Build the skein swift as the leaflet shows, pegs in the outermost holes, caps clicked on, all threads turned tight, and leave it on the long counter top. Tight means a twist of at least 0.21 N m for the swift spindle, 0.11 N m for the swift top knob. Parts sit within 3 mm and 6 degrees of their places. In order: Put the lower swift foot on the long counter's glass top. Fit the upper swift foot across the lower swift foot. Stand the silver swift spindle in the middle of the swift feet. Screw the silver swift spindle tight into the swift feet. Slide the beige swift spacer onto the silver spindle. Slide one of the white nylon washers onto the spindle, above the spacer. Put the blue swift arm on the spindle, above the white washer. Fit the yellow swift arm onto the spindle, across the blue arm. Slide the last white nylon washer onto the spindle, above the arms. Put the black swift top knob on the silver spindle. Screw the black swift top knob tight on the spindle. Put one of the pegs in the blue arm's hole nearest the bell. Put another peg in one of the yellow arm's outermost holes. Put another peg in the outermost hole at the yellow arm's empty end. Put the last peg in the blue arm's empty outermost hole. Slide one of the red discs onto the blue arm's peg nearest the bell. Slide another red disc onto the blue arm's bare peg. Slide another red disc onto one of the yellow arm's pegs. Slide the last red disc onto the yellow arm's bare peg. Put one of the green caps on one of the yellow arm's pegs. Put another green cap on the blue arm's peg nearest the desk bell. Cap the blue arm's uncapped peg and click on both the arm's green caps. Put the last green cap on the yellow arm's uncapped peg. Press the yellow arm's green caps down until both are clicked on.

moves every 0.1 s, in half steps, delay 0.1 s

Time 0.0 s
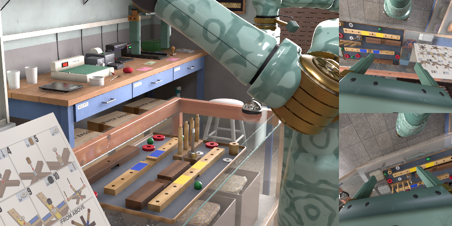C515 R566570602501600499447500415110e636519619 L488545542500600499446499416110e491505471

hold
B501498500
B503493498
R501500501 L501500501 B506486496
B508479494
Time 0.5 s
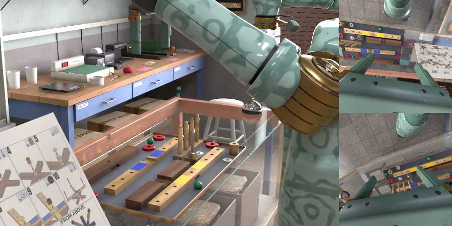C515 R566570603501600500446500416110e636519620 L488545543500600499446500416110e492505473

B511472493
B514465491
B517459490
B519454488
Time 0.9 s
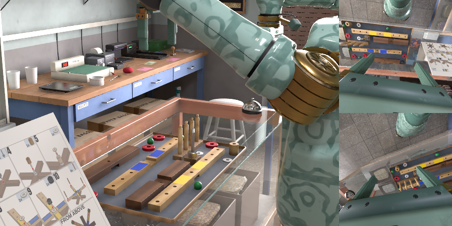C515 R572570618501600500444500417110e641519632 L492545560500600499444500417110e494505487

B520449487
B522444486
B523441485
B525437483
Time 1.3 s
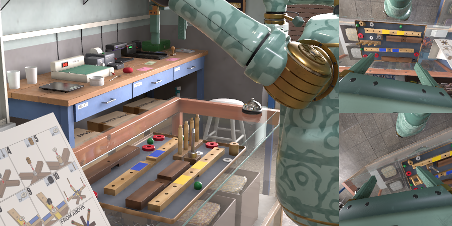C515 R582570643501600499441500419110e651519652 L500545588500600499441500419110e498505514

B525436483
B526433483
B527432483
B527433483
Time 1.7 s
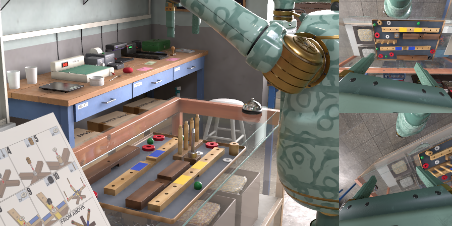C515 R596570673501600499437500422110e665519679 L511545623500600499437500423110e505505548

B526435483
B525436484
B524437484
B524440485
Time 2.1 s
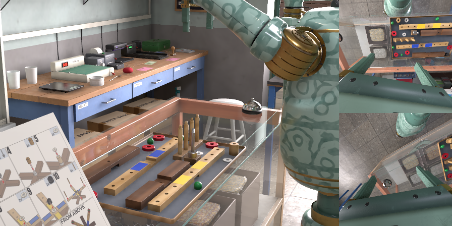C515 R611570703501600499433500426110e681519705 L524545657500600499433499426110e514505583

B522444485
B520449487
B518455488
B516461490
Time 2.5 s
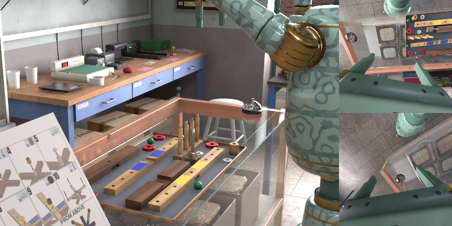C515 R625571727501600499430500429110e695519727 L536545685500600499430499429110e524505612

B514466491
B511472493
L499498497 B508479495
B506486497
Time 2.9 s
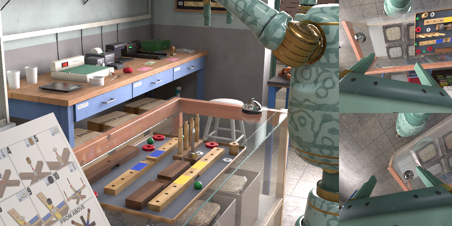C515 R633571741500600499428500430110e705519740 L544545701500600499428499431110e530505630

hold
hold
R498498496
hold
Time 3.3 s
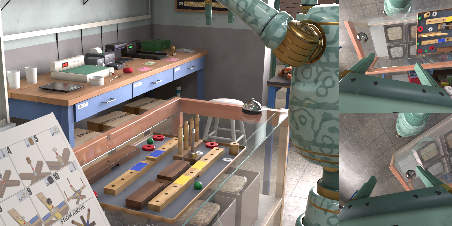C515 R634571743501600499428500431110e707519744 L544545704500600499428499431110e531505634

hold
hold
hold
hold
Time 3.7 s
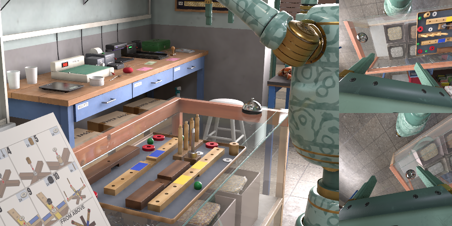C515 R635571743501600499428500431110e706519743 L545545704500600499428499431110e531505634

E504501
E524506
E555513
E588521
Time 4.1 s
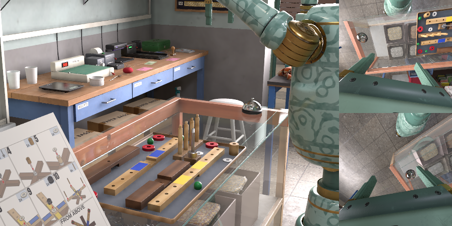C515 R635571743501600499428500431110e706519743 L545545703500600499428499431110e531505634

E609526
E613527
E597523
E565516
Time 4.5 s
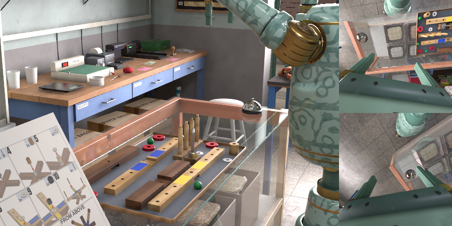C515 R634570743501600499428500431110e706519743 L545545703500600499428499431110e531505634

hold
hold
hold
hold
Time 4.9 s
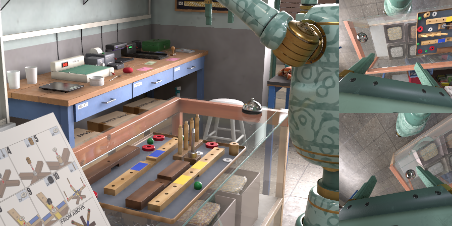C515 R634570743501600499428500431110e706519743 L545545703500600499428499431110e531505634

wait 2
R496498501500508500462 L497494484500504500500e485514493
R492498503500518500500e491510510 L489494468500508500500e461550490
R486496503500528500500e487514513 L476516443500514500500e441564470
R484496503500534500500e485510512 L468542424500520500500e435560440
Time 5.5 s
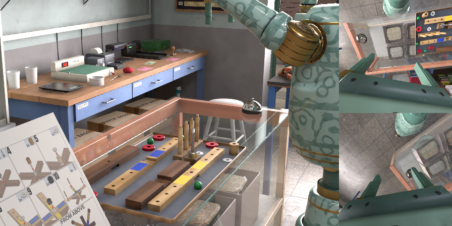C515 R634570744500600499424500435072e706520744 L544544700500600499426499433110e527510633

R484496503500534500500 L466556412500524500500e440546419
R484496503500534500500 L469558409500524500460e449542414
R484496503501536502500 L469558409498524501460e457544411
R485496505501536502500 L467558410498524501460e463552411
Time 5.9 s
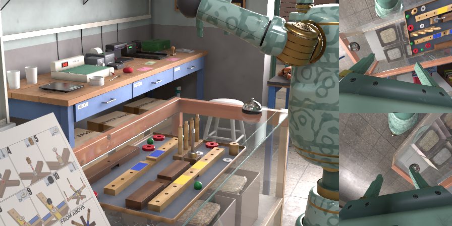C515 R630570745501600499410500457072e702520746 L537554683500600500416500446098e514521617

R485496505500536500500 L467560410497524499484
R483496506500536500500 L469560409497526499500
R482496504500536500500 L469560409498526501500
R484496503500536500500 L467558410498524501500
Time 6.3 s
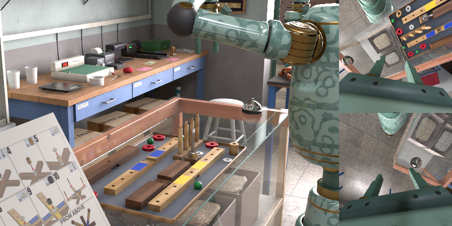C515 R627569746500600499402500483072e699519747 L530567664500600500408500462054e508533598

R485496505500536500500 L467558410498524501500
R485496505501536502500 L469560409498524501500
R485496505503534501500 L469558411500524500500
R485496505502536499500 L468558412500524500500
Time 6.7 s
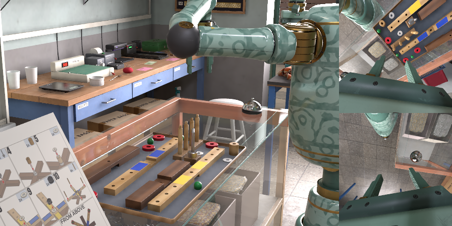C515 R623568747500600499401500510072e696518748 L523580645500600500402500479054e509543576

R482496504500536500500 L468556412498524501500
R483496506500536500500 L468556412498524501500
R485496505500536500500 L468556412498524501500
R487496505500534500500 L468556412500524500500
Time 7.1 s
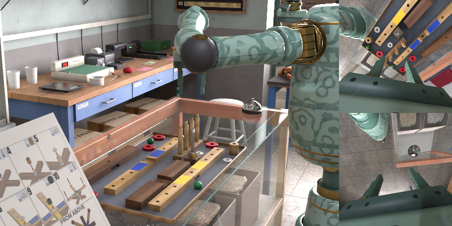C515 R619568748500600500407500537072e691517749 L516592626500600500400500497054e518548554

R485496505501534502500 L468556414500526500500
R485496505501532502500 L468556414498526501500
R489498504500526500500 L468556412499524503500
R492498503500518500500 L466556412501524502500
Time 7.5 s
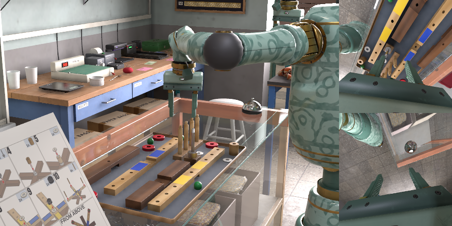C515 R616567750500600500419500559072e688517749 L509605607501600499401501515054e531542538

L468556412500526500500
R500500500500502500500 L468556412500526500500
R500500500 L469554416500524500500
L471550421501522502500
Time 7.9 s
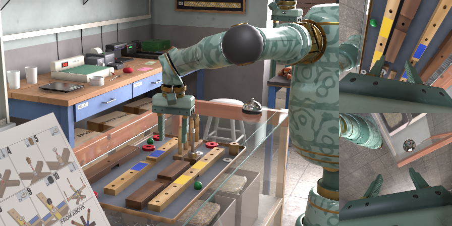C515 R615567750500600500424500566072e687517750 L501618587501600500406501533054e540538531

L477544440499516503500
L488536464498510501500e501512497
L495520487e501510497
hold
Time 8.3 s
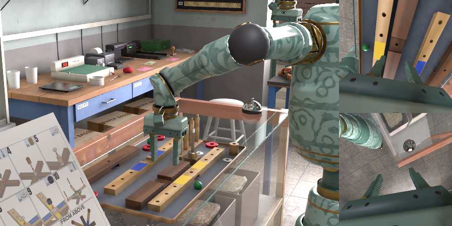C515 R615567750500600500424500566072e687516750 L497627574501600500410501544054e542539529

hold
hold
hold
hold
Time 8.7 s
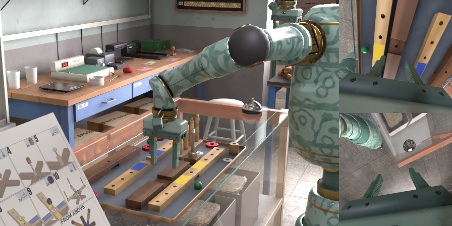C515 R615567750500600500424500566072e687517750 L497628574500600500410501545054e542539529

L506518504
L509536508499502503500
L506538504
L503528501500500500500
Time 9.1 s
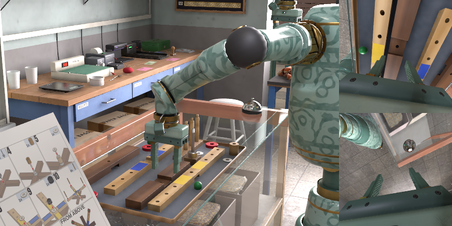C515 R615567750500600500424500565072e687517750 L498633575499600499411500545054e541540530

L496514501
L491504505
L488498508
L487498506
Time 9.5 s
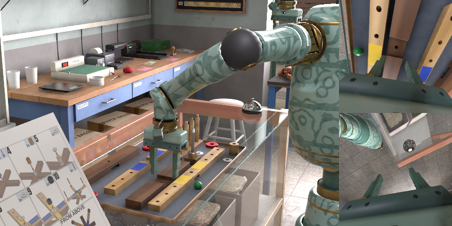C515 R615567750500600500424500565072e687517750 L497636576500600499411500545055e539541532

L494500502
L504500499
hold
hold
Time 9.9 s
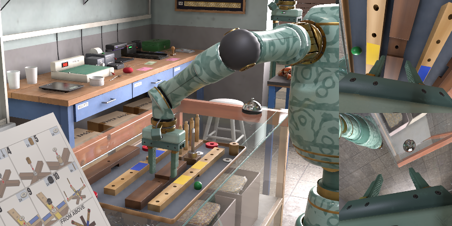C515 R615567750500600500424500565072e687517750 L496636576500600499411500545054e538541532

hold
R500500500500540500500e499494498 L501506497500496500497
R502500499500580500500 L502514495500492500500
R502498499500596500500 L503518497
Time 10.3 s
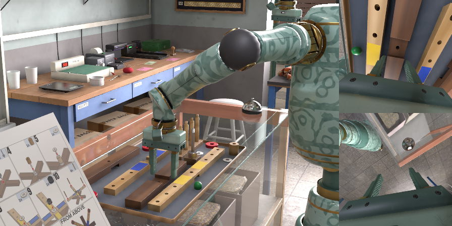C515 R615567750500600500439500579072e687516749 L496637576500600499410500543051e538541532

R500500500501596502500 L502518499500498500460
R500500500501596502500 L503510501500500500460
R500500500498596501500 L500504500500500500490
R497498499498596501500 L499484503500500500490
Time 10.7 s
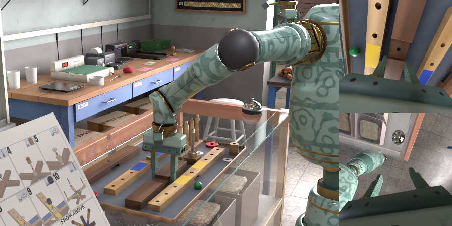C515 R615567750500600500506500600072e687518750 L496639575500600499409500542043e537542533

R500498500500596500500 L493462511500500500490
R502500499500596500500 L471458538500502500500
R502500499501596502500e500500500 L446466565500504500500
R498500501500594500500 L432478580500504500500
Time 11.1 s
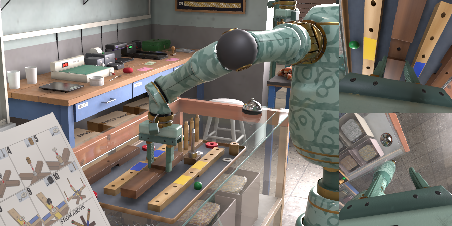C515 R615567750500600500571500570072e687519751 L492632581500600499409500542043e536542534

R498500501498596501500 L430484585500506500500
R502500499498596501500 L440486590499506503500
R504500501500596500500 L453484598499508503500
R503500501500596500500 L478486603501510502500
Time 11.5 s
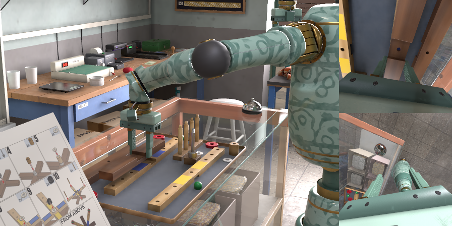C515 R615567750500600500600500507072e687520751 L478629600500600499411501546043e523549546

R500500500501588502500 L500490606501510502500e461516566
R502498499500554500500 L525494603500512500500
R502498499498520501500 L541494600500512500500
R502500499 L551498599500512500500
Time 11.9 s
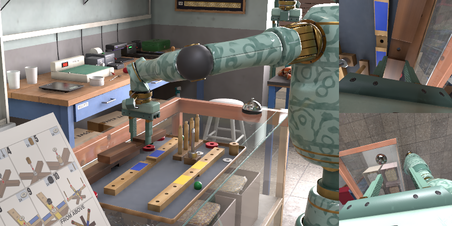C515 R615567750500600500590500457072e687522752 L479628623500600499416501554043e515554561

L551498599500512500500
L553498598502514499500
L551498599502514499500
L550498597500512500500
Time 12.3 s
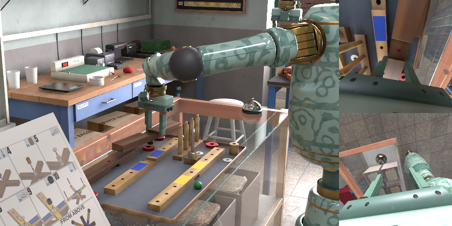C515 R615567750500600500590500456072e687522752 L490628644500600499421501561043e510557574

L552498596500512500500e489506584
L552498596500514500500e494504587
L551496599501514502500e500506591
L550498597501512502500e506508591
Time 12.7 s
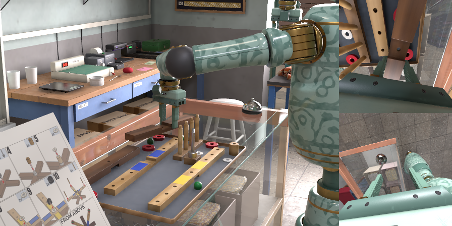C515 R615567750500600500590500456072e687522752 L501628666500600498428501569043e508559593

L553496598502512499500e511506594
L552496596502512499500
L550498597500512500500
L551498599500512500500
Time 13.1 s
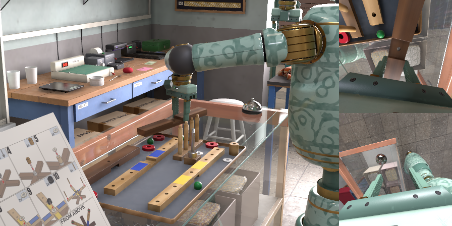C515 R615567750500600500590500456072e687522752 L512628687500600499434501575043e510561613

L552498596501512502500
L556498595503514501500
L559502592503512501500
L568508580501512502500
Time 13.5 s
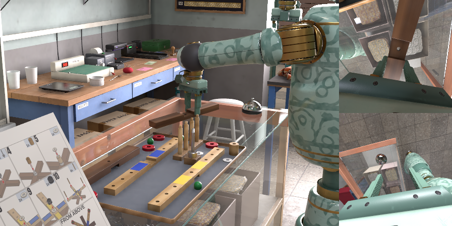C515 R615567750500600500590500456072e687522752 L524628708500600499442501581043e519562634

L578514573501512502500
L588522559500510500500
L592526547502508499500
L586532536502508499500
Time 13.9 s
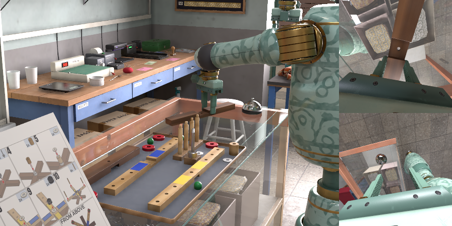C515 R615567750500600500590500456072e687522752 L542632723500600498448501586043e533565651

L572534526500508500500
L545534514
L518530504
L504520501
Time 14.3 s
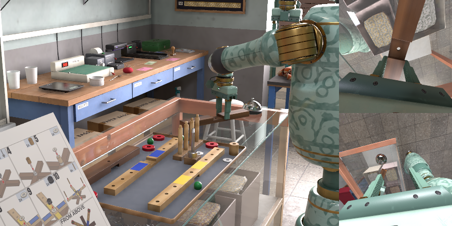C515 R615567750500600500590500456072e687522752 L554639728499600498452501588044e545569658

L502510499
hold
hold
L502504499
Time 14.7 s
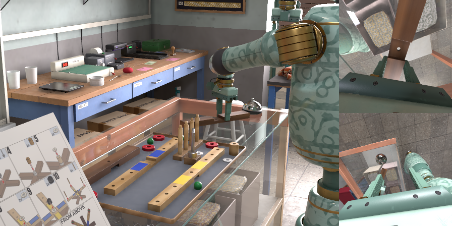C515 R615567750500600500590500456072e687522752 L554640728499600498452501588043e546570658

L502500499501500497511
L502498499
L497494497
L496474493500498500500
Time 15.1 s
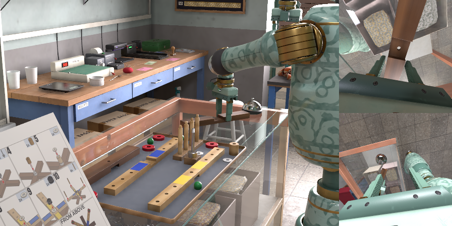C515 R615567750500600500590500456072e687522752 L555640728500600499452501588054e545570658

L488456485500496500503e466470486
L467458459500494500500
L447472432500490500500
L436478418500488500500
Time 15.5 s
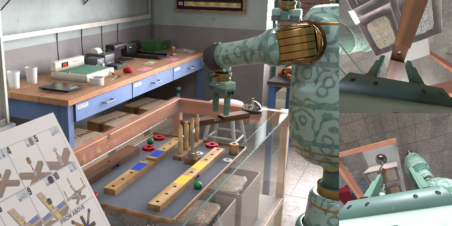C515 R615567750500600499590500456072e687522752 L550632722499600499449501586057e537565654

L435480415500488500500
L435484415499488498500
L433486415499488498500
L433488415497488499500
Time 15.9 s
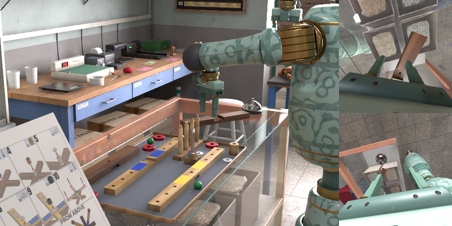C515 R615567750500600500590500456072e687522752 L536629704500600500442500581057e521563636

L434490413498488501500
L434492413500488500500
L433496415500488500500
L432500413497488499500
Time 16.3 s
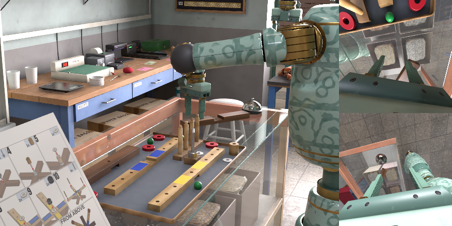C515 R615567750500600500590500456072e687522752 L522627686500600500435500576057e511561617

L435500415497488499500
L435500415500486500500
L435500415500486500500
L435500416498488501500
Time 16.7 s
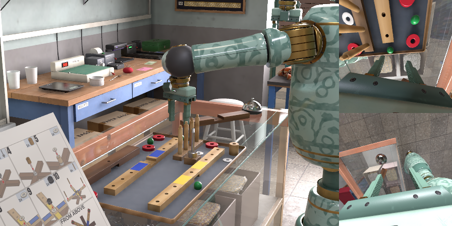C515 R615567750500600500590500456072e687522752 L507627668500600500428500569057e508560598

L433498417498488501500
L433500417500488500500
L435500416500488500500
L435500415500488500500
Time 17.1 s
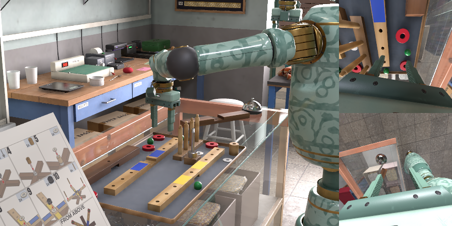C515 R615567750500600500590500456072e687522752 L493627650500600500422501562057e508558582

L433498417501488502500
L436500418499488503500
L435500415498488501500e512486460
L433500417500488500500
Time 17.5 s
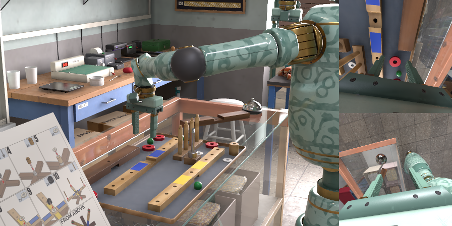C515 R615567750500600500590500456072e687522752 L479627632500600499416500555057e511556570

L433498417500488500500
L438500418500488500500
L443500427501488502500
L456506445499492503500
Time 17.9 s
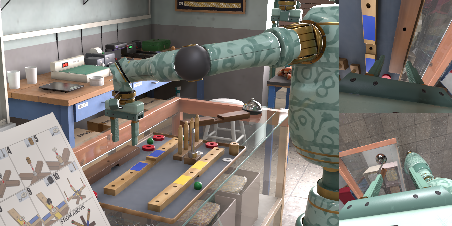C515 R615567750500600500590500456072e687522752 L465627614501600500412501547057e513555564

L474512467498496501500
L488510485
hold
hold
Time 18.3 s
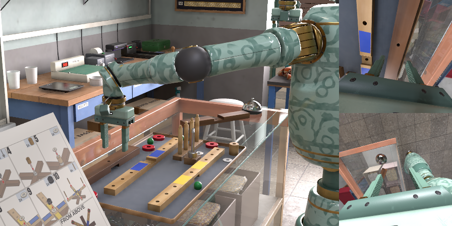C515 R615567750500600500590500456072e687522752 L459629608500600500410501545057e514555563

hold
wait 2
L502518499501498502500
L501536497
L501538497
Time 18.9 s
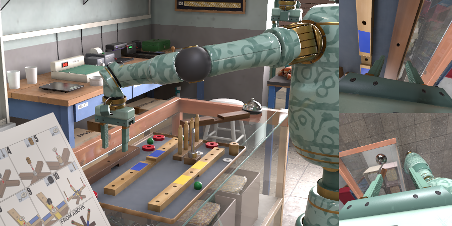C515 R615567750500600500590500456072e687522752 L460630608500600500410500544057e514556563

L500528500
L502516499
L502506499
hold
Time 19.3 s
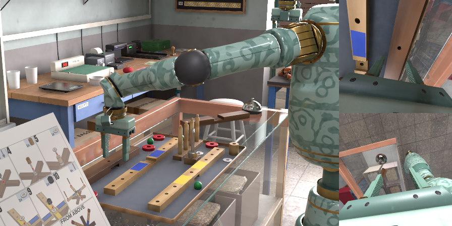C515 R615567750500600500590500456072e687522752 L460637608500600500410500544057e514558565

hold
L500500500500500500460
L500498500500500500460
L500498500500500500460
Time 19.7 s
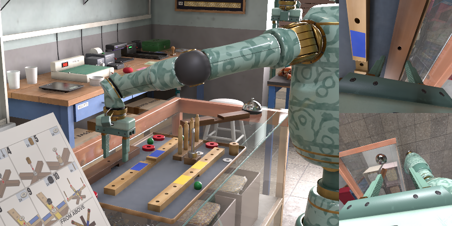C515 R615567750500600500590500456072e687522752 L460637608499600500410500544043e514558565

L500498500500500500490
L502494499500500500490
L503472501500500500490
L507448508
L524436532500494500500
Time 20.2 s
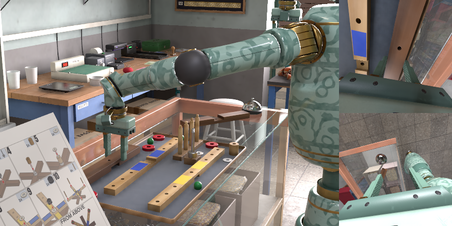C515 R615567750500600500590500456072e687522752 L460635608500600500410500544043e514557564

L538430557500486500500
L548432572500484500500
L552434577500484500500e488480521
L555436579499484498500e486478528
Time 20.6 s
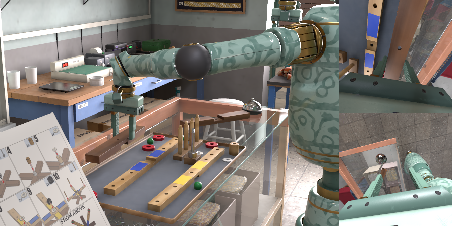C515 R615567750500600500590500456072e687522752 L467621618499600500407499536043e513553564

L555440580501482497500
L559448585502482499500
L560458589500482500500
L561470591499480498500
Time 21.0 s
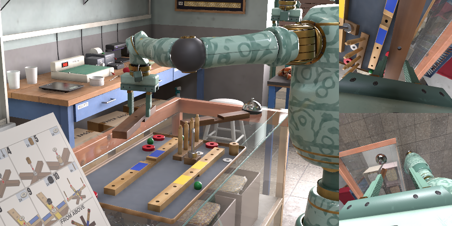C515 R615567750500600500590500456072e687522752 L478609635499600500403499523043e511550570

L562480593499480498500
L562490593502480499500
L564496594502480499500
L563498592500480500500
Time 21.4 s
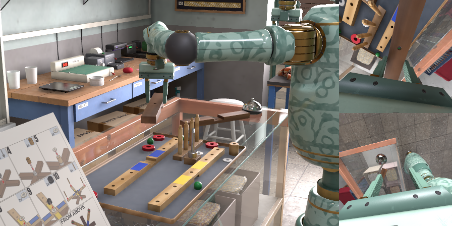C515 R615567750500600500590500456072e687522752 L491605655499600499400500508043e507548585

L563496590500480500500
L563496592500480500500
L562498593502480499500
L562500593502480499500
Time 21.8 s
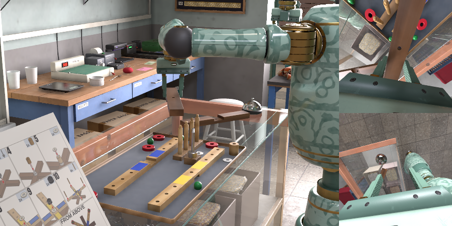C515 R615567750500600500590500456072e687522752 L505604675499600499400499493043e507546603

L561504591500480500500
L563512590500480500500
L562522587500480500500
L559534585502482499500
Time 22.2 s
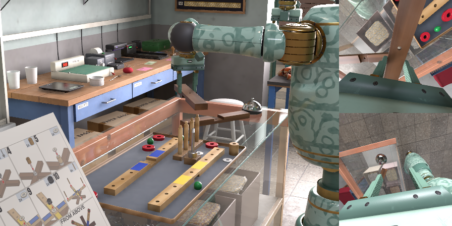C515 R615567750500600500590500456072e687522752 L518606696500600499403499477043e512546624

L554542583502482499500
L553552581500482500500
L553558579500484500500
L551558575503484501500
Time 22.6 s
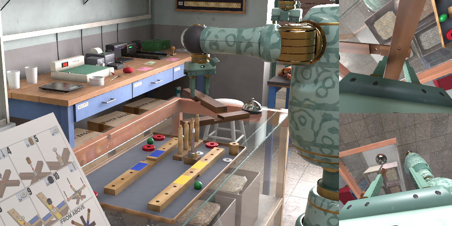C515 R615567750500600500590500456072e687522752 L530615714500600499407500464043e523551643

L547554569503484501500
L535546552500488500500
L522536533500492500500
L509520514
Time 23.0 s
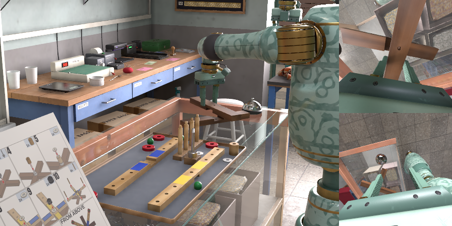C515 R615567750500600500590500456072e687522752 L540627729500600499412499453043e540558658

L499506503
hold
hold
L498504505495500498500
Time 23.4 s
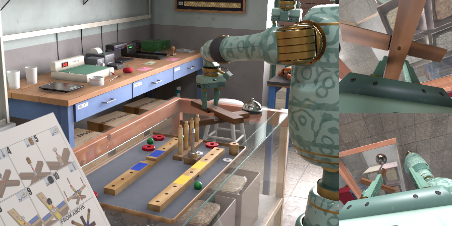C515 R615567750500600500590500456072e687522752 L541630731500600499412499452043e544560660

L496510506490500495500
L499508503492500494500
L500502500495500498500e556500521
L499500498e536498513
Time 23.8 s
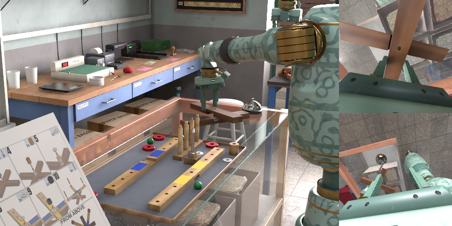C515 R615567750500600500590500456072e687522752 L541631732503600495412500452043e553562665

Le516500503
hold
hold
hold
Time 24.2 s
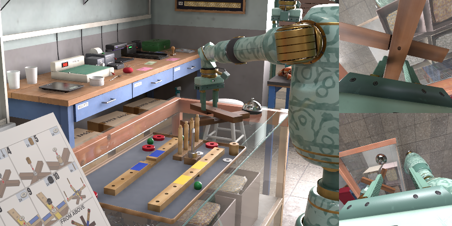C515 R615567750500600500590500456072e687522752 L541632732503600494412500452043e558562667

hold
hold
L502490499503502501500
L502482495
L501486491505500502500
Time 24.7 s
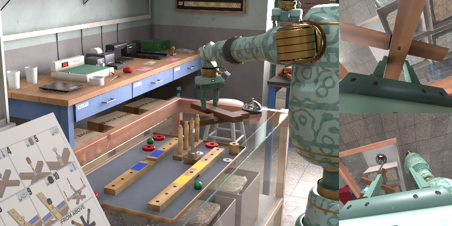C515 R615567750500600500590500456072e687522752 L541630732502600495412499453043e555562665

L505494490508500504500
hold
hold
hold
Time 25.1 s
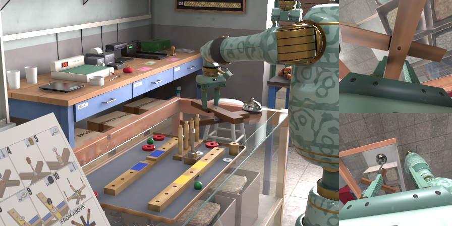C515 R615567750500600500590500456072e687522752 L541629730500600499412499453043e544561660

hold
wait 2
L501496497
hold
hold
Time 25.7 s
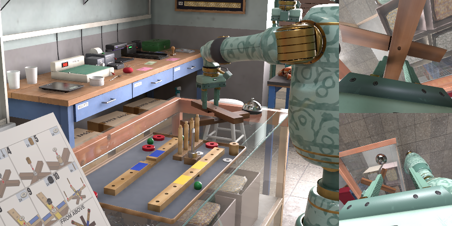C515 R615567750500600500590500456072e687522752 L542629730500600498412499453043e544561660

hold
L499502503497500497500
L498506505492500496500
L498506507492498496500
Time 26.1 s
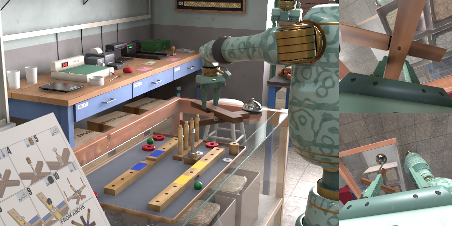C515 R615567750500600500590500456072e687522752 L541630731502600497412500453043e545561661

L501504502492498496500
L501502497
L501500497
hold
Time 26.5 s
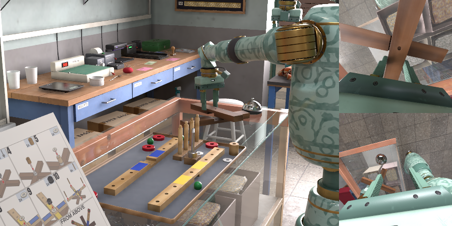C515 R615567750500600500590500456072e687522752 L541631731504600493412500452043e559562667

hold
hold
hold
L502490499503500501500
L501482497505500502500
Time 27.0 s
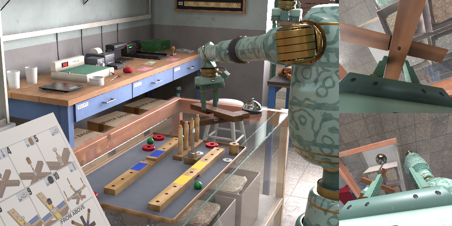C515 R615567750500600500590500456072e687522752 L541631731503600493412500452043e560562667

L500486494508500504500
L503494490508500504500
hold
hold
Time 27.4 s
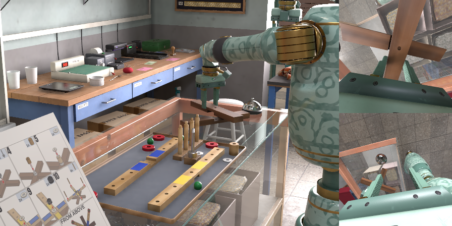C515 R615567750500600500590500456072e687522752 L541629731500600498412499452043e545561661

hold
hold
L499502503497500499500
L498506505492500496500
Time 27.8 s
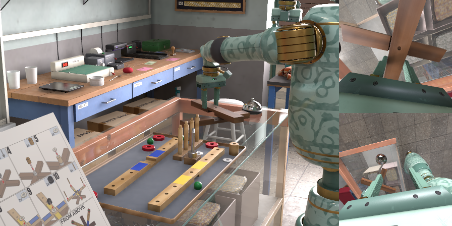C515 R615567750500600500590500456072e687522752 L541629731500600498412499452043e544561660

L500506506492500496500
L501506502495500498500
L499502498496500499500e553500518
L501500496497500499500e534498512
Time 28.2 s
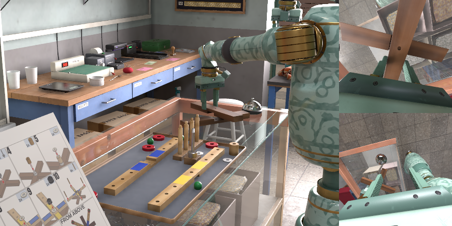C515 R615567750500600500590500456072e687522752 L541631732503600494412500452043e555562666

hold
hold
hold
hold
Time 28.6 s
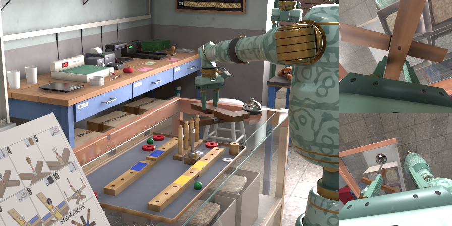C515 R615567750500600500590500456072e687522752 L541631731503600493412500452043e560562667

L500490500503500501500
L499482498505500502500
L500484494508500504500
L503492490508500504500
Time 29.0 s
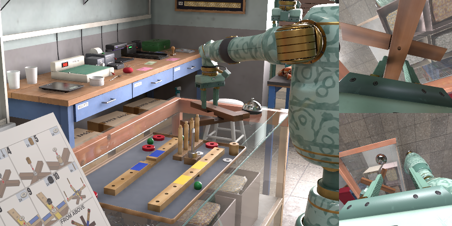C515 R615567750500600500590500456072e687522752 L541629732501600496412499452043e552561664

hold
hold
hold
hold
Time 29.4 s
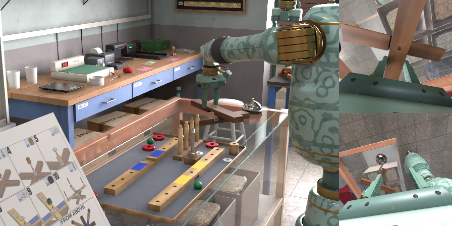C515 R615567750500600500590500456072e687522752 L541629731500600498412499452043e544561660

L499504503497500497500
L498508505492500496500
L498508507492500496500
L501504502495500498500
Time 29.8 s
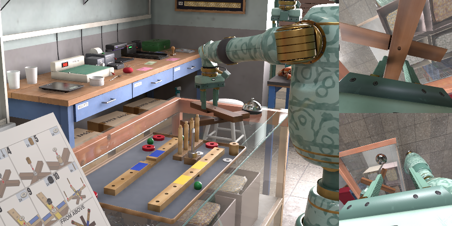C515 R615567750500600500590500456072e687522752 L541630732502600495412500452043e550562663

Le541498515
L499498496498500501500
hold
hold
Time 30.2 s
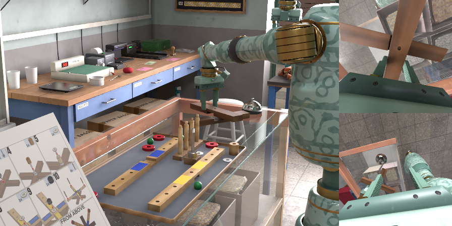C515 R615567750500600500590500456072e687522752 L541631731503600493412499452043e560561667

L502498499
hold
L502494499e475502489
L502486499503500501500e438502475
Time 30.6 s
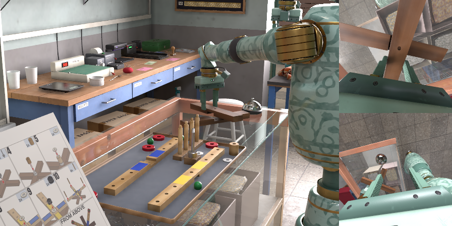C515 R615567750500600500590500456072e687522752 L541631732503600493412499452043e561561668

L500486494505500502500e423500465
L501488491508500504500e435500465
L506496492507500502500e457502474
hold
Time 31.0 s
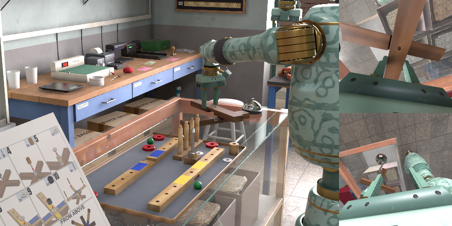C515 R615567750500600500590500456072e687522752 L541629731500600497412499452043e547562661

hold
hold
L501496497
hold
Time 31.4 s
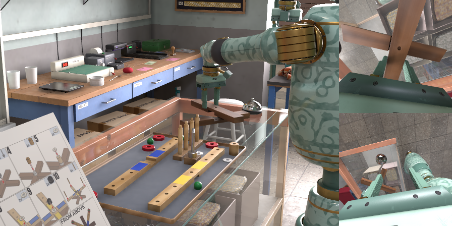C515 R615567750500600500590500456072e687522752 L542629731500600498412499452043e545562660

hold
L499498498
L497498492 B501497500
L495498487 B502494500
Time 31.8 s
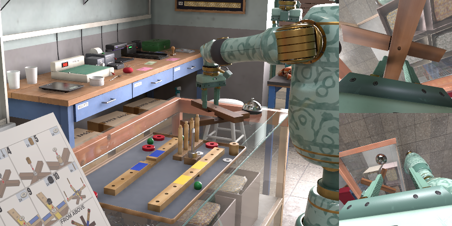C515 R615567750500600500590500456072e687522752 L542629730500600498412499452043e544562660

L492498484 B503492500
L491498480 B504490500
L490498476 B505488500
L488498472 B506487500
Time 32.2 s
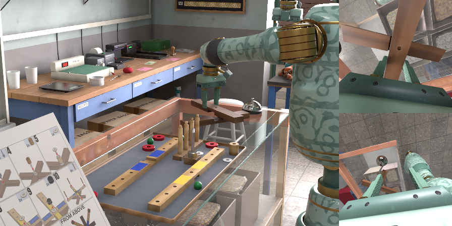C515 R617567754500600500590500456072e688522755 L541629730500600498412499452043e541562659

L488498472 B506486500
L488498472 B505487500
L492498475 B504488500
L492498477 B504490500
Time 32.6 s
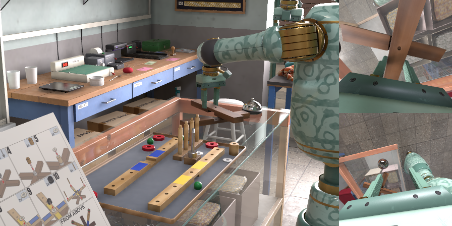C515 R619567760500600499590500456072e691522761 L541629730500600498412499452043e537562660

L494498483 B504492500
L494498489 B502495500
hold
hold
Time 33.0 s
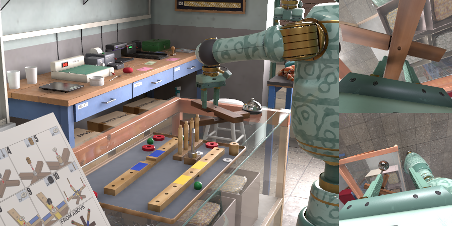C515 R620567763500600499590500456072e692522764 L541629731500600498412499452043e535562660

hold
hold
R500500500
hold
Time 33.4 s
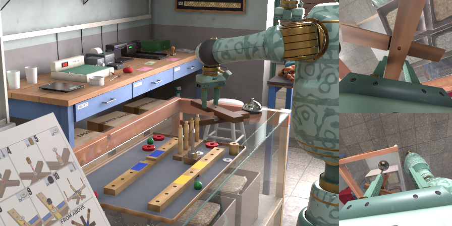C515 R620567762500600500590500456072e692522764 L541629730500600498412499452043e535562660

hold
L501502502495500498500
L499508504492500496500
L498510507492500496500
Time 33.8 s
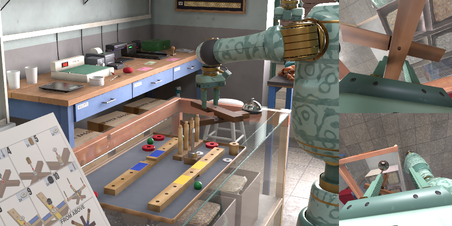C515 R620567762500600500590500456072e692522764 L541629731502600496412500452043e536562661

L498508505492500496500
L497508503492500496500
L499508504492498496500
L501510502
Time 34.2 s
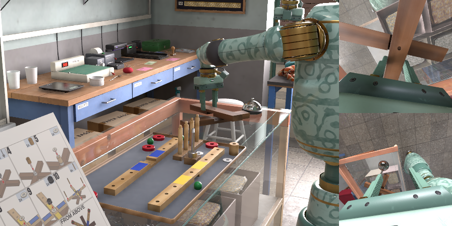C515 R620567762500600500590500456072e692522764 L540632732505599490412499452043e541564665

L502510499497500499500
L502506495
L504500492
L502498493
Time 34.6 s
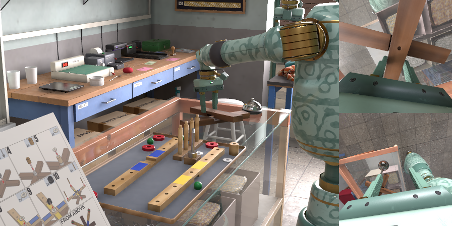C515 R620567762500600500590500456072e692522764 L541634732506599489412499452043e544565667

L501498496501500502500
L503502497503500509500
L504502499506502517500
L504504499505502520500
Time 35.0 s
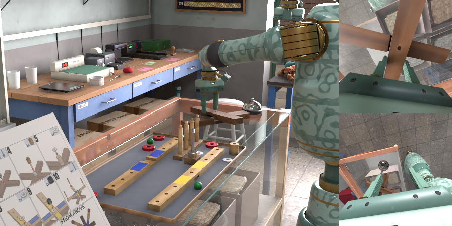C515 R620567762500600500590500456072e692522764 L541635731500600491412496452043e542565666

L504504501503500516500
L508502504501500508500
L508502504
L505500502500500500500
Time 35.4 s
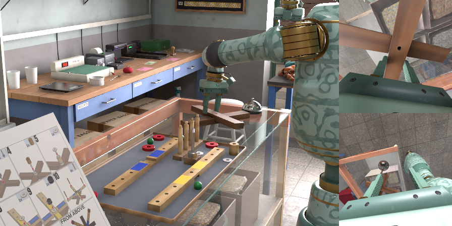C515 R620567762500600500590500456072e692522764 L542635732491599493413488452043e541565665

L504500501
L502504499504500492500
L499508498508500487500
L497510497508500487500
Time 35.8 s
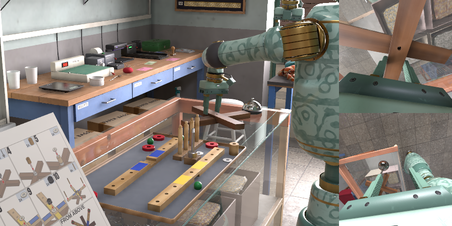C515 R620567762500600500590500456072e692522764 L543637732494600495413492452043e541565665

L497508497505500490500
L499506498502500495500
hold
L499500498
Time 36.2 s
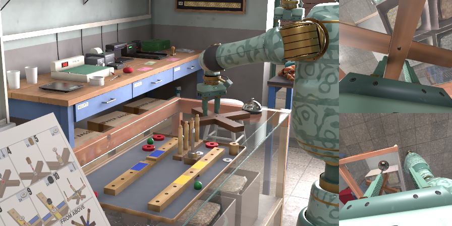C515 R621567762500600500590500456072e692522764 L542638732500600499412499452043e539567662

hold
R497502499 L499502498500500500511
R489520491495506504500
R475540483487514506500 L499496498
R460562476482520510500 L499476492500498500500
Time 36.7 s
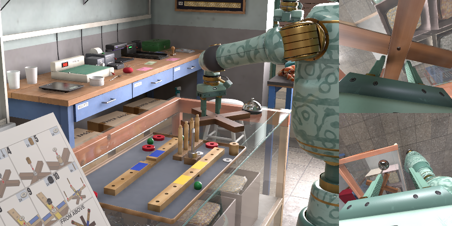C515 R619570761498600497589500453072e692523765 L542638732500600498412499452054e539568662

R450574471479524513500 L498454482500496500500
R447580468480526515500 L491438456500492500500
R445582468481526517500 L487432432500486500500
R445582468479526518500 L487430420500484500500
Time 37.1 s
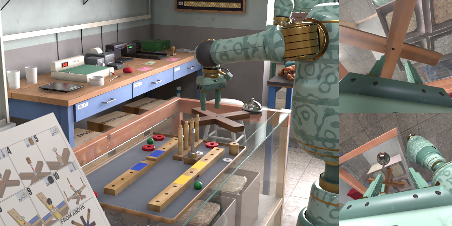C515 R608586755488598484579500438072e688534768 L541628725500600499415499448054e532563657

R445582468479528520500 L487432418499484498469
R446580472482528521500 L486436416497482499500
R444580473484526520500e492556501 L484442410497480499500
R444580473484526522500e489556498 L482454405497476499500
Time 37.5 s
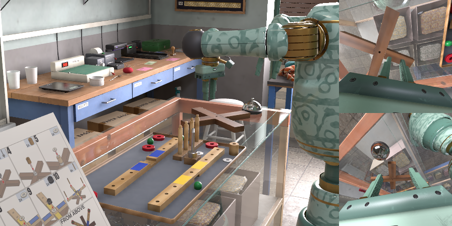C515 R596604749470592474565500424072e685547769 L538614708499600500422499437023e520553640

R444578473484526522500 L481466401497474499500
R449578475488522521500 L481478396497472499500
R454576478493518517500 L482490392497468499500
R464562483497510510500 L482498392497468499500
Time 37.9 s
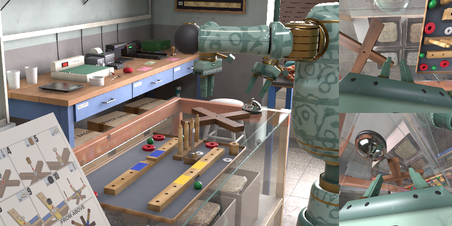C515 R585621743453584472551500414072e682560768 L533608687500600499436499423023e513547620

R476546487498504505500 L480498393499468498500
R489526493 L480500393499466498500
L480500393498466501500
L480500393498468501500
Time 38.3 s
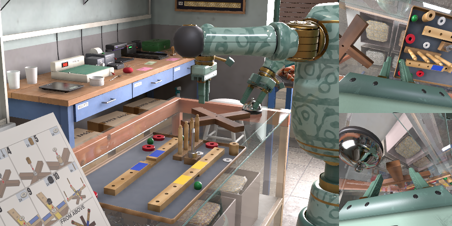C515 R580630741450582472548500412072e678567767 L529607664501600500457500410023e513545597

L480502393497468499500
L478502393497474499500
L476500394498480501500
L476500394498488501500
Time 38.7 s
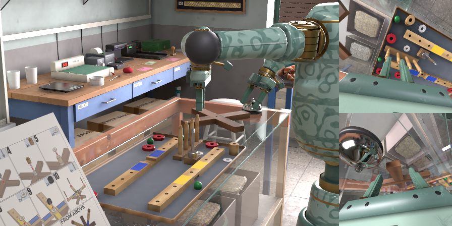C515 R581630741450582472548500412072e678567767 L524607642501600499476499403023e520546573

L478502393
L481502395
L484502404
L490508427e556510449
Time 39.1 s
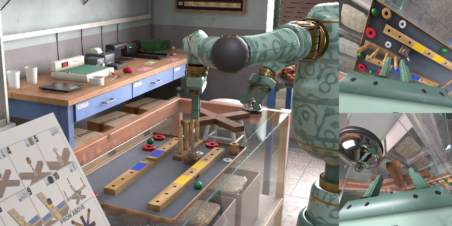C515 R581630741450582472548500412072e678567767 L520607620500600499480499402023e535547552

L495514455e534512469
L497510480
hold
hold
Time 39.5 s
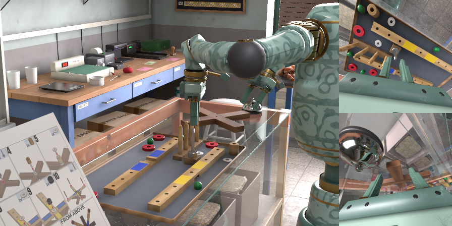C515 R581629741450582472548500412072e678567767 L519609611501600499480499402023e544549544

R500500500
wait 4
L501500502
hold
L500500500
hold
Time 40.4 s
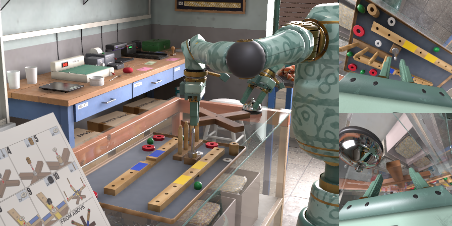C515 R580630741450582472548500412072e678567767 L519610612501600498480499402023e543549544

R495508498 L499498498500502500500
R485522494 L499498498500508500500
R480532492 L498500501500514500500
R480532490499500498500 L498500501500518500500
R482528491 L497500499500518500500
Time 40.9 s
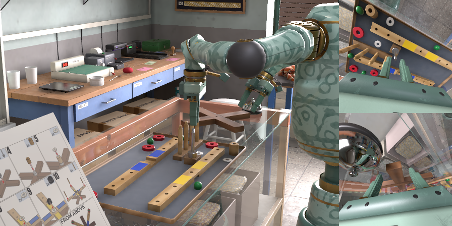C515 R578634740450582472548500412072e675570766 L518610611501600498474499403023e544549544

R485524493e479508494 L497500499502516499500
R491518492500500500460 L498500501502514499500
R496508495501500502460 L498500501500514500500
R500502500500500500460 L500510500500510500500
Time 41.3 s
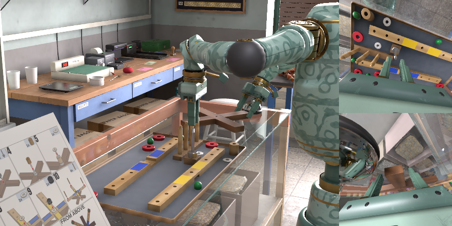C515 R574639739450582472548499412055e670572765 L518610611501600499463500407023e544548544

R500500500500500500490 L502530499
R500500500502500499490 L501546497
R500500500502500499490 L500552500
R500500500500500500500e500500500 L498552501e492508507
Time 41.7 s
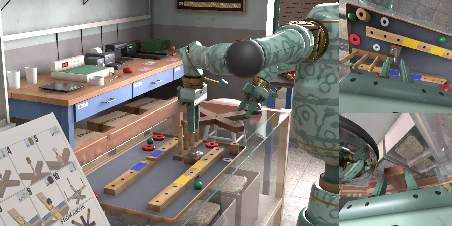C515 R574639738450582472548499412044e670572764 L518616611501600499458500409023e543548545

L500552500e491508510
L500546500e491504510
L502534499
L500520500
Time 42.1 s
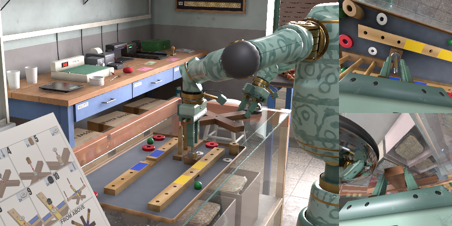C515 R574639738450582472548499412044e670572765 L518627611501600499458500409023e540550547

L500510500
hold
hold
L502500499500500500476
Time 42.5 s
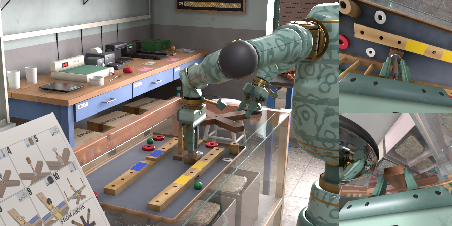C515 R574639738451582472548499412044e670572765 L517630611501600499458500409023e540550548

hold
hold
hold
L500496500
L500480500
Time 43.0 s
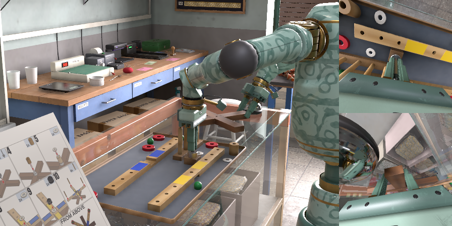C515 R574639738451582472548499412044e670572765 L518630611501600499458499409009e540550548

L503462503
L509460520
L517468543
L528480571
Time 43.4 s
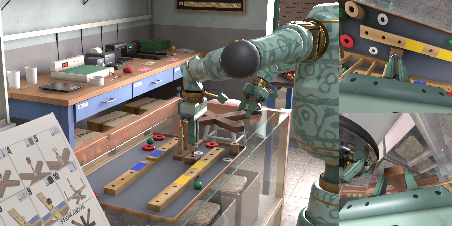C515 R574639738451582472548499412044e670572765 L518624613501600499459500409009e540549547

L536492591
L541496600
L543496600502496499500
L548496598502492499500e440490601
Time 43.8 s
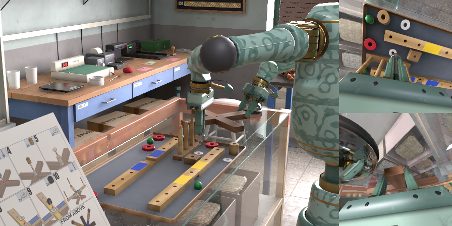C515 R574639738451582472548499412044e670572765 L525622631501600499459499409009e527548561

L552498596500488500500
L550498597500486500500
L546498598502484499500
L539498601502482499500
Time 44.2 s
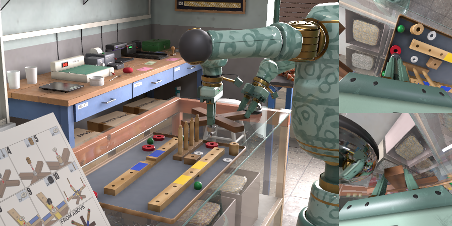C515 R574639738451582472548499412044e670572765 L536621652500600498466498406009e515547586

L533498601502484499500
L528498605502484499500
L524498606503484501500
L517498606503484501500
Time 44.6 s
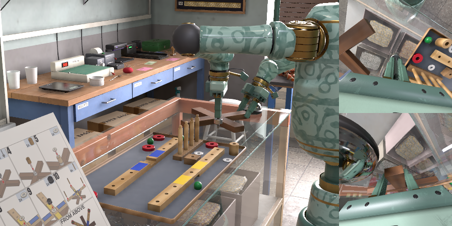C515 R574639738451582472548499412044e670572765 L543621674501600498478499402009e512546612

L512496608502486499500
L504496611500488500500
L497498609501488502500
L492498606503488501500
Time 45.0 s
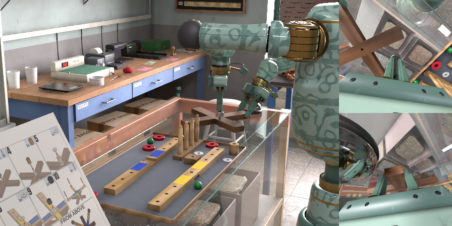C515 R574639738451583472548499412044e670572765 L546621697500600498488498401009e517546634

L490498599503490501500
L492502575503494501500
L493506547503496501500
L493506523
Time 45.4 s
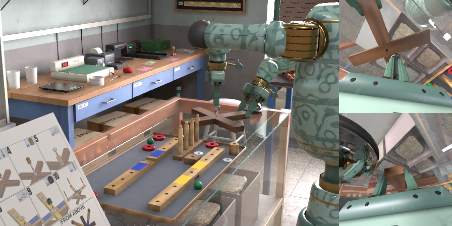C515 R574639738451583472548499412044e670572765 L545622717500600498495498400009e526548651

hold
hold
hold
hold
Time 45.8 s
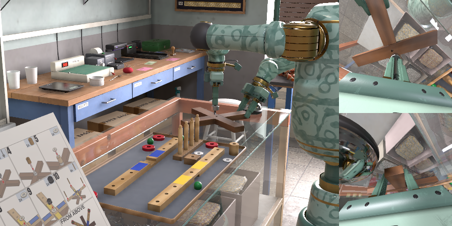C515 R574639738451582472548499412044e670572765 L545623720500600499496499400009e527549653

hold
L506502513
L512506523499500498500
L512508517
L504506507
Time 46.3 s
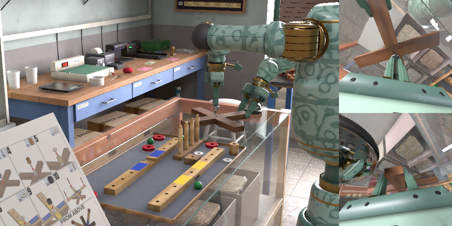C515 R574639738451582472548499412044e670572765 L546624723500600499496499400009e529550655

L502508499
L501510497
L500512500
L500514500
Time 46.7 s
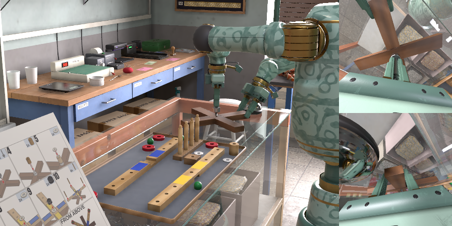C515 R574639738451582472548499412044e670572765 L546626723501600499496499400009e530551656

L500516500
L500516500
hold
hold
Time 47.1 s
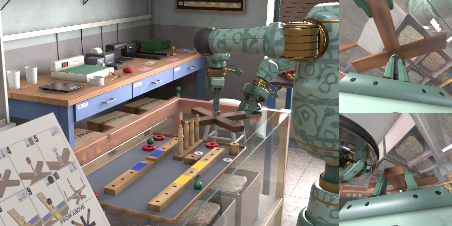C515 R574639738451582472548499412044e670572765 L546629724501600499496499400010e530553656

L500502500500544500500
L500502500500586500500
L500502500500602500500
L497502499500604500500
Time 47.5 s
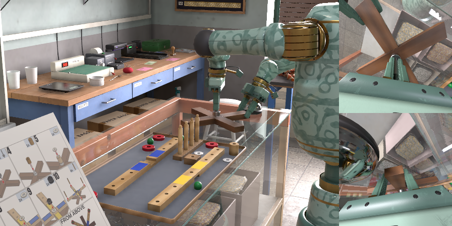C515 R574639738451582472548499412044e670572765 L547629724500600499466499406009e530555656

L497502499500606500500
L497502499501606502500
L497502499501606502500
L497502499500606500500
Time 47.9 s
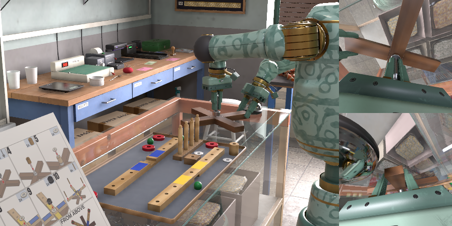C515 R574639738450582472548500412044e670572764 L547629724500600499410500457009e530559655

L497502499500606500500
L497502497501606502500
L495502498501606502500
L495502498500606500500
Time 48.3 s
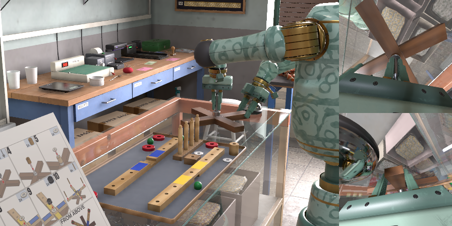C515 R574639738450582473548500412044e670572764 L547629724500600499406500533009e531563654

L495502498500606500500
L495502498502604499500
L496502499502606499500
L494502500502606499500
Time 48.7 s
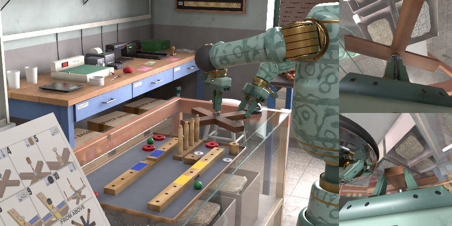C515 R574639738450582472548499412044e670572764 L547629724500600499456501590009e531567654

L494502500502606499500
L494502500502604499500
L494502500502606499500
L494504500502604499500e501510496
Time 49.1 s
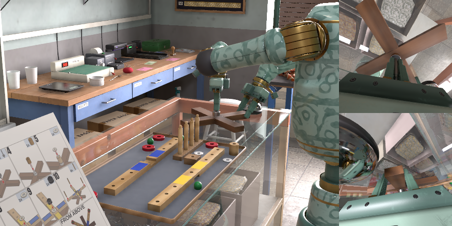C515 R574639738450582472548499412044e670572764 L547629723500600499533501595009e532570653

L494504500502604499500
L494504502502604499500
L494504502502604499500
L496504501502606499500
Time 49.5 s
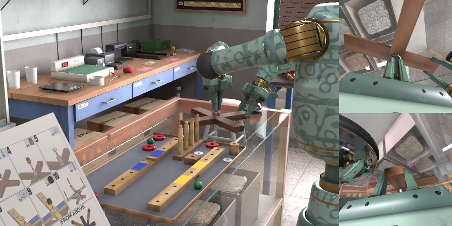C515 R574639738450582472548499412044e670572764 L547630723501600499589500545009e533572653

L496504501502608499500
L496504501502600499500
L496502501500566500500
L496504501500530500529
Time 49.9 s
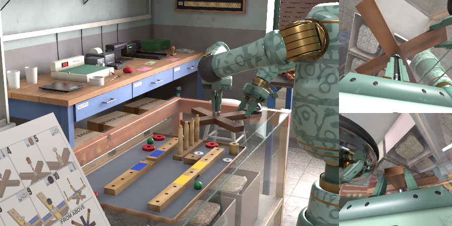C515 R574639738450582472548499412044e670572764 L547630723501600499595499470009e534575653

hold
hold
hold
hold
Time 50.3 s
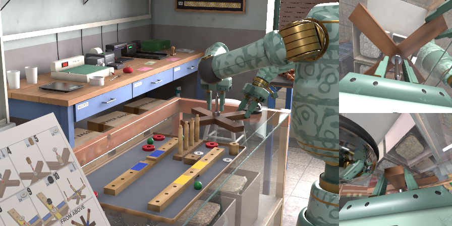C515 R574639738450582472548499412044e670572765 L546630724501600499591499458038e534575653

hold
L502500499500456500500
L502500499500410500500
L500500500500392500500
L500500500500390500500
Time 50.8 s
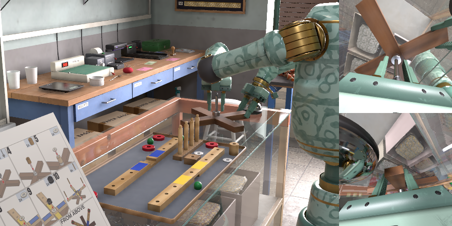C515 R574639738450582472548499412044e670572765 L546630724501600499599499489038e534575653

L502500499500390500500
L502502499500392500500
L502502499500390500500
L502500499500392500500
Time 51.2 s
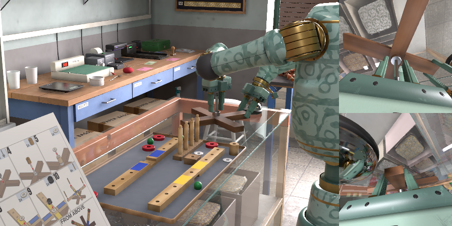C515 R574639738450582472548499412044e670572765 L546631724501600499576500565038e532572653

L502500499500392500500
L500500500498390501500
L501500502498392501500
L502502499500390500500
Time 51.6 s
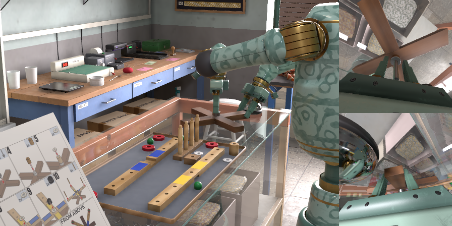C515 R574639738450582472548499412044e670572765 L546631723500600500506500600038e532570653

L502502499500390500500
L500500500500392500500
L502500499500392500500
L502500499500392500500
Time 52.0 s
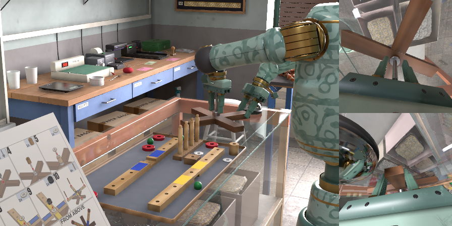C515 R574639738450582472548499412044e670572765 L547632724500600499431500572038e531567654

L500502500500390500500e498478505
L500502500500390500500
L502500499500390500500
L502500499500392500500
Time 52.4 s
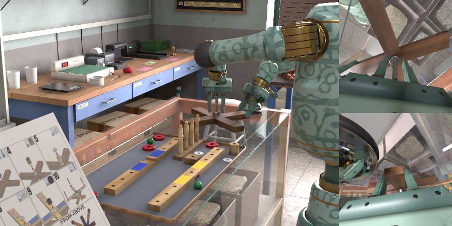C515 R574639738450582472548499412044e670572764 L547632724500600499400500499038e531563655

L502500499500390500500
L502500499499392498500
L500500500500390500500
L500502500500392500500
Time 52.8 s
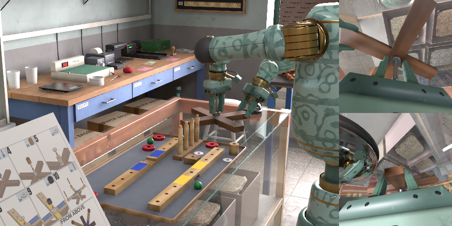C515 R574639738450582472548499412044e670572764 L547632724500600499432499427038e531560656

L502502499500392500500
L501500497500398500500
L502500499500432500500
L500498500500470500500
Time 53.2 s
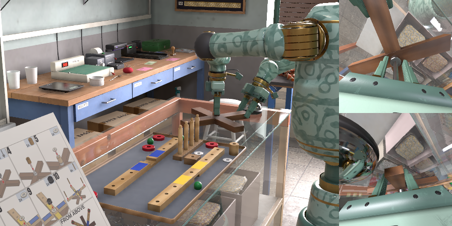C515 R574639738450582472548499412044e670572764 L547633723500600498504498400038e531557657

L500500500500492500500
hold
L502500499500500500500
L502498499500500500461
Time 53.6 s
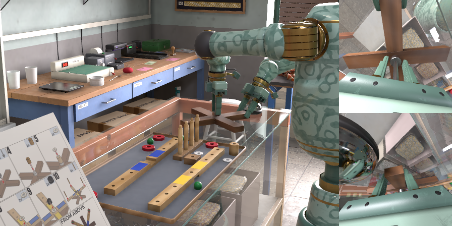C515 R574639738450582472548499412044e670572765 L547633724500600498518498402038e531556657

hold
hold
hold
L500498500500508500500
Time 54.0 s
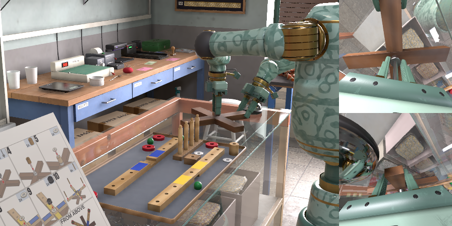C515 R574639738450582472548499412044e670572764 L547633724500600498518498402029e531556657

L500498500500546500500
L500498500500586500500
L500498500500604500500
L500498500502608499500
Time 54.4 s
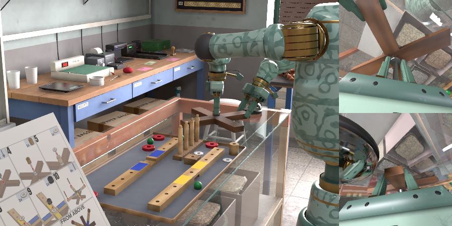C515 R574639739450582472548499412044e670572765 L547633724500600498475498403029e531558656

L500498500502608499500
L500498500500608500500
L500498500500608500500e501512496
L500498500502610499500
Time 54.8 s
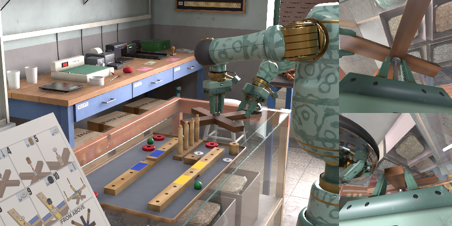C515 R574639739450582472548499412044e670572764 L547633724500600498413499451029e531562655

L500498500502610499500
L500498500500610500500
L500498500500610500500
L502498499500610500500
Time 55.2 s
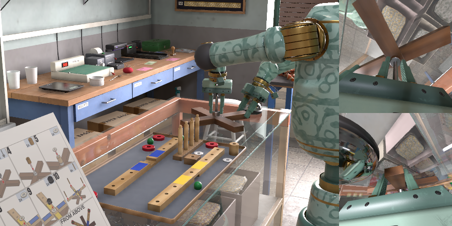C515 R574639739450582472548499412044e670572765 L547633724500600499405500530029e531565654

L502498499500608500500
L502498499500610500500
L502498499500610500500
L502498499500610500500
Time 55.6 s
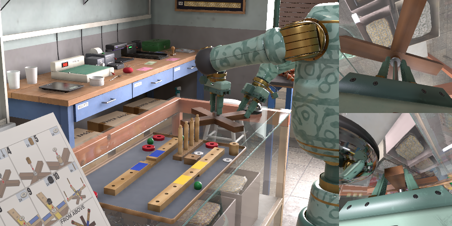C515 R574639739450582472548499412044e670572765 L547633724500600499456501590029e532569654

L502498499500610500500
L502498499500610500500
L502498499500608500500
L502498499500608500500
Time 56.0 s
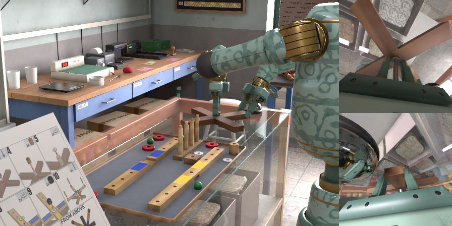C515 R574639739450582472548499412044e670572765 L547633724500600499536501593029e533572653

L501498497500610500500
L501498497500610500500
L499498498500610500500
L499498498500610500500
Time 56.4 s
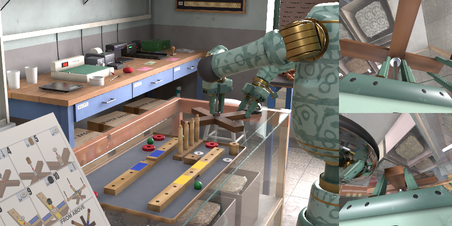C515 R574639739450582472548499412044e670572765 L547633724500600499593500538029e533574653

L499498498500610500500
L499498498500602500500
L499498498500566500500
L499498498500530500510
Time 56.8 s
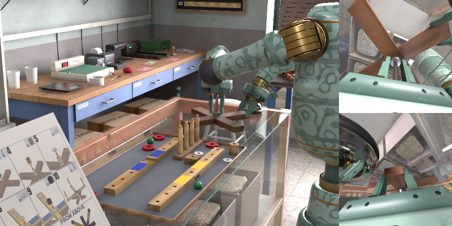C515 R574639738450582472548499412044e670572764 L547633724501600499593499464029e535577652

hold
hold
hold
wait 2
L502500499500456500500
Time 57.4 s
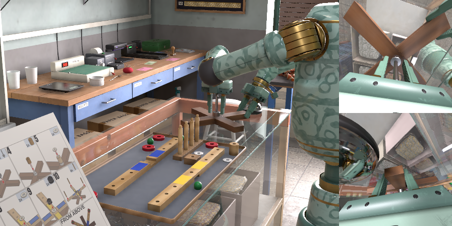C515 R574639738450582472548499412044e670572764 L547633723501600499590499457039e535577652

L502500499500410500500e492484503
L500498500500392500500
L500498500500392500500
L500500500500392500500
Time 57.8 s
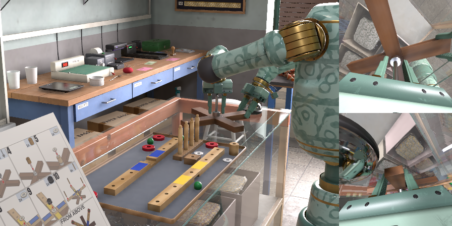C515 R574639738450582472548499412044e670572765 L547633723501600499600499508039e534575653

L500500500500392500500
L502500499500392500500
L502498499500394500500
L500498500500394500500
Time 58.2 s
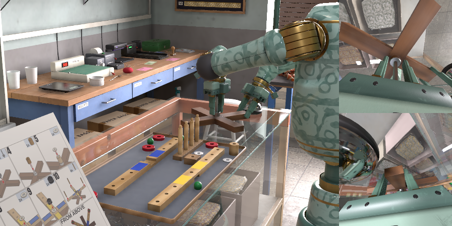C515 R574639738450582472548499412044e670572765 L547633724500600500563500577039e533572653

L500498500500394500500
L500500500500392500500
L502498499499390498500
L502500499499394498500
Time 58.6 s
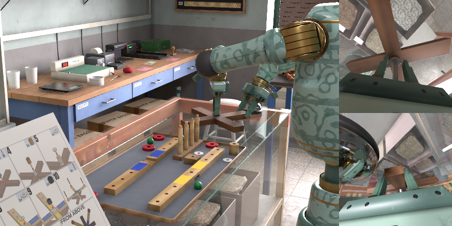C515 R574639738450582472548499412044e670572765 L547633724500600500488500599039e532570653

L500498500500394500500
L500498500500394500500
L502498499500394500500
L501500497498394501500
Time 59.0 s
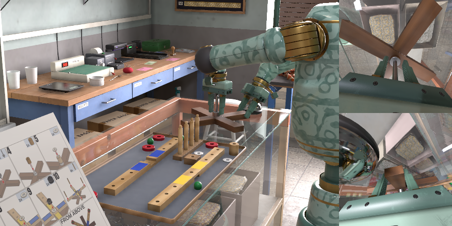C515 R574639738450582472548499412044e670572765 L547633724500600500420500561039e531567654

L500500500500392500500
L500500500500394500500e498478505
L500498500500392500500
L502498499500392500500
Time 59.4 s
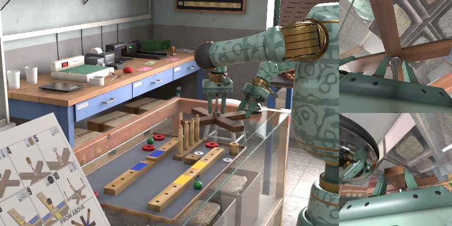C515 R574639738450582472548499412044e670572765 L547633724500600499401499486039e531564655

L501498497500394500500
L501498497500392500500
L500498500500392500500
L500500500500392500500
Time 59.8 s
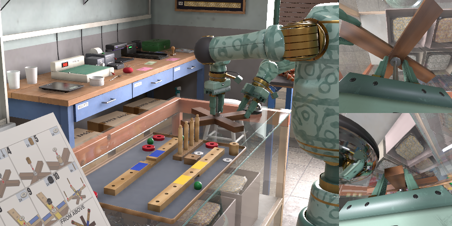C515 R574639738450582472548499412044e670572765 L547633723499600499441499419039e531560656

L500500500500400500500
L502500499502432499500
L502498499500472500500
L500498500500492500500
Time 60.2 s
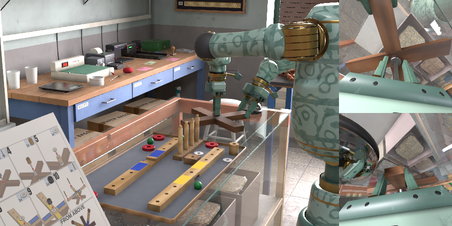C515 R574639738450582472548499412044e670572765 L547633723500600499506499400039e531557656

hold
hold
L500498500500500500461
hold
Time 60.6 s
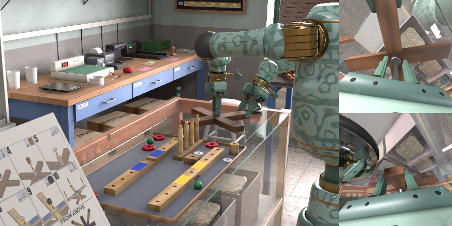C515 R574639738450582472548499412044e670572765 L547633723500600499510499401039e531557657

hold
L502500499
L502500499500508500500
L502500499500546500500
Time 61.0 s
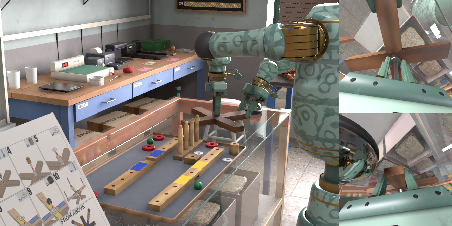C515 R574639738450582472548499412044e670572765 L547633723500600499510499400029e531557657

L502500499500586500500
L502500499500604500500
L502500499500610500500
L502500499499610498500
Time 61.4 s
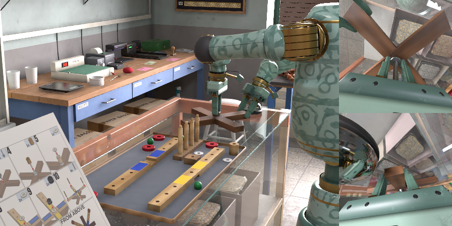C515 R574639738450582472548499412044e670572765 L547633723500600499449499414029e531559656

L502500499500608500500
L500500500500608500500
L500500500500608500500
L500500500500610500500
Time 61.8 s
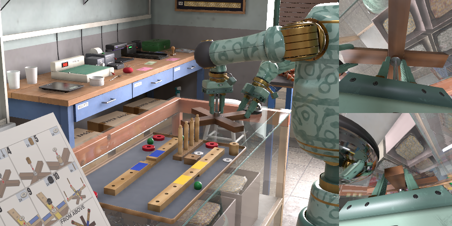C515 R574639738450582472548499412044e670572765 L547633724500600499403499477029e531563655

L500500500500610500500
L502500499500610500500
L501500497500610500500
L499500498500608500500e501508497
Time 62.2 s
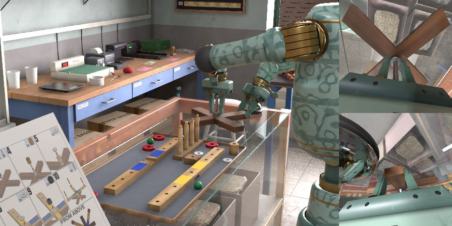C515 R574639738450582472548499412044e670572765 L547633724500600499417500556029e531567654

L500500500500610500500
L500500500500610500500
L499500498500610500500
L499500498500610500500
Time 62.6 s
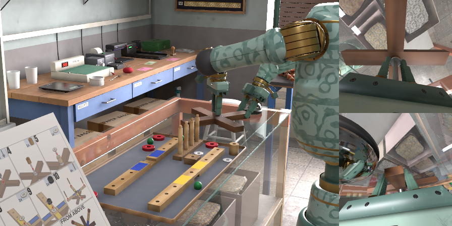C515 R574639738450582472548499412044e670572764 L547633724500600499483501599029e532569653

L499500498500610500500
L499500498500608500500
L500500500500610500500
L500500500500610500500
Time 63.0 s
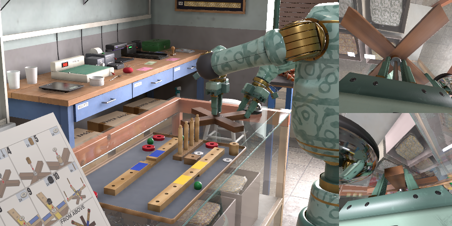C515 R574639738450582472548499412044e670572764 L547633723501600499560500580029e533572653

L500500500500610500500
L501500497500608500500
L501500497500610500500
L502500499500610500500
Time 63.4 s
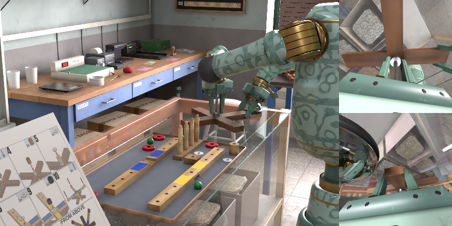C515 R574639738450582472548499412044e670572764 L547633723501600499599499510029e534575653

L500500500500602500500
L502500499500566500500
L502500499500530500510
L502500499500510500500
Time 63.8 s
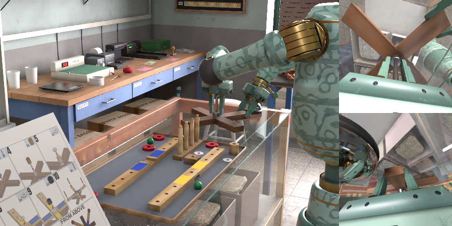C515 R574639738450582472548499412044e670572764 L547633723500600499588499452029e535577653

hold
L500498500
hold
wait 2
L500498500500454500500
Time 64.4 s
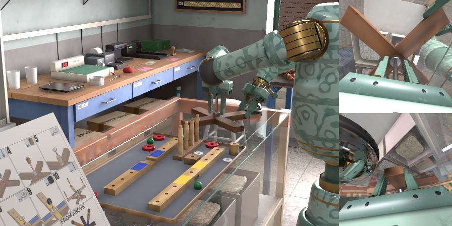C515 R574639738450582472548499412044e670572764 L547633723501600499586499450039e535577653

L500498500500410500500
L499500498500392500500
L501500497500394500500
L500500500500394500500
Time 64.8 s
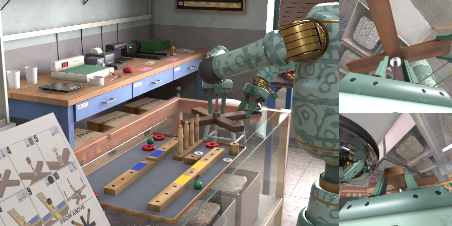C515 R574639738450582472548499412044e670572764 L547633723501600499599499510039e534576653

L500498500500392500500
L500498500500390500500
L500498500500392500500
L502500499500394500500
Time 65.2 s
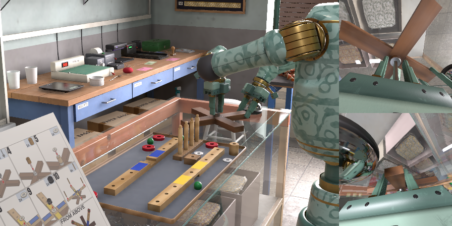C515 R574639738450582472548499412044e670572764 L547633724501600499562500579039e533574653

L502500499500392500500e492480503
L500500500500392500500
L499498498498392501500
L501498497498394501500
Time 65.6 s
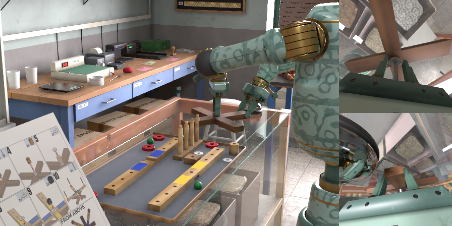C515 R574639738450582472548499412044e670572765 L547633724500600500486500599039e532570653

L502498499500392500500
L500498500500394500500
L500500500500394500500
L500500500500392500500
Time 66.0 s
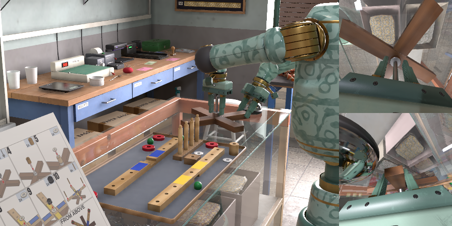C515 R574639738450582472548499412044e670572765 L547633723500600499419500559039e531567654

L500498500500392500500
L502498499500392500500
L502498499500392500500
L502500499500392500500
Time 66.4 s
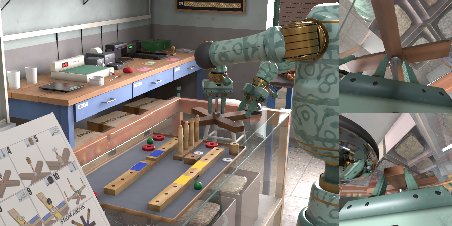C515 R574639738450582472548499412044e670572765 L547633724500600499401499483039e531564655

L499500498500394500500
L499498498500392500500
L500498500500392500500
L500498500500394500500
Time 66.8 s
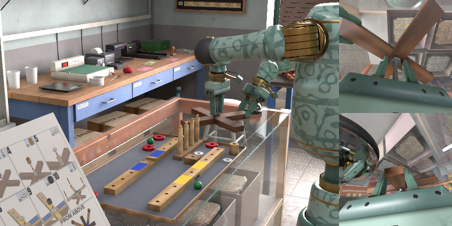C515 R574639738450582472548499412044e670572765 L547633723500600498444499417039e531561655

L500500500500400500500
L500500500500432500500
L502498499500470500500
hold
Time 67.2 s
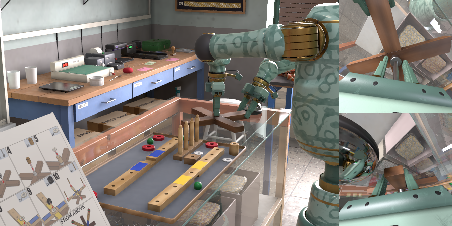C515 R574639738450582472548499412044e670572765 L547633724500600498501498400039e531558656

hold
L499500498500500500500
L499500498500500500461
hold
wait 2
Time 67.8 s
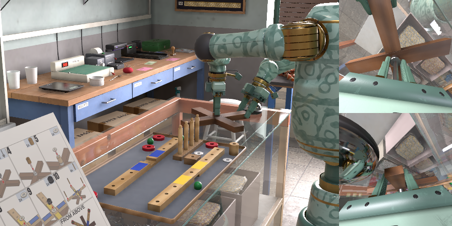C515 R574639738450582472548499412044e670572765 L547633723500600498502498400029e531558656

L500500500500524500500
L500500500500568500500
L500500500502598499500
L500500500502608499500e499512496
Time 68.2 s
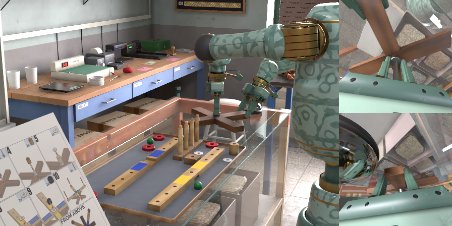C515 R574639738450582472548499412044e670572765 L547633723500600498480498402029e531559656

L500500500500610500500
L500500500500608500500
L500500500500610500500
L500500500502610499500
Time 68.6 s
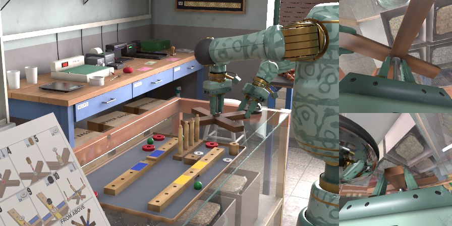C515 R574639738450582472548499412044e670572765 L547633723500600498415499447029e531562655

L500500500502608499500
L500500500500610500500
L500500500500610500500
L502500499500610500500
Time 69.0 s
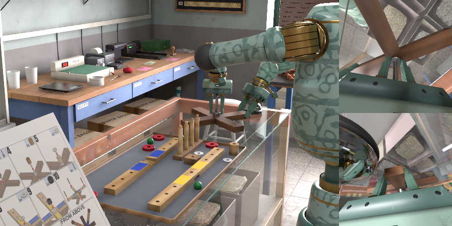C515 R574639738450582472548499412044e670572765 L547633724500600499403500525029e531566654

L502500499500610500500
L502500499500610500500
L502500499500610500500
L502500499500610500500
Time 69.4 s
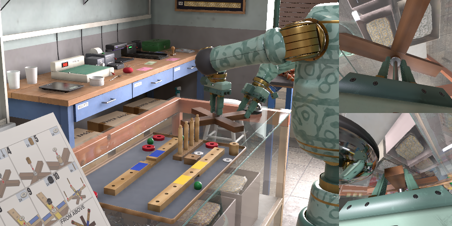C515 R574639738450582472548499412044e670572765 L547633724500600499452501588029e532569653

L502500499500610500500
L502500499500608500500
L502500499500608500500
L502500499500608500500
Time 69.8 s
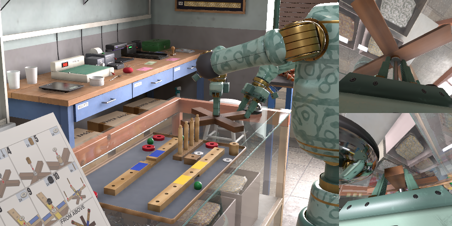C515 R574639738450582472548499412044e670572765 L547633724500600499532501595029e533572653

L502500499500612500500
L502500499500610500500
L502500499500608500500
L502500499500608500500
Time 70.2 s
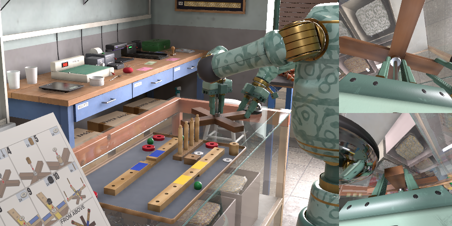C515 R574639738450582472548499412044e670572765 L547634724500600499591500542029e534575653

L502500499500608500500
L502500499500610500500
L502500499500588500500
L502500499500548500500
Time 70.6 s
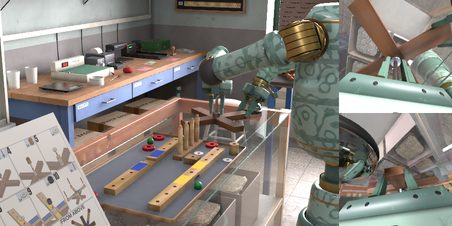C515 R574639738450582472548499412044e670572765 L547634723500600499593499463029e535577652

L502500499500518500510
hold
hold
L499498498
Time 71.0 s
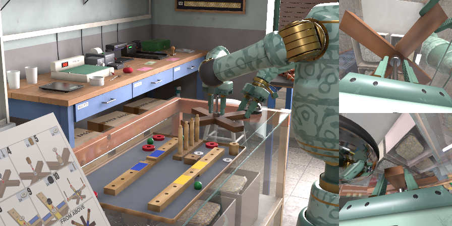C515 R574639738450582472548499412044e670572765 L547634724501600499582499443039e535578652

hold
hold
hold
L500500500500456500500
L500500500500410500500
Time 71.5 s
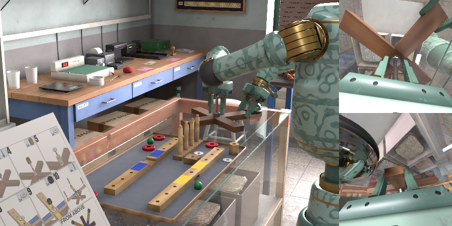C515 R574639738450582472548499412044e670572765 L547634723500600499583499444039e535578652

L500498500500394500500
L500498500500392500500
L500500500500394500500e492482501
L499500498500392500500
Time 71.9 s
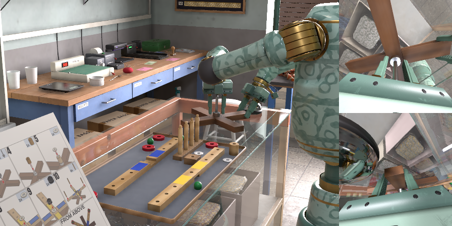C515 R574639739450582472548499412044e670572765 L547634724501600499599499512039e534576653

L499498498500392500500
L502498499500394500500
L500498500500392500500
L500498500500392500500
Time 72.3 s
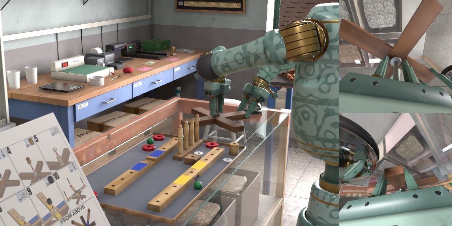C515 R574639739450582472548499412044e670572765 L547634723500600499560500580039e533573653

L500500500500392500500
L502500499500392500500
L502498499500394500500
L500498500500392500500
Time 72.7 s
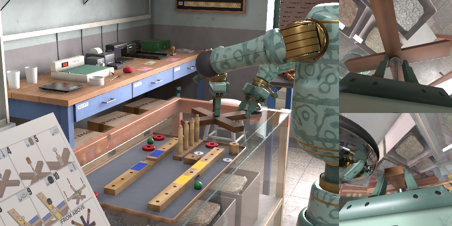C515 R574639739450582472548499412044e670572765 L547634724500600500485500599039e532570653

L500498500500394500500
L500498500500394500500
L502500499499392498500
L501500497499392498500
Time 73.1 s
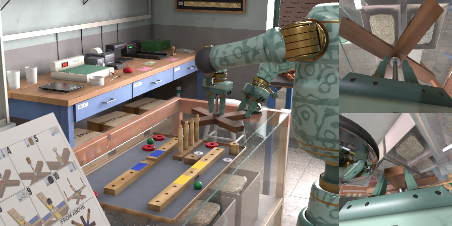C515 R574639739450582472548499412044e670572765 L547633724499600499418500558039e531567654

L499498498500392500500
L500498500500392500500
L500500500500392500500
L500500500500392500500
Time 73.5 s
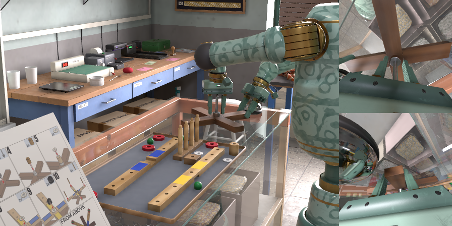C515 R574639738450582472548499412044e670572765 L547634723500600499402500482039e531565654

L499500498500392500500e498476507
L500498500500392500500
L502498499500394500500
L502498499500400500500
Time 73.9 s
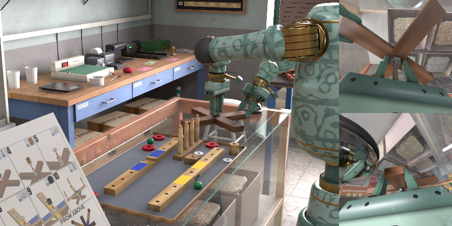C515 R574639738450582472548499412044e670572765 L547634724500600499445499416039e531560656

L499498498500434500500
L499498498500470500500
hold
L500500500
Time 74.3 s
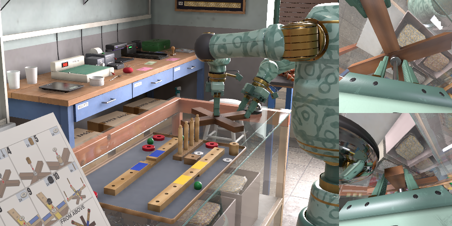C515 R574639739450582472548499412044e670572765 L547633723500600499493499400039e531558656

L500500500500500500461
hold
hold
hold
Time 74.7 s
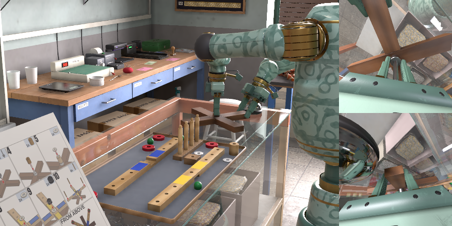C515 R574639739450582472548499412044e670572765 L547634723500600499494499400029e531558656

L502500499500508500500
L502500499500546500500
L502500499500588500500
L502500499500606500500
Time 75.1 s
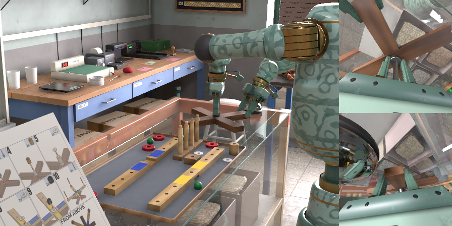C515 R574639738450582472548499412044e670572765 L547634723500600499471499404029e531559656

L502500499499608498500
L502500499499608498500
L500500500500610500500
L499500498502610499500
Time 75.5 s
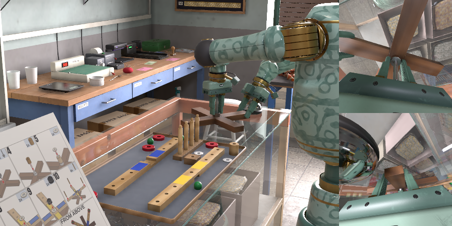C515 R574639738450582472548499412044e670572765 L547634724500600499411499455029e531563655

L499500498500610500500
L499500498500612500500
L499500498500610500500
L499500498500610500500
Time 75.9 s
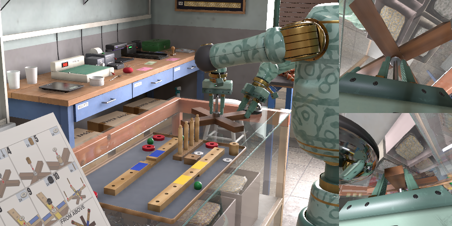C515 R574639738450582472548499412044e670572765 L547634724500600499406500535029e531566654

L499500498500610500500
L499500498500610500500
L500498500500610500500
L500498500500608500500
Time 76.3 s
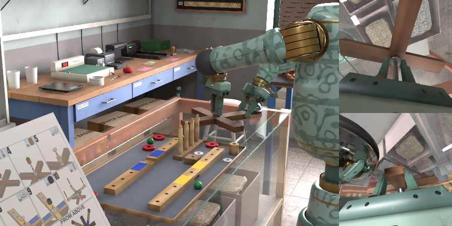C515 R574639738450582472548499412044e670572765 L547634723500600500462501593029e532570653

L500500500500610500500
L499500498501610502500
L500500500501610502500
L500498500500610500500
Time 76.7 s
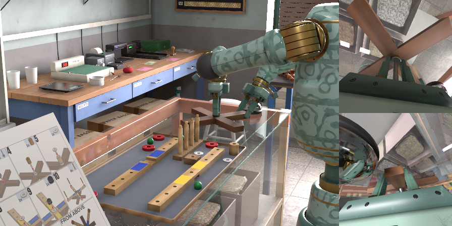C515 R574639738450582472548499412044e670572765 L547634723500600499542500591029e533573653

L499498498500610500500
L500500500500612500500
L500500500500612500500
L501500497500610500500
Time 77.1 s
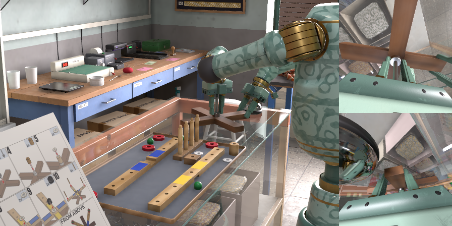C515 R574639739450582472548499412044e670572765 L547634724500600499595500532029e534575653

L501500497502610499500
L502500499501610497500
L502500499499606498500
L502500499500568500500
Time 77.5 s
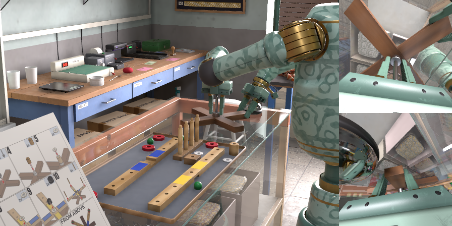C515 R574639739450582472548499412044e670572765 L547634723501600499589499454029e535577652

L502500499500528500500
hold
hold
L502498499500500500511
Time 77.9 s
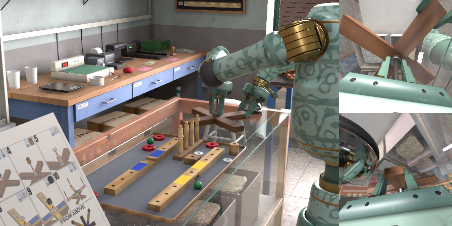C515 R574639739450582472548499412044e670572765 L547634723500600499578499437029e535578653

hold
L502494499
L499474498
L499448498
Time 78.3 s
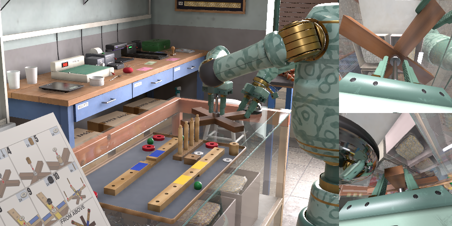C515 R574639739450582472548499412044e670572765 L547633723500600499578499437040e535578653

L499426498e480452503
L497418492498498501500
L484432472494488502500
L470454449491476505500
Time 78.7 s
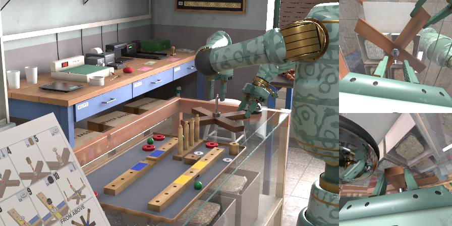C515 R574639739450582472548499412044e670572765 L547617722500600498579499438040e531569653

L458482434489470506500
L456504428487468506500
L463514422486466507500
L474514418485466505497
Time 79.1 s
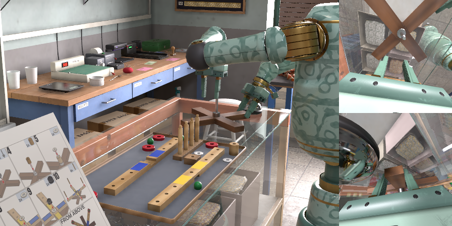C515 R574639739450582472548499412044e670572765 L538615708496599490590499457040e524563645

L486514410484466503500
L497516404484466503500
L508514400484466503500
L517514395484464503500
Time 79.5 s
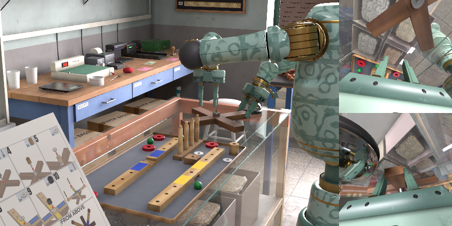C515 R574639739450582472548499412044e670572765 L535618689496598479598499481037e518560633

L525514394485466501500
L528514391485466499500
L530514390484466497500
L533514392484466497500
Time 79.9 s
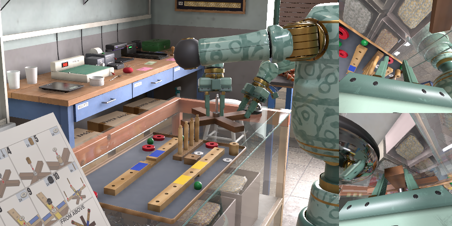C515 R574639739450582472548499412044e670572765 L540621666502595469600500506037e514557618

L534514391484466497500
L536514395484468497500
L536514395484468497500
L534514402486470496500
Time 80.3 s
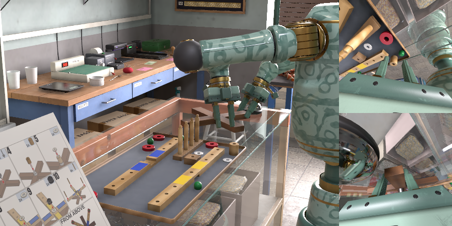C515 R574639739450582472548499412044e670572765 L548623644512591460595500530037e513557602

L524516428490478495500
L517520456494486496500
L508514480
L502504493498498501500
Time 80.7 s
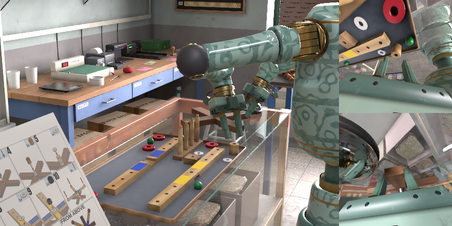C515 R574639739450582472548499412044e670572765 L552627630521588457590500543037e515558589

hold
hold
L500522500
L502544499
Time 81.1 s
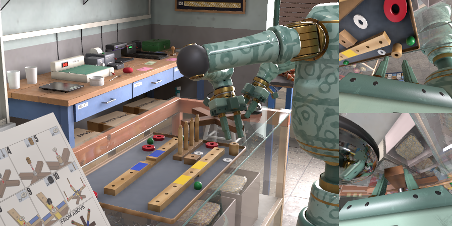C515 R574639739450582472548499412044e670572765 L552628630521588457590500544037e515558589

L502544499
L500532500
L500518500
L500508500
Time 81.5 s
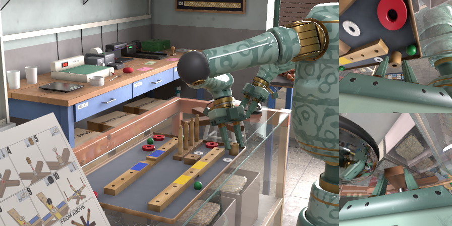C515 R574639739450582472548499412044e670572765 L552636630521588457590500544037e516563590

hold
hold
L499498498502500499463
hold
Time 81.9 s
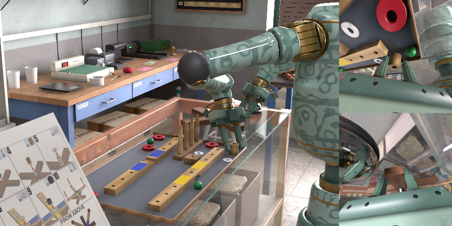C515 R574639739450582472548499412044e670572765 L552637630521588457590500544037e516563590

L500500500500500500500
hold
L500496500
L500474506500498500500
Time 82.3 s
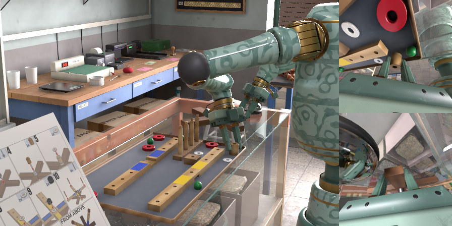C515 R574639739450582472548499412044e670572765 L552637630521588457590500544028e516563590

L501448515500496500500
L500428536500490500500
L499418558500482500500
L499416570499478498500
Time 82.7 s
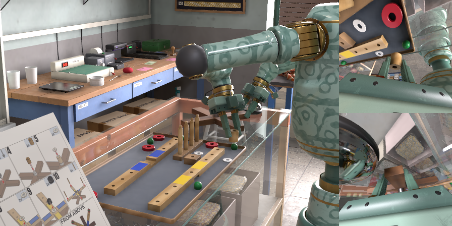C515 R574639739450582472548499412044e670572765 L552625636523588459587500549028e515558592

L498418575499478498500
L497426584500474500500
L496438594500472500500
L495458603500470500500
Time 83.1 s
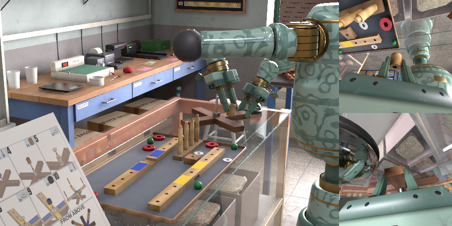C515 R574639739450582472548499412044e670572765 L551608653530588463577500564028e512549603

L495474609500468500500
L495486614502466499500
L495496614502466499500
L494500612502466499500
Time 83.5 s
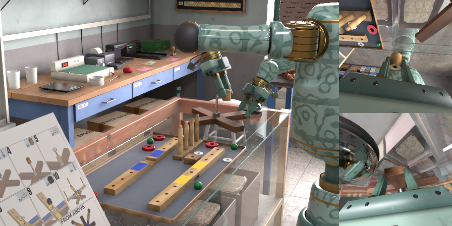C515 R574639739450582472548500412044e670572765 L550603677538588471560501580028e513546620

L493502615503466501500
L493502615501466502500e530500581
L493500615501466502500e536498581
L493500610503466501500e539502577
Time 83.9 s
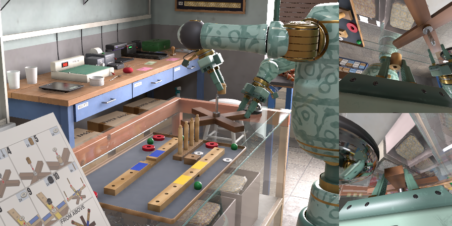C515 R574639739450582473548500412044e670572765 L549603702544588481538501592028e519546638

L493504604503468501500e544514572
L494508580503476501500e538526557
L495512553503484501500e528528537
L497512522501492502500e514518516
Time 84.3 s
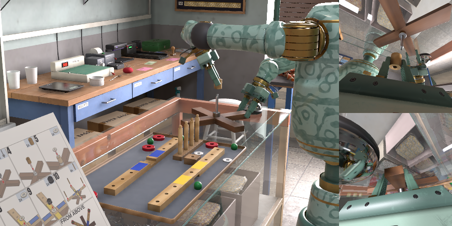C515 R574639739450582472548500412044e670572764 L548604722547588490519501598028e528548654

L499506504
hold
L499500498
hold
hold
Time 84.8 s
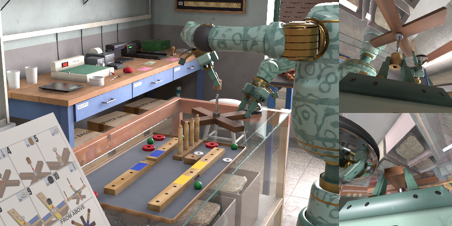C515 R574639739450582472548500412044e670572764 L547605723546588491517501599028e530551656

L499500498
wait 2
L503504501
L503510503e503516503
L503520501e504526505
L500526500e504526501
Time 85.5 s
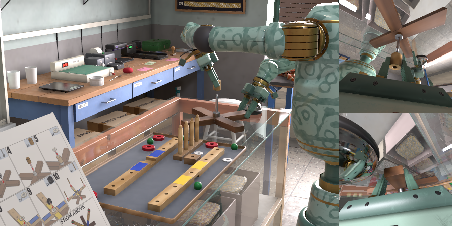C515 R574639739450582472548499412044e670572765 L548606724546588491517501599028e530552656

L499524498
L499524498
L500522500
L500524500
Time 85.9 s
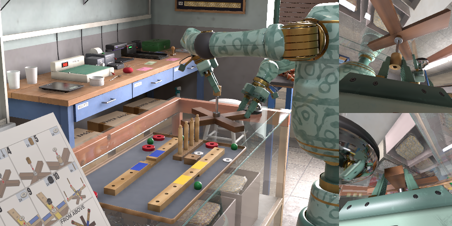C515 R574639739450582472548499412044e670572765 L548611724546588491517501599028e531556657

L500534500
L500546500
L500552500
L499550498
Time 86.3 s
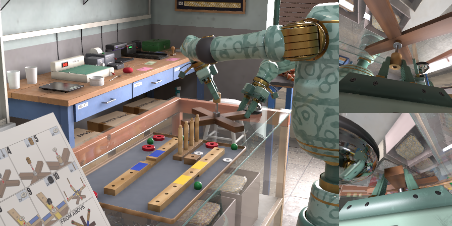C515 R574639739450582472548499412044e670572764 L548619724546588491517501598028e532561657

L499540498
L500528500
L500514500
hold
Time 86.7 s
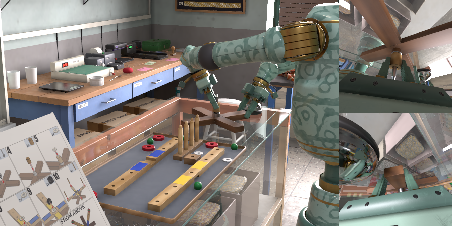C515 R574639739450582472548499412044e670572765 L548628724547588491517501598028e535566658

hold
L499502498500500500511
hold
hold
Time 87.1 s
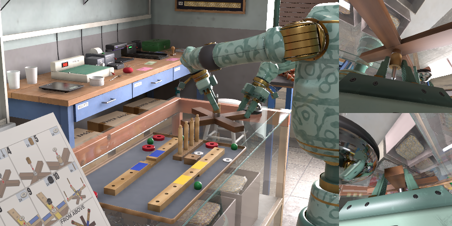C515 R574639739450582472548499412044e670572764 L548628724546588491517501598039e535566658

hold
L502484499
L502460499
L499434498
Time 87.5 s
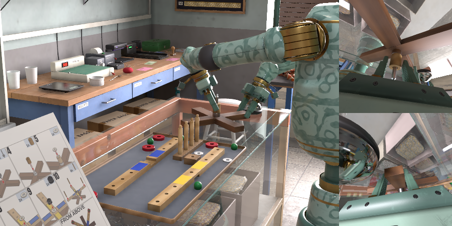C515 R574639739450582472548499412044e670572765 L548628724546588491517501599039e534566658

L501416496e478448493
L494420477501502502505e467450471
L487434443500504506500
L479454414502508512500
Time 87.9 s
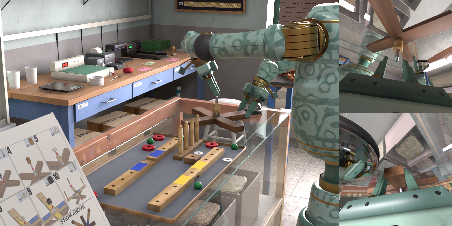C515 R574639739450582472548499412044e670572764 L547612722545589492518500598044e529557654

L475476397503510514500
L474492393503510514500
L473500391503510514500
L473502391503510514500
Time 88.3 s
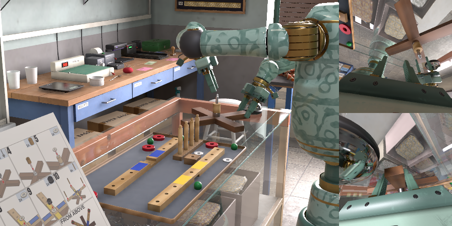C515 R574639739450582472548499412044e670572764 L542606702536593491523500597044e517552634

L473502391503510514500
L472502389503510516500
L473502391503512516500
L474502393503512516500
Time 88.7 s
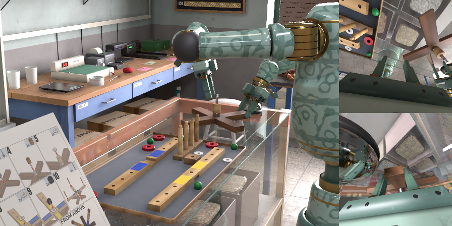C515 R574639739450582472548499412044e670572764 L536606679524597493530500595044e513551611

L471502391503510516500
L471510391503510514500
L472520395505510513500
L474538401505510513500
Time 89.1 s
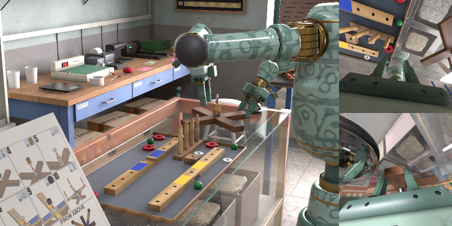C515 R574639739450582472548499412044e670572764 L530607656513599495538500593044e515551587

L478558410505508513500
L481576426504506511500
L485584444503506508500
L488578460502504506500
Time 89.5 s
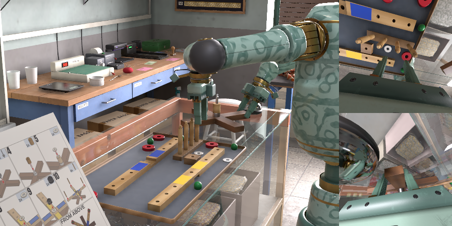C515 R574639739450582472548499412044e670572764 L525619637504600498543500590044e524551567

L493560475501502504500
L497538486
hold
L500502500
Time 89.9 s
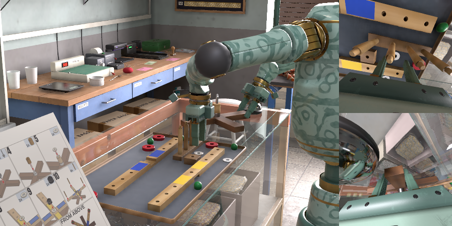C515 R574639739450582472548499412044e670572764 L524632631501600499545500589044e526553563

hold
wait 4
L501498502
hold
hold
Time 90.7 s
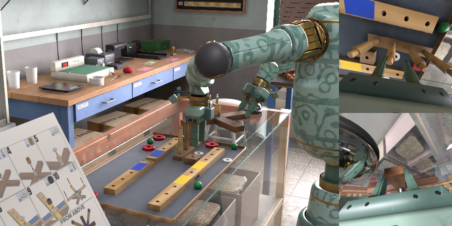C515 R574639739450582472548499412044e670572764 L524632631501600499545500589044e526553563

hold
L501520497501500502500
L502538495
L502538495
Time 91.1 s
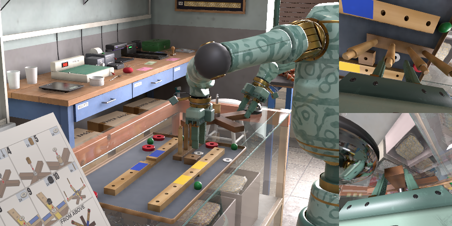C515 R574639739450582472548499412044e670572764 L524635631500600499545501589044e526553564

L501530497
L500518500
hold
hold
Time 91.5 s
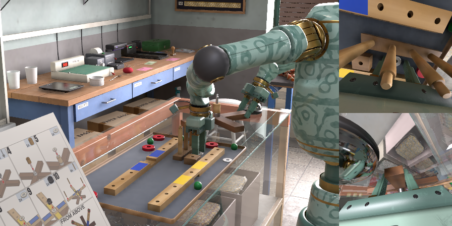C515 R574639739450582472548499412044e670572764 L524641631500600499545500589044e525555565

L501500497500502500460
L499500498500502500460
L500500500500500500460
L500498500501500502490
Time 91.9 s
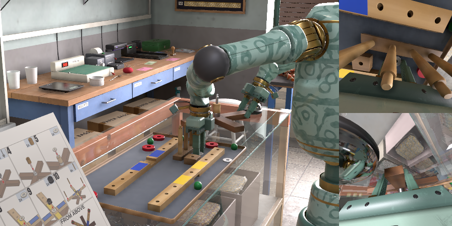C515 R574639739450582472548499412044e670572764 L524641630500600499546500589028e525555565

L500498500500500500490
L502494499500500500490
L500490500
L500492500
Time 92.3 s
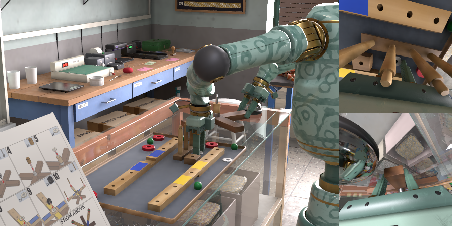C515 R574639739450582472548499412044e670572764 L524640631500600499546501589028e525555565

L502496499
hold
hold
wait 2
L504480507
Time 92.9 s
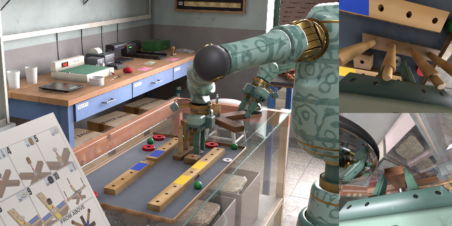C515 R574639739450582472548499412044e670572764 L524639631500600499546501589028e525555564

L515460518
L536458543e481498530
L552468567e468514560
L558472582e462522579
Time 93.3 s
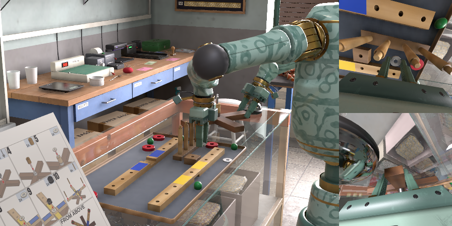C515 R574639739450582472548499412044e670572764 L528633635500600500545500589028e524554567

L561474585e463522595
L553472587
L546470590499502498500
L536470593501504497500
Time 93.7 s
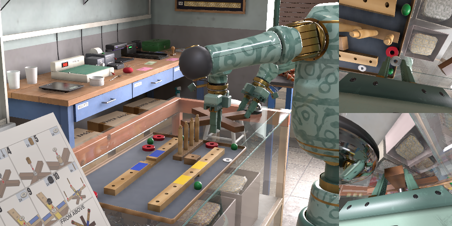C515 R574639739450582472548499412044e670572765 L540627653499600499546501589028e516559587

L531470597502506499500
L525470597
L519468599500504500500
L513468599502506499500
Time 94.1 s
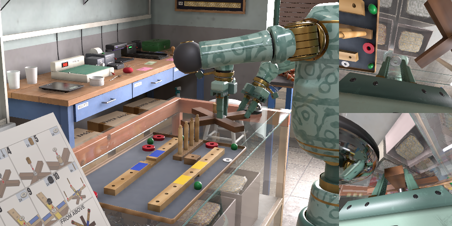C515 R574639739450582472548499412044e670572765 L547621674500600499548501587028e513558611

L509470600502506499500
L503472602
L500472604502502499500
L498472598502502499500
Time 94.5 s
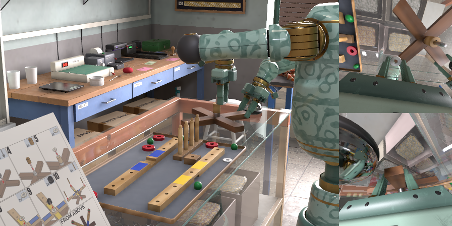C515 R574639739450582473548500412044e670572765 L549614696500600499551501586028e517555632

L495476590503502501500
L496488569503502501500
L498498543
L496502520
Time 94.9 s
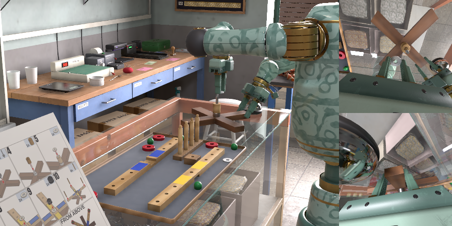C515 R574640739450582472548500412044e670572765 L549610716501600499553501585028e524553648

hold
L499500498
hold
hold
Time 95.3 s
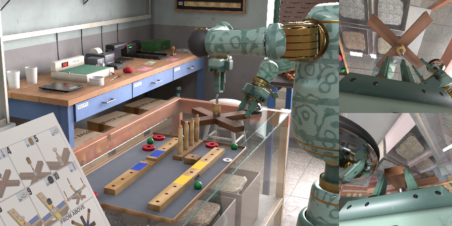C515 R574639739450582472548499412044e670572765 L548610718500600500553500585028e525553649

hold
L498502511
L495504523
L495504527
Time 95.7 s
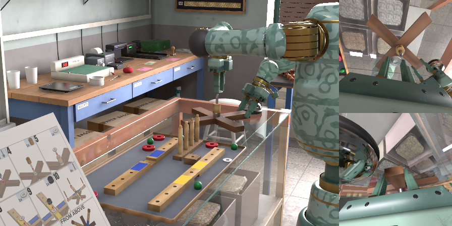C515 R574639739450582472548499412044e670572765 L548611720500600499553500585028e526553650

L495504521
L498504511500500500500
L499506504
L500506500
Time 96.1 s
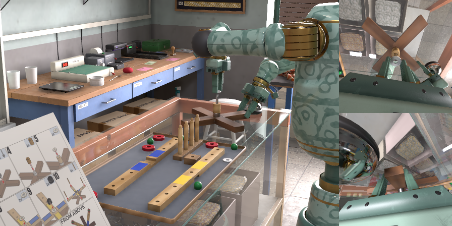C515 R574639739450582472548499412044e670572765 L547612724501600499553500585028e528554654

L501508497
L499514498
L500522500
L500528500
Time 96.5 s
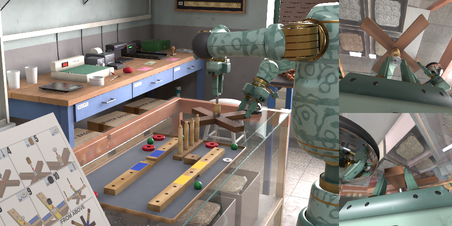C515 R574639739450582472548499412044e670572765 L547615724500600499553500585028e529556654

L501532497
L499532498
L500538500
L500536500
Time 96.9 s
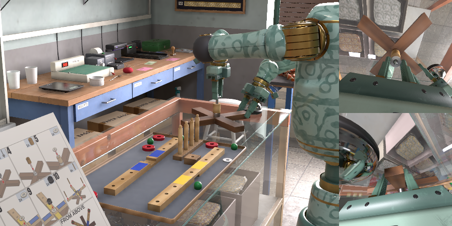C515 R574639739450582472548499412044e670572764 L547619724500600500553500585029e529559654

hold
hold
L500488500
L500472500
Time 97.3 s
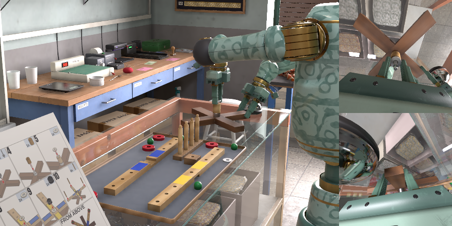C515 R574639739450582472548499412044e670572765 L547623724500600499553501585028e530561654

L499464498
L499464498
L502466499
L501468497
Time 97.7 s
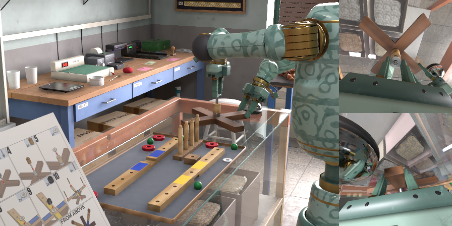C515 R574639739450582472548499412044e670572765 L547616724500600499553500585028e529558654

L501472491
L504478482
L506488475
L507496470
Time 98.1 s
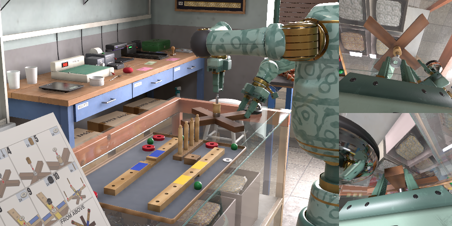C515 R574639739450582472548499412044e670572765 L548610721500600500553500585028e527554652

L506500479
hold
hold
hold
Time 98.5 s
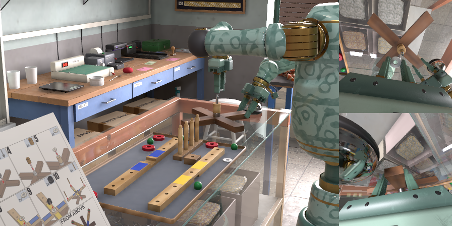C515 R574639739450582472548499412044e670572765 L548610718500600499553500585028e525553649

L498500507504500507500
L495500516509500514500
L496502520510500518500
L496502518510500518500
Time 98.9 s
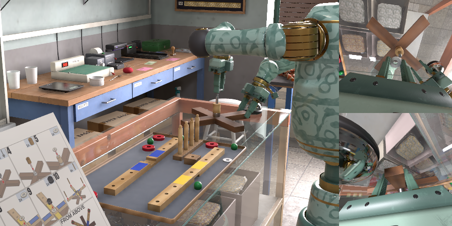C515 R574639739450582472548499412044e670572765 L548611720494600503553501585028e526553650

L495502516510500516500
L496500514509500514500
L499506509
L501512502503500503500
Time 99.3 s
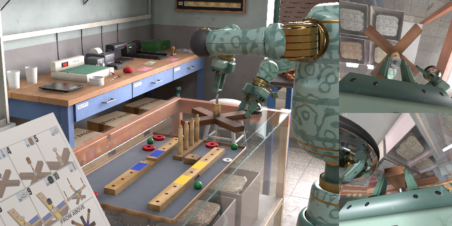C515 R574639739450582472548499412044e670572765 L547611724483598510553501585028e527554652

L499516498
L499516498
L500518500
L500522500
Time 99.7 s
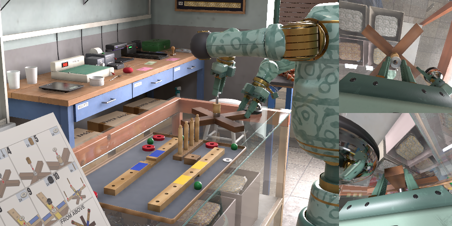C515 R574639739450582472548499412044e670572765 L547615724482598510553500585028e527556652

L499528498
L501530497
L502534499
L500542500
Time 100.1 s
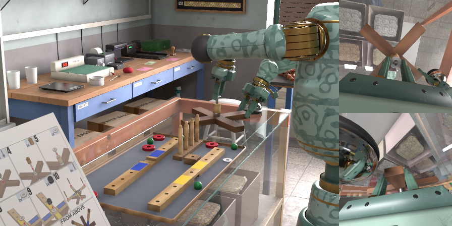C515 R574639739450582472548499412044e670572764 L547620724482598510553501585029e528558652

L498520501
hold
hold
L500508500500500500511
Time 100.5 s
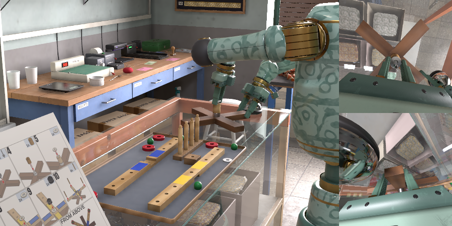C515 R574639739450582472548499412044e670572764 L547623724482598511553500585028e528561652

hold
L500502500
L499496498500500500500
L499482498
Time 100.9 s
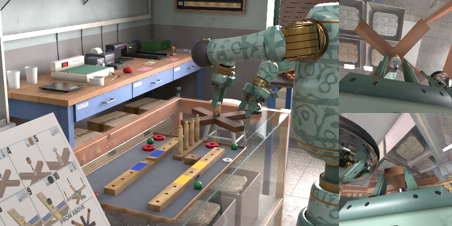C515 R574639739450582472548499412044e670572765 L547624724482598510553501585039e528562652

L500458500
L497434491499496498500
L486420473499490498500
L476424449497480499508
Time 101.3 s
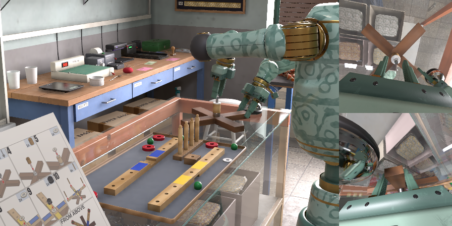C515 R574640739450582472548499412044e670572765 L546614723483598510551500586039e527557651

L464436426497470497500
L456448414498464494500
L455456412498462494500
L454462410496460495500
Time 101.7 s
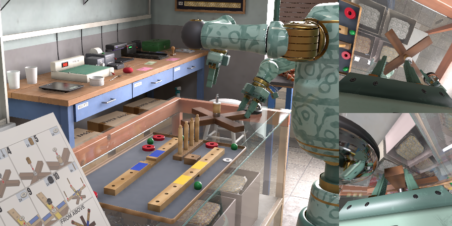C515 R574639739450582472548499412044e670572765 L538601707483598506531500595047e519546640

L454468410496460495500
L454476410496462495500
L455486412498462494500
L454494410498460494500
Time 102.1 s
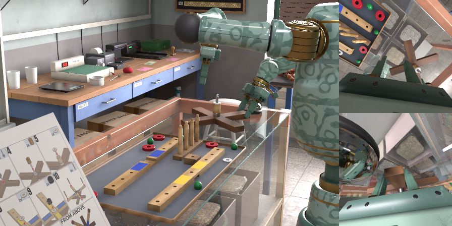C515 R574639739450582472548499412044e670572765 L528595689486599500503501600047e514539622

L454498410499460496500
L454500410499462496500
L455500412501462496500
L456500414501462496500
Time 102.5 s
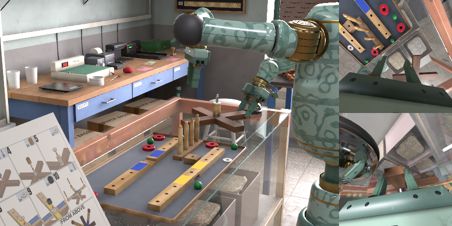C515 R574639739450582472548499412044e670572765 L518594670490599497475501597047e513538603

L456500414501462496500
L455504412501462496500
L456508414501464496500
L456520414501462496500
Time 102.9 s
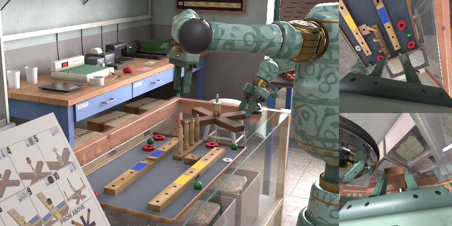C515 R574639739450582472548499412044e670572765 L508595652494600496448501586047e516540584

L457536418501462497500
L458554419501464497500
L459568425503468497500
L461576431504470499500
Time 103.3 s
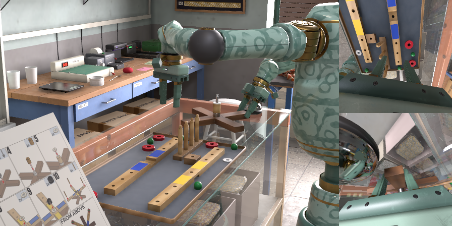C515 R574639739450582472548499412044e670572765 L499604634498600496427502569047e522545569

L463580435502470499500
L466580438502472499500
L466580438502472499500
L472572448503476501500
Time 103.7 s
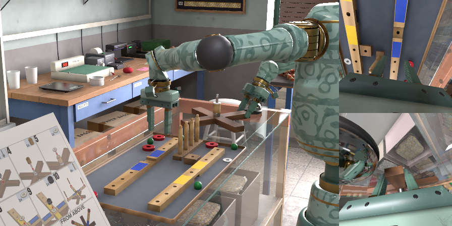C515 R574639739450582472548499412044e670572765 L491622620500600497414502551047e527548562

L482556466503486501500
L492534482503492501500
L496514493
L499502498500500500500
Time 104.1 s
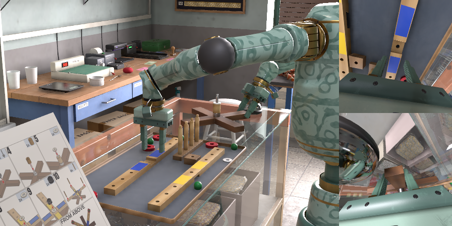C515 R574639739450582472548499412044e670572765 L488632613500600499409501542047e528549560

hold
hold
hold
L502518499
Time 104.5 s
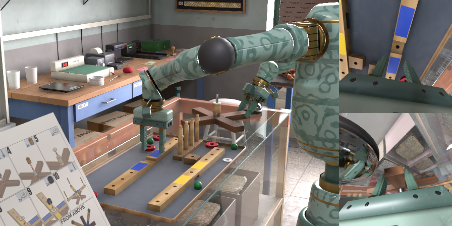C515 R574639739450582472548499412044e670572765 L488632613500600499409501542047e528549560

L502538499
L502538499
L500528500
L499516498
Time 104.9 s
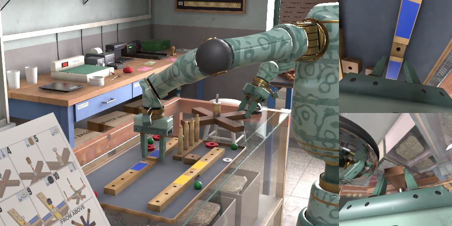C515 R574639739450582472548499412044e670572765 L488639613501600499409501542047e527551562

hold
L502500499
L500500500500498500460
L500500500500498500460
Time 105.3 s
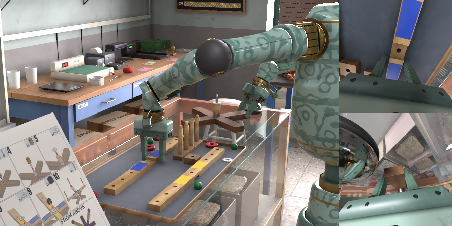C515 R574639739450582472548499412044e670572765 L488640613501600499409501542047e526551563

L500500500500500500467
hold
L500494500
L503474501
L505448509
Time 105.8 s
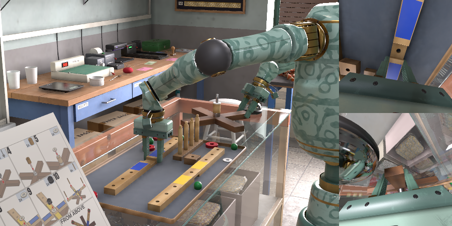C515 R574639739450582472548499412044e670572765 L488640613501600499409501542033e526551563

L518432534
L530428562500498500500
L537426578
L539430584500498500500e476488534
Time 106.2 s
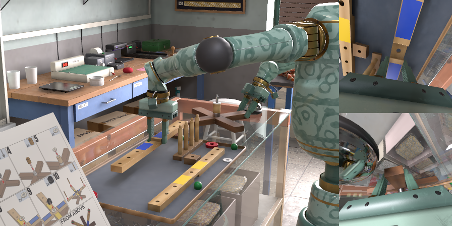C515 R574639739450582472548499412044e670572765 L492626622500600499409500541033e527549562

L540434586e471484546
L541440588501498497500e468478555
L544452593501498497500e468484566
L546464596500498500500e468484572
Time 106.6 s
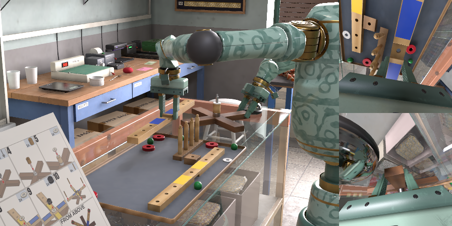C515 R574640739450582472548499412044e670572764 L501612641500600499408501539033e521546571

L549478599500498500500e469484587
L548486604500496500500
L548494602
L548496602502498499500
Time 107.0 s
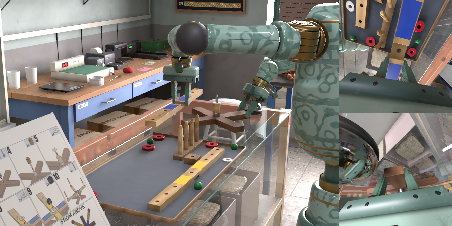C515 R574640739450582472548499412044e670572765 L511608663500600498407501536033e514543589

L548498602502498499500
L550498603502496499500
L550498603
L548498602502498499500
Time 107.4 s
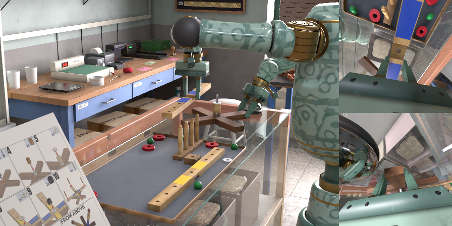C515 R574640739450582472548499412044e670572765 L522608685501600499406501534033e513541612

L547498600500498500500
L547498600501496502500
L548498602503496501500
L545498601
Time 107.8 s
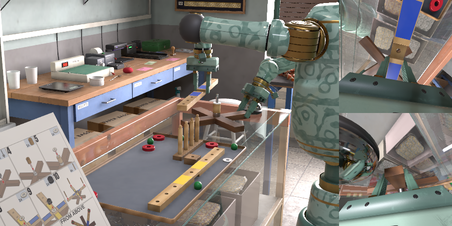C515 R574640739450582472548499412044e670572765 L532608708500600498405501531033e518541635

L545498601502498499500
L543500595
L534504573503498501500
L520508546
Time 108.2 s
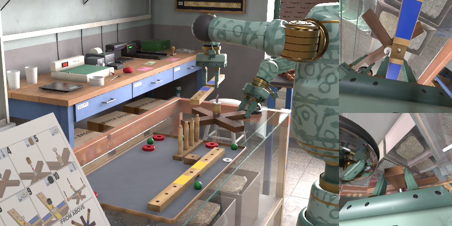C515 R574640739450582472548499412044e670572765 L542608728501600499405501530033e529542656

L507506521
L499502504500500500500
hold
hold
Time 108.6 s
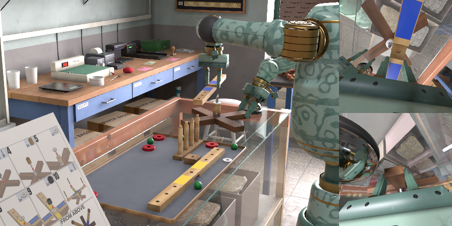C515 R574640739450582472548499412044e670572765 L543610733500600500404501529033e534544661

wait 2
L513500495
L525502493498498501500
L528502495e506490506
L526502495497500499500
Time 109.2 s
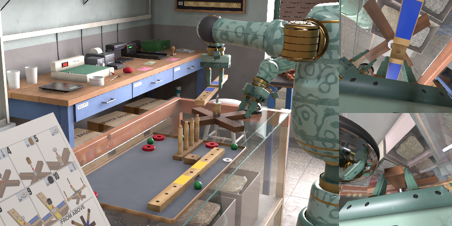C515 R574640739450582472548499412044e670572765 L546610732500600499404500529033e534544661

L513504495
L503508497
L499510498
L502512499
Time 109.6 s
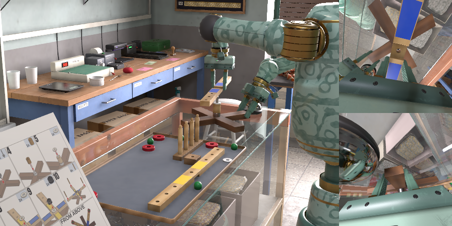C515 R574640739450582472548499412044e670572764 L549612732501600498404501529033e535544662

L500514500
L499518498
L499524498
L501528497
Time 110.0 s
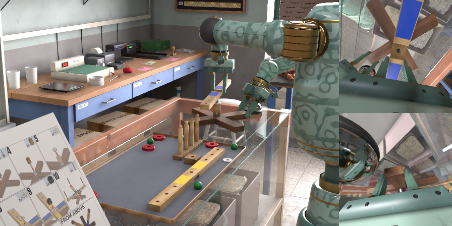C515 R574640739450582472548499412044e670572764 L549615732501600498404501529033e535546662

L500528500
L500524500
L499512498
hold
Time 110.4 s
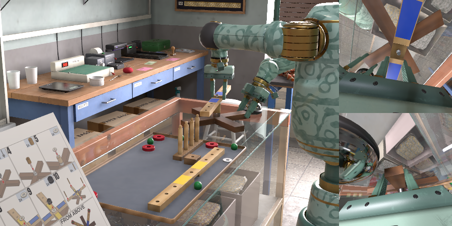C515 R574640739450582472548499412044e670572764 L549621732501600498404501529033e536550663

hold
L500500500500500500511
hold
hold
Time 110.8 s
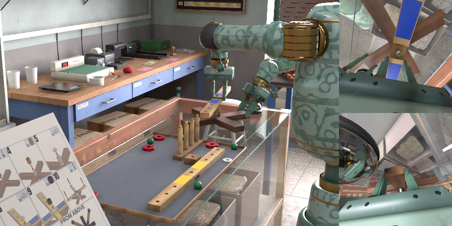C515 R574639739450582472548499412044e670572764 L549622732501600498404501529033e536550663

hold
L501484497
L501460497
L497444480500500500503
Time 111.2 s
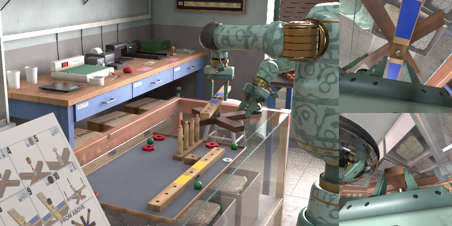C515 R574640739450582472548499412044e670572764 L549621732501600498404501529044e536549663

L491446448500502500500
L483458419
L478472400500504500500
L478482391
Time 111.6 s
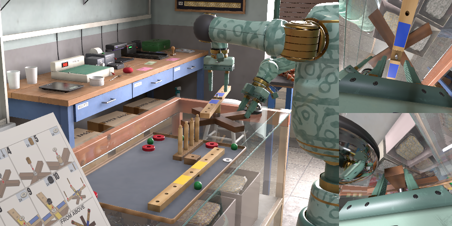C515 R574640739450582472548499412044e670572764 L547610722500600499404501530047e528542654

L479488389497504499500e452476404
L477490390497504499500
L477492391498504501500
L478494391498506501500
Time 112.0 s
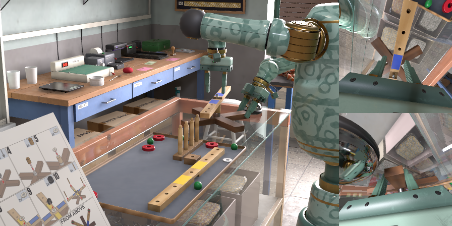C515 R574640739450582472548499412044e670572765 L542607699500600499405501532047e517537633

L477496390
L476500388497504499500
L476500392499506498500
L476500392500506500500
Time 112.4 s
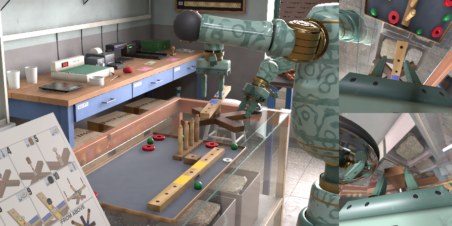C515 R574639739450582472548499412044e670572765 L537606676500600499407500536047e513537610

L475502390498506501500
L471502391498506501500
L467502393497506499500
L462502395497506499500
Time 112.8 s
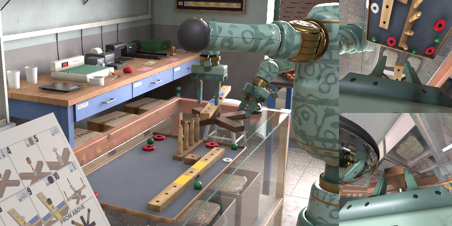C515 R574639739450582472548499412044e670572765 L531606654500600500408500540047e516541584

L459502398498506501500
L460508397
L467520397498504501500
L476534398
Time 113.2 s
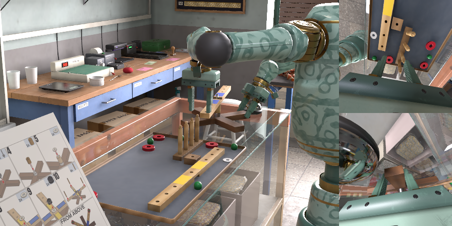C515 R574639739450582472548499412044e670572765 L523607632501600499410501543047e528546560

L487548401
L494556403e582526436
L497560404e580528445
L499558410e577524454
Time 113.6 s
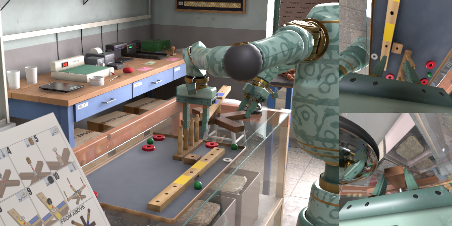C515 R574639739450582472548499412044e670572765 L520616611501600499411501545047e545552544

L499558411e574520462
L499552429e557516474
L500544449e537514485
L500528475
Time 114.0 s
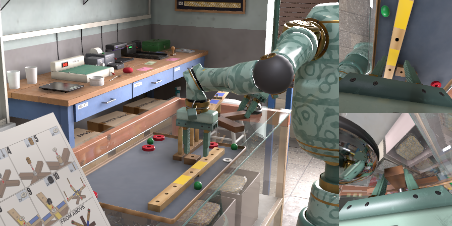C515 R574639739450582472548499412044e670572765 L519629593501600499411501545047e560556536

hold
L499502498
hold
hold
L500516500501500502500
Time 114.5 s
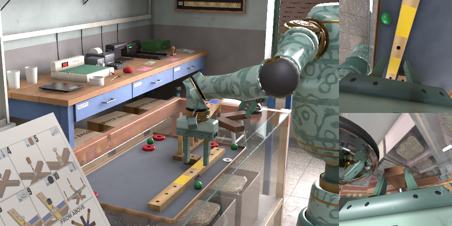C515 R574639739450582472548499412044e670572765 L519633589501600499411501545047e562557535

L501534502
L501536502
L500526500
L499514498e491492503
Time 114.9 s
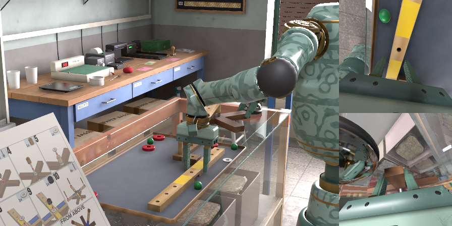C515 R574639739450582472548499412044e670572765 L520638590500600499411501545047e560558536

L500506500e489488504
hold
hold
hold
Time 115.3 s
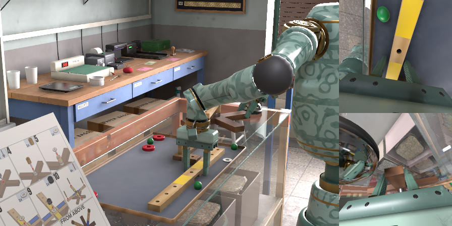C515 R574640739450582472548499412044e670572765 L519640590500600499411501545047e558556536

L500500500500500500460
L500500500500500500460
L500500500500500500460
L500500500500500500490
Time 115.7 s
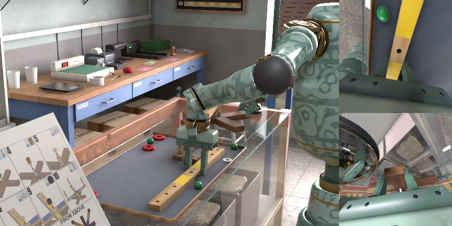C515 R574639739450582472548499412044e670572765 L519640590500600499411501545033e558556536

L500496500500500500490
L501474502500502500490
L501448508500504500500
L502432535500510500500e487488505
L501426565500520500500e461486516
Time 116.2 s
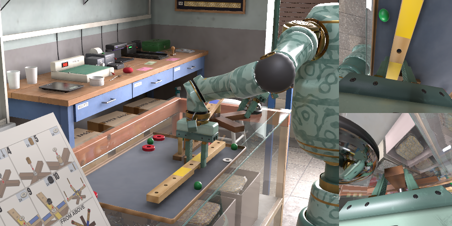C515 R574639739450582472548499412044e670572765 L519633591500600499412500547033e559555536

L501426582500526500500e440484529
L502428586500526500500e431484539
L501428589500526500500e424482549
L503432590500524500500e423482558
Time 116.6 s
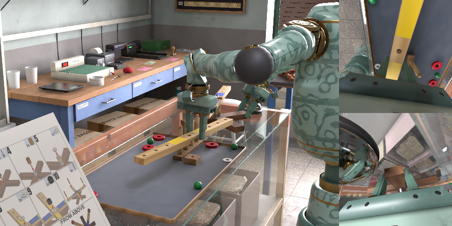C515 R574640739450582472548499412044e670572765 L520617609499600499421500562033e548552542

L509442594500526500500
L517456600500528500500
L529474604500530500500
L540488603502530499500
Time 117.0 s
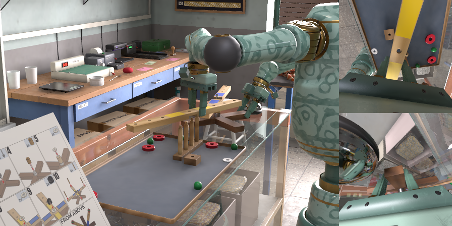C515 R574639739450582472548499412044e670572765 L522606630499600498436501577033e531547556

L543496601502530499500e440478603
L546498603502532499500e447474617
L545498605500534500500
L543498606500534500500
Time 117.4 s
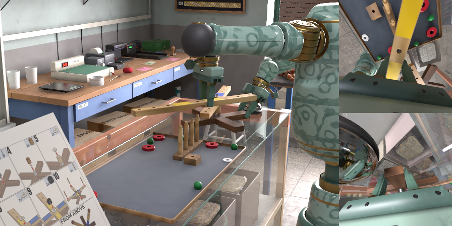C515 R574640739450582472548499412044e670572765 L532605652499600499455501590033e517542579

L542498604502534499500
L542500604502534499500
L540500605502534499500
L538502605502532499500
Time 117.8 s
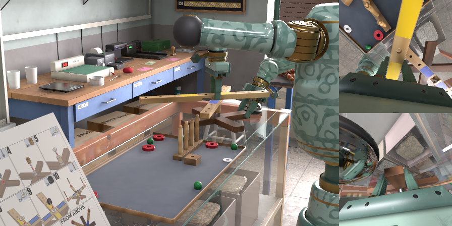C515 R574640739450582472548499412044e670572765 L541605675500600498480502598033e513540607

L536506606502532499500
L533508607503534501500
L531512608503534501500
L528514607503532501500
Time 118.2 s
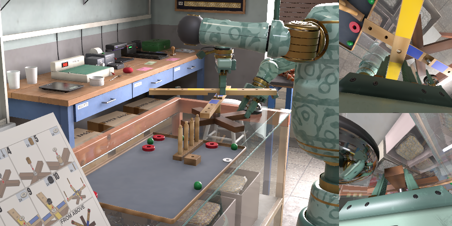C515 R574640739450582472548499412044e670572765 L549607698500600498505502600033e516541632

L525514603503530501500
L521516592503526501500
L513522563503518501500
L505528532503510501500
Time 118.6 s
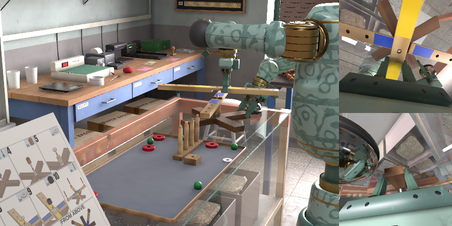C515 R574640739450582472548499412044e670572765 L555610719500600498527501596033e526547651

L497520510
hold
hold
hold
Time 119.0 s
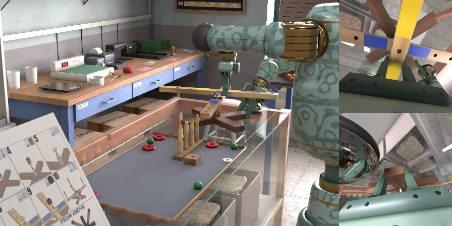C515 R574640739450582472548499412044e670572765 L555614721500600499529501596033e529550655

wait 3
L499500498
hold
L499498498
hold
hold
L502508499
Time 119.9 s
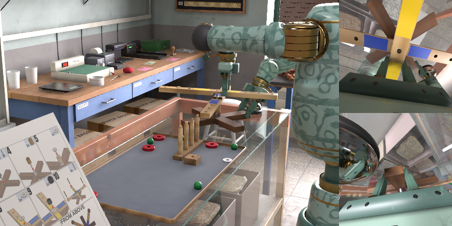C515 R574640739450582472548499412044e670572765 L555614721500600499529501596033e528550654

L502518499
L502522499500498500500
L500518500
L500512500
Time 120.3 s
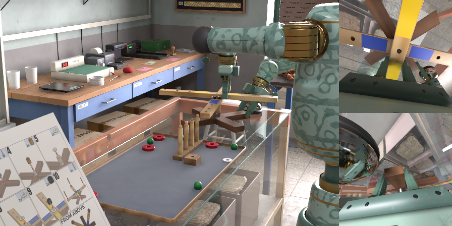C515 R574640739450582472548499412044e670572765 L555617721500600499529501596033e529552655

L500508500
hold
L497500499501500502500
L497498497
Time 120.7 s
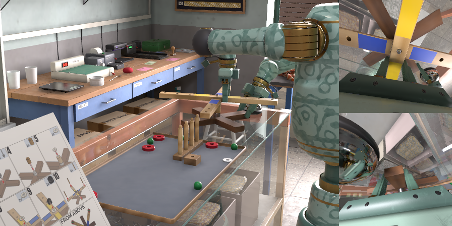C515 R574640739450582472548499412044e670572765 L555620721500600499528501596033e529554655

L499498496
L501498497
L504498499
L503500501
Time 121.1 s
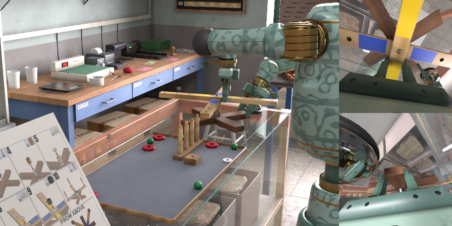C515 R574639739450582472548499412044e670572765 L555620721500600499528501596033e529554655

L501500502
L498504501
L499506498
L499506498
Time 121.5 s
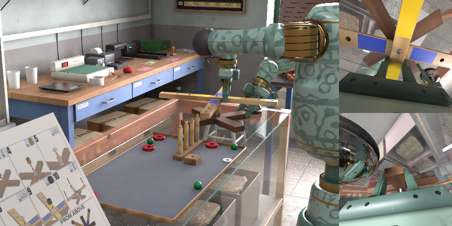C515 R574639739450582472548499412044e670572765 L555621721500600499528501596033e529554655

L499506498
hold
hold
L499502498500500500511
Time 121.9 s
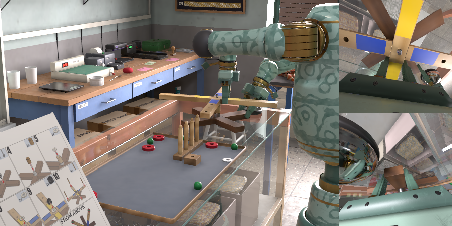C515 R574639739450582472548499412044e670572765 L555622721499600500528501596033e529555655

hold
hold
hold
L502494499
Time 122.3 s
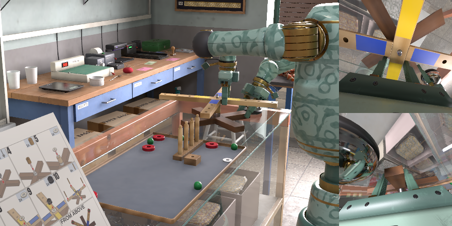C515 R574640739450582472548499412044e670572765 L555622721499600499528501596044e529555655

L501470497
L499448492
L494454458499502498500
L488474422
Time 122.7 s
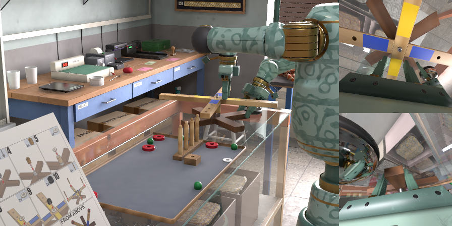C515 R574640739450582472548499412044e670572765 L555615720499600500529500596044e528552654

L484496398500504500500
L483512389500506500500
L483518388
L482520386497504499500
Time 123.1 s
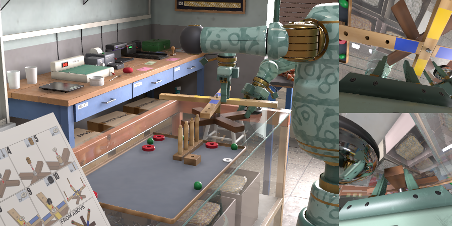C515 R574640739450582472548499412044e670572765 L551615698500600500532500595044e518550638

L483520388497506499500
L478520387497506499500
L474520386498508501500
L471520390498510501500
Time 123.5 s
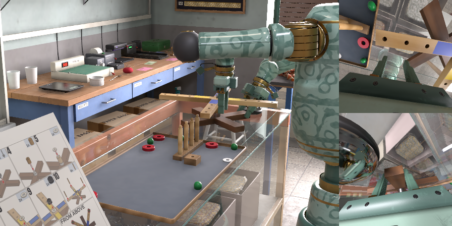C515 R574639739450582472548499412044e670572765 L547619675500600500535500594044e513552615

L461520393497510499500
L452520398497510499500
L447520400498508501500
L445518402500506500500
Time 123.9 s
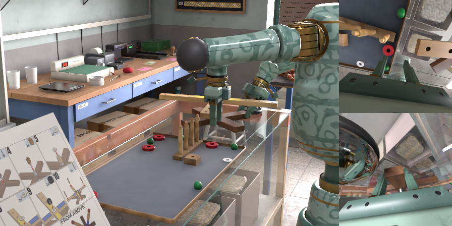C515 R574639739450582472548499412044e670572765 L538623652501600499542500591044e515553588

L450516399500506500500
L458514396
L467516393
L479516391498500501500
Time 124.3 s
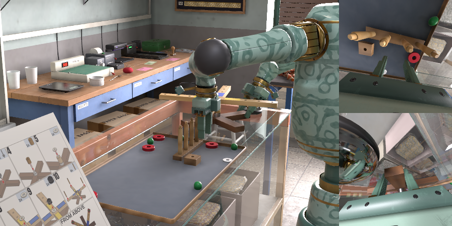C515 R574639739450582472548499412044e670572765 L528627630501600500545500589044e526551564

L498514389
L513514390e584472425
L527516393e590474431
L535516404e590476442
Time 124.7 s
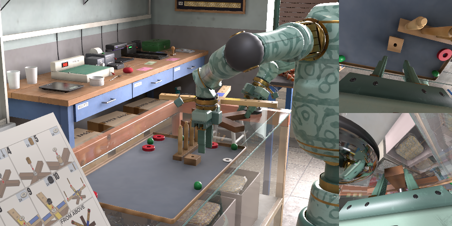C515 R574639739450582472548499412044e670572765 L528630606501600499545500589044e542545545

L533514423e574478458
L523510450e547486477
L512506475
hold
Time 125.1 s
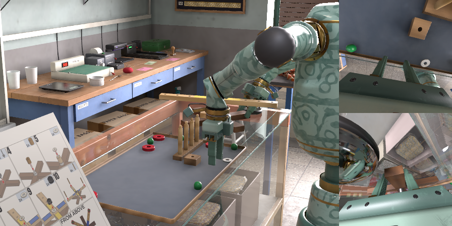C515 R574639739450582472548499412044e670572764 L534633592501600499545500589044e558540536

hold
hold
hold
hold
R499498496 B500499500
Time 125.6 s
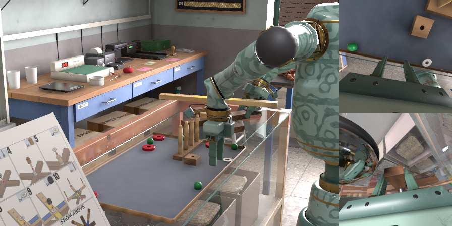C515 R574639739450582472548499412044e670572765 L534633592501600499545500589044e559540536

R497498492 B501497500
R496498489 B502495500
R494498487 B502494500
R492498484 B503492500
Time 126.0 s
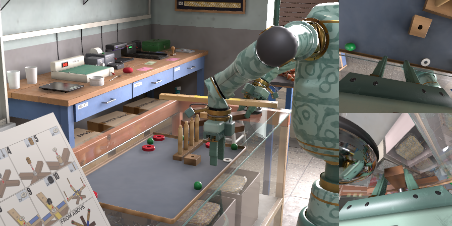C515 R574639738450582472548499412044e670572765 L535633593501600499545500589044e559540537

R491498480 B504490500
R490498478 B504489500
R488498477 B504488500
R486498473 B505486500
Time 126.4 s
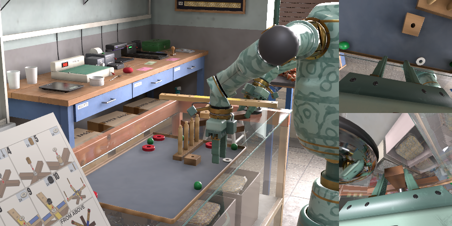C515 R574639738450582473548499412044e669573769 L537633597501600499545501589044e561540540

R486498471 B505486500
R486498471 B505485500
R486498471 B505485501
R486498471 B505485501
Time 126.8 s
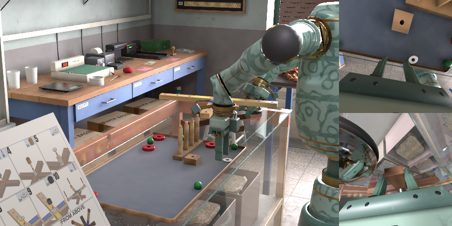C515 R574639738451583473547500412044e668575773 L540633603501600499545500589044e564540546

R486498471 B505485500
R486498471 B505485500
R488498472e482500496 B505486500
R490498476 B505488500
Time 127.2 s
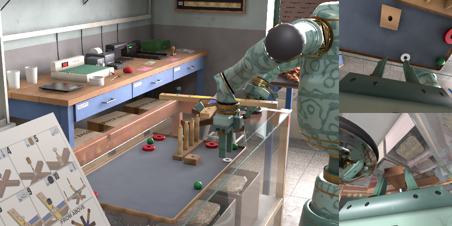C515 R575640738450583473547500412044e667576778 L543633609501600499545501589044e568540552

R490498478 B505488500
R491498480 B504489500
R492498484 B503491500
R495498487 B502493500
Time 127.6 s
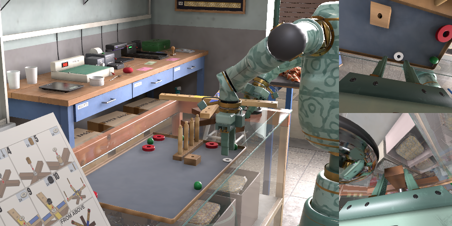C515 R574640739451583473548500412044e666577782 L545633614501600499545501589044e570540557

R496498489 B502495500
R497498492 B501497500
B500498500
hold
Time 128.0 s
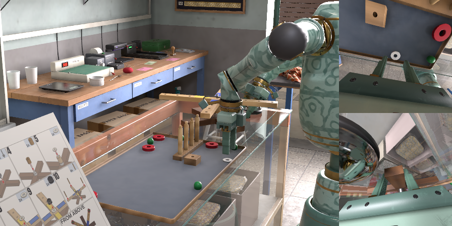C515 R575640739451582472548500412044e666577783 L546633616501600499545501589044e571540559

hold
hold
R500500500500500500500 L492504503
L487510505501500502500
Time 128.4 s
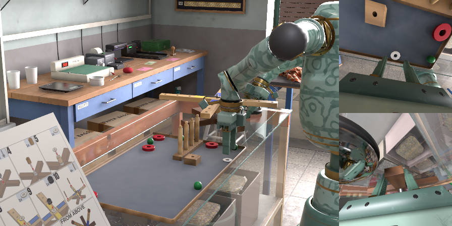C515 R575640739451582472548499412044e666577783 L546633616501600499545500589044e571540560

L489522504
L496532501
L500530500
L500522500
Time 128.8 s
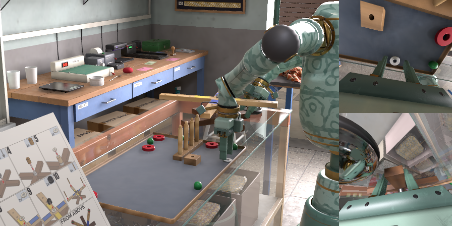C515 R575640739451582472548499412044e666577783 L544638616500600499545501589044e567542561

L500514500
hold
hold
L500500500500500500460
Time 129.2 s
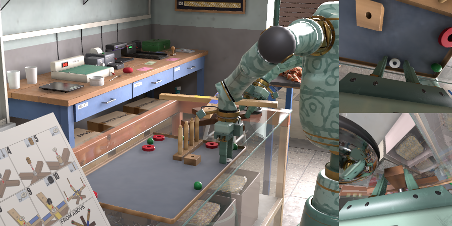C515 R575640739451582472548499412044e666577783 L544641616500600499545501589044e565543562

L500500500500500500460
L499500498500500500463
hold
L500496500
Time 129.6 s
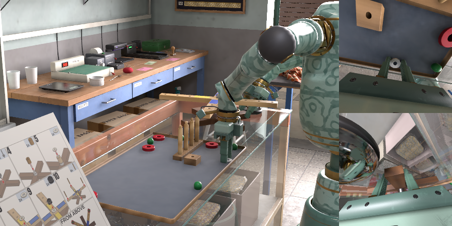C515 R575640739451582472548499412044e666577783 L544641616500600499545500589028e565542562

L500492500
L500490500
hold
hold
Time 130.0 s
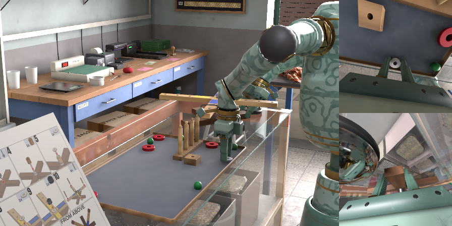C515 R575640739451582472548499412044e666577783 L544639616500600499545500589028e566542562

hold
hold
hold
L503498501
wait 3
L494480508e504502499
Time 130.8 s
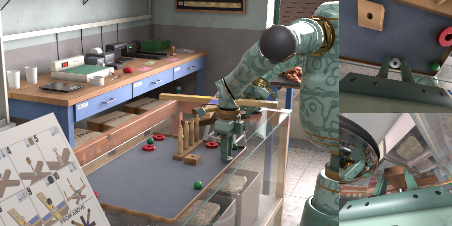C515 R575640739451582472548499412044e666577783 L544639617500600499545500589028e566542562

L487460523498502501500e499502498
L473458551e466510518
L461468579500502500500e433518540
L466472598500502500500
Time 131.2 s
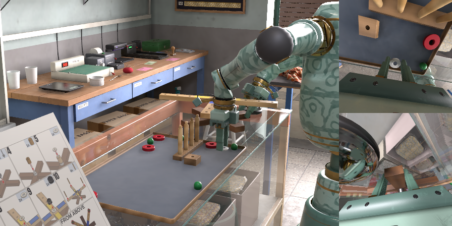C515 R575640739451583472548499412044e666577783 L540632624500600499546501589029e564543563

L483474605500504500500
L501476608
L513476607502502499500
L525478604502502499500
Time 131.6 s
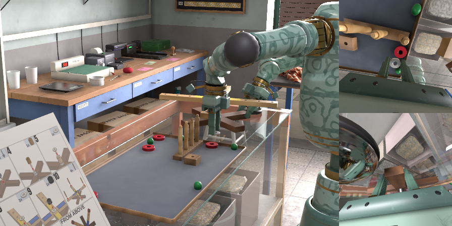C515 R575640739451583472548499412044e666577783 L537627647500600498547501588028e546548577

L535478602
L541478600500502500500e443508604
L546476598500504500500
L549472595
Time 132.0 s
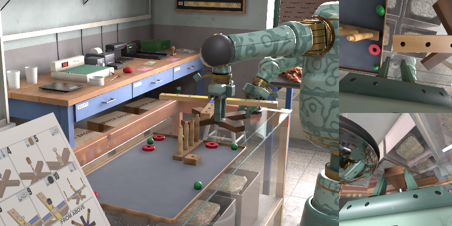C515 R575640739451583472548499412044e666577783 L545622669500600499549501587028e532552597

L548470591502502499500
L527470597502504499500
L508472603
L492472606500502500500
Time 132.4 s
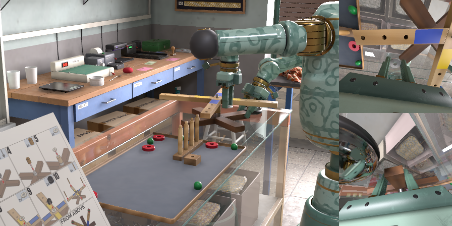C515 R575640739451583473548499412044e666577783 L552616690500600499551501586028e525551621

L486474606502502499500
L483474605502504499500
L484478594
L487488572
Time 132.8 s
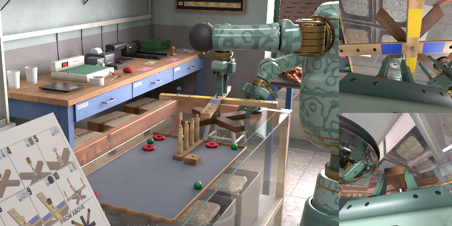C515 R575640739451583473548500412044e666577783 L550611713500600498553501585028e525548643

L491498548
L494502521
hold
hold
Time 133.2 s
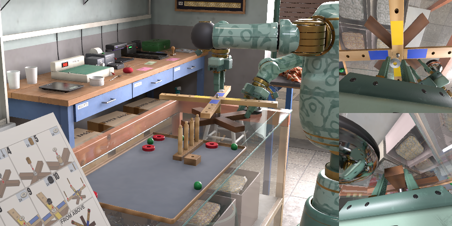C515 R575640739451583473548500412044e666577783 L548610722500600499553501585028e528548653

hold
hold
hold
L493504511
L486506522
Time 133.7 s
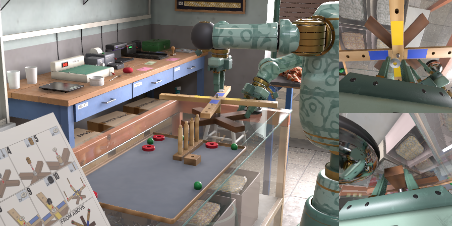C515 R575640739451583473548500412044e666577783 L548610722500600499553501585028e528548653

L489508517
L496510506
L499510498
L499510498
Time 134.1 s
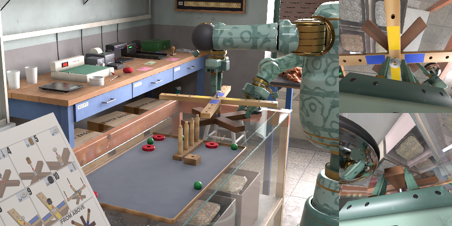C515 R575640739451583472548500412044e666577783 L546612725500600499553501585028e528550655

L500514500
L500516500
L502518499
L502518499
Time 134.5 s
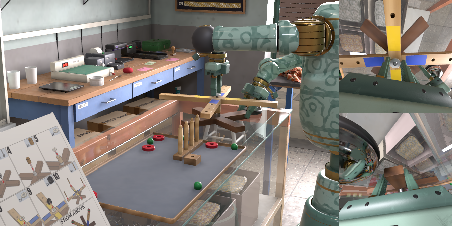C515 R575640739451583473548500412044e666577783 L546615725500600499553501585028e528552655

L500510500
hold
hold
R500498500500500500514 L500500500500500500511
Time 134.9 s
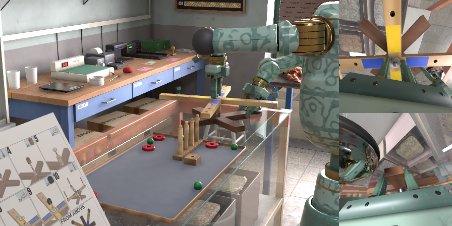C515 R575640739451583473548500412044e666577783 L546617725500600499553501585028e529553655

hold
hold
R501500497 L502498499
R509490501 L499484496
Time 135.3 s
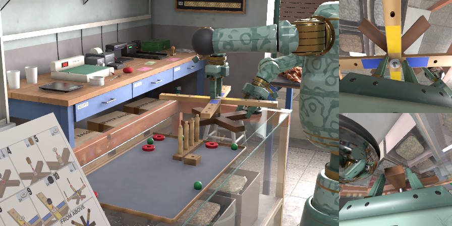C515 R574639739451583473548500412058e666577783 L546618725500600499553501585039e529553655

R520470508e524498509 L495460491
R529450517500498500500e538496512 L480448471500498500500
R541440526503496497500e544486517 L457454443500494500500
R549434532506490492500 L439464421500490500500
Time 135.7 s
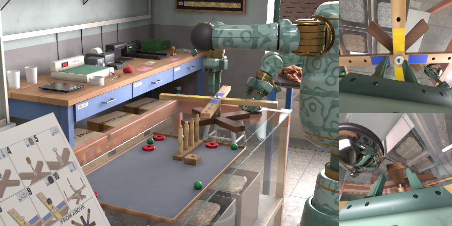C515 R579632742451583472549500413058e670576785 L543609720500600499552501586039e527549652

R556430540507484485500 L433468415500490500500
R563426548511480482500 L430472414500490500494
R566426551513478483500 L433478415497490499500
R566424551513478483483 L430482414498490501500
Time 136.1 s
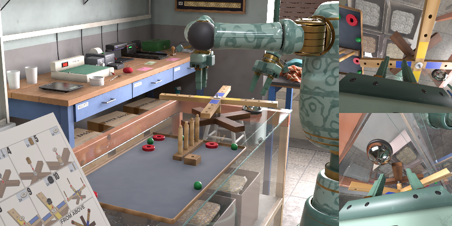C515 R592617751463589473559500419058e679565790 L528603702500600500545500589033e525546632

R564422552513478483500 L430488412498488501500
R564422552513478483500 L429494410500488500500
R565424554515478482500 L429498410500490500500
R565424554516478484500 L430500412498490501500
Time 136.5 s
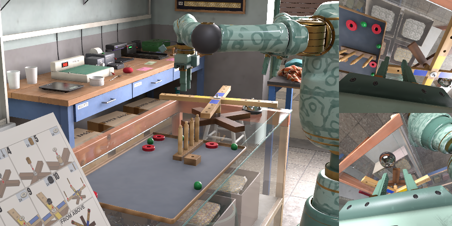C515 R605600762477595478571500429041e687550793 L513601683501600500538500593033e526546614

R565422554516478486500 L430500414498488501500
R565422554516478486500 L430500414498488501500
R564422556518478485500 L430502412500490500500
R563424555518480485500 L430508414501490502500
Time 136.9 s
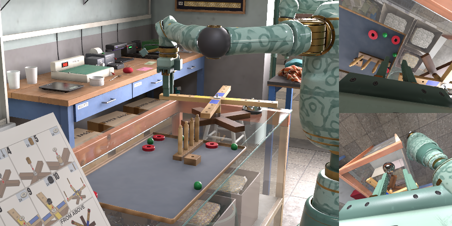C515 R619584774490599487582501442041e695538793 L497601665501600499530501595033e530546602

R560424553519480487500 L433520415499490503500
R552436548516482490500 L434536417498490501500
R539454535512486492500 L437550422500490500500
R524474521508492493500 L442562429501492502500e502506495
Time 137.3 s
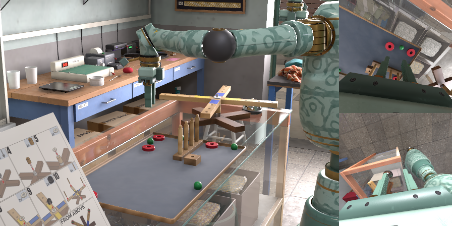C515 R631570784498600497589501454041e703528790 L483607646501600499523501597033e533548596

R510488511 L443570433499492503500
L447572438499492503500
R500500500500500500500 L451574443501492502500
L458566451501494502500
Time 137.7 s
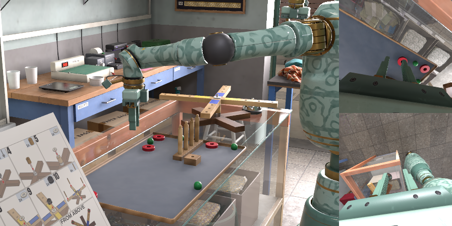C515 R633567786500600500590500456041e704525789 L471622632501600499517501599033e532551597

L468552462499496503500
L480530479
L491512492501498502500
hold
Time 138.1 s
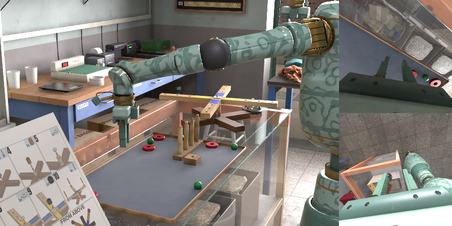C515 R633567786500600500590500456041e704525789 L465632625501600499514501599033e531555602

hold
hold
B499503500
B497508500
B495514500
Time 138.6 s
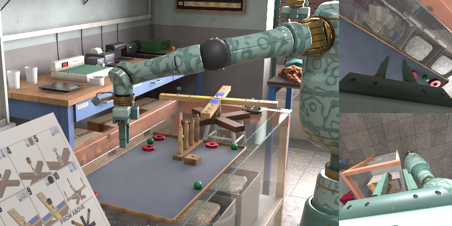C515 R633567786500600500590500456041e704525789 L465631624501600499513501599033e530556602

B493520500
B491526500
R499498498 B489530500
B488534500
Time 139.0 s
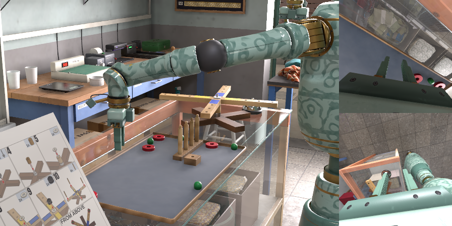C515 R629567778500600500590500456041e700525781 L461631617500600499513501599033e526555594

B486538500
B485541500
B485543500
B485544500
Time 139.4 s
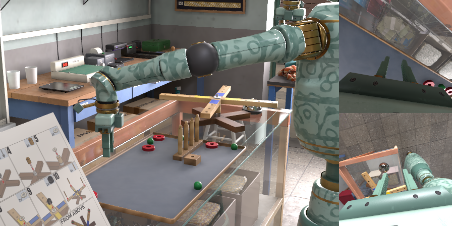C515 R621567763500600500590500456041e693525766 L454631601500600499513501599033e519555579

B484543500
B484543500
B485542499
B486540499
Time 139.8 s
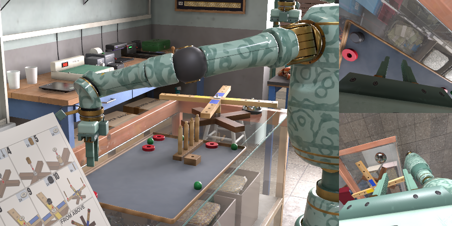C515 R613567745500600500590500456041e684525748 L445632583501600499513501599033e510556561

B487537500
B488533500
B490528500
L503498501 B492523500
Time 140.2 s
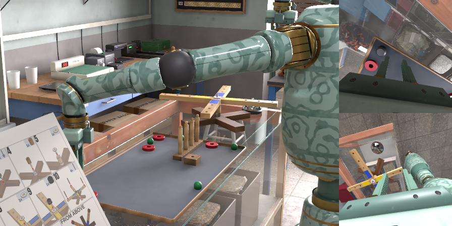C515 R605567729500600500590500456041e676525732 L437632568501600499514501599033e503556546

B493518500
B495512500
B498506500
hold
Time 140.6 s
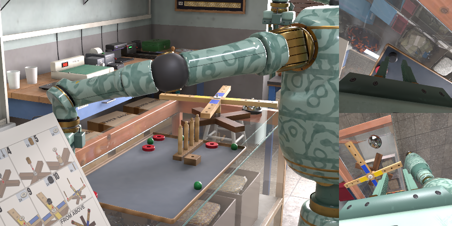C515 R601567721500600500590500456041e673525724 L433632560501600499514501599033e499556538

hold
hold
hold
L501500497500498500504
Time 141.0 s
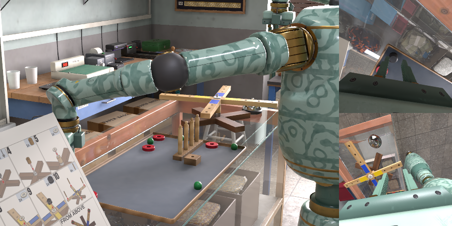C515 R601567722500600500590500456041e672525724 L433632560501600499514501599033e499556538

L502500499500494500500
L504498499500488500500
L505498496500486500500
L506500494500484500500
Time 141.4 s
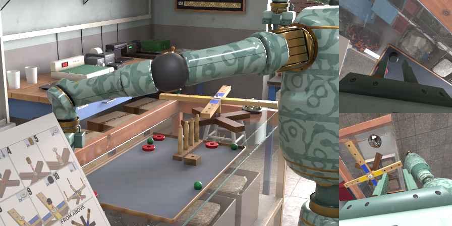C515 R601567722500600500590500456041e672525724 L433632560501600499509501600037e499555537

L504500494500484500500
L505500496500484500500
L505500496501486502500
L505502496501488502500
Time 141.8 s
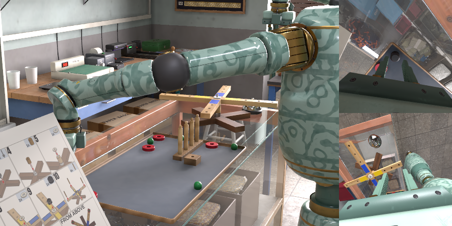C515 R601567721500600500590500456041e672525724 L434632559500600499497501600037e499555536

L503518497502492499500
L500534500
L500536500
L500528500
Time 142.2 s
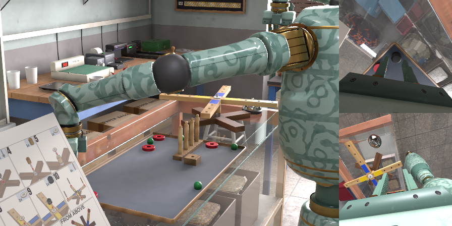C515 R601567721500600500590500456041e672525724 L435636558500600500491500600037e499556536

L500514500
L500506500
hold
hold
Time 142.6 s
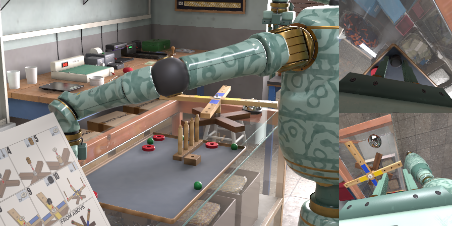C515 R601567721500600500590500456041e672525724 L435640558500600500491500600037e499558537

L502498499500500500463
hold
hold
hold
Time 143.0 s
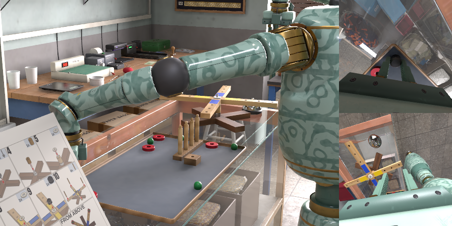C515 R601567721500600500590500456041e672525724 L435640558500600500491500600029e499558537

L500498500
L500492500
L500488500
hold
hold
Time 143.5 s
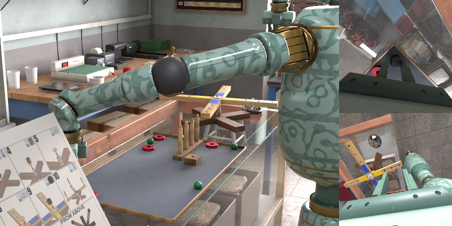C515 R601567721500600500590500456041e672525724 L435638558500600500491500600029e499558537

hold
L506476504500496500500
L512454511500490500500
L521448524500480500500
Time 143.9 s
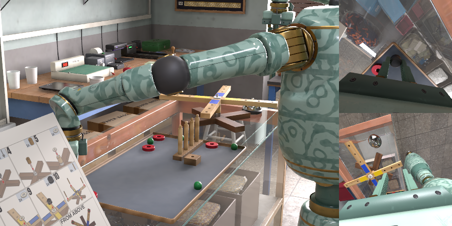C515 R601567721500600500590500456041e672525724 L435635559500600500489500599029e499557536

L532454538500470500500
L536456545499464498500
L537458546501462497500
L535456547501462497500
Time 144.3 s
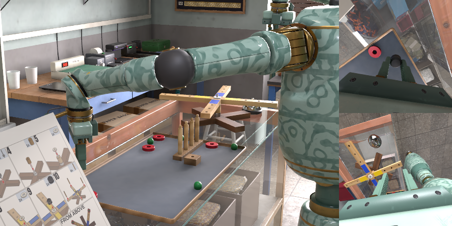C515 R601567721500600500590500456041e672525724 L442625567500600500467500594029e501552530

L536456545500462500500
L536456545500462500500
L537458546501462497500
L537462546501462497500
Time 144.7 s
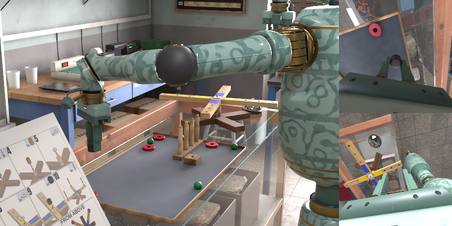C515 R601567721500600500590500456041e672525724 L449616577499600500441500581029e502550528

L536468545499464498500
L535474545500464500500
L535482547502462499500e493486511
L537490546501462497500e493490515
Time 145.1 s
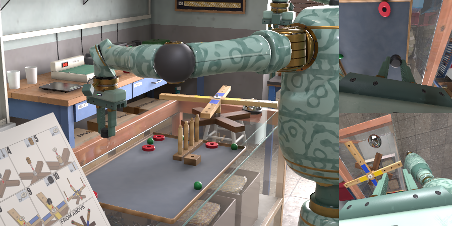C515 R601567721500600500590500456041e672525724 L457610587499600499422500562029e502548530

L536494545499462498500
L536498543499464498500
L535498545502464499500
L535498547502462499500
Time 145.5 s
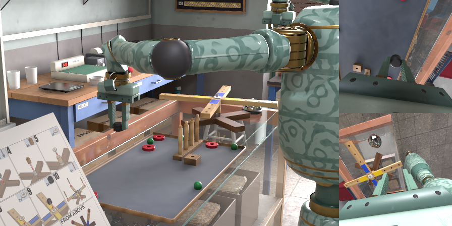C515 R601567721500600500590500456041e672525724 L465609597500600499408501538029e500547533

L536498545500462500500
L536500545500464500500
L536500545500464500500
L535498545502464499500
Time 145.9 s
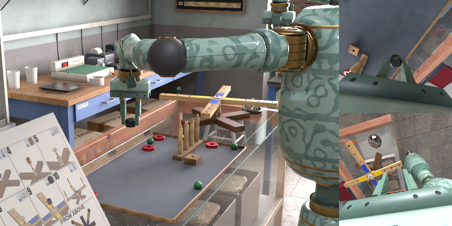C515 R601567721500600500590500456041e672525724 L472609607500600499401500511029e498547538

L535498545502462499500
L536500545499462498500
L536500545499464498500e490488537
L536498545502464499500
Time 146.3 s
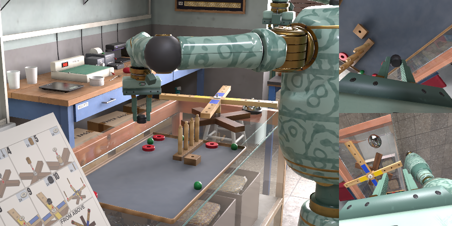C515 R601567721500600500590500456041e672525724 L480609617500600499401500483029e495546545

L535498545502462499500
L535498545500462500500
L536498545500464500500
L536500545502464499500
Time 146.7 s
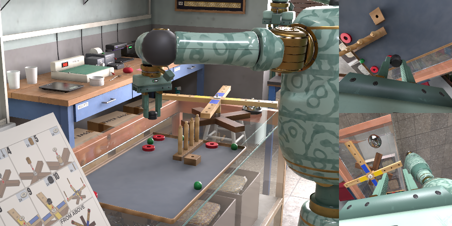C515 R601567721500600500590500456041e672525724 L487609627500600499410499457029e493544554

L536500545502464499500
L534498543500464500500
L535498545499462498500
L537498546501462497500
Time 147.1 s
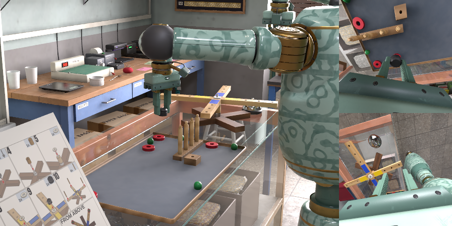C515 R601567721500600500590500456041e672525724 L495609636500600499425499434029e493542564

L536498545502464499500
L536498545500464500500
L535498545500464500500
L535498545500464500500
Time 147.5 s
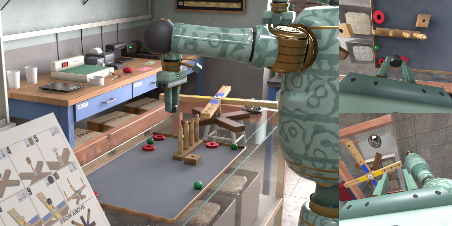C515 R601567721500600500590500456041e672525724 L503608646500600499446500416029e493540575

L536500545502462499500
L536500543502462499500
L534498543500464500500
L534498543500464500500
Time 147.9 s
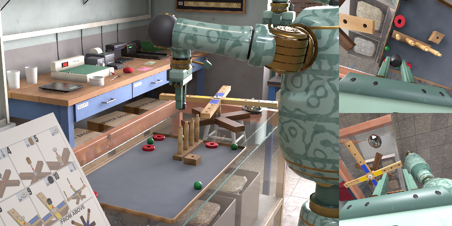C515 R601567721500600500590500456041e672525724 L510609656500600500472500404029e496537586

L533500541500466500500
L526500531502474499500
L518502521502482499500
L510502509
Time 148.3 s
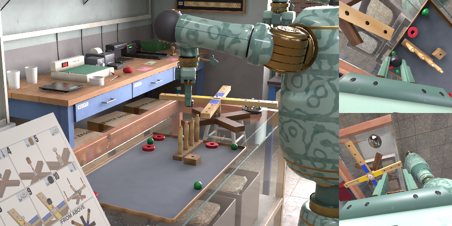C515 R601567722500600500590500456041e672525724 L516609664500600500494500400029e499535595

L503500503500498500500
hold
hold
B500499500
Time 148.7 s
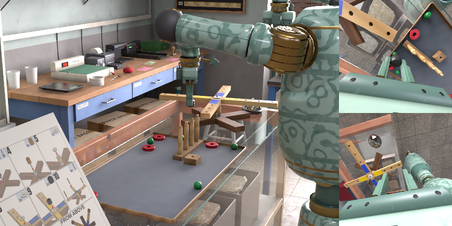C515 R601567722500600500590500456041e672525724 L517609665500600500496500400029e500535597

B502493500
B506483500
B511470500
B515459500
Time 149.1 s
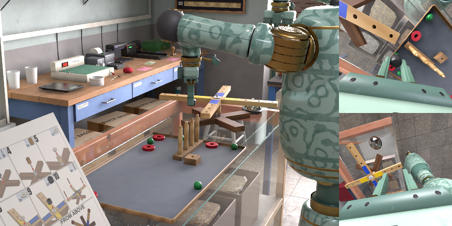C515 R603567725500600500590500456041e674525727 L519609669501600500496500400029e501535600

L504500505 B518450500
B520444500
B521441500
B521441499
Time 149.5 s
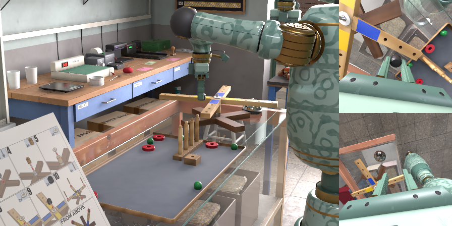C515 R614567747500600500590500456041e683525747 L530609691500600500496500400029e511535620

B520445499
B518450500
B515459500
B511471500
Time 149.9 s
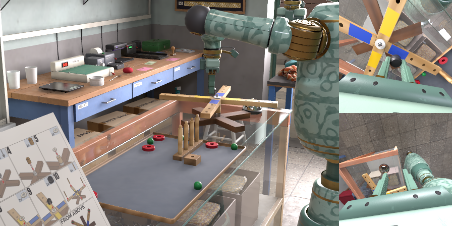C515 R625568770500600500590500456041e695525770 L541609713500600499496499400029e522535643

B506482500
hold
hold
hold
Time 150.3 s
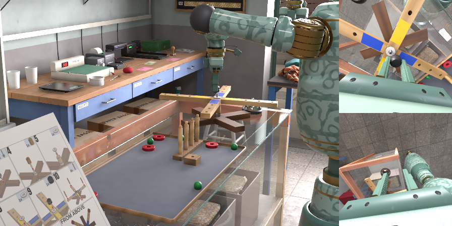C515 R628567776500600500590500456041e699525778 L544609719500600499496499400029e526535651

hold
hold
hold
hold
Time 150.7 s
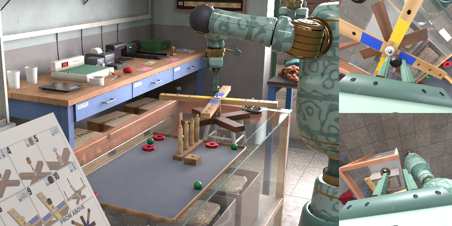C515 R628567775500600500590500456041e699525778 L544609719500600500496500400029e526535651

hold
hold
hold
R485520486495506504532
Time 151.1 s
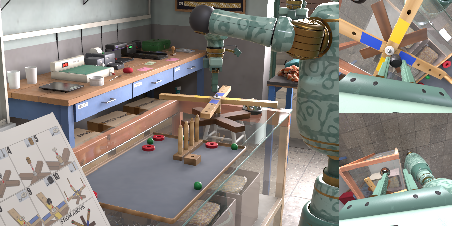C515 R628567775500600500590500456041e699525778 L544609719500600500496500400029e526535651

R467542473487514506500
R453562461482520510500
R442576454479524513500
R436582450478526516500
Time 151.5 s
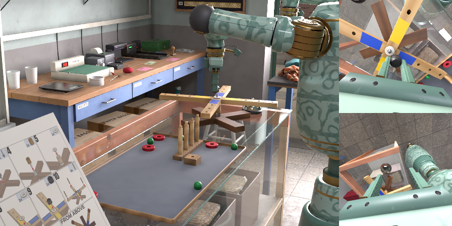C515 R620578769494599491584500446073e695531780 L544609719500600500496500400029e526535651

R434580451479526518500
R435580453479526518500
R434580451479526520500
R435580453482528521500
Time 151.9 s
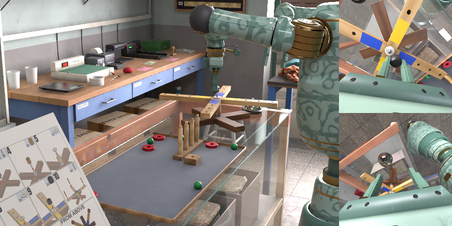C515 R606595759480595478572499431073e689544782 L544609719500600500496500400029e526535651

R432580451483528523500
R433580453483526523500e480568492
R434578455484526522500
R440576461488522521500
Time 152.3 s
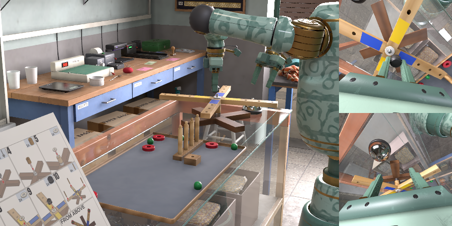C515 R592613749461588472557499418073e684559781 L544609719500600500496500400029e526535651

R449572469493516515500
R462562477495510510500
R476546485
R489526493
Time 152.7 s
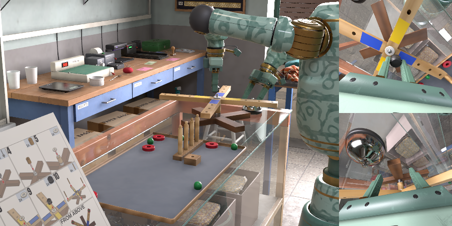C515 R582627742450582472548499412073e679572777 L544609719500600500496500400029e526535651

hold
hold
hold
hold
R492514494
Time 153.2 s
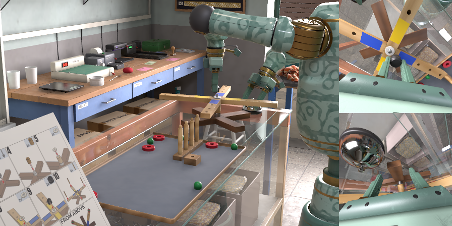C515 R581629742450582472548500412073e678574776 L544609719500600500496500400029e526535651

R482530489
R479536488
R481532488
R484526491
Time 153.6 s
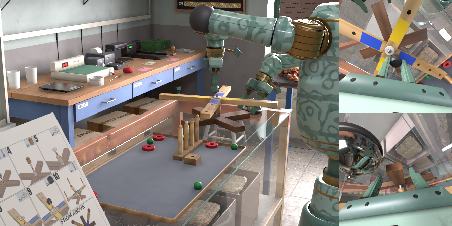C515 R577635740450582472548500412073e674578775 L543609719500600500496500400029e526535651

R489522491e483506493
R492512494
R497502499
hold
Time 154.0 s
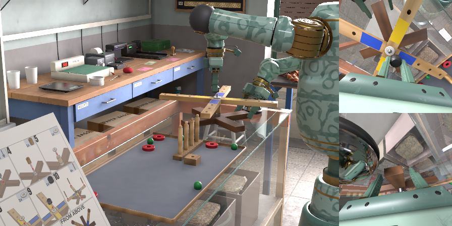C515 R575639739450582472548500412073e671580773 L544609719500600500496500400029e526535651

R502500499500500500460
R502500499500500500460
R500498500500500500460
R500498500500500500460
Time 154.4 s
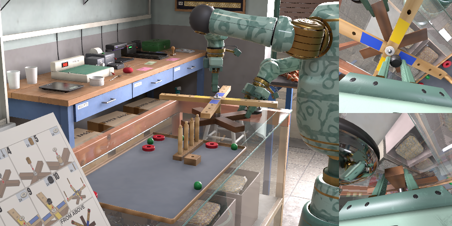C515 R575639739450582472548500412043e671580773 L544609719500600500496500400029e526535651

R500498500500500500490
R500498500500500500490
R500498500500500500490
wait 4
L506502511
L513504521
L515504525497500499500
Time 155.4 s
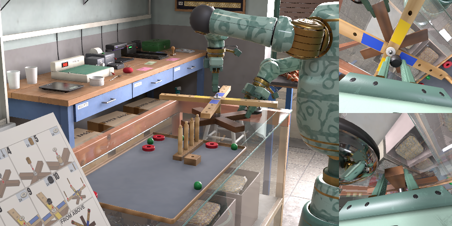C515 R575639739450582472548500412044e671580773 L544609720500600500496500400029e527535652

L511502519
L506504511
L503508503
L500510500
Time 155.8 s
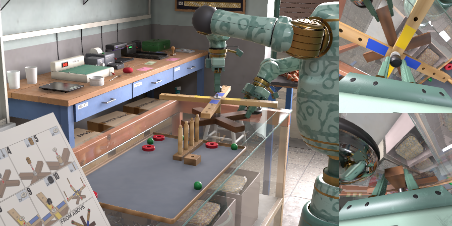C515 R575639739450582472548500412044e671580773 L546611724501600498496498400029e529536656

L499510498
L499512498
L501514497
L502510499
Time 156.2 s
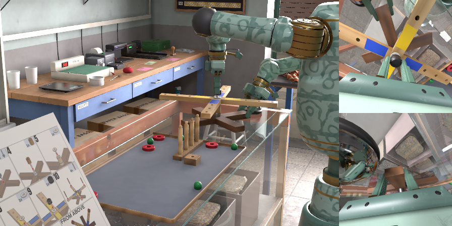C515 R575639739450582472548500412044e671580773 L546613724501600499496499400029e529538657

hold
hold
L500500500500544500500
L500500500500588500500
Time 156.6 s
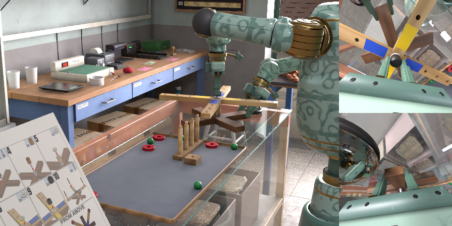C515 R575639739450582472548500413044e671580773 L546614724501600498492499400029e529538657

L499500498502602499500
L499500498502604499500
L499500496500604500500
L499500496500606500500
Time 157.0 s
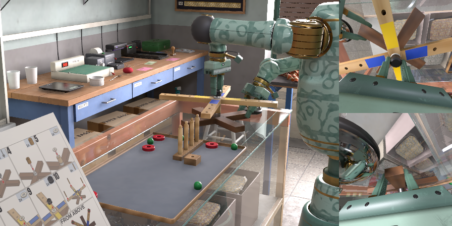C515 R575639739450582472549500413044e670580773 L547614724500600499425499433029e528544656

L498500494500606500500
L498500494500606500500
R502500499 L496500495500604500500
L494500494500604500500
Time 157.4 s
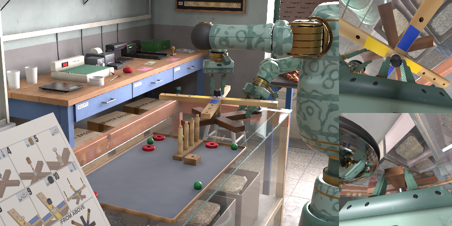C515 R575639739450582472549500413044e670580773 L547614724500600499400500506029e528549655

L494500494500604500500
L492500494500604500500
L492500494498606501500
L490500495499604503500
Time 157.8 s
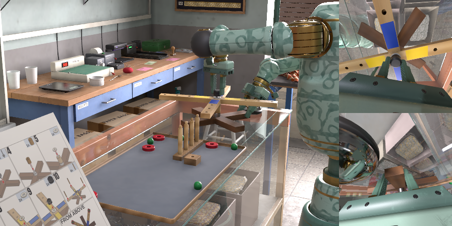C515 R575639738450582472548499413044e670580773 L548614724501600500433501575029e528555654

L490500497501604502500
L489500498501604502500
L489500499501606502500
L489500499501604502500
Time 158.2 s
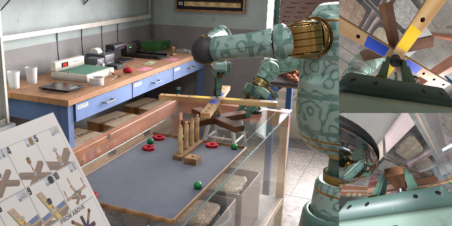C515 R575639738450582472548499412044e670580773 L548614723502600499505501600029e528560654

L490502501501602504500
R504502501502500499500 L490502501503604503500
L491500503503604501500e508532499
R504500499 L492500503503606501500
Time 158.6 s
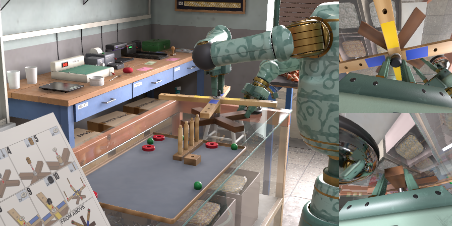C515 R574639739450582472548499412044e670580773 L547614723501600499574500567029e529564654

L492500503503604501500
L495500504503606501500
L495500504503604501500
L497500503502598499500
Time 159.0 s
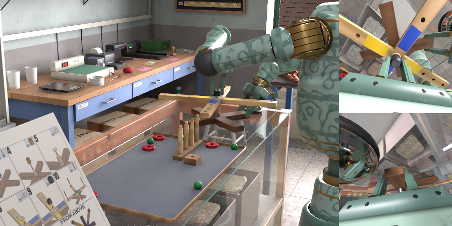C515 R574639739450582472548500412044e670580773 L547614723501600498600499496029e531570654

L498500505502566499500
L499500504502530499510
L499500504502508499500
hold
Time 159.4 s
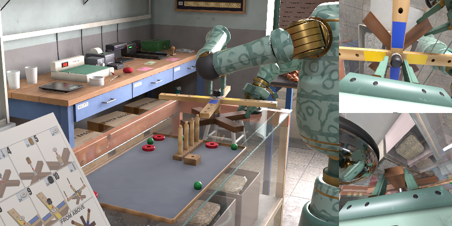C515 R574639739450582472548500412044e671580773 L546614724501600498590499457039e532573654

hold
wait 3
L503498497
hold
hold
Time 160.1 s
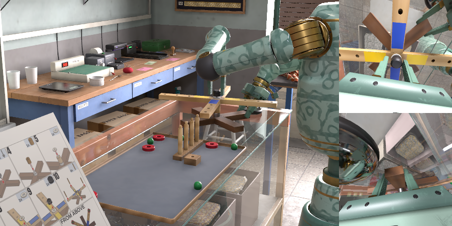C515 R574639739450582472548500412044e671580773 L546614724501600499590499457039e532573654

hold
L502498499500456500500
L502498499500410500500
L500498500500394500500e491480499
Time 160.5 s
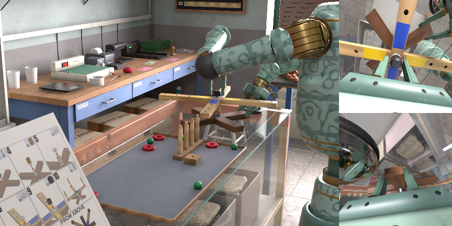C515 R574639739450582472548500412044e671580773 L547614724501600499598499478039e532572654

L502498499500394500500
L502498499500392500500
L502498499498392501500
L502498499498392501500
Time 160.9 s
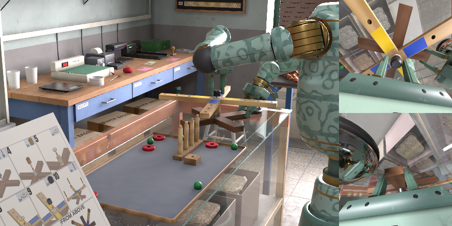C515 R574639739450582472548500412044e671580773 L546614724501600499584500555039e530567654

L502498499500394500500
L502498499500392500500
L502498499500392500500
L502498499500394500500
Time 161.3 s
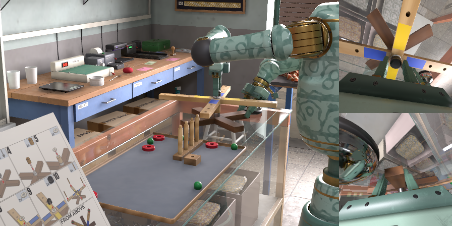C515 R574639739450582472548500412044e671580773 L547614724501600499519501598039e528561654

L502498499500392500500
L502498499498392501500e499480503
L502498499498392501500
L502498499500392500500
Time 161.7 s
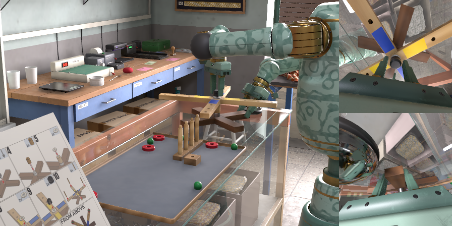C515 R574639739450582472548500412044e671580773 L547614724500600499443501582039e528556654

L502498499500392500500
L502498499500392500500
L502498499500392500500
L504498499500392500500
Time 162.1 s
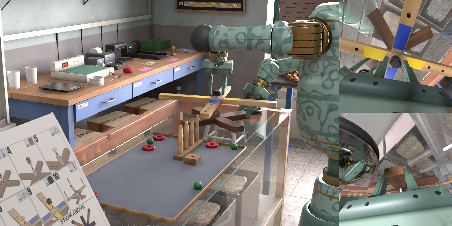C515 R575639739450582472548500412044e671580773 L547614724500600499401500515039e527551655

L504498499498394501500
L502498499500392500500
L500498500500392500500
L502498499499394498500
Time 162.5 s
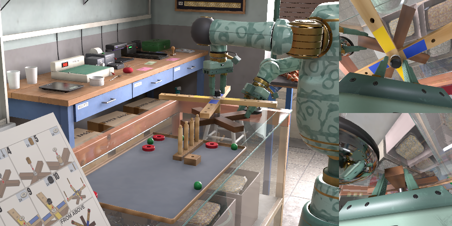C515 R575639739450582472548500412044e670580773 L547614724500600499420499439039e528545656

L502498499500392500500
L502498499500392500500
L504498499500398500500
L502498499500432500500
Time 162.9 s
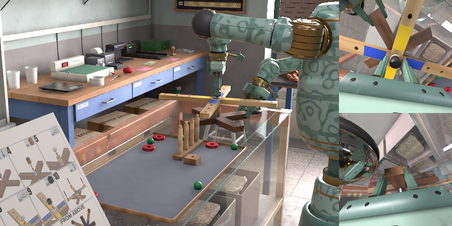C515 R575639739450582472548500412044e670580773 L547614724501600499488499401039e529539657

L502498499500472500500
L502498499500492500500
hold
hold
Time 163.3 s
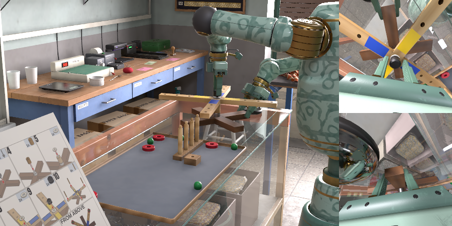C515 R575639739450582472548500412044e671580773 L547614724501600499510499401039e529537657

L499500498500502500461
hold
hold
hold
L501500497500506500500
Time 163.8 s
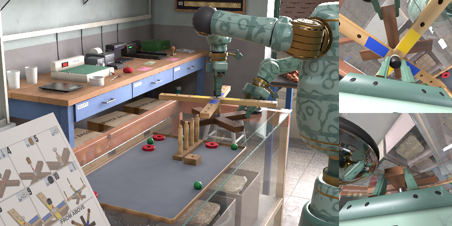C515 R575639739450582472548500412044e670580773 L547614724501600499510499400029e529537657

L501500497500544500500
L499500498500584500500
L500500500500602500500
L500500500500606500500
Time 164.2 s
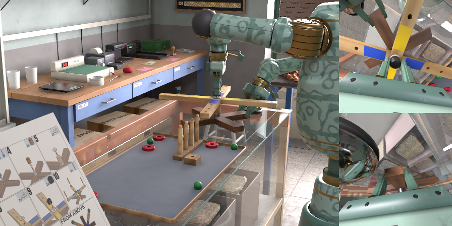C515 R575639739450582472548500412044e671580773 L547614724501600498469499405029e529539657

L500500500502606499500
L500500500502606499500
L501500502502608499500
L501500502502608499500
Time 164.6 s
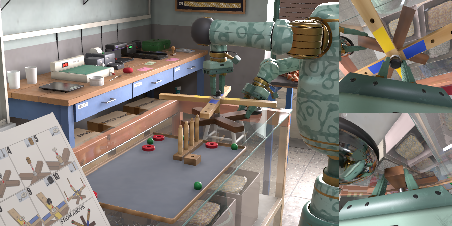C515 R575639739450582472548500412044e671580773 L547614723500600498411500455029e528545656

L501500502502608499500
L501500502502606499500
L503498501501604497500
L503498503501606497500
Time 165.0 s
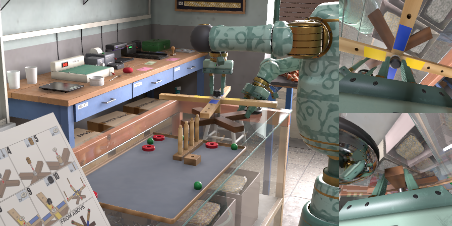C515 R575639739450582472548500412044e671580773 L547614723500600498406500533029e527551655

L503498503501608497500
L504498501501608497500
L504498501501606497500
L504498501499606498500
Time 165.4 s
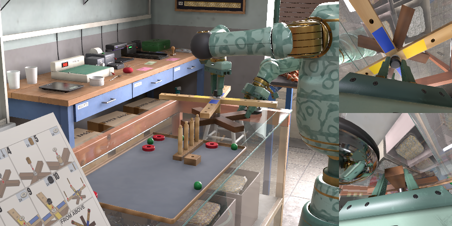C515 R575639739450582472548500412044e671580773 L547614724500600499457501590029e528556654

L504498501500606500500
L504500499500608500500
L504500499499606498500
L504500499499608498500
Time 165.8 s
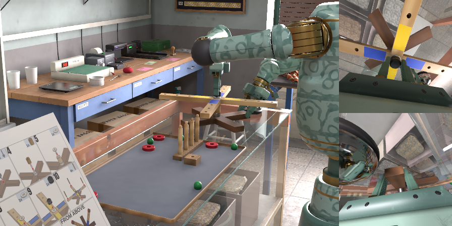C515 R575639739450582472548500412044e671580773 L547614724500600499535501594029e529561654

L503498497500606500500
L503498497500606500500e508532499
L503498497499606498500
L501500497499606498500
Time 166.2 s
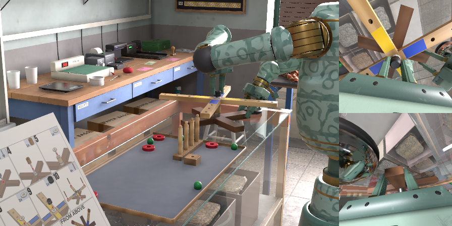C515 R575639739450582472548500412044e671580773 L547614724500600499591500541029e530567654

L501500497500608500500
L501500496500598500500
L499500496499566498500
L499498496499530498510
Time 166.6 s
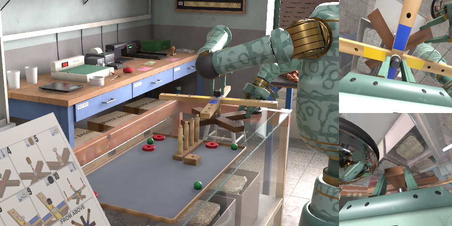C515 R575639739450582472548500412044e670580773 L547614724501600499595499469029e532572655

hold
hold
L503500501500500500500
hold
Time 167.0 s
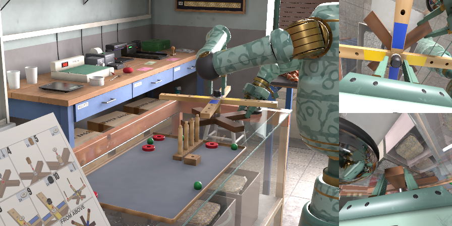C515 R575639739450582472548500412044e671580773 L547614724501600499593498462039e532573654

hold
hold
L502498499500454500500
L502498499500410500500
L499498498500394500500
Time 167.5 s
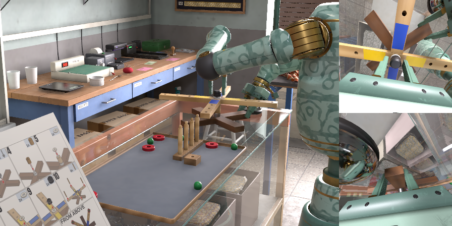C515 R575639739450582472548500412044e671580773 L547614724501600499597499475039e532572655

L499498498500394500500e493480498
L502500499498394501500
L502500499498392501500
L502498499500392500500
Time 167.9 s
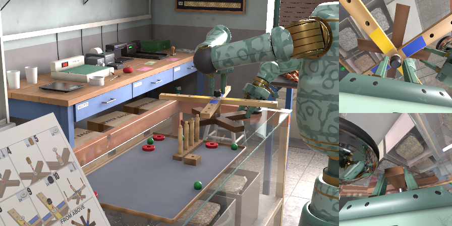C515 R575639739450582472548500412044e671580773 L547614724501600499586500551039e530567654

L500498500500392500500
L500498500500392500500
L502498499500392500500
L501498497500392500500
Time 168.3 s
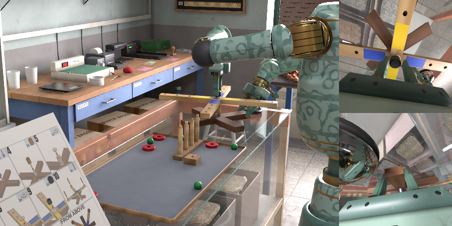C515 R575639739450582472548500412044e671580773 L547614724501600499523501597039e529561654

L501498497498394501500
L502498499498394501500
L502500499500392500500
L500500500500392500500
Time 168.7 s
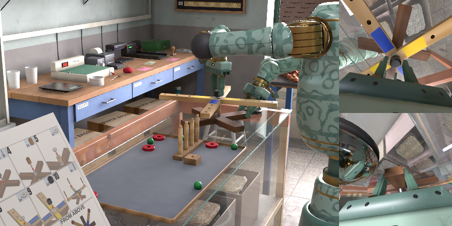C515 R575639739450582472548500412044e671580773 L547614724500600499446501584039e528555654

L500498500500394500500
L502498499500392500500
L502498499500390500500
L502498499500392500500
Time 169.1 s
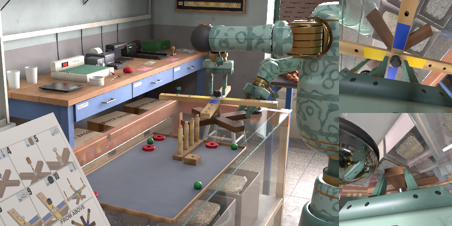C515 R575639739450582472548500412044e670580773 L547614724500600499402500519039e527550655

L502498499500394500500
L501498497500392500500
L501498497499394498500
L502500499499392498500
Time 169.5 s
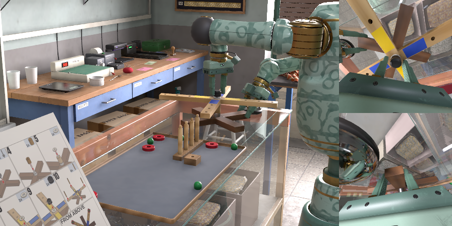C515 R575639739450582472548500412044e670580773 L547614724500600499418499443039e528544656

L500500500498392501500
L502498499498394501500
L502498499500398500500
L502498499500432500500
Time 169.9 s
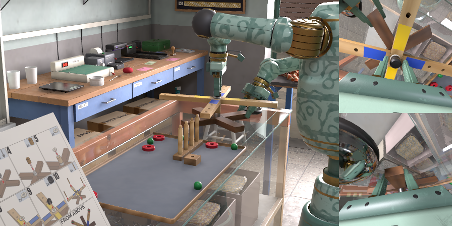C515 R575639739450582472548500412044e670580773 L547614724501600498484498401039e529538657

L500498500500470500500
L500498500
hold
hold
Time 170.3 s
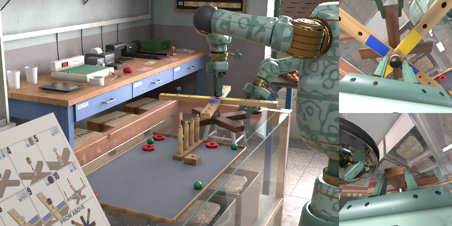C515 R575639739450582472548500412044e670580773 L547614724501600499516498401039e530536658

L502500499500500500461
hold
hold
hold
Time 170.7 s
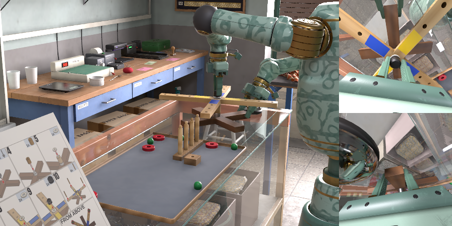C515 R575639739450582472548500412044e670580773 L547614724501600499516498401029e530536658

L499498498500508500500
L499498498500544500500
L499498498500584500500
L500498500502604499500
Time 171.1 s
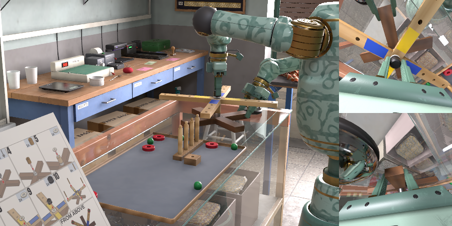C515 R575639739450582472548500412044e670580773 L547614724501600498493498400029e529537657

L500498500502604499500
L500498500502606499500
L500498500502606499500
L500498500502608499500
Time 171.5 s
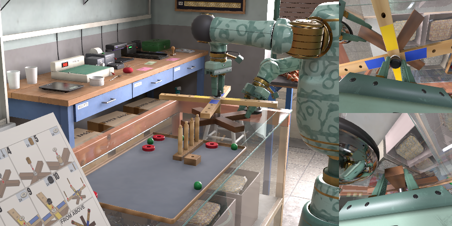C515 R575639739450582472548500412044e671580773 L547614723501600498425499434029e528543656

L501498502502608499500
L501498502502606499500
L501498502502604499500
L503498501501606497500
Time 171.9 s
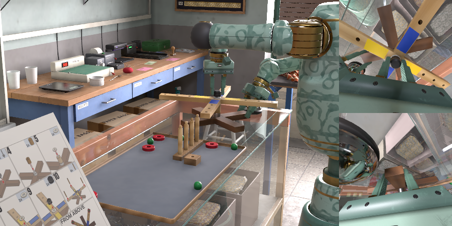C515 R575639739450582472548500412044e671580773 L547614723500600498400500507029e528549655

L503498501501606497500
L503498501501606497500
L503498501501608497500
L504498501501608497500
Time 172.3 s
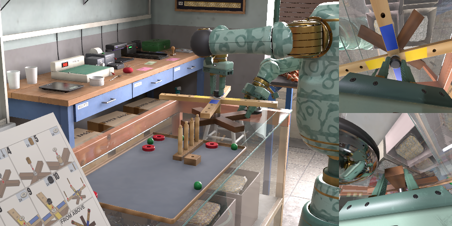C515 R575639739450582472548500412044e671580773 L547614723500600499435501576029e528554654

L504498501499606498500
L504498501499606498500
L504498499499608498500e506532498
L504498499499606498500
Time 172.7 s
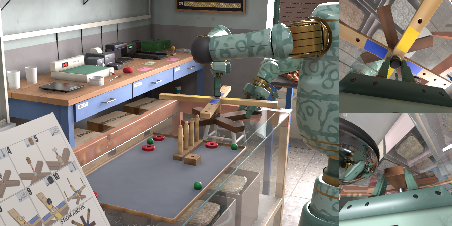C515 R575639739450582472548500412044e671580773 L547614724500600499509501600029e528559654

L504498499499608498500
L504498499500608500500
L503498497500606500500
L503498497499606498500
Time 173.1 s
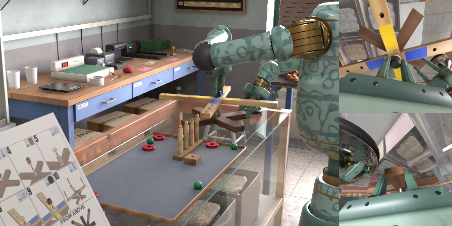C515 R575639739450582472548500412044e671580773 L547614724500600499578500563029e530565654

L503498497499606498500
L503498497500608500500
L501498497500602500500
L501498497499566498500
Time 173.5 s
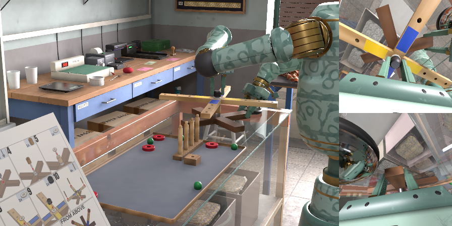C515 R575639739450582472548500412044e671580773 L547614724500600499599500489029e531570654

L501498497499528498510e504512501
L501498497500508500500
L501500497
hold
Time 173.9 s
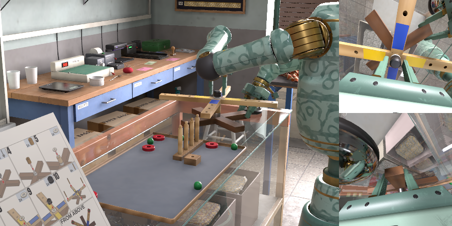C515 R575639739450582472548500412044e671580773 L547614724500600499595499468039e532573654

L502500499499500498500
hold
hold
L499498498500456500500
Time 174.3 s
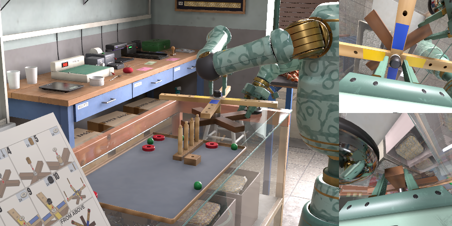C515 R575639739450582472548500412044e670580773 L547614724501600499595498468039e532573654

L500498500500414500500
L500498500500396500500
L502500499498394501500
L501500497498394501500
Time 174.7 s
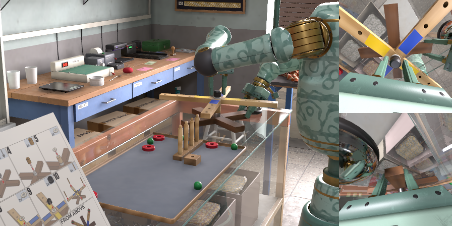C515 R575639739450582472548500412044e670580773 L547614724501600499596499528039e531569654

L499498498500396500500
L500498500500396500500
L502498499500396500500e496482501
L502498499498398501500
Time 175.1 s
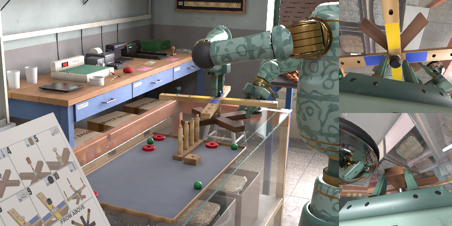C515 R575639739450582472548500412044e671580773 L547614724501600499548500587039e529564654

L499498498498396501500
L500498500500396500500
L500498500500396500500
L502500499500394500500
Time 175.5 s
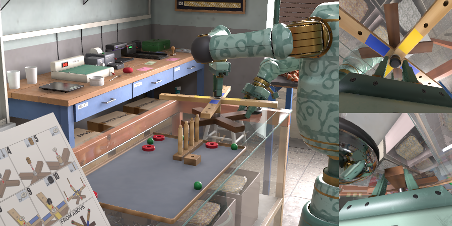C515 R575639739450582472548500412044e670580773 L547614724501600499473501596039e528559654

L502500499500396500500
L502498499500396500500
L501498497498394501500
L501498497498396501500
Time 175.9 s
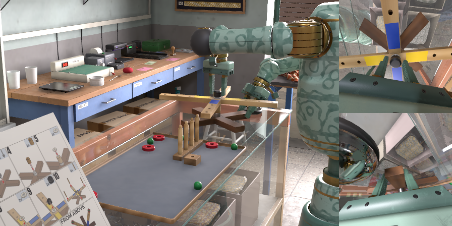C515 R575639739450582472548500412044e670580773 L547614724500600499413501549039e527553654

L500498500500396500500
L500498500500394500500
L502500499500396500500
L502500499500398500500
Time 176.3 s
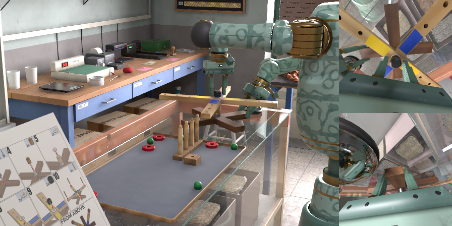C515 R575639739450582472548500412044e670580773 L547614724500600498404500473039e528548655

L502498499500398500500
L502498499500396500500
L500498500500400500500
L500498500500436500500
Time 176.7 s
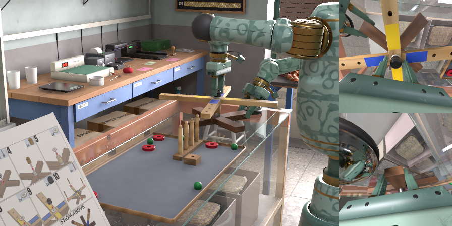C515 R575639739450582472548500412044e670580773 L547614724500600498450499414039e528542656

L501498497500472500500
hold
L499500498
L500500500
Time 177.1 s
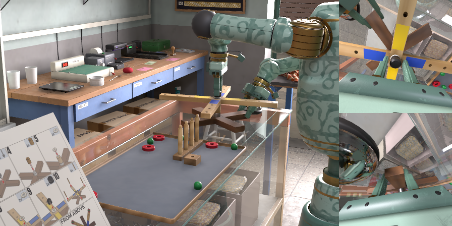C515 R575639739450582472548500412044e670580773 L547614723500600498469499405039e529540657

L500500500500500500461
hold
hold
hold
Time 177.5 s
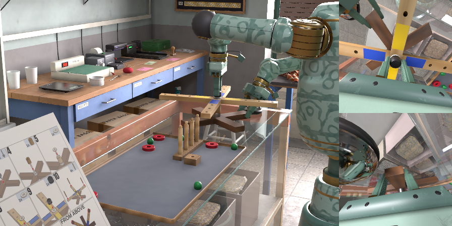C515 R575639739450582472548500412044e670580773 L547614723500600498469499405029e529540657

L502500499500524500500
L502500499500566500500
L502500499500596500500
L502500499502606499500
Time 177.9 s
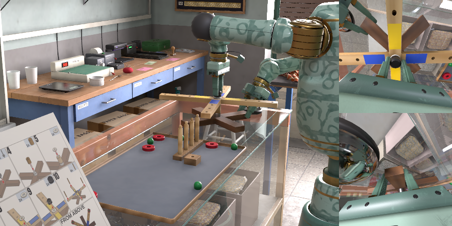C515 R575639739450582472548500412044e671580773 L547614723500600498441499419029e528541656

L502500499501606497500
L502500499500606500500
L502500499500606500500
L502500499501608497500
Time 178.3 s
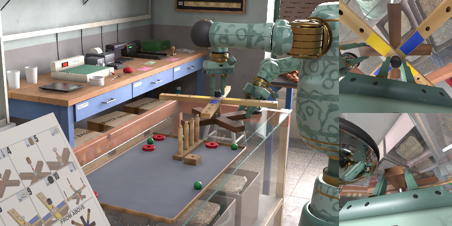C515 R575639739450582472548500412044e671580773 L547614723500600498401499486029e528547655

L502500499501606497500
L502500499500606500500
L502500499500606500500
L502500499499606498500
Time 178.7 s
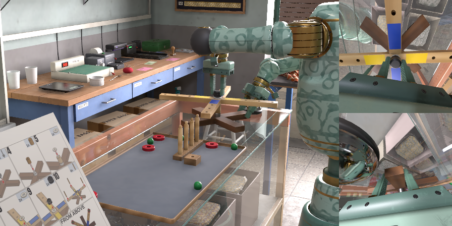C515 R575639739450582472548500412044e671580773 L547614724500600499421500561029e527553654

L502500499499606498500
L502500499499608498500
L502500499499606498500
L502500499500604500500
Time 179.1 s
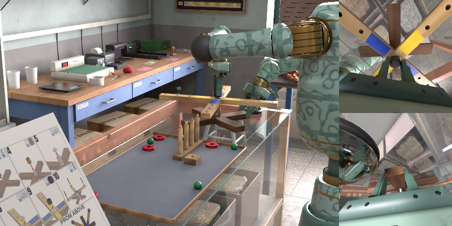C515 R575639739450582472548500412044e671580773 L547615724500600499488501599029e528558654

L502500499500606500500e506532500
L502500499499606498500
L502500499499606498500
L502500499502606499500
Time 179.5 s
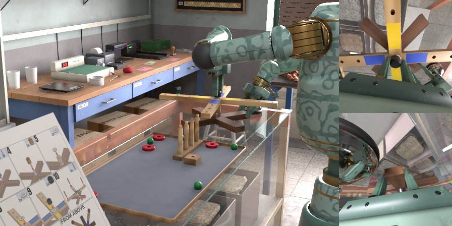C515 R575639739450582472548500412044e671580773 L547615724500600499562501579029e529564654

L501500497502606499500
L501500497500606500500
L501500497500606500500
L501500497499608498500
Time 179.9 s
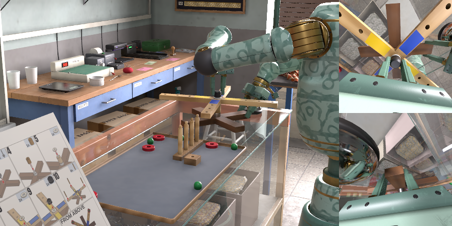C515 R575639739450582472548500412044e671580773 L547615724500600499599500511029e531569654

L501500497499606498500e514530504
L501500497499608498500
L501500497499586498500
L501500497499544498500
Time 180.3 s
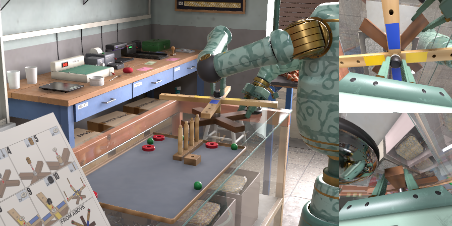C515 R575639739450582472548500412044e670580773 L547615724500600499578499438029e533575655

L501500497499516498510
hold
hold
hold
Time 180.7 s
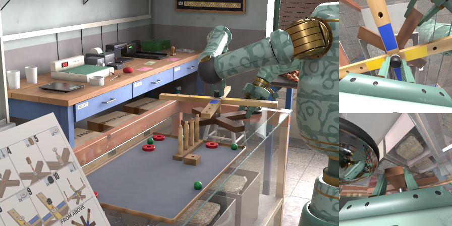C515 R575639739450582472548500412044e670580773 L547615724501600499569499428029e534576655

hold
L500498500
hold
hold
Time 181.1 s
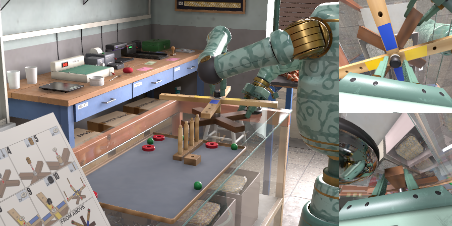C515 R575639739450582472548500412044e670580773 L547615724501600499570498428039e534576655

hold
L500498500500456500500
L500498500501412502500
L499500498501394502500
L501500497500392500500
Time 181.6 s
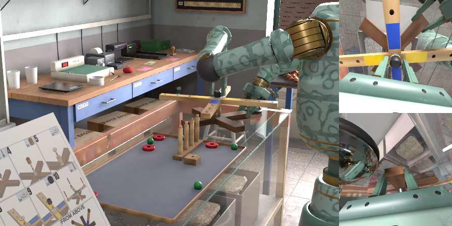C515 R575639739450582472548500412044e670580773 L547615724501600499588499453039e533574655

L502498499499394498500e493480498
L500498500500394500500
L500498500500392500500
L502500499500392500500
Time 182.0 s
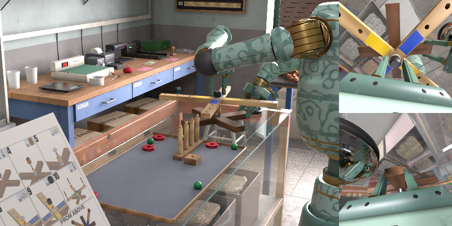C515 R575639739450582472548500412044e670580773 L547615724501600499595499531039e531569654

L502500499500394500500
L502498499500394500500
L499498498500392500500
L499498498498394501500
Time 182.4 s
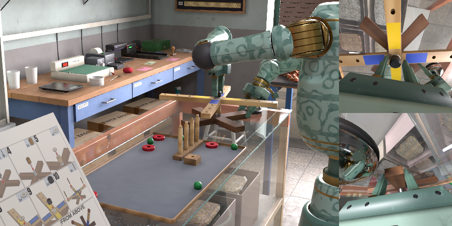C515 R575639739450582472548500412044e670580773 L548615724500600500544500590039e529563654

L500498500498392501500
L502498499500394500500
L502498499500392500500
L499498498500394500500
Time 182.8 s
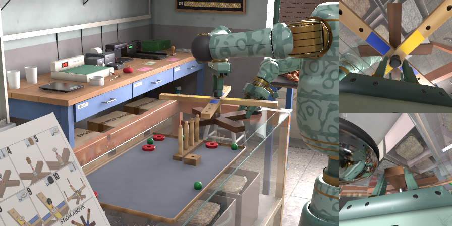C515 R575639739450582472548500412044e670580773 L547615724500600499467501594039e528557654

L500498500500392500500
L502500499500392500500
L502500499500392500500
L500498500500394500500
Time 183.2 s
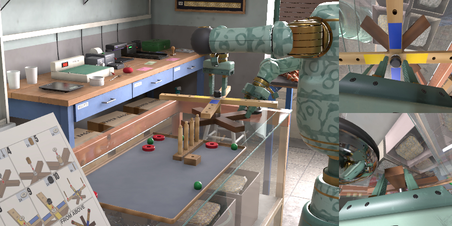C515 R575639739450582472548500412044e670580773 L547615724500600499409500542039e528552655

L500498500500394500500
L501498497500392500500
L501498497500392500500
L500498500500394500500
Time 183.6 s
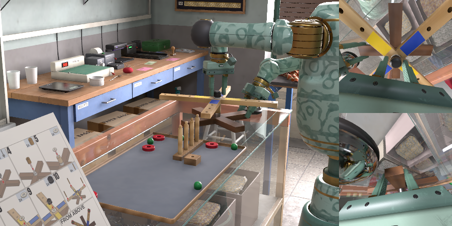C515 R575639739450582472548500412044e670580773 L547615724500600498407499464039e528546656

L500500500500394500500
L502498499500400500500
L502498499500434500500
L500498500500470500500
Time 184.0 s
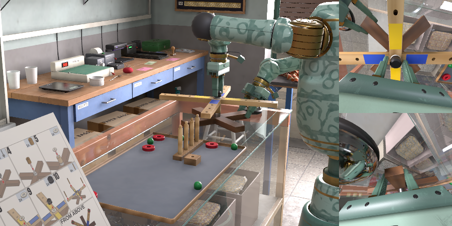C515 R575639739450582472548500412044e670580773 L547615724500600498459499409039e529541657

L499500498
hold
hold
L502498499500500500461
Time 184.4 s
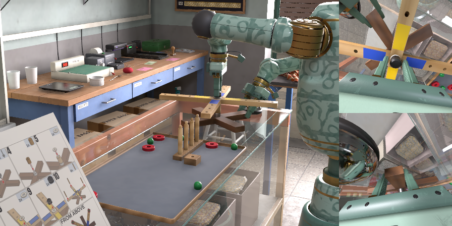C515 R575639739450582472548500412044e670580773 L547615724500600498472499404039e529540657

hold
hold
hold
L500498500500508500500
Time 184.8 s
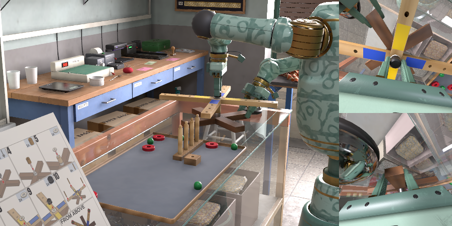C515 R575639739450582472548500412044e670580773 L547615723500600498472498404029e529540657

L500498500502546499500
L500498500502584499500
L500498500500604500500
L500498500500606500500
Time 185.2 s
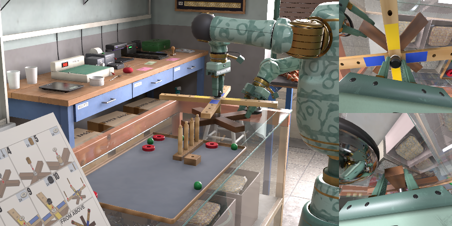C515 R575639739450582472548500412044e670580773 L547615723500600498435499424029e528542656

L500498500502608499500
L500498500502608499500
L503498501500608500500
L503498501499606498500
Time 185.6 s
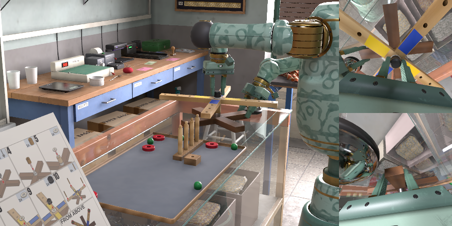C515 R575639739450582472548500412044e670580773 L547615723500600499400500494029e528548655

L503498501501606497500
L502498499501608497500
L502498499501608497500
L502498499501608497500e503536497
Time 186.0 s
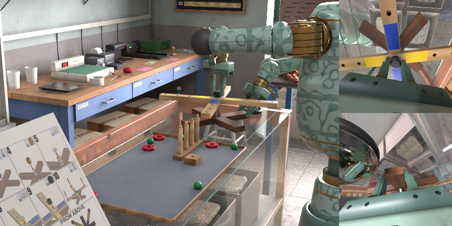C515 R575639739450582472548500412044e671580773 L547615723500600499426501567029e528553654

L502498499500608500500
L502498499500608500500
L502498499500608500500
L502498499500608500500
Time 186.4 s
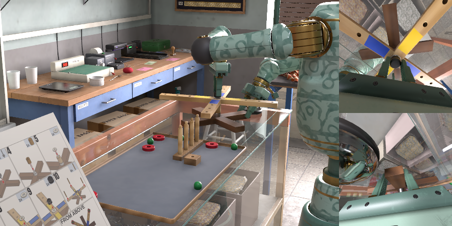C515 R575639739450582472548500412044e671580773 L547615724500600499497501600029e528560654

L502498499499606498500
L502498499499606498500
L502498499502608499500
L502498499502608499500
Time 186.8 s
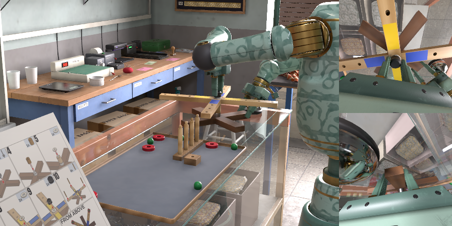C515 R575639739450582472548500412044e671579773 L547615724500600499570500572029e529565654

L501498497500606500500
L501498497500606500500
L501498497500606500500
L501498497501608497500e511532502
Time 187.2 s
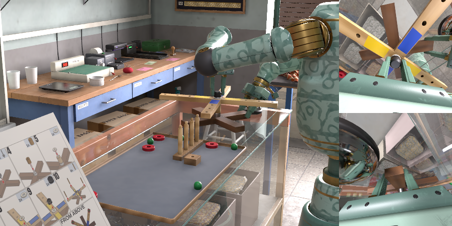C515 R575639739450582472548500412044e670579773 L547615724500600499600500500029e531570654

L501498497499608498500
L502498499500604500500
L502500499500566500500
hold
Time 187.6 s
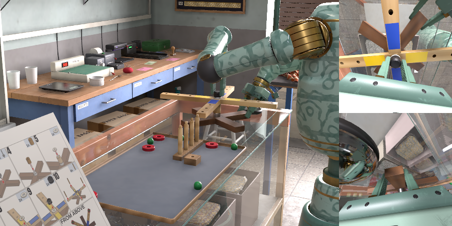C515 R575639738450582472548500412044e670580773 L547615724500600499575499433029e534575655

L501500497499506498500
hold
hold
L502500499500504500510
hold
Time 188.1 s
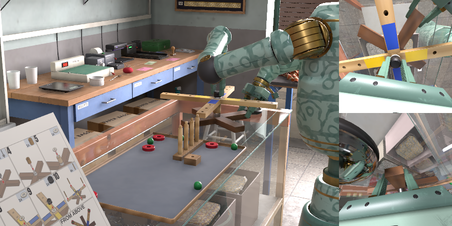C515 R575639738450582472548499412044e670580773 L547615724501600499572499431029e534576655

hold
hold
L499498498500492500500
L499498498500454500500
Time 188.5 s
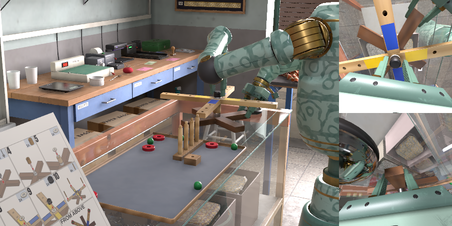C515 R575639738450582472548499412044e670580773 L548615724501600499571499430039e534576655

L500498500500416500500
L500498500500396500500
L500500500500392500500
L500500500500392500500e493480498
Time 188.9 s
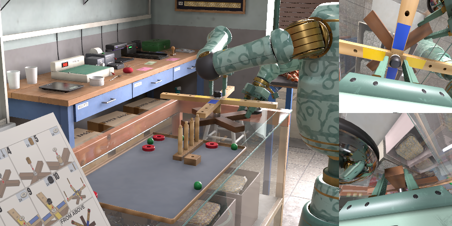C515 R575639739450582472548500412044e670580773 L547615724501600499597499475039e532572654

L500498500500392500500
L502498499500390500500
L501498497500392500500
L499500498500394500500
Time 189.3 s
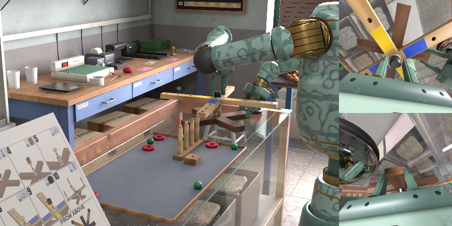C515 R575639739450582472548500412044e670580773 L548615724500600499585500553039e530567654

L500498500500392500500
L500498500500390500500
L502498499500392500500
L502500499499394498500
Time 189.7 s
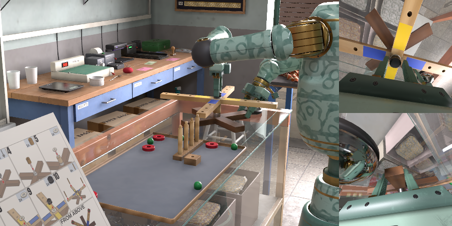C515 R575639739450582472548500412044e670580773 L547615724500600500521500598039e528561654

L500498500499392498500
L499498498498390501500
L499498498498392501500
L502500499500394500500
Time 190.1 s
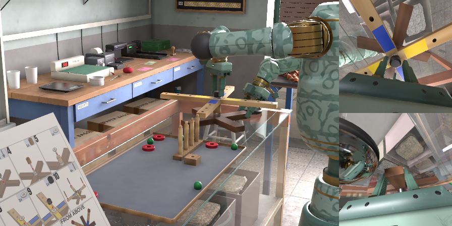C515 R575639739450582472548500412044e670580773 L547615724500600499444501583039e528556654

L500500500500398500500
L499498498500434500500
L499498498500470500500
hold
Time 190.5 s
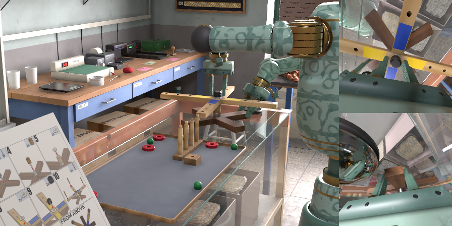C515 R575639739450582472548500412044e670580773 L547615724500600499404500529039e527551655

hold
L502498499500500500461
hold
hold
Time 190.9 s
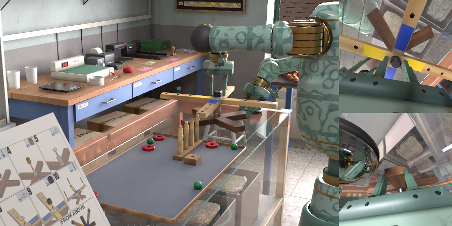C515 R575639739450582472548500412044e670580773 L547615724500600499403501525030e527551655

hold
L502498499500506500500
L502498499500530500500
L502498499500552500500
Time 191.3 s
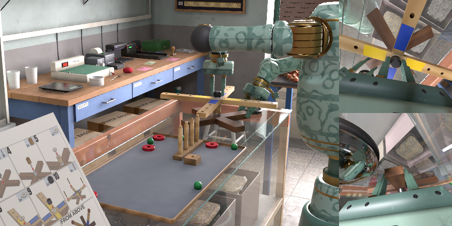C515 R575639739450582472548499412044e670580773 L547615723500600499404501526029e527551655

L502500499500542500500
hold
hold
R500498500500500500514 L502500499500502500511
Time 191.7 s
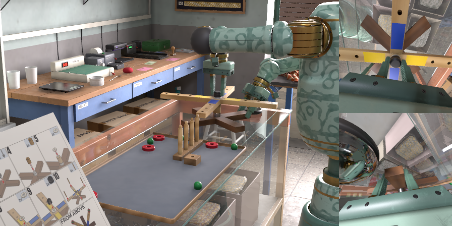C515 R575639739450582472548499412044e670580773 L547615724500600499413501548029e528552655

hold
hold
hold
R503498501 L499494498
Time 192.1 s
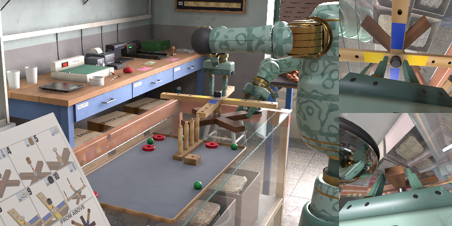C515 R575639739450582472548499412058e670579773 L548615724500600499413501549040e528552655

R512482504 L498474494500502500500
R523462511 L494456483
R534448518501498497500 L486464448496506501500e479484457
R539440522502494495500 L476484413494512502500
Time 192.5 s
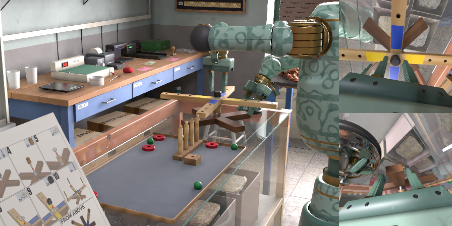C515 R577635740450582472548500412058e673577775 L547610722500600499413501550040e527549653

R547434526507488489500 L470496396494514502500
R553426532509482484500 L469498392493514504500
R559424537511478482500 L469500392493514504500
R560422539513476483483 L469500390492516503488
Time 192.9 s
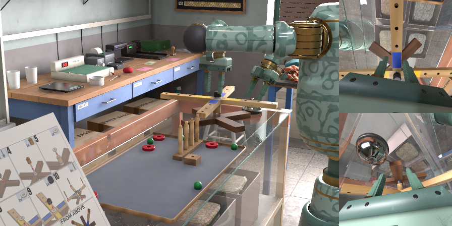C515 R587622746458587473555500416058e680567779 L541608702497600495418500558040e521548636

R559424537513478483500 L469500392491516503500
R560422539513478483500e523430507 L467500393491514505500
R560422539515478482500e520428504 L468500395493514504500
R561420540515478482500 L469500392493514504500
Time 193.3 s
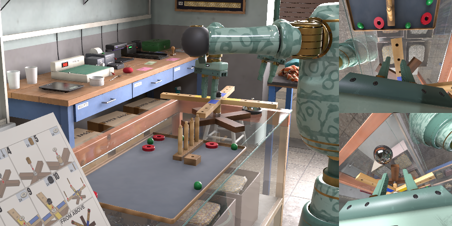C515 R600605755473593476568500427041e685552782 L534608679494599491425501566028e519548614

R559422541516478484500 L470500394493514504500
R559420541518478485500 L471500402493514504500
R559420541518478485500 L479508427495510504500
R559420543518478485500 L486514454497506503500
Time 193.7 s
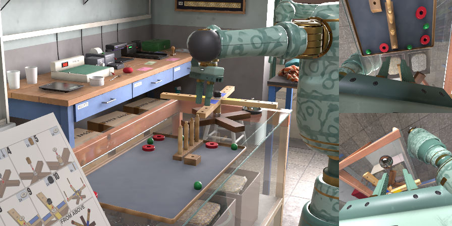C515 R612588763487598484579501438041e691539781 L527608658490599488433501574028e524548592

R555424542518478485500 L493510479
R552428539517480488500
R540446531514484491500
R529464522511490494500
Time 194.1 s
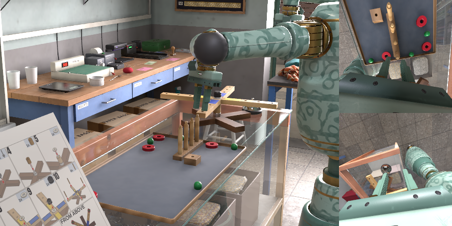C515 R624572772497600496588500452041e697528779 L525610651488599488435502576028e527548586

R515482512505494496500
hold
hold
hold
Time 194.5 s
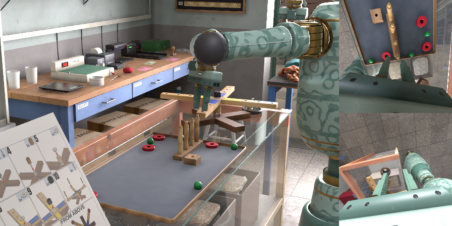C515 R627567775500600500590500456041e699525778 L525610651488598487435502576028e526548586

L498500501500508500500
L494500500500516500500
L492500501501516502500
L492504501501514502500
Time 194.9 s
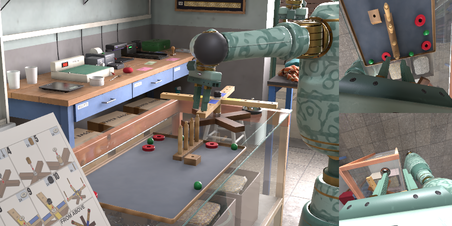C515 R627567775500600500590500456041e699525778 L525610652487598488439502579028e527549586

L496518501500510500500
L498534501
L500544500
L502548499
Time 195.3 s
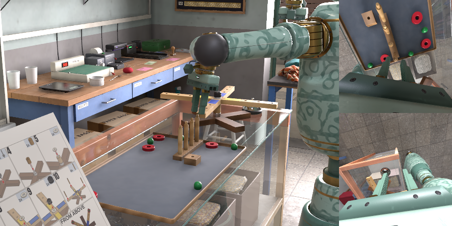C515 R627567775500600500590500456041e699525778 L524614652486598489445501584028e527550586

L500546500
L500542500
L500534500
L502524499
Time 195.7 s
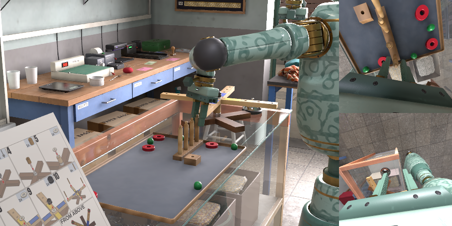C515 R627567775500600500590500456041e699525778 L524624652486598489445502584028e526553587

L502514499
hold
L500500500
L500500500500500500472
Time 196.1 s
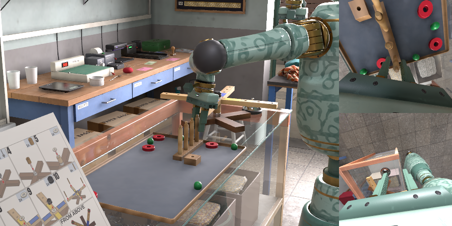C515 R627567775500600500590500456041e699525778 L524628652486598489445502583028e526554588

hold
hold
hold
L502494499
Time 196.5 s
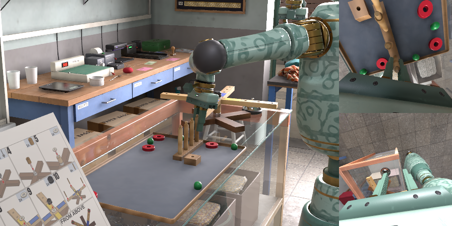C515 R627567775500600500590500456041e699525778 L524628652486598489445502583013e526554588

L503476501
L506458506500504500500
L524446526500512500500
L544440548500522500500
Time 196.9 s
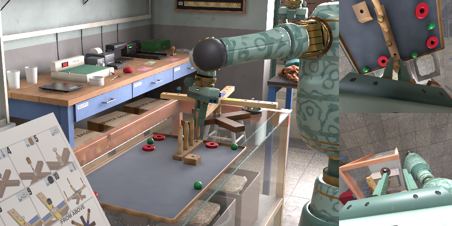C515 R627567775500600500590500456041e699525778 L525622653486598490447501585013e526553588

L558440563500530500500
L562440570500532500500
L563442571500532500500
L561444574499532498500
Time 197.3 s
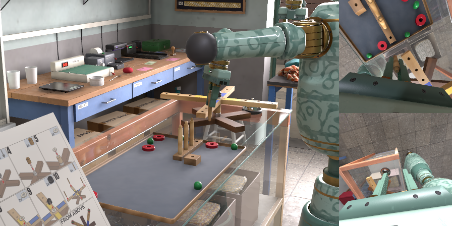C515 R627567775500600500590500456041e699525778 L537608667483598493466501594013e522550600

L557454580499534498500
L550466584500536500500
L539482590502538499500
L532492593502538499500
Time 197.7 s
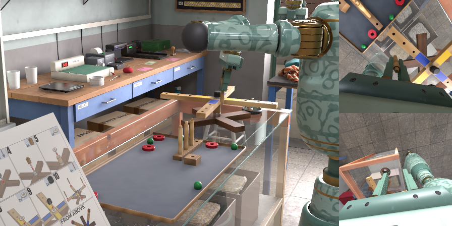C515 R627567775500600500590500456041e699525778 L548600685482598497492502600013e519545622

L527498592502538499500
L526498593502538499500
L526500595502538499500
L526500595502536499500
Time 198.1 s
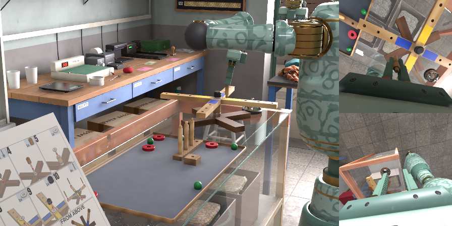C515 R627567775500600500590500456041e699525778 L554599705483599502521502598013e522547642

L526500595502538499500
L526500593502538499500
L524500593503538501500
L521502597504538501500
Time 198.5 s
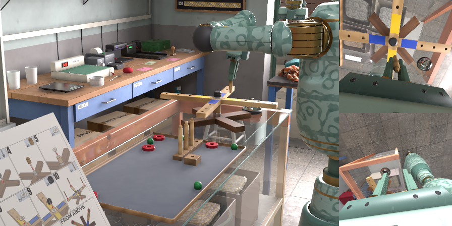C515 R627567775500600500590500456041e699525778 L560599725485599506547502588013e529551658

L517502598504536499500
L514500601502538499500
L509500605503538501500
L506500608503536501500
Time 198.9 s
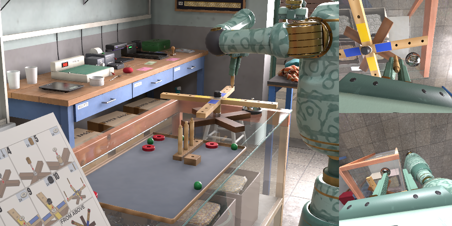C515 R627567775500600500590500456041e699525778 L564599747488599510570501571013e541556673

L502500605503536501500
L500502599504534501500
L498508575504526501500
L497512547503516503500
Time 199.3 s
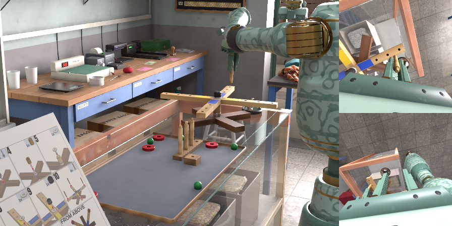C515 R627567775500600500590500456041e699525778 L566599768493599513586500551013e561555688

L495508523503508503500
hold
hold
hold
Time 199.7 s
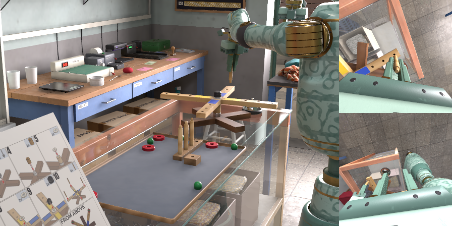C515 R627567775500600500590500456041e699525778 L566601773492599515589500546013e570552693

L497500499
hold
L499502498
L499508498499500498500
L499514498
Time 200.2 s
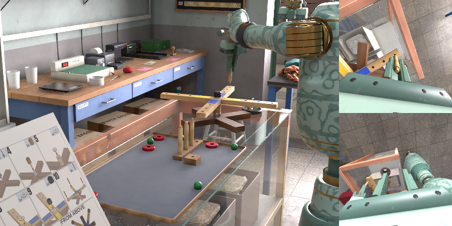C515 R627567775500600500590500456041e699525778 L565601773492599515589500547013e569552693

L500516500
L500514500
L499510498
L499506498
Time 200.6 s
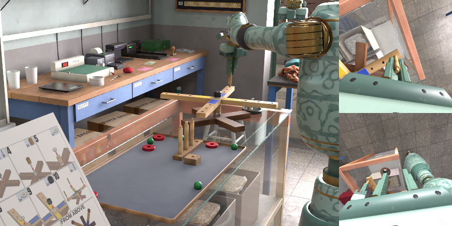C515 R627567775500600500590500456041e699525778 L565604773493599514589500546013e570554693

L499506498
L502506499
L502506499
hold
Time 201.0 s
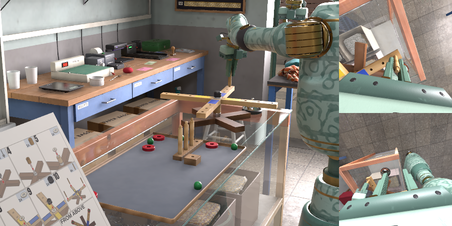C515 R627567775500600500590500456041e699525778 L565606773493599514589500547013e570555692

L499502498
hold
hold
hold
L500500500
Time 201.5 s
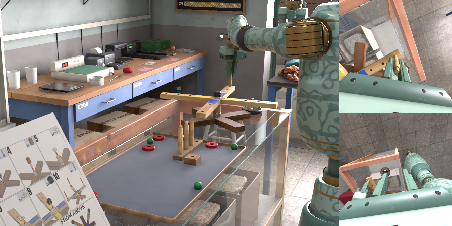C515 R627567775500600500590500456041e699525778 L565607773493599514589500547013e570555692

L500504500
L502506499
L501506497
L499502498
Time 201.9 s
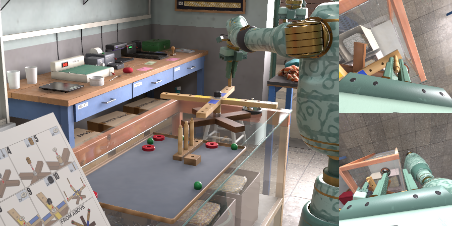C515 R627567775500600500590500456041e699525778 L566608773493599514589500547013e570555693

hold
hold
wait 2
L500498500500500500510
hold
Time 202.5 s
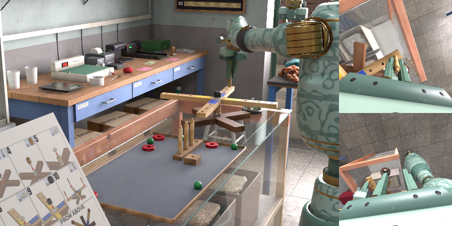C515 R627567775500600500590500456041e699525778 L565608773493599514589500547013e570556692

hold
hold
L501500497500500500509
hold
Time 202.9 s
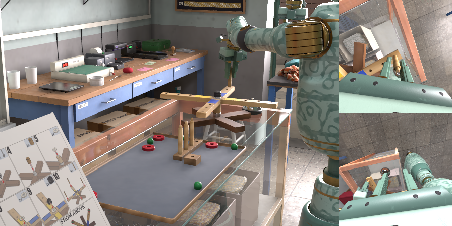C515 R627567775500600500590500456041e699525778 L565608773493599514589500547032e570556693

L500494500
L500472500
L502446499
L501426497
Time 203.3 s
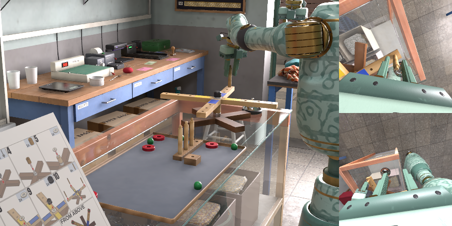C515 R627567775500600500590500456041e699525778 L565604773493599514589500546032e570555693

L501414497
L500408494
L497412486
L488442466500496500500
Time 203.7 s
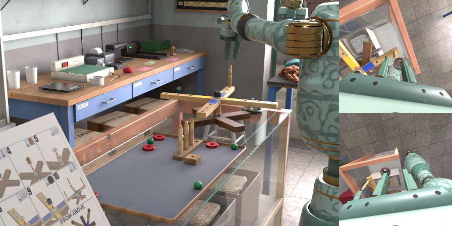C515 R627567775500600500590500456041e699525778 L565586772493599514589500546032e570546693

L478476442500492500500e416518464
L470496426497492499500e405528446
L467500410497492499500e401520433
L465500400497490499496e403516421
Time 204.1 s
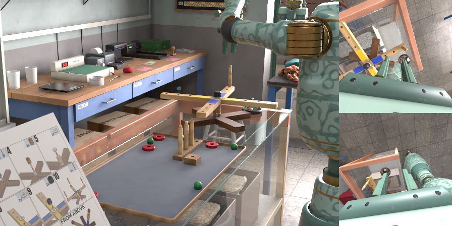C515 R627567775500600500590500456041e699525778 L560580760492599514586500551032e555547686

L465502392497490499500
R501498497 L462504390497490499500
L463504392497490499500
L463504394497488499500
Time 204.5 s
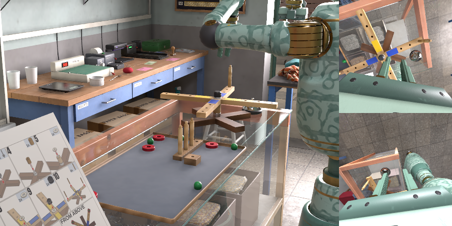C515 R627567775500600500590500456041e699525778 L552580738491599514582500557028e536549668

L463504392497488499500
L463502392497490499500
L463502392497490499500
L463502394497490499500
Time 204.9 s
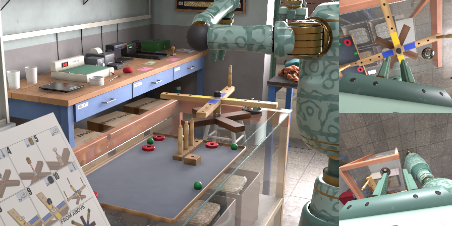C515 R627567775500600500590500456041e699525778 L544580715489598514578500563028e524548647

L463502394497490499500e479502395
L464502394497488499500e487504395
L463504392497488499500
L463504394497490499500
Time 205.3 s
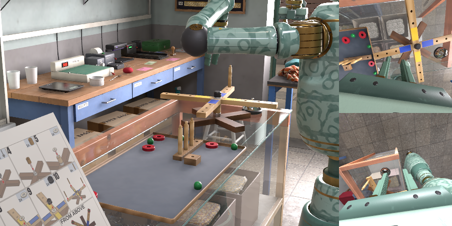C515 R627567775500600500590500456041e699525778 L536580693488599512572500569028e519548624

L464508394497490499500
L464514396497490499500
L463526399497490499500
L464536400498490501500
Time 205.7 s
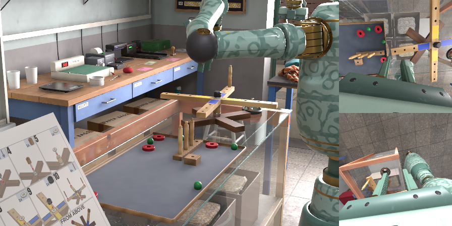C515 R627567775500600500590500456041e699525778 L528582671488599511567500574028e522549599

L465548404498490501500
L469554411498490501500
L470560413500492500500
L469562417500492500500
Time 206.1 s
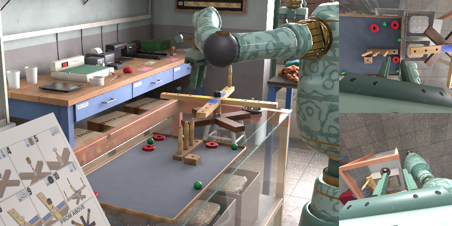C515 R627567775500600500590500456041e699525778 L521593651487599510561500579028e532548576

L470562419500492500500
L472558425500492500500
L481548445
L490536470499496503500
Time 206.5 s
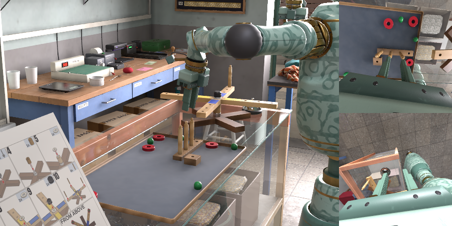C515 R627567775500600500590500456041e699525778 L514606634487599509557500582028e544541562

L495518487
L499504496500500500500
hold
hold
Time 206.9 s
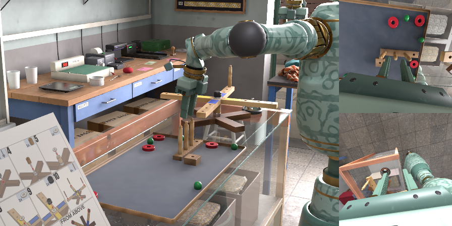C515 R627567775500600500590500456041e699525778 L513610631487599509556500583028e546539560

L503518501
L503536501
L501546502
L500548500501498502500
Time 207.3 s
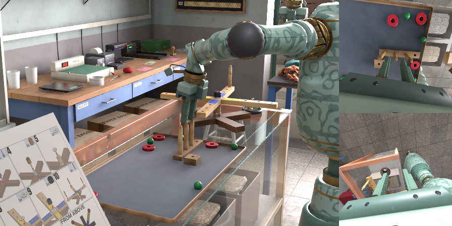C515 R627567775500600500590500456041e699525778 L514615632487599509556500583028e546540561

L500546500
L502542499
L502534499
L501524502
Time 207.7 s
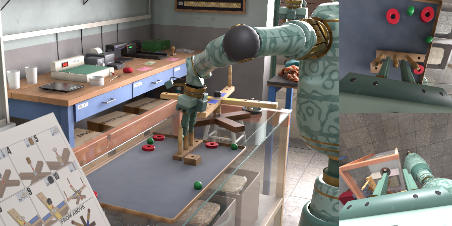C515 R627567775500600500590500456041e699525778 L514625631486599509555501583028e543542563

L500514500
L500506500
hold
hold
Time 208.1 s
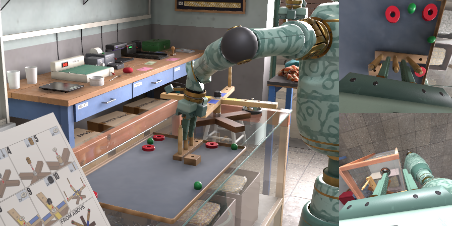C515 R627567775500600500590500456041e699525778 L514628632486599509555501583028e542543564

L500498500500500500472
hold
hold
hold
L502496499
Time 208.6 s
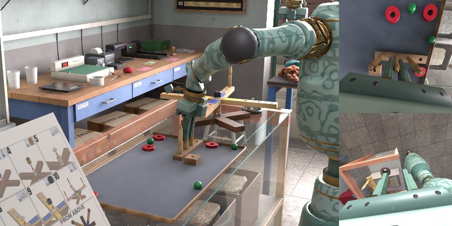C515 R627567775500600500590500456041e699525778 L514628632486599509555501583013e542543564

L502478499
L499458504
L498436518500504500500
L497420535500506500500
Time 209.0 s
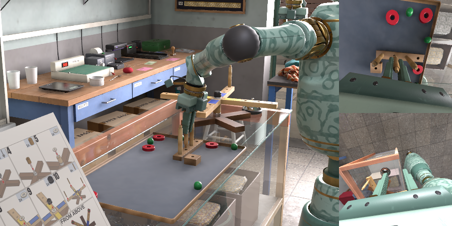C515 R627567775500600500590500456041e699525778 L514621632486599509556501583013e543542563

L495412546500508500500
L492410551500508500500
L494408555500510500500
L493410560500510500500
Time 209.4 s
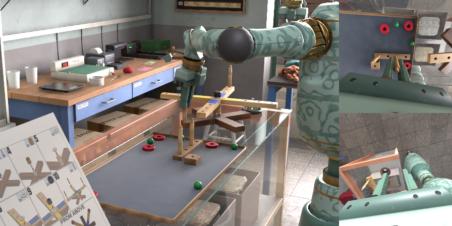C515 R627567775500600500590500456041e699525778 L512602643486599510560501580013e540543566

L490420569500510500500e447524567
L488430580499512498500
L487450591500516500500
L486468600500518500500
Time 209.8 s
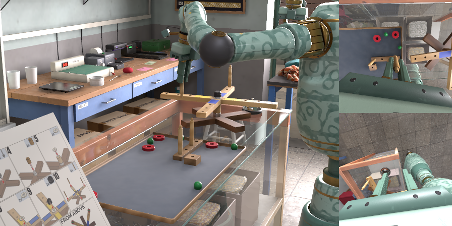C515 R627567775500600500590500456041e699525778 L510586658488599511567500574013e530548580

L485484605500516500500
L486494606500516500500
L486498606503518501500
L486498606503518501500
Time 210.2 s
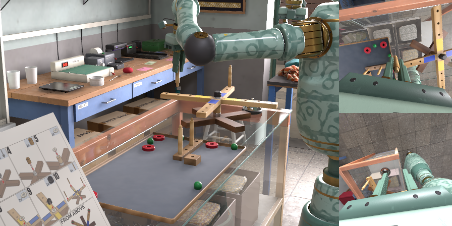C515 R627567775500600500590500456041e699525778 L507583681490599512576500564013e521552603

L486500606503518501500
L485500605501518502500
L484500607501516502500
L484500607503516501500
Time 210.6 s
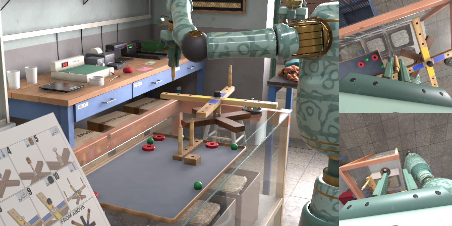C515 R627567775500600500590500456041e699525778 L503583704492599513584500554013e520553626

L483500605503518501500
L483502605503518503500
L485512605503516503500
L485528598501514502500
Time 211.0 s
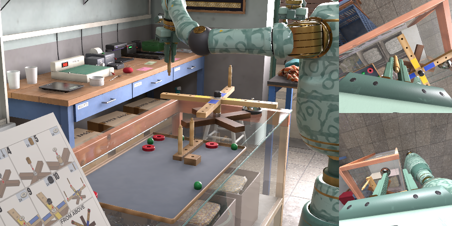C515 R627567775500600500590500456041e699525778 L500583727494599515591499542013e526552651

L487556574501512502500
L492576549501508504500
L491572524503504503500
L494552506
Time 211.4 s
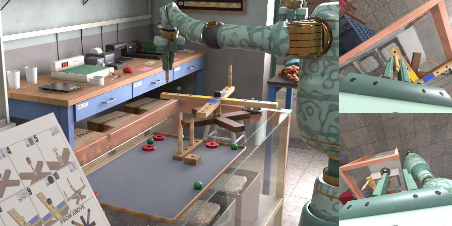C515 R628567775500600500590500456041e699525778 L499595741495599514594500535013e538550671

L496530499
hold
hold
hold
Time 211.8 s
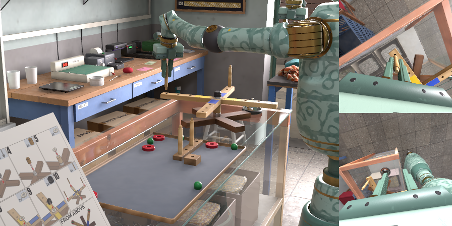C515 R627567775500600500590500456041e699525778 L498601741494599516594500535013e539553671

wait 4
L499500498
hold
hold
hold
L503504501
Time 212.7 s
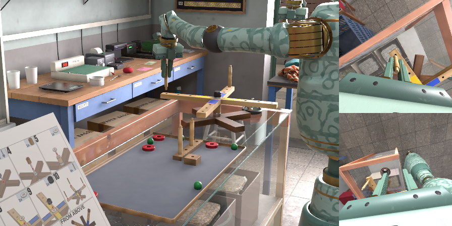C515 R627567775500600500590500456041e699525778 L498601741494599516594500535013e539553671

L503510503
L503510503
L500508500
L499508498
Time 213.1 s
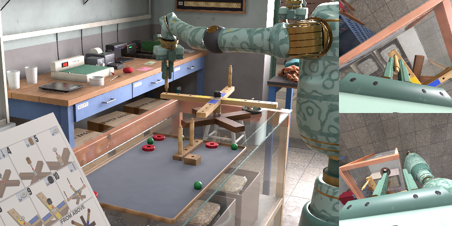C515 R627567775500600500590500456041e699525778 L498603742494599516594500535013e539554672

L501508497
L502506499
L500506500
L500506500
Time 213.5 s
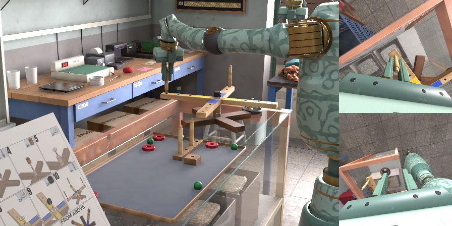C515 R627567775500600500590500456041e699525778 L498605742494599516594500535013e539555672

L499506498
hold
hold
L502498499
hold
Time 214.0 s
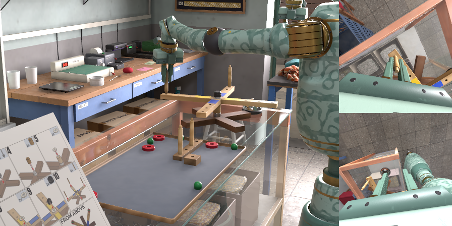C515 R627567775500600500590500456041e699525778 L498606742495599516594500535013e540555672

hold
hold
hold
L500502500
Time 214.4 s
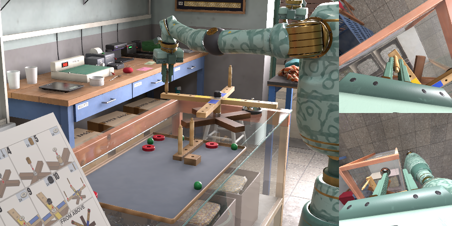C515 R627567775500600500590500456041e699525778 L498606742494599516594500535013e539555672

L500506500
L500508500
L499506498
L499502498
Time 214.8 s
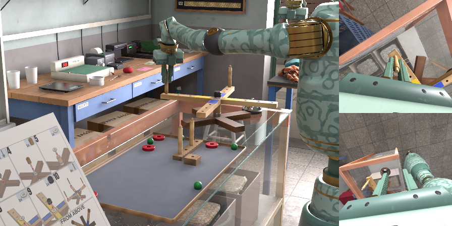C515 R627567775500600500590500456041e699525778 L498607742494599515594500535013e540556672

L500500500
hold
hold
L500504500
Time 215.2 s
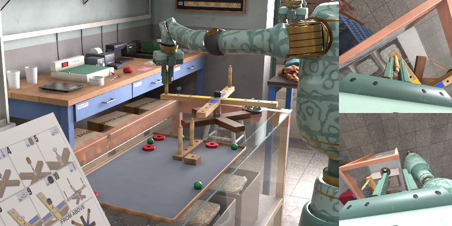C515 R627567775500600500590500456041e699525778 L498608742495599516594500535013e540556672

L499506498
L499504498
hold
L500500500
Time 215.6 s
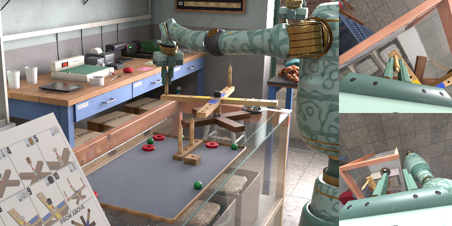C515 R627567775500600500590500456041e699525778 L498609742495599515594500535013e540556672

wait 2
L500502500
L500504500
L500504500
hold
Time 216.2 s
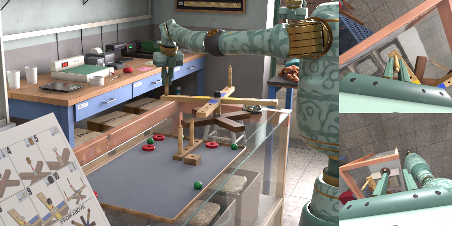C515 R627567775500600500590500456041e699525778 L498609742495599515594500535013e540556672

hold
hold
L500496500
L500492500
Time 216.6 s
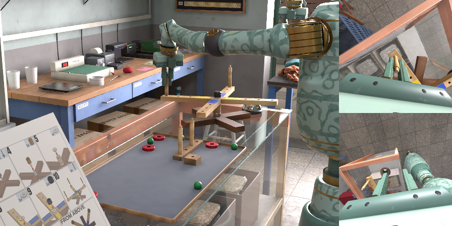C515 R627567775500600500590500456041e699525778 L498609742495599515594500535013e540557672

L499490498
L499490498500500500510
hold
hold
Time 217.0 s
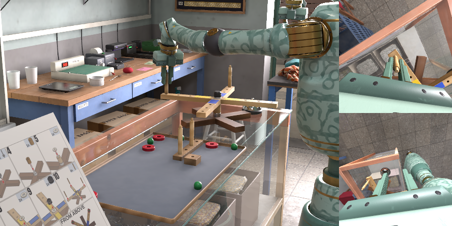C515 R627567775500600500590500456041e699525778 L498608742495599515594500535023e540556672

hold
L502500499500500500509
hold
L500494500
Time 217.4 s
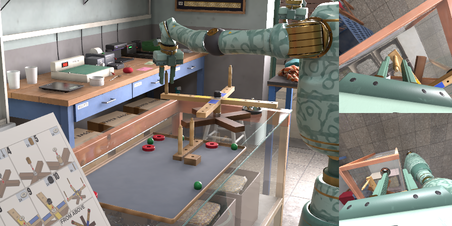C515 R627567775500600500590500456041e699525778 L498608742495599515594500535032e540556672

L500472500
L502446499
L501424497
L501412497
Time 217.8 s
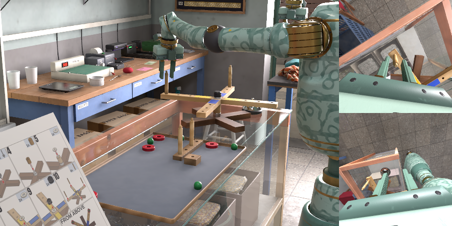C515 R627567775500600500590500456041e699525778 L498600742495599515594500535032e540553672

L502410493
L504414486
L505442460497498499500e464496457
L505476435496496499500e443528427
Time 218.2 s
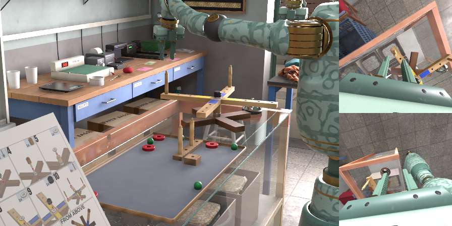C515 R628567775500600500590500456041e699525778 L499581740495599516594500535032e539544672

L505498416495494498500
L508500402494492496500
L512502392494492496496
L512504388494492496500
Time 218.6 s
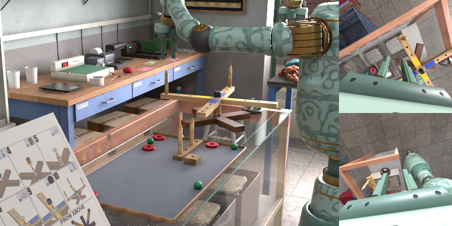C515 R627567775500600500590500456041e699525778 L500580721494599512592500540032e527551654

L513504385492492494500
L513502385492492494500
L511502386494492494500
L514506387493492492500
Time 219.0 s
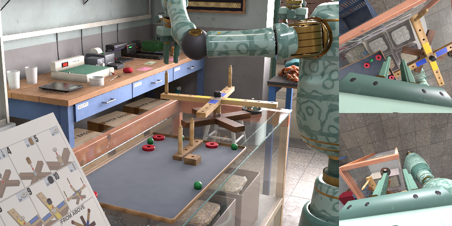C515 R627567775500600500590500456041e699525778 L502580697496600508589500545028e520552630

L516512387494492494500
L519522390494494494500
L525532394494494494500
L530546403494494496500
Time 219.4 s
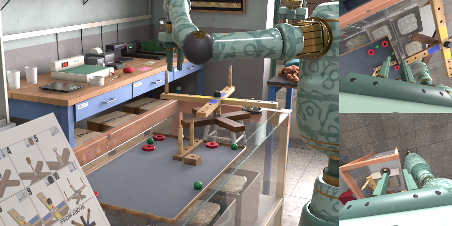C515 R627567775500600500590500456041e699525778 L505583674499600504587499549028e520551607

L536560407494494496500
L536568416496494495500
L538570421496496495500
L538568426497496497500
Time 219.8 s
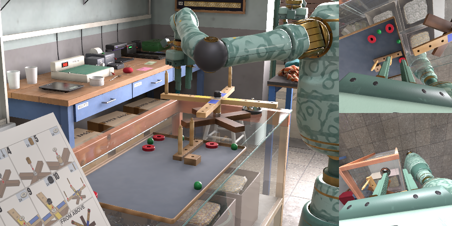C515 R627567775500600500590500456041e699525778 L512596655501600502585498553028e527553587

L533564431497496499500
L525554451497498499500
L516540471
L504520488
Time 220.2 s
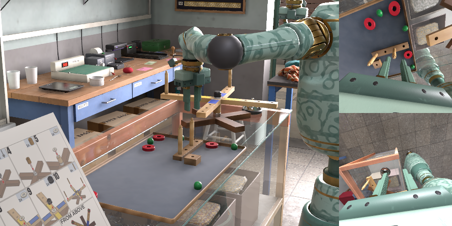C515 R628567775500600500590500456041e699525778 L519608643502600500584499555028e534549573

L501506497
hold
hold
hold
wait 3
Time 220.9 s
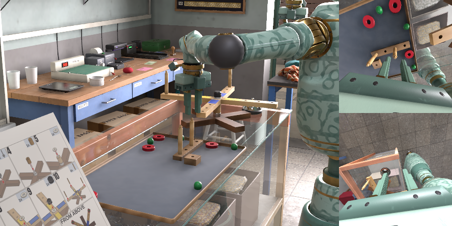C515 R627567775500600500590500456041e699525778 L519610642502600500583498555028e535548572

L500516500500498500500
L498536501
L498546501
L498548501499500503500
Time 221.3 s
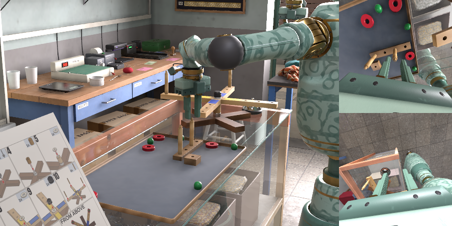C515 R627567775500600500590500456041e699525778 L519615642502600499583498556028e535549572

L499546498
L500542500501500502500
L500532500
L500524500
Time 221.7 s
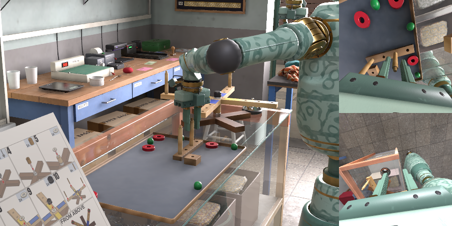C515 R627567775500600500590500456041e699525778 L519625642501600499583499556028e534552574

L500514500
hold
hold
L502500499500500500472
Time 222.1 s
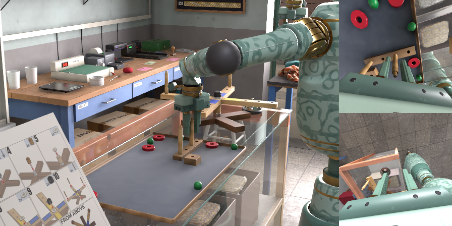C515 R627567775500600500590500456041e699525778 L519627642501600499583500556028e534553574

hold
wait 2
L500496500
L502478499
L505454502500502500500
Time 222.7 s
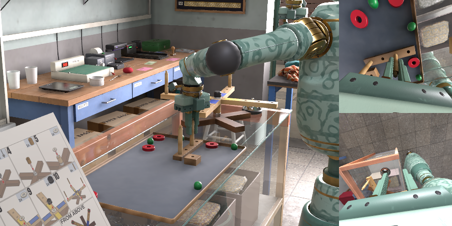C515 R627567775500600500590500456041e699525778 L519627642501600499583500556013e534553574

L520430514500508500500
L534416526500514500500
L543408534500518500500
L547406537500520500500
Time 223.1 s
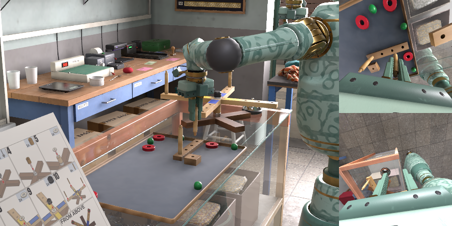C515 R627567775500600500590500456041e699525778 L522614645501600499586500551013e534551574

L550408542499520498500
L554416547499522498500
L559438562497528499500e457506583
L565462577498534501500
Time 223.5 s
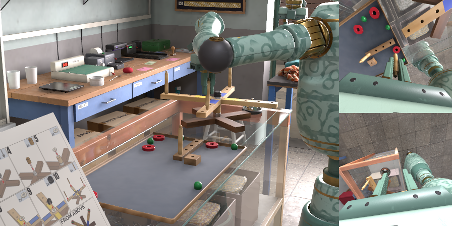C515 R627567775500600500590500456041e699525778 L533594654501600500593500537013e528552583

L572482585500536500500
L577494583501536497500
L584498577502536499500
L587500569502536499500
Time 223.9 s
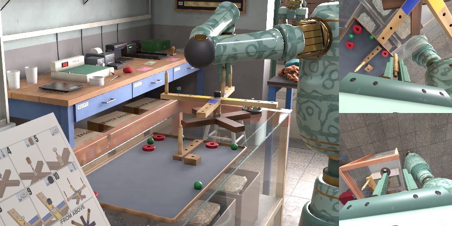C515 R627567775500600500590500456041e699525778 L548589671500600498599500512013e520554607

L592500565502536499500
L595500567501536497500
L595498567501536497500e526492624
L594500565501538497500
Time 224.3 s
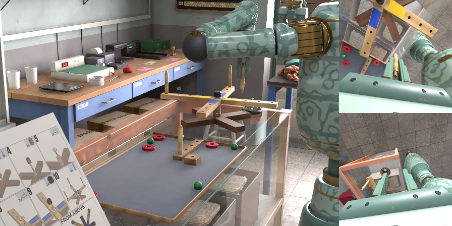C515 R627567775500600500590500456041e699525778 L567589686500600499599500485013e521554634

L596500562502538499500
L593504561502536499500
L583522556501532497500
L569544546501528497500
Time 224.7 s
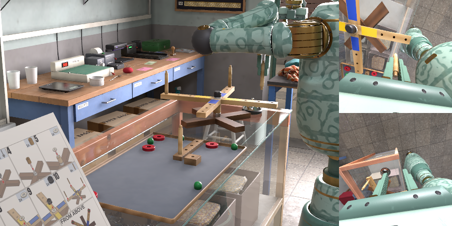C515 R627567775500600500590500456041e699525778 L587590699499600499591500458013e530553659

L541552528501516497500
L517548511502506499500e519558506
L503530501
hold
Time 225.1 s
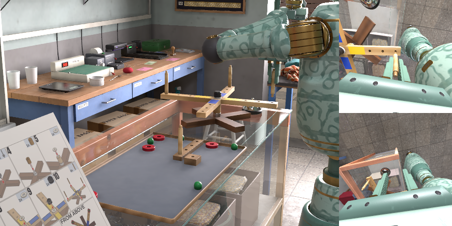C515 R628567775500600500590500456041e699525778 L597599706500600499585499447013e538563668

hold
hold
L500506500499500498500
L500512500497500499500
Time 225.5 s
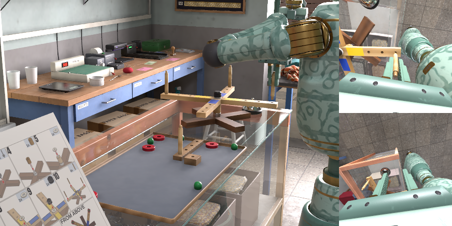C515 R628567775500600500590500456041e699525778 L597601706500600499585500447013e538565668

L502512499
L502508499
L500508500
L500508500
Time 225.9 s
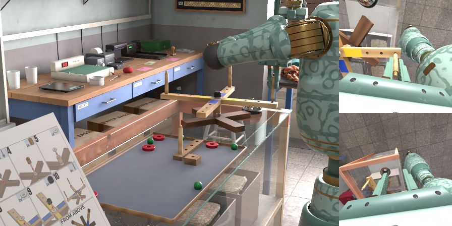C515 R627567775500600500590500456041e699525778 L597603706500600498585499447013e539567668

L499506498
L500506500
L500506500
L502506499
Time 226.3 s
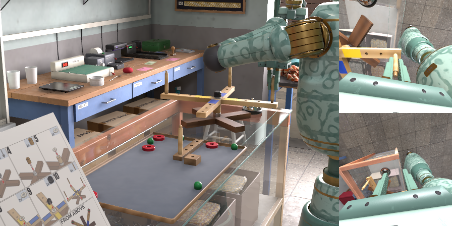C515 R627567775500600500590500456041e699525778 L597605706500600498585499447013e539568667

hold
hold
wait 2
L499502498
L499506498
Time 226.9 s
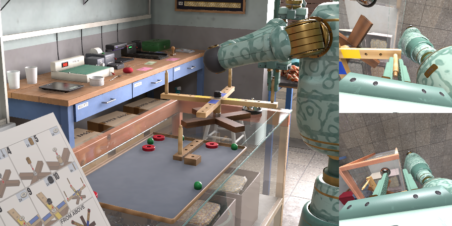C515 R627567775500600500590500456041e699525778 L597606706500600498585499447013e539569667

L500508500
L500506500
hold
hold
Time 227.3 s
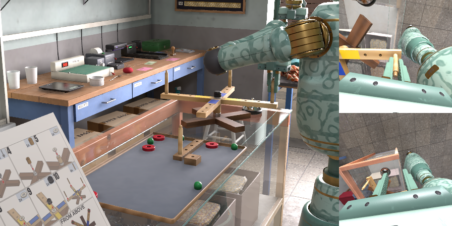C515 R627567775500600500590500456041e699525778 L597607706500600498585499447013e540571666

hold
L500500500500500500510
hold
hold
hold
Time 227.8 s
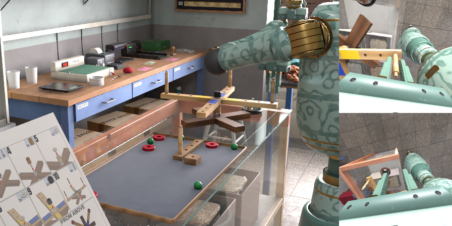C515 R627567775500600500590500456041e699525778 L597607706500600498585499447023e540571666

L501498497500500500509
hold
hold
L500500500
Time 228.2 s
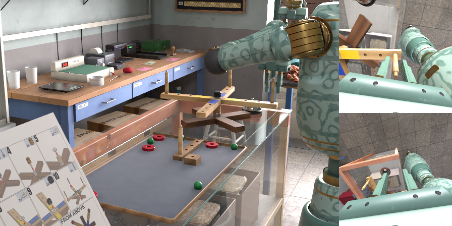C515 R627567775500600500590500456041e699525778 L597607706500600498585499447032e539571666

L500486500
L500460500
L502436499
L501422497
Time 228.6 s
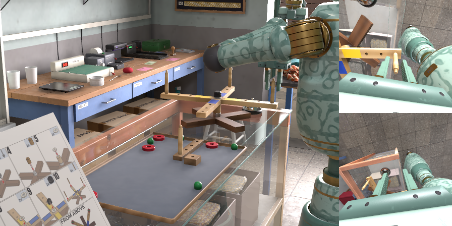C515 R627567775500600500590500456041e699525778 L597604706500600498585499447032e539567667

L499412496e493424511
L496408493500498500500
L476428479500490500500
L443464456500478500500
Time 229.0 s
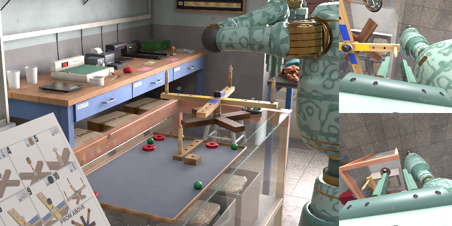C515 R627567775500600500590500456041e699525778 L596585706500600498585499447032e537550669

L418490439500470500500
L411498433499466498500
L411500433498466501496
L415500436498466501500e460504385
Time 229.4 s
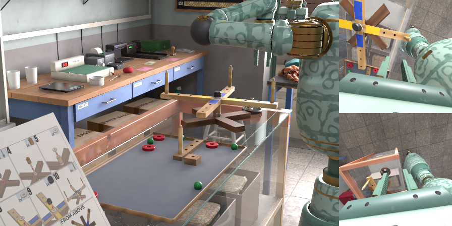C515 R627567775500600500590500456041e699525778 L581580694501600499594499465032e526544651

L416502434498466501500e473508385
L415502430498468501500
L414500428499468503500
L416502428499468503500
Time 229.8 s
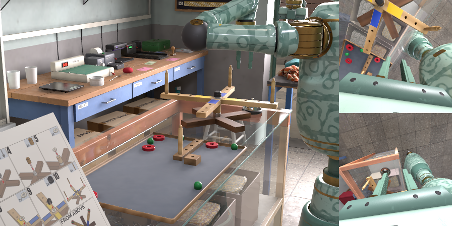C515 R627567775500600500590500456041e699525778 L563580681502600499599498489028e519545626

L420502426498470501500
L423502423498470501500
L427502417499468503500
L433502411499468503500
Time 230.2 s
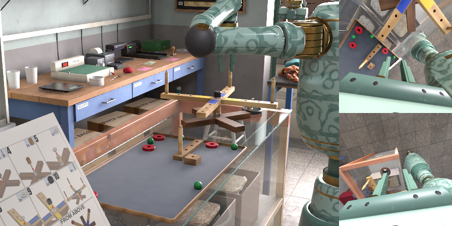C515 R627567775500600500590500456041e699525778 L545580665502600499599498512028e522546600

L442508410498468501500
L442520410498468501500
L440536419499470503500
L439550428499472503500
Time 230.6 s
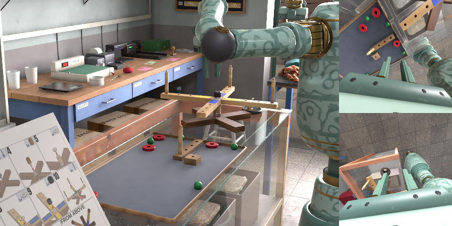C515 R627567775500600500590500456041e699525778 L532583646502600499593499536028e532545576

L440562436498472501500
L440568442500474500500
L441570444501476502500
L443568446499478503500
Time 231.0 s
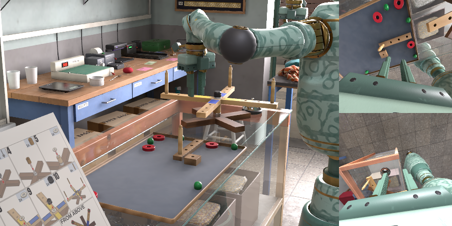C515 R627567775500600500590500456041e699525778 L519595632502600499584499554028e542543564

L453560455499482503500
L469550471501488502500
L485532486501492502500
L496514495
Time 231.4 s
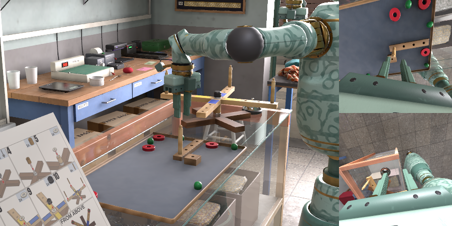C515 R627567775500600500590500456041e699525778 L509608622501600499576500565028e545542561

L500502500500500500500
hold
hold
L501518502
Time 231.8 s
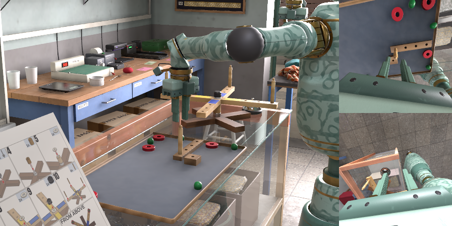C515 R627567775500600500590500456041e699525778 L508610622501600499575500566028e545542561

L503536501
L502546499501500502500
L502548499
L502546499
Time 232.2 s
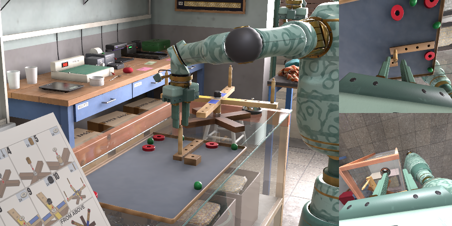C515 R627567775500600500590500456041e699525778 L509617622501600499575500566028e544543562

L500540500
L500532500
L500524500
L502514499
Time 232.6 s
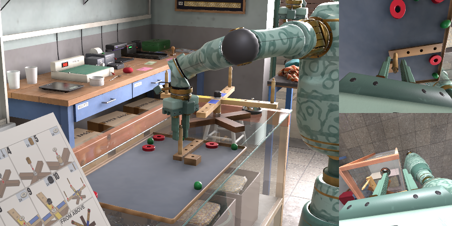C515 R627567775500600500590500456041e699525778 L509626622500600499575500566028e543544563

hold
L500500500
hold
L500500500500500500472
hold
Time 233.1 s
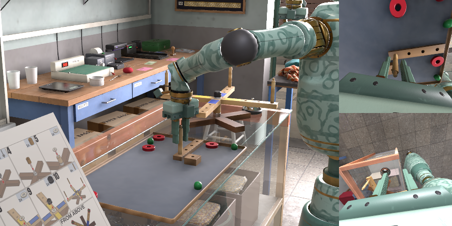C515 R627567775500600500590500456041e699525778 L509628622500600499575500566028e542545564

hold
hold
L500488500
L503468501
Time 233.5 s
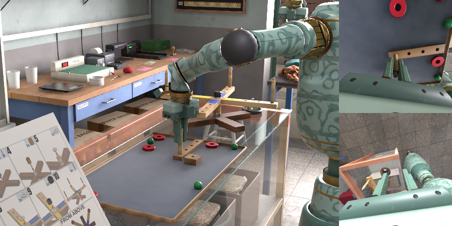C515 R627567775500600500590500456041e699525778 L509628622500600499575500566013e542545564

L504444507
L508424516500498500500e507498491
L510412524e503502497
L513404531500498500500
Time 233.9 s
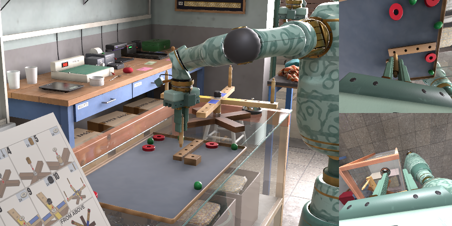C515 R627567775500600500590500456041e699525778 L509617623500600500575500566013e544544562

L518406540499496498500
L523412554499494498500
L528430569499494498500
L533450584499494498500
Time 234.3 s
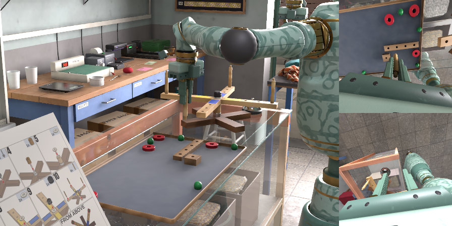C515 R627567775500600500590500456041e699525778 L513597632500600500573500569013e541544565

L536470593500492500500
L539486601500492500500
L539496601500492500500
L539500601500492500500e455506598
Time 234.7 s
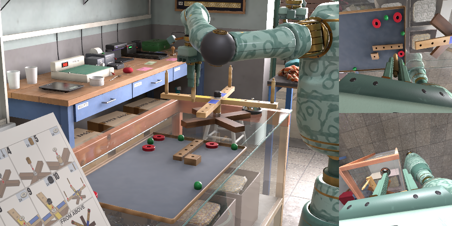C515 R627567775500600500590500456041e699525778 L520589652500600499569501572013e529548581

L536514591502492499500
L531536578502492499500
L522550552
L510552524502498499500
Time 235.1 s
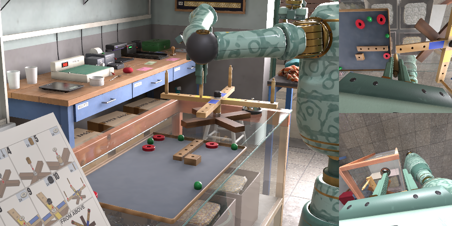C515 R627567775500600500590500456041e699525778 L528593671500600499565501576013e521550601

L502538506
L499516498
hold
hold
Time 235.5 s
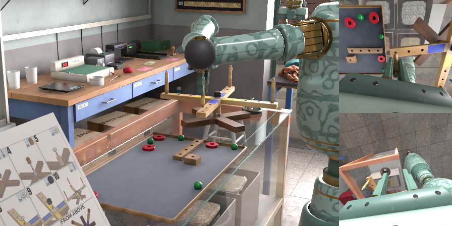C515 R627567775500600500590500456041e699525778 L529601675500600499564500577013e521554603

hold
L502510499
L502518499
L502516499
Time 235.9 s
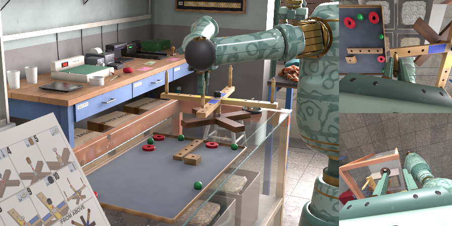C515 R627567775500600500590500456041e699525778 L529602675500600499564500577013e521555603

L500510500
L500508500
L500506500
L500506500
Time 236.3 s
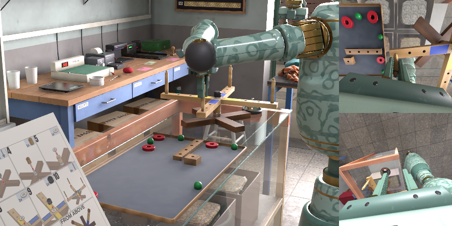C515 R627567775500600500590500456041e699525778 L529605675500600499564500577013e521556603

L500504500
L502502499
hold
hold
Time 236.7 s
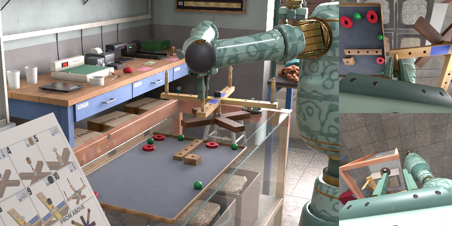C515 R627567775500600500590500456041e699525778 L529606675500600499564500577013e521557603

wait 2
L500502500
L500506500
L500508500
L500506500
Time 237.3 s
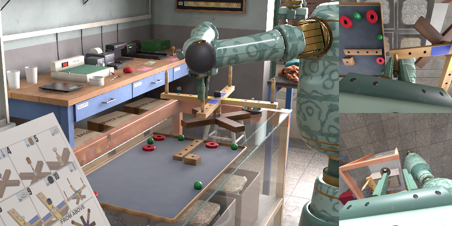C515 R627567775500600500590500456041e699525778 L529607675500600499564500577013e521557603

L500504500
hold
hold
hold
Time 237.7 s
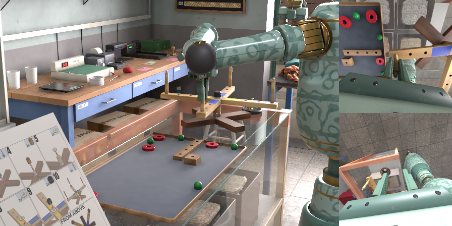C515 R627567775500600500590500456041e699525778 L529608675500600499564500577013e522558603

hold
L502498499500500500510
hold
hold
hold
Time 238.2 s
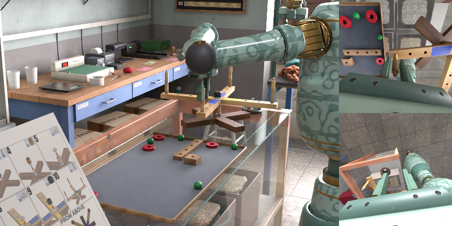C515 R627567775500600500590500456041e699525778 L529607675500600499564500577023e522558603

L500500500500500500509
hold
L501496497
L501472497
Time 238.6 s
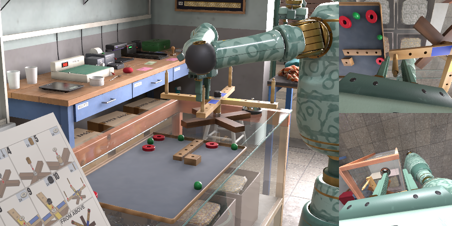C515 R627567775500600500590500456041e699525778 L529607675500600499564500577032e522558603

L500446500
L502426499
L501416497
L496410493501500502500
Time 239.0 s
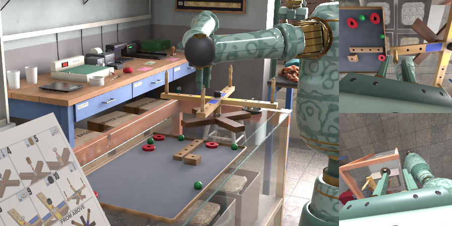C515 R627567775500600500590500456041e699525778 L529595675500600500564500577032e521553603

L488414485503498503524
L466444457508496512500
L442478431515494520500
L431498416519494523500
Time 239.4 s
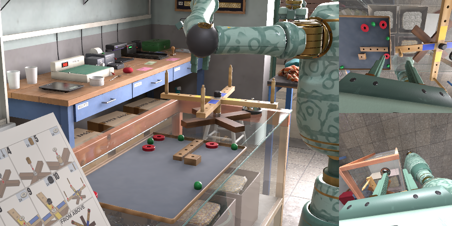C515 R628567775500600500590500456041e699525778 L524581669494600504562500578056e522545599

L428504413517494524500
L429518423517494524500
L428534434516494522500
L433556447513496519500
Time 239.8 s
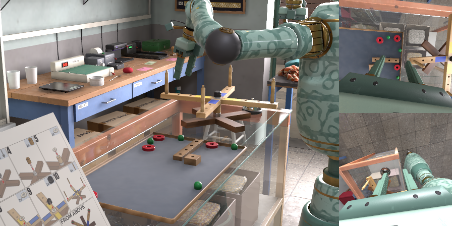C515 R627567775500600500590500456041e699525778 L508583651477596517559500581056e533545575

L441576463509496514500
L448592478506498511500
L454598490505498509500
L458602493504498507500
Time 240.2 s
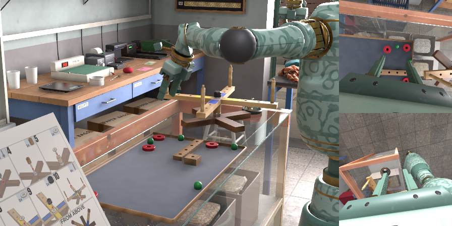C515 R627567775500600500590500456041e699525778 L496600644467592522557501582056e541544565

L460602495504498507500
L460600495504498507500
L463594496506498504500
L474578498
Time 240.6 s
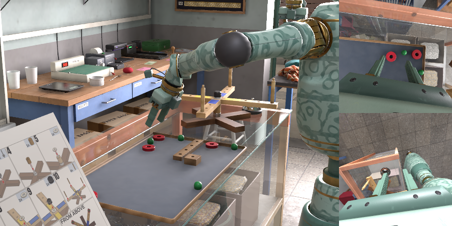C515 R627567775500600500590500456041e699525778 L487622642462589524556501583056e539547567

L487556498503500501500
L496528499501500502500
L500510500
hold
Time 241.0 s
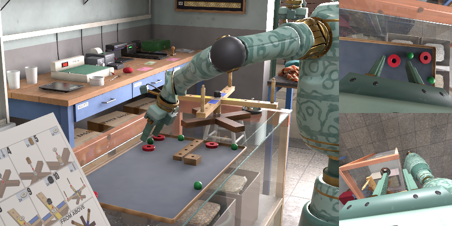C515 R627567775500600500590500456041e699525778 L484631642462589526556500583056e536550571

hold
L500502500500492500500
L499504498500484500500
L501506497500482500500
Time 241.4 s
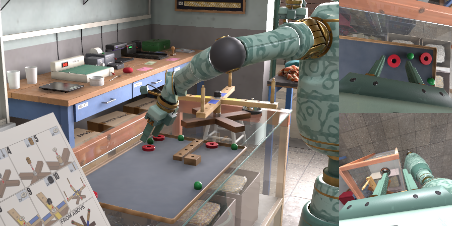C515 R627567775500600500590500456041e699525778 L484632642460589524552500585056e536550571

L501508497501484502500
L502520499500490500500
L500530500
L500530500
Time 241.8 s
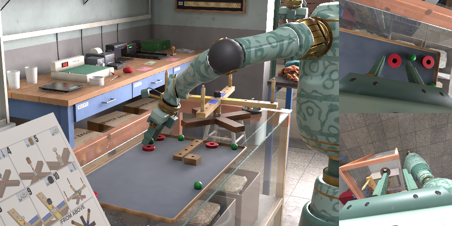C515 R628567775500600500590500456041e699525778 L484635641458589520544500590056e535552572

L500522500
L502514499
hold
hold
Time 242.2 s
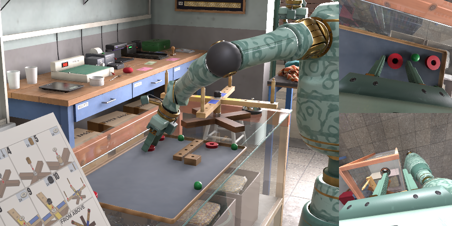C515 R627567775500600500590500456041e699525778 L484640641458589520544500590056e534554574

hold
L500500500500500500460
L500500500500500500460
L500500500500500500460
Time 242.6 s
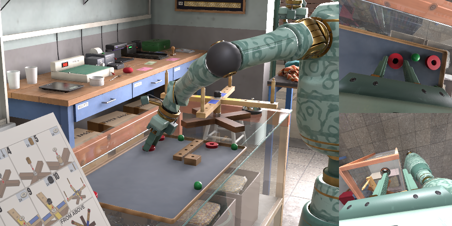C515 R627567775500600500590500456041e699525778 L484640641458589520544501590040e534554574

hold
L503486501
L508462504
L519436512
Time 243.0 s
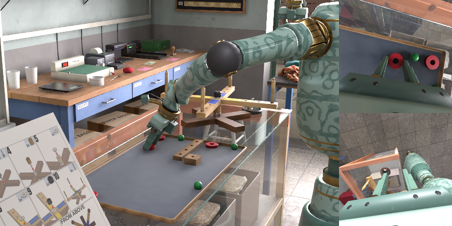C515 R627567775500600500590500456041e699525778 L484638642458589520544501590040e534554574

L536420526
L547414532
L551412537
L551412537
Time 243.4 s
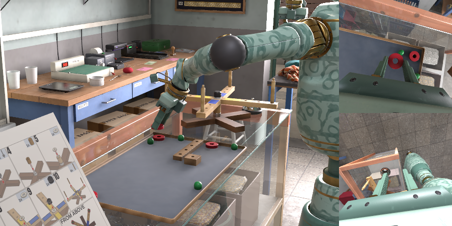C515 R627567775500600500590500456041e699525778 L492621647458589520544501590040e536549571

L553410537
L552410539
L550410540
L545412544e473496533
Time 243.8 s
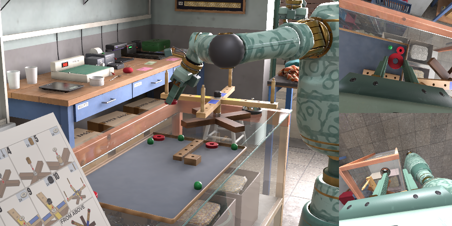C515 R627567775500600500590500456041e699525778 L503601655458588520544501590040e535548572

L542412547e466492548
L544416553
L549426561500502500500
L554444572500506500500
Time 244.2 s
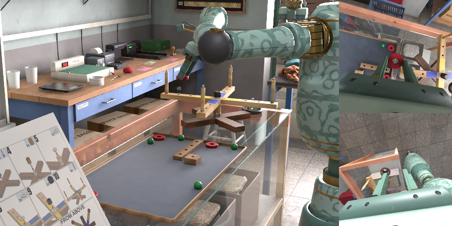C515 R627567775500600500590500456041e699525778 L512583666458588520544501590040e529547582

L563468578499510498500
L569486582501512497500
L570496586502512499500
L570500588500512500500
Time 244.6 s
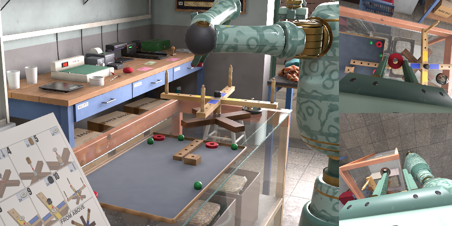C515 R627567775500600500590500456041e699525778 L526577683460589523551500586040e521544602

L568500587500514500500
L566498587502514499500
L564498588502514499500
L565500590502514499500
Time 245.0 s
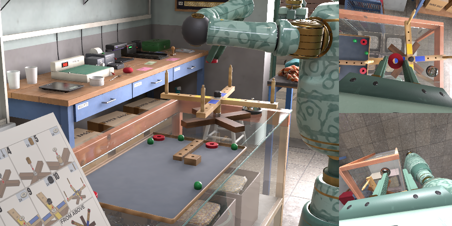C515 R627567775500600500590500456041e699525778 L540577702462589527559501581040e519541626

L564500592502514499500
L559502592502514499500
L557504592502514499500e536514591
L554510596502512499500e541528589
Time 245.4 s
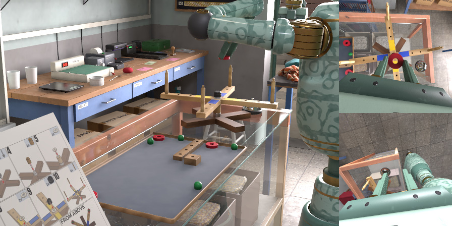C515 R627567775500600500590500456041e699525778 L553577722465589530567501575040e525539648

L548514598502512499500
L542520598502512499500
L538522599502510499500
L536524598502508499500
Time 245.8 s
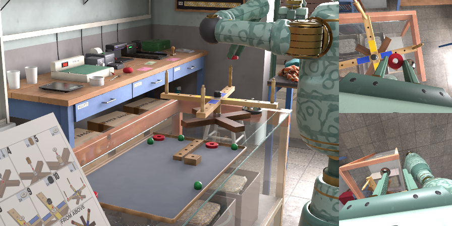C515 R627567775500600500590500456041e699525778 L564581743468589533573501569040e535545667

L533526595502508499500
L526526582503508501500
L517524555504506501500
L508518529
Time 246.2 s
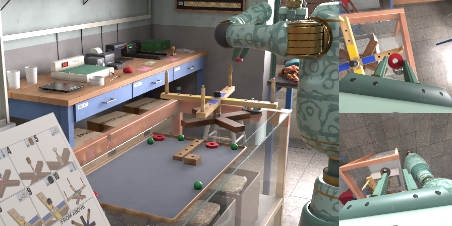C515 R628567775500600500590500456041e699525778 L571587762470589534576501565040e549550681

L499508511
hold
hold
hold
L487502517
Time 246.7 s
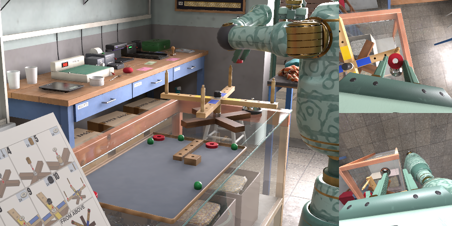C515 R627567775500600500590500456041e699525778 L571588764470589536577500564040e552553683

L476504534498500501500
L474504541
L476502536
L484506520
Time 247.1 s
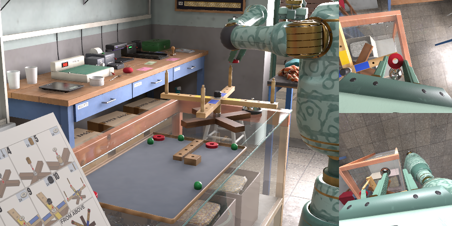C515 R627567775500600500590500456041e699525778 L568589770470589534577501564040e556553686

L494510506
L498512501
L500514500
L500518500
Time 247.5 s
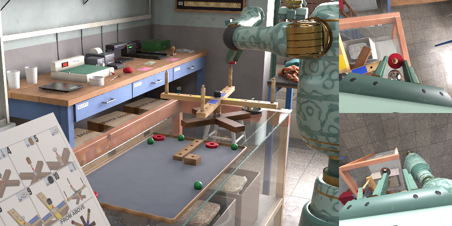C515 R627567775500600500590500456041e699525778 L566591773470589535577501564040e557554687

L499520498
L499526498
L499530498
L500530500
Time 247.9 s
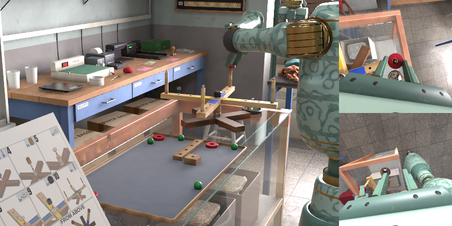C515 R627567775500600500590500456041e699525778 L566596773470589535577501564040e557556686

L500532500
L502532499
L501532497
L499532498
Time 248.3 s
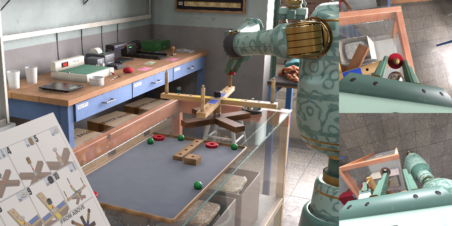C515 R627567775500600500590500456041e699525778 L565603773470589535577501564040e558560686

L499528498
L500516500
L500504500
hold
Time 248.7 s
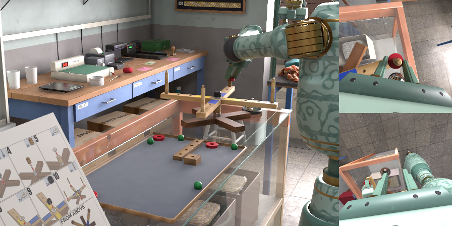C515 R627567775500600500590500456041e699525778 L565609773470589535577501564040e558563685

hold
hold
L501508497
L501518497
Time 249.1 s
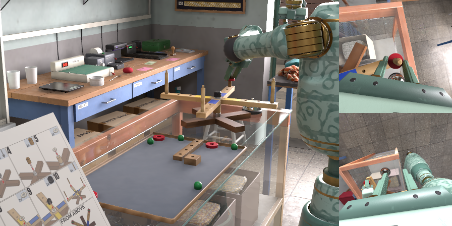C515 R627567775500600500590500456041e699525778 L565609773470589535577501564040e558563685

L501522497
L500520500
L500520500
L501518497
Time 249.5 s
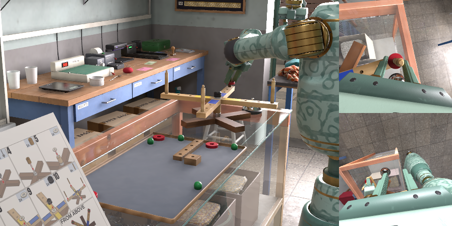C515 R627567775500600500590500456041e699525778 L565613773470589535577501564040e559565685

hold
hold
hold
L500500500
L500500500500500500519
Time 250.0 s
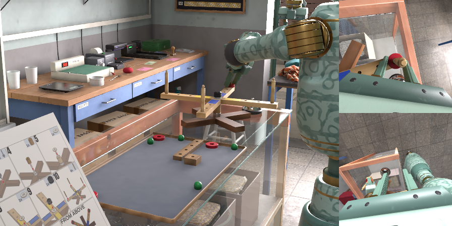C515 R627567775500600500590500456041e699525778 L566616773470589535577501564040e559567685

hold
hold
hold
L500494500
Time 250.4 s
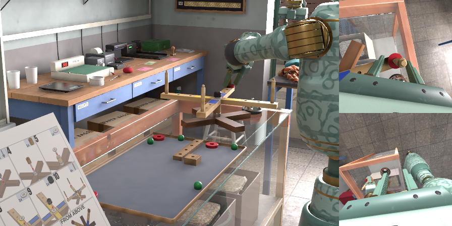C515 R627567775500600500590500456041e699525778 L566616773470589535577501564059e559567685

L500470500
L501444497
L501422497
L501414497
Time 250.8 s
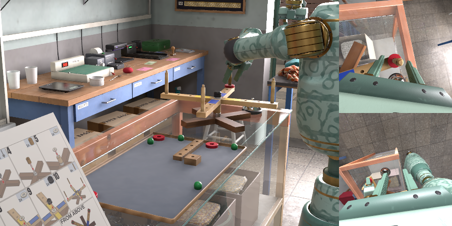C515 R627567775500600500590500456041e699525778 L566610773470589535577501564059e558564685

L497408492
L490416478500496500500
L471444447500488500500
L454478416498482501500
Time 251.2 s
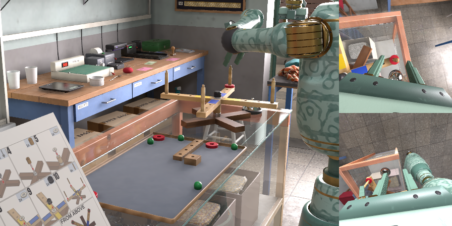C515 R628567775500600500590500456041e699525778 L565591771470589535576500565059e555555685

L444496399498480501500
L443500397500480500500
L446502398497478499500
L448502397497478499491
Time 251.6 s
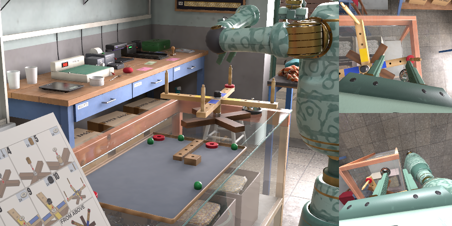C515 R627567775500600500590500456041e699525778 L554588751465588531567500575059e539554672

L445502396498478501500
L445504394498478501500
L445504396497478499500
L445502394497478499500
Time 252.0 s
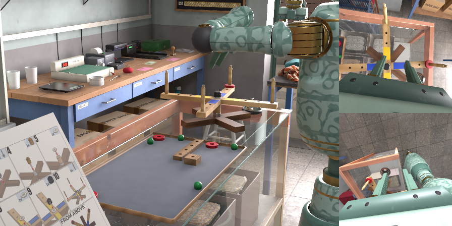C515 R627567775500600500590500456041e699525778 L542588730460588525554500584050e527551654

L447502396497478499500
L447502396497478499500
L445502396498478501500
L445504394498478501500
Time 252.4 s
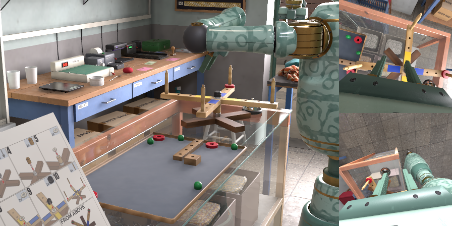C515 R627567775500600500590500456041e699525778 L531588708457588518540500591050e520548634

L447504396497478499500
L446502394497478499500
L445500396498478501500
L445502394498478501500
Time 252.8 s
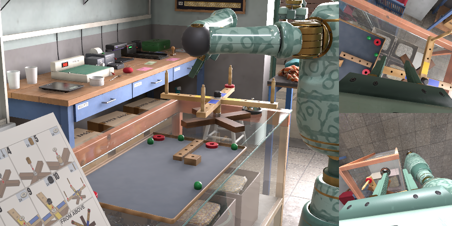C515 R627567775500600500590500456041e699525778 L519588686455589511526501597050e519547612

L447502396500478500500
L448502397500478500500
L447500396498480501500
L447500396498480501500
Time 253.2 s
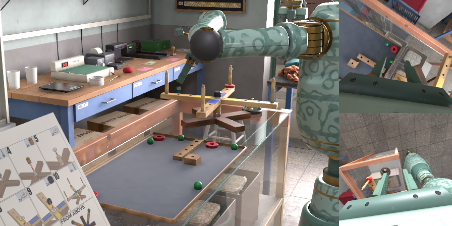C515 R627567775500600500590500456041e699525778 L507589664453588504510501600050e525547590

L448498397500478500500
L448500397500478500500
L448500399500480500500
L448498399498480501500
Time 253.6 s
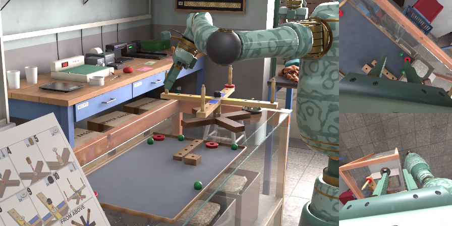C515 R627567775500600500590500456041e699525778 L496589641454589497494501600050e535546572

L448498399498478501500
L448500399501478502500
L448508399501480502500
L450514397498480501500
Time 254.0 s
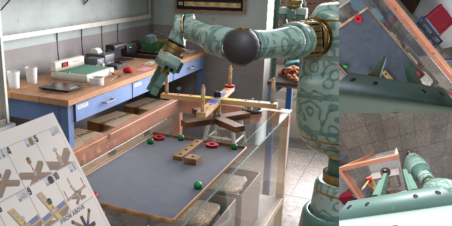C515 R627567775500600500590500456041e699525778 L484589620455589489479501598050e544544562

L451524401498480501500e521502482
L450536405500480500500e518504485
L453548413501482502500e508506493
L455556414499482503500
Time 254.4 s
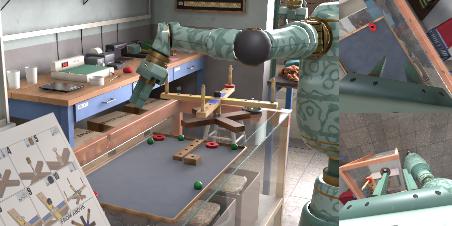C515 R627567775500600500590500456041e699525778 L473594598457589482465501594050e550543558

L459558417498482501500
L459562417500482500500
L457562418501484502500
L457560419501484502500
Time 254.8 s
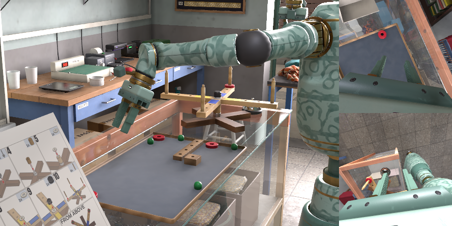C515 R627567775500600500590500456041e699525778 L464607579460588476452502588050e549544558

L457562418500484500500
L457562419500484500500
L458564421500482500500
L460560427500484500500
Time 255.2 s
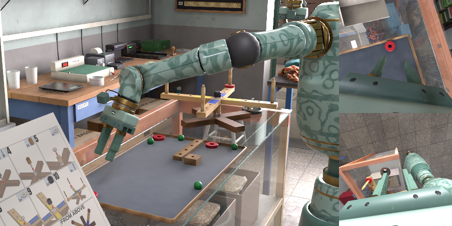C515 R627567775500600500590500456041e699525778 L455620561463588472442501581050e542547564

L470550445499488503500
L481538469499492503500
L492522488
hold
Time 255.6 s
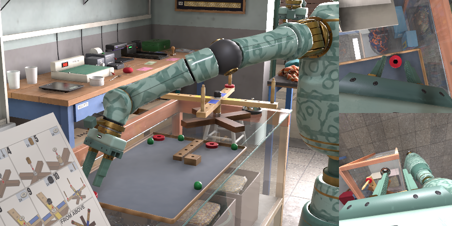C515 R627567775500600500590500456041e699525778 L448631548465588468434501575050e534553575

hold
hold
L501500504500492500506
L503500508500486500500
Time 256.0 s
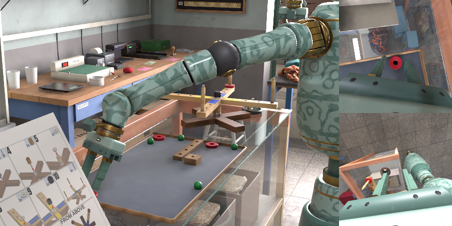C515 R627567775500600500590500456041e699525778 L448632548465588468434501575050e533554576

L501500510500484500500
L501502510501484502500
L502518506
L503534501500496500500
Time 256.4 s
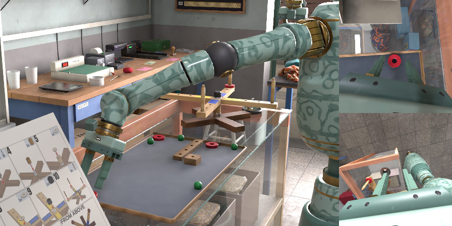C515 R627567775500600500590500456041e699525778 L448632550468588464426500567056e532555577

L500536500
L500528500
L500514500
L500504500
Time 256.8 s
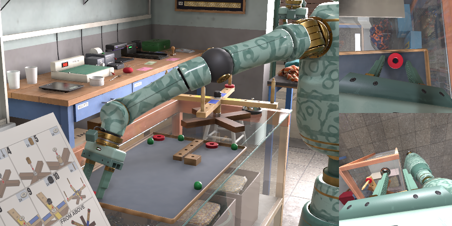C515 R627567775500600500590500456041e699525778 L448639550469588464425501566056e530559582

hold
hold
L502500499500500500460
L502500499500500500460
L500500500500500500460
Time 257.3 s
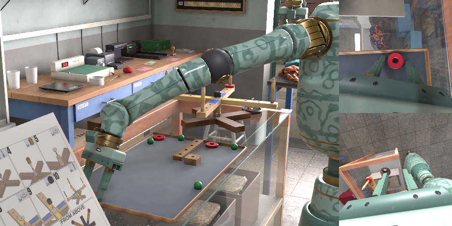C515 R627567775500600500590500456041e699525778 L449640550469588464425501566045e530560582

L500500500500500500490
L500498500500500500490
L500494500500500500490
L500488500
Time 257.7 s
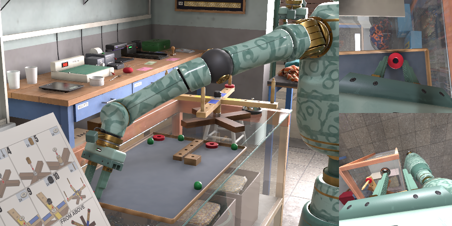C515 R627567775500600500590500456041e699525778 L448639550469588464425501566040e530560582

hold
L502496499
hold
hold
L507478508
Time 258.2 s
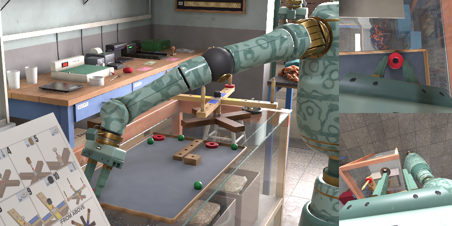C515 R627567775500600500590500456041e699525778 L448638550469588464425501566040e530559581

L515460520
L533456546
L548462572500498500500
L554464583
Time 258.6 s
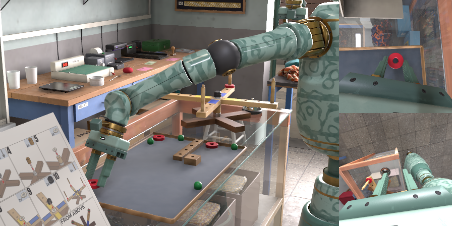C515 R627567775500600500590500456041e699525778 L452632555469588464425501566040e534552573

L555464587502498499500
L555466585501496497500
Re500498500 L557466584e516500484
L557466586
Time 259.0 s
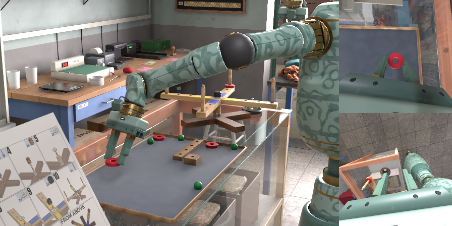C515 R627567775500600500590500456041e699525778 L463624573469588463424500565040e541547565

L558466588501498497500
L559468585499496498500
L559468585499496498500
L557468586
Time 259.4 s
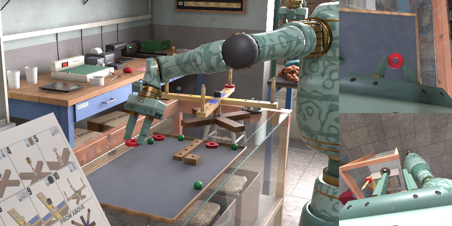C515 R627567775500600500590500456041e699525778 L475616592469587463423500564040e542547564

L557468586501498497500
L558468588501496497500
L557468586
L557468586499498496500
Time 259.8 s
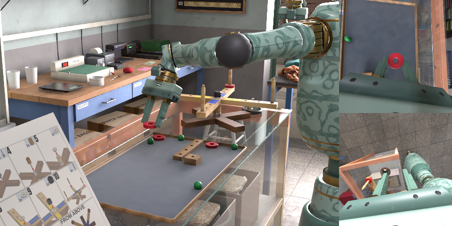C515 R627567775500600500590500456041e699525778 L487609610470588462421499562040e538547568

L560468587499498496500
L560468587
L557468586501496497500e458488569
L557468586
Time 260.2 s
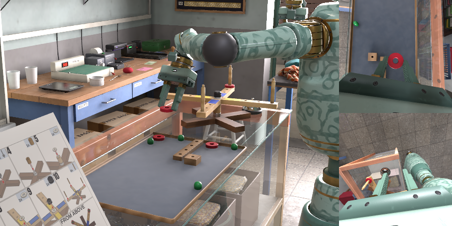C515 R627567775500600500590500456041e699525778 L499601628470588462421500561040e531548579

L560466587499498498500
L560468587499498496500e466456592
Re500500500 L557468586e476436595
L557466584499496498500e486428594
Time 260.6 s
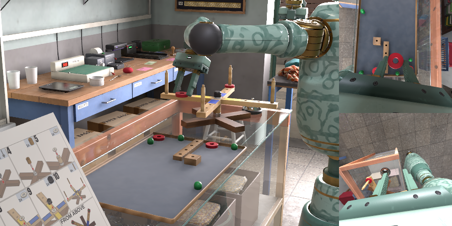C515 R627567775500600500590500456041e699525778 L511594647472588461420500559040e523541596

L552468577e495436590
L539482558
L526494538
L514502516
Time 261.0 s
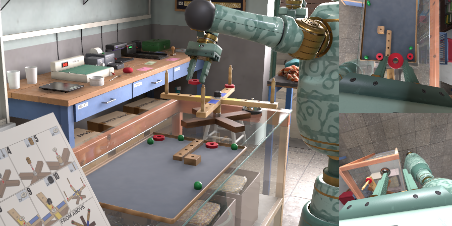C515 R628567775500600500590500456041e699525778 L522588663472587460418501558040e521528615

hold
hold
hold
L508500512
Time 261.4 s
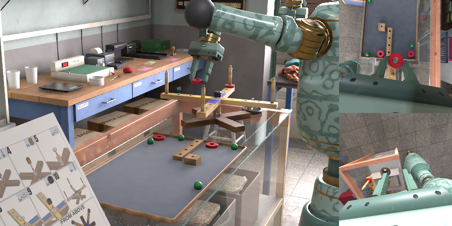C515 R627567775500600500590500456041e699525778 L524588665473588461419501558040e521528617

L515502525
L520502533
L522502535
L521502531
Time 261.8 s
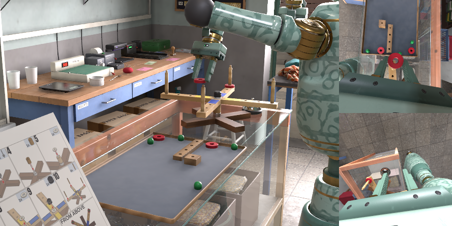C515 R627567775500600500590500456041e699525778 L527589671473588460419501558040e521527623

L517504524
L508508512
L503512503
L499514498
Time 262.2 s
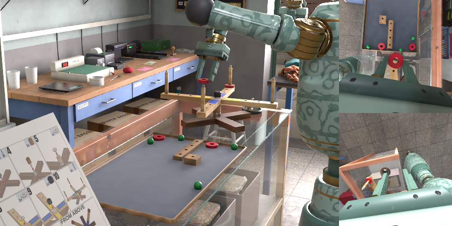C515 R627567775500600500590500456041e699525778 L530590675473588460418501558040e522527629

L499514498
L500516500
L500520500
L500526500
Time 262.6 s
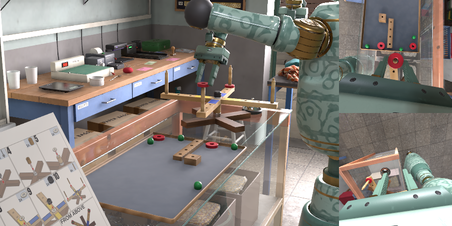C515 R627567775500600500590500456041e699525778 L529594675473588460419501558040e522529630

L499530498
L501532497
L502532499e496528499
L500532500e496528499
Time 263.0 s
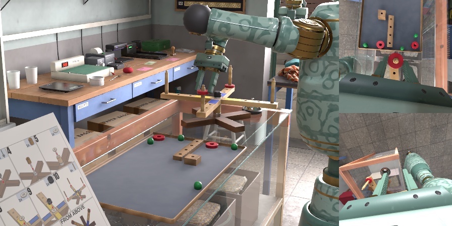C515 R627567775500600500590500456041e699525778 L529601675473588460419501558040e521533630

L500532500e496528501
L501532497
L500526500
L500516500
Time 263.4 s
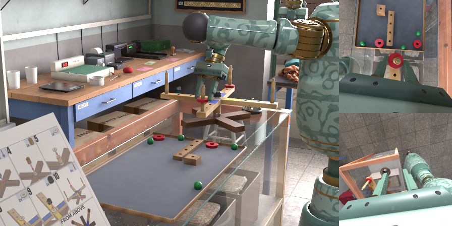C515 R627567775500600500590500456041e699525778 L529608675473588460419501558040e520539631

hold
hold
hold
L501508497
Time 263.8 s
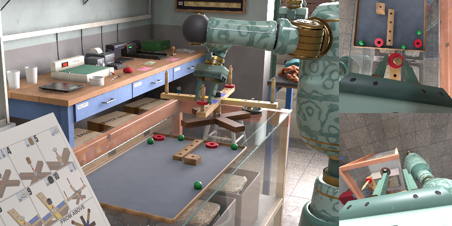C515 R627567775500600500590500456041e699525778 L529609675473588461419501558040e520541631

L501518497
L502522499
L502518499
L500516500
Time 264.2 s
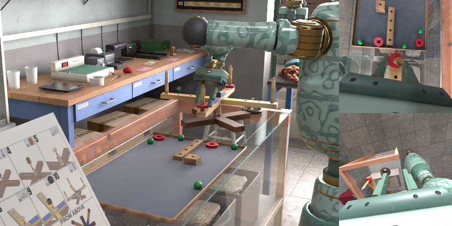C515 R627567775500600500590500456041e699525778 L529613675473588460419501558040e520543631

L500516500
L500510500
hold
hold
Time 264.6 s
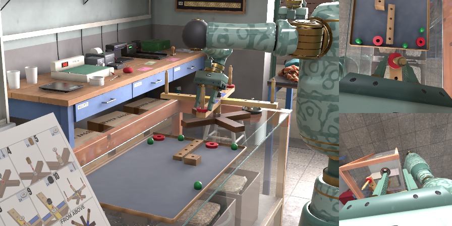C515 R627567775500600500590500456041e699525778 L529616675473588461419501558040e520545632

L502498499500498500519
hold
hold
hold
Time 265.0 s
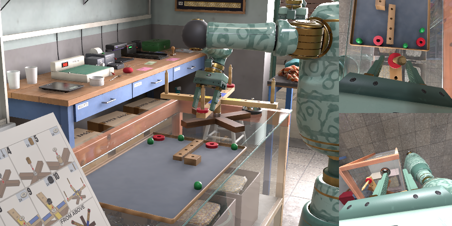C515 R627567775500600500590500456041e699525778 L529615675473588460418501557059e520545632

L501496497
L501474497
L500448500
L500428500
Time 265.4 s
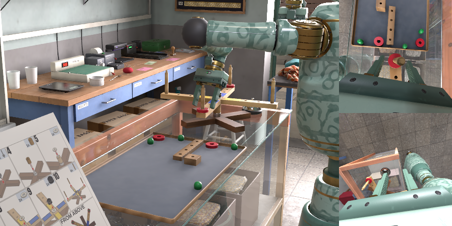C515 R627567775500600500590500456041e699525778 L530612675473588460418501557059e520544631

L501416497
L499412498
L492414501501498497500
L463426509510492492500e504474473
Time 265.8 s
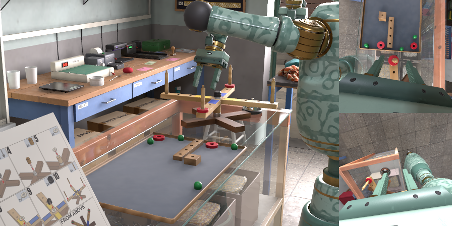C515 R627567775500600500590500456041e699525778 L529594675473588461418501557059e521531630

L436442516518484490500
L421458517521480487500
L420468515523478488500
L430476511526476489500
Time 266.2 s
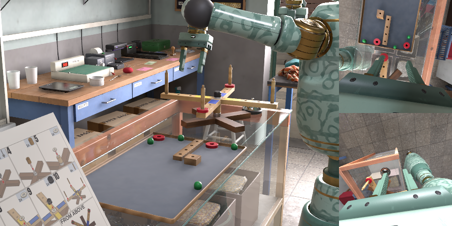C515 R627567775500600500590500456041e699525778 L516582678486594470412502547059e521528623

L439480506528476490491
L451488498526478491500
L462494494527478493500
L470498491527478493500
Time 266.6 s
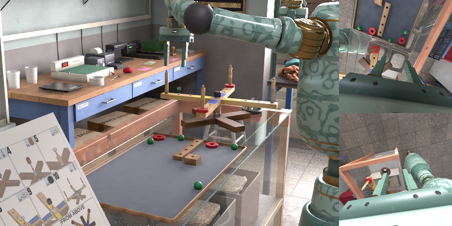C515 R627567775500600500590500456041e699525778 L504579679497599487405501531050e520531616

L475498490528478495500
L477500489528476495500
L479502488528476497500
L479516488530478496500
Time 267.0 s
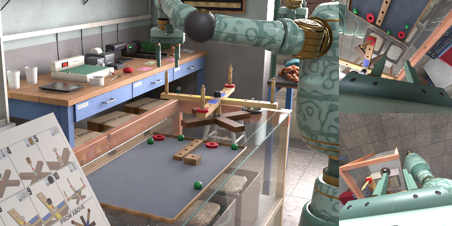C515 R627567775500600500590500456041e699525778 L498579677502600508401501514050e521536606

L481532488529478498500
L482558485527478499500
L487582486525482500500
L493598486522484501500
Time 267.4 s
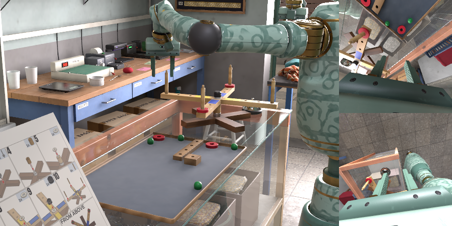C515 R627567775500600500590500456041e699525778 L494589674500596529400501498050e523543594

L497602486518486502500
L500604487516488503500
L500604487515488501500
L498604488515488501500
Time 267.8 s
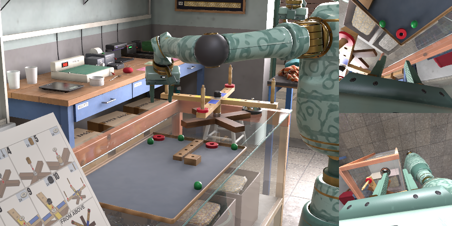C515 R627567775500600500590500456041e699525778 L493611672495591541401500488050e527550585

L498598488513490502500
L501578489510492503500
L500554494
L501528497503498501500
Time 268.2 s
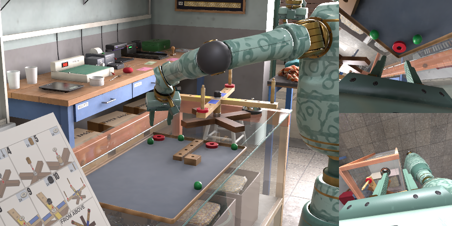C515 R627567775500600500590500456041e699525778 L493629669491587548402500481050e529554583

hold
hold
hold
L499500496500492500500
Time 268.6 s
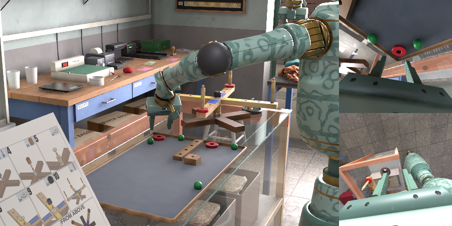C515 R627567775500600500590500456041e699525778 L493631669490587549402500481050e529555583

L498500494499486498500
L497500492499484498500
L496502493500484500500
L496520495
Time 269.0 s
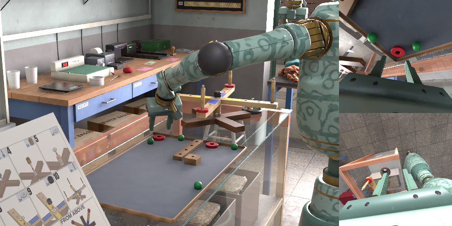C515 R627567775500600500590500456041e699525778 L492632668486587547404501471050e529555582

L499534498
L500536500
L502526499
L502516499
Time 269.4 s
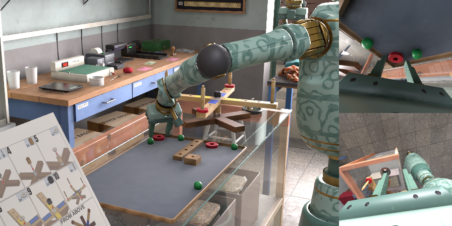C515 R627567775500600500590500456041e699525778 L492638668485587547405501469050e529557584

hold
hold
L500500500500500500460
L500500500500500500460
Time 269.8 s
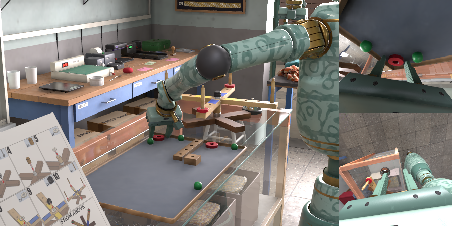C515 R627567775500600500590500456041e699525778 L492640668485587547405500469050e528558584

L502500499500500500460
hold
L500494500
L500472500
L501446504
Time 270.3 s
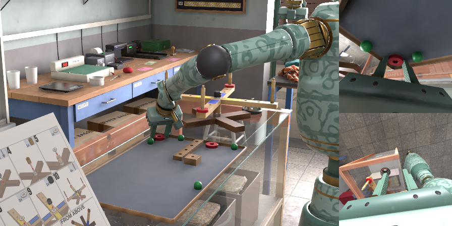C515 R627567775500600500590500456041e699525778 L492639668485587547405501469041e528558584

L503420514500498500500
L503400522
L504394524e499470496
L503394527
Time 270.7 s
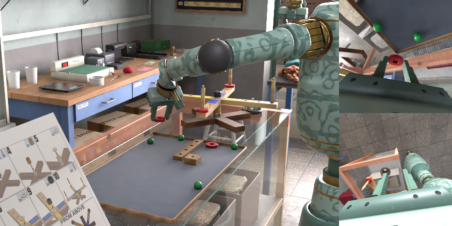C515 R627567775500600500590500456041e699525778 L492621671484587547405500468041e529553582

L503394527
L505394526500498500500
L505394526
L504396530
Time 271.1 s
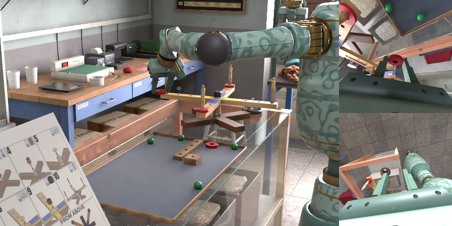C515 R627567775500600500590500456041e699525778 L493597677484587547406500467041e528548583

L503404546501498497500
L505416564
L507440582500496500500
L508460597501494502500
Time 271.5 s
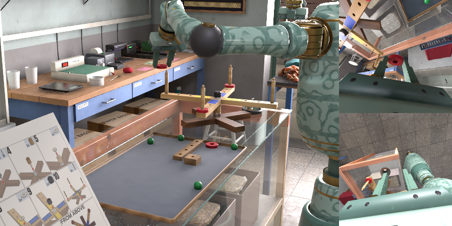C515 R627567775500600500590500456041e699525778 L493578688484587547406501466041e524544592

L509480605501494502500e480476596
L509494607e486482600
L510498609503496501500
L510500609502494499500
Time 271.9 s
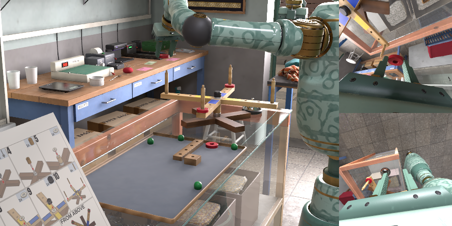C515 R628567775500600500590500456041e699525778 L495575711482587546407501463041e520540613

L510500609501494502500
L509506607501496502500
L507526593501496502500
L505546576503496501500
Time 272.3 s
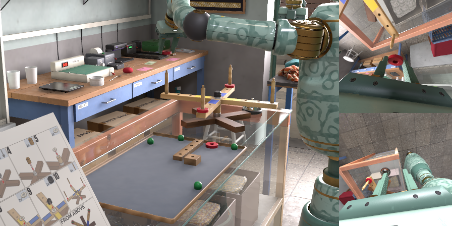C515 R628567775500600500590500456041e699525778 L497575734481587545409501459041e521539636

L502554544
L501550515
L498528501
L499510498500500500500
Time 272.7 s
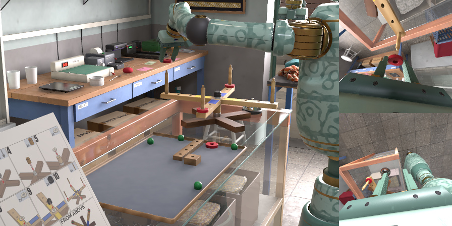C515 R627567775500600500590500456041e699525778 L498586742479587545409500458041e524543646

hold
hold
L499512498
L499524498498500501500
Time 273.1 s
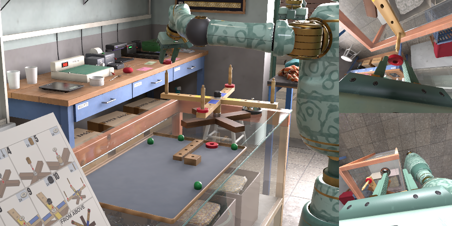C515 R627567775500600500590500456041e699525778 L498586742479587545409500458041e524544646

L499530498
L500530500
L500526500
L501524497
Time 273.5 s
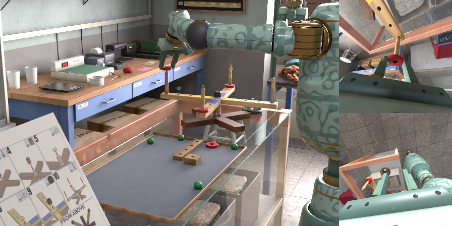C515 R627567775500600500590500456041e699525778 L498593742479587544409500458041e524547646

L501526497
L500528500
L500532500
L500534500
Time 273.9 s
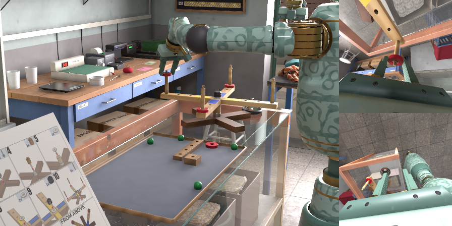C515 R627567775500600500590500456041e699525778 L498599742479587544409500458041e524550646

L501534497e502510499
L501534497
L500530500
L502530499
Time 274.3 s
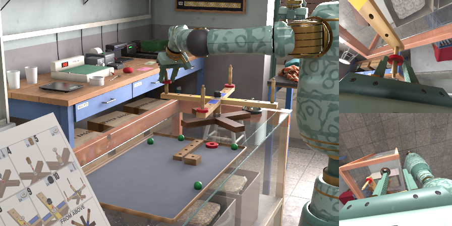C515 R627567775500600500590500456041e699525778 L498607742479587544409500458041e524553646

L500516500
hold
hold
hold
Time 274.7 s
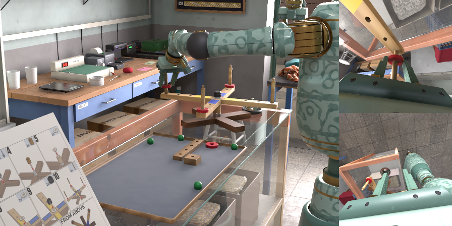C515 R627567775500600500590500456041e699525778 L498610742479587544409500458041e524555647

hold
L502506499
L502514499
L502518499
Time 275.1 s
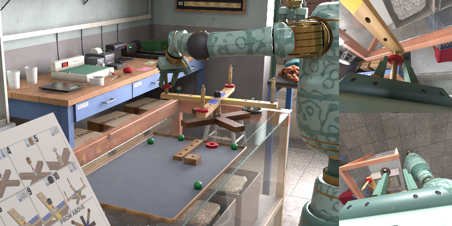C515 R627567775500600500590500456041e699525778 L498611742479587544409500458041e524555647

L502514499
L500506500
hold
hold
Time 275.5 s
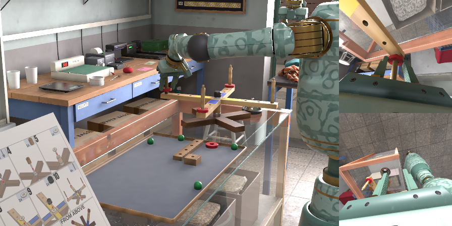C515 R627567775500600500590500456041e699525778 L498613742479587544409500458041e525557647

hold
hold
L501504497
L501508497
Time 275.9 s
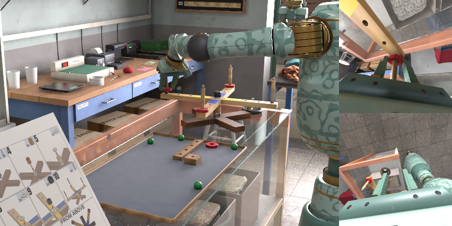C515 R627567775500600500590500456041e699525778 L498613742479587544409500458041e525557647

L502508499
L500508500
L500508500
L502508499
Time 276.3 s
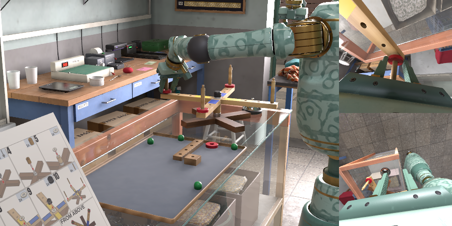C515 R627567775500600500590500456041e699525778 L498615742479587544409500458041e525558647

hold
hold
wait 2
L499498498500500500519
hold
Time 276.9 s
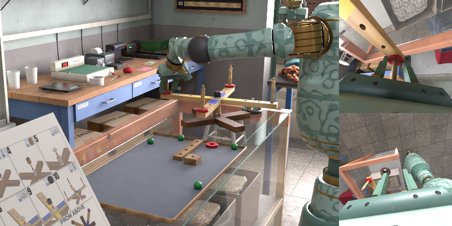C515 R627567775500600500590500456041e699525778 L498616742479587544409500458041e525558647

hold
hold
L500494500
L502472499
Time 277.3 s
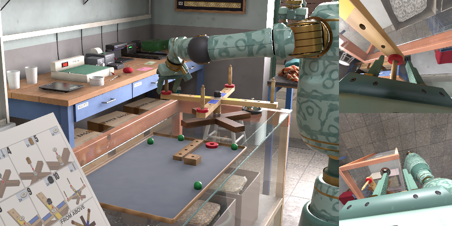C515 R627567775500600500590500456041e699525778 L498616742479587544409500458060e525558647

L502446499
L502424499
L502410499
L501408497
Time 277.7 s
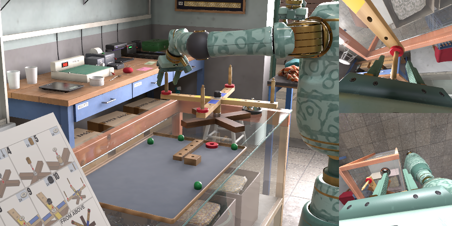C515 R627567775500600500590500456041e699525778 L498606742479587544409500458060e524554646

L501408496e497448499
L506408487497494499500
L514410472494488496500
L525444451489480493500
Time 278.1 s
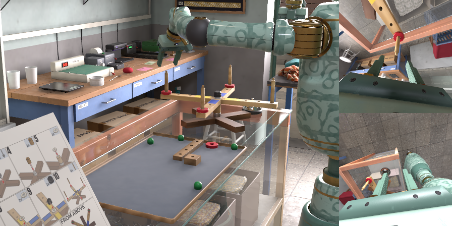C515 R627567775500600500590500456041e699525778 L498586741479587543410500456060e523543645

L535482435485472493500
L540500425483468489500
L541504422483466487487
L541506422483466487500
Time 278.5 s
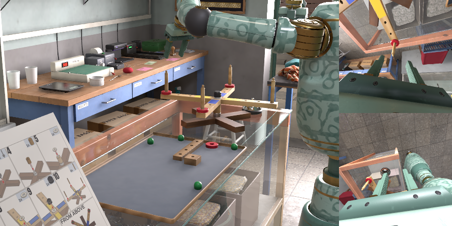C515 R627567775500600500590500456041e699525778 L505579728477592531420500440060e522535639

L542506424484466484500
L542504426486468484500
L542502426486468484500
L543502424488466483500
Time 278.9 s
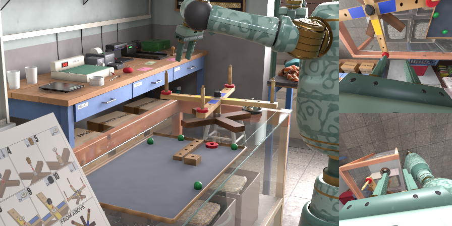C515 R627567775500600500590500456041e699525778 L514579712480597516437500423047e521530631

L543504424487466481500
L544504426489468481500
L545502427491466480500
L545502427491466480500
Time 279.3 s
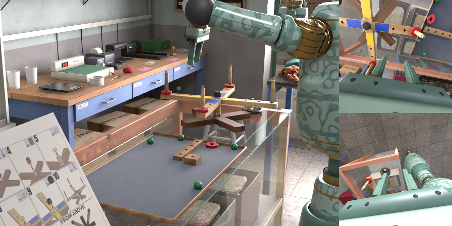C515 R627567775500600500590500456041e699525778 L523579696490599504457500410047e522526621

L545502427493468479500
L547502429495468479500
L545502429495466480500
L545502429495466480500
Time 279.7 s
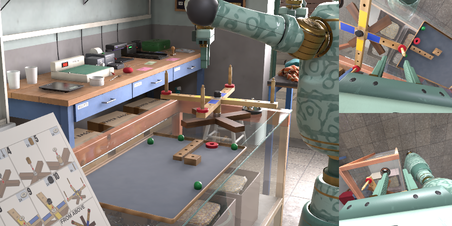C515 R627567775500600500590500456041e699525778 L532580681504600499480500402047e523525609

L544506432497466478500
L539516434499466477500
L532532438501466478500
L519554445502468480500
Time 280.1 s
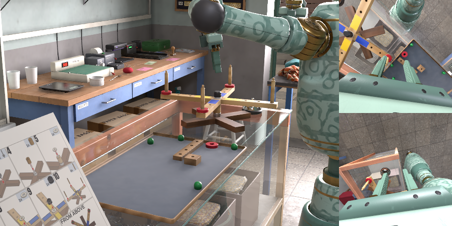C515 R628567775500600500590500456041e699525778 L541581667518598500505499400047e525529594

L507574453502468480500
L496590463502470482500
L490600470505472484500
L486602473506474485500
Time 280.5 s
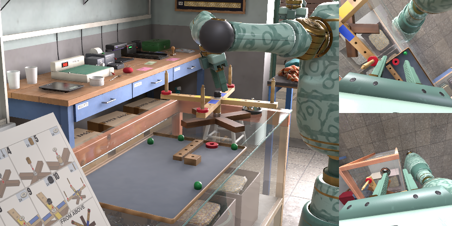C515 R627567775500600500590500456041e699525778 L543596656531595508529499404047e530541579

L484600472506474487500
L483600474507474489500
L483594476507476489500
L488576483506482492500
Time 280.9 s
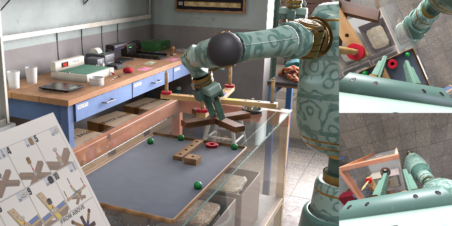C515 R627567775500600500590500456041e699525778 L540619650538590519547499412047e535548572

L492554488503488497500
L496526495
hold
hold
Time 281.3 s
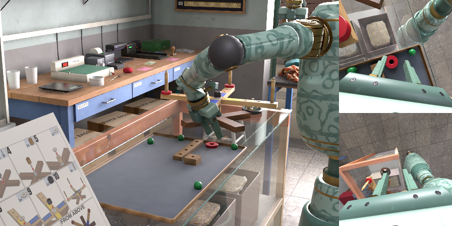C515 R627567775500600500590500456041e699525778 L538631648540588525555499417047e535549572

hold
L500496500500492500500
L499492503500484500500
L499492503499474503500
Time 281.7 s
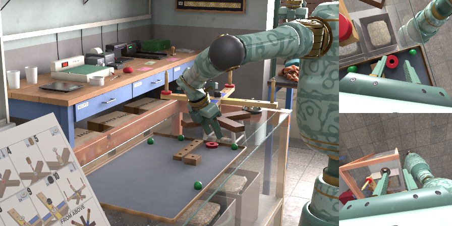C515 R627567775500600500590500456041e699525778 L538631648539588526558499419047e536549572

L496496501499468503500
L496500501499464503500
L494500502497464503500
L494500502497464503500
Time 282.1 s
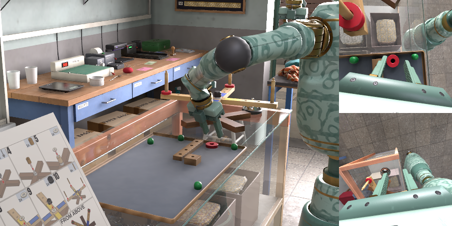C515 R627567775500600500590500456041e699525778 L537630648530590533576499435047e539550567

L496502501499466503500
L498506501499474503500
L498508501498484501500
L498506501500492500500
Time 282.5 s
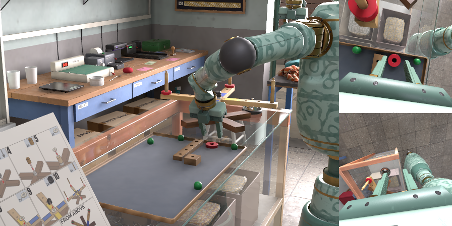C515 R628567775500600500590500456041e699525778 L536631649520591537588500453047e542550565

L500502500
hold
hold
L499518498498500501500
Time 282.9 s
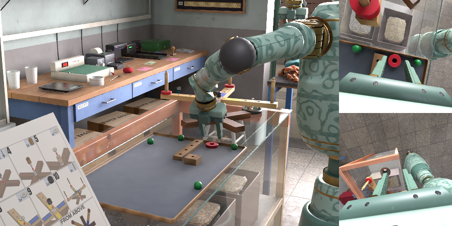C515 R627567775500600500590500456041e699525778 L536632649519591538589500455047e542550565

L499536498
L501538497
L499528498
L502516499
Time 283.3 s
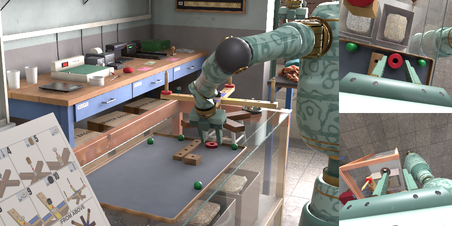C515 R627567775500600500590500456041e699525778 L536638648519591537589499455047e539550567

L500504500
L500500500
L500500500500500500460
L500500500500500500460
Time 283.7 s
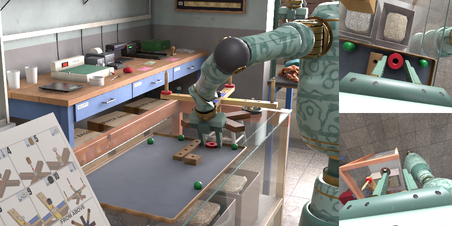C515 R627567775500600500590500456041e699525778 L536640649519591537589499455047e538550568

L500498500500500500460
hold
L502494499
L503472501500502500500
L505446502500504500500
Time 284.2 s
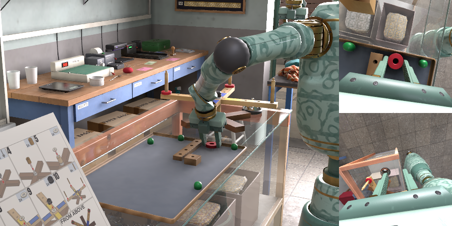C515 R627567775500600500590500456041e699525778 L536639649519591537589499455040e538550568

L515420507500510500500
L523402511500516500500
L520394516500520500500
L517392519499520498500
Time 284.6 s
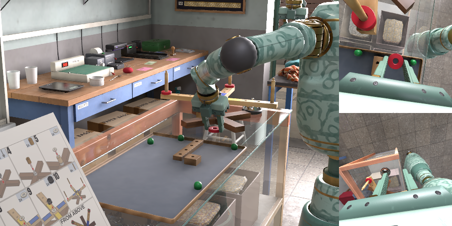C515 R627567775500600500590500456041e699525778 L539623650521591536586500449040e543549564

L513394521499520498500
L512392523499520498500
L519394525499520498500
L531398528499522498500
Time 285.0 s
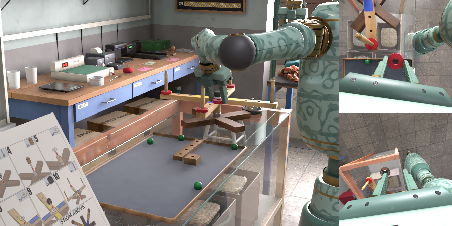C515 R627567775500600500590500456041e699525778 L541600654526591532578500437040e541547566

L543406534500526500500
L555420542502530499500
L564446552501536497500
L568474557499538498500e454466588
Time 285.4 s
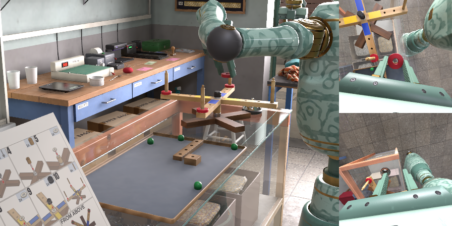C515 R627567775500600500590500456041e699525778 L550580662531591527565500424040e533543575

L567492553499538498500
L569496548501538497500
L569498542501536497500
L568500538500538500500
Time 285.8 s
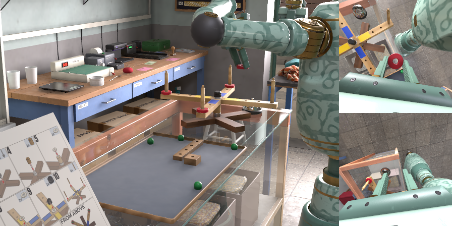C515 R627567775500600500590500456041e699525778 L564577673538591516541499409040e524537594

L564502533500538500500
L563502529502538499500
L555506532501536497500
L547512537501536497500
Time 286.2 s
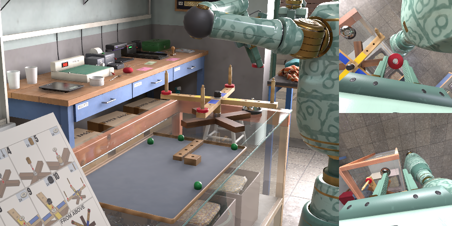C515 R627567775500600500590500456041e699525778 L578577680541591505514499401040e520533614

L534520543500536500500
L524526551500538500500
L517530555502536499500
L511532556502534499500
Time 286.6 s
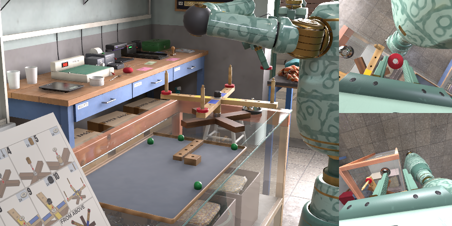C515 R627567775500600500590500456041e699525778 L586581690542590493486498401040e521535634

L506530542500526500500
L505524528501516502500
L502514512503506501500
hold
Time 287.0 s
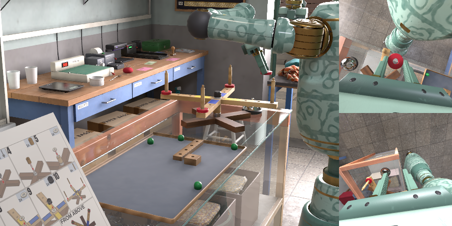C515 R627567775500600500590500456041e699525778 L588588699540590484466499406040e525539648

hold
hold
L517502511
L534502524501500497500
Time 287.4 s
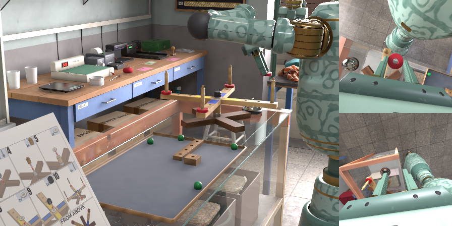C515 R627567775500600500590500456041e699525778 L588588700540590485466499406040e525539648

L540504529
L536504524501500497500
L521508512501500497500
L508512504
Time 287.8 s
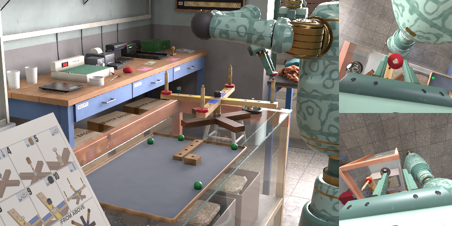C515 R628567775500600500590500456041e699525778 L595589705541590485466500406040e528540656

L500514500
L500516500
L500520500
L502522499
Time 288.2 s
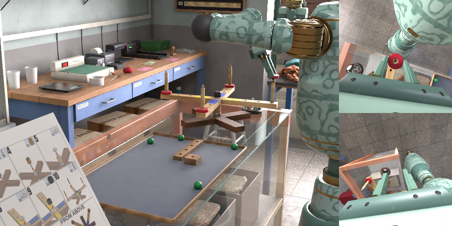C515 R627567775500600500590500456041e699525778 L596592706542590486466501406040e528542656

L502524499
L500528500
L500532500
L500534500
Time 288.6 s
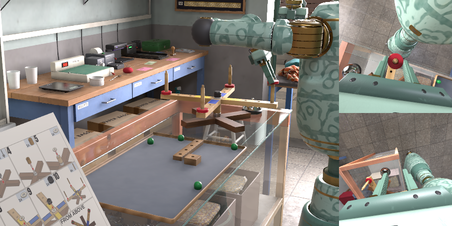C515 R627567775500600500590500456041e699525778 L596598706542590485466501406040e528546657

L502532499
L502532499
L500530500
L500528500
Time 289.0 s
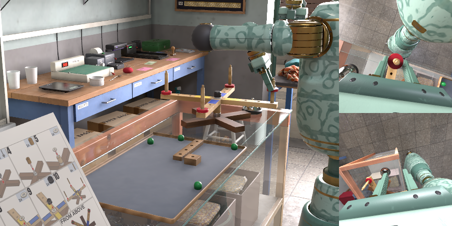C515 R627567775500600500590500456041e699525778 L596605706542590485466501406040e529551657

L500516500
hold
L501500497
L501500497
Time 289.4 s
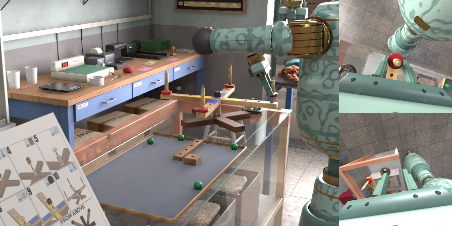C515 R627567775500600500590500456041e699525778 L596609706542590485466501406040e529553657

hold
L500500500
L500508500e499514498
L502516499
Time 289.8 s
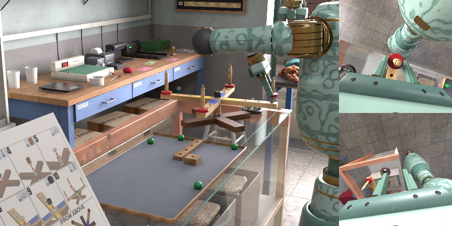C515 R627567775500600500590500456041e699525778 L596610706542590486466501406040e529553657

L502518499
L500518500
L500518500
L501516497
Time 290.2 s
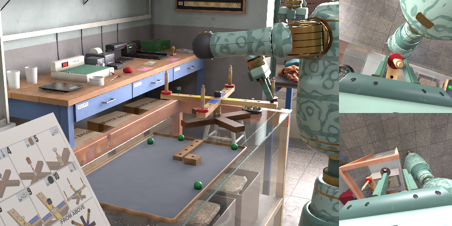C515 R627567775500600500590500456041e699525778 L596614706542590485466501406040e529557657

hold
L500502500
hold
hold
L500498500500500500519
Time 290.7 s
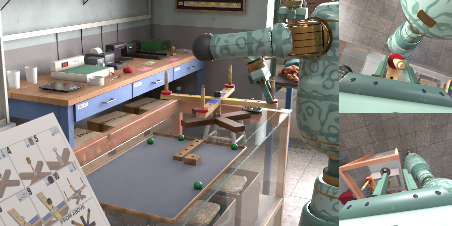C515 R627567775500600500590500456041e699525778 L596616706542590486466501406040e529558657

hold
hold
hold
L501496497
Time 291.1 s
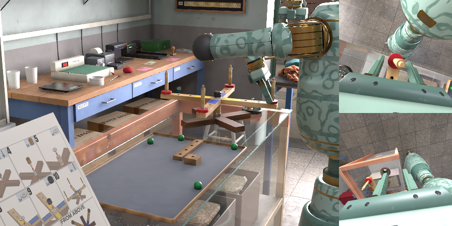C515 R627567775500600500590500456041e699525778 L596615706542590485466501406059e529558657

L501472497
L500444500
L500424500
L501412497
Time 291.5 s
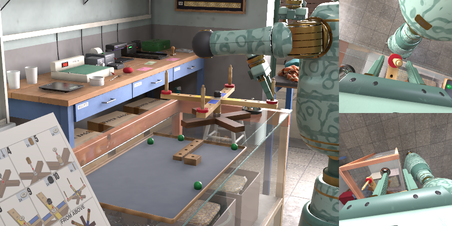C515 R627567775500600500590500456041e699525778 L596610706542590486466501406059e529554657

L494410494500498500500
L480416490500494500500e490450478
L445444481500484500500
L413478469497474499500
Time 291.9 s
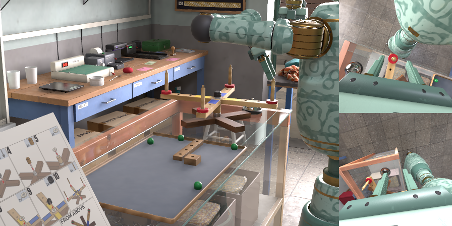C515 R628567775500600500590500456041e699525778 L594591705542590487468501405059e527541654

L402496455497468499500
L405500446498464501500
L419500437498462501500
L433500428498462501471
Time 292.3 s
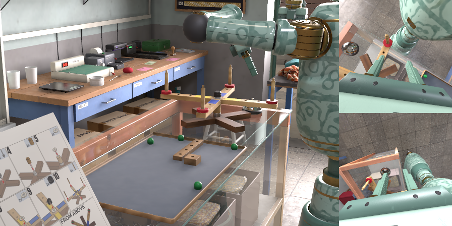C515 R627567775500600500590500456041e699525778 L575588696544590496490501400059e520540632

L445502420498462501500
L454502416498462501500
L457502413498462501500
L460508414498462501500
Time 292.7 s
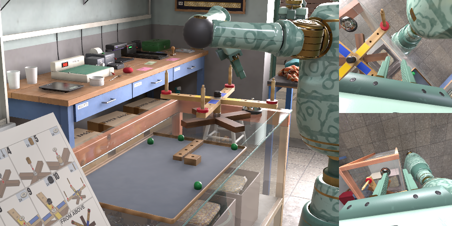C515 R627567775500600500590500456041e699525778 L562588680543590509519500402030e521541605

L459530417498464501500
L460554421498468501500
L466576431498472501500
L476592443498478501500
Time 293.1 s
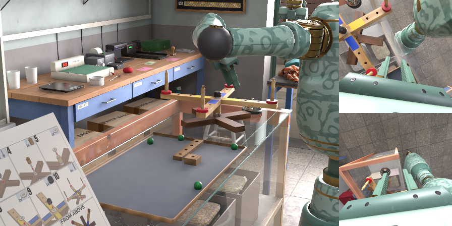C515 R627567775500600500590500456041e699525778 L553594662540590519544500410030e530545579

L491598448498482501500
L501598449498482501500
L513592447501482502500
L520588449501484502500
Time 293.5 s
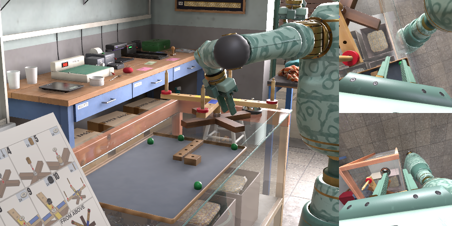C515 R627567775500600500590500456041e699525778 L551615651537590524558499418030e539548567

L519570462500488500500
L511550475498492501500
L504526488
hold
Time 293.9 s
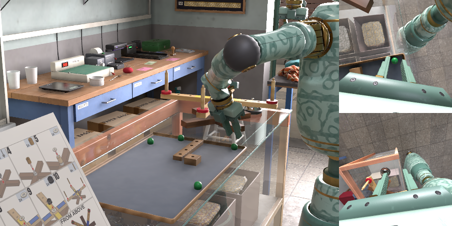C515 R627567775500600500590500456041e699525778 L554630642534590527565499424030e544548563

hold
hold
L499502503502492499506
L499504504502484499500
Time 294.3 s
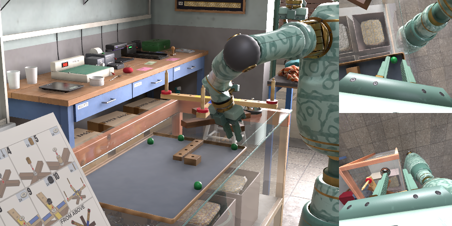C515 R627567775500600500590500456041e699525778 L554631642533590528566499425030e544548563

L501504502500482500500
L500506500501484502500
L498520501
L498530501
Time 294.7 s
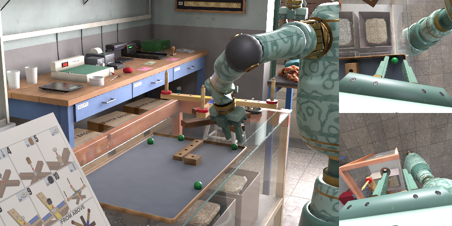C515 R627567775500600500590500456041e699525778 L554633642529590532574500433036e545548562

L500530500
L500522500
L500514500
hold
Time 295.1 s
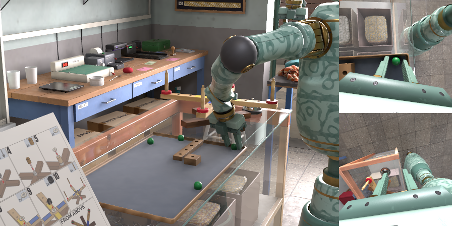C515 R627567775500600500590500456041e699525778 L554639642529590532574500433036e542549564

hold
L499500498500498500500
L499500498500498500464
hold
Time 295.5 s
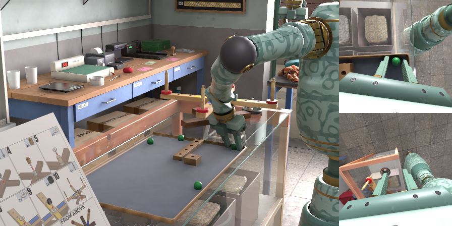C515 R627567775500600500590500456041e699525778 L554639642529590532575500434031e542549564

hold
hold
L501484502500502500500
L497460503
L484436510500504500500
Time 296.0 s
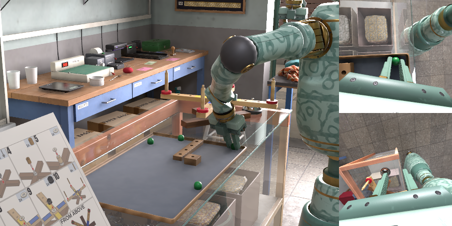C515 R627567775500600500590500456041e699525778 L554638642529590532575500434021e542549564

L471420521500508500500
L466408529499510498500
L468402530499512498500
L479400531500512500500
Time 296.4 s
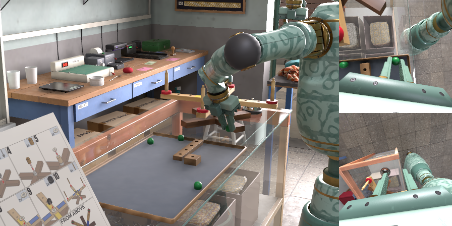C515 R628567775500600500590500456041e699525778 L548622646531590531571500430021e544547562

L492398532500512500500
L502394531500512500500
L510396530499514498500
L523400530499514498500
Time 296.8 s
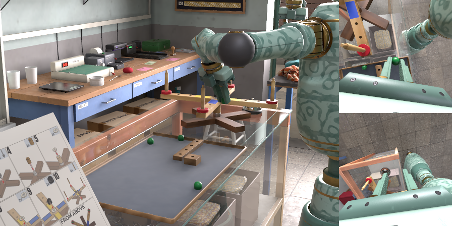C515 R627567775500600500590500456041e699525778 L546600653533590528565500424021e540546566

L537404534501516497500
Re500502500 L550420542502524499500e456480562
L563446552500530500500e448476583
L568472561499534498500e447476597
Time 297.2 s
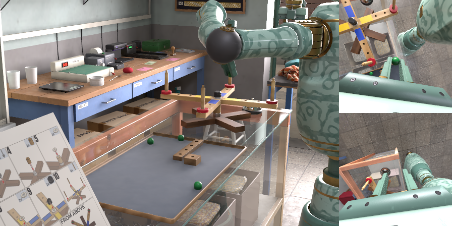C515 R627567775500600500590500456041e699525778 L553580660537590523554500416021e532544576

L566490564499536498500e453480603
L564496563499538498500
L561498561502538499500
L555500561502536499500
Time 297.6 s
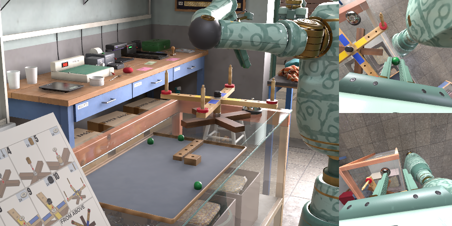C515 R627567775500600500590500456041e699525778 L566576673541590511530498405021e522539599

L551500563501536497500
L549500561501536497500
L546500560502536499500
L546500560500536500500
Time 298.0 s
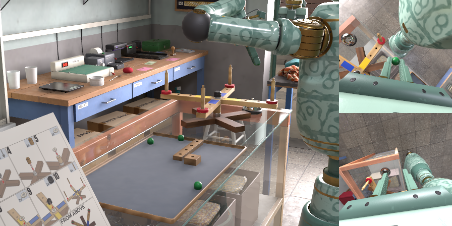C515 R627567775500600500590500456041e699525778 L578576687544590500503499400021e520537623

L546500560500536500500
L544512559502536499500
L537536551502530499500
L525552536502520499500
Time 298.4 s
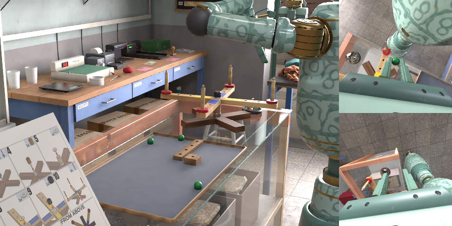C515 R628567775500600500590500456041e699525778 L587577700542590488475498403021e524536646

L512552517502510499500
L503538503e503534509
hold
L501504497500500500500
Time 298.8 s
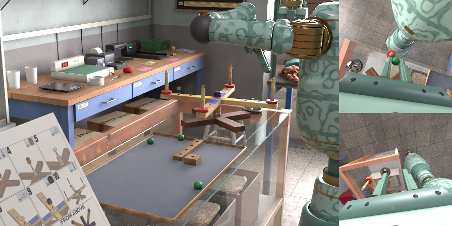C515 R627567775500600500590500456041e699525778 L591588704541590484466499406021e527544654

hold
L500500500
L507500502
L520502504
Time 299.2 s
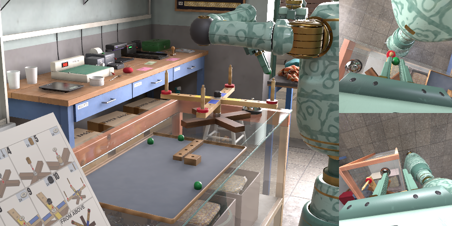C515 R627567775500600500590500456041e699525778 L591588704541590484466499406021e527544654

L527504505
L527504505
L520504504
L509508501
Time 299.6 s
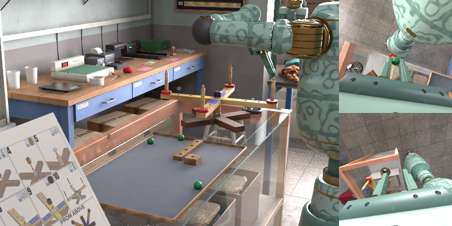C515 R628567775500600500590500456041e699525778 L596589706541590484466499406021e529545657

L502512499
L499514498
L500516500
L500520500
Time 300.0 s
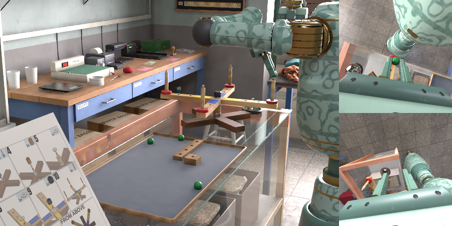C515 R627567775500600500590500456041e699525778 L597591706541590484466499406021e529546658

L500516500
hold
hold
L501500497
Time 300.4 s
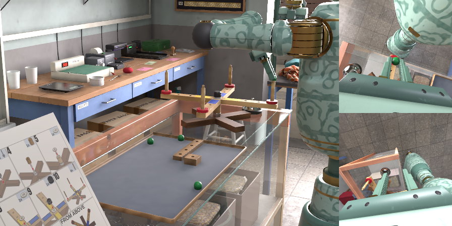C515 R627567775500600500590500456041e699525778 L597595706541590484466499406021e529548658

hold
L500500500500500500519
hold
hold
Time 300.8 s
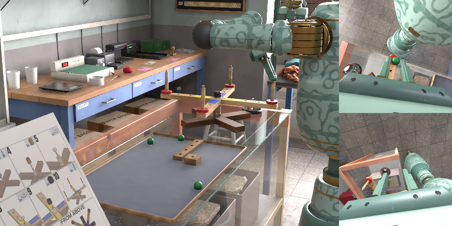C515 R627567775500600500590500456041e699525778 L597595706541590484466499406039e529548658

hold
L501484497
L501460497
L497434497501502502500e500458500
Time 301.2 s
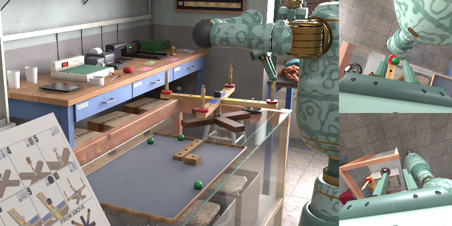C515 R627567775500600500590500456041e699525778 L597592706541590484466499406040e529548658

L490414495501506504500
L471422489502512506500
L445458483506522511500
L429486478507530514500
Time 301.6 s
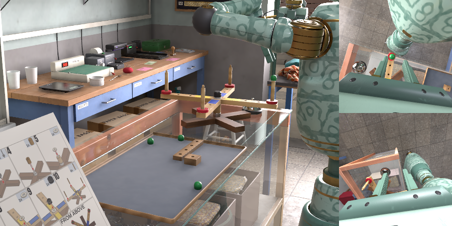C515 R628567775500600500590500456041e699526778 L592577704537591483460499408040e529536656

L424498475507534514500
L425500477510534516496
L425502477510532516500e486502465
L425502477509532514500e485508463
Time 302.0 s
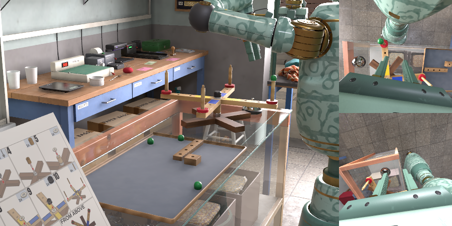C515 R627567775500600500590500456041e699526778 L576576700523596483439500421036e526533649

L425502477511534513500e483514457
L425502479513532513500
L423502480513532513500
L425500479513532513500
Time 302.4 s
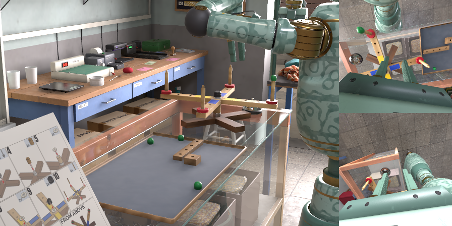C515 R627567775500600500590500456041e699526778 L559577695511599488422501438036e522536640

L428500480514532510500
L428500480516532509500
L426500481516532509500e493520443
L428498480515532507500e496526444
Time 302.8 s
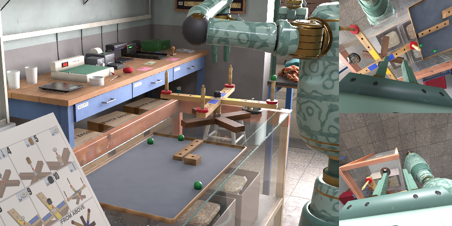C515 R627567775500600500590500456041e699526778 L543577691502600498409501459036e520541628

L430498482515532507500
L430500482516532505500
L430500482516532505500
L430498482516532503500
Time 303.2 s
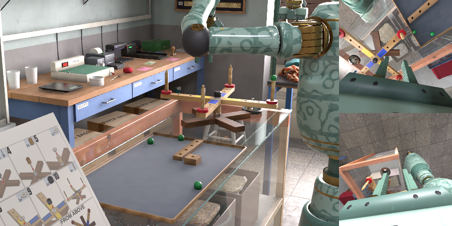C515 R627567775500600500590500456041e699525778 L528577687499600510402501482036e519547616

L433498483516532503500
L430500482518532502500
L432502481517532500500e508538474
L440514478516532499500
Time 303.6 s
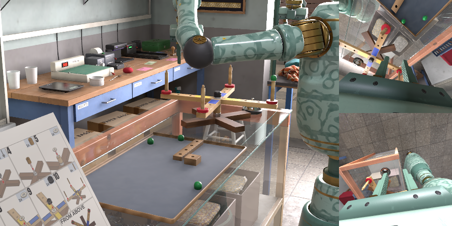C515 R627567775500600500590500456041e699525778 L512577683502597522400501506036e520555608

L449536475516532499500
L465560472516528499500
L487582469512524498500
L504594469508518499500e529554456
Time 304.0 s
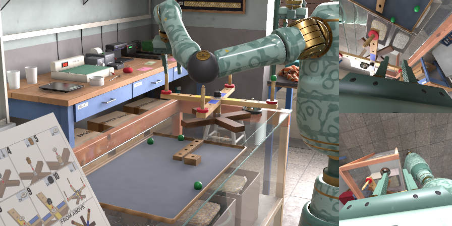C515 R627567775500600500590500456041e699525778 L503587678511594533404501527036e523564601

L514600472506514500500e534556457
L519602475506512498500
L518602473506512498500
L518600473506510498500
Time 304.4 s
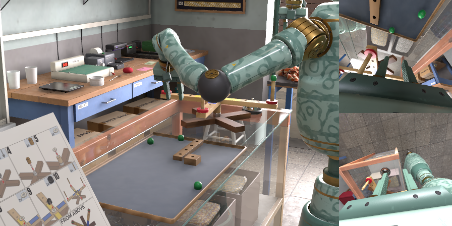C515 R627567775500600500590500456041e699525778 L506608672516592536407501538036e530576592

L519598475504510499500
L516584478504510499500e533544486
L509562484
L506540492
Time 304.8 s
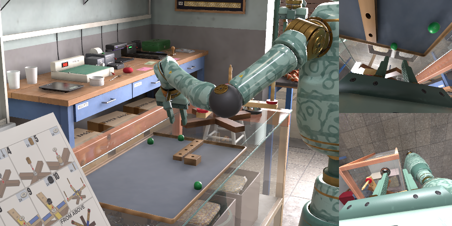C515 R627567775500600500590500456041e699525778 L509628667520590538410501544036e538585586

L501516497500502500500
hold
hold
hold
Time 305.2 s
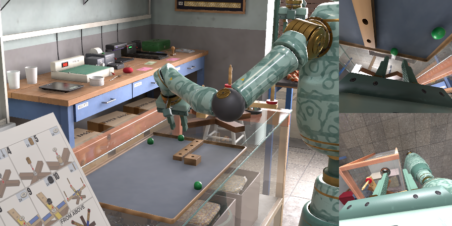C515 R627567775500600500590500456041e699525778 L510631666520590538411501545036e540588586

L506504494500498500500
L511510490
L508522493
L503532497
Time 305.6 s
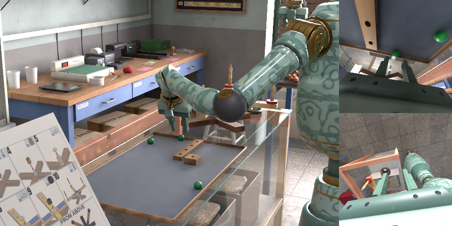C515 R627567775500600500590500456041e699525778 L511633665520590538410501544036e541588585

L502532499
L500524500
L500512500
L500506500
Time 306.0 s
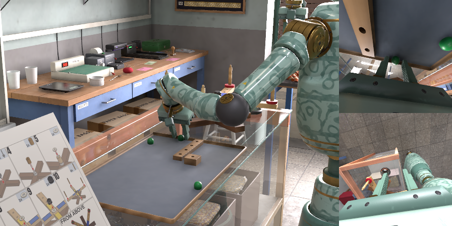C515 R627567775500600500590500456041e699525778 L511639665520590538410501544036e543591585

hold
hold
L500498500500500500464
hold
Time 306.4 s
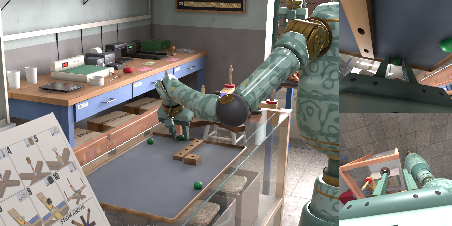C515 R627567775500600500590500456041e699525778 L511639665520590538410501544033e543591585

hold
hold
L501494497
L501474497
L502448499
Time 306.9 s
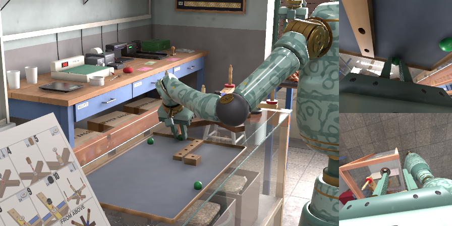C515 R627567775500600500590500456041e699525778 L511638665520590538410501544021e543591585

L502420499e479462488
L502400499e475450488
L502394499e471442491
L502392499e472438493
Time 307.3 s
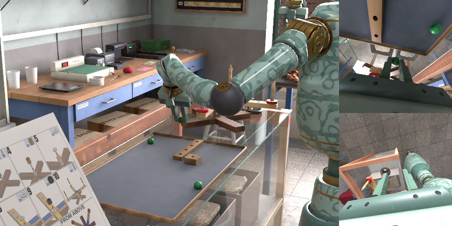C515 R627567775500600500590500456041e699525778 L511620665519590538410501544021e538583583

L502392499e473440496
L502392499e475442500
L503394503e477450508
L508396510e477458519
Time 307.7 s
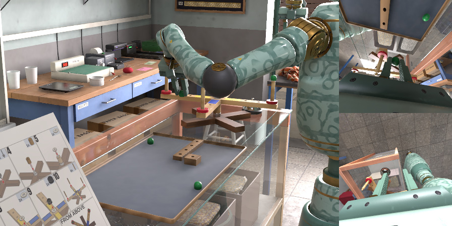C515 R627567775500600500590500456041e699526778 L511597665519590538410501544021e533569582

L517406530e473470537
L527422554500498500500e469486557
L537448578502496499500e469502576
L546472590e474512585
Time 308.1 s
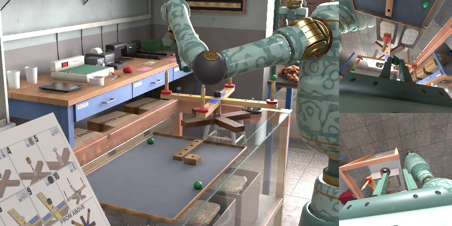C515 R627567775500600500590500456041e699525778 L515579673519590538410501543021e527563590

L548488596502498499500e479514587
L548496596e485514592
L548500596502496499500e490512594
L550498597e497510594
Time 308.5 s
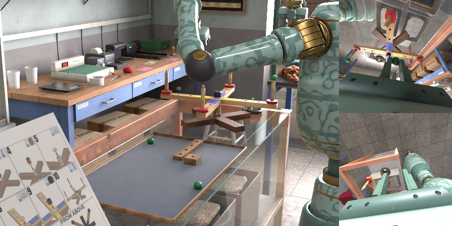C515 R627567775500600500590500456041e699525778 L525577694519590539409501542021e522565609

L550498597502496499500e502506597
L548498596e509504594
L548500596502498499500e514500595
L548500598502496499500e520500595
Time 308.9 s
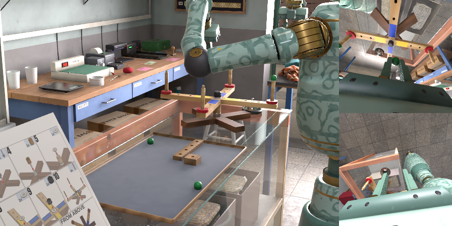C515 R627567775500600500590500456041e699525778 L536576715518590539408501540021e522566630

L548500596e528502592
L548500596e534498592
L548500596503496501500e539496588
L548500596e545494586
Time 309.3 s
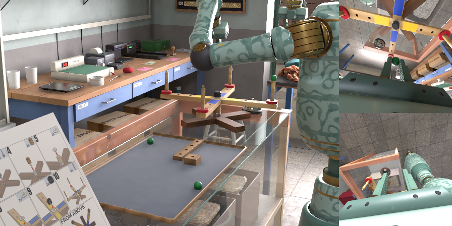C515 R627567775500600500590500456041e699525778 L546577735517590539408501539021e528565650

L548500596502496499500e552492584
L548500598
L547500598502496499500
L545504594
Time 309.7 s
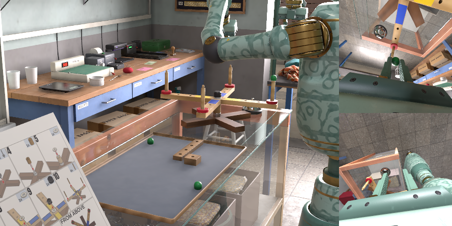C515 R627567775500600500590500456041e699525778 L557576756517591539407501537021e539562669

L539526582504496501500
L530548564
L517556538
L505548513
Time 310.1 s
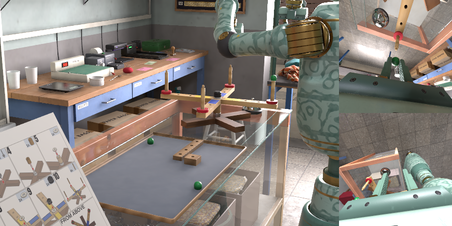C515 R628567775500600500590500456041e699525778 L565583772515590540406500535021e552559682

L498530501
hold
hold
hold
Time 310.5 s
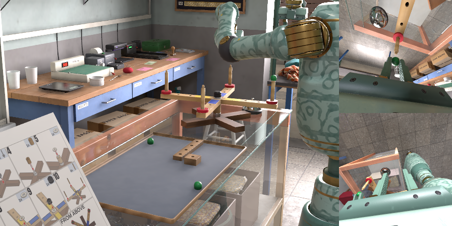C515 R627567775500600500590500456041e699525778 L565588773515590541406500534021e553563682

L501504502498500501500
L503508503496500501500
L503510503
L502514499
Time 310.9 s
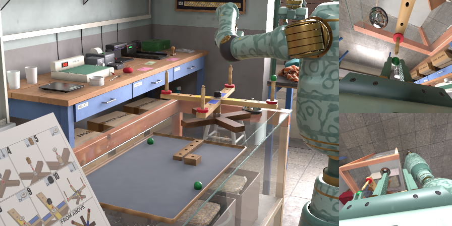C515 R627567775500600500590500456041e699525778 L566589774515591540406500534021e554563683

L499516498
L499516498
L500518500
L500518500
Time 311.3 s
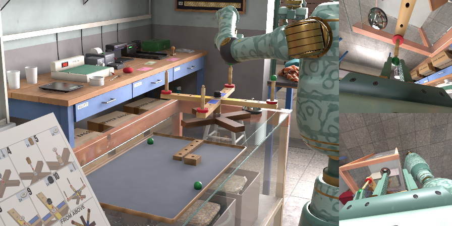C515 R627567775500600500590500456041e699525778 L566593774515591540406500535021e555564683

L502510499
hold
hold
L499500498
hold
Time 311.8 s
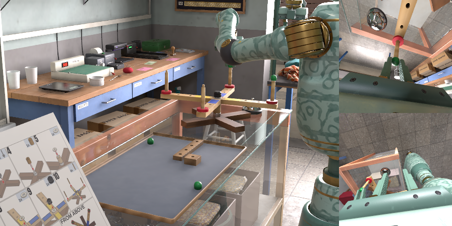C515 R627567775500600500590500456041e699525778 L566595774515591540406500534021e555566683

hold
hold
L502500499500500500519
hold
hold
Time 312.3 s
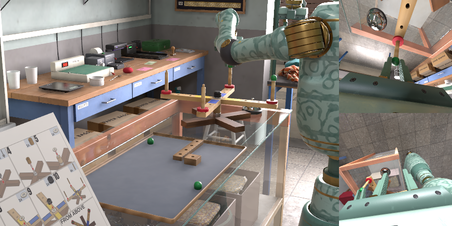C515 R627567775500600500590500456041e699525778 L566595774515591540406500534029e555566682

hold
L500482500
L500456500
R496492499 L497430492
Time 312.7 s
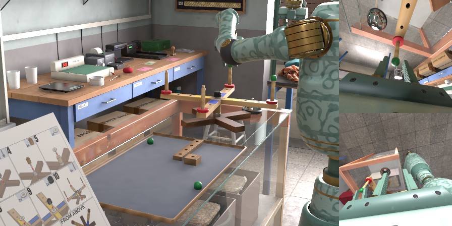C515 R627567775500600500590500456041e699525778 L566594774515591540406500534040e555565683

R485478499 L489412481498500501500
R458474495 L473422459496500501500
R426484494500502500500 L452458430492502503500
R405496495 L436486408491504503500
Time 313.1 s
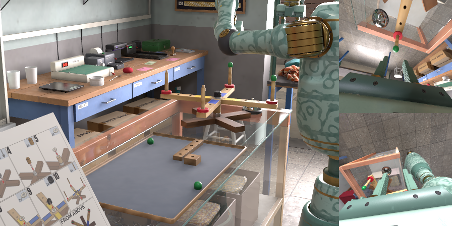C515 R623564775500600500590500457041e694523778 L563578770514591539406500534040e551557682

R399500495 L432500401488504502500
R399500495501502502495 L434502402488502502496
R401502494 L436502401489502504500
R403508495 L436502401489504504500e449502427
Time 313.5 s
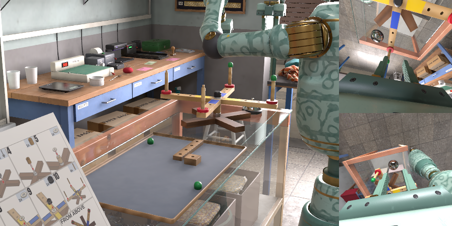C515 R602563774500600499589499455036e673521777 L549576750513594532407500536040e537558668

R403520495 L434502400489504504500
R408534496503502501500 L434504402488502502500
R414548496 L434504402488502502500
R423558497501502502500 L434502402489502504500
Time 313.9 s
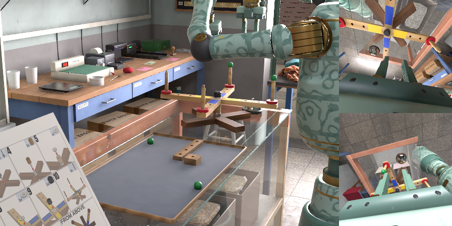C515 R582568773500600500589500454036e653522771 L535576729511596525408500538036e527558652

R434566498 L434502400489504504500e475492420
R449562499 L434500402489504504500e480492424
R468550500 L434502402489502504500e483482421
R487532500 L437508403489502504500e487478420
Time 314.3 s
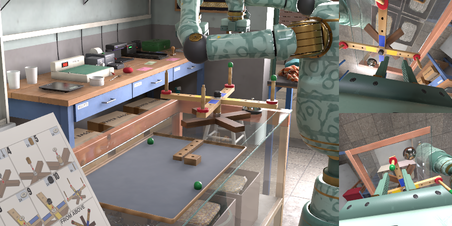C515 R567581773500600500589500454036e639530765 L521577708508598518408500540036e521556634

R497514499 L437516403489502504500e493488420
L441532408489502504500e500510432
L443552416489502504500
L449570427491502503500
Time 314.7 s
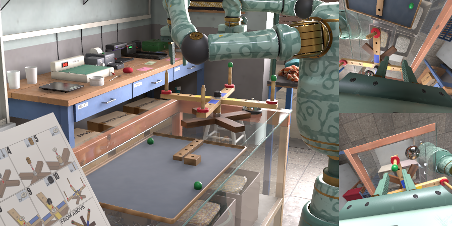C515 R565585773500600500589500454036e637533765 L507580688506599510409501542036e519554618

L458582438493502504500
L461590443495502504500
L464594445495502504500
L465592448495500504500
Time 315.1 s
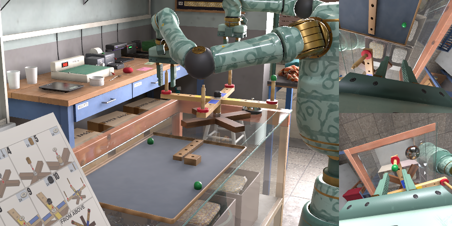C515 R565585773500600500589500454036e637533765 L497598674504600505410501543036e522563607

L463592449493500504500e519546476
L463592449
L466590450494502502500
L470578457495502504500
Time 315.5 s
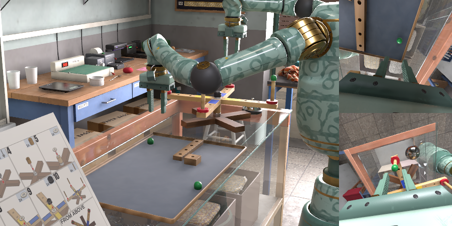C515 R565585773500600500589500454036e637533765 L489618663502600501410501544036e526573601

L482560472
L491536486499500503500
L499516496
hold
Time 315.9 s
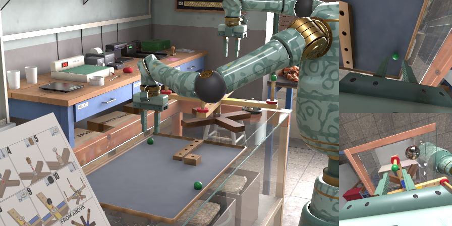C515 R565585773500600500589500454036e637533765 L485632656501600498410501544036e529578599

hold
L500498500
hold
R500502500 L500502500
R501514502 L500516500502500499500
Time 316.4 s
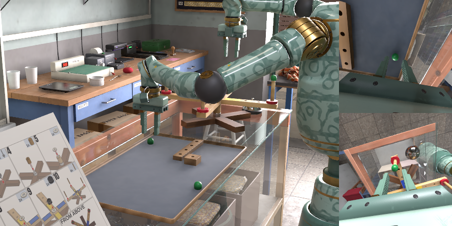C515 R565585773500600500589500454036e637533765 L485632656500600498410501544036e529578599

R501528504497498499500 L501532497
R501534504 L501536497
R501532502 L500528500
R502526499 L500516500
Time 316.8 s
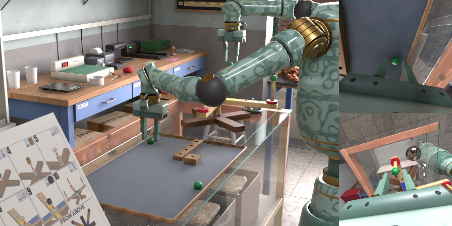C515 R565591773500600499589499455036e637536765 L485639655501600499410501544036e530580599

R502520499 L502506499500502500464
R500510500
R500504500500500500465 L502494499
L503472501
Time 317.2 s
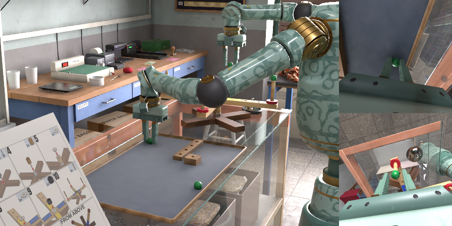C515 R565595773500600499589499454036e637539766 L485640655501600499411501545020e530581600

R502500499 L504446501
L510418503500498500500
L515400506
L517392507
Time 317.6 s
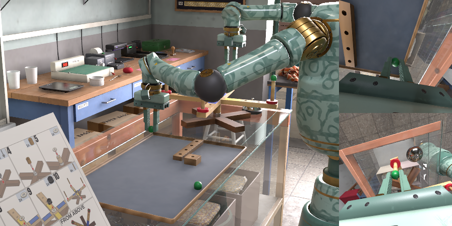C515 R565595773500600499589499454021e637539766 L486627656500600499410501544020e528577598

L519390506
L519390506501498497500
L517390507
L519392506499498498500
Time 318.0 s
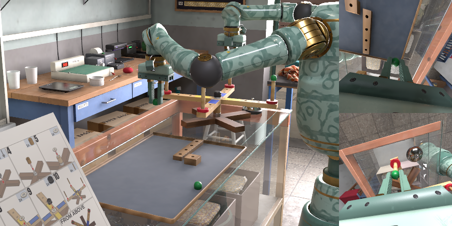C515 R565595773500600499589499454021e637539766 L489604658501600500410501544020e525566597

L525390510500498500500
L540402518500498500500
L558418527500496500500e493434504
L578442537499494498500e494436508
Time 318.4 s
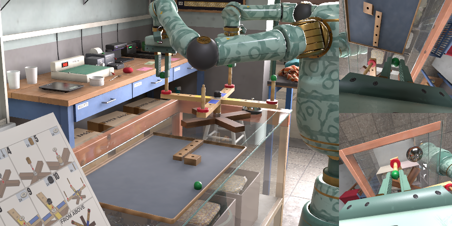C515 R565595773500600499589499454021e637539766 L496582661500600500409500542020e522554598

L593466542499492498500e496458512
L599486546501492497500
L599500546501492497500
L588524541501494497500
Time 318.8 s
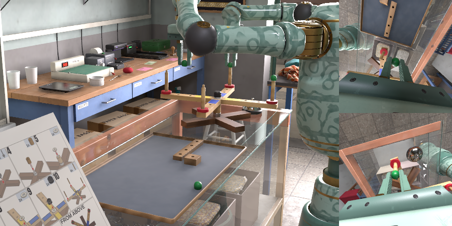C515 R565595773500600499589499454021e637539766 L515576670500600500407500537020e521544601

L574546536499494498500
L543554521
L515548507
L504528501502500499500
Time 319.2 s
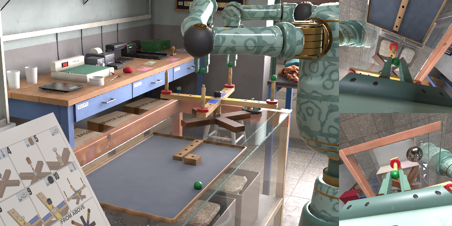C515 R565595773500600499589499454021e637539766 L528585676501600499406501534020e520546607

hold
hold
hold
L506508494498500501500
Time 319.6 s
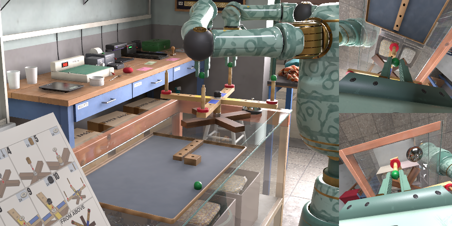C515 R565595773500600499589499454021e637539766 L528587676501600500406501534020e520548606

L511516488
L509518490498500501500
L503516497
L500516500
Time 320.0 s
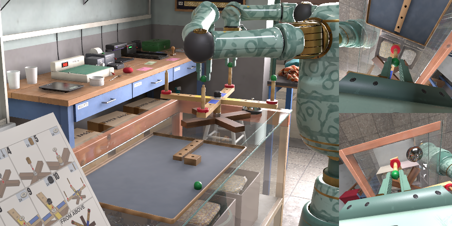C515 R565595773500600499589499454021e637539766 L530590675500600498406501534020e520550605

L500516500
L501516497
L501514497501500502500
hold
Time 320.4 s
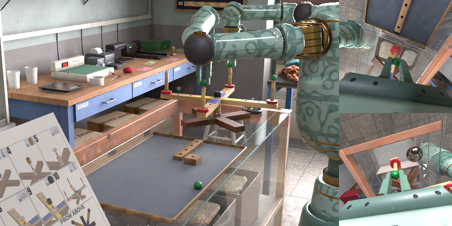C515 R565595773500600499589499454021e637539766 L529594674500600498406501534020e520551605

hold
hold
R501502497 L500502500502500499500
R501506497503500501500 L499504498503500497500
R501510497 L499506498
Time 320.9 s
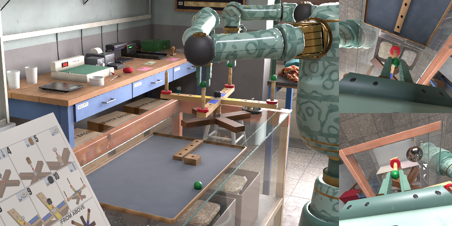C515 R565595773500600499589499454021e637539766 L529595675500600499406500534020e521552604

R500514500 L500512500500500500500
hold
hold
hold
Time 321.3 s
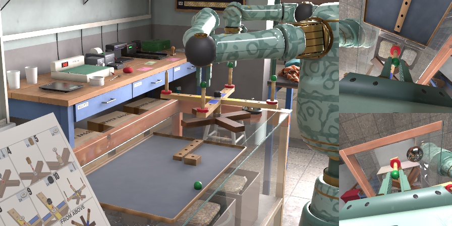C515 R565595773499600500589501454021e637539766 L529595674500600500406500534020e521553604

R500522500 L500520500
R500528500 L500526500
R500528500 L500526500
R498528501
hold
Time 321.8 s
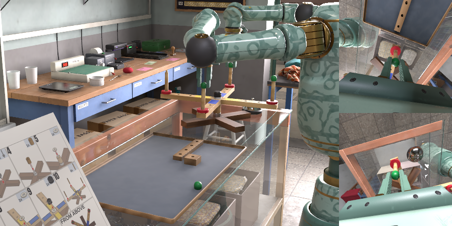C515 R566596773499600501589502455021e638540766 L530596674500600501406500534021e521553603

hold
R498514501 L498512501
R498506501 L498502501
R498498501 L498496501
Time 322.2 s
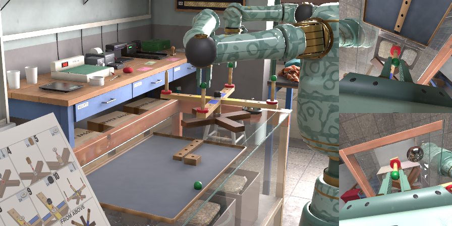C515 R565596773499600500589501454021e637540766 L530596674500600500406500534021e521553603

R500492500 L499490498
R502488499 L501488497
R502488499 L502488499
hold
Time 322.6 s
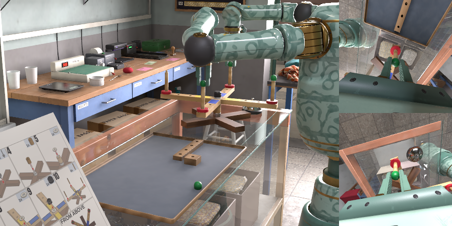C515 R565595773500600500589500454021e637539766 L529594674501600500406501534021e521552603

R500498500
hold
L501498497
hold
R498504501 L504504499
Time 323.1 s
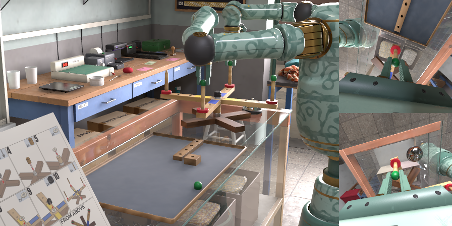C515 R565594773500600500589500454021e637538766 L529594674501600500406501534021e521552604

R496508501 L506508498
R494508502 L508510497
R492506503 L509508497
R491504503 L511506496
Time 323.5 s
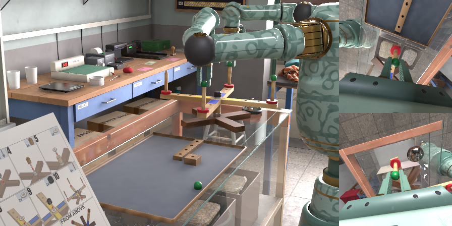C515 R564595773500600500589500455021e636539765 L530595674501600500406501534021e521552603

R491502503 L511502496
R492500501 L509500497
R496500501500500500519 L508498497500500500519
R498500501
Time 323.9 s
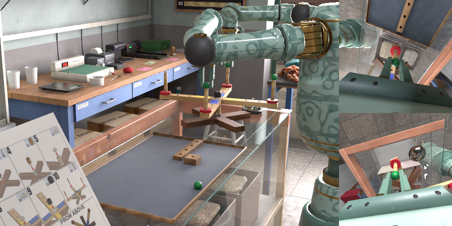C515 R562596774500600500589500455021e634540763 L532596673501600500406501534021e521552603

hold
L500500500
R502494499 L500496500
R502472499 L502472499
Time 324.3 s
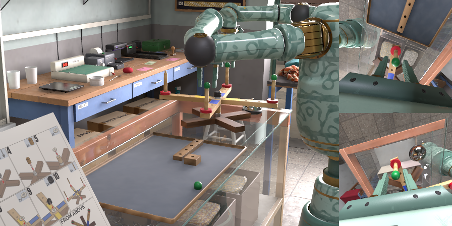C515 R562596774500600500589500454040e634540763 L533596673501600500406501534040e521552603

R502448499 L501446497
R504424494 L499424484500496500500
R508410487 L493416467498490501500
R525418462 L484440434494478502500
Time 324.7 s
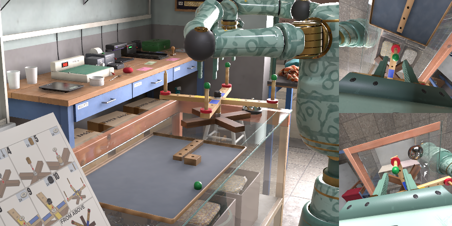C515 R562586774500600500589500454040e634534762 L532585672501600500406501533040e521547602

R542442437500498500500 L478474404492470501500
R553470420 L474494388492466501500
R559490412500498500496 L472500387492464501496
R560498411 L472502387490464501500
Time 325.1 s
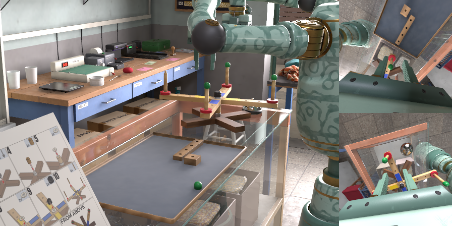C515 R570573762499600501589501455040e642525766 L528577654500600496401501514040e526542587

R560500410497498499500 L472502387489464499500
R562500409 L472502387489464499500
R562500409497498499500 L472500387491464499500
R560502410499496498500 L472500387491462499500
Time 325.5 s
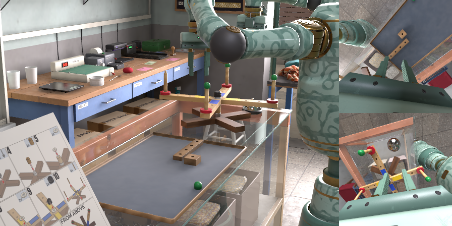C515 R582573743499600501590501456036e649525770 L522577631502599490401501487036e537544569

R557502408 L474502388489464498500e563478444
R559504408497498499500 L476510388489464498500e565472448
R555508409 L479520391491466499500e565476454
R533530417497498499500 L486540397493468498500e561480462
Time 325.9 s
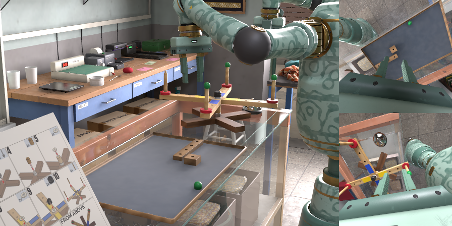C515 R595573724500600501591501458036e649526771 L516578607508599485408501461036e551542557

R509552429 L491558406493472498500e557486468
R495556455497498499500 L498576420493478498500
R491544480 L506586432495482498500
R496524493 L511590439496484499500
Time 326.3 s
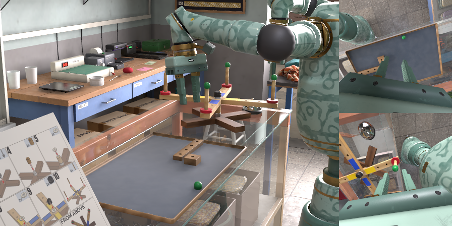C515 R598582710500600500591500459036e641532768 L514590587513598482418501443036e563540550

R499508498 L511592441497484499500e531534485
L512592443497484499500e524536490
L512592443497484499500e521536493
L511590445497486499500
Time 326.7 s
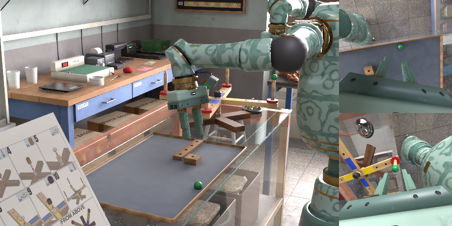C515 R598585709500600500591500460036e640534767 L516610574517597482426501433036e569547547

L510586448497486499500
L508568461498490501500e508522497
L505550477498494501500e504522499
L503524490e500510500
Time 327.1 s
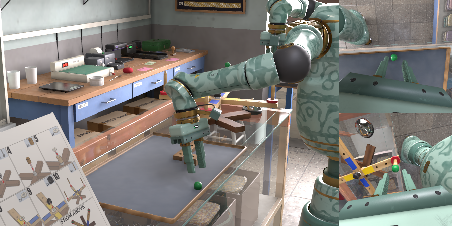C515 R598585709500600500591500460036e640534767 L518628563520596482433500426036e571552546

L501506497
hold
hold
hold
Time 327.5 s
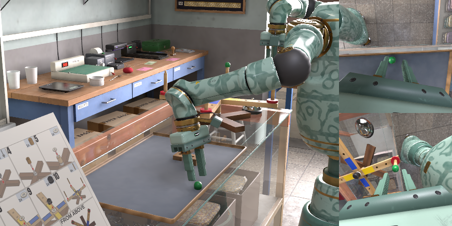C515 R598585709500600500591500460036e640534767 L519632562520596482433500425036e571554546

hold
R502522499 L501500510501500502500
R503544501 L502502518
R503546501 L503518514501500502500
R500534500 L502534506
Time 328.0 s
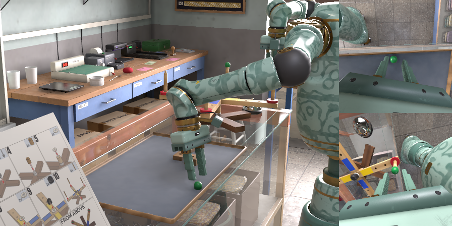C515 R598590709500600500591500460036e640537768 L519632563519596482433499425036e571554546

R499518498 L500536500
R500506500501500502464 L500526500e495514504
L500514500
R503500501 L502506499
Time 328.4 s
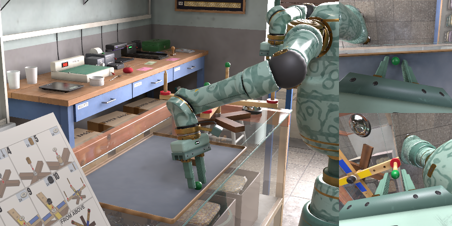C515 R598595709500600500591500460021e640540768 L519639564519597482433499425036e569556547

hold
L500500500
L500500500500500500464
hold
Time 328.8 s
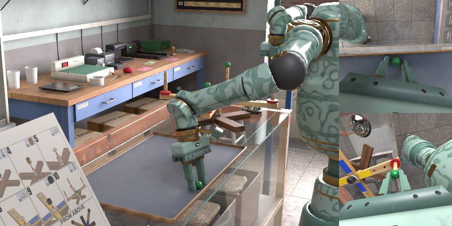C515 R598595709499600500591500460021e640540768 L519640564519597482433499425036e569556547

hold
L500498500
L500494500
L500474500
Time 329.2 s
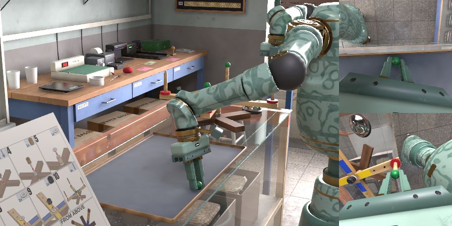C515 R598595709500600500591500460021e640540768 L519640564519597482433499425021e569556547

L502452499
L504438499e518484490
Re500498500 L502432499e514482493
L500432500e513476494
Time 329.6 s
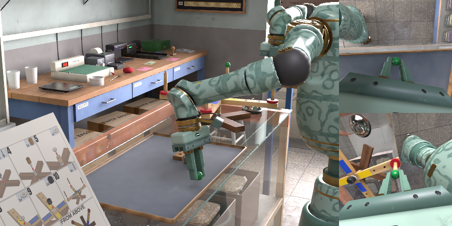C515 R598595709500600500591500460021e640540768 L519631564519597482433499425021e572553546

L500432500e511474494
L500432500e508474497
L503434503e506476498
L499436522499510498500
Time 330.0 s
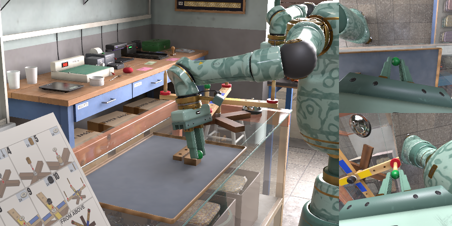C515 R598595709500600500591500459021e640540768 L519616564518597482434499425021e574548545

L495442540500520500500
L494452561500528500500
L492456575499534498500e459486516
L492460581499538498500e452492521
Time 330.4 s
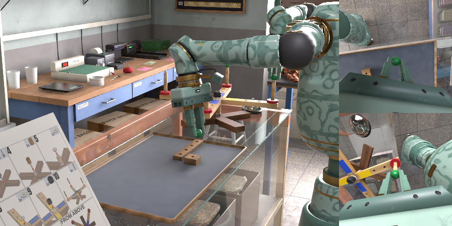C515 R598595709500600500591500460021e640540768 L518604572516597480424499435021e571543546

L490460582500538500500e449494524
L492460581500538500500
L491460579500538500500
L490466582500538500500
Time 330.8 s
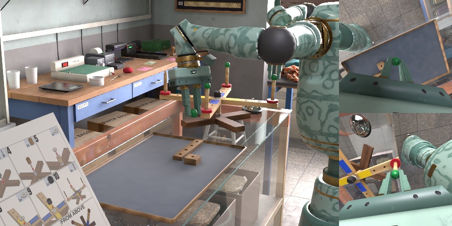C515 R598595709500600500591500460021e640540768 L516595590510596476409499459021e561541551

L490470582499536498500
L490476582499538498500
L490482582500538500500
L490490582500536500500
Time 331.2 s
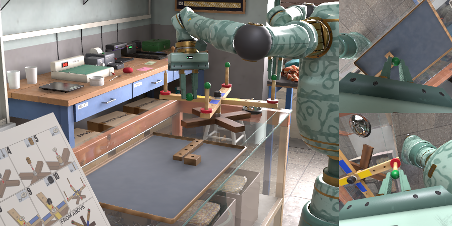C515 R598595709500600500591500460021e640540768 L514588607504596473401500486021e548541559

L490494582500536500500
L490498582500538500500
L490498582500538500500
L491498584500538500500e453514567
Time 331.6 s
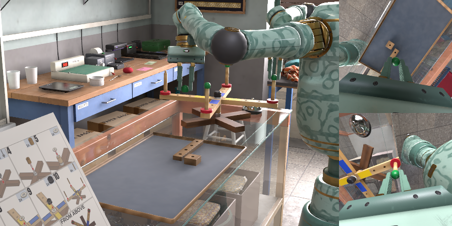C515 R598595709500600500591500460021e640540768 L511587625496596473401500514021e535545572

L491498584502538499500e461504564
L490498582503538501500e467500564
L490498582501538502500e470500565
L491498584500538500500e472496571
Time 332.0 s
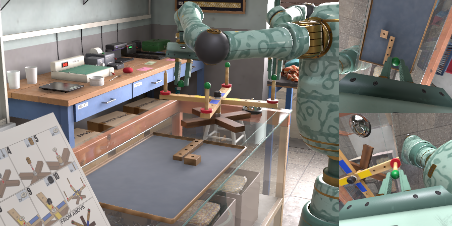C515 R598595709500600500591500460021e640540768 L509587643489596475409501542021e526547586

L493500583500536500500e477496567
L491498584502538499500e482492563
L491498584503538501500e486488568
L491498584501538502500e488496570
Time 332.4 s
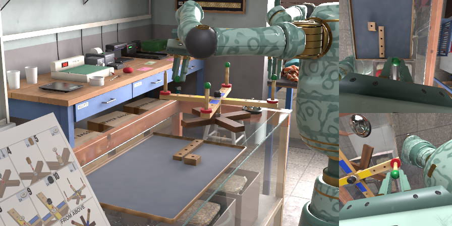C515 R598595709500600500591500460021e640540768 L507587662483596479424501565021e521546602

L491500584500538500500e491508567
L491500585502538499500
L491500584502538499500
L491500584503538501500
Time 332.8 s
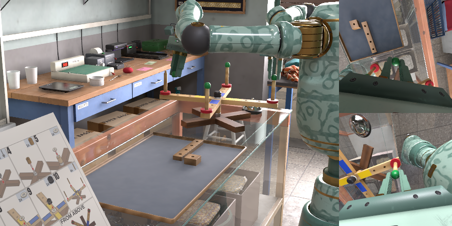C515 R598595709500600500591500460021e640540768 L505587680478596484446502584021e519546617

L491500584501538502500
L491500584500538500500
L491498585502538499500
L491500585503538501500
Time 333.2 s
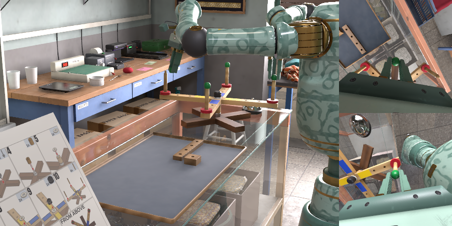C515 R598595709500600500591500460021e640540768 L503587698475596491472502596021e520551633

L491500584503538501500e525534574
L491500584501538502500e532530580
L491500584501538502500
L492500581503536501500
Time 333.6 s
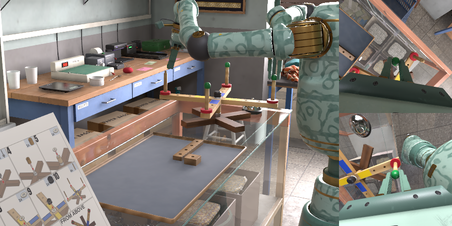C515 R598595709500600500591500460021e640540768 L501587717474597498500502600021e526556650

L493504577503536501500
L494508557501528502500
L496510537501518502500
L495508516
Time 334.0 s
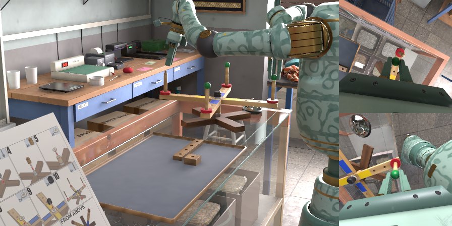C515 R598595709500600500591500460021e640540768 L500587733474597505525502597021e534556664

hold
L499500498
hold
L500500500
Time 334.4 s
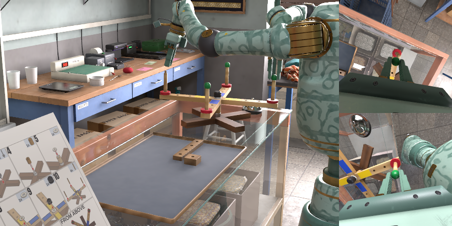C515 R598595709500600500591500460021e640540768 L499588735474596506528501596021e535556666

L493504511501500497500
L488508519
L493512515499500498500
L498514507
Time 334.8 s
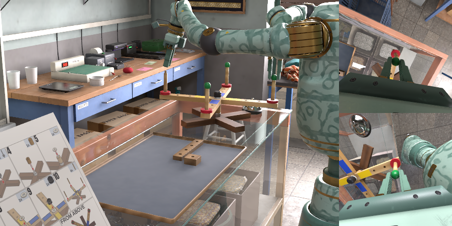C515 R598595709500600500591500460021e640540768 L498589737476597506528501596021e537554669

L500514500
L499516498
L499516498
L500516500
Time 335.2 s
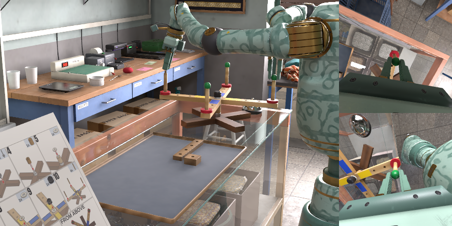C515 R598595709500600500591500460021e640540768 L497593738476597506528501596021e538555670

hold
hold
hold
hold
hold
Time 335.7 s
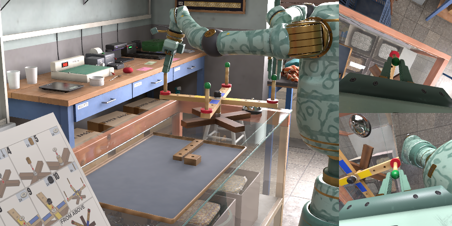C515 R598595709500600500591500460021e640540768 L497595738476597506528501596021e538556670

L501498497
hold
hold
L502500499
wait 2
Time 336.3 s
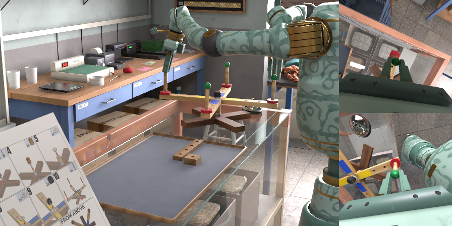C515 R598595709500600500591500460021e640540768 L497595738476597506528501596021e538556669

R501502497 L500500500
R501506497 L500504500501500497500
R501510497 L502506499
R500512500 L499512498
hold
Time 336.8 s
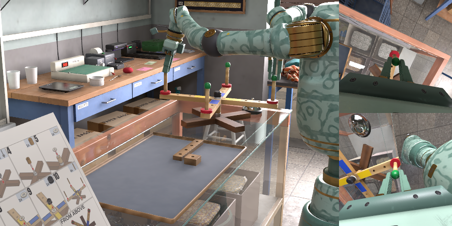C515 R598596709499600500591501460021e640540768 L497595738477597507528500596021e538556669

R499510503
hold
L499514498
hold
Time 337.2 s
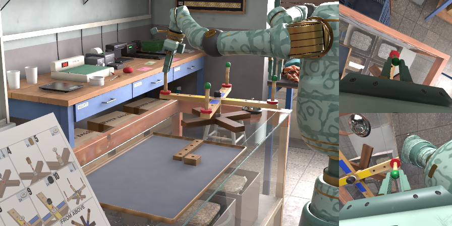C515 R598596709499600500591501460021e640541768 L497595738476597507528500596021e537556669

hold
R498520501 L497522499
R498526501 L497526499
R498526501 L497528499
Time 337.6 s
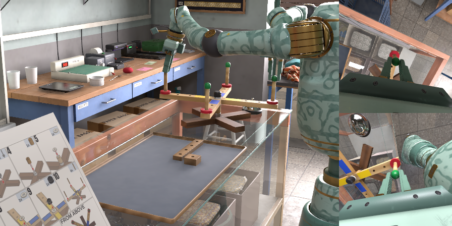C515 R598596708499600500591501460021e640541768 L498595738476597507528500596021e537557669

R499524503 L497530499
hold
R499518503501500497500 L497526499
R499508503 L497516499
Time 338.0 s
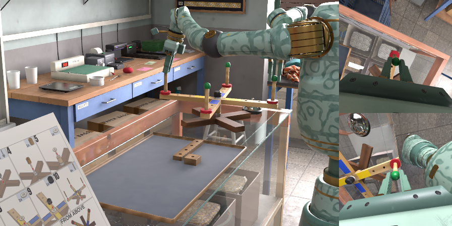C515 R598597708499600500592501460021e640542768 L498595738476597508528500596021e537557669

R499500503 L497508499
R499494503 L498500501
R500488500 L502492499
R502484499 L502490499
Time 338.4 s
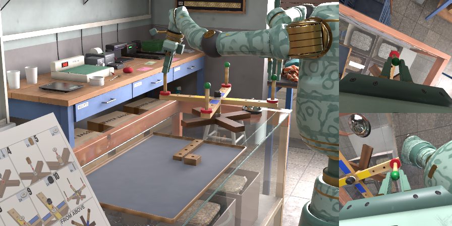C515 R598596709500600501592500460021e640541768 L497596738477597506528500596021e537557669

R501486497 L501490497
hold
R500498500
hold
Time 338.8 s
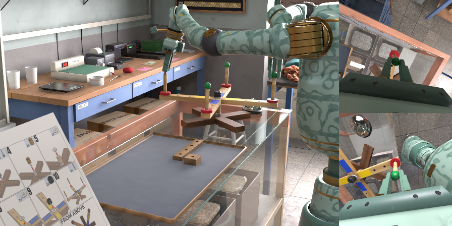C515 R598594709500600501592501460021e640539768 L497594738477597506528500596021e537556669

hold
hold
hold
hold
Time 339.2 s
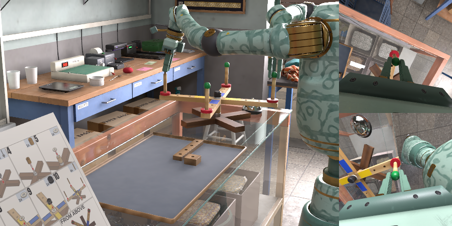C515 R598594709500600501592501460021e640539768 L497594738477597506528500596021e537556669

hold
R502504499 L502502499
R502506499 L502504499
R500508500 L500506500
R500508500 L500506500
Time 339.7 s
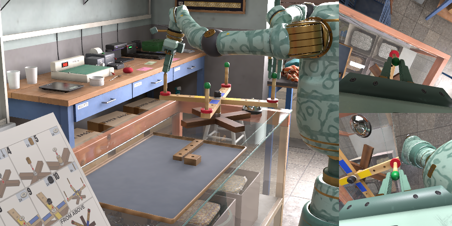C515 R598595709500600501592501460021e640539768 L497595738477597506528500596021e537556669

R501508497 L500506500
R501508497 L501504497
R500508500 L501504497
R500508500 L502506499
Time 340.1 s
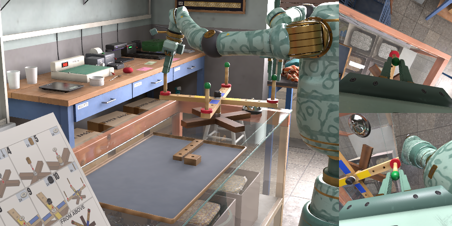C515 R598597709500600501592500460021e639541768 L497596738477597506528500596021e537557669

hold
L500508500
hold
hold
R500512500 L500512500
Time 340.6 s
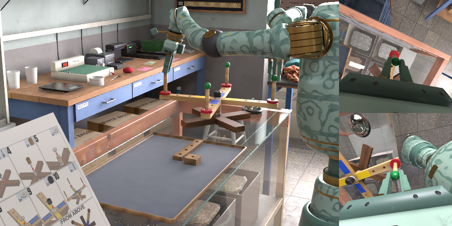C515 R598597709500600501592501460021e640541768 L497596738476597507528500596021e537557669

R500518500 L500518500
R498522501 L499524498
R499524503 L497530499
R499524503 L496534499
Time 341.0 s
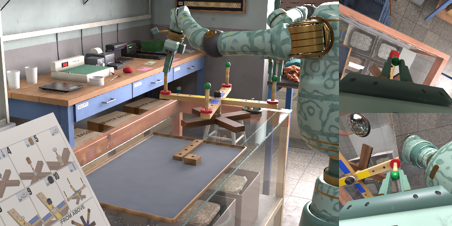C515 R598598708499600501592502460021e639541768 L498595738476597507528500596021e537557669

R499524503
hold
R499520503
hold
hold
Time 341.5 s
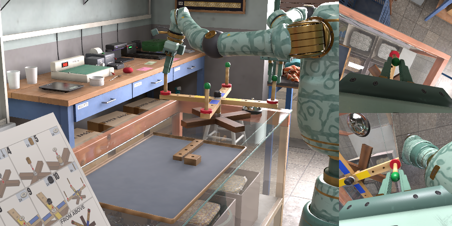C515 R598598708499600501592502460021e639542768 L498596738476597507528500596021e537558669

hold
R499512503 L497520499
R501508502 L497512499
R501504502 L498504501
R501502502 L500498500
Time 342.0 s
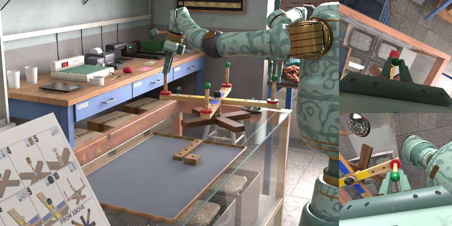C515 R598598709499600501592501460021e639542768 L497596738476597507528500596021e537558669

R501500502 L500494500
L500492500
L502494499
hold
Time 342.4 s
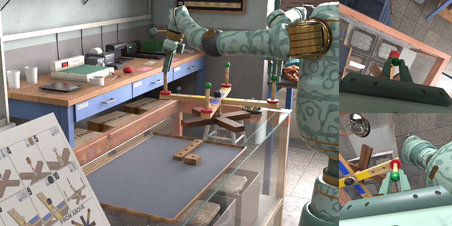C515 R598598709500600501592500460021e640542768 L497595738477597506528500596021e538556669

hold
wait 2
L499490498
L502480499
L506474500
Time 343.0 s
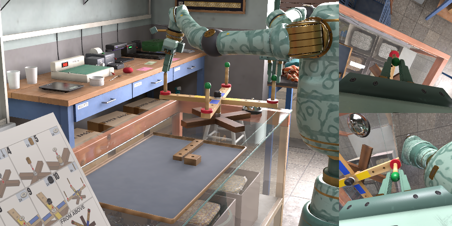C515 R598598709500600501592500460021e640542768 L497594738477597506528500596021e538556669

L513476502
L518478502
L520484504
L513492502
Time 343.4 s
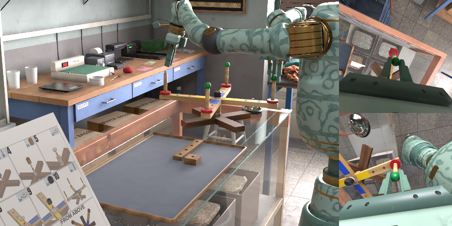C515 R598598709500600501592500460021e640542768 L500589739477597506528500596021e538554670

L506498500
hold
hold
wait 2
L486506496
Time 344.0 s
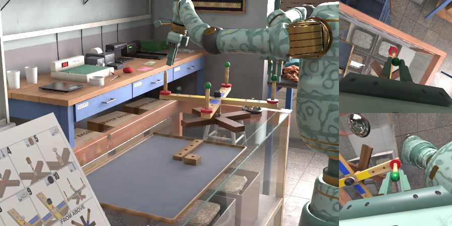C515 R598598709500600501592500460021e640542768 L501588739477597506528500596021e538554670

L474512492499500503500
L481514494
L492516496
L500516500
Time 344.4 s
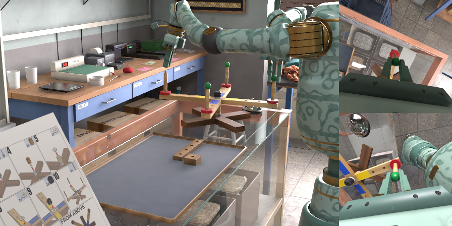C515 R598598709500600501592500460021e640542768 L497590738476597506528501596021e538554670

L502516499
L502516499
L500516500
L500510500
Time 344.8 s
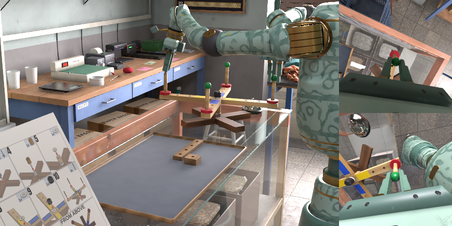C515 R598598709500600501592501460021e640542768 L497594738476597506528501596021e537557669

hold
hold
R501502497 L502504499
R500506500 L500510500
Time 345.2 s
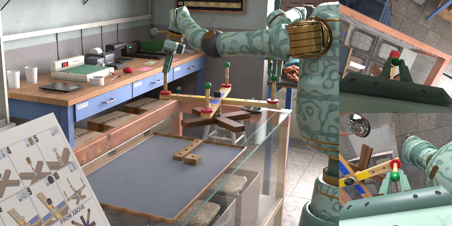C515 R598598709500600501592500460021e640542768 L497596738476597506528501596021e538557669

R500510500 L499516498
R501516502 L497520499
R499520503 L496526499
R499522503 L496530501
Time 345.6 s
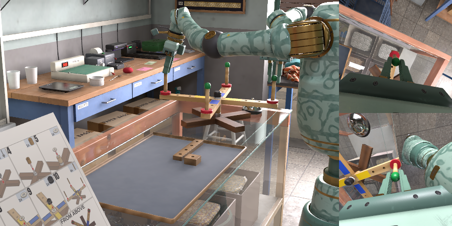C515 R598598709499600501592501460021e640542768 L497596738475597507528501596021e538558669

R497524503 L496532501
hold
hold
R499518503
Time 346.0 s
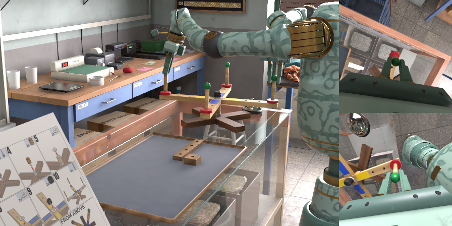C515 R598599709499600501592501460021e639542768 L497597738475596507528501596021e538558669

R501510502 L497518497
R501504502 L499508496
R500500500 L499500498
R502498499 L502494499
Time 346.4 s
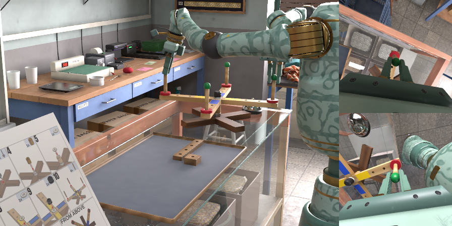C515 R598599709499600501592501460021e640542768 L497597738476597506528501596021e538558669

L502490499
L502488499
hold
hold
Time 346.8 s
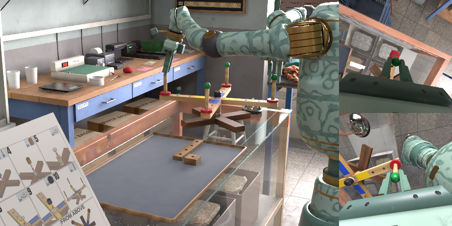C515 R598599709500600501592501460021e640542768 L497595738476597506528501596021e538557669

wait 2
L501502497
R501502497 L501506497
R499504498 L500506500
R500502500500500500512 L500504500500500500512
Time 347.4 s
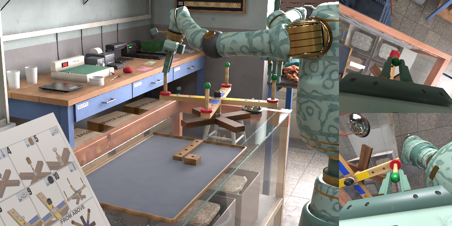C515 R598599709500600501592501460021e639542768 L497596738476597506528501596021e538558669

hold
R502500499
hold
R501498497 L502498499
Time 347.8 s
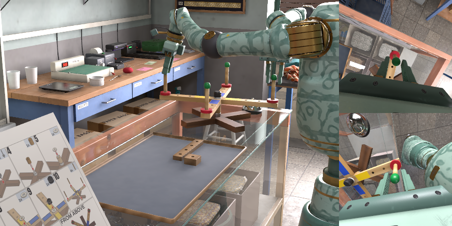C515 R598599709500600501592501460033e640542768 L497597738476597506528501596033e538558669

R502488499 L502490499
R502476499 L502480499
R502462499 L502470499499500496500
R500456500 L502466499497500492500
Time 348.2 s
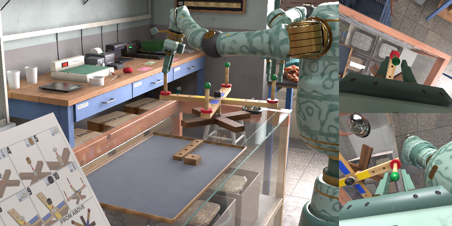C515 R598597709500600501592500460033e640541768 L497594738476597506528501596033e538557669

R500464500 L502472499497500491500
R500478500 L504484499496500489500
hold
hold
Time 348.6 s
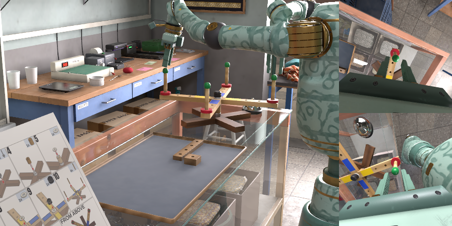C515 R598589709500600501592501460033e640536767 L498589738483598503528502596033e540550673

L501500497500500500500
R502500499500500500467 L501500497500500500467
hold
hold
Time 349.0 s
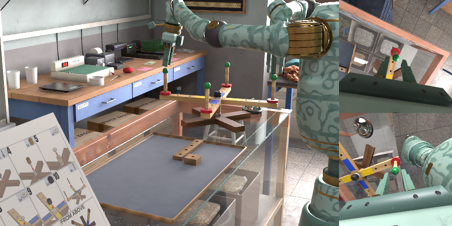C515 R598589709500600501592501460021e640536768 L498589738484599503528501596033e540549673

L500498500
hold
hold
hold
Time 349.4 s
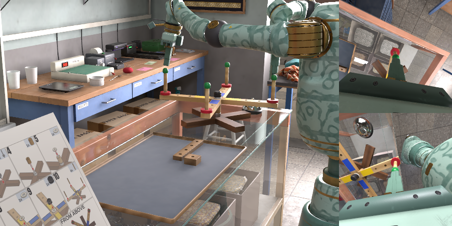C515 R598589709500600501592501460000e640536768 L498589738484599503528501596000e541549674

hold
R500504500 L502504499
R500508500 L502508499
R500508500 L500510500
R500506500 L500508500
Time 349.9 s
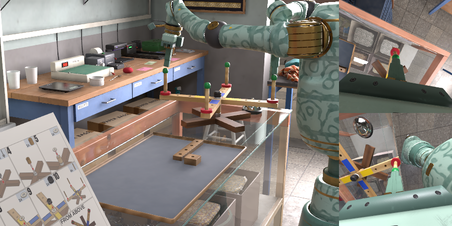C515 R598590709500600501592501460000e640537768 L498590738484599503528501596000e541550673

R502506499 L500506500
R502506499 L499504498
R500506500 L501506497
R498506501 L500510500
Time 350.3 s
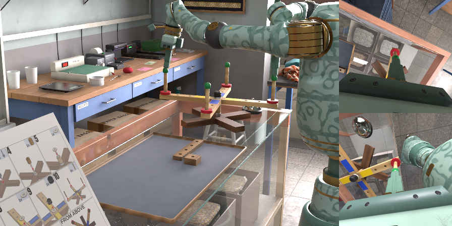C515 R598591709500600501592501460000e640538768 L498591738483599503528501596000e541550674

R498508501 L498514501
R498510501 L498516501
R498512501
hold
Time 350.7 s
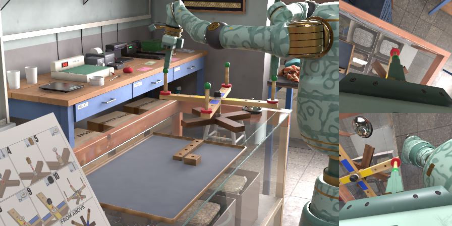C515 R598591709499600501592501460000e640538768 L498591738483598504528501596000e541551673

hold
R499514503 L497520499
R499516503 L496524499
R499520503 L496528499
R497522503 L496530501
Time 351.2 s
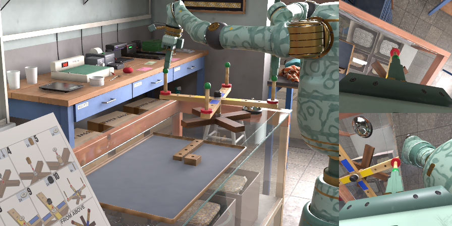C515 R598591709499600501592501460000e640538768 L498591738483598504528501596000e540551673

R497524503 L494534500
R496526506 L494538500
hold
hold
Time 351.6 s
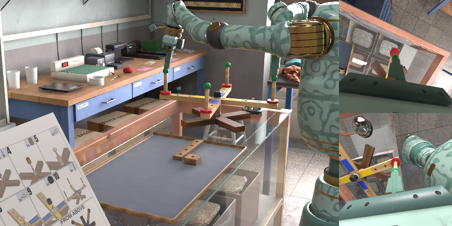C515 R598592709498600501591502460000e640538768 L498591738482598505528501596000e541551674

hold
R497524503 L493532498
R497520503 L493526498
R497514503 L496518499
R499508503 L497512499
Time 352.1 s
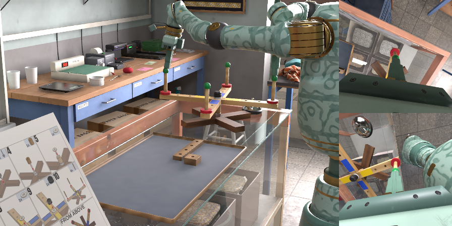C515 R598592709499600501591501460000e640538768 L498591738483598504528501596000e541551673

R498504501 L497506499
R500502500 L499500498
R500498500 L499496498
R500492500 L502492499499500498536
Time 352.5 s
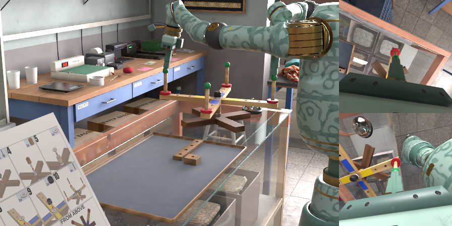C515 R598591709500600501592501460000e640538768 L498591738483599503528501596000e540551673

R502488499 L502490499
R502490499
R502494499
hold
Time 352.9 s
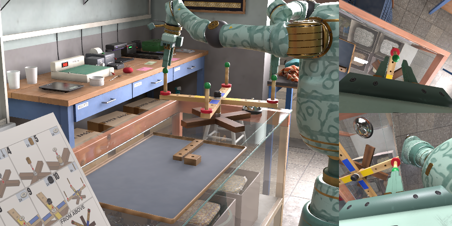C515 R598589709500600501592501460000e640536768 L498590738484599503528501596036e541549674

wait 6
L502500499
hold
hold
L498512501
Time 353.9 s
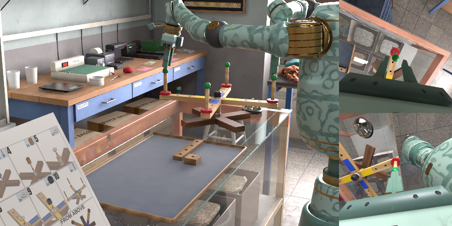C515 R598589709500600501592501460000e640536768 L498590738484599503528501596036e541550674

L496526501
L498530501
L497524499
L498514501
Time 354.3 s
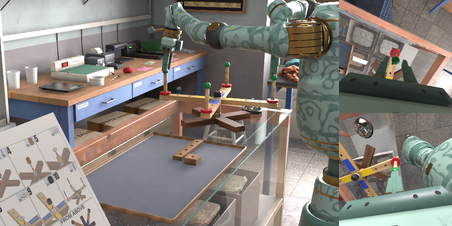C515 R598589709500600501592501460000e640536768 L497594738484599503528502596036e541551674

L500506500
hold
L502500499501500502464
hold
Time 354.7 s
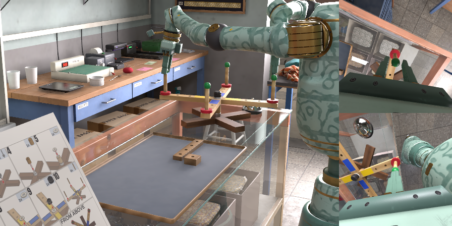C515 R598589709500600501592501460000e640536768 L497596738484599503528501596036e541552674

L499498498
hold
hold
hold
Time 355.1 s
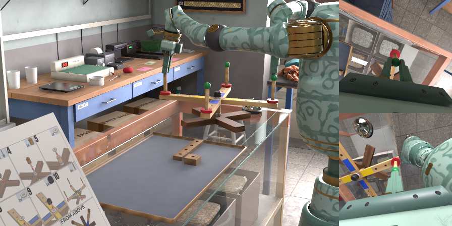C515 R598589709500600501592501460000e640536768 L497596738484599503528501596021e541553674

L502496499
L502494499
L500492500
L500492500
L502494499
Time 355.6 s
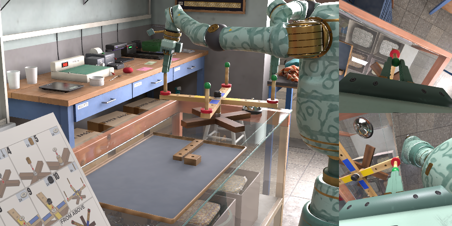C515 R598589709500600501592501460000e640536768 L497595738484599503528501596021e541552674

hold
hold
hold
L501484497
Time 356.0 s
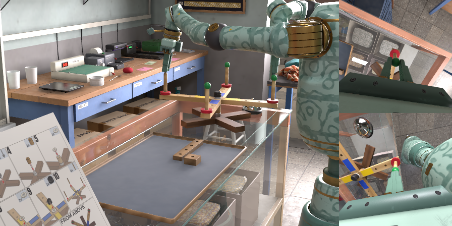C515 R598589709500600501592501460000e640536768 L497595738484599503528501596021e541552674

L502466499
L509454501
L518452502
L520458504
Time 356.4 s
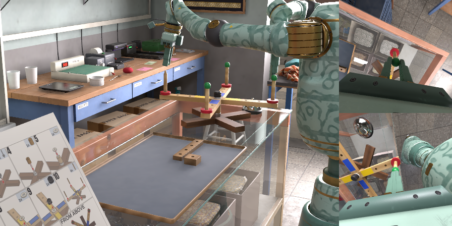C515 R598589709500600501592501460000e640536768 L498587738483599503528501596021e541549674

L516466503499500498500
L509482501
L504494499
hold
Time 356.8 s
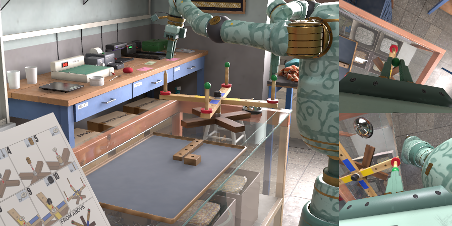C515 R598589709500600501592501460000e640536768 L501582739484599503528502596021e542546675

hold
L492518496501500502500
L486536496
L482542496501500502500
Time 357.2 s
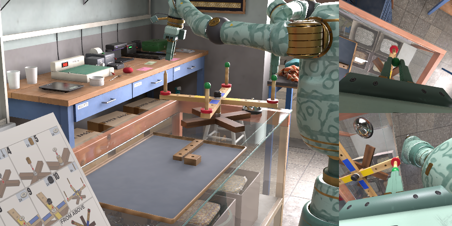C515 R598589709500600501592501460000e640536768 L500584739483599503528502596021e542547675

L484536497
L492528496501500502500
L499518498
L500514500
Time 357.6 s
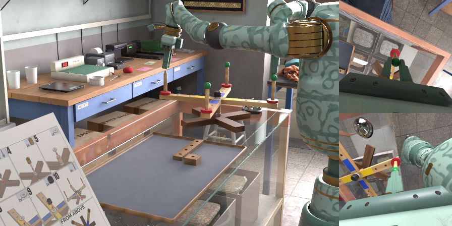C515 R598589709500600501592501460000e640536768 L497592738483598503528502596021e541551674

L500516500
L500520500
L499518498
L501510497
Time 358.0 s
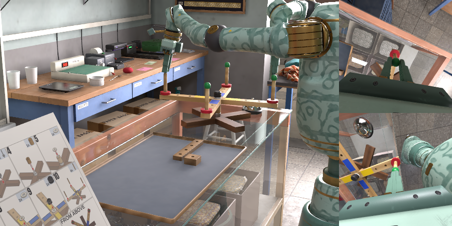C515 R598589709500600501592501460000e640536768 L497596738483598503528502596021e541553673

hold
L502500499
hold
hold
L500498500500500500515
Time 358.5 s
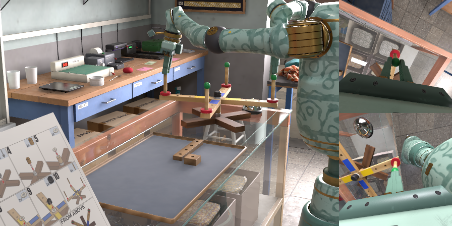C515 R598589709500600501592501460000e640536768 L497597738483598504528501596021e541554673

hold
hold
hold
L502496499
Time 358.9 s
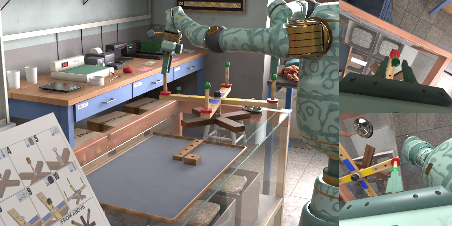C515 R598589709500600501592501460000e640536768 L497597738483598504528501596036e541554673

L502484499
L501470497
L504466499499500498500
L506470498
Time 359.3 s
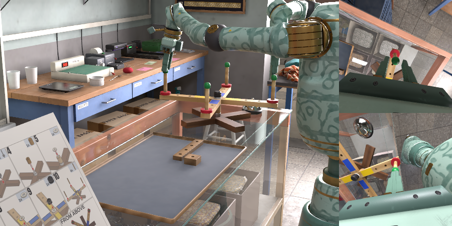C515 R598589709500600501592500460000e640536768 L497593738483598504528501596036e541552673

L506482498499500498500
hold
hold
hold
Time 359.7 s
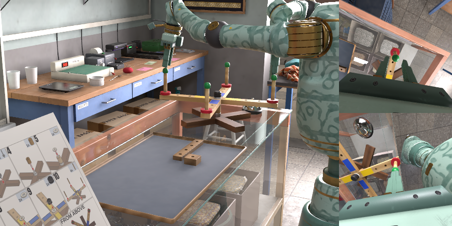C515 R598589709500600501592500460000e640536768 L498590738484599503528501596036e541550674

L502500499500500500464
hold
hold
hold
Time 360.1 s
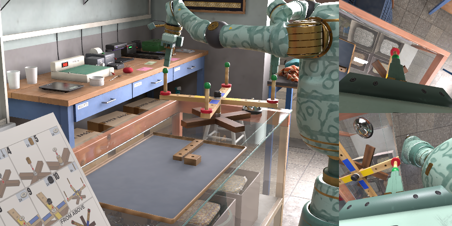C515 R598589709500600501592501460000e640536768 L498590738484599503528502596000e541550674

R499502498
R499508498 L500504500
R502510499 L500508500
R502510499 L500508500e496498495
R500508500 L500506500
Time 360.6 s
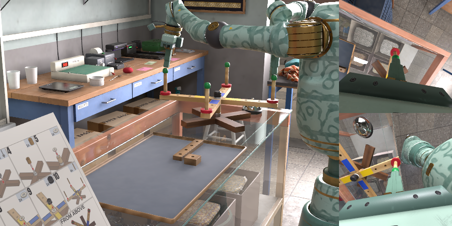C515 R598591709500600501592501460000e640537768 L498591738484599503528502596000e541550674

R500506500 L499508498
R500508500 L499514498
R498512501 L497518499
R499516503 L497522499
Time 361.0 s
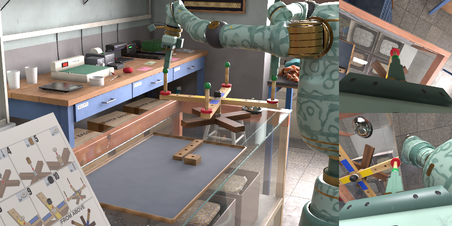C515 R598591709499600501592501460000e640538768 L498591738483599504528501596000e541550673

R499520503 L496528499
R497522503 L494532500
R497524503 L494536500
R496526506 L494538500
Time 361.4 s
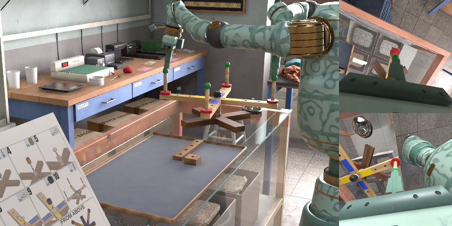C515 R598592709499600501591501460000e640538768 L498591738483598504528501596000e541550674

hold
hold
hold
R497522503 L493532498
R497518503 L493524498
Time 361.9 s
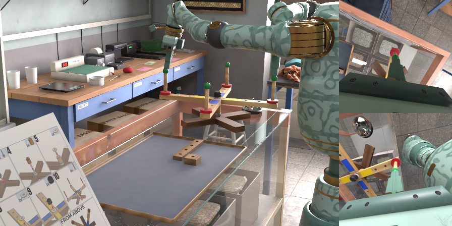C515 R598591709499600501592502460000e640538768 L498592738482598504528501596000e541550674

R497514503 L495518498
R499508503 L497510499
R500504500 L497504499
R500500500 L499500498
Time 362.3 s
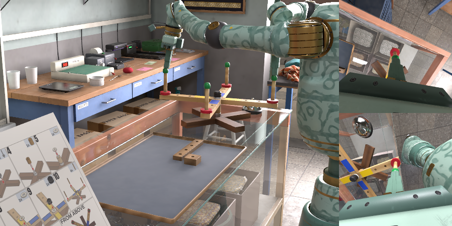C515 R598591709499600501592501460000e640538768 L498591738483599504528501596000e540550673

R500496500 L499496498
R500492500 L501492497500500500536
R501488497
R501490497 L501496497
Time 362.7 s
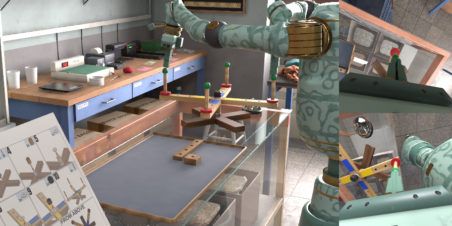C515 R598590709500600501592501460000e640537768 L498590738484599503528501596018e540550673

R500494500
hold
hold
L502500499
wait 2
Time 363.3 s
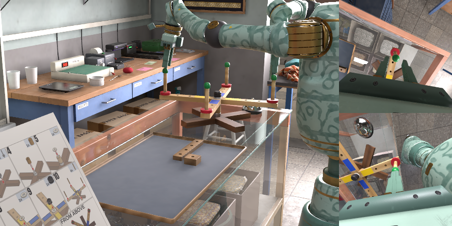C515 R598589709500600501592501460000e640536768 L498590738484599503528501596036e540550673

L498512501500500500497
L496524501
L494528500500500500497
L494526500
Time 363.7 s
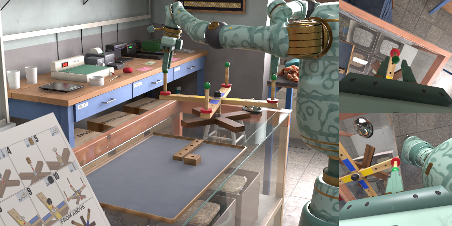C515 R598589709500600501592501460000e640536768 L497593738484599503528502596030e541550674

hold
L500504500
hold
L502500499500500500497
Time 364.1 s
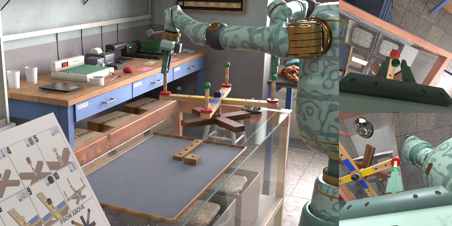C515 R598589709500600501592501460000e640536768 L496596738484599503528502596031e541551674

hold
L500498500500500500497
hold
L502498499500500500497
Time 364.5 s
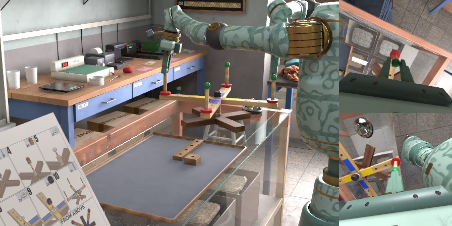C515 R598589709500600501592501460000e640536768 L496596738484599503528502596025e541551674

L502500499
L499500498500500500497
hold
hold
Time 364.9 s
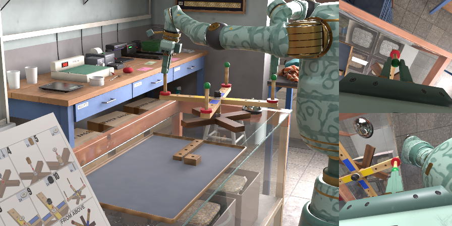C515 R598589709500600501592501460000e640536768 L496596738484599503528502596021e541551674

L502500499500500500497
hold
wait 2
L502496499
L502494499
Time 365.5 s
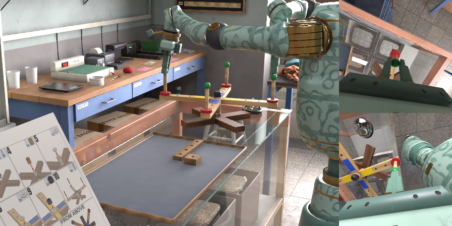C515 R598589709500600501592501460000e640536768 L496596738484599503528502596021e541551674

L500492500
L500494500
L502496499
hold
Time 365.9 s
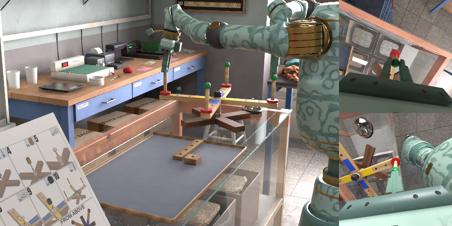C515 R598589709500600501592501460000e640536768 L496595738484599503528502596021e542550675

hold
hold
L502482499500500500490
L504464501500500500490
L513460502500500500490
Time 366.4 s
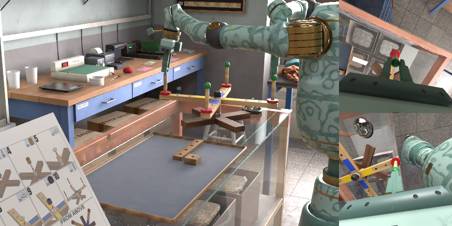C515 R598589709500600501592500460000e640536768 L496594738484599503528502596021e542550675

L520468504
L513482502
hold
L502498499
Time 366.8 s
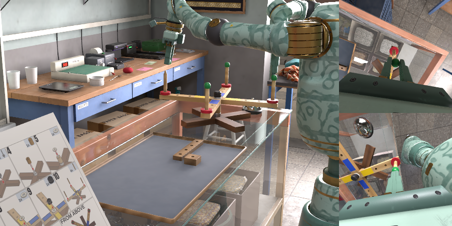C515 R598589709500600501592501460000e640536768 L499587739484599503528502596021e542548675

hold
L500500500
L490512497499500504500
L481522494499500509500
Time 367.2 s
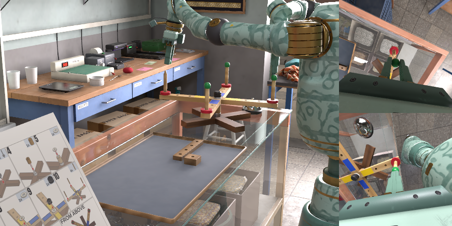C515 R598589709500600501592501460000e640536768 L499587739484599503528502596021e542548675

R499502498 L484522495501500508500
R501504497 L495518498
R502506499 L499518498
R502506499 L502516499
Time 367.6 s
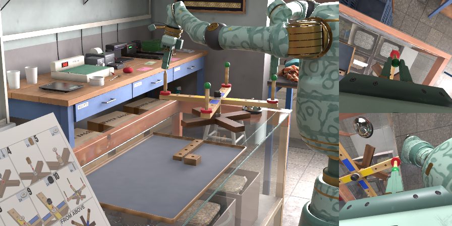C515 R598590709500600501592501460000e640536767 L496592738479598503528503596021e540551673

R502504499 L503514501
R502504499 L500512500
hold
hold
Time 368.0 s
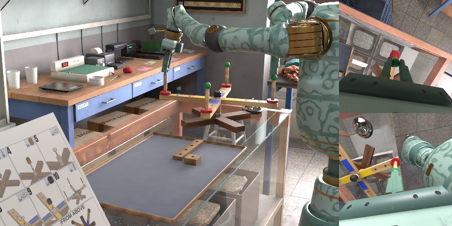C515 R598591709500600501592500460000e640537768 L496595738479598503528503596021e540553673

L502500499
hold
hold
R500502500 L500500500
L499502498
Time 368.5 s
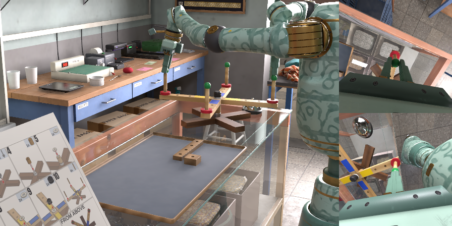C515 R598591709500600501592500460000e640537768 L496596738479598503528503596021e540553673

R500504500 L499504498
R500506500 L499506498
L500506500
hold
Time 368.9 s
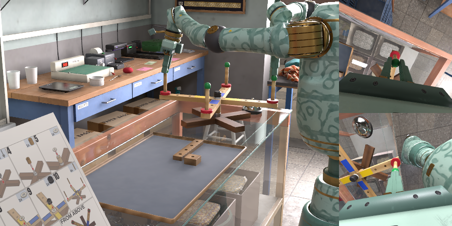C515 R598591709500600501592501460000e640538768 L496596738479598503528503596021e540554673

hold
hold
R498508501 L496510501
R498510501 L496514501
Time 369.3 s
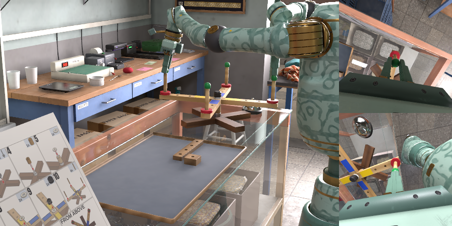C515 R598591709500600501592501460000e640538768 L496596738479598503528503596021e540553673

R498510501
L496514499
hold
hold
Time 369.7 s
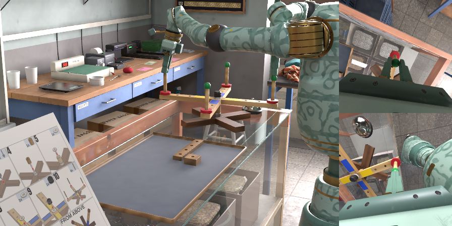C515 R598591709499600501592501460000e640538768 L496596738479598503528503596021e541553673

R499512503 L496518499
R497514503 L496520499
R496516501
L496520499
hold
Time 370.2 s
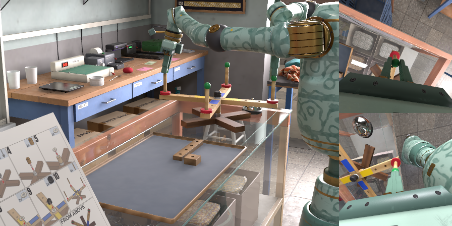C515 R598591709499600501592501460000e640538768 L496596738479598504528503596021e541553674

hold
R498518505 L496524499
L493526498
R498520505
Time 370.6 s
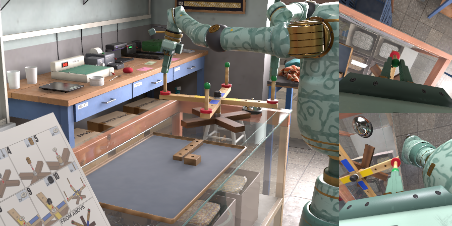C515 R598591709499600501592501460000e640538768 L496596738479598504528503596021e541553674

hold
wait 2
L496528499
R495522504 L496530499
hold
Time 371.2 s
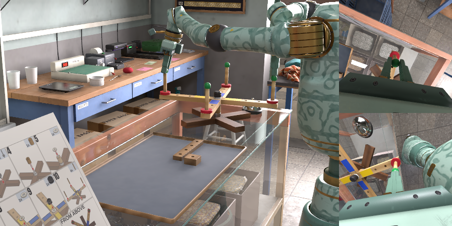C515 R598592709499600501592501460000e640538768 L496596738478598504528502596021e541553674

hold
L493528498
hold
hold
R499516503 L497522499
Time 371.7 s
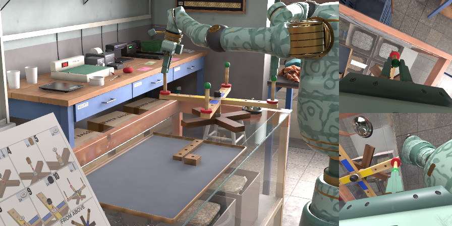C515 R598592709499600501592501460000e640538768 L496596738478598504528502596021e541553674

R498510501 L499516498
R498506501 L499510498
R500504500 L501506497
R502502499 L503502497
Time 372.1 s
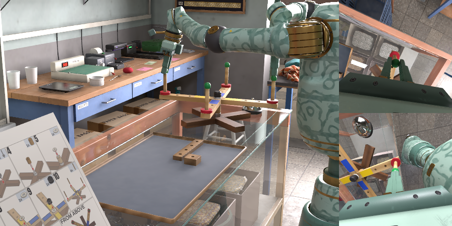C515 R598591709500600501592501460000e640538768 L496596738479598504528503596021e540554673

hold
hold
R501498497 L502500499
R502496499 L502496499
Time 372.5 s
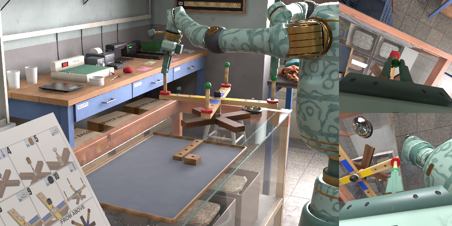C515 R598591709500600501592501460000e640538768 L496596738479598503528503596021e540554673

R500492500 L502492499
R500488500 L502492499
L502494499
R502498499
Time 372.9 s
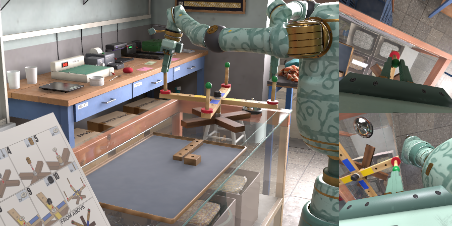C515 R598589709500600501592501460000e640536768 L496595738479598503528503596021e540553673

hold
hold
L502496499
L502494499
L502494499
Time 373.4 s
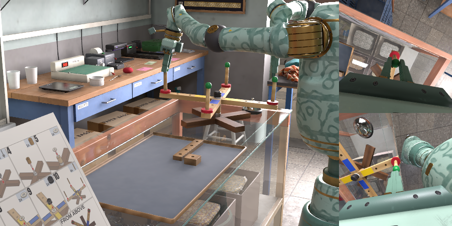C515 R598589709500600501592501460000e640536768 L496594738479598503528503596021e540553673

hold
hold
hold
L501504497
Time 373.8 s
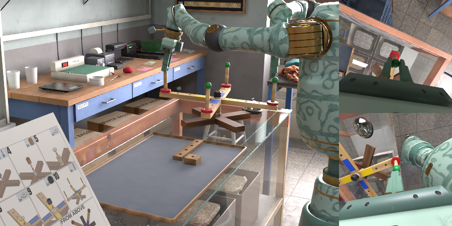C515 R598589709500600501592501460000e640536768 L496594738479598503528503596021e540553673

L501508497
L499510498
L502508499
L502506499
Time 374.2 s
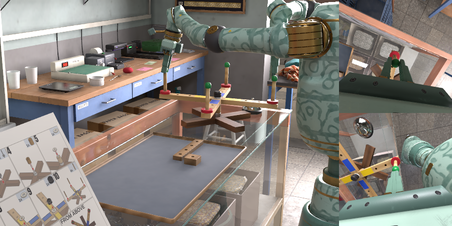C515 R598589709500600501592501460000e640536768 L496596738479598503528503596021e540553673

L502504499
hold
hold
hold
R508480512 L502500499500500500510
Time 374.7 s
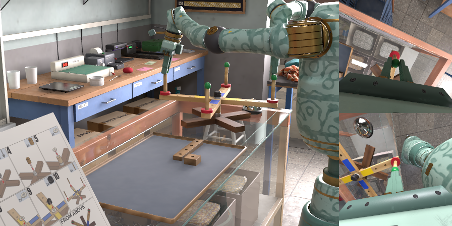C515 R598589709500600501592501460000e640536768 L496597738479598503528503596021e540554673

R516460528500500500540 L502500499500500500519
R528458556500500500540
R539468577500500500540 L502494499
R542472585500500500531 L502474499
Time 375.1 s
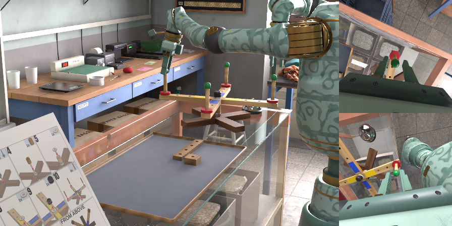C515 R601583716500600501592501460039e647532771 L496597738479598503528503596040e540554673

R541472583 L499452498
R535476566 L492442484
R525484548 L485444463500500500530
R513492525 L472456438
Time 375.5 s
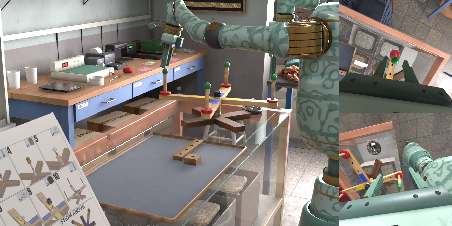C515 R610578733499600500592501460070e666529778 L496588737479598503528503596040e540550673

L459468419e450510435
L457472411e451506430
L462474416e460504433
L470478432
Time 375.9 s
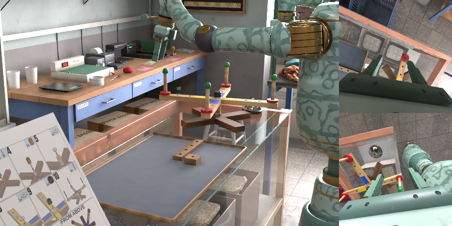C515 R611577736500600500592500460070e670529779 L488580722479598503528503596070e530552660

L477484451
L488492472
hold
hold
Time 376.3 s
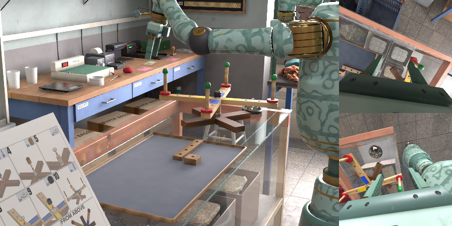C515 R611577736500600500592501460070e670529779 L483577711479598503528503596070e526552651

hold
R490506476500500500470
R477514451
R466520431
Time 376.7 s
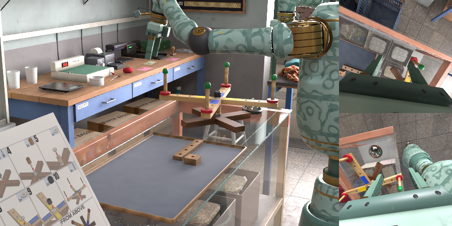C515 R610577734500600500592501460059e667529778 L483577711479598503528503596070e526552651

R462524420
R461528418
R464530421
R473532441
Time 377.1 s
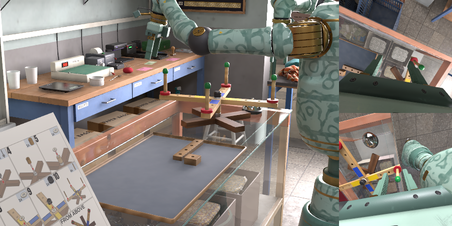C515 R602582719500600501592500460040e650532773 L483577711479598503528503596070e526552651

R484532467
R493520486
hold
hold
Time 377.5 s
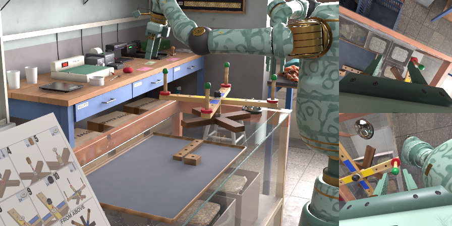C515 R598589710500600501592500460040e641536768 L483577711479598503528503596070e526552651

hold
hold
R499512498
R499522496500500500496
R499526496
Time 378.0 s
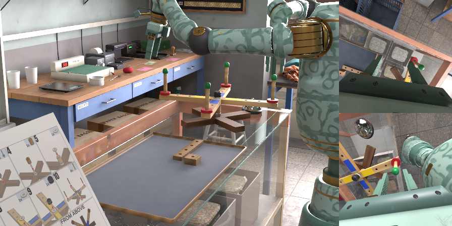C515 R598590710500600501592501460040e641536768 L483577711479598503528503596070e526552651

R501524497
R501520497500500500496
R502518499
R500512500
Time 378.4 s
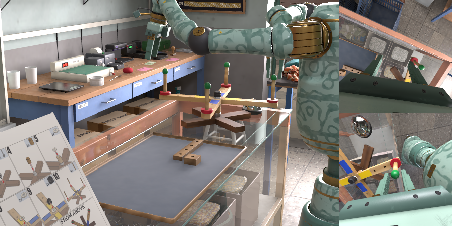C515 R598595709500600501592500460032e640540768 L483577711479598503528503596070e526552651

R500504500
hold
R502498499500498500496
hold
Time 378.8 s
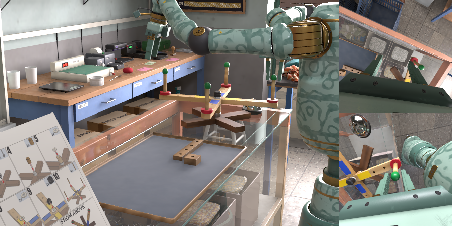C515 R598596709500600500592500460032e640541768 L483577711479598503528503596070e526552651

R500500500500500500496
hold
R501500497500500500496
R501498497
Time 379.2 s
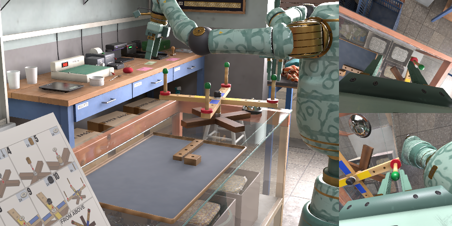C515 R598597710500600500592500460024e640541768 L483577711479598503528503596070e526552651

R502498499501500502496
hold
hold
hold
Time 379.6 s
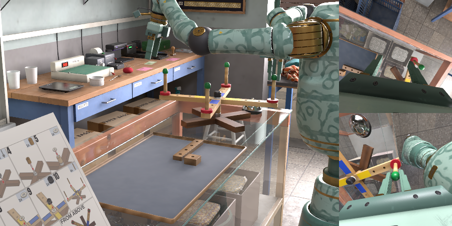C515 R598596709499600501592501460021e640541768 L483577711479598503528503596070e526552651

R500496500
R500494500
R500492500
R500492500
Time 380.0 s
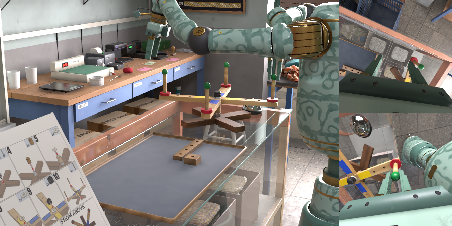C515 R598596709499600501592501460021e640540768 L483577711479598503528503596070e526552651

hold
R501498497
hold
hold
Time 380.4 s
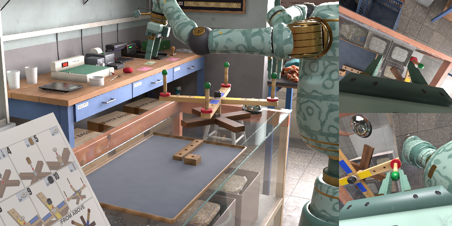C515 R598595709499600501592501460021e640540768 L483577711479598503528503596070e526552651

R502494499
R500490500
hold
hold
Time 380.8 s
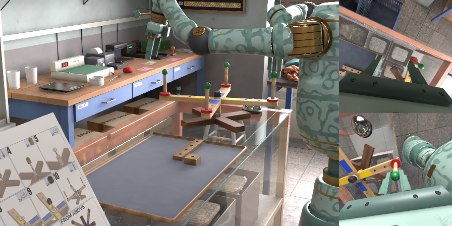C515 R598594709499600501592501460021e640539768 L483577711479598503528503596070e526552651

hold
R502502499
R501506497
R501510497
R501510496
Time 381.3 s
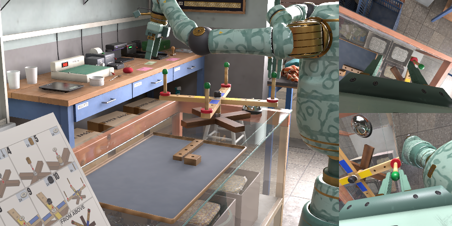C515 R598594709499600501592501460021e640539768 L483577711479598503528503596070e526552651

R499508498
R499504498
R500502500
hold
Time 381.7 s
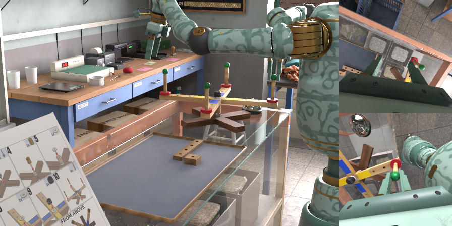C515 R598596709500600501592501460021e640541768 L483577711479598503528503596070e526552651

hold
hold
R501500497500500500510
R501500497500500500503
R500500500500500500509
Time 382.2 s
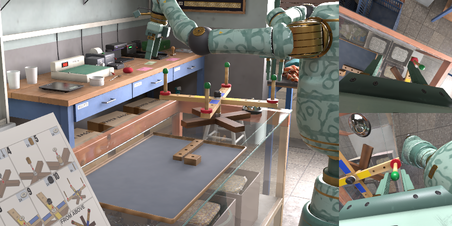C515 R598597709500600501592500460029e640541768 L483577711479598503528503596070e526552651

hold
hold
R502498499
R502486499
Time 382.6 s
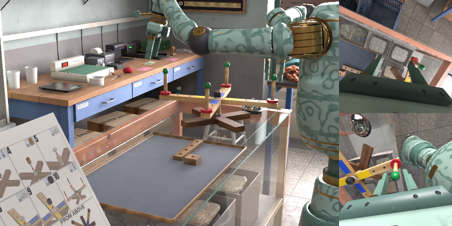C515 R598597709500600501592500460040e640541768 L483577711479598503528503596070e526552651

R502462499
R506446506
R514444523
R524450545500500500530
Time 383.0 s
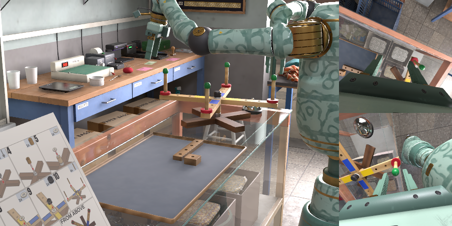C515 R598588710499600501592501460040e641537768 L483577711479598503528503596070e526552651

R534460569
R541470583
R542474585
R536476574
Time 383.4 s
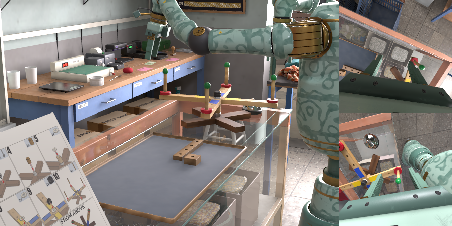C515 R606580725499600500592501460070e655531775 L483577711479598503528503596070e526552651

R530480555
R518488534
R509496514
hold
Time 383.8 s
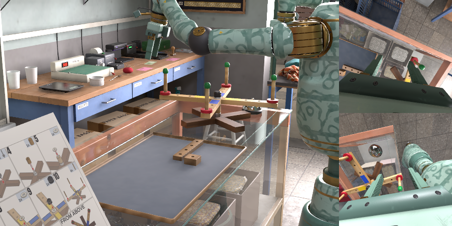C515 R611577736499600500592501460070e669529778 L483577711479598503528503596070e526552651

R500498500
hold
hold
hold
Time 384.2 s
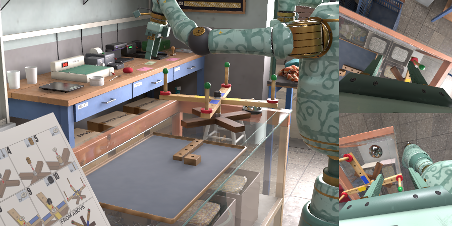C515 R611577736499600500592501460070e669529778 L483577711479598503528503596070e526552651

hold
hold
hold
hold
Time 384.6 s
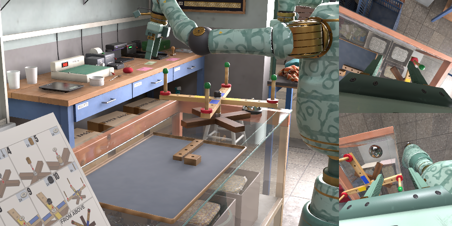C515 R611577736499600500592501460070e669529778 L483577711479598503528503596070e526552651

hold
hold
hold
hold
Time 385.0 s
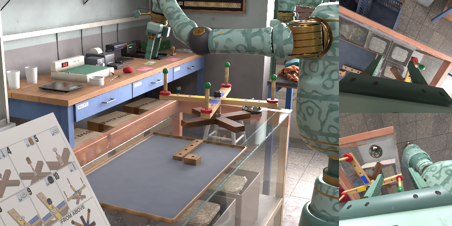C515 R611577736499600500592501460070e669529778 L483577711479598503528503596070e526552651

done
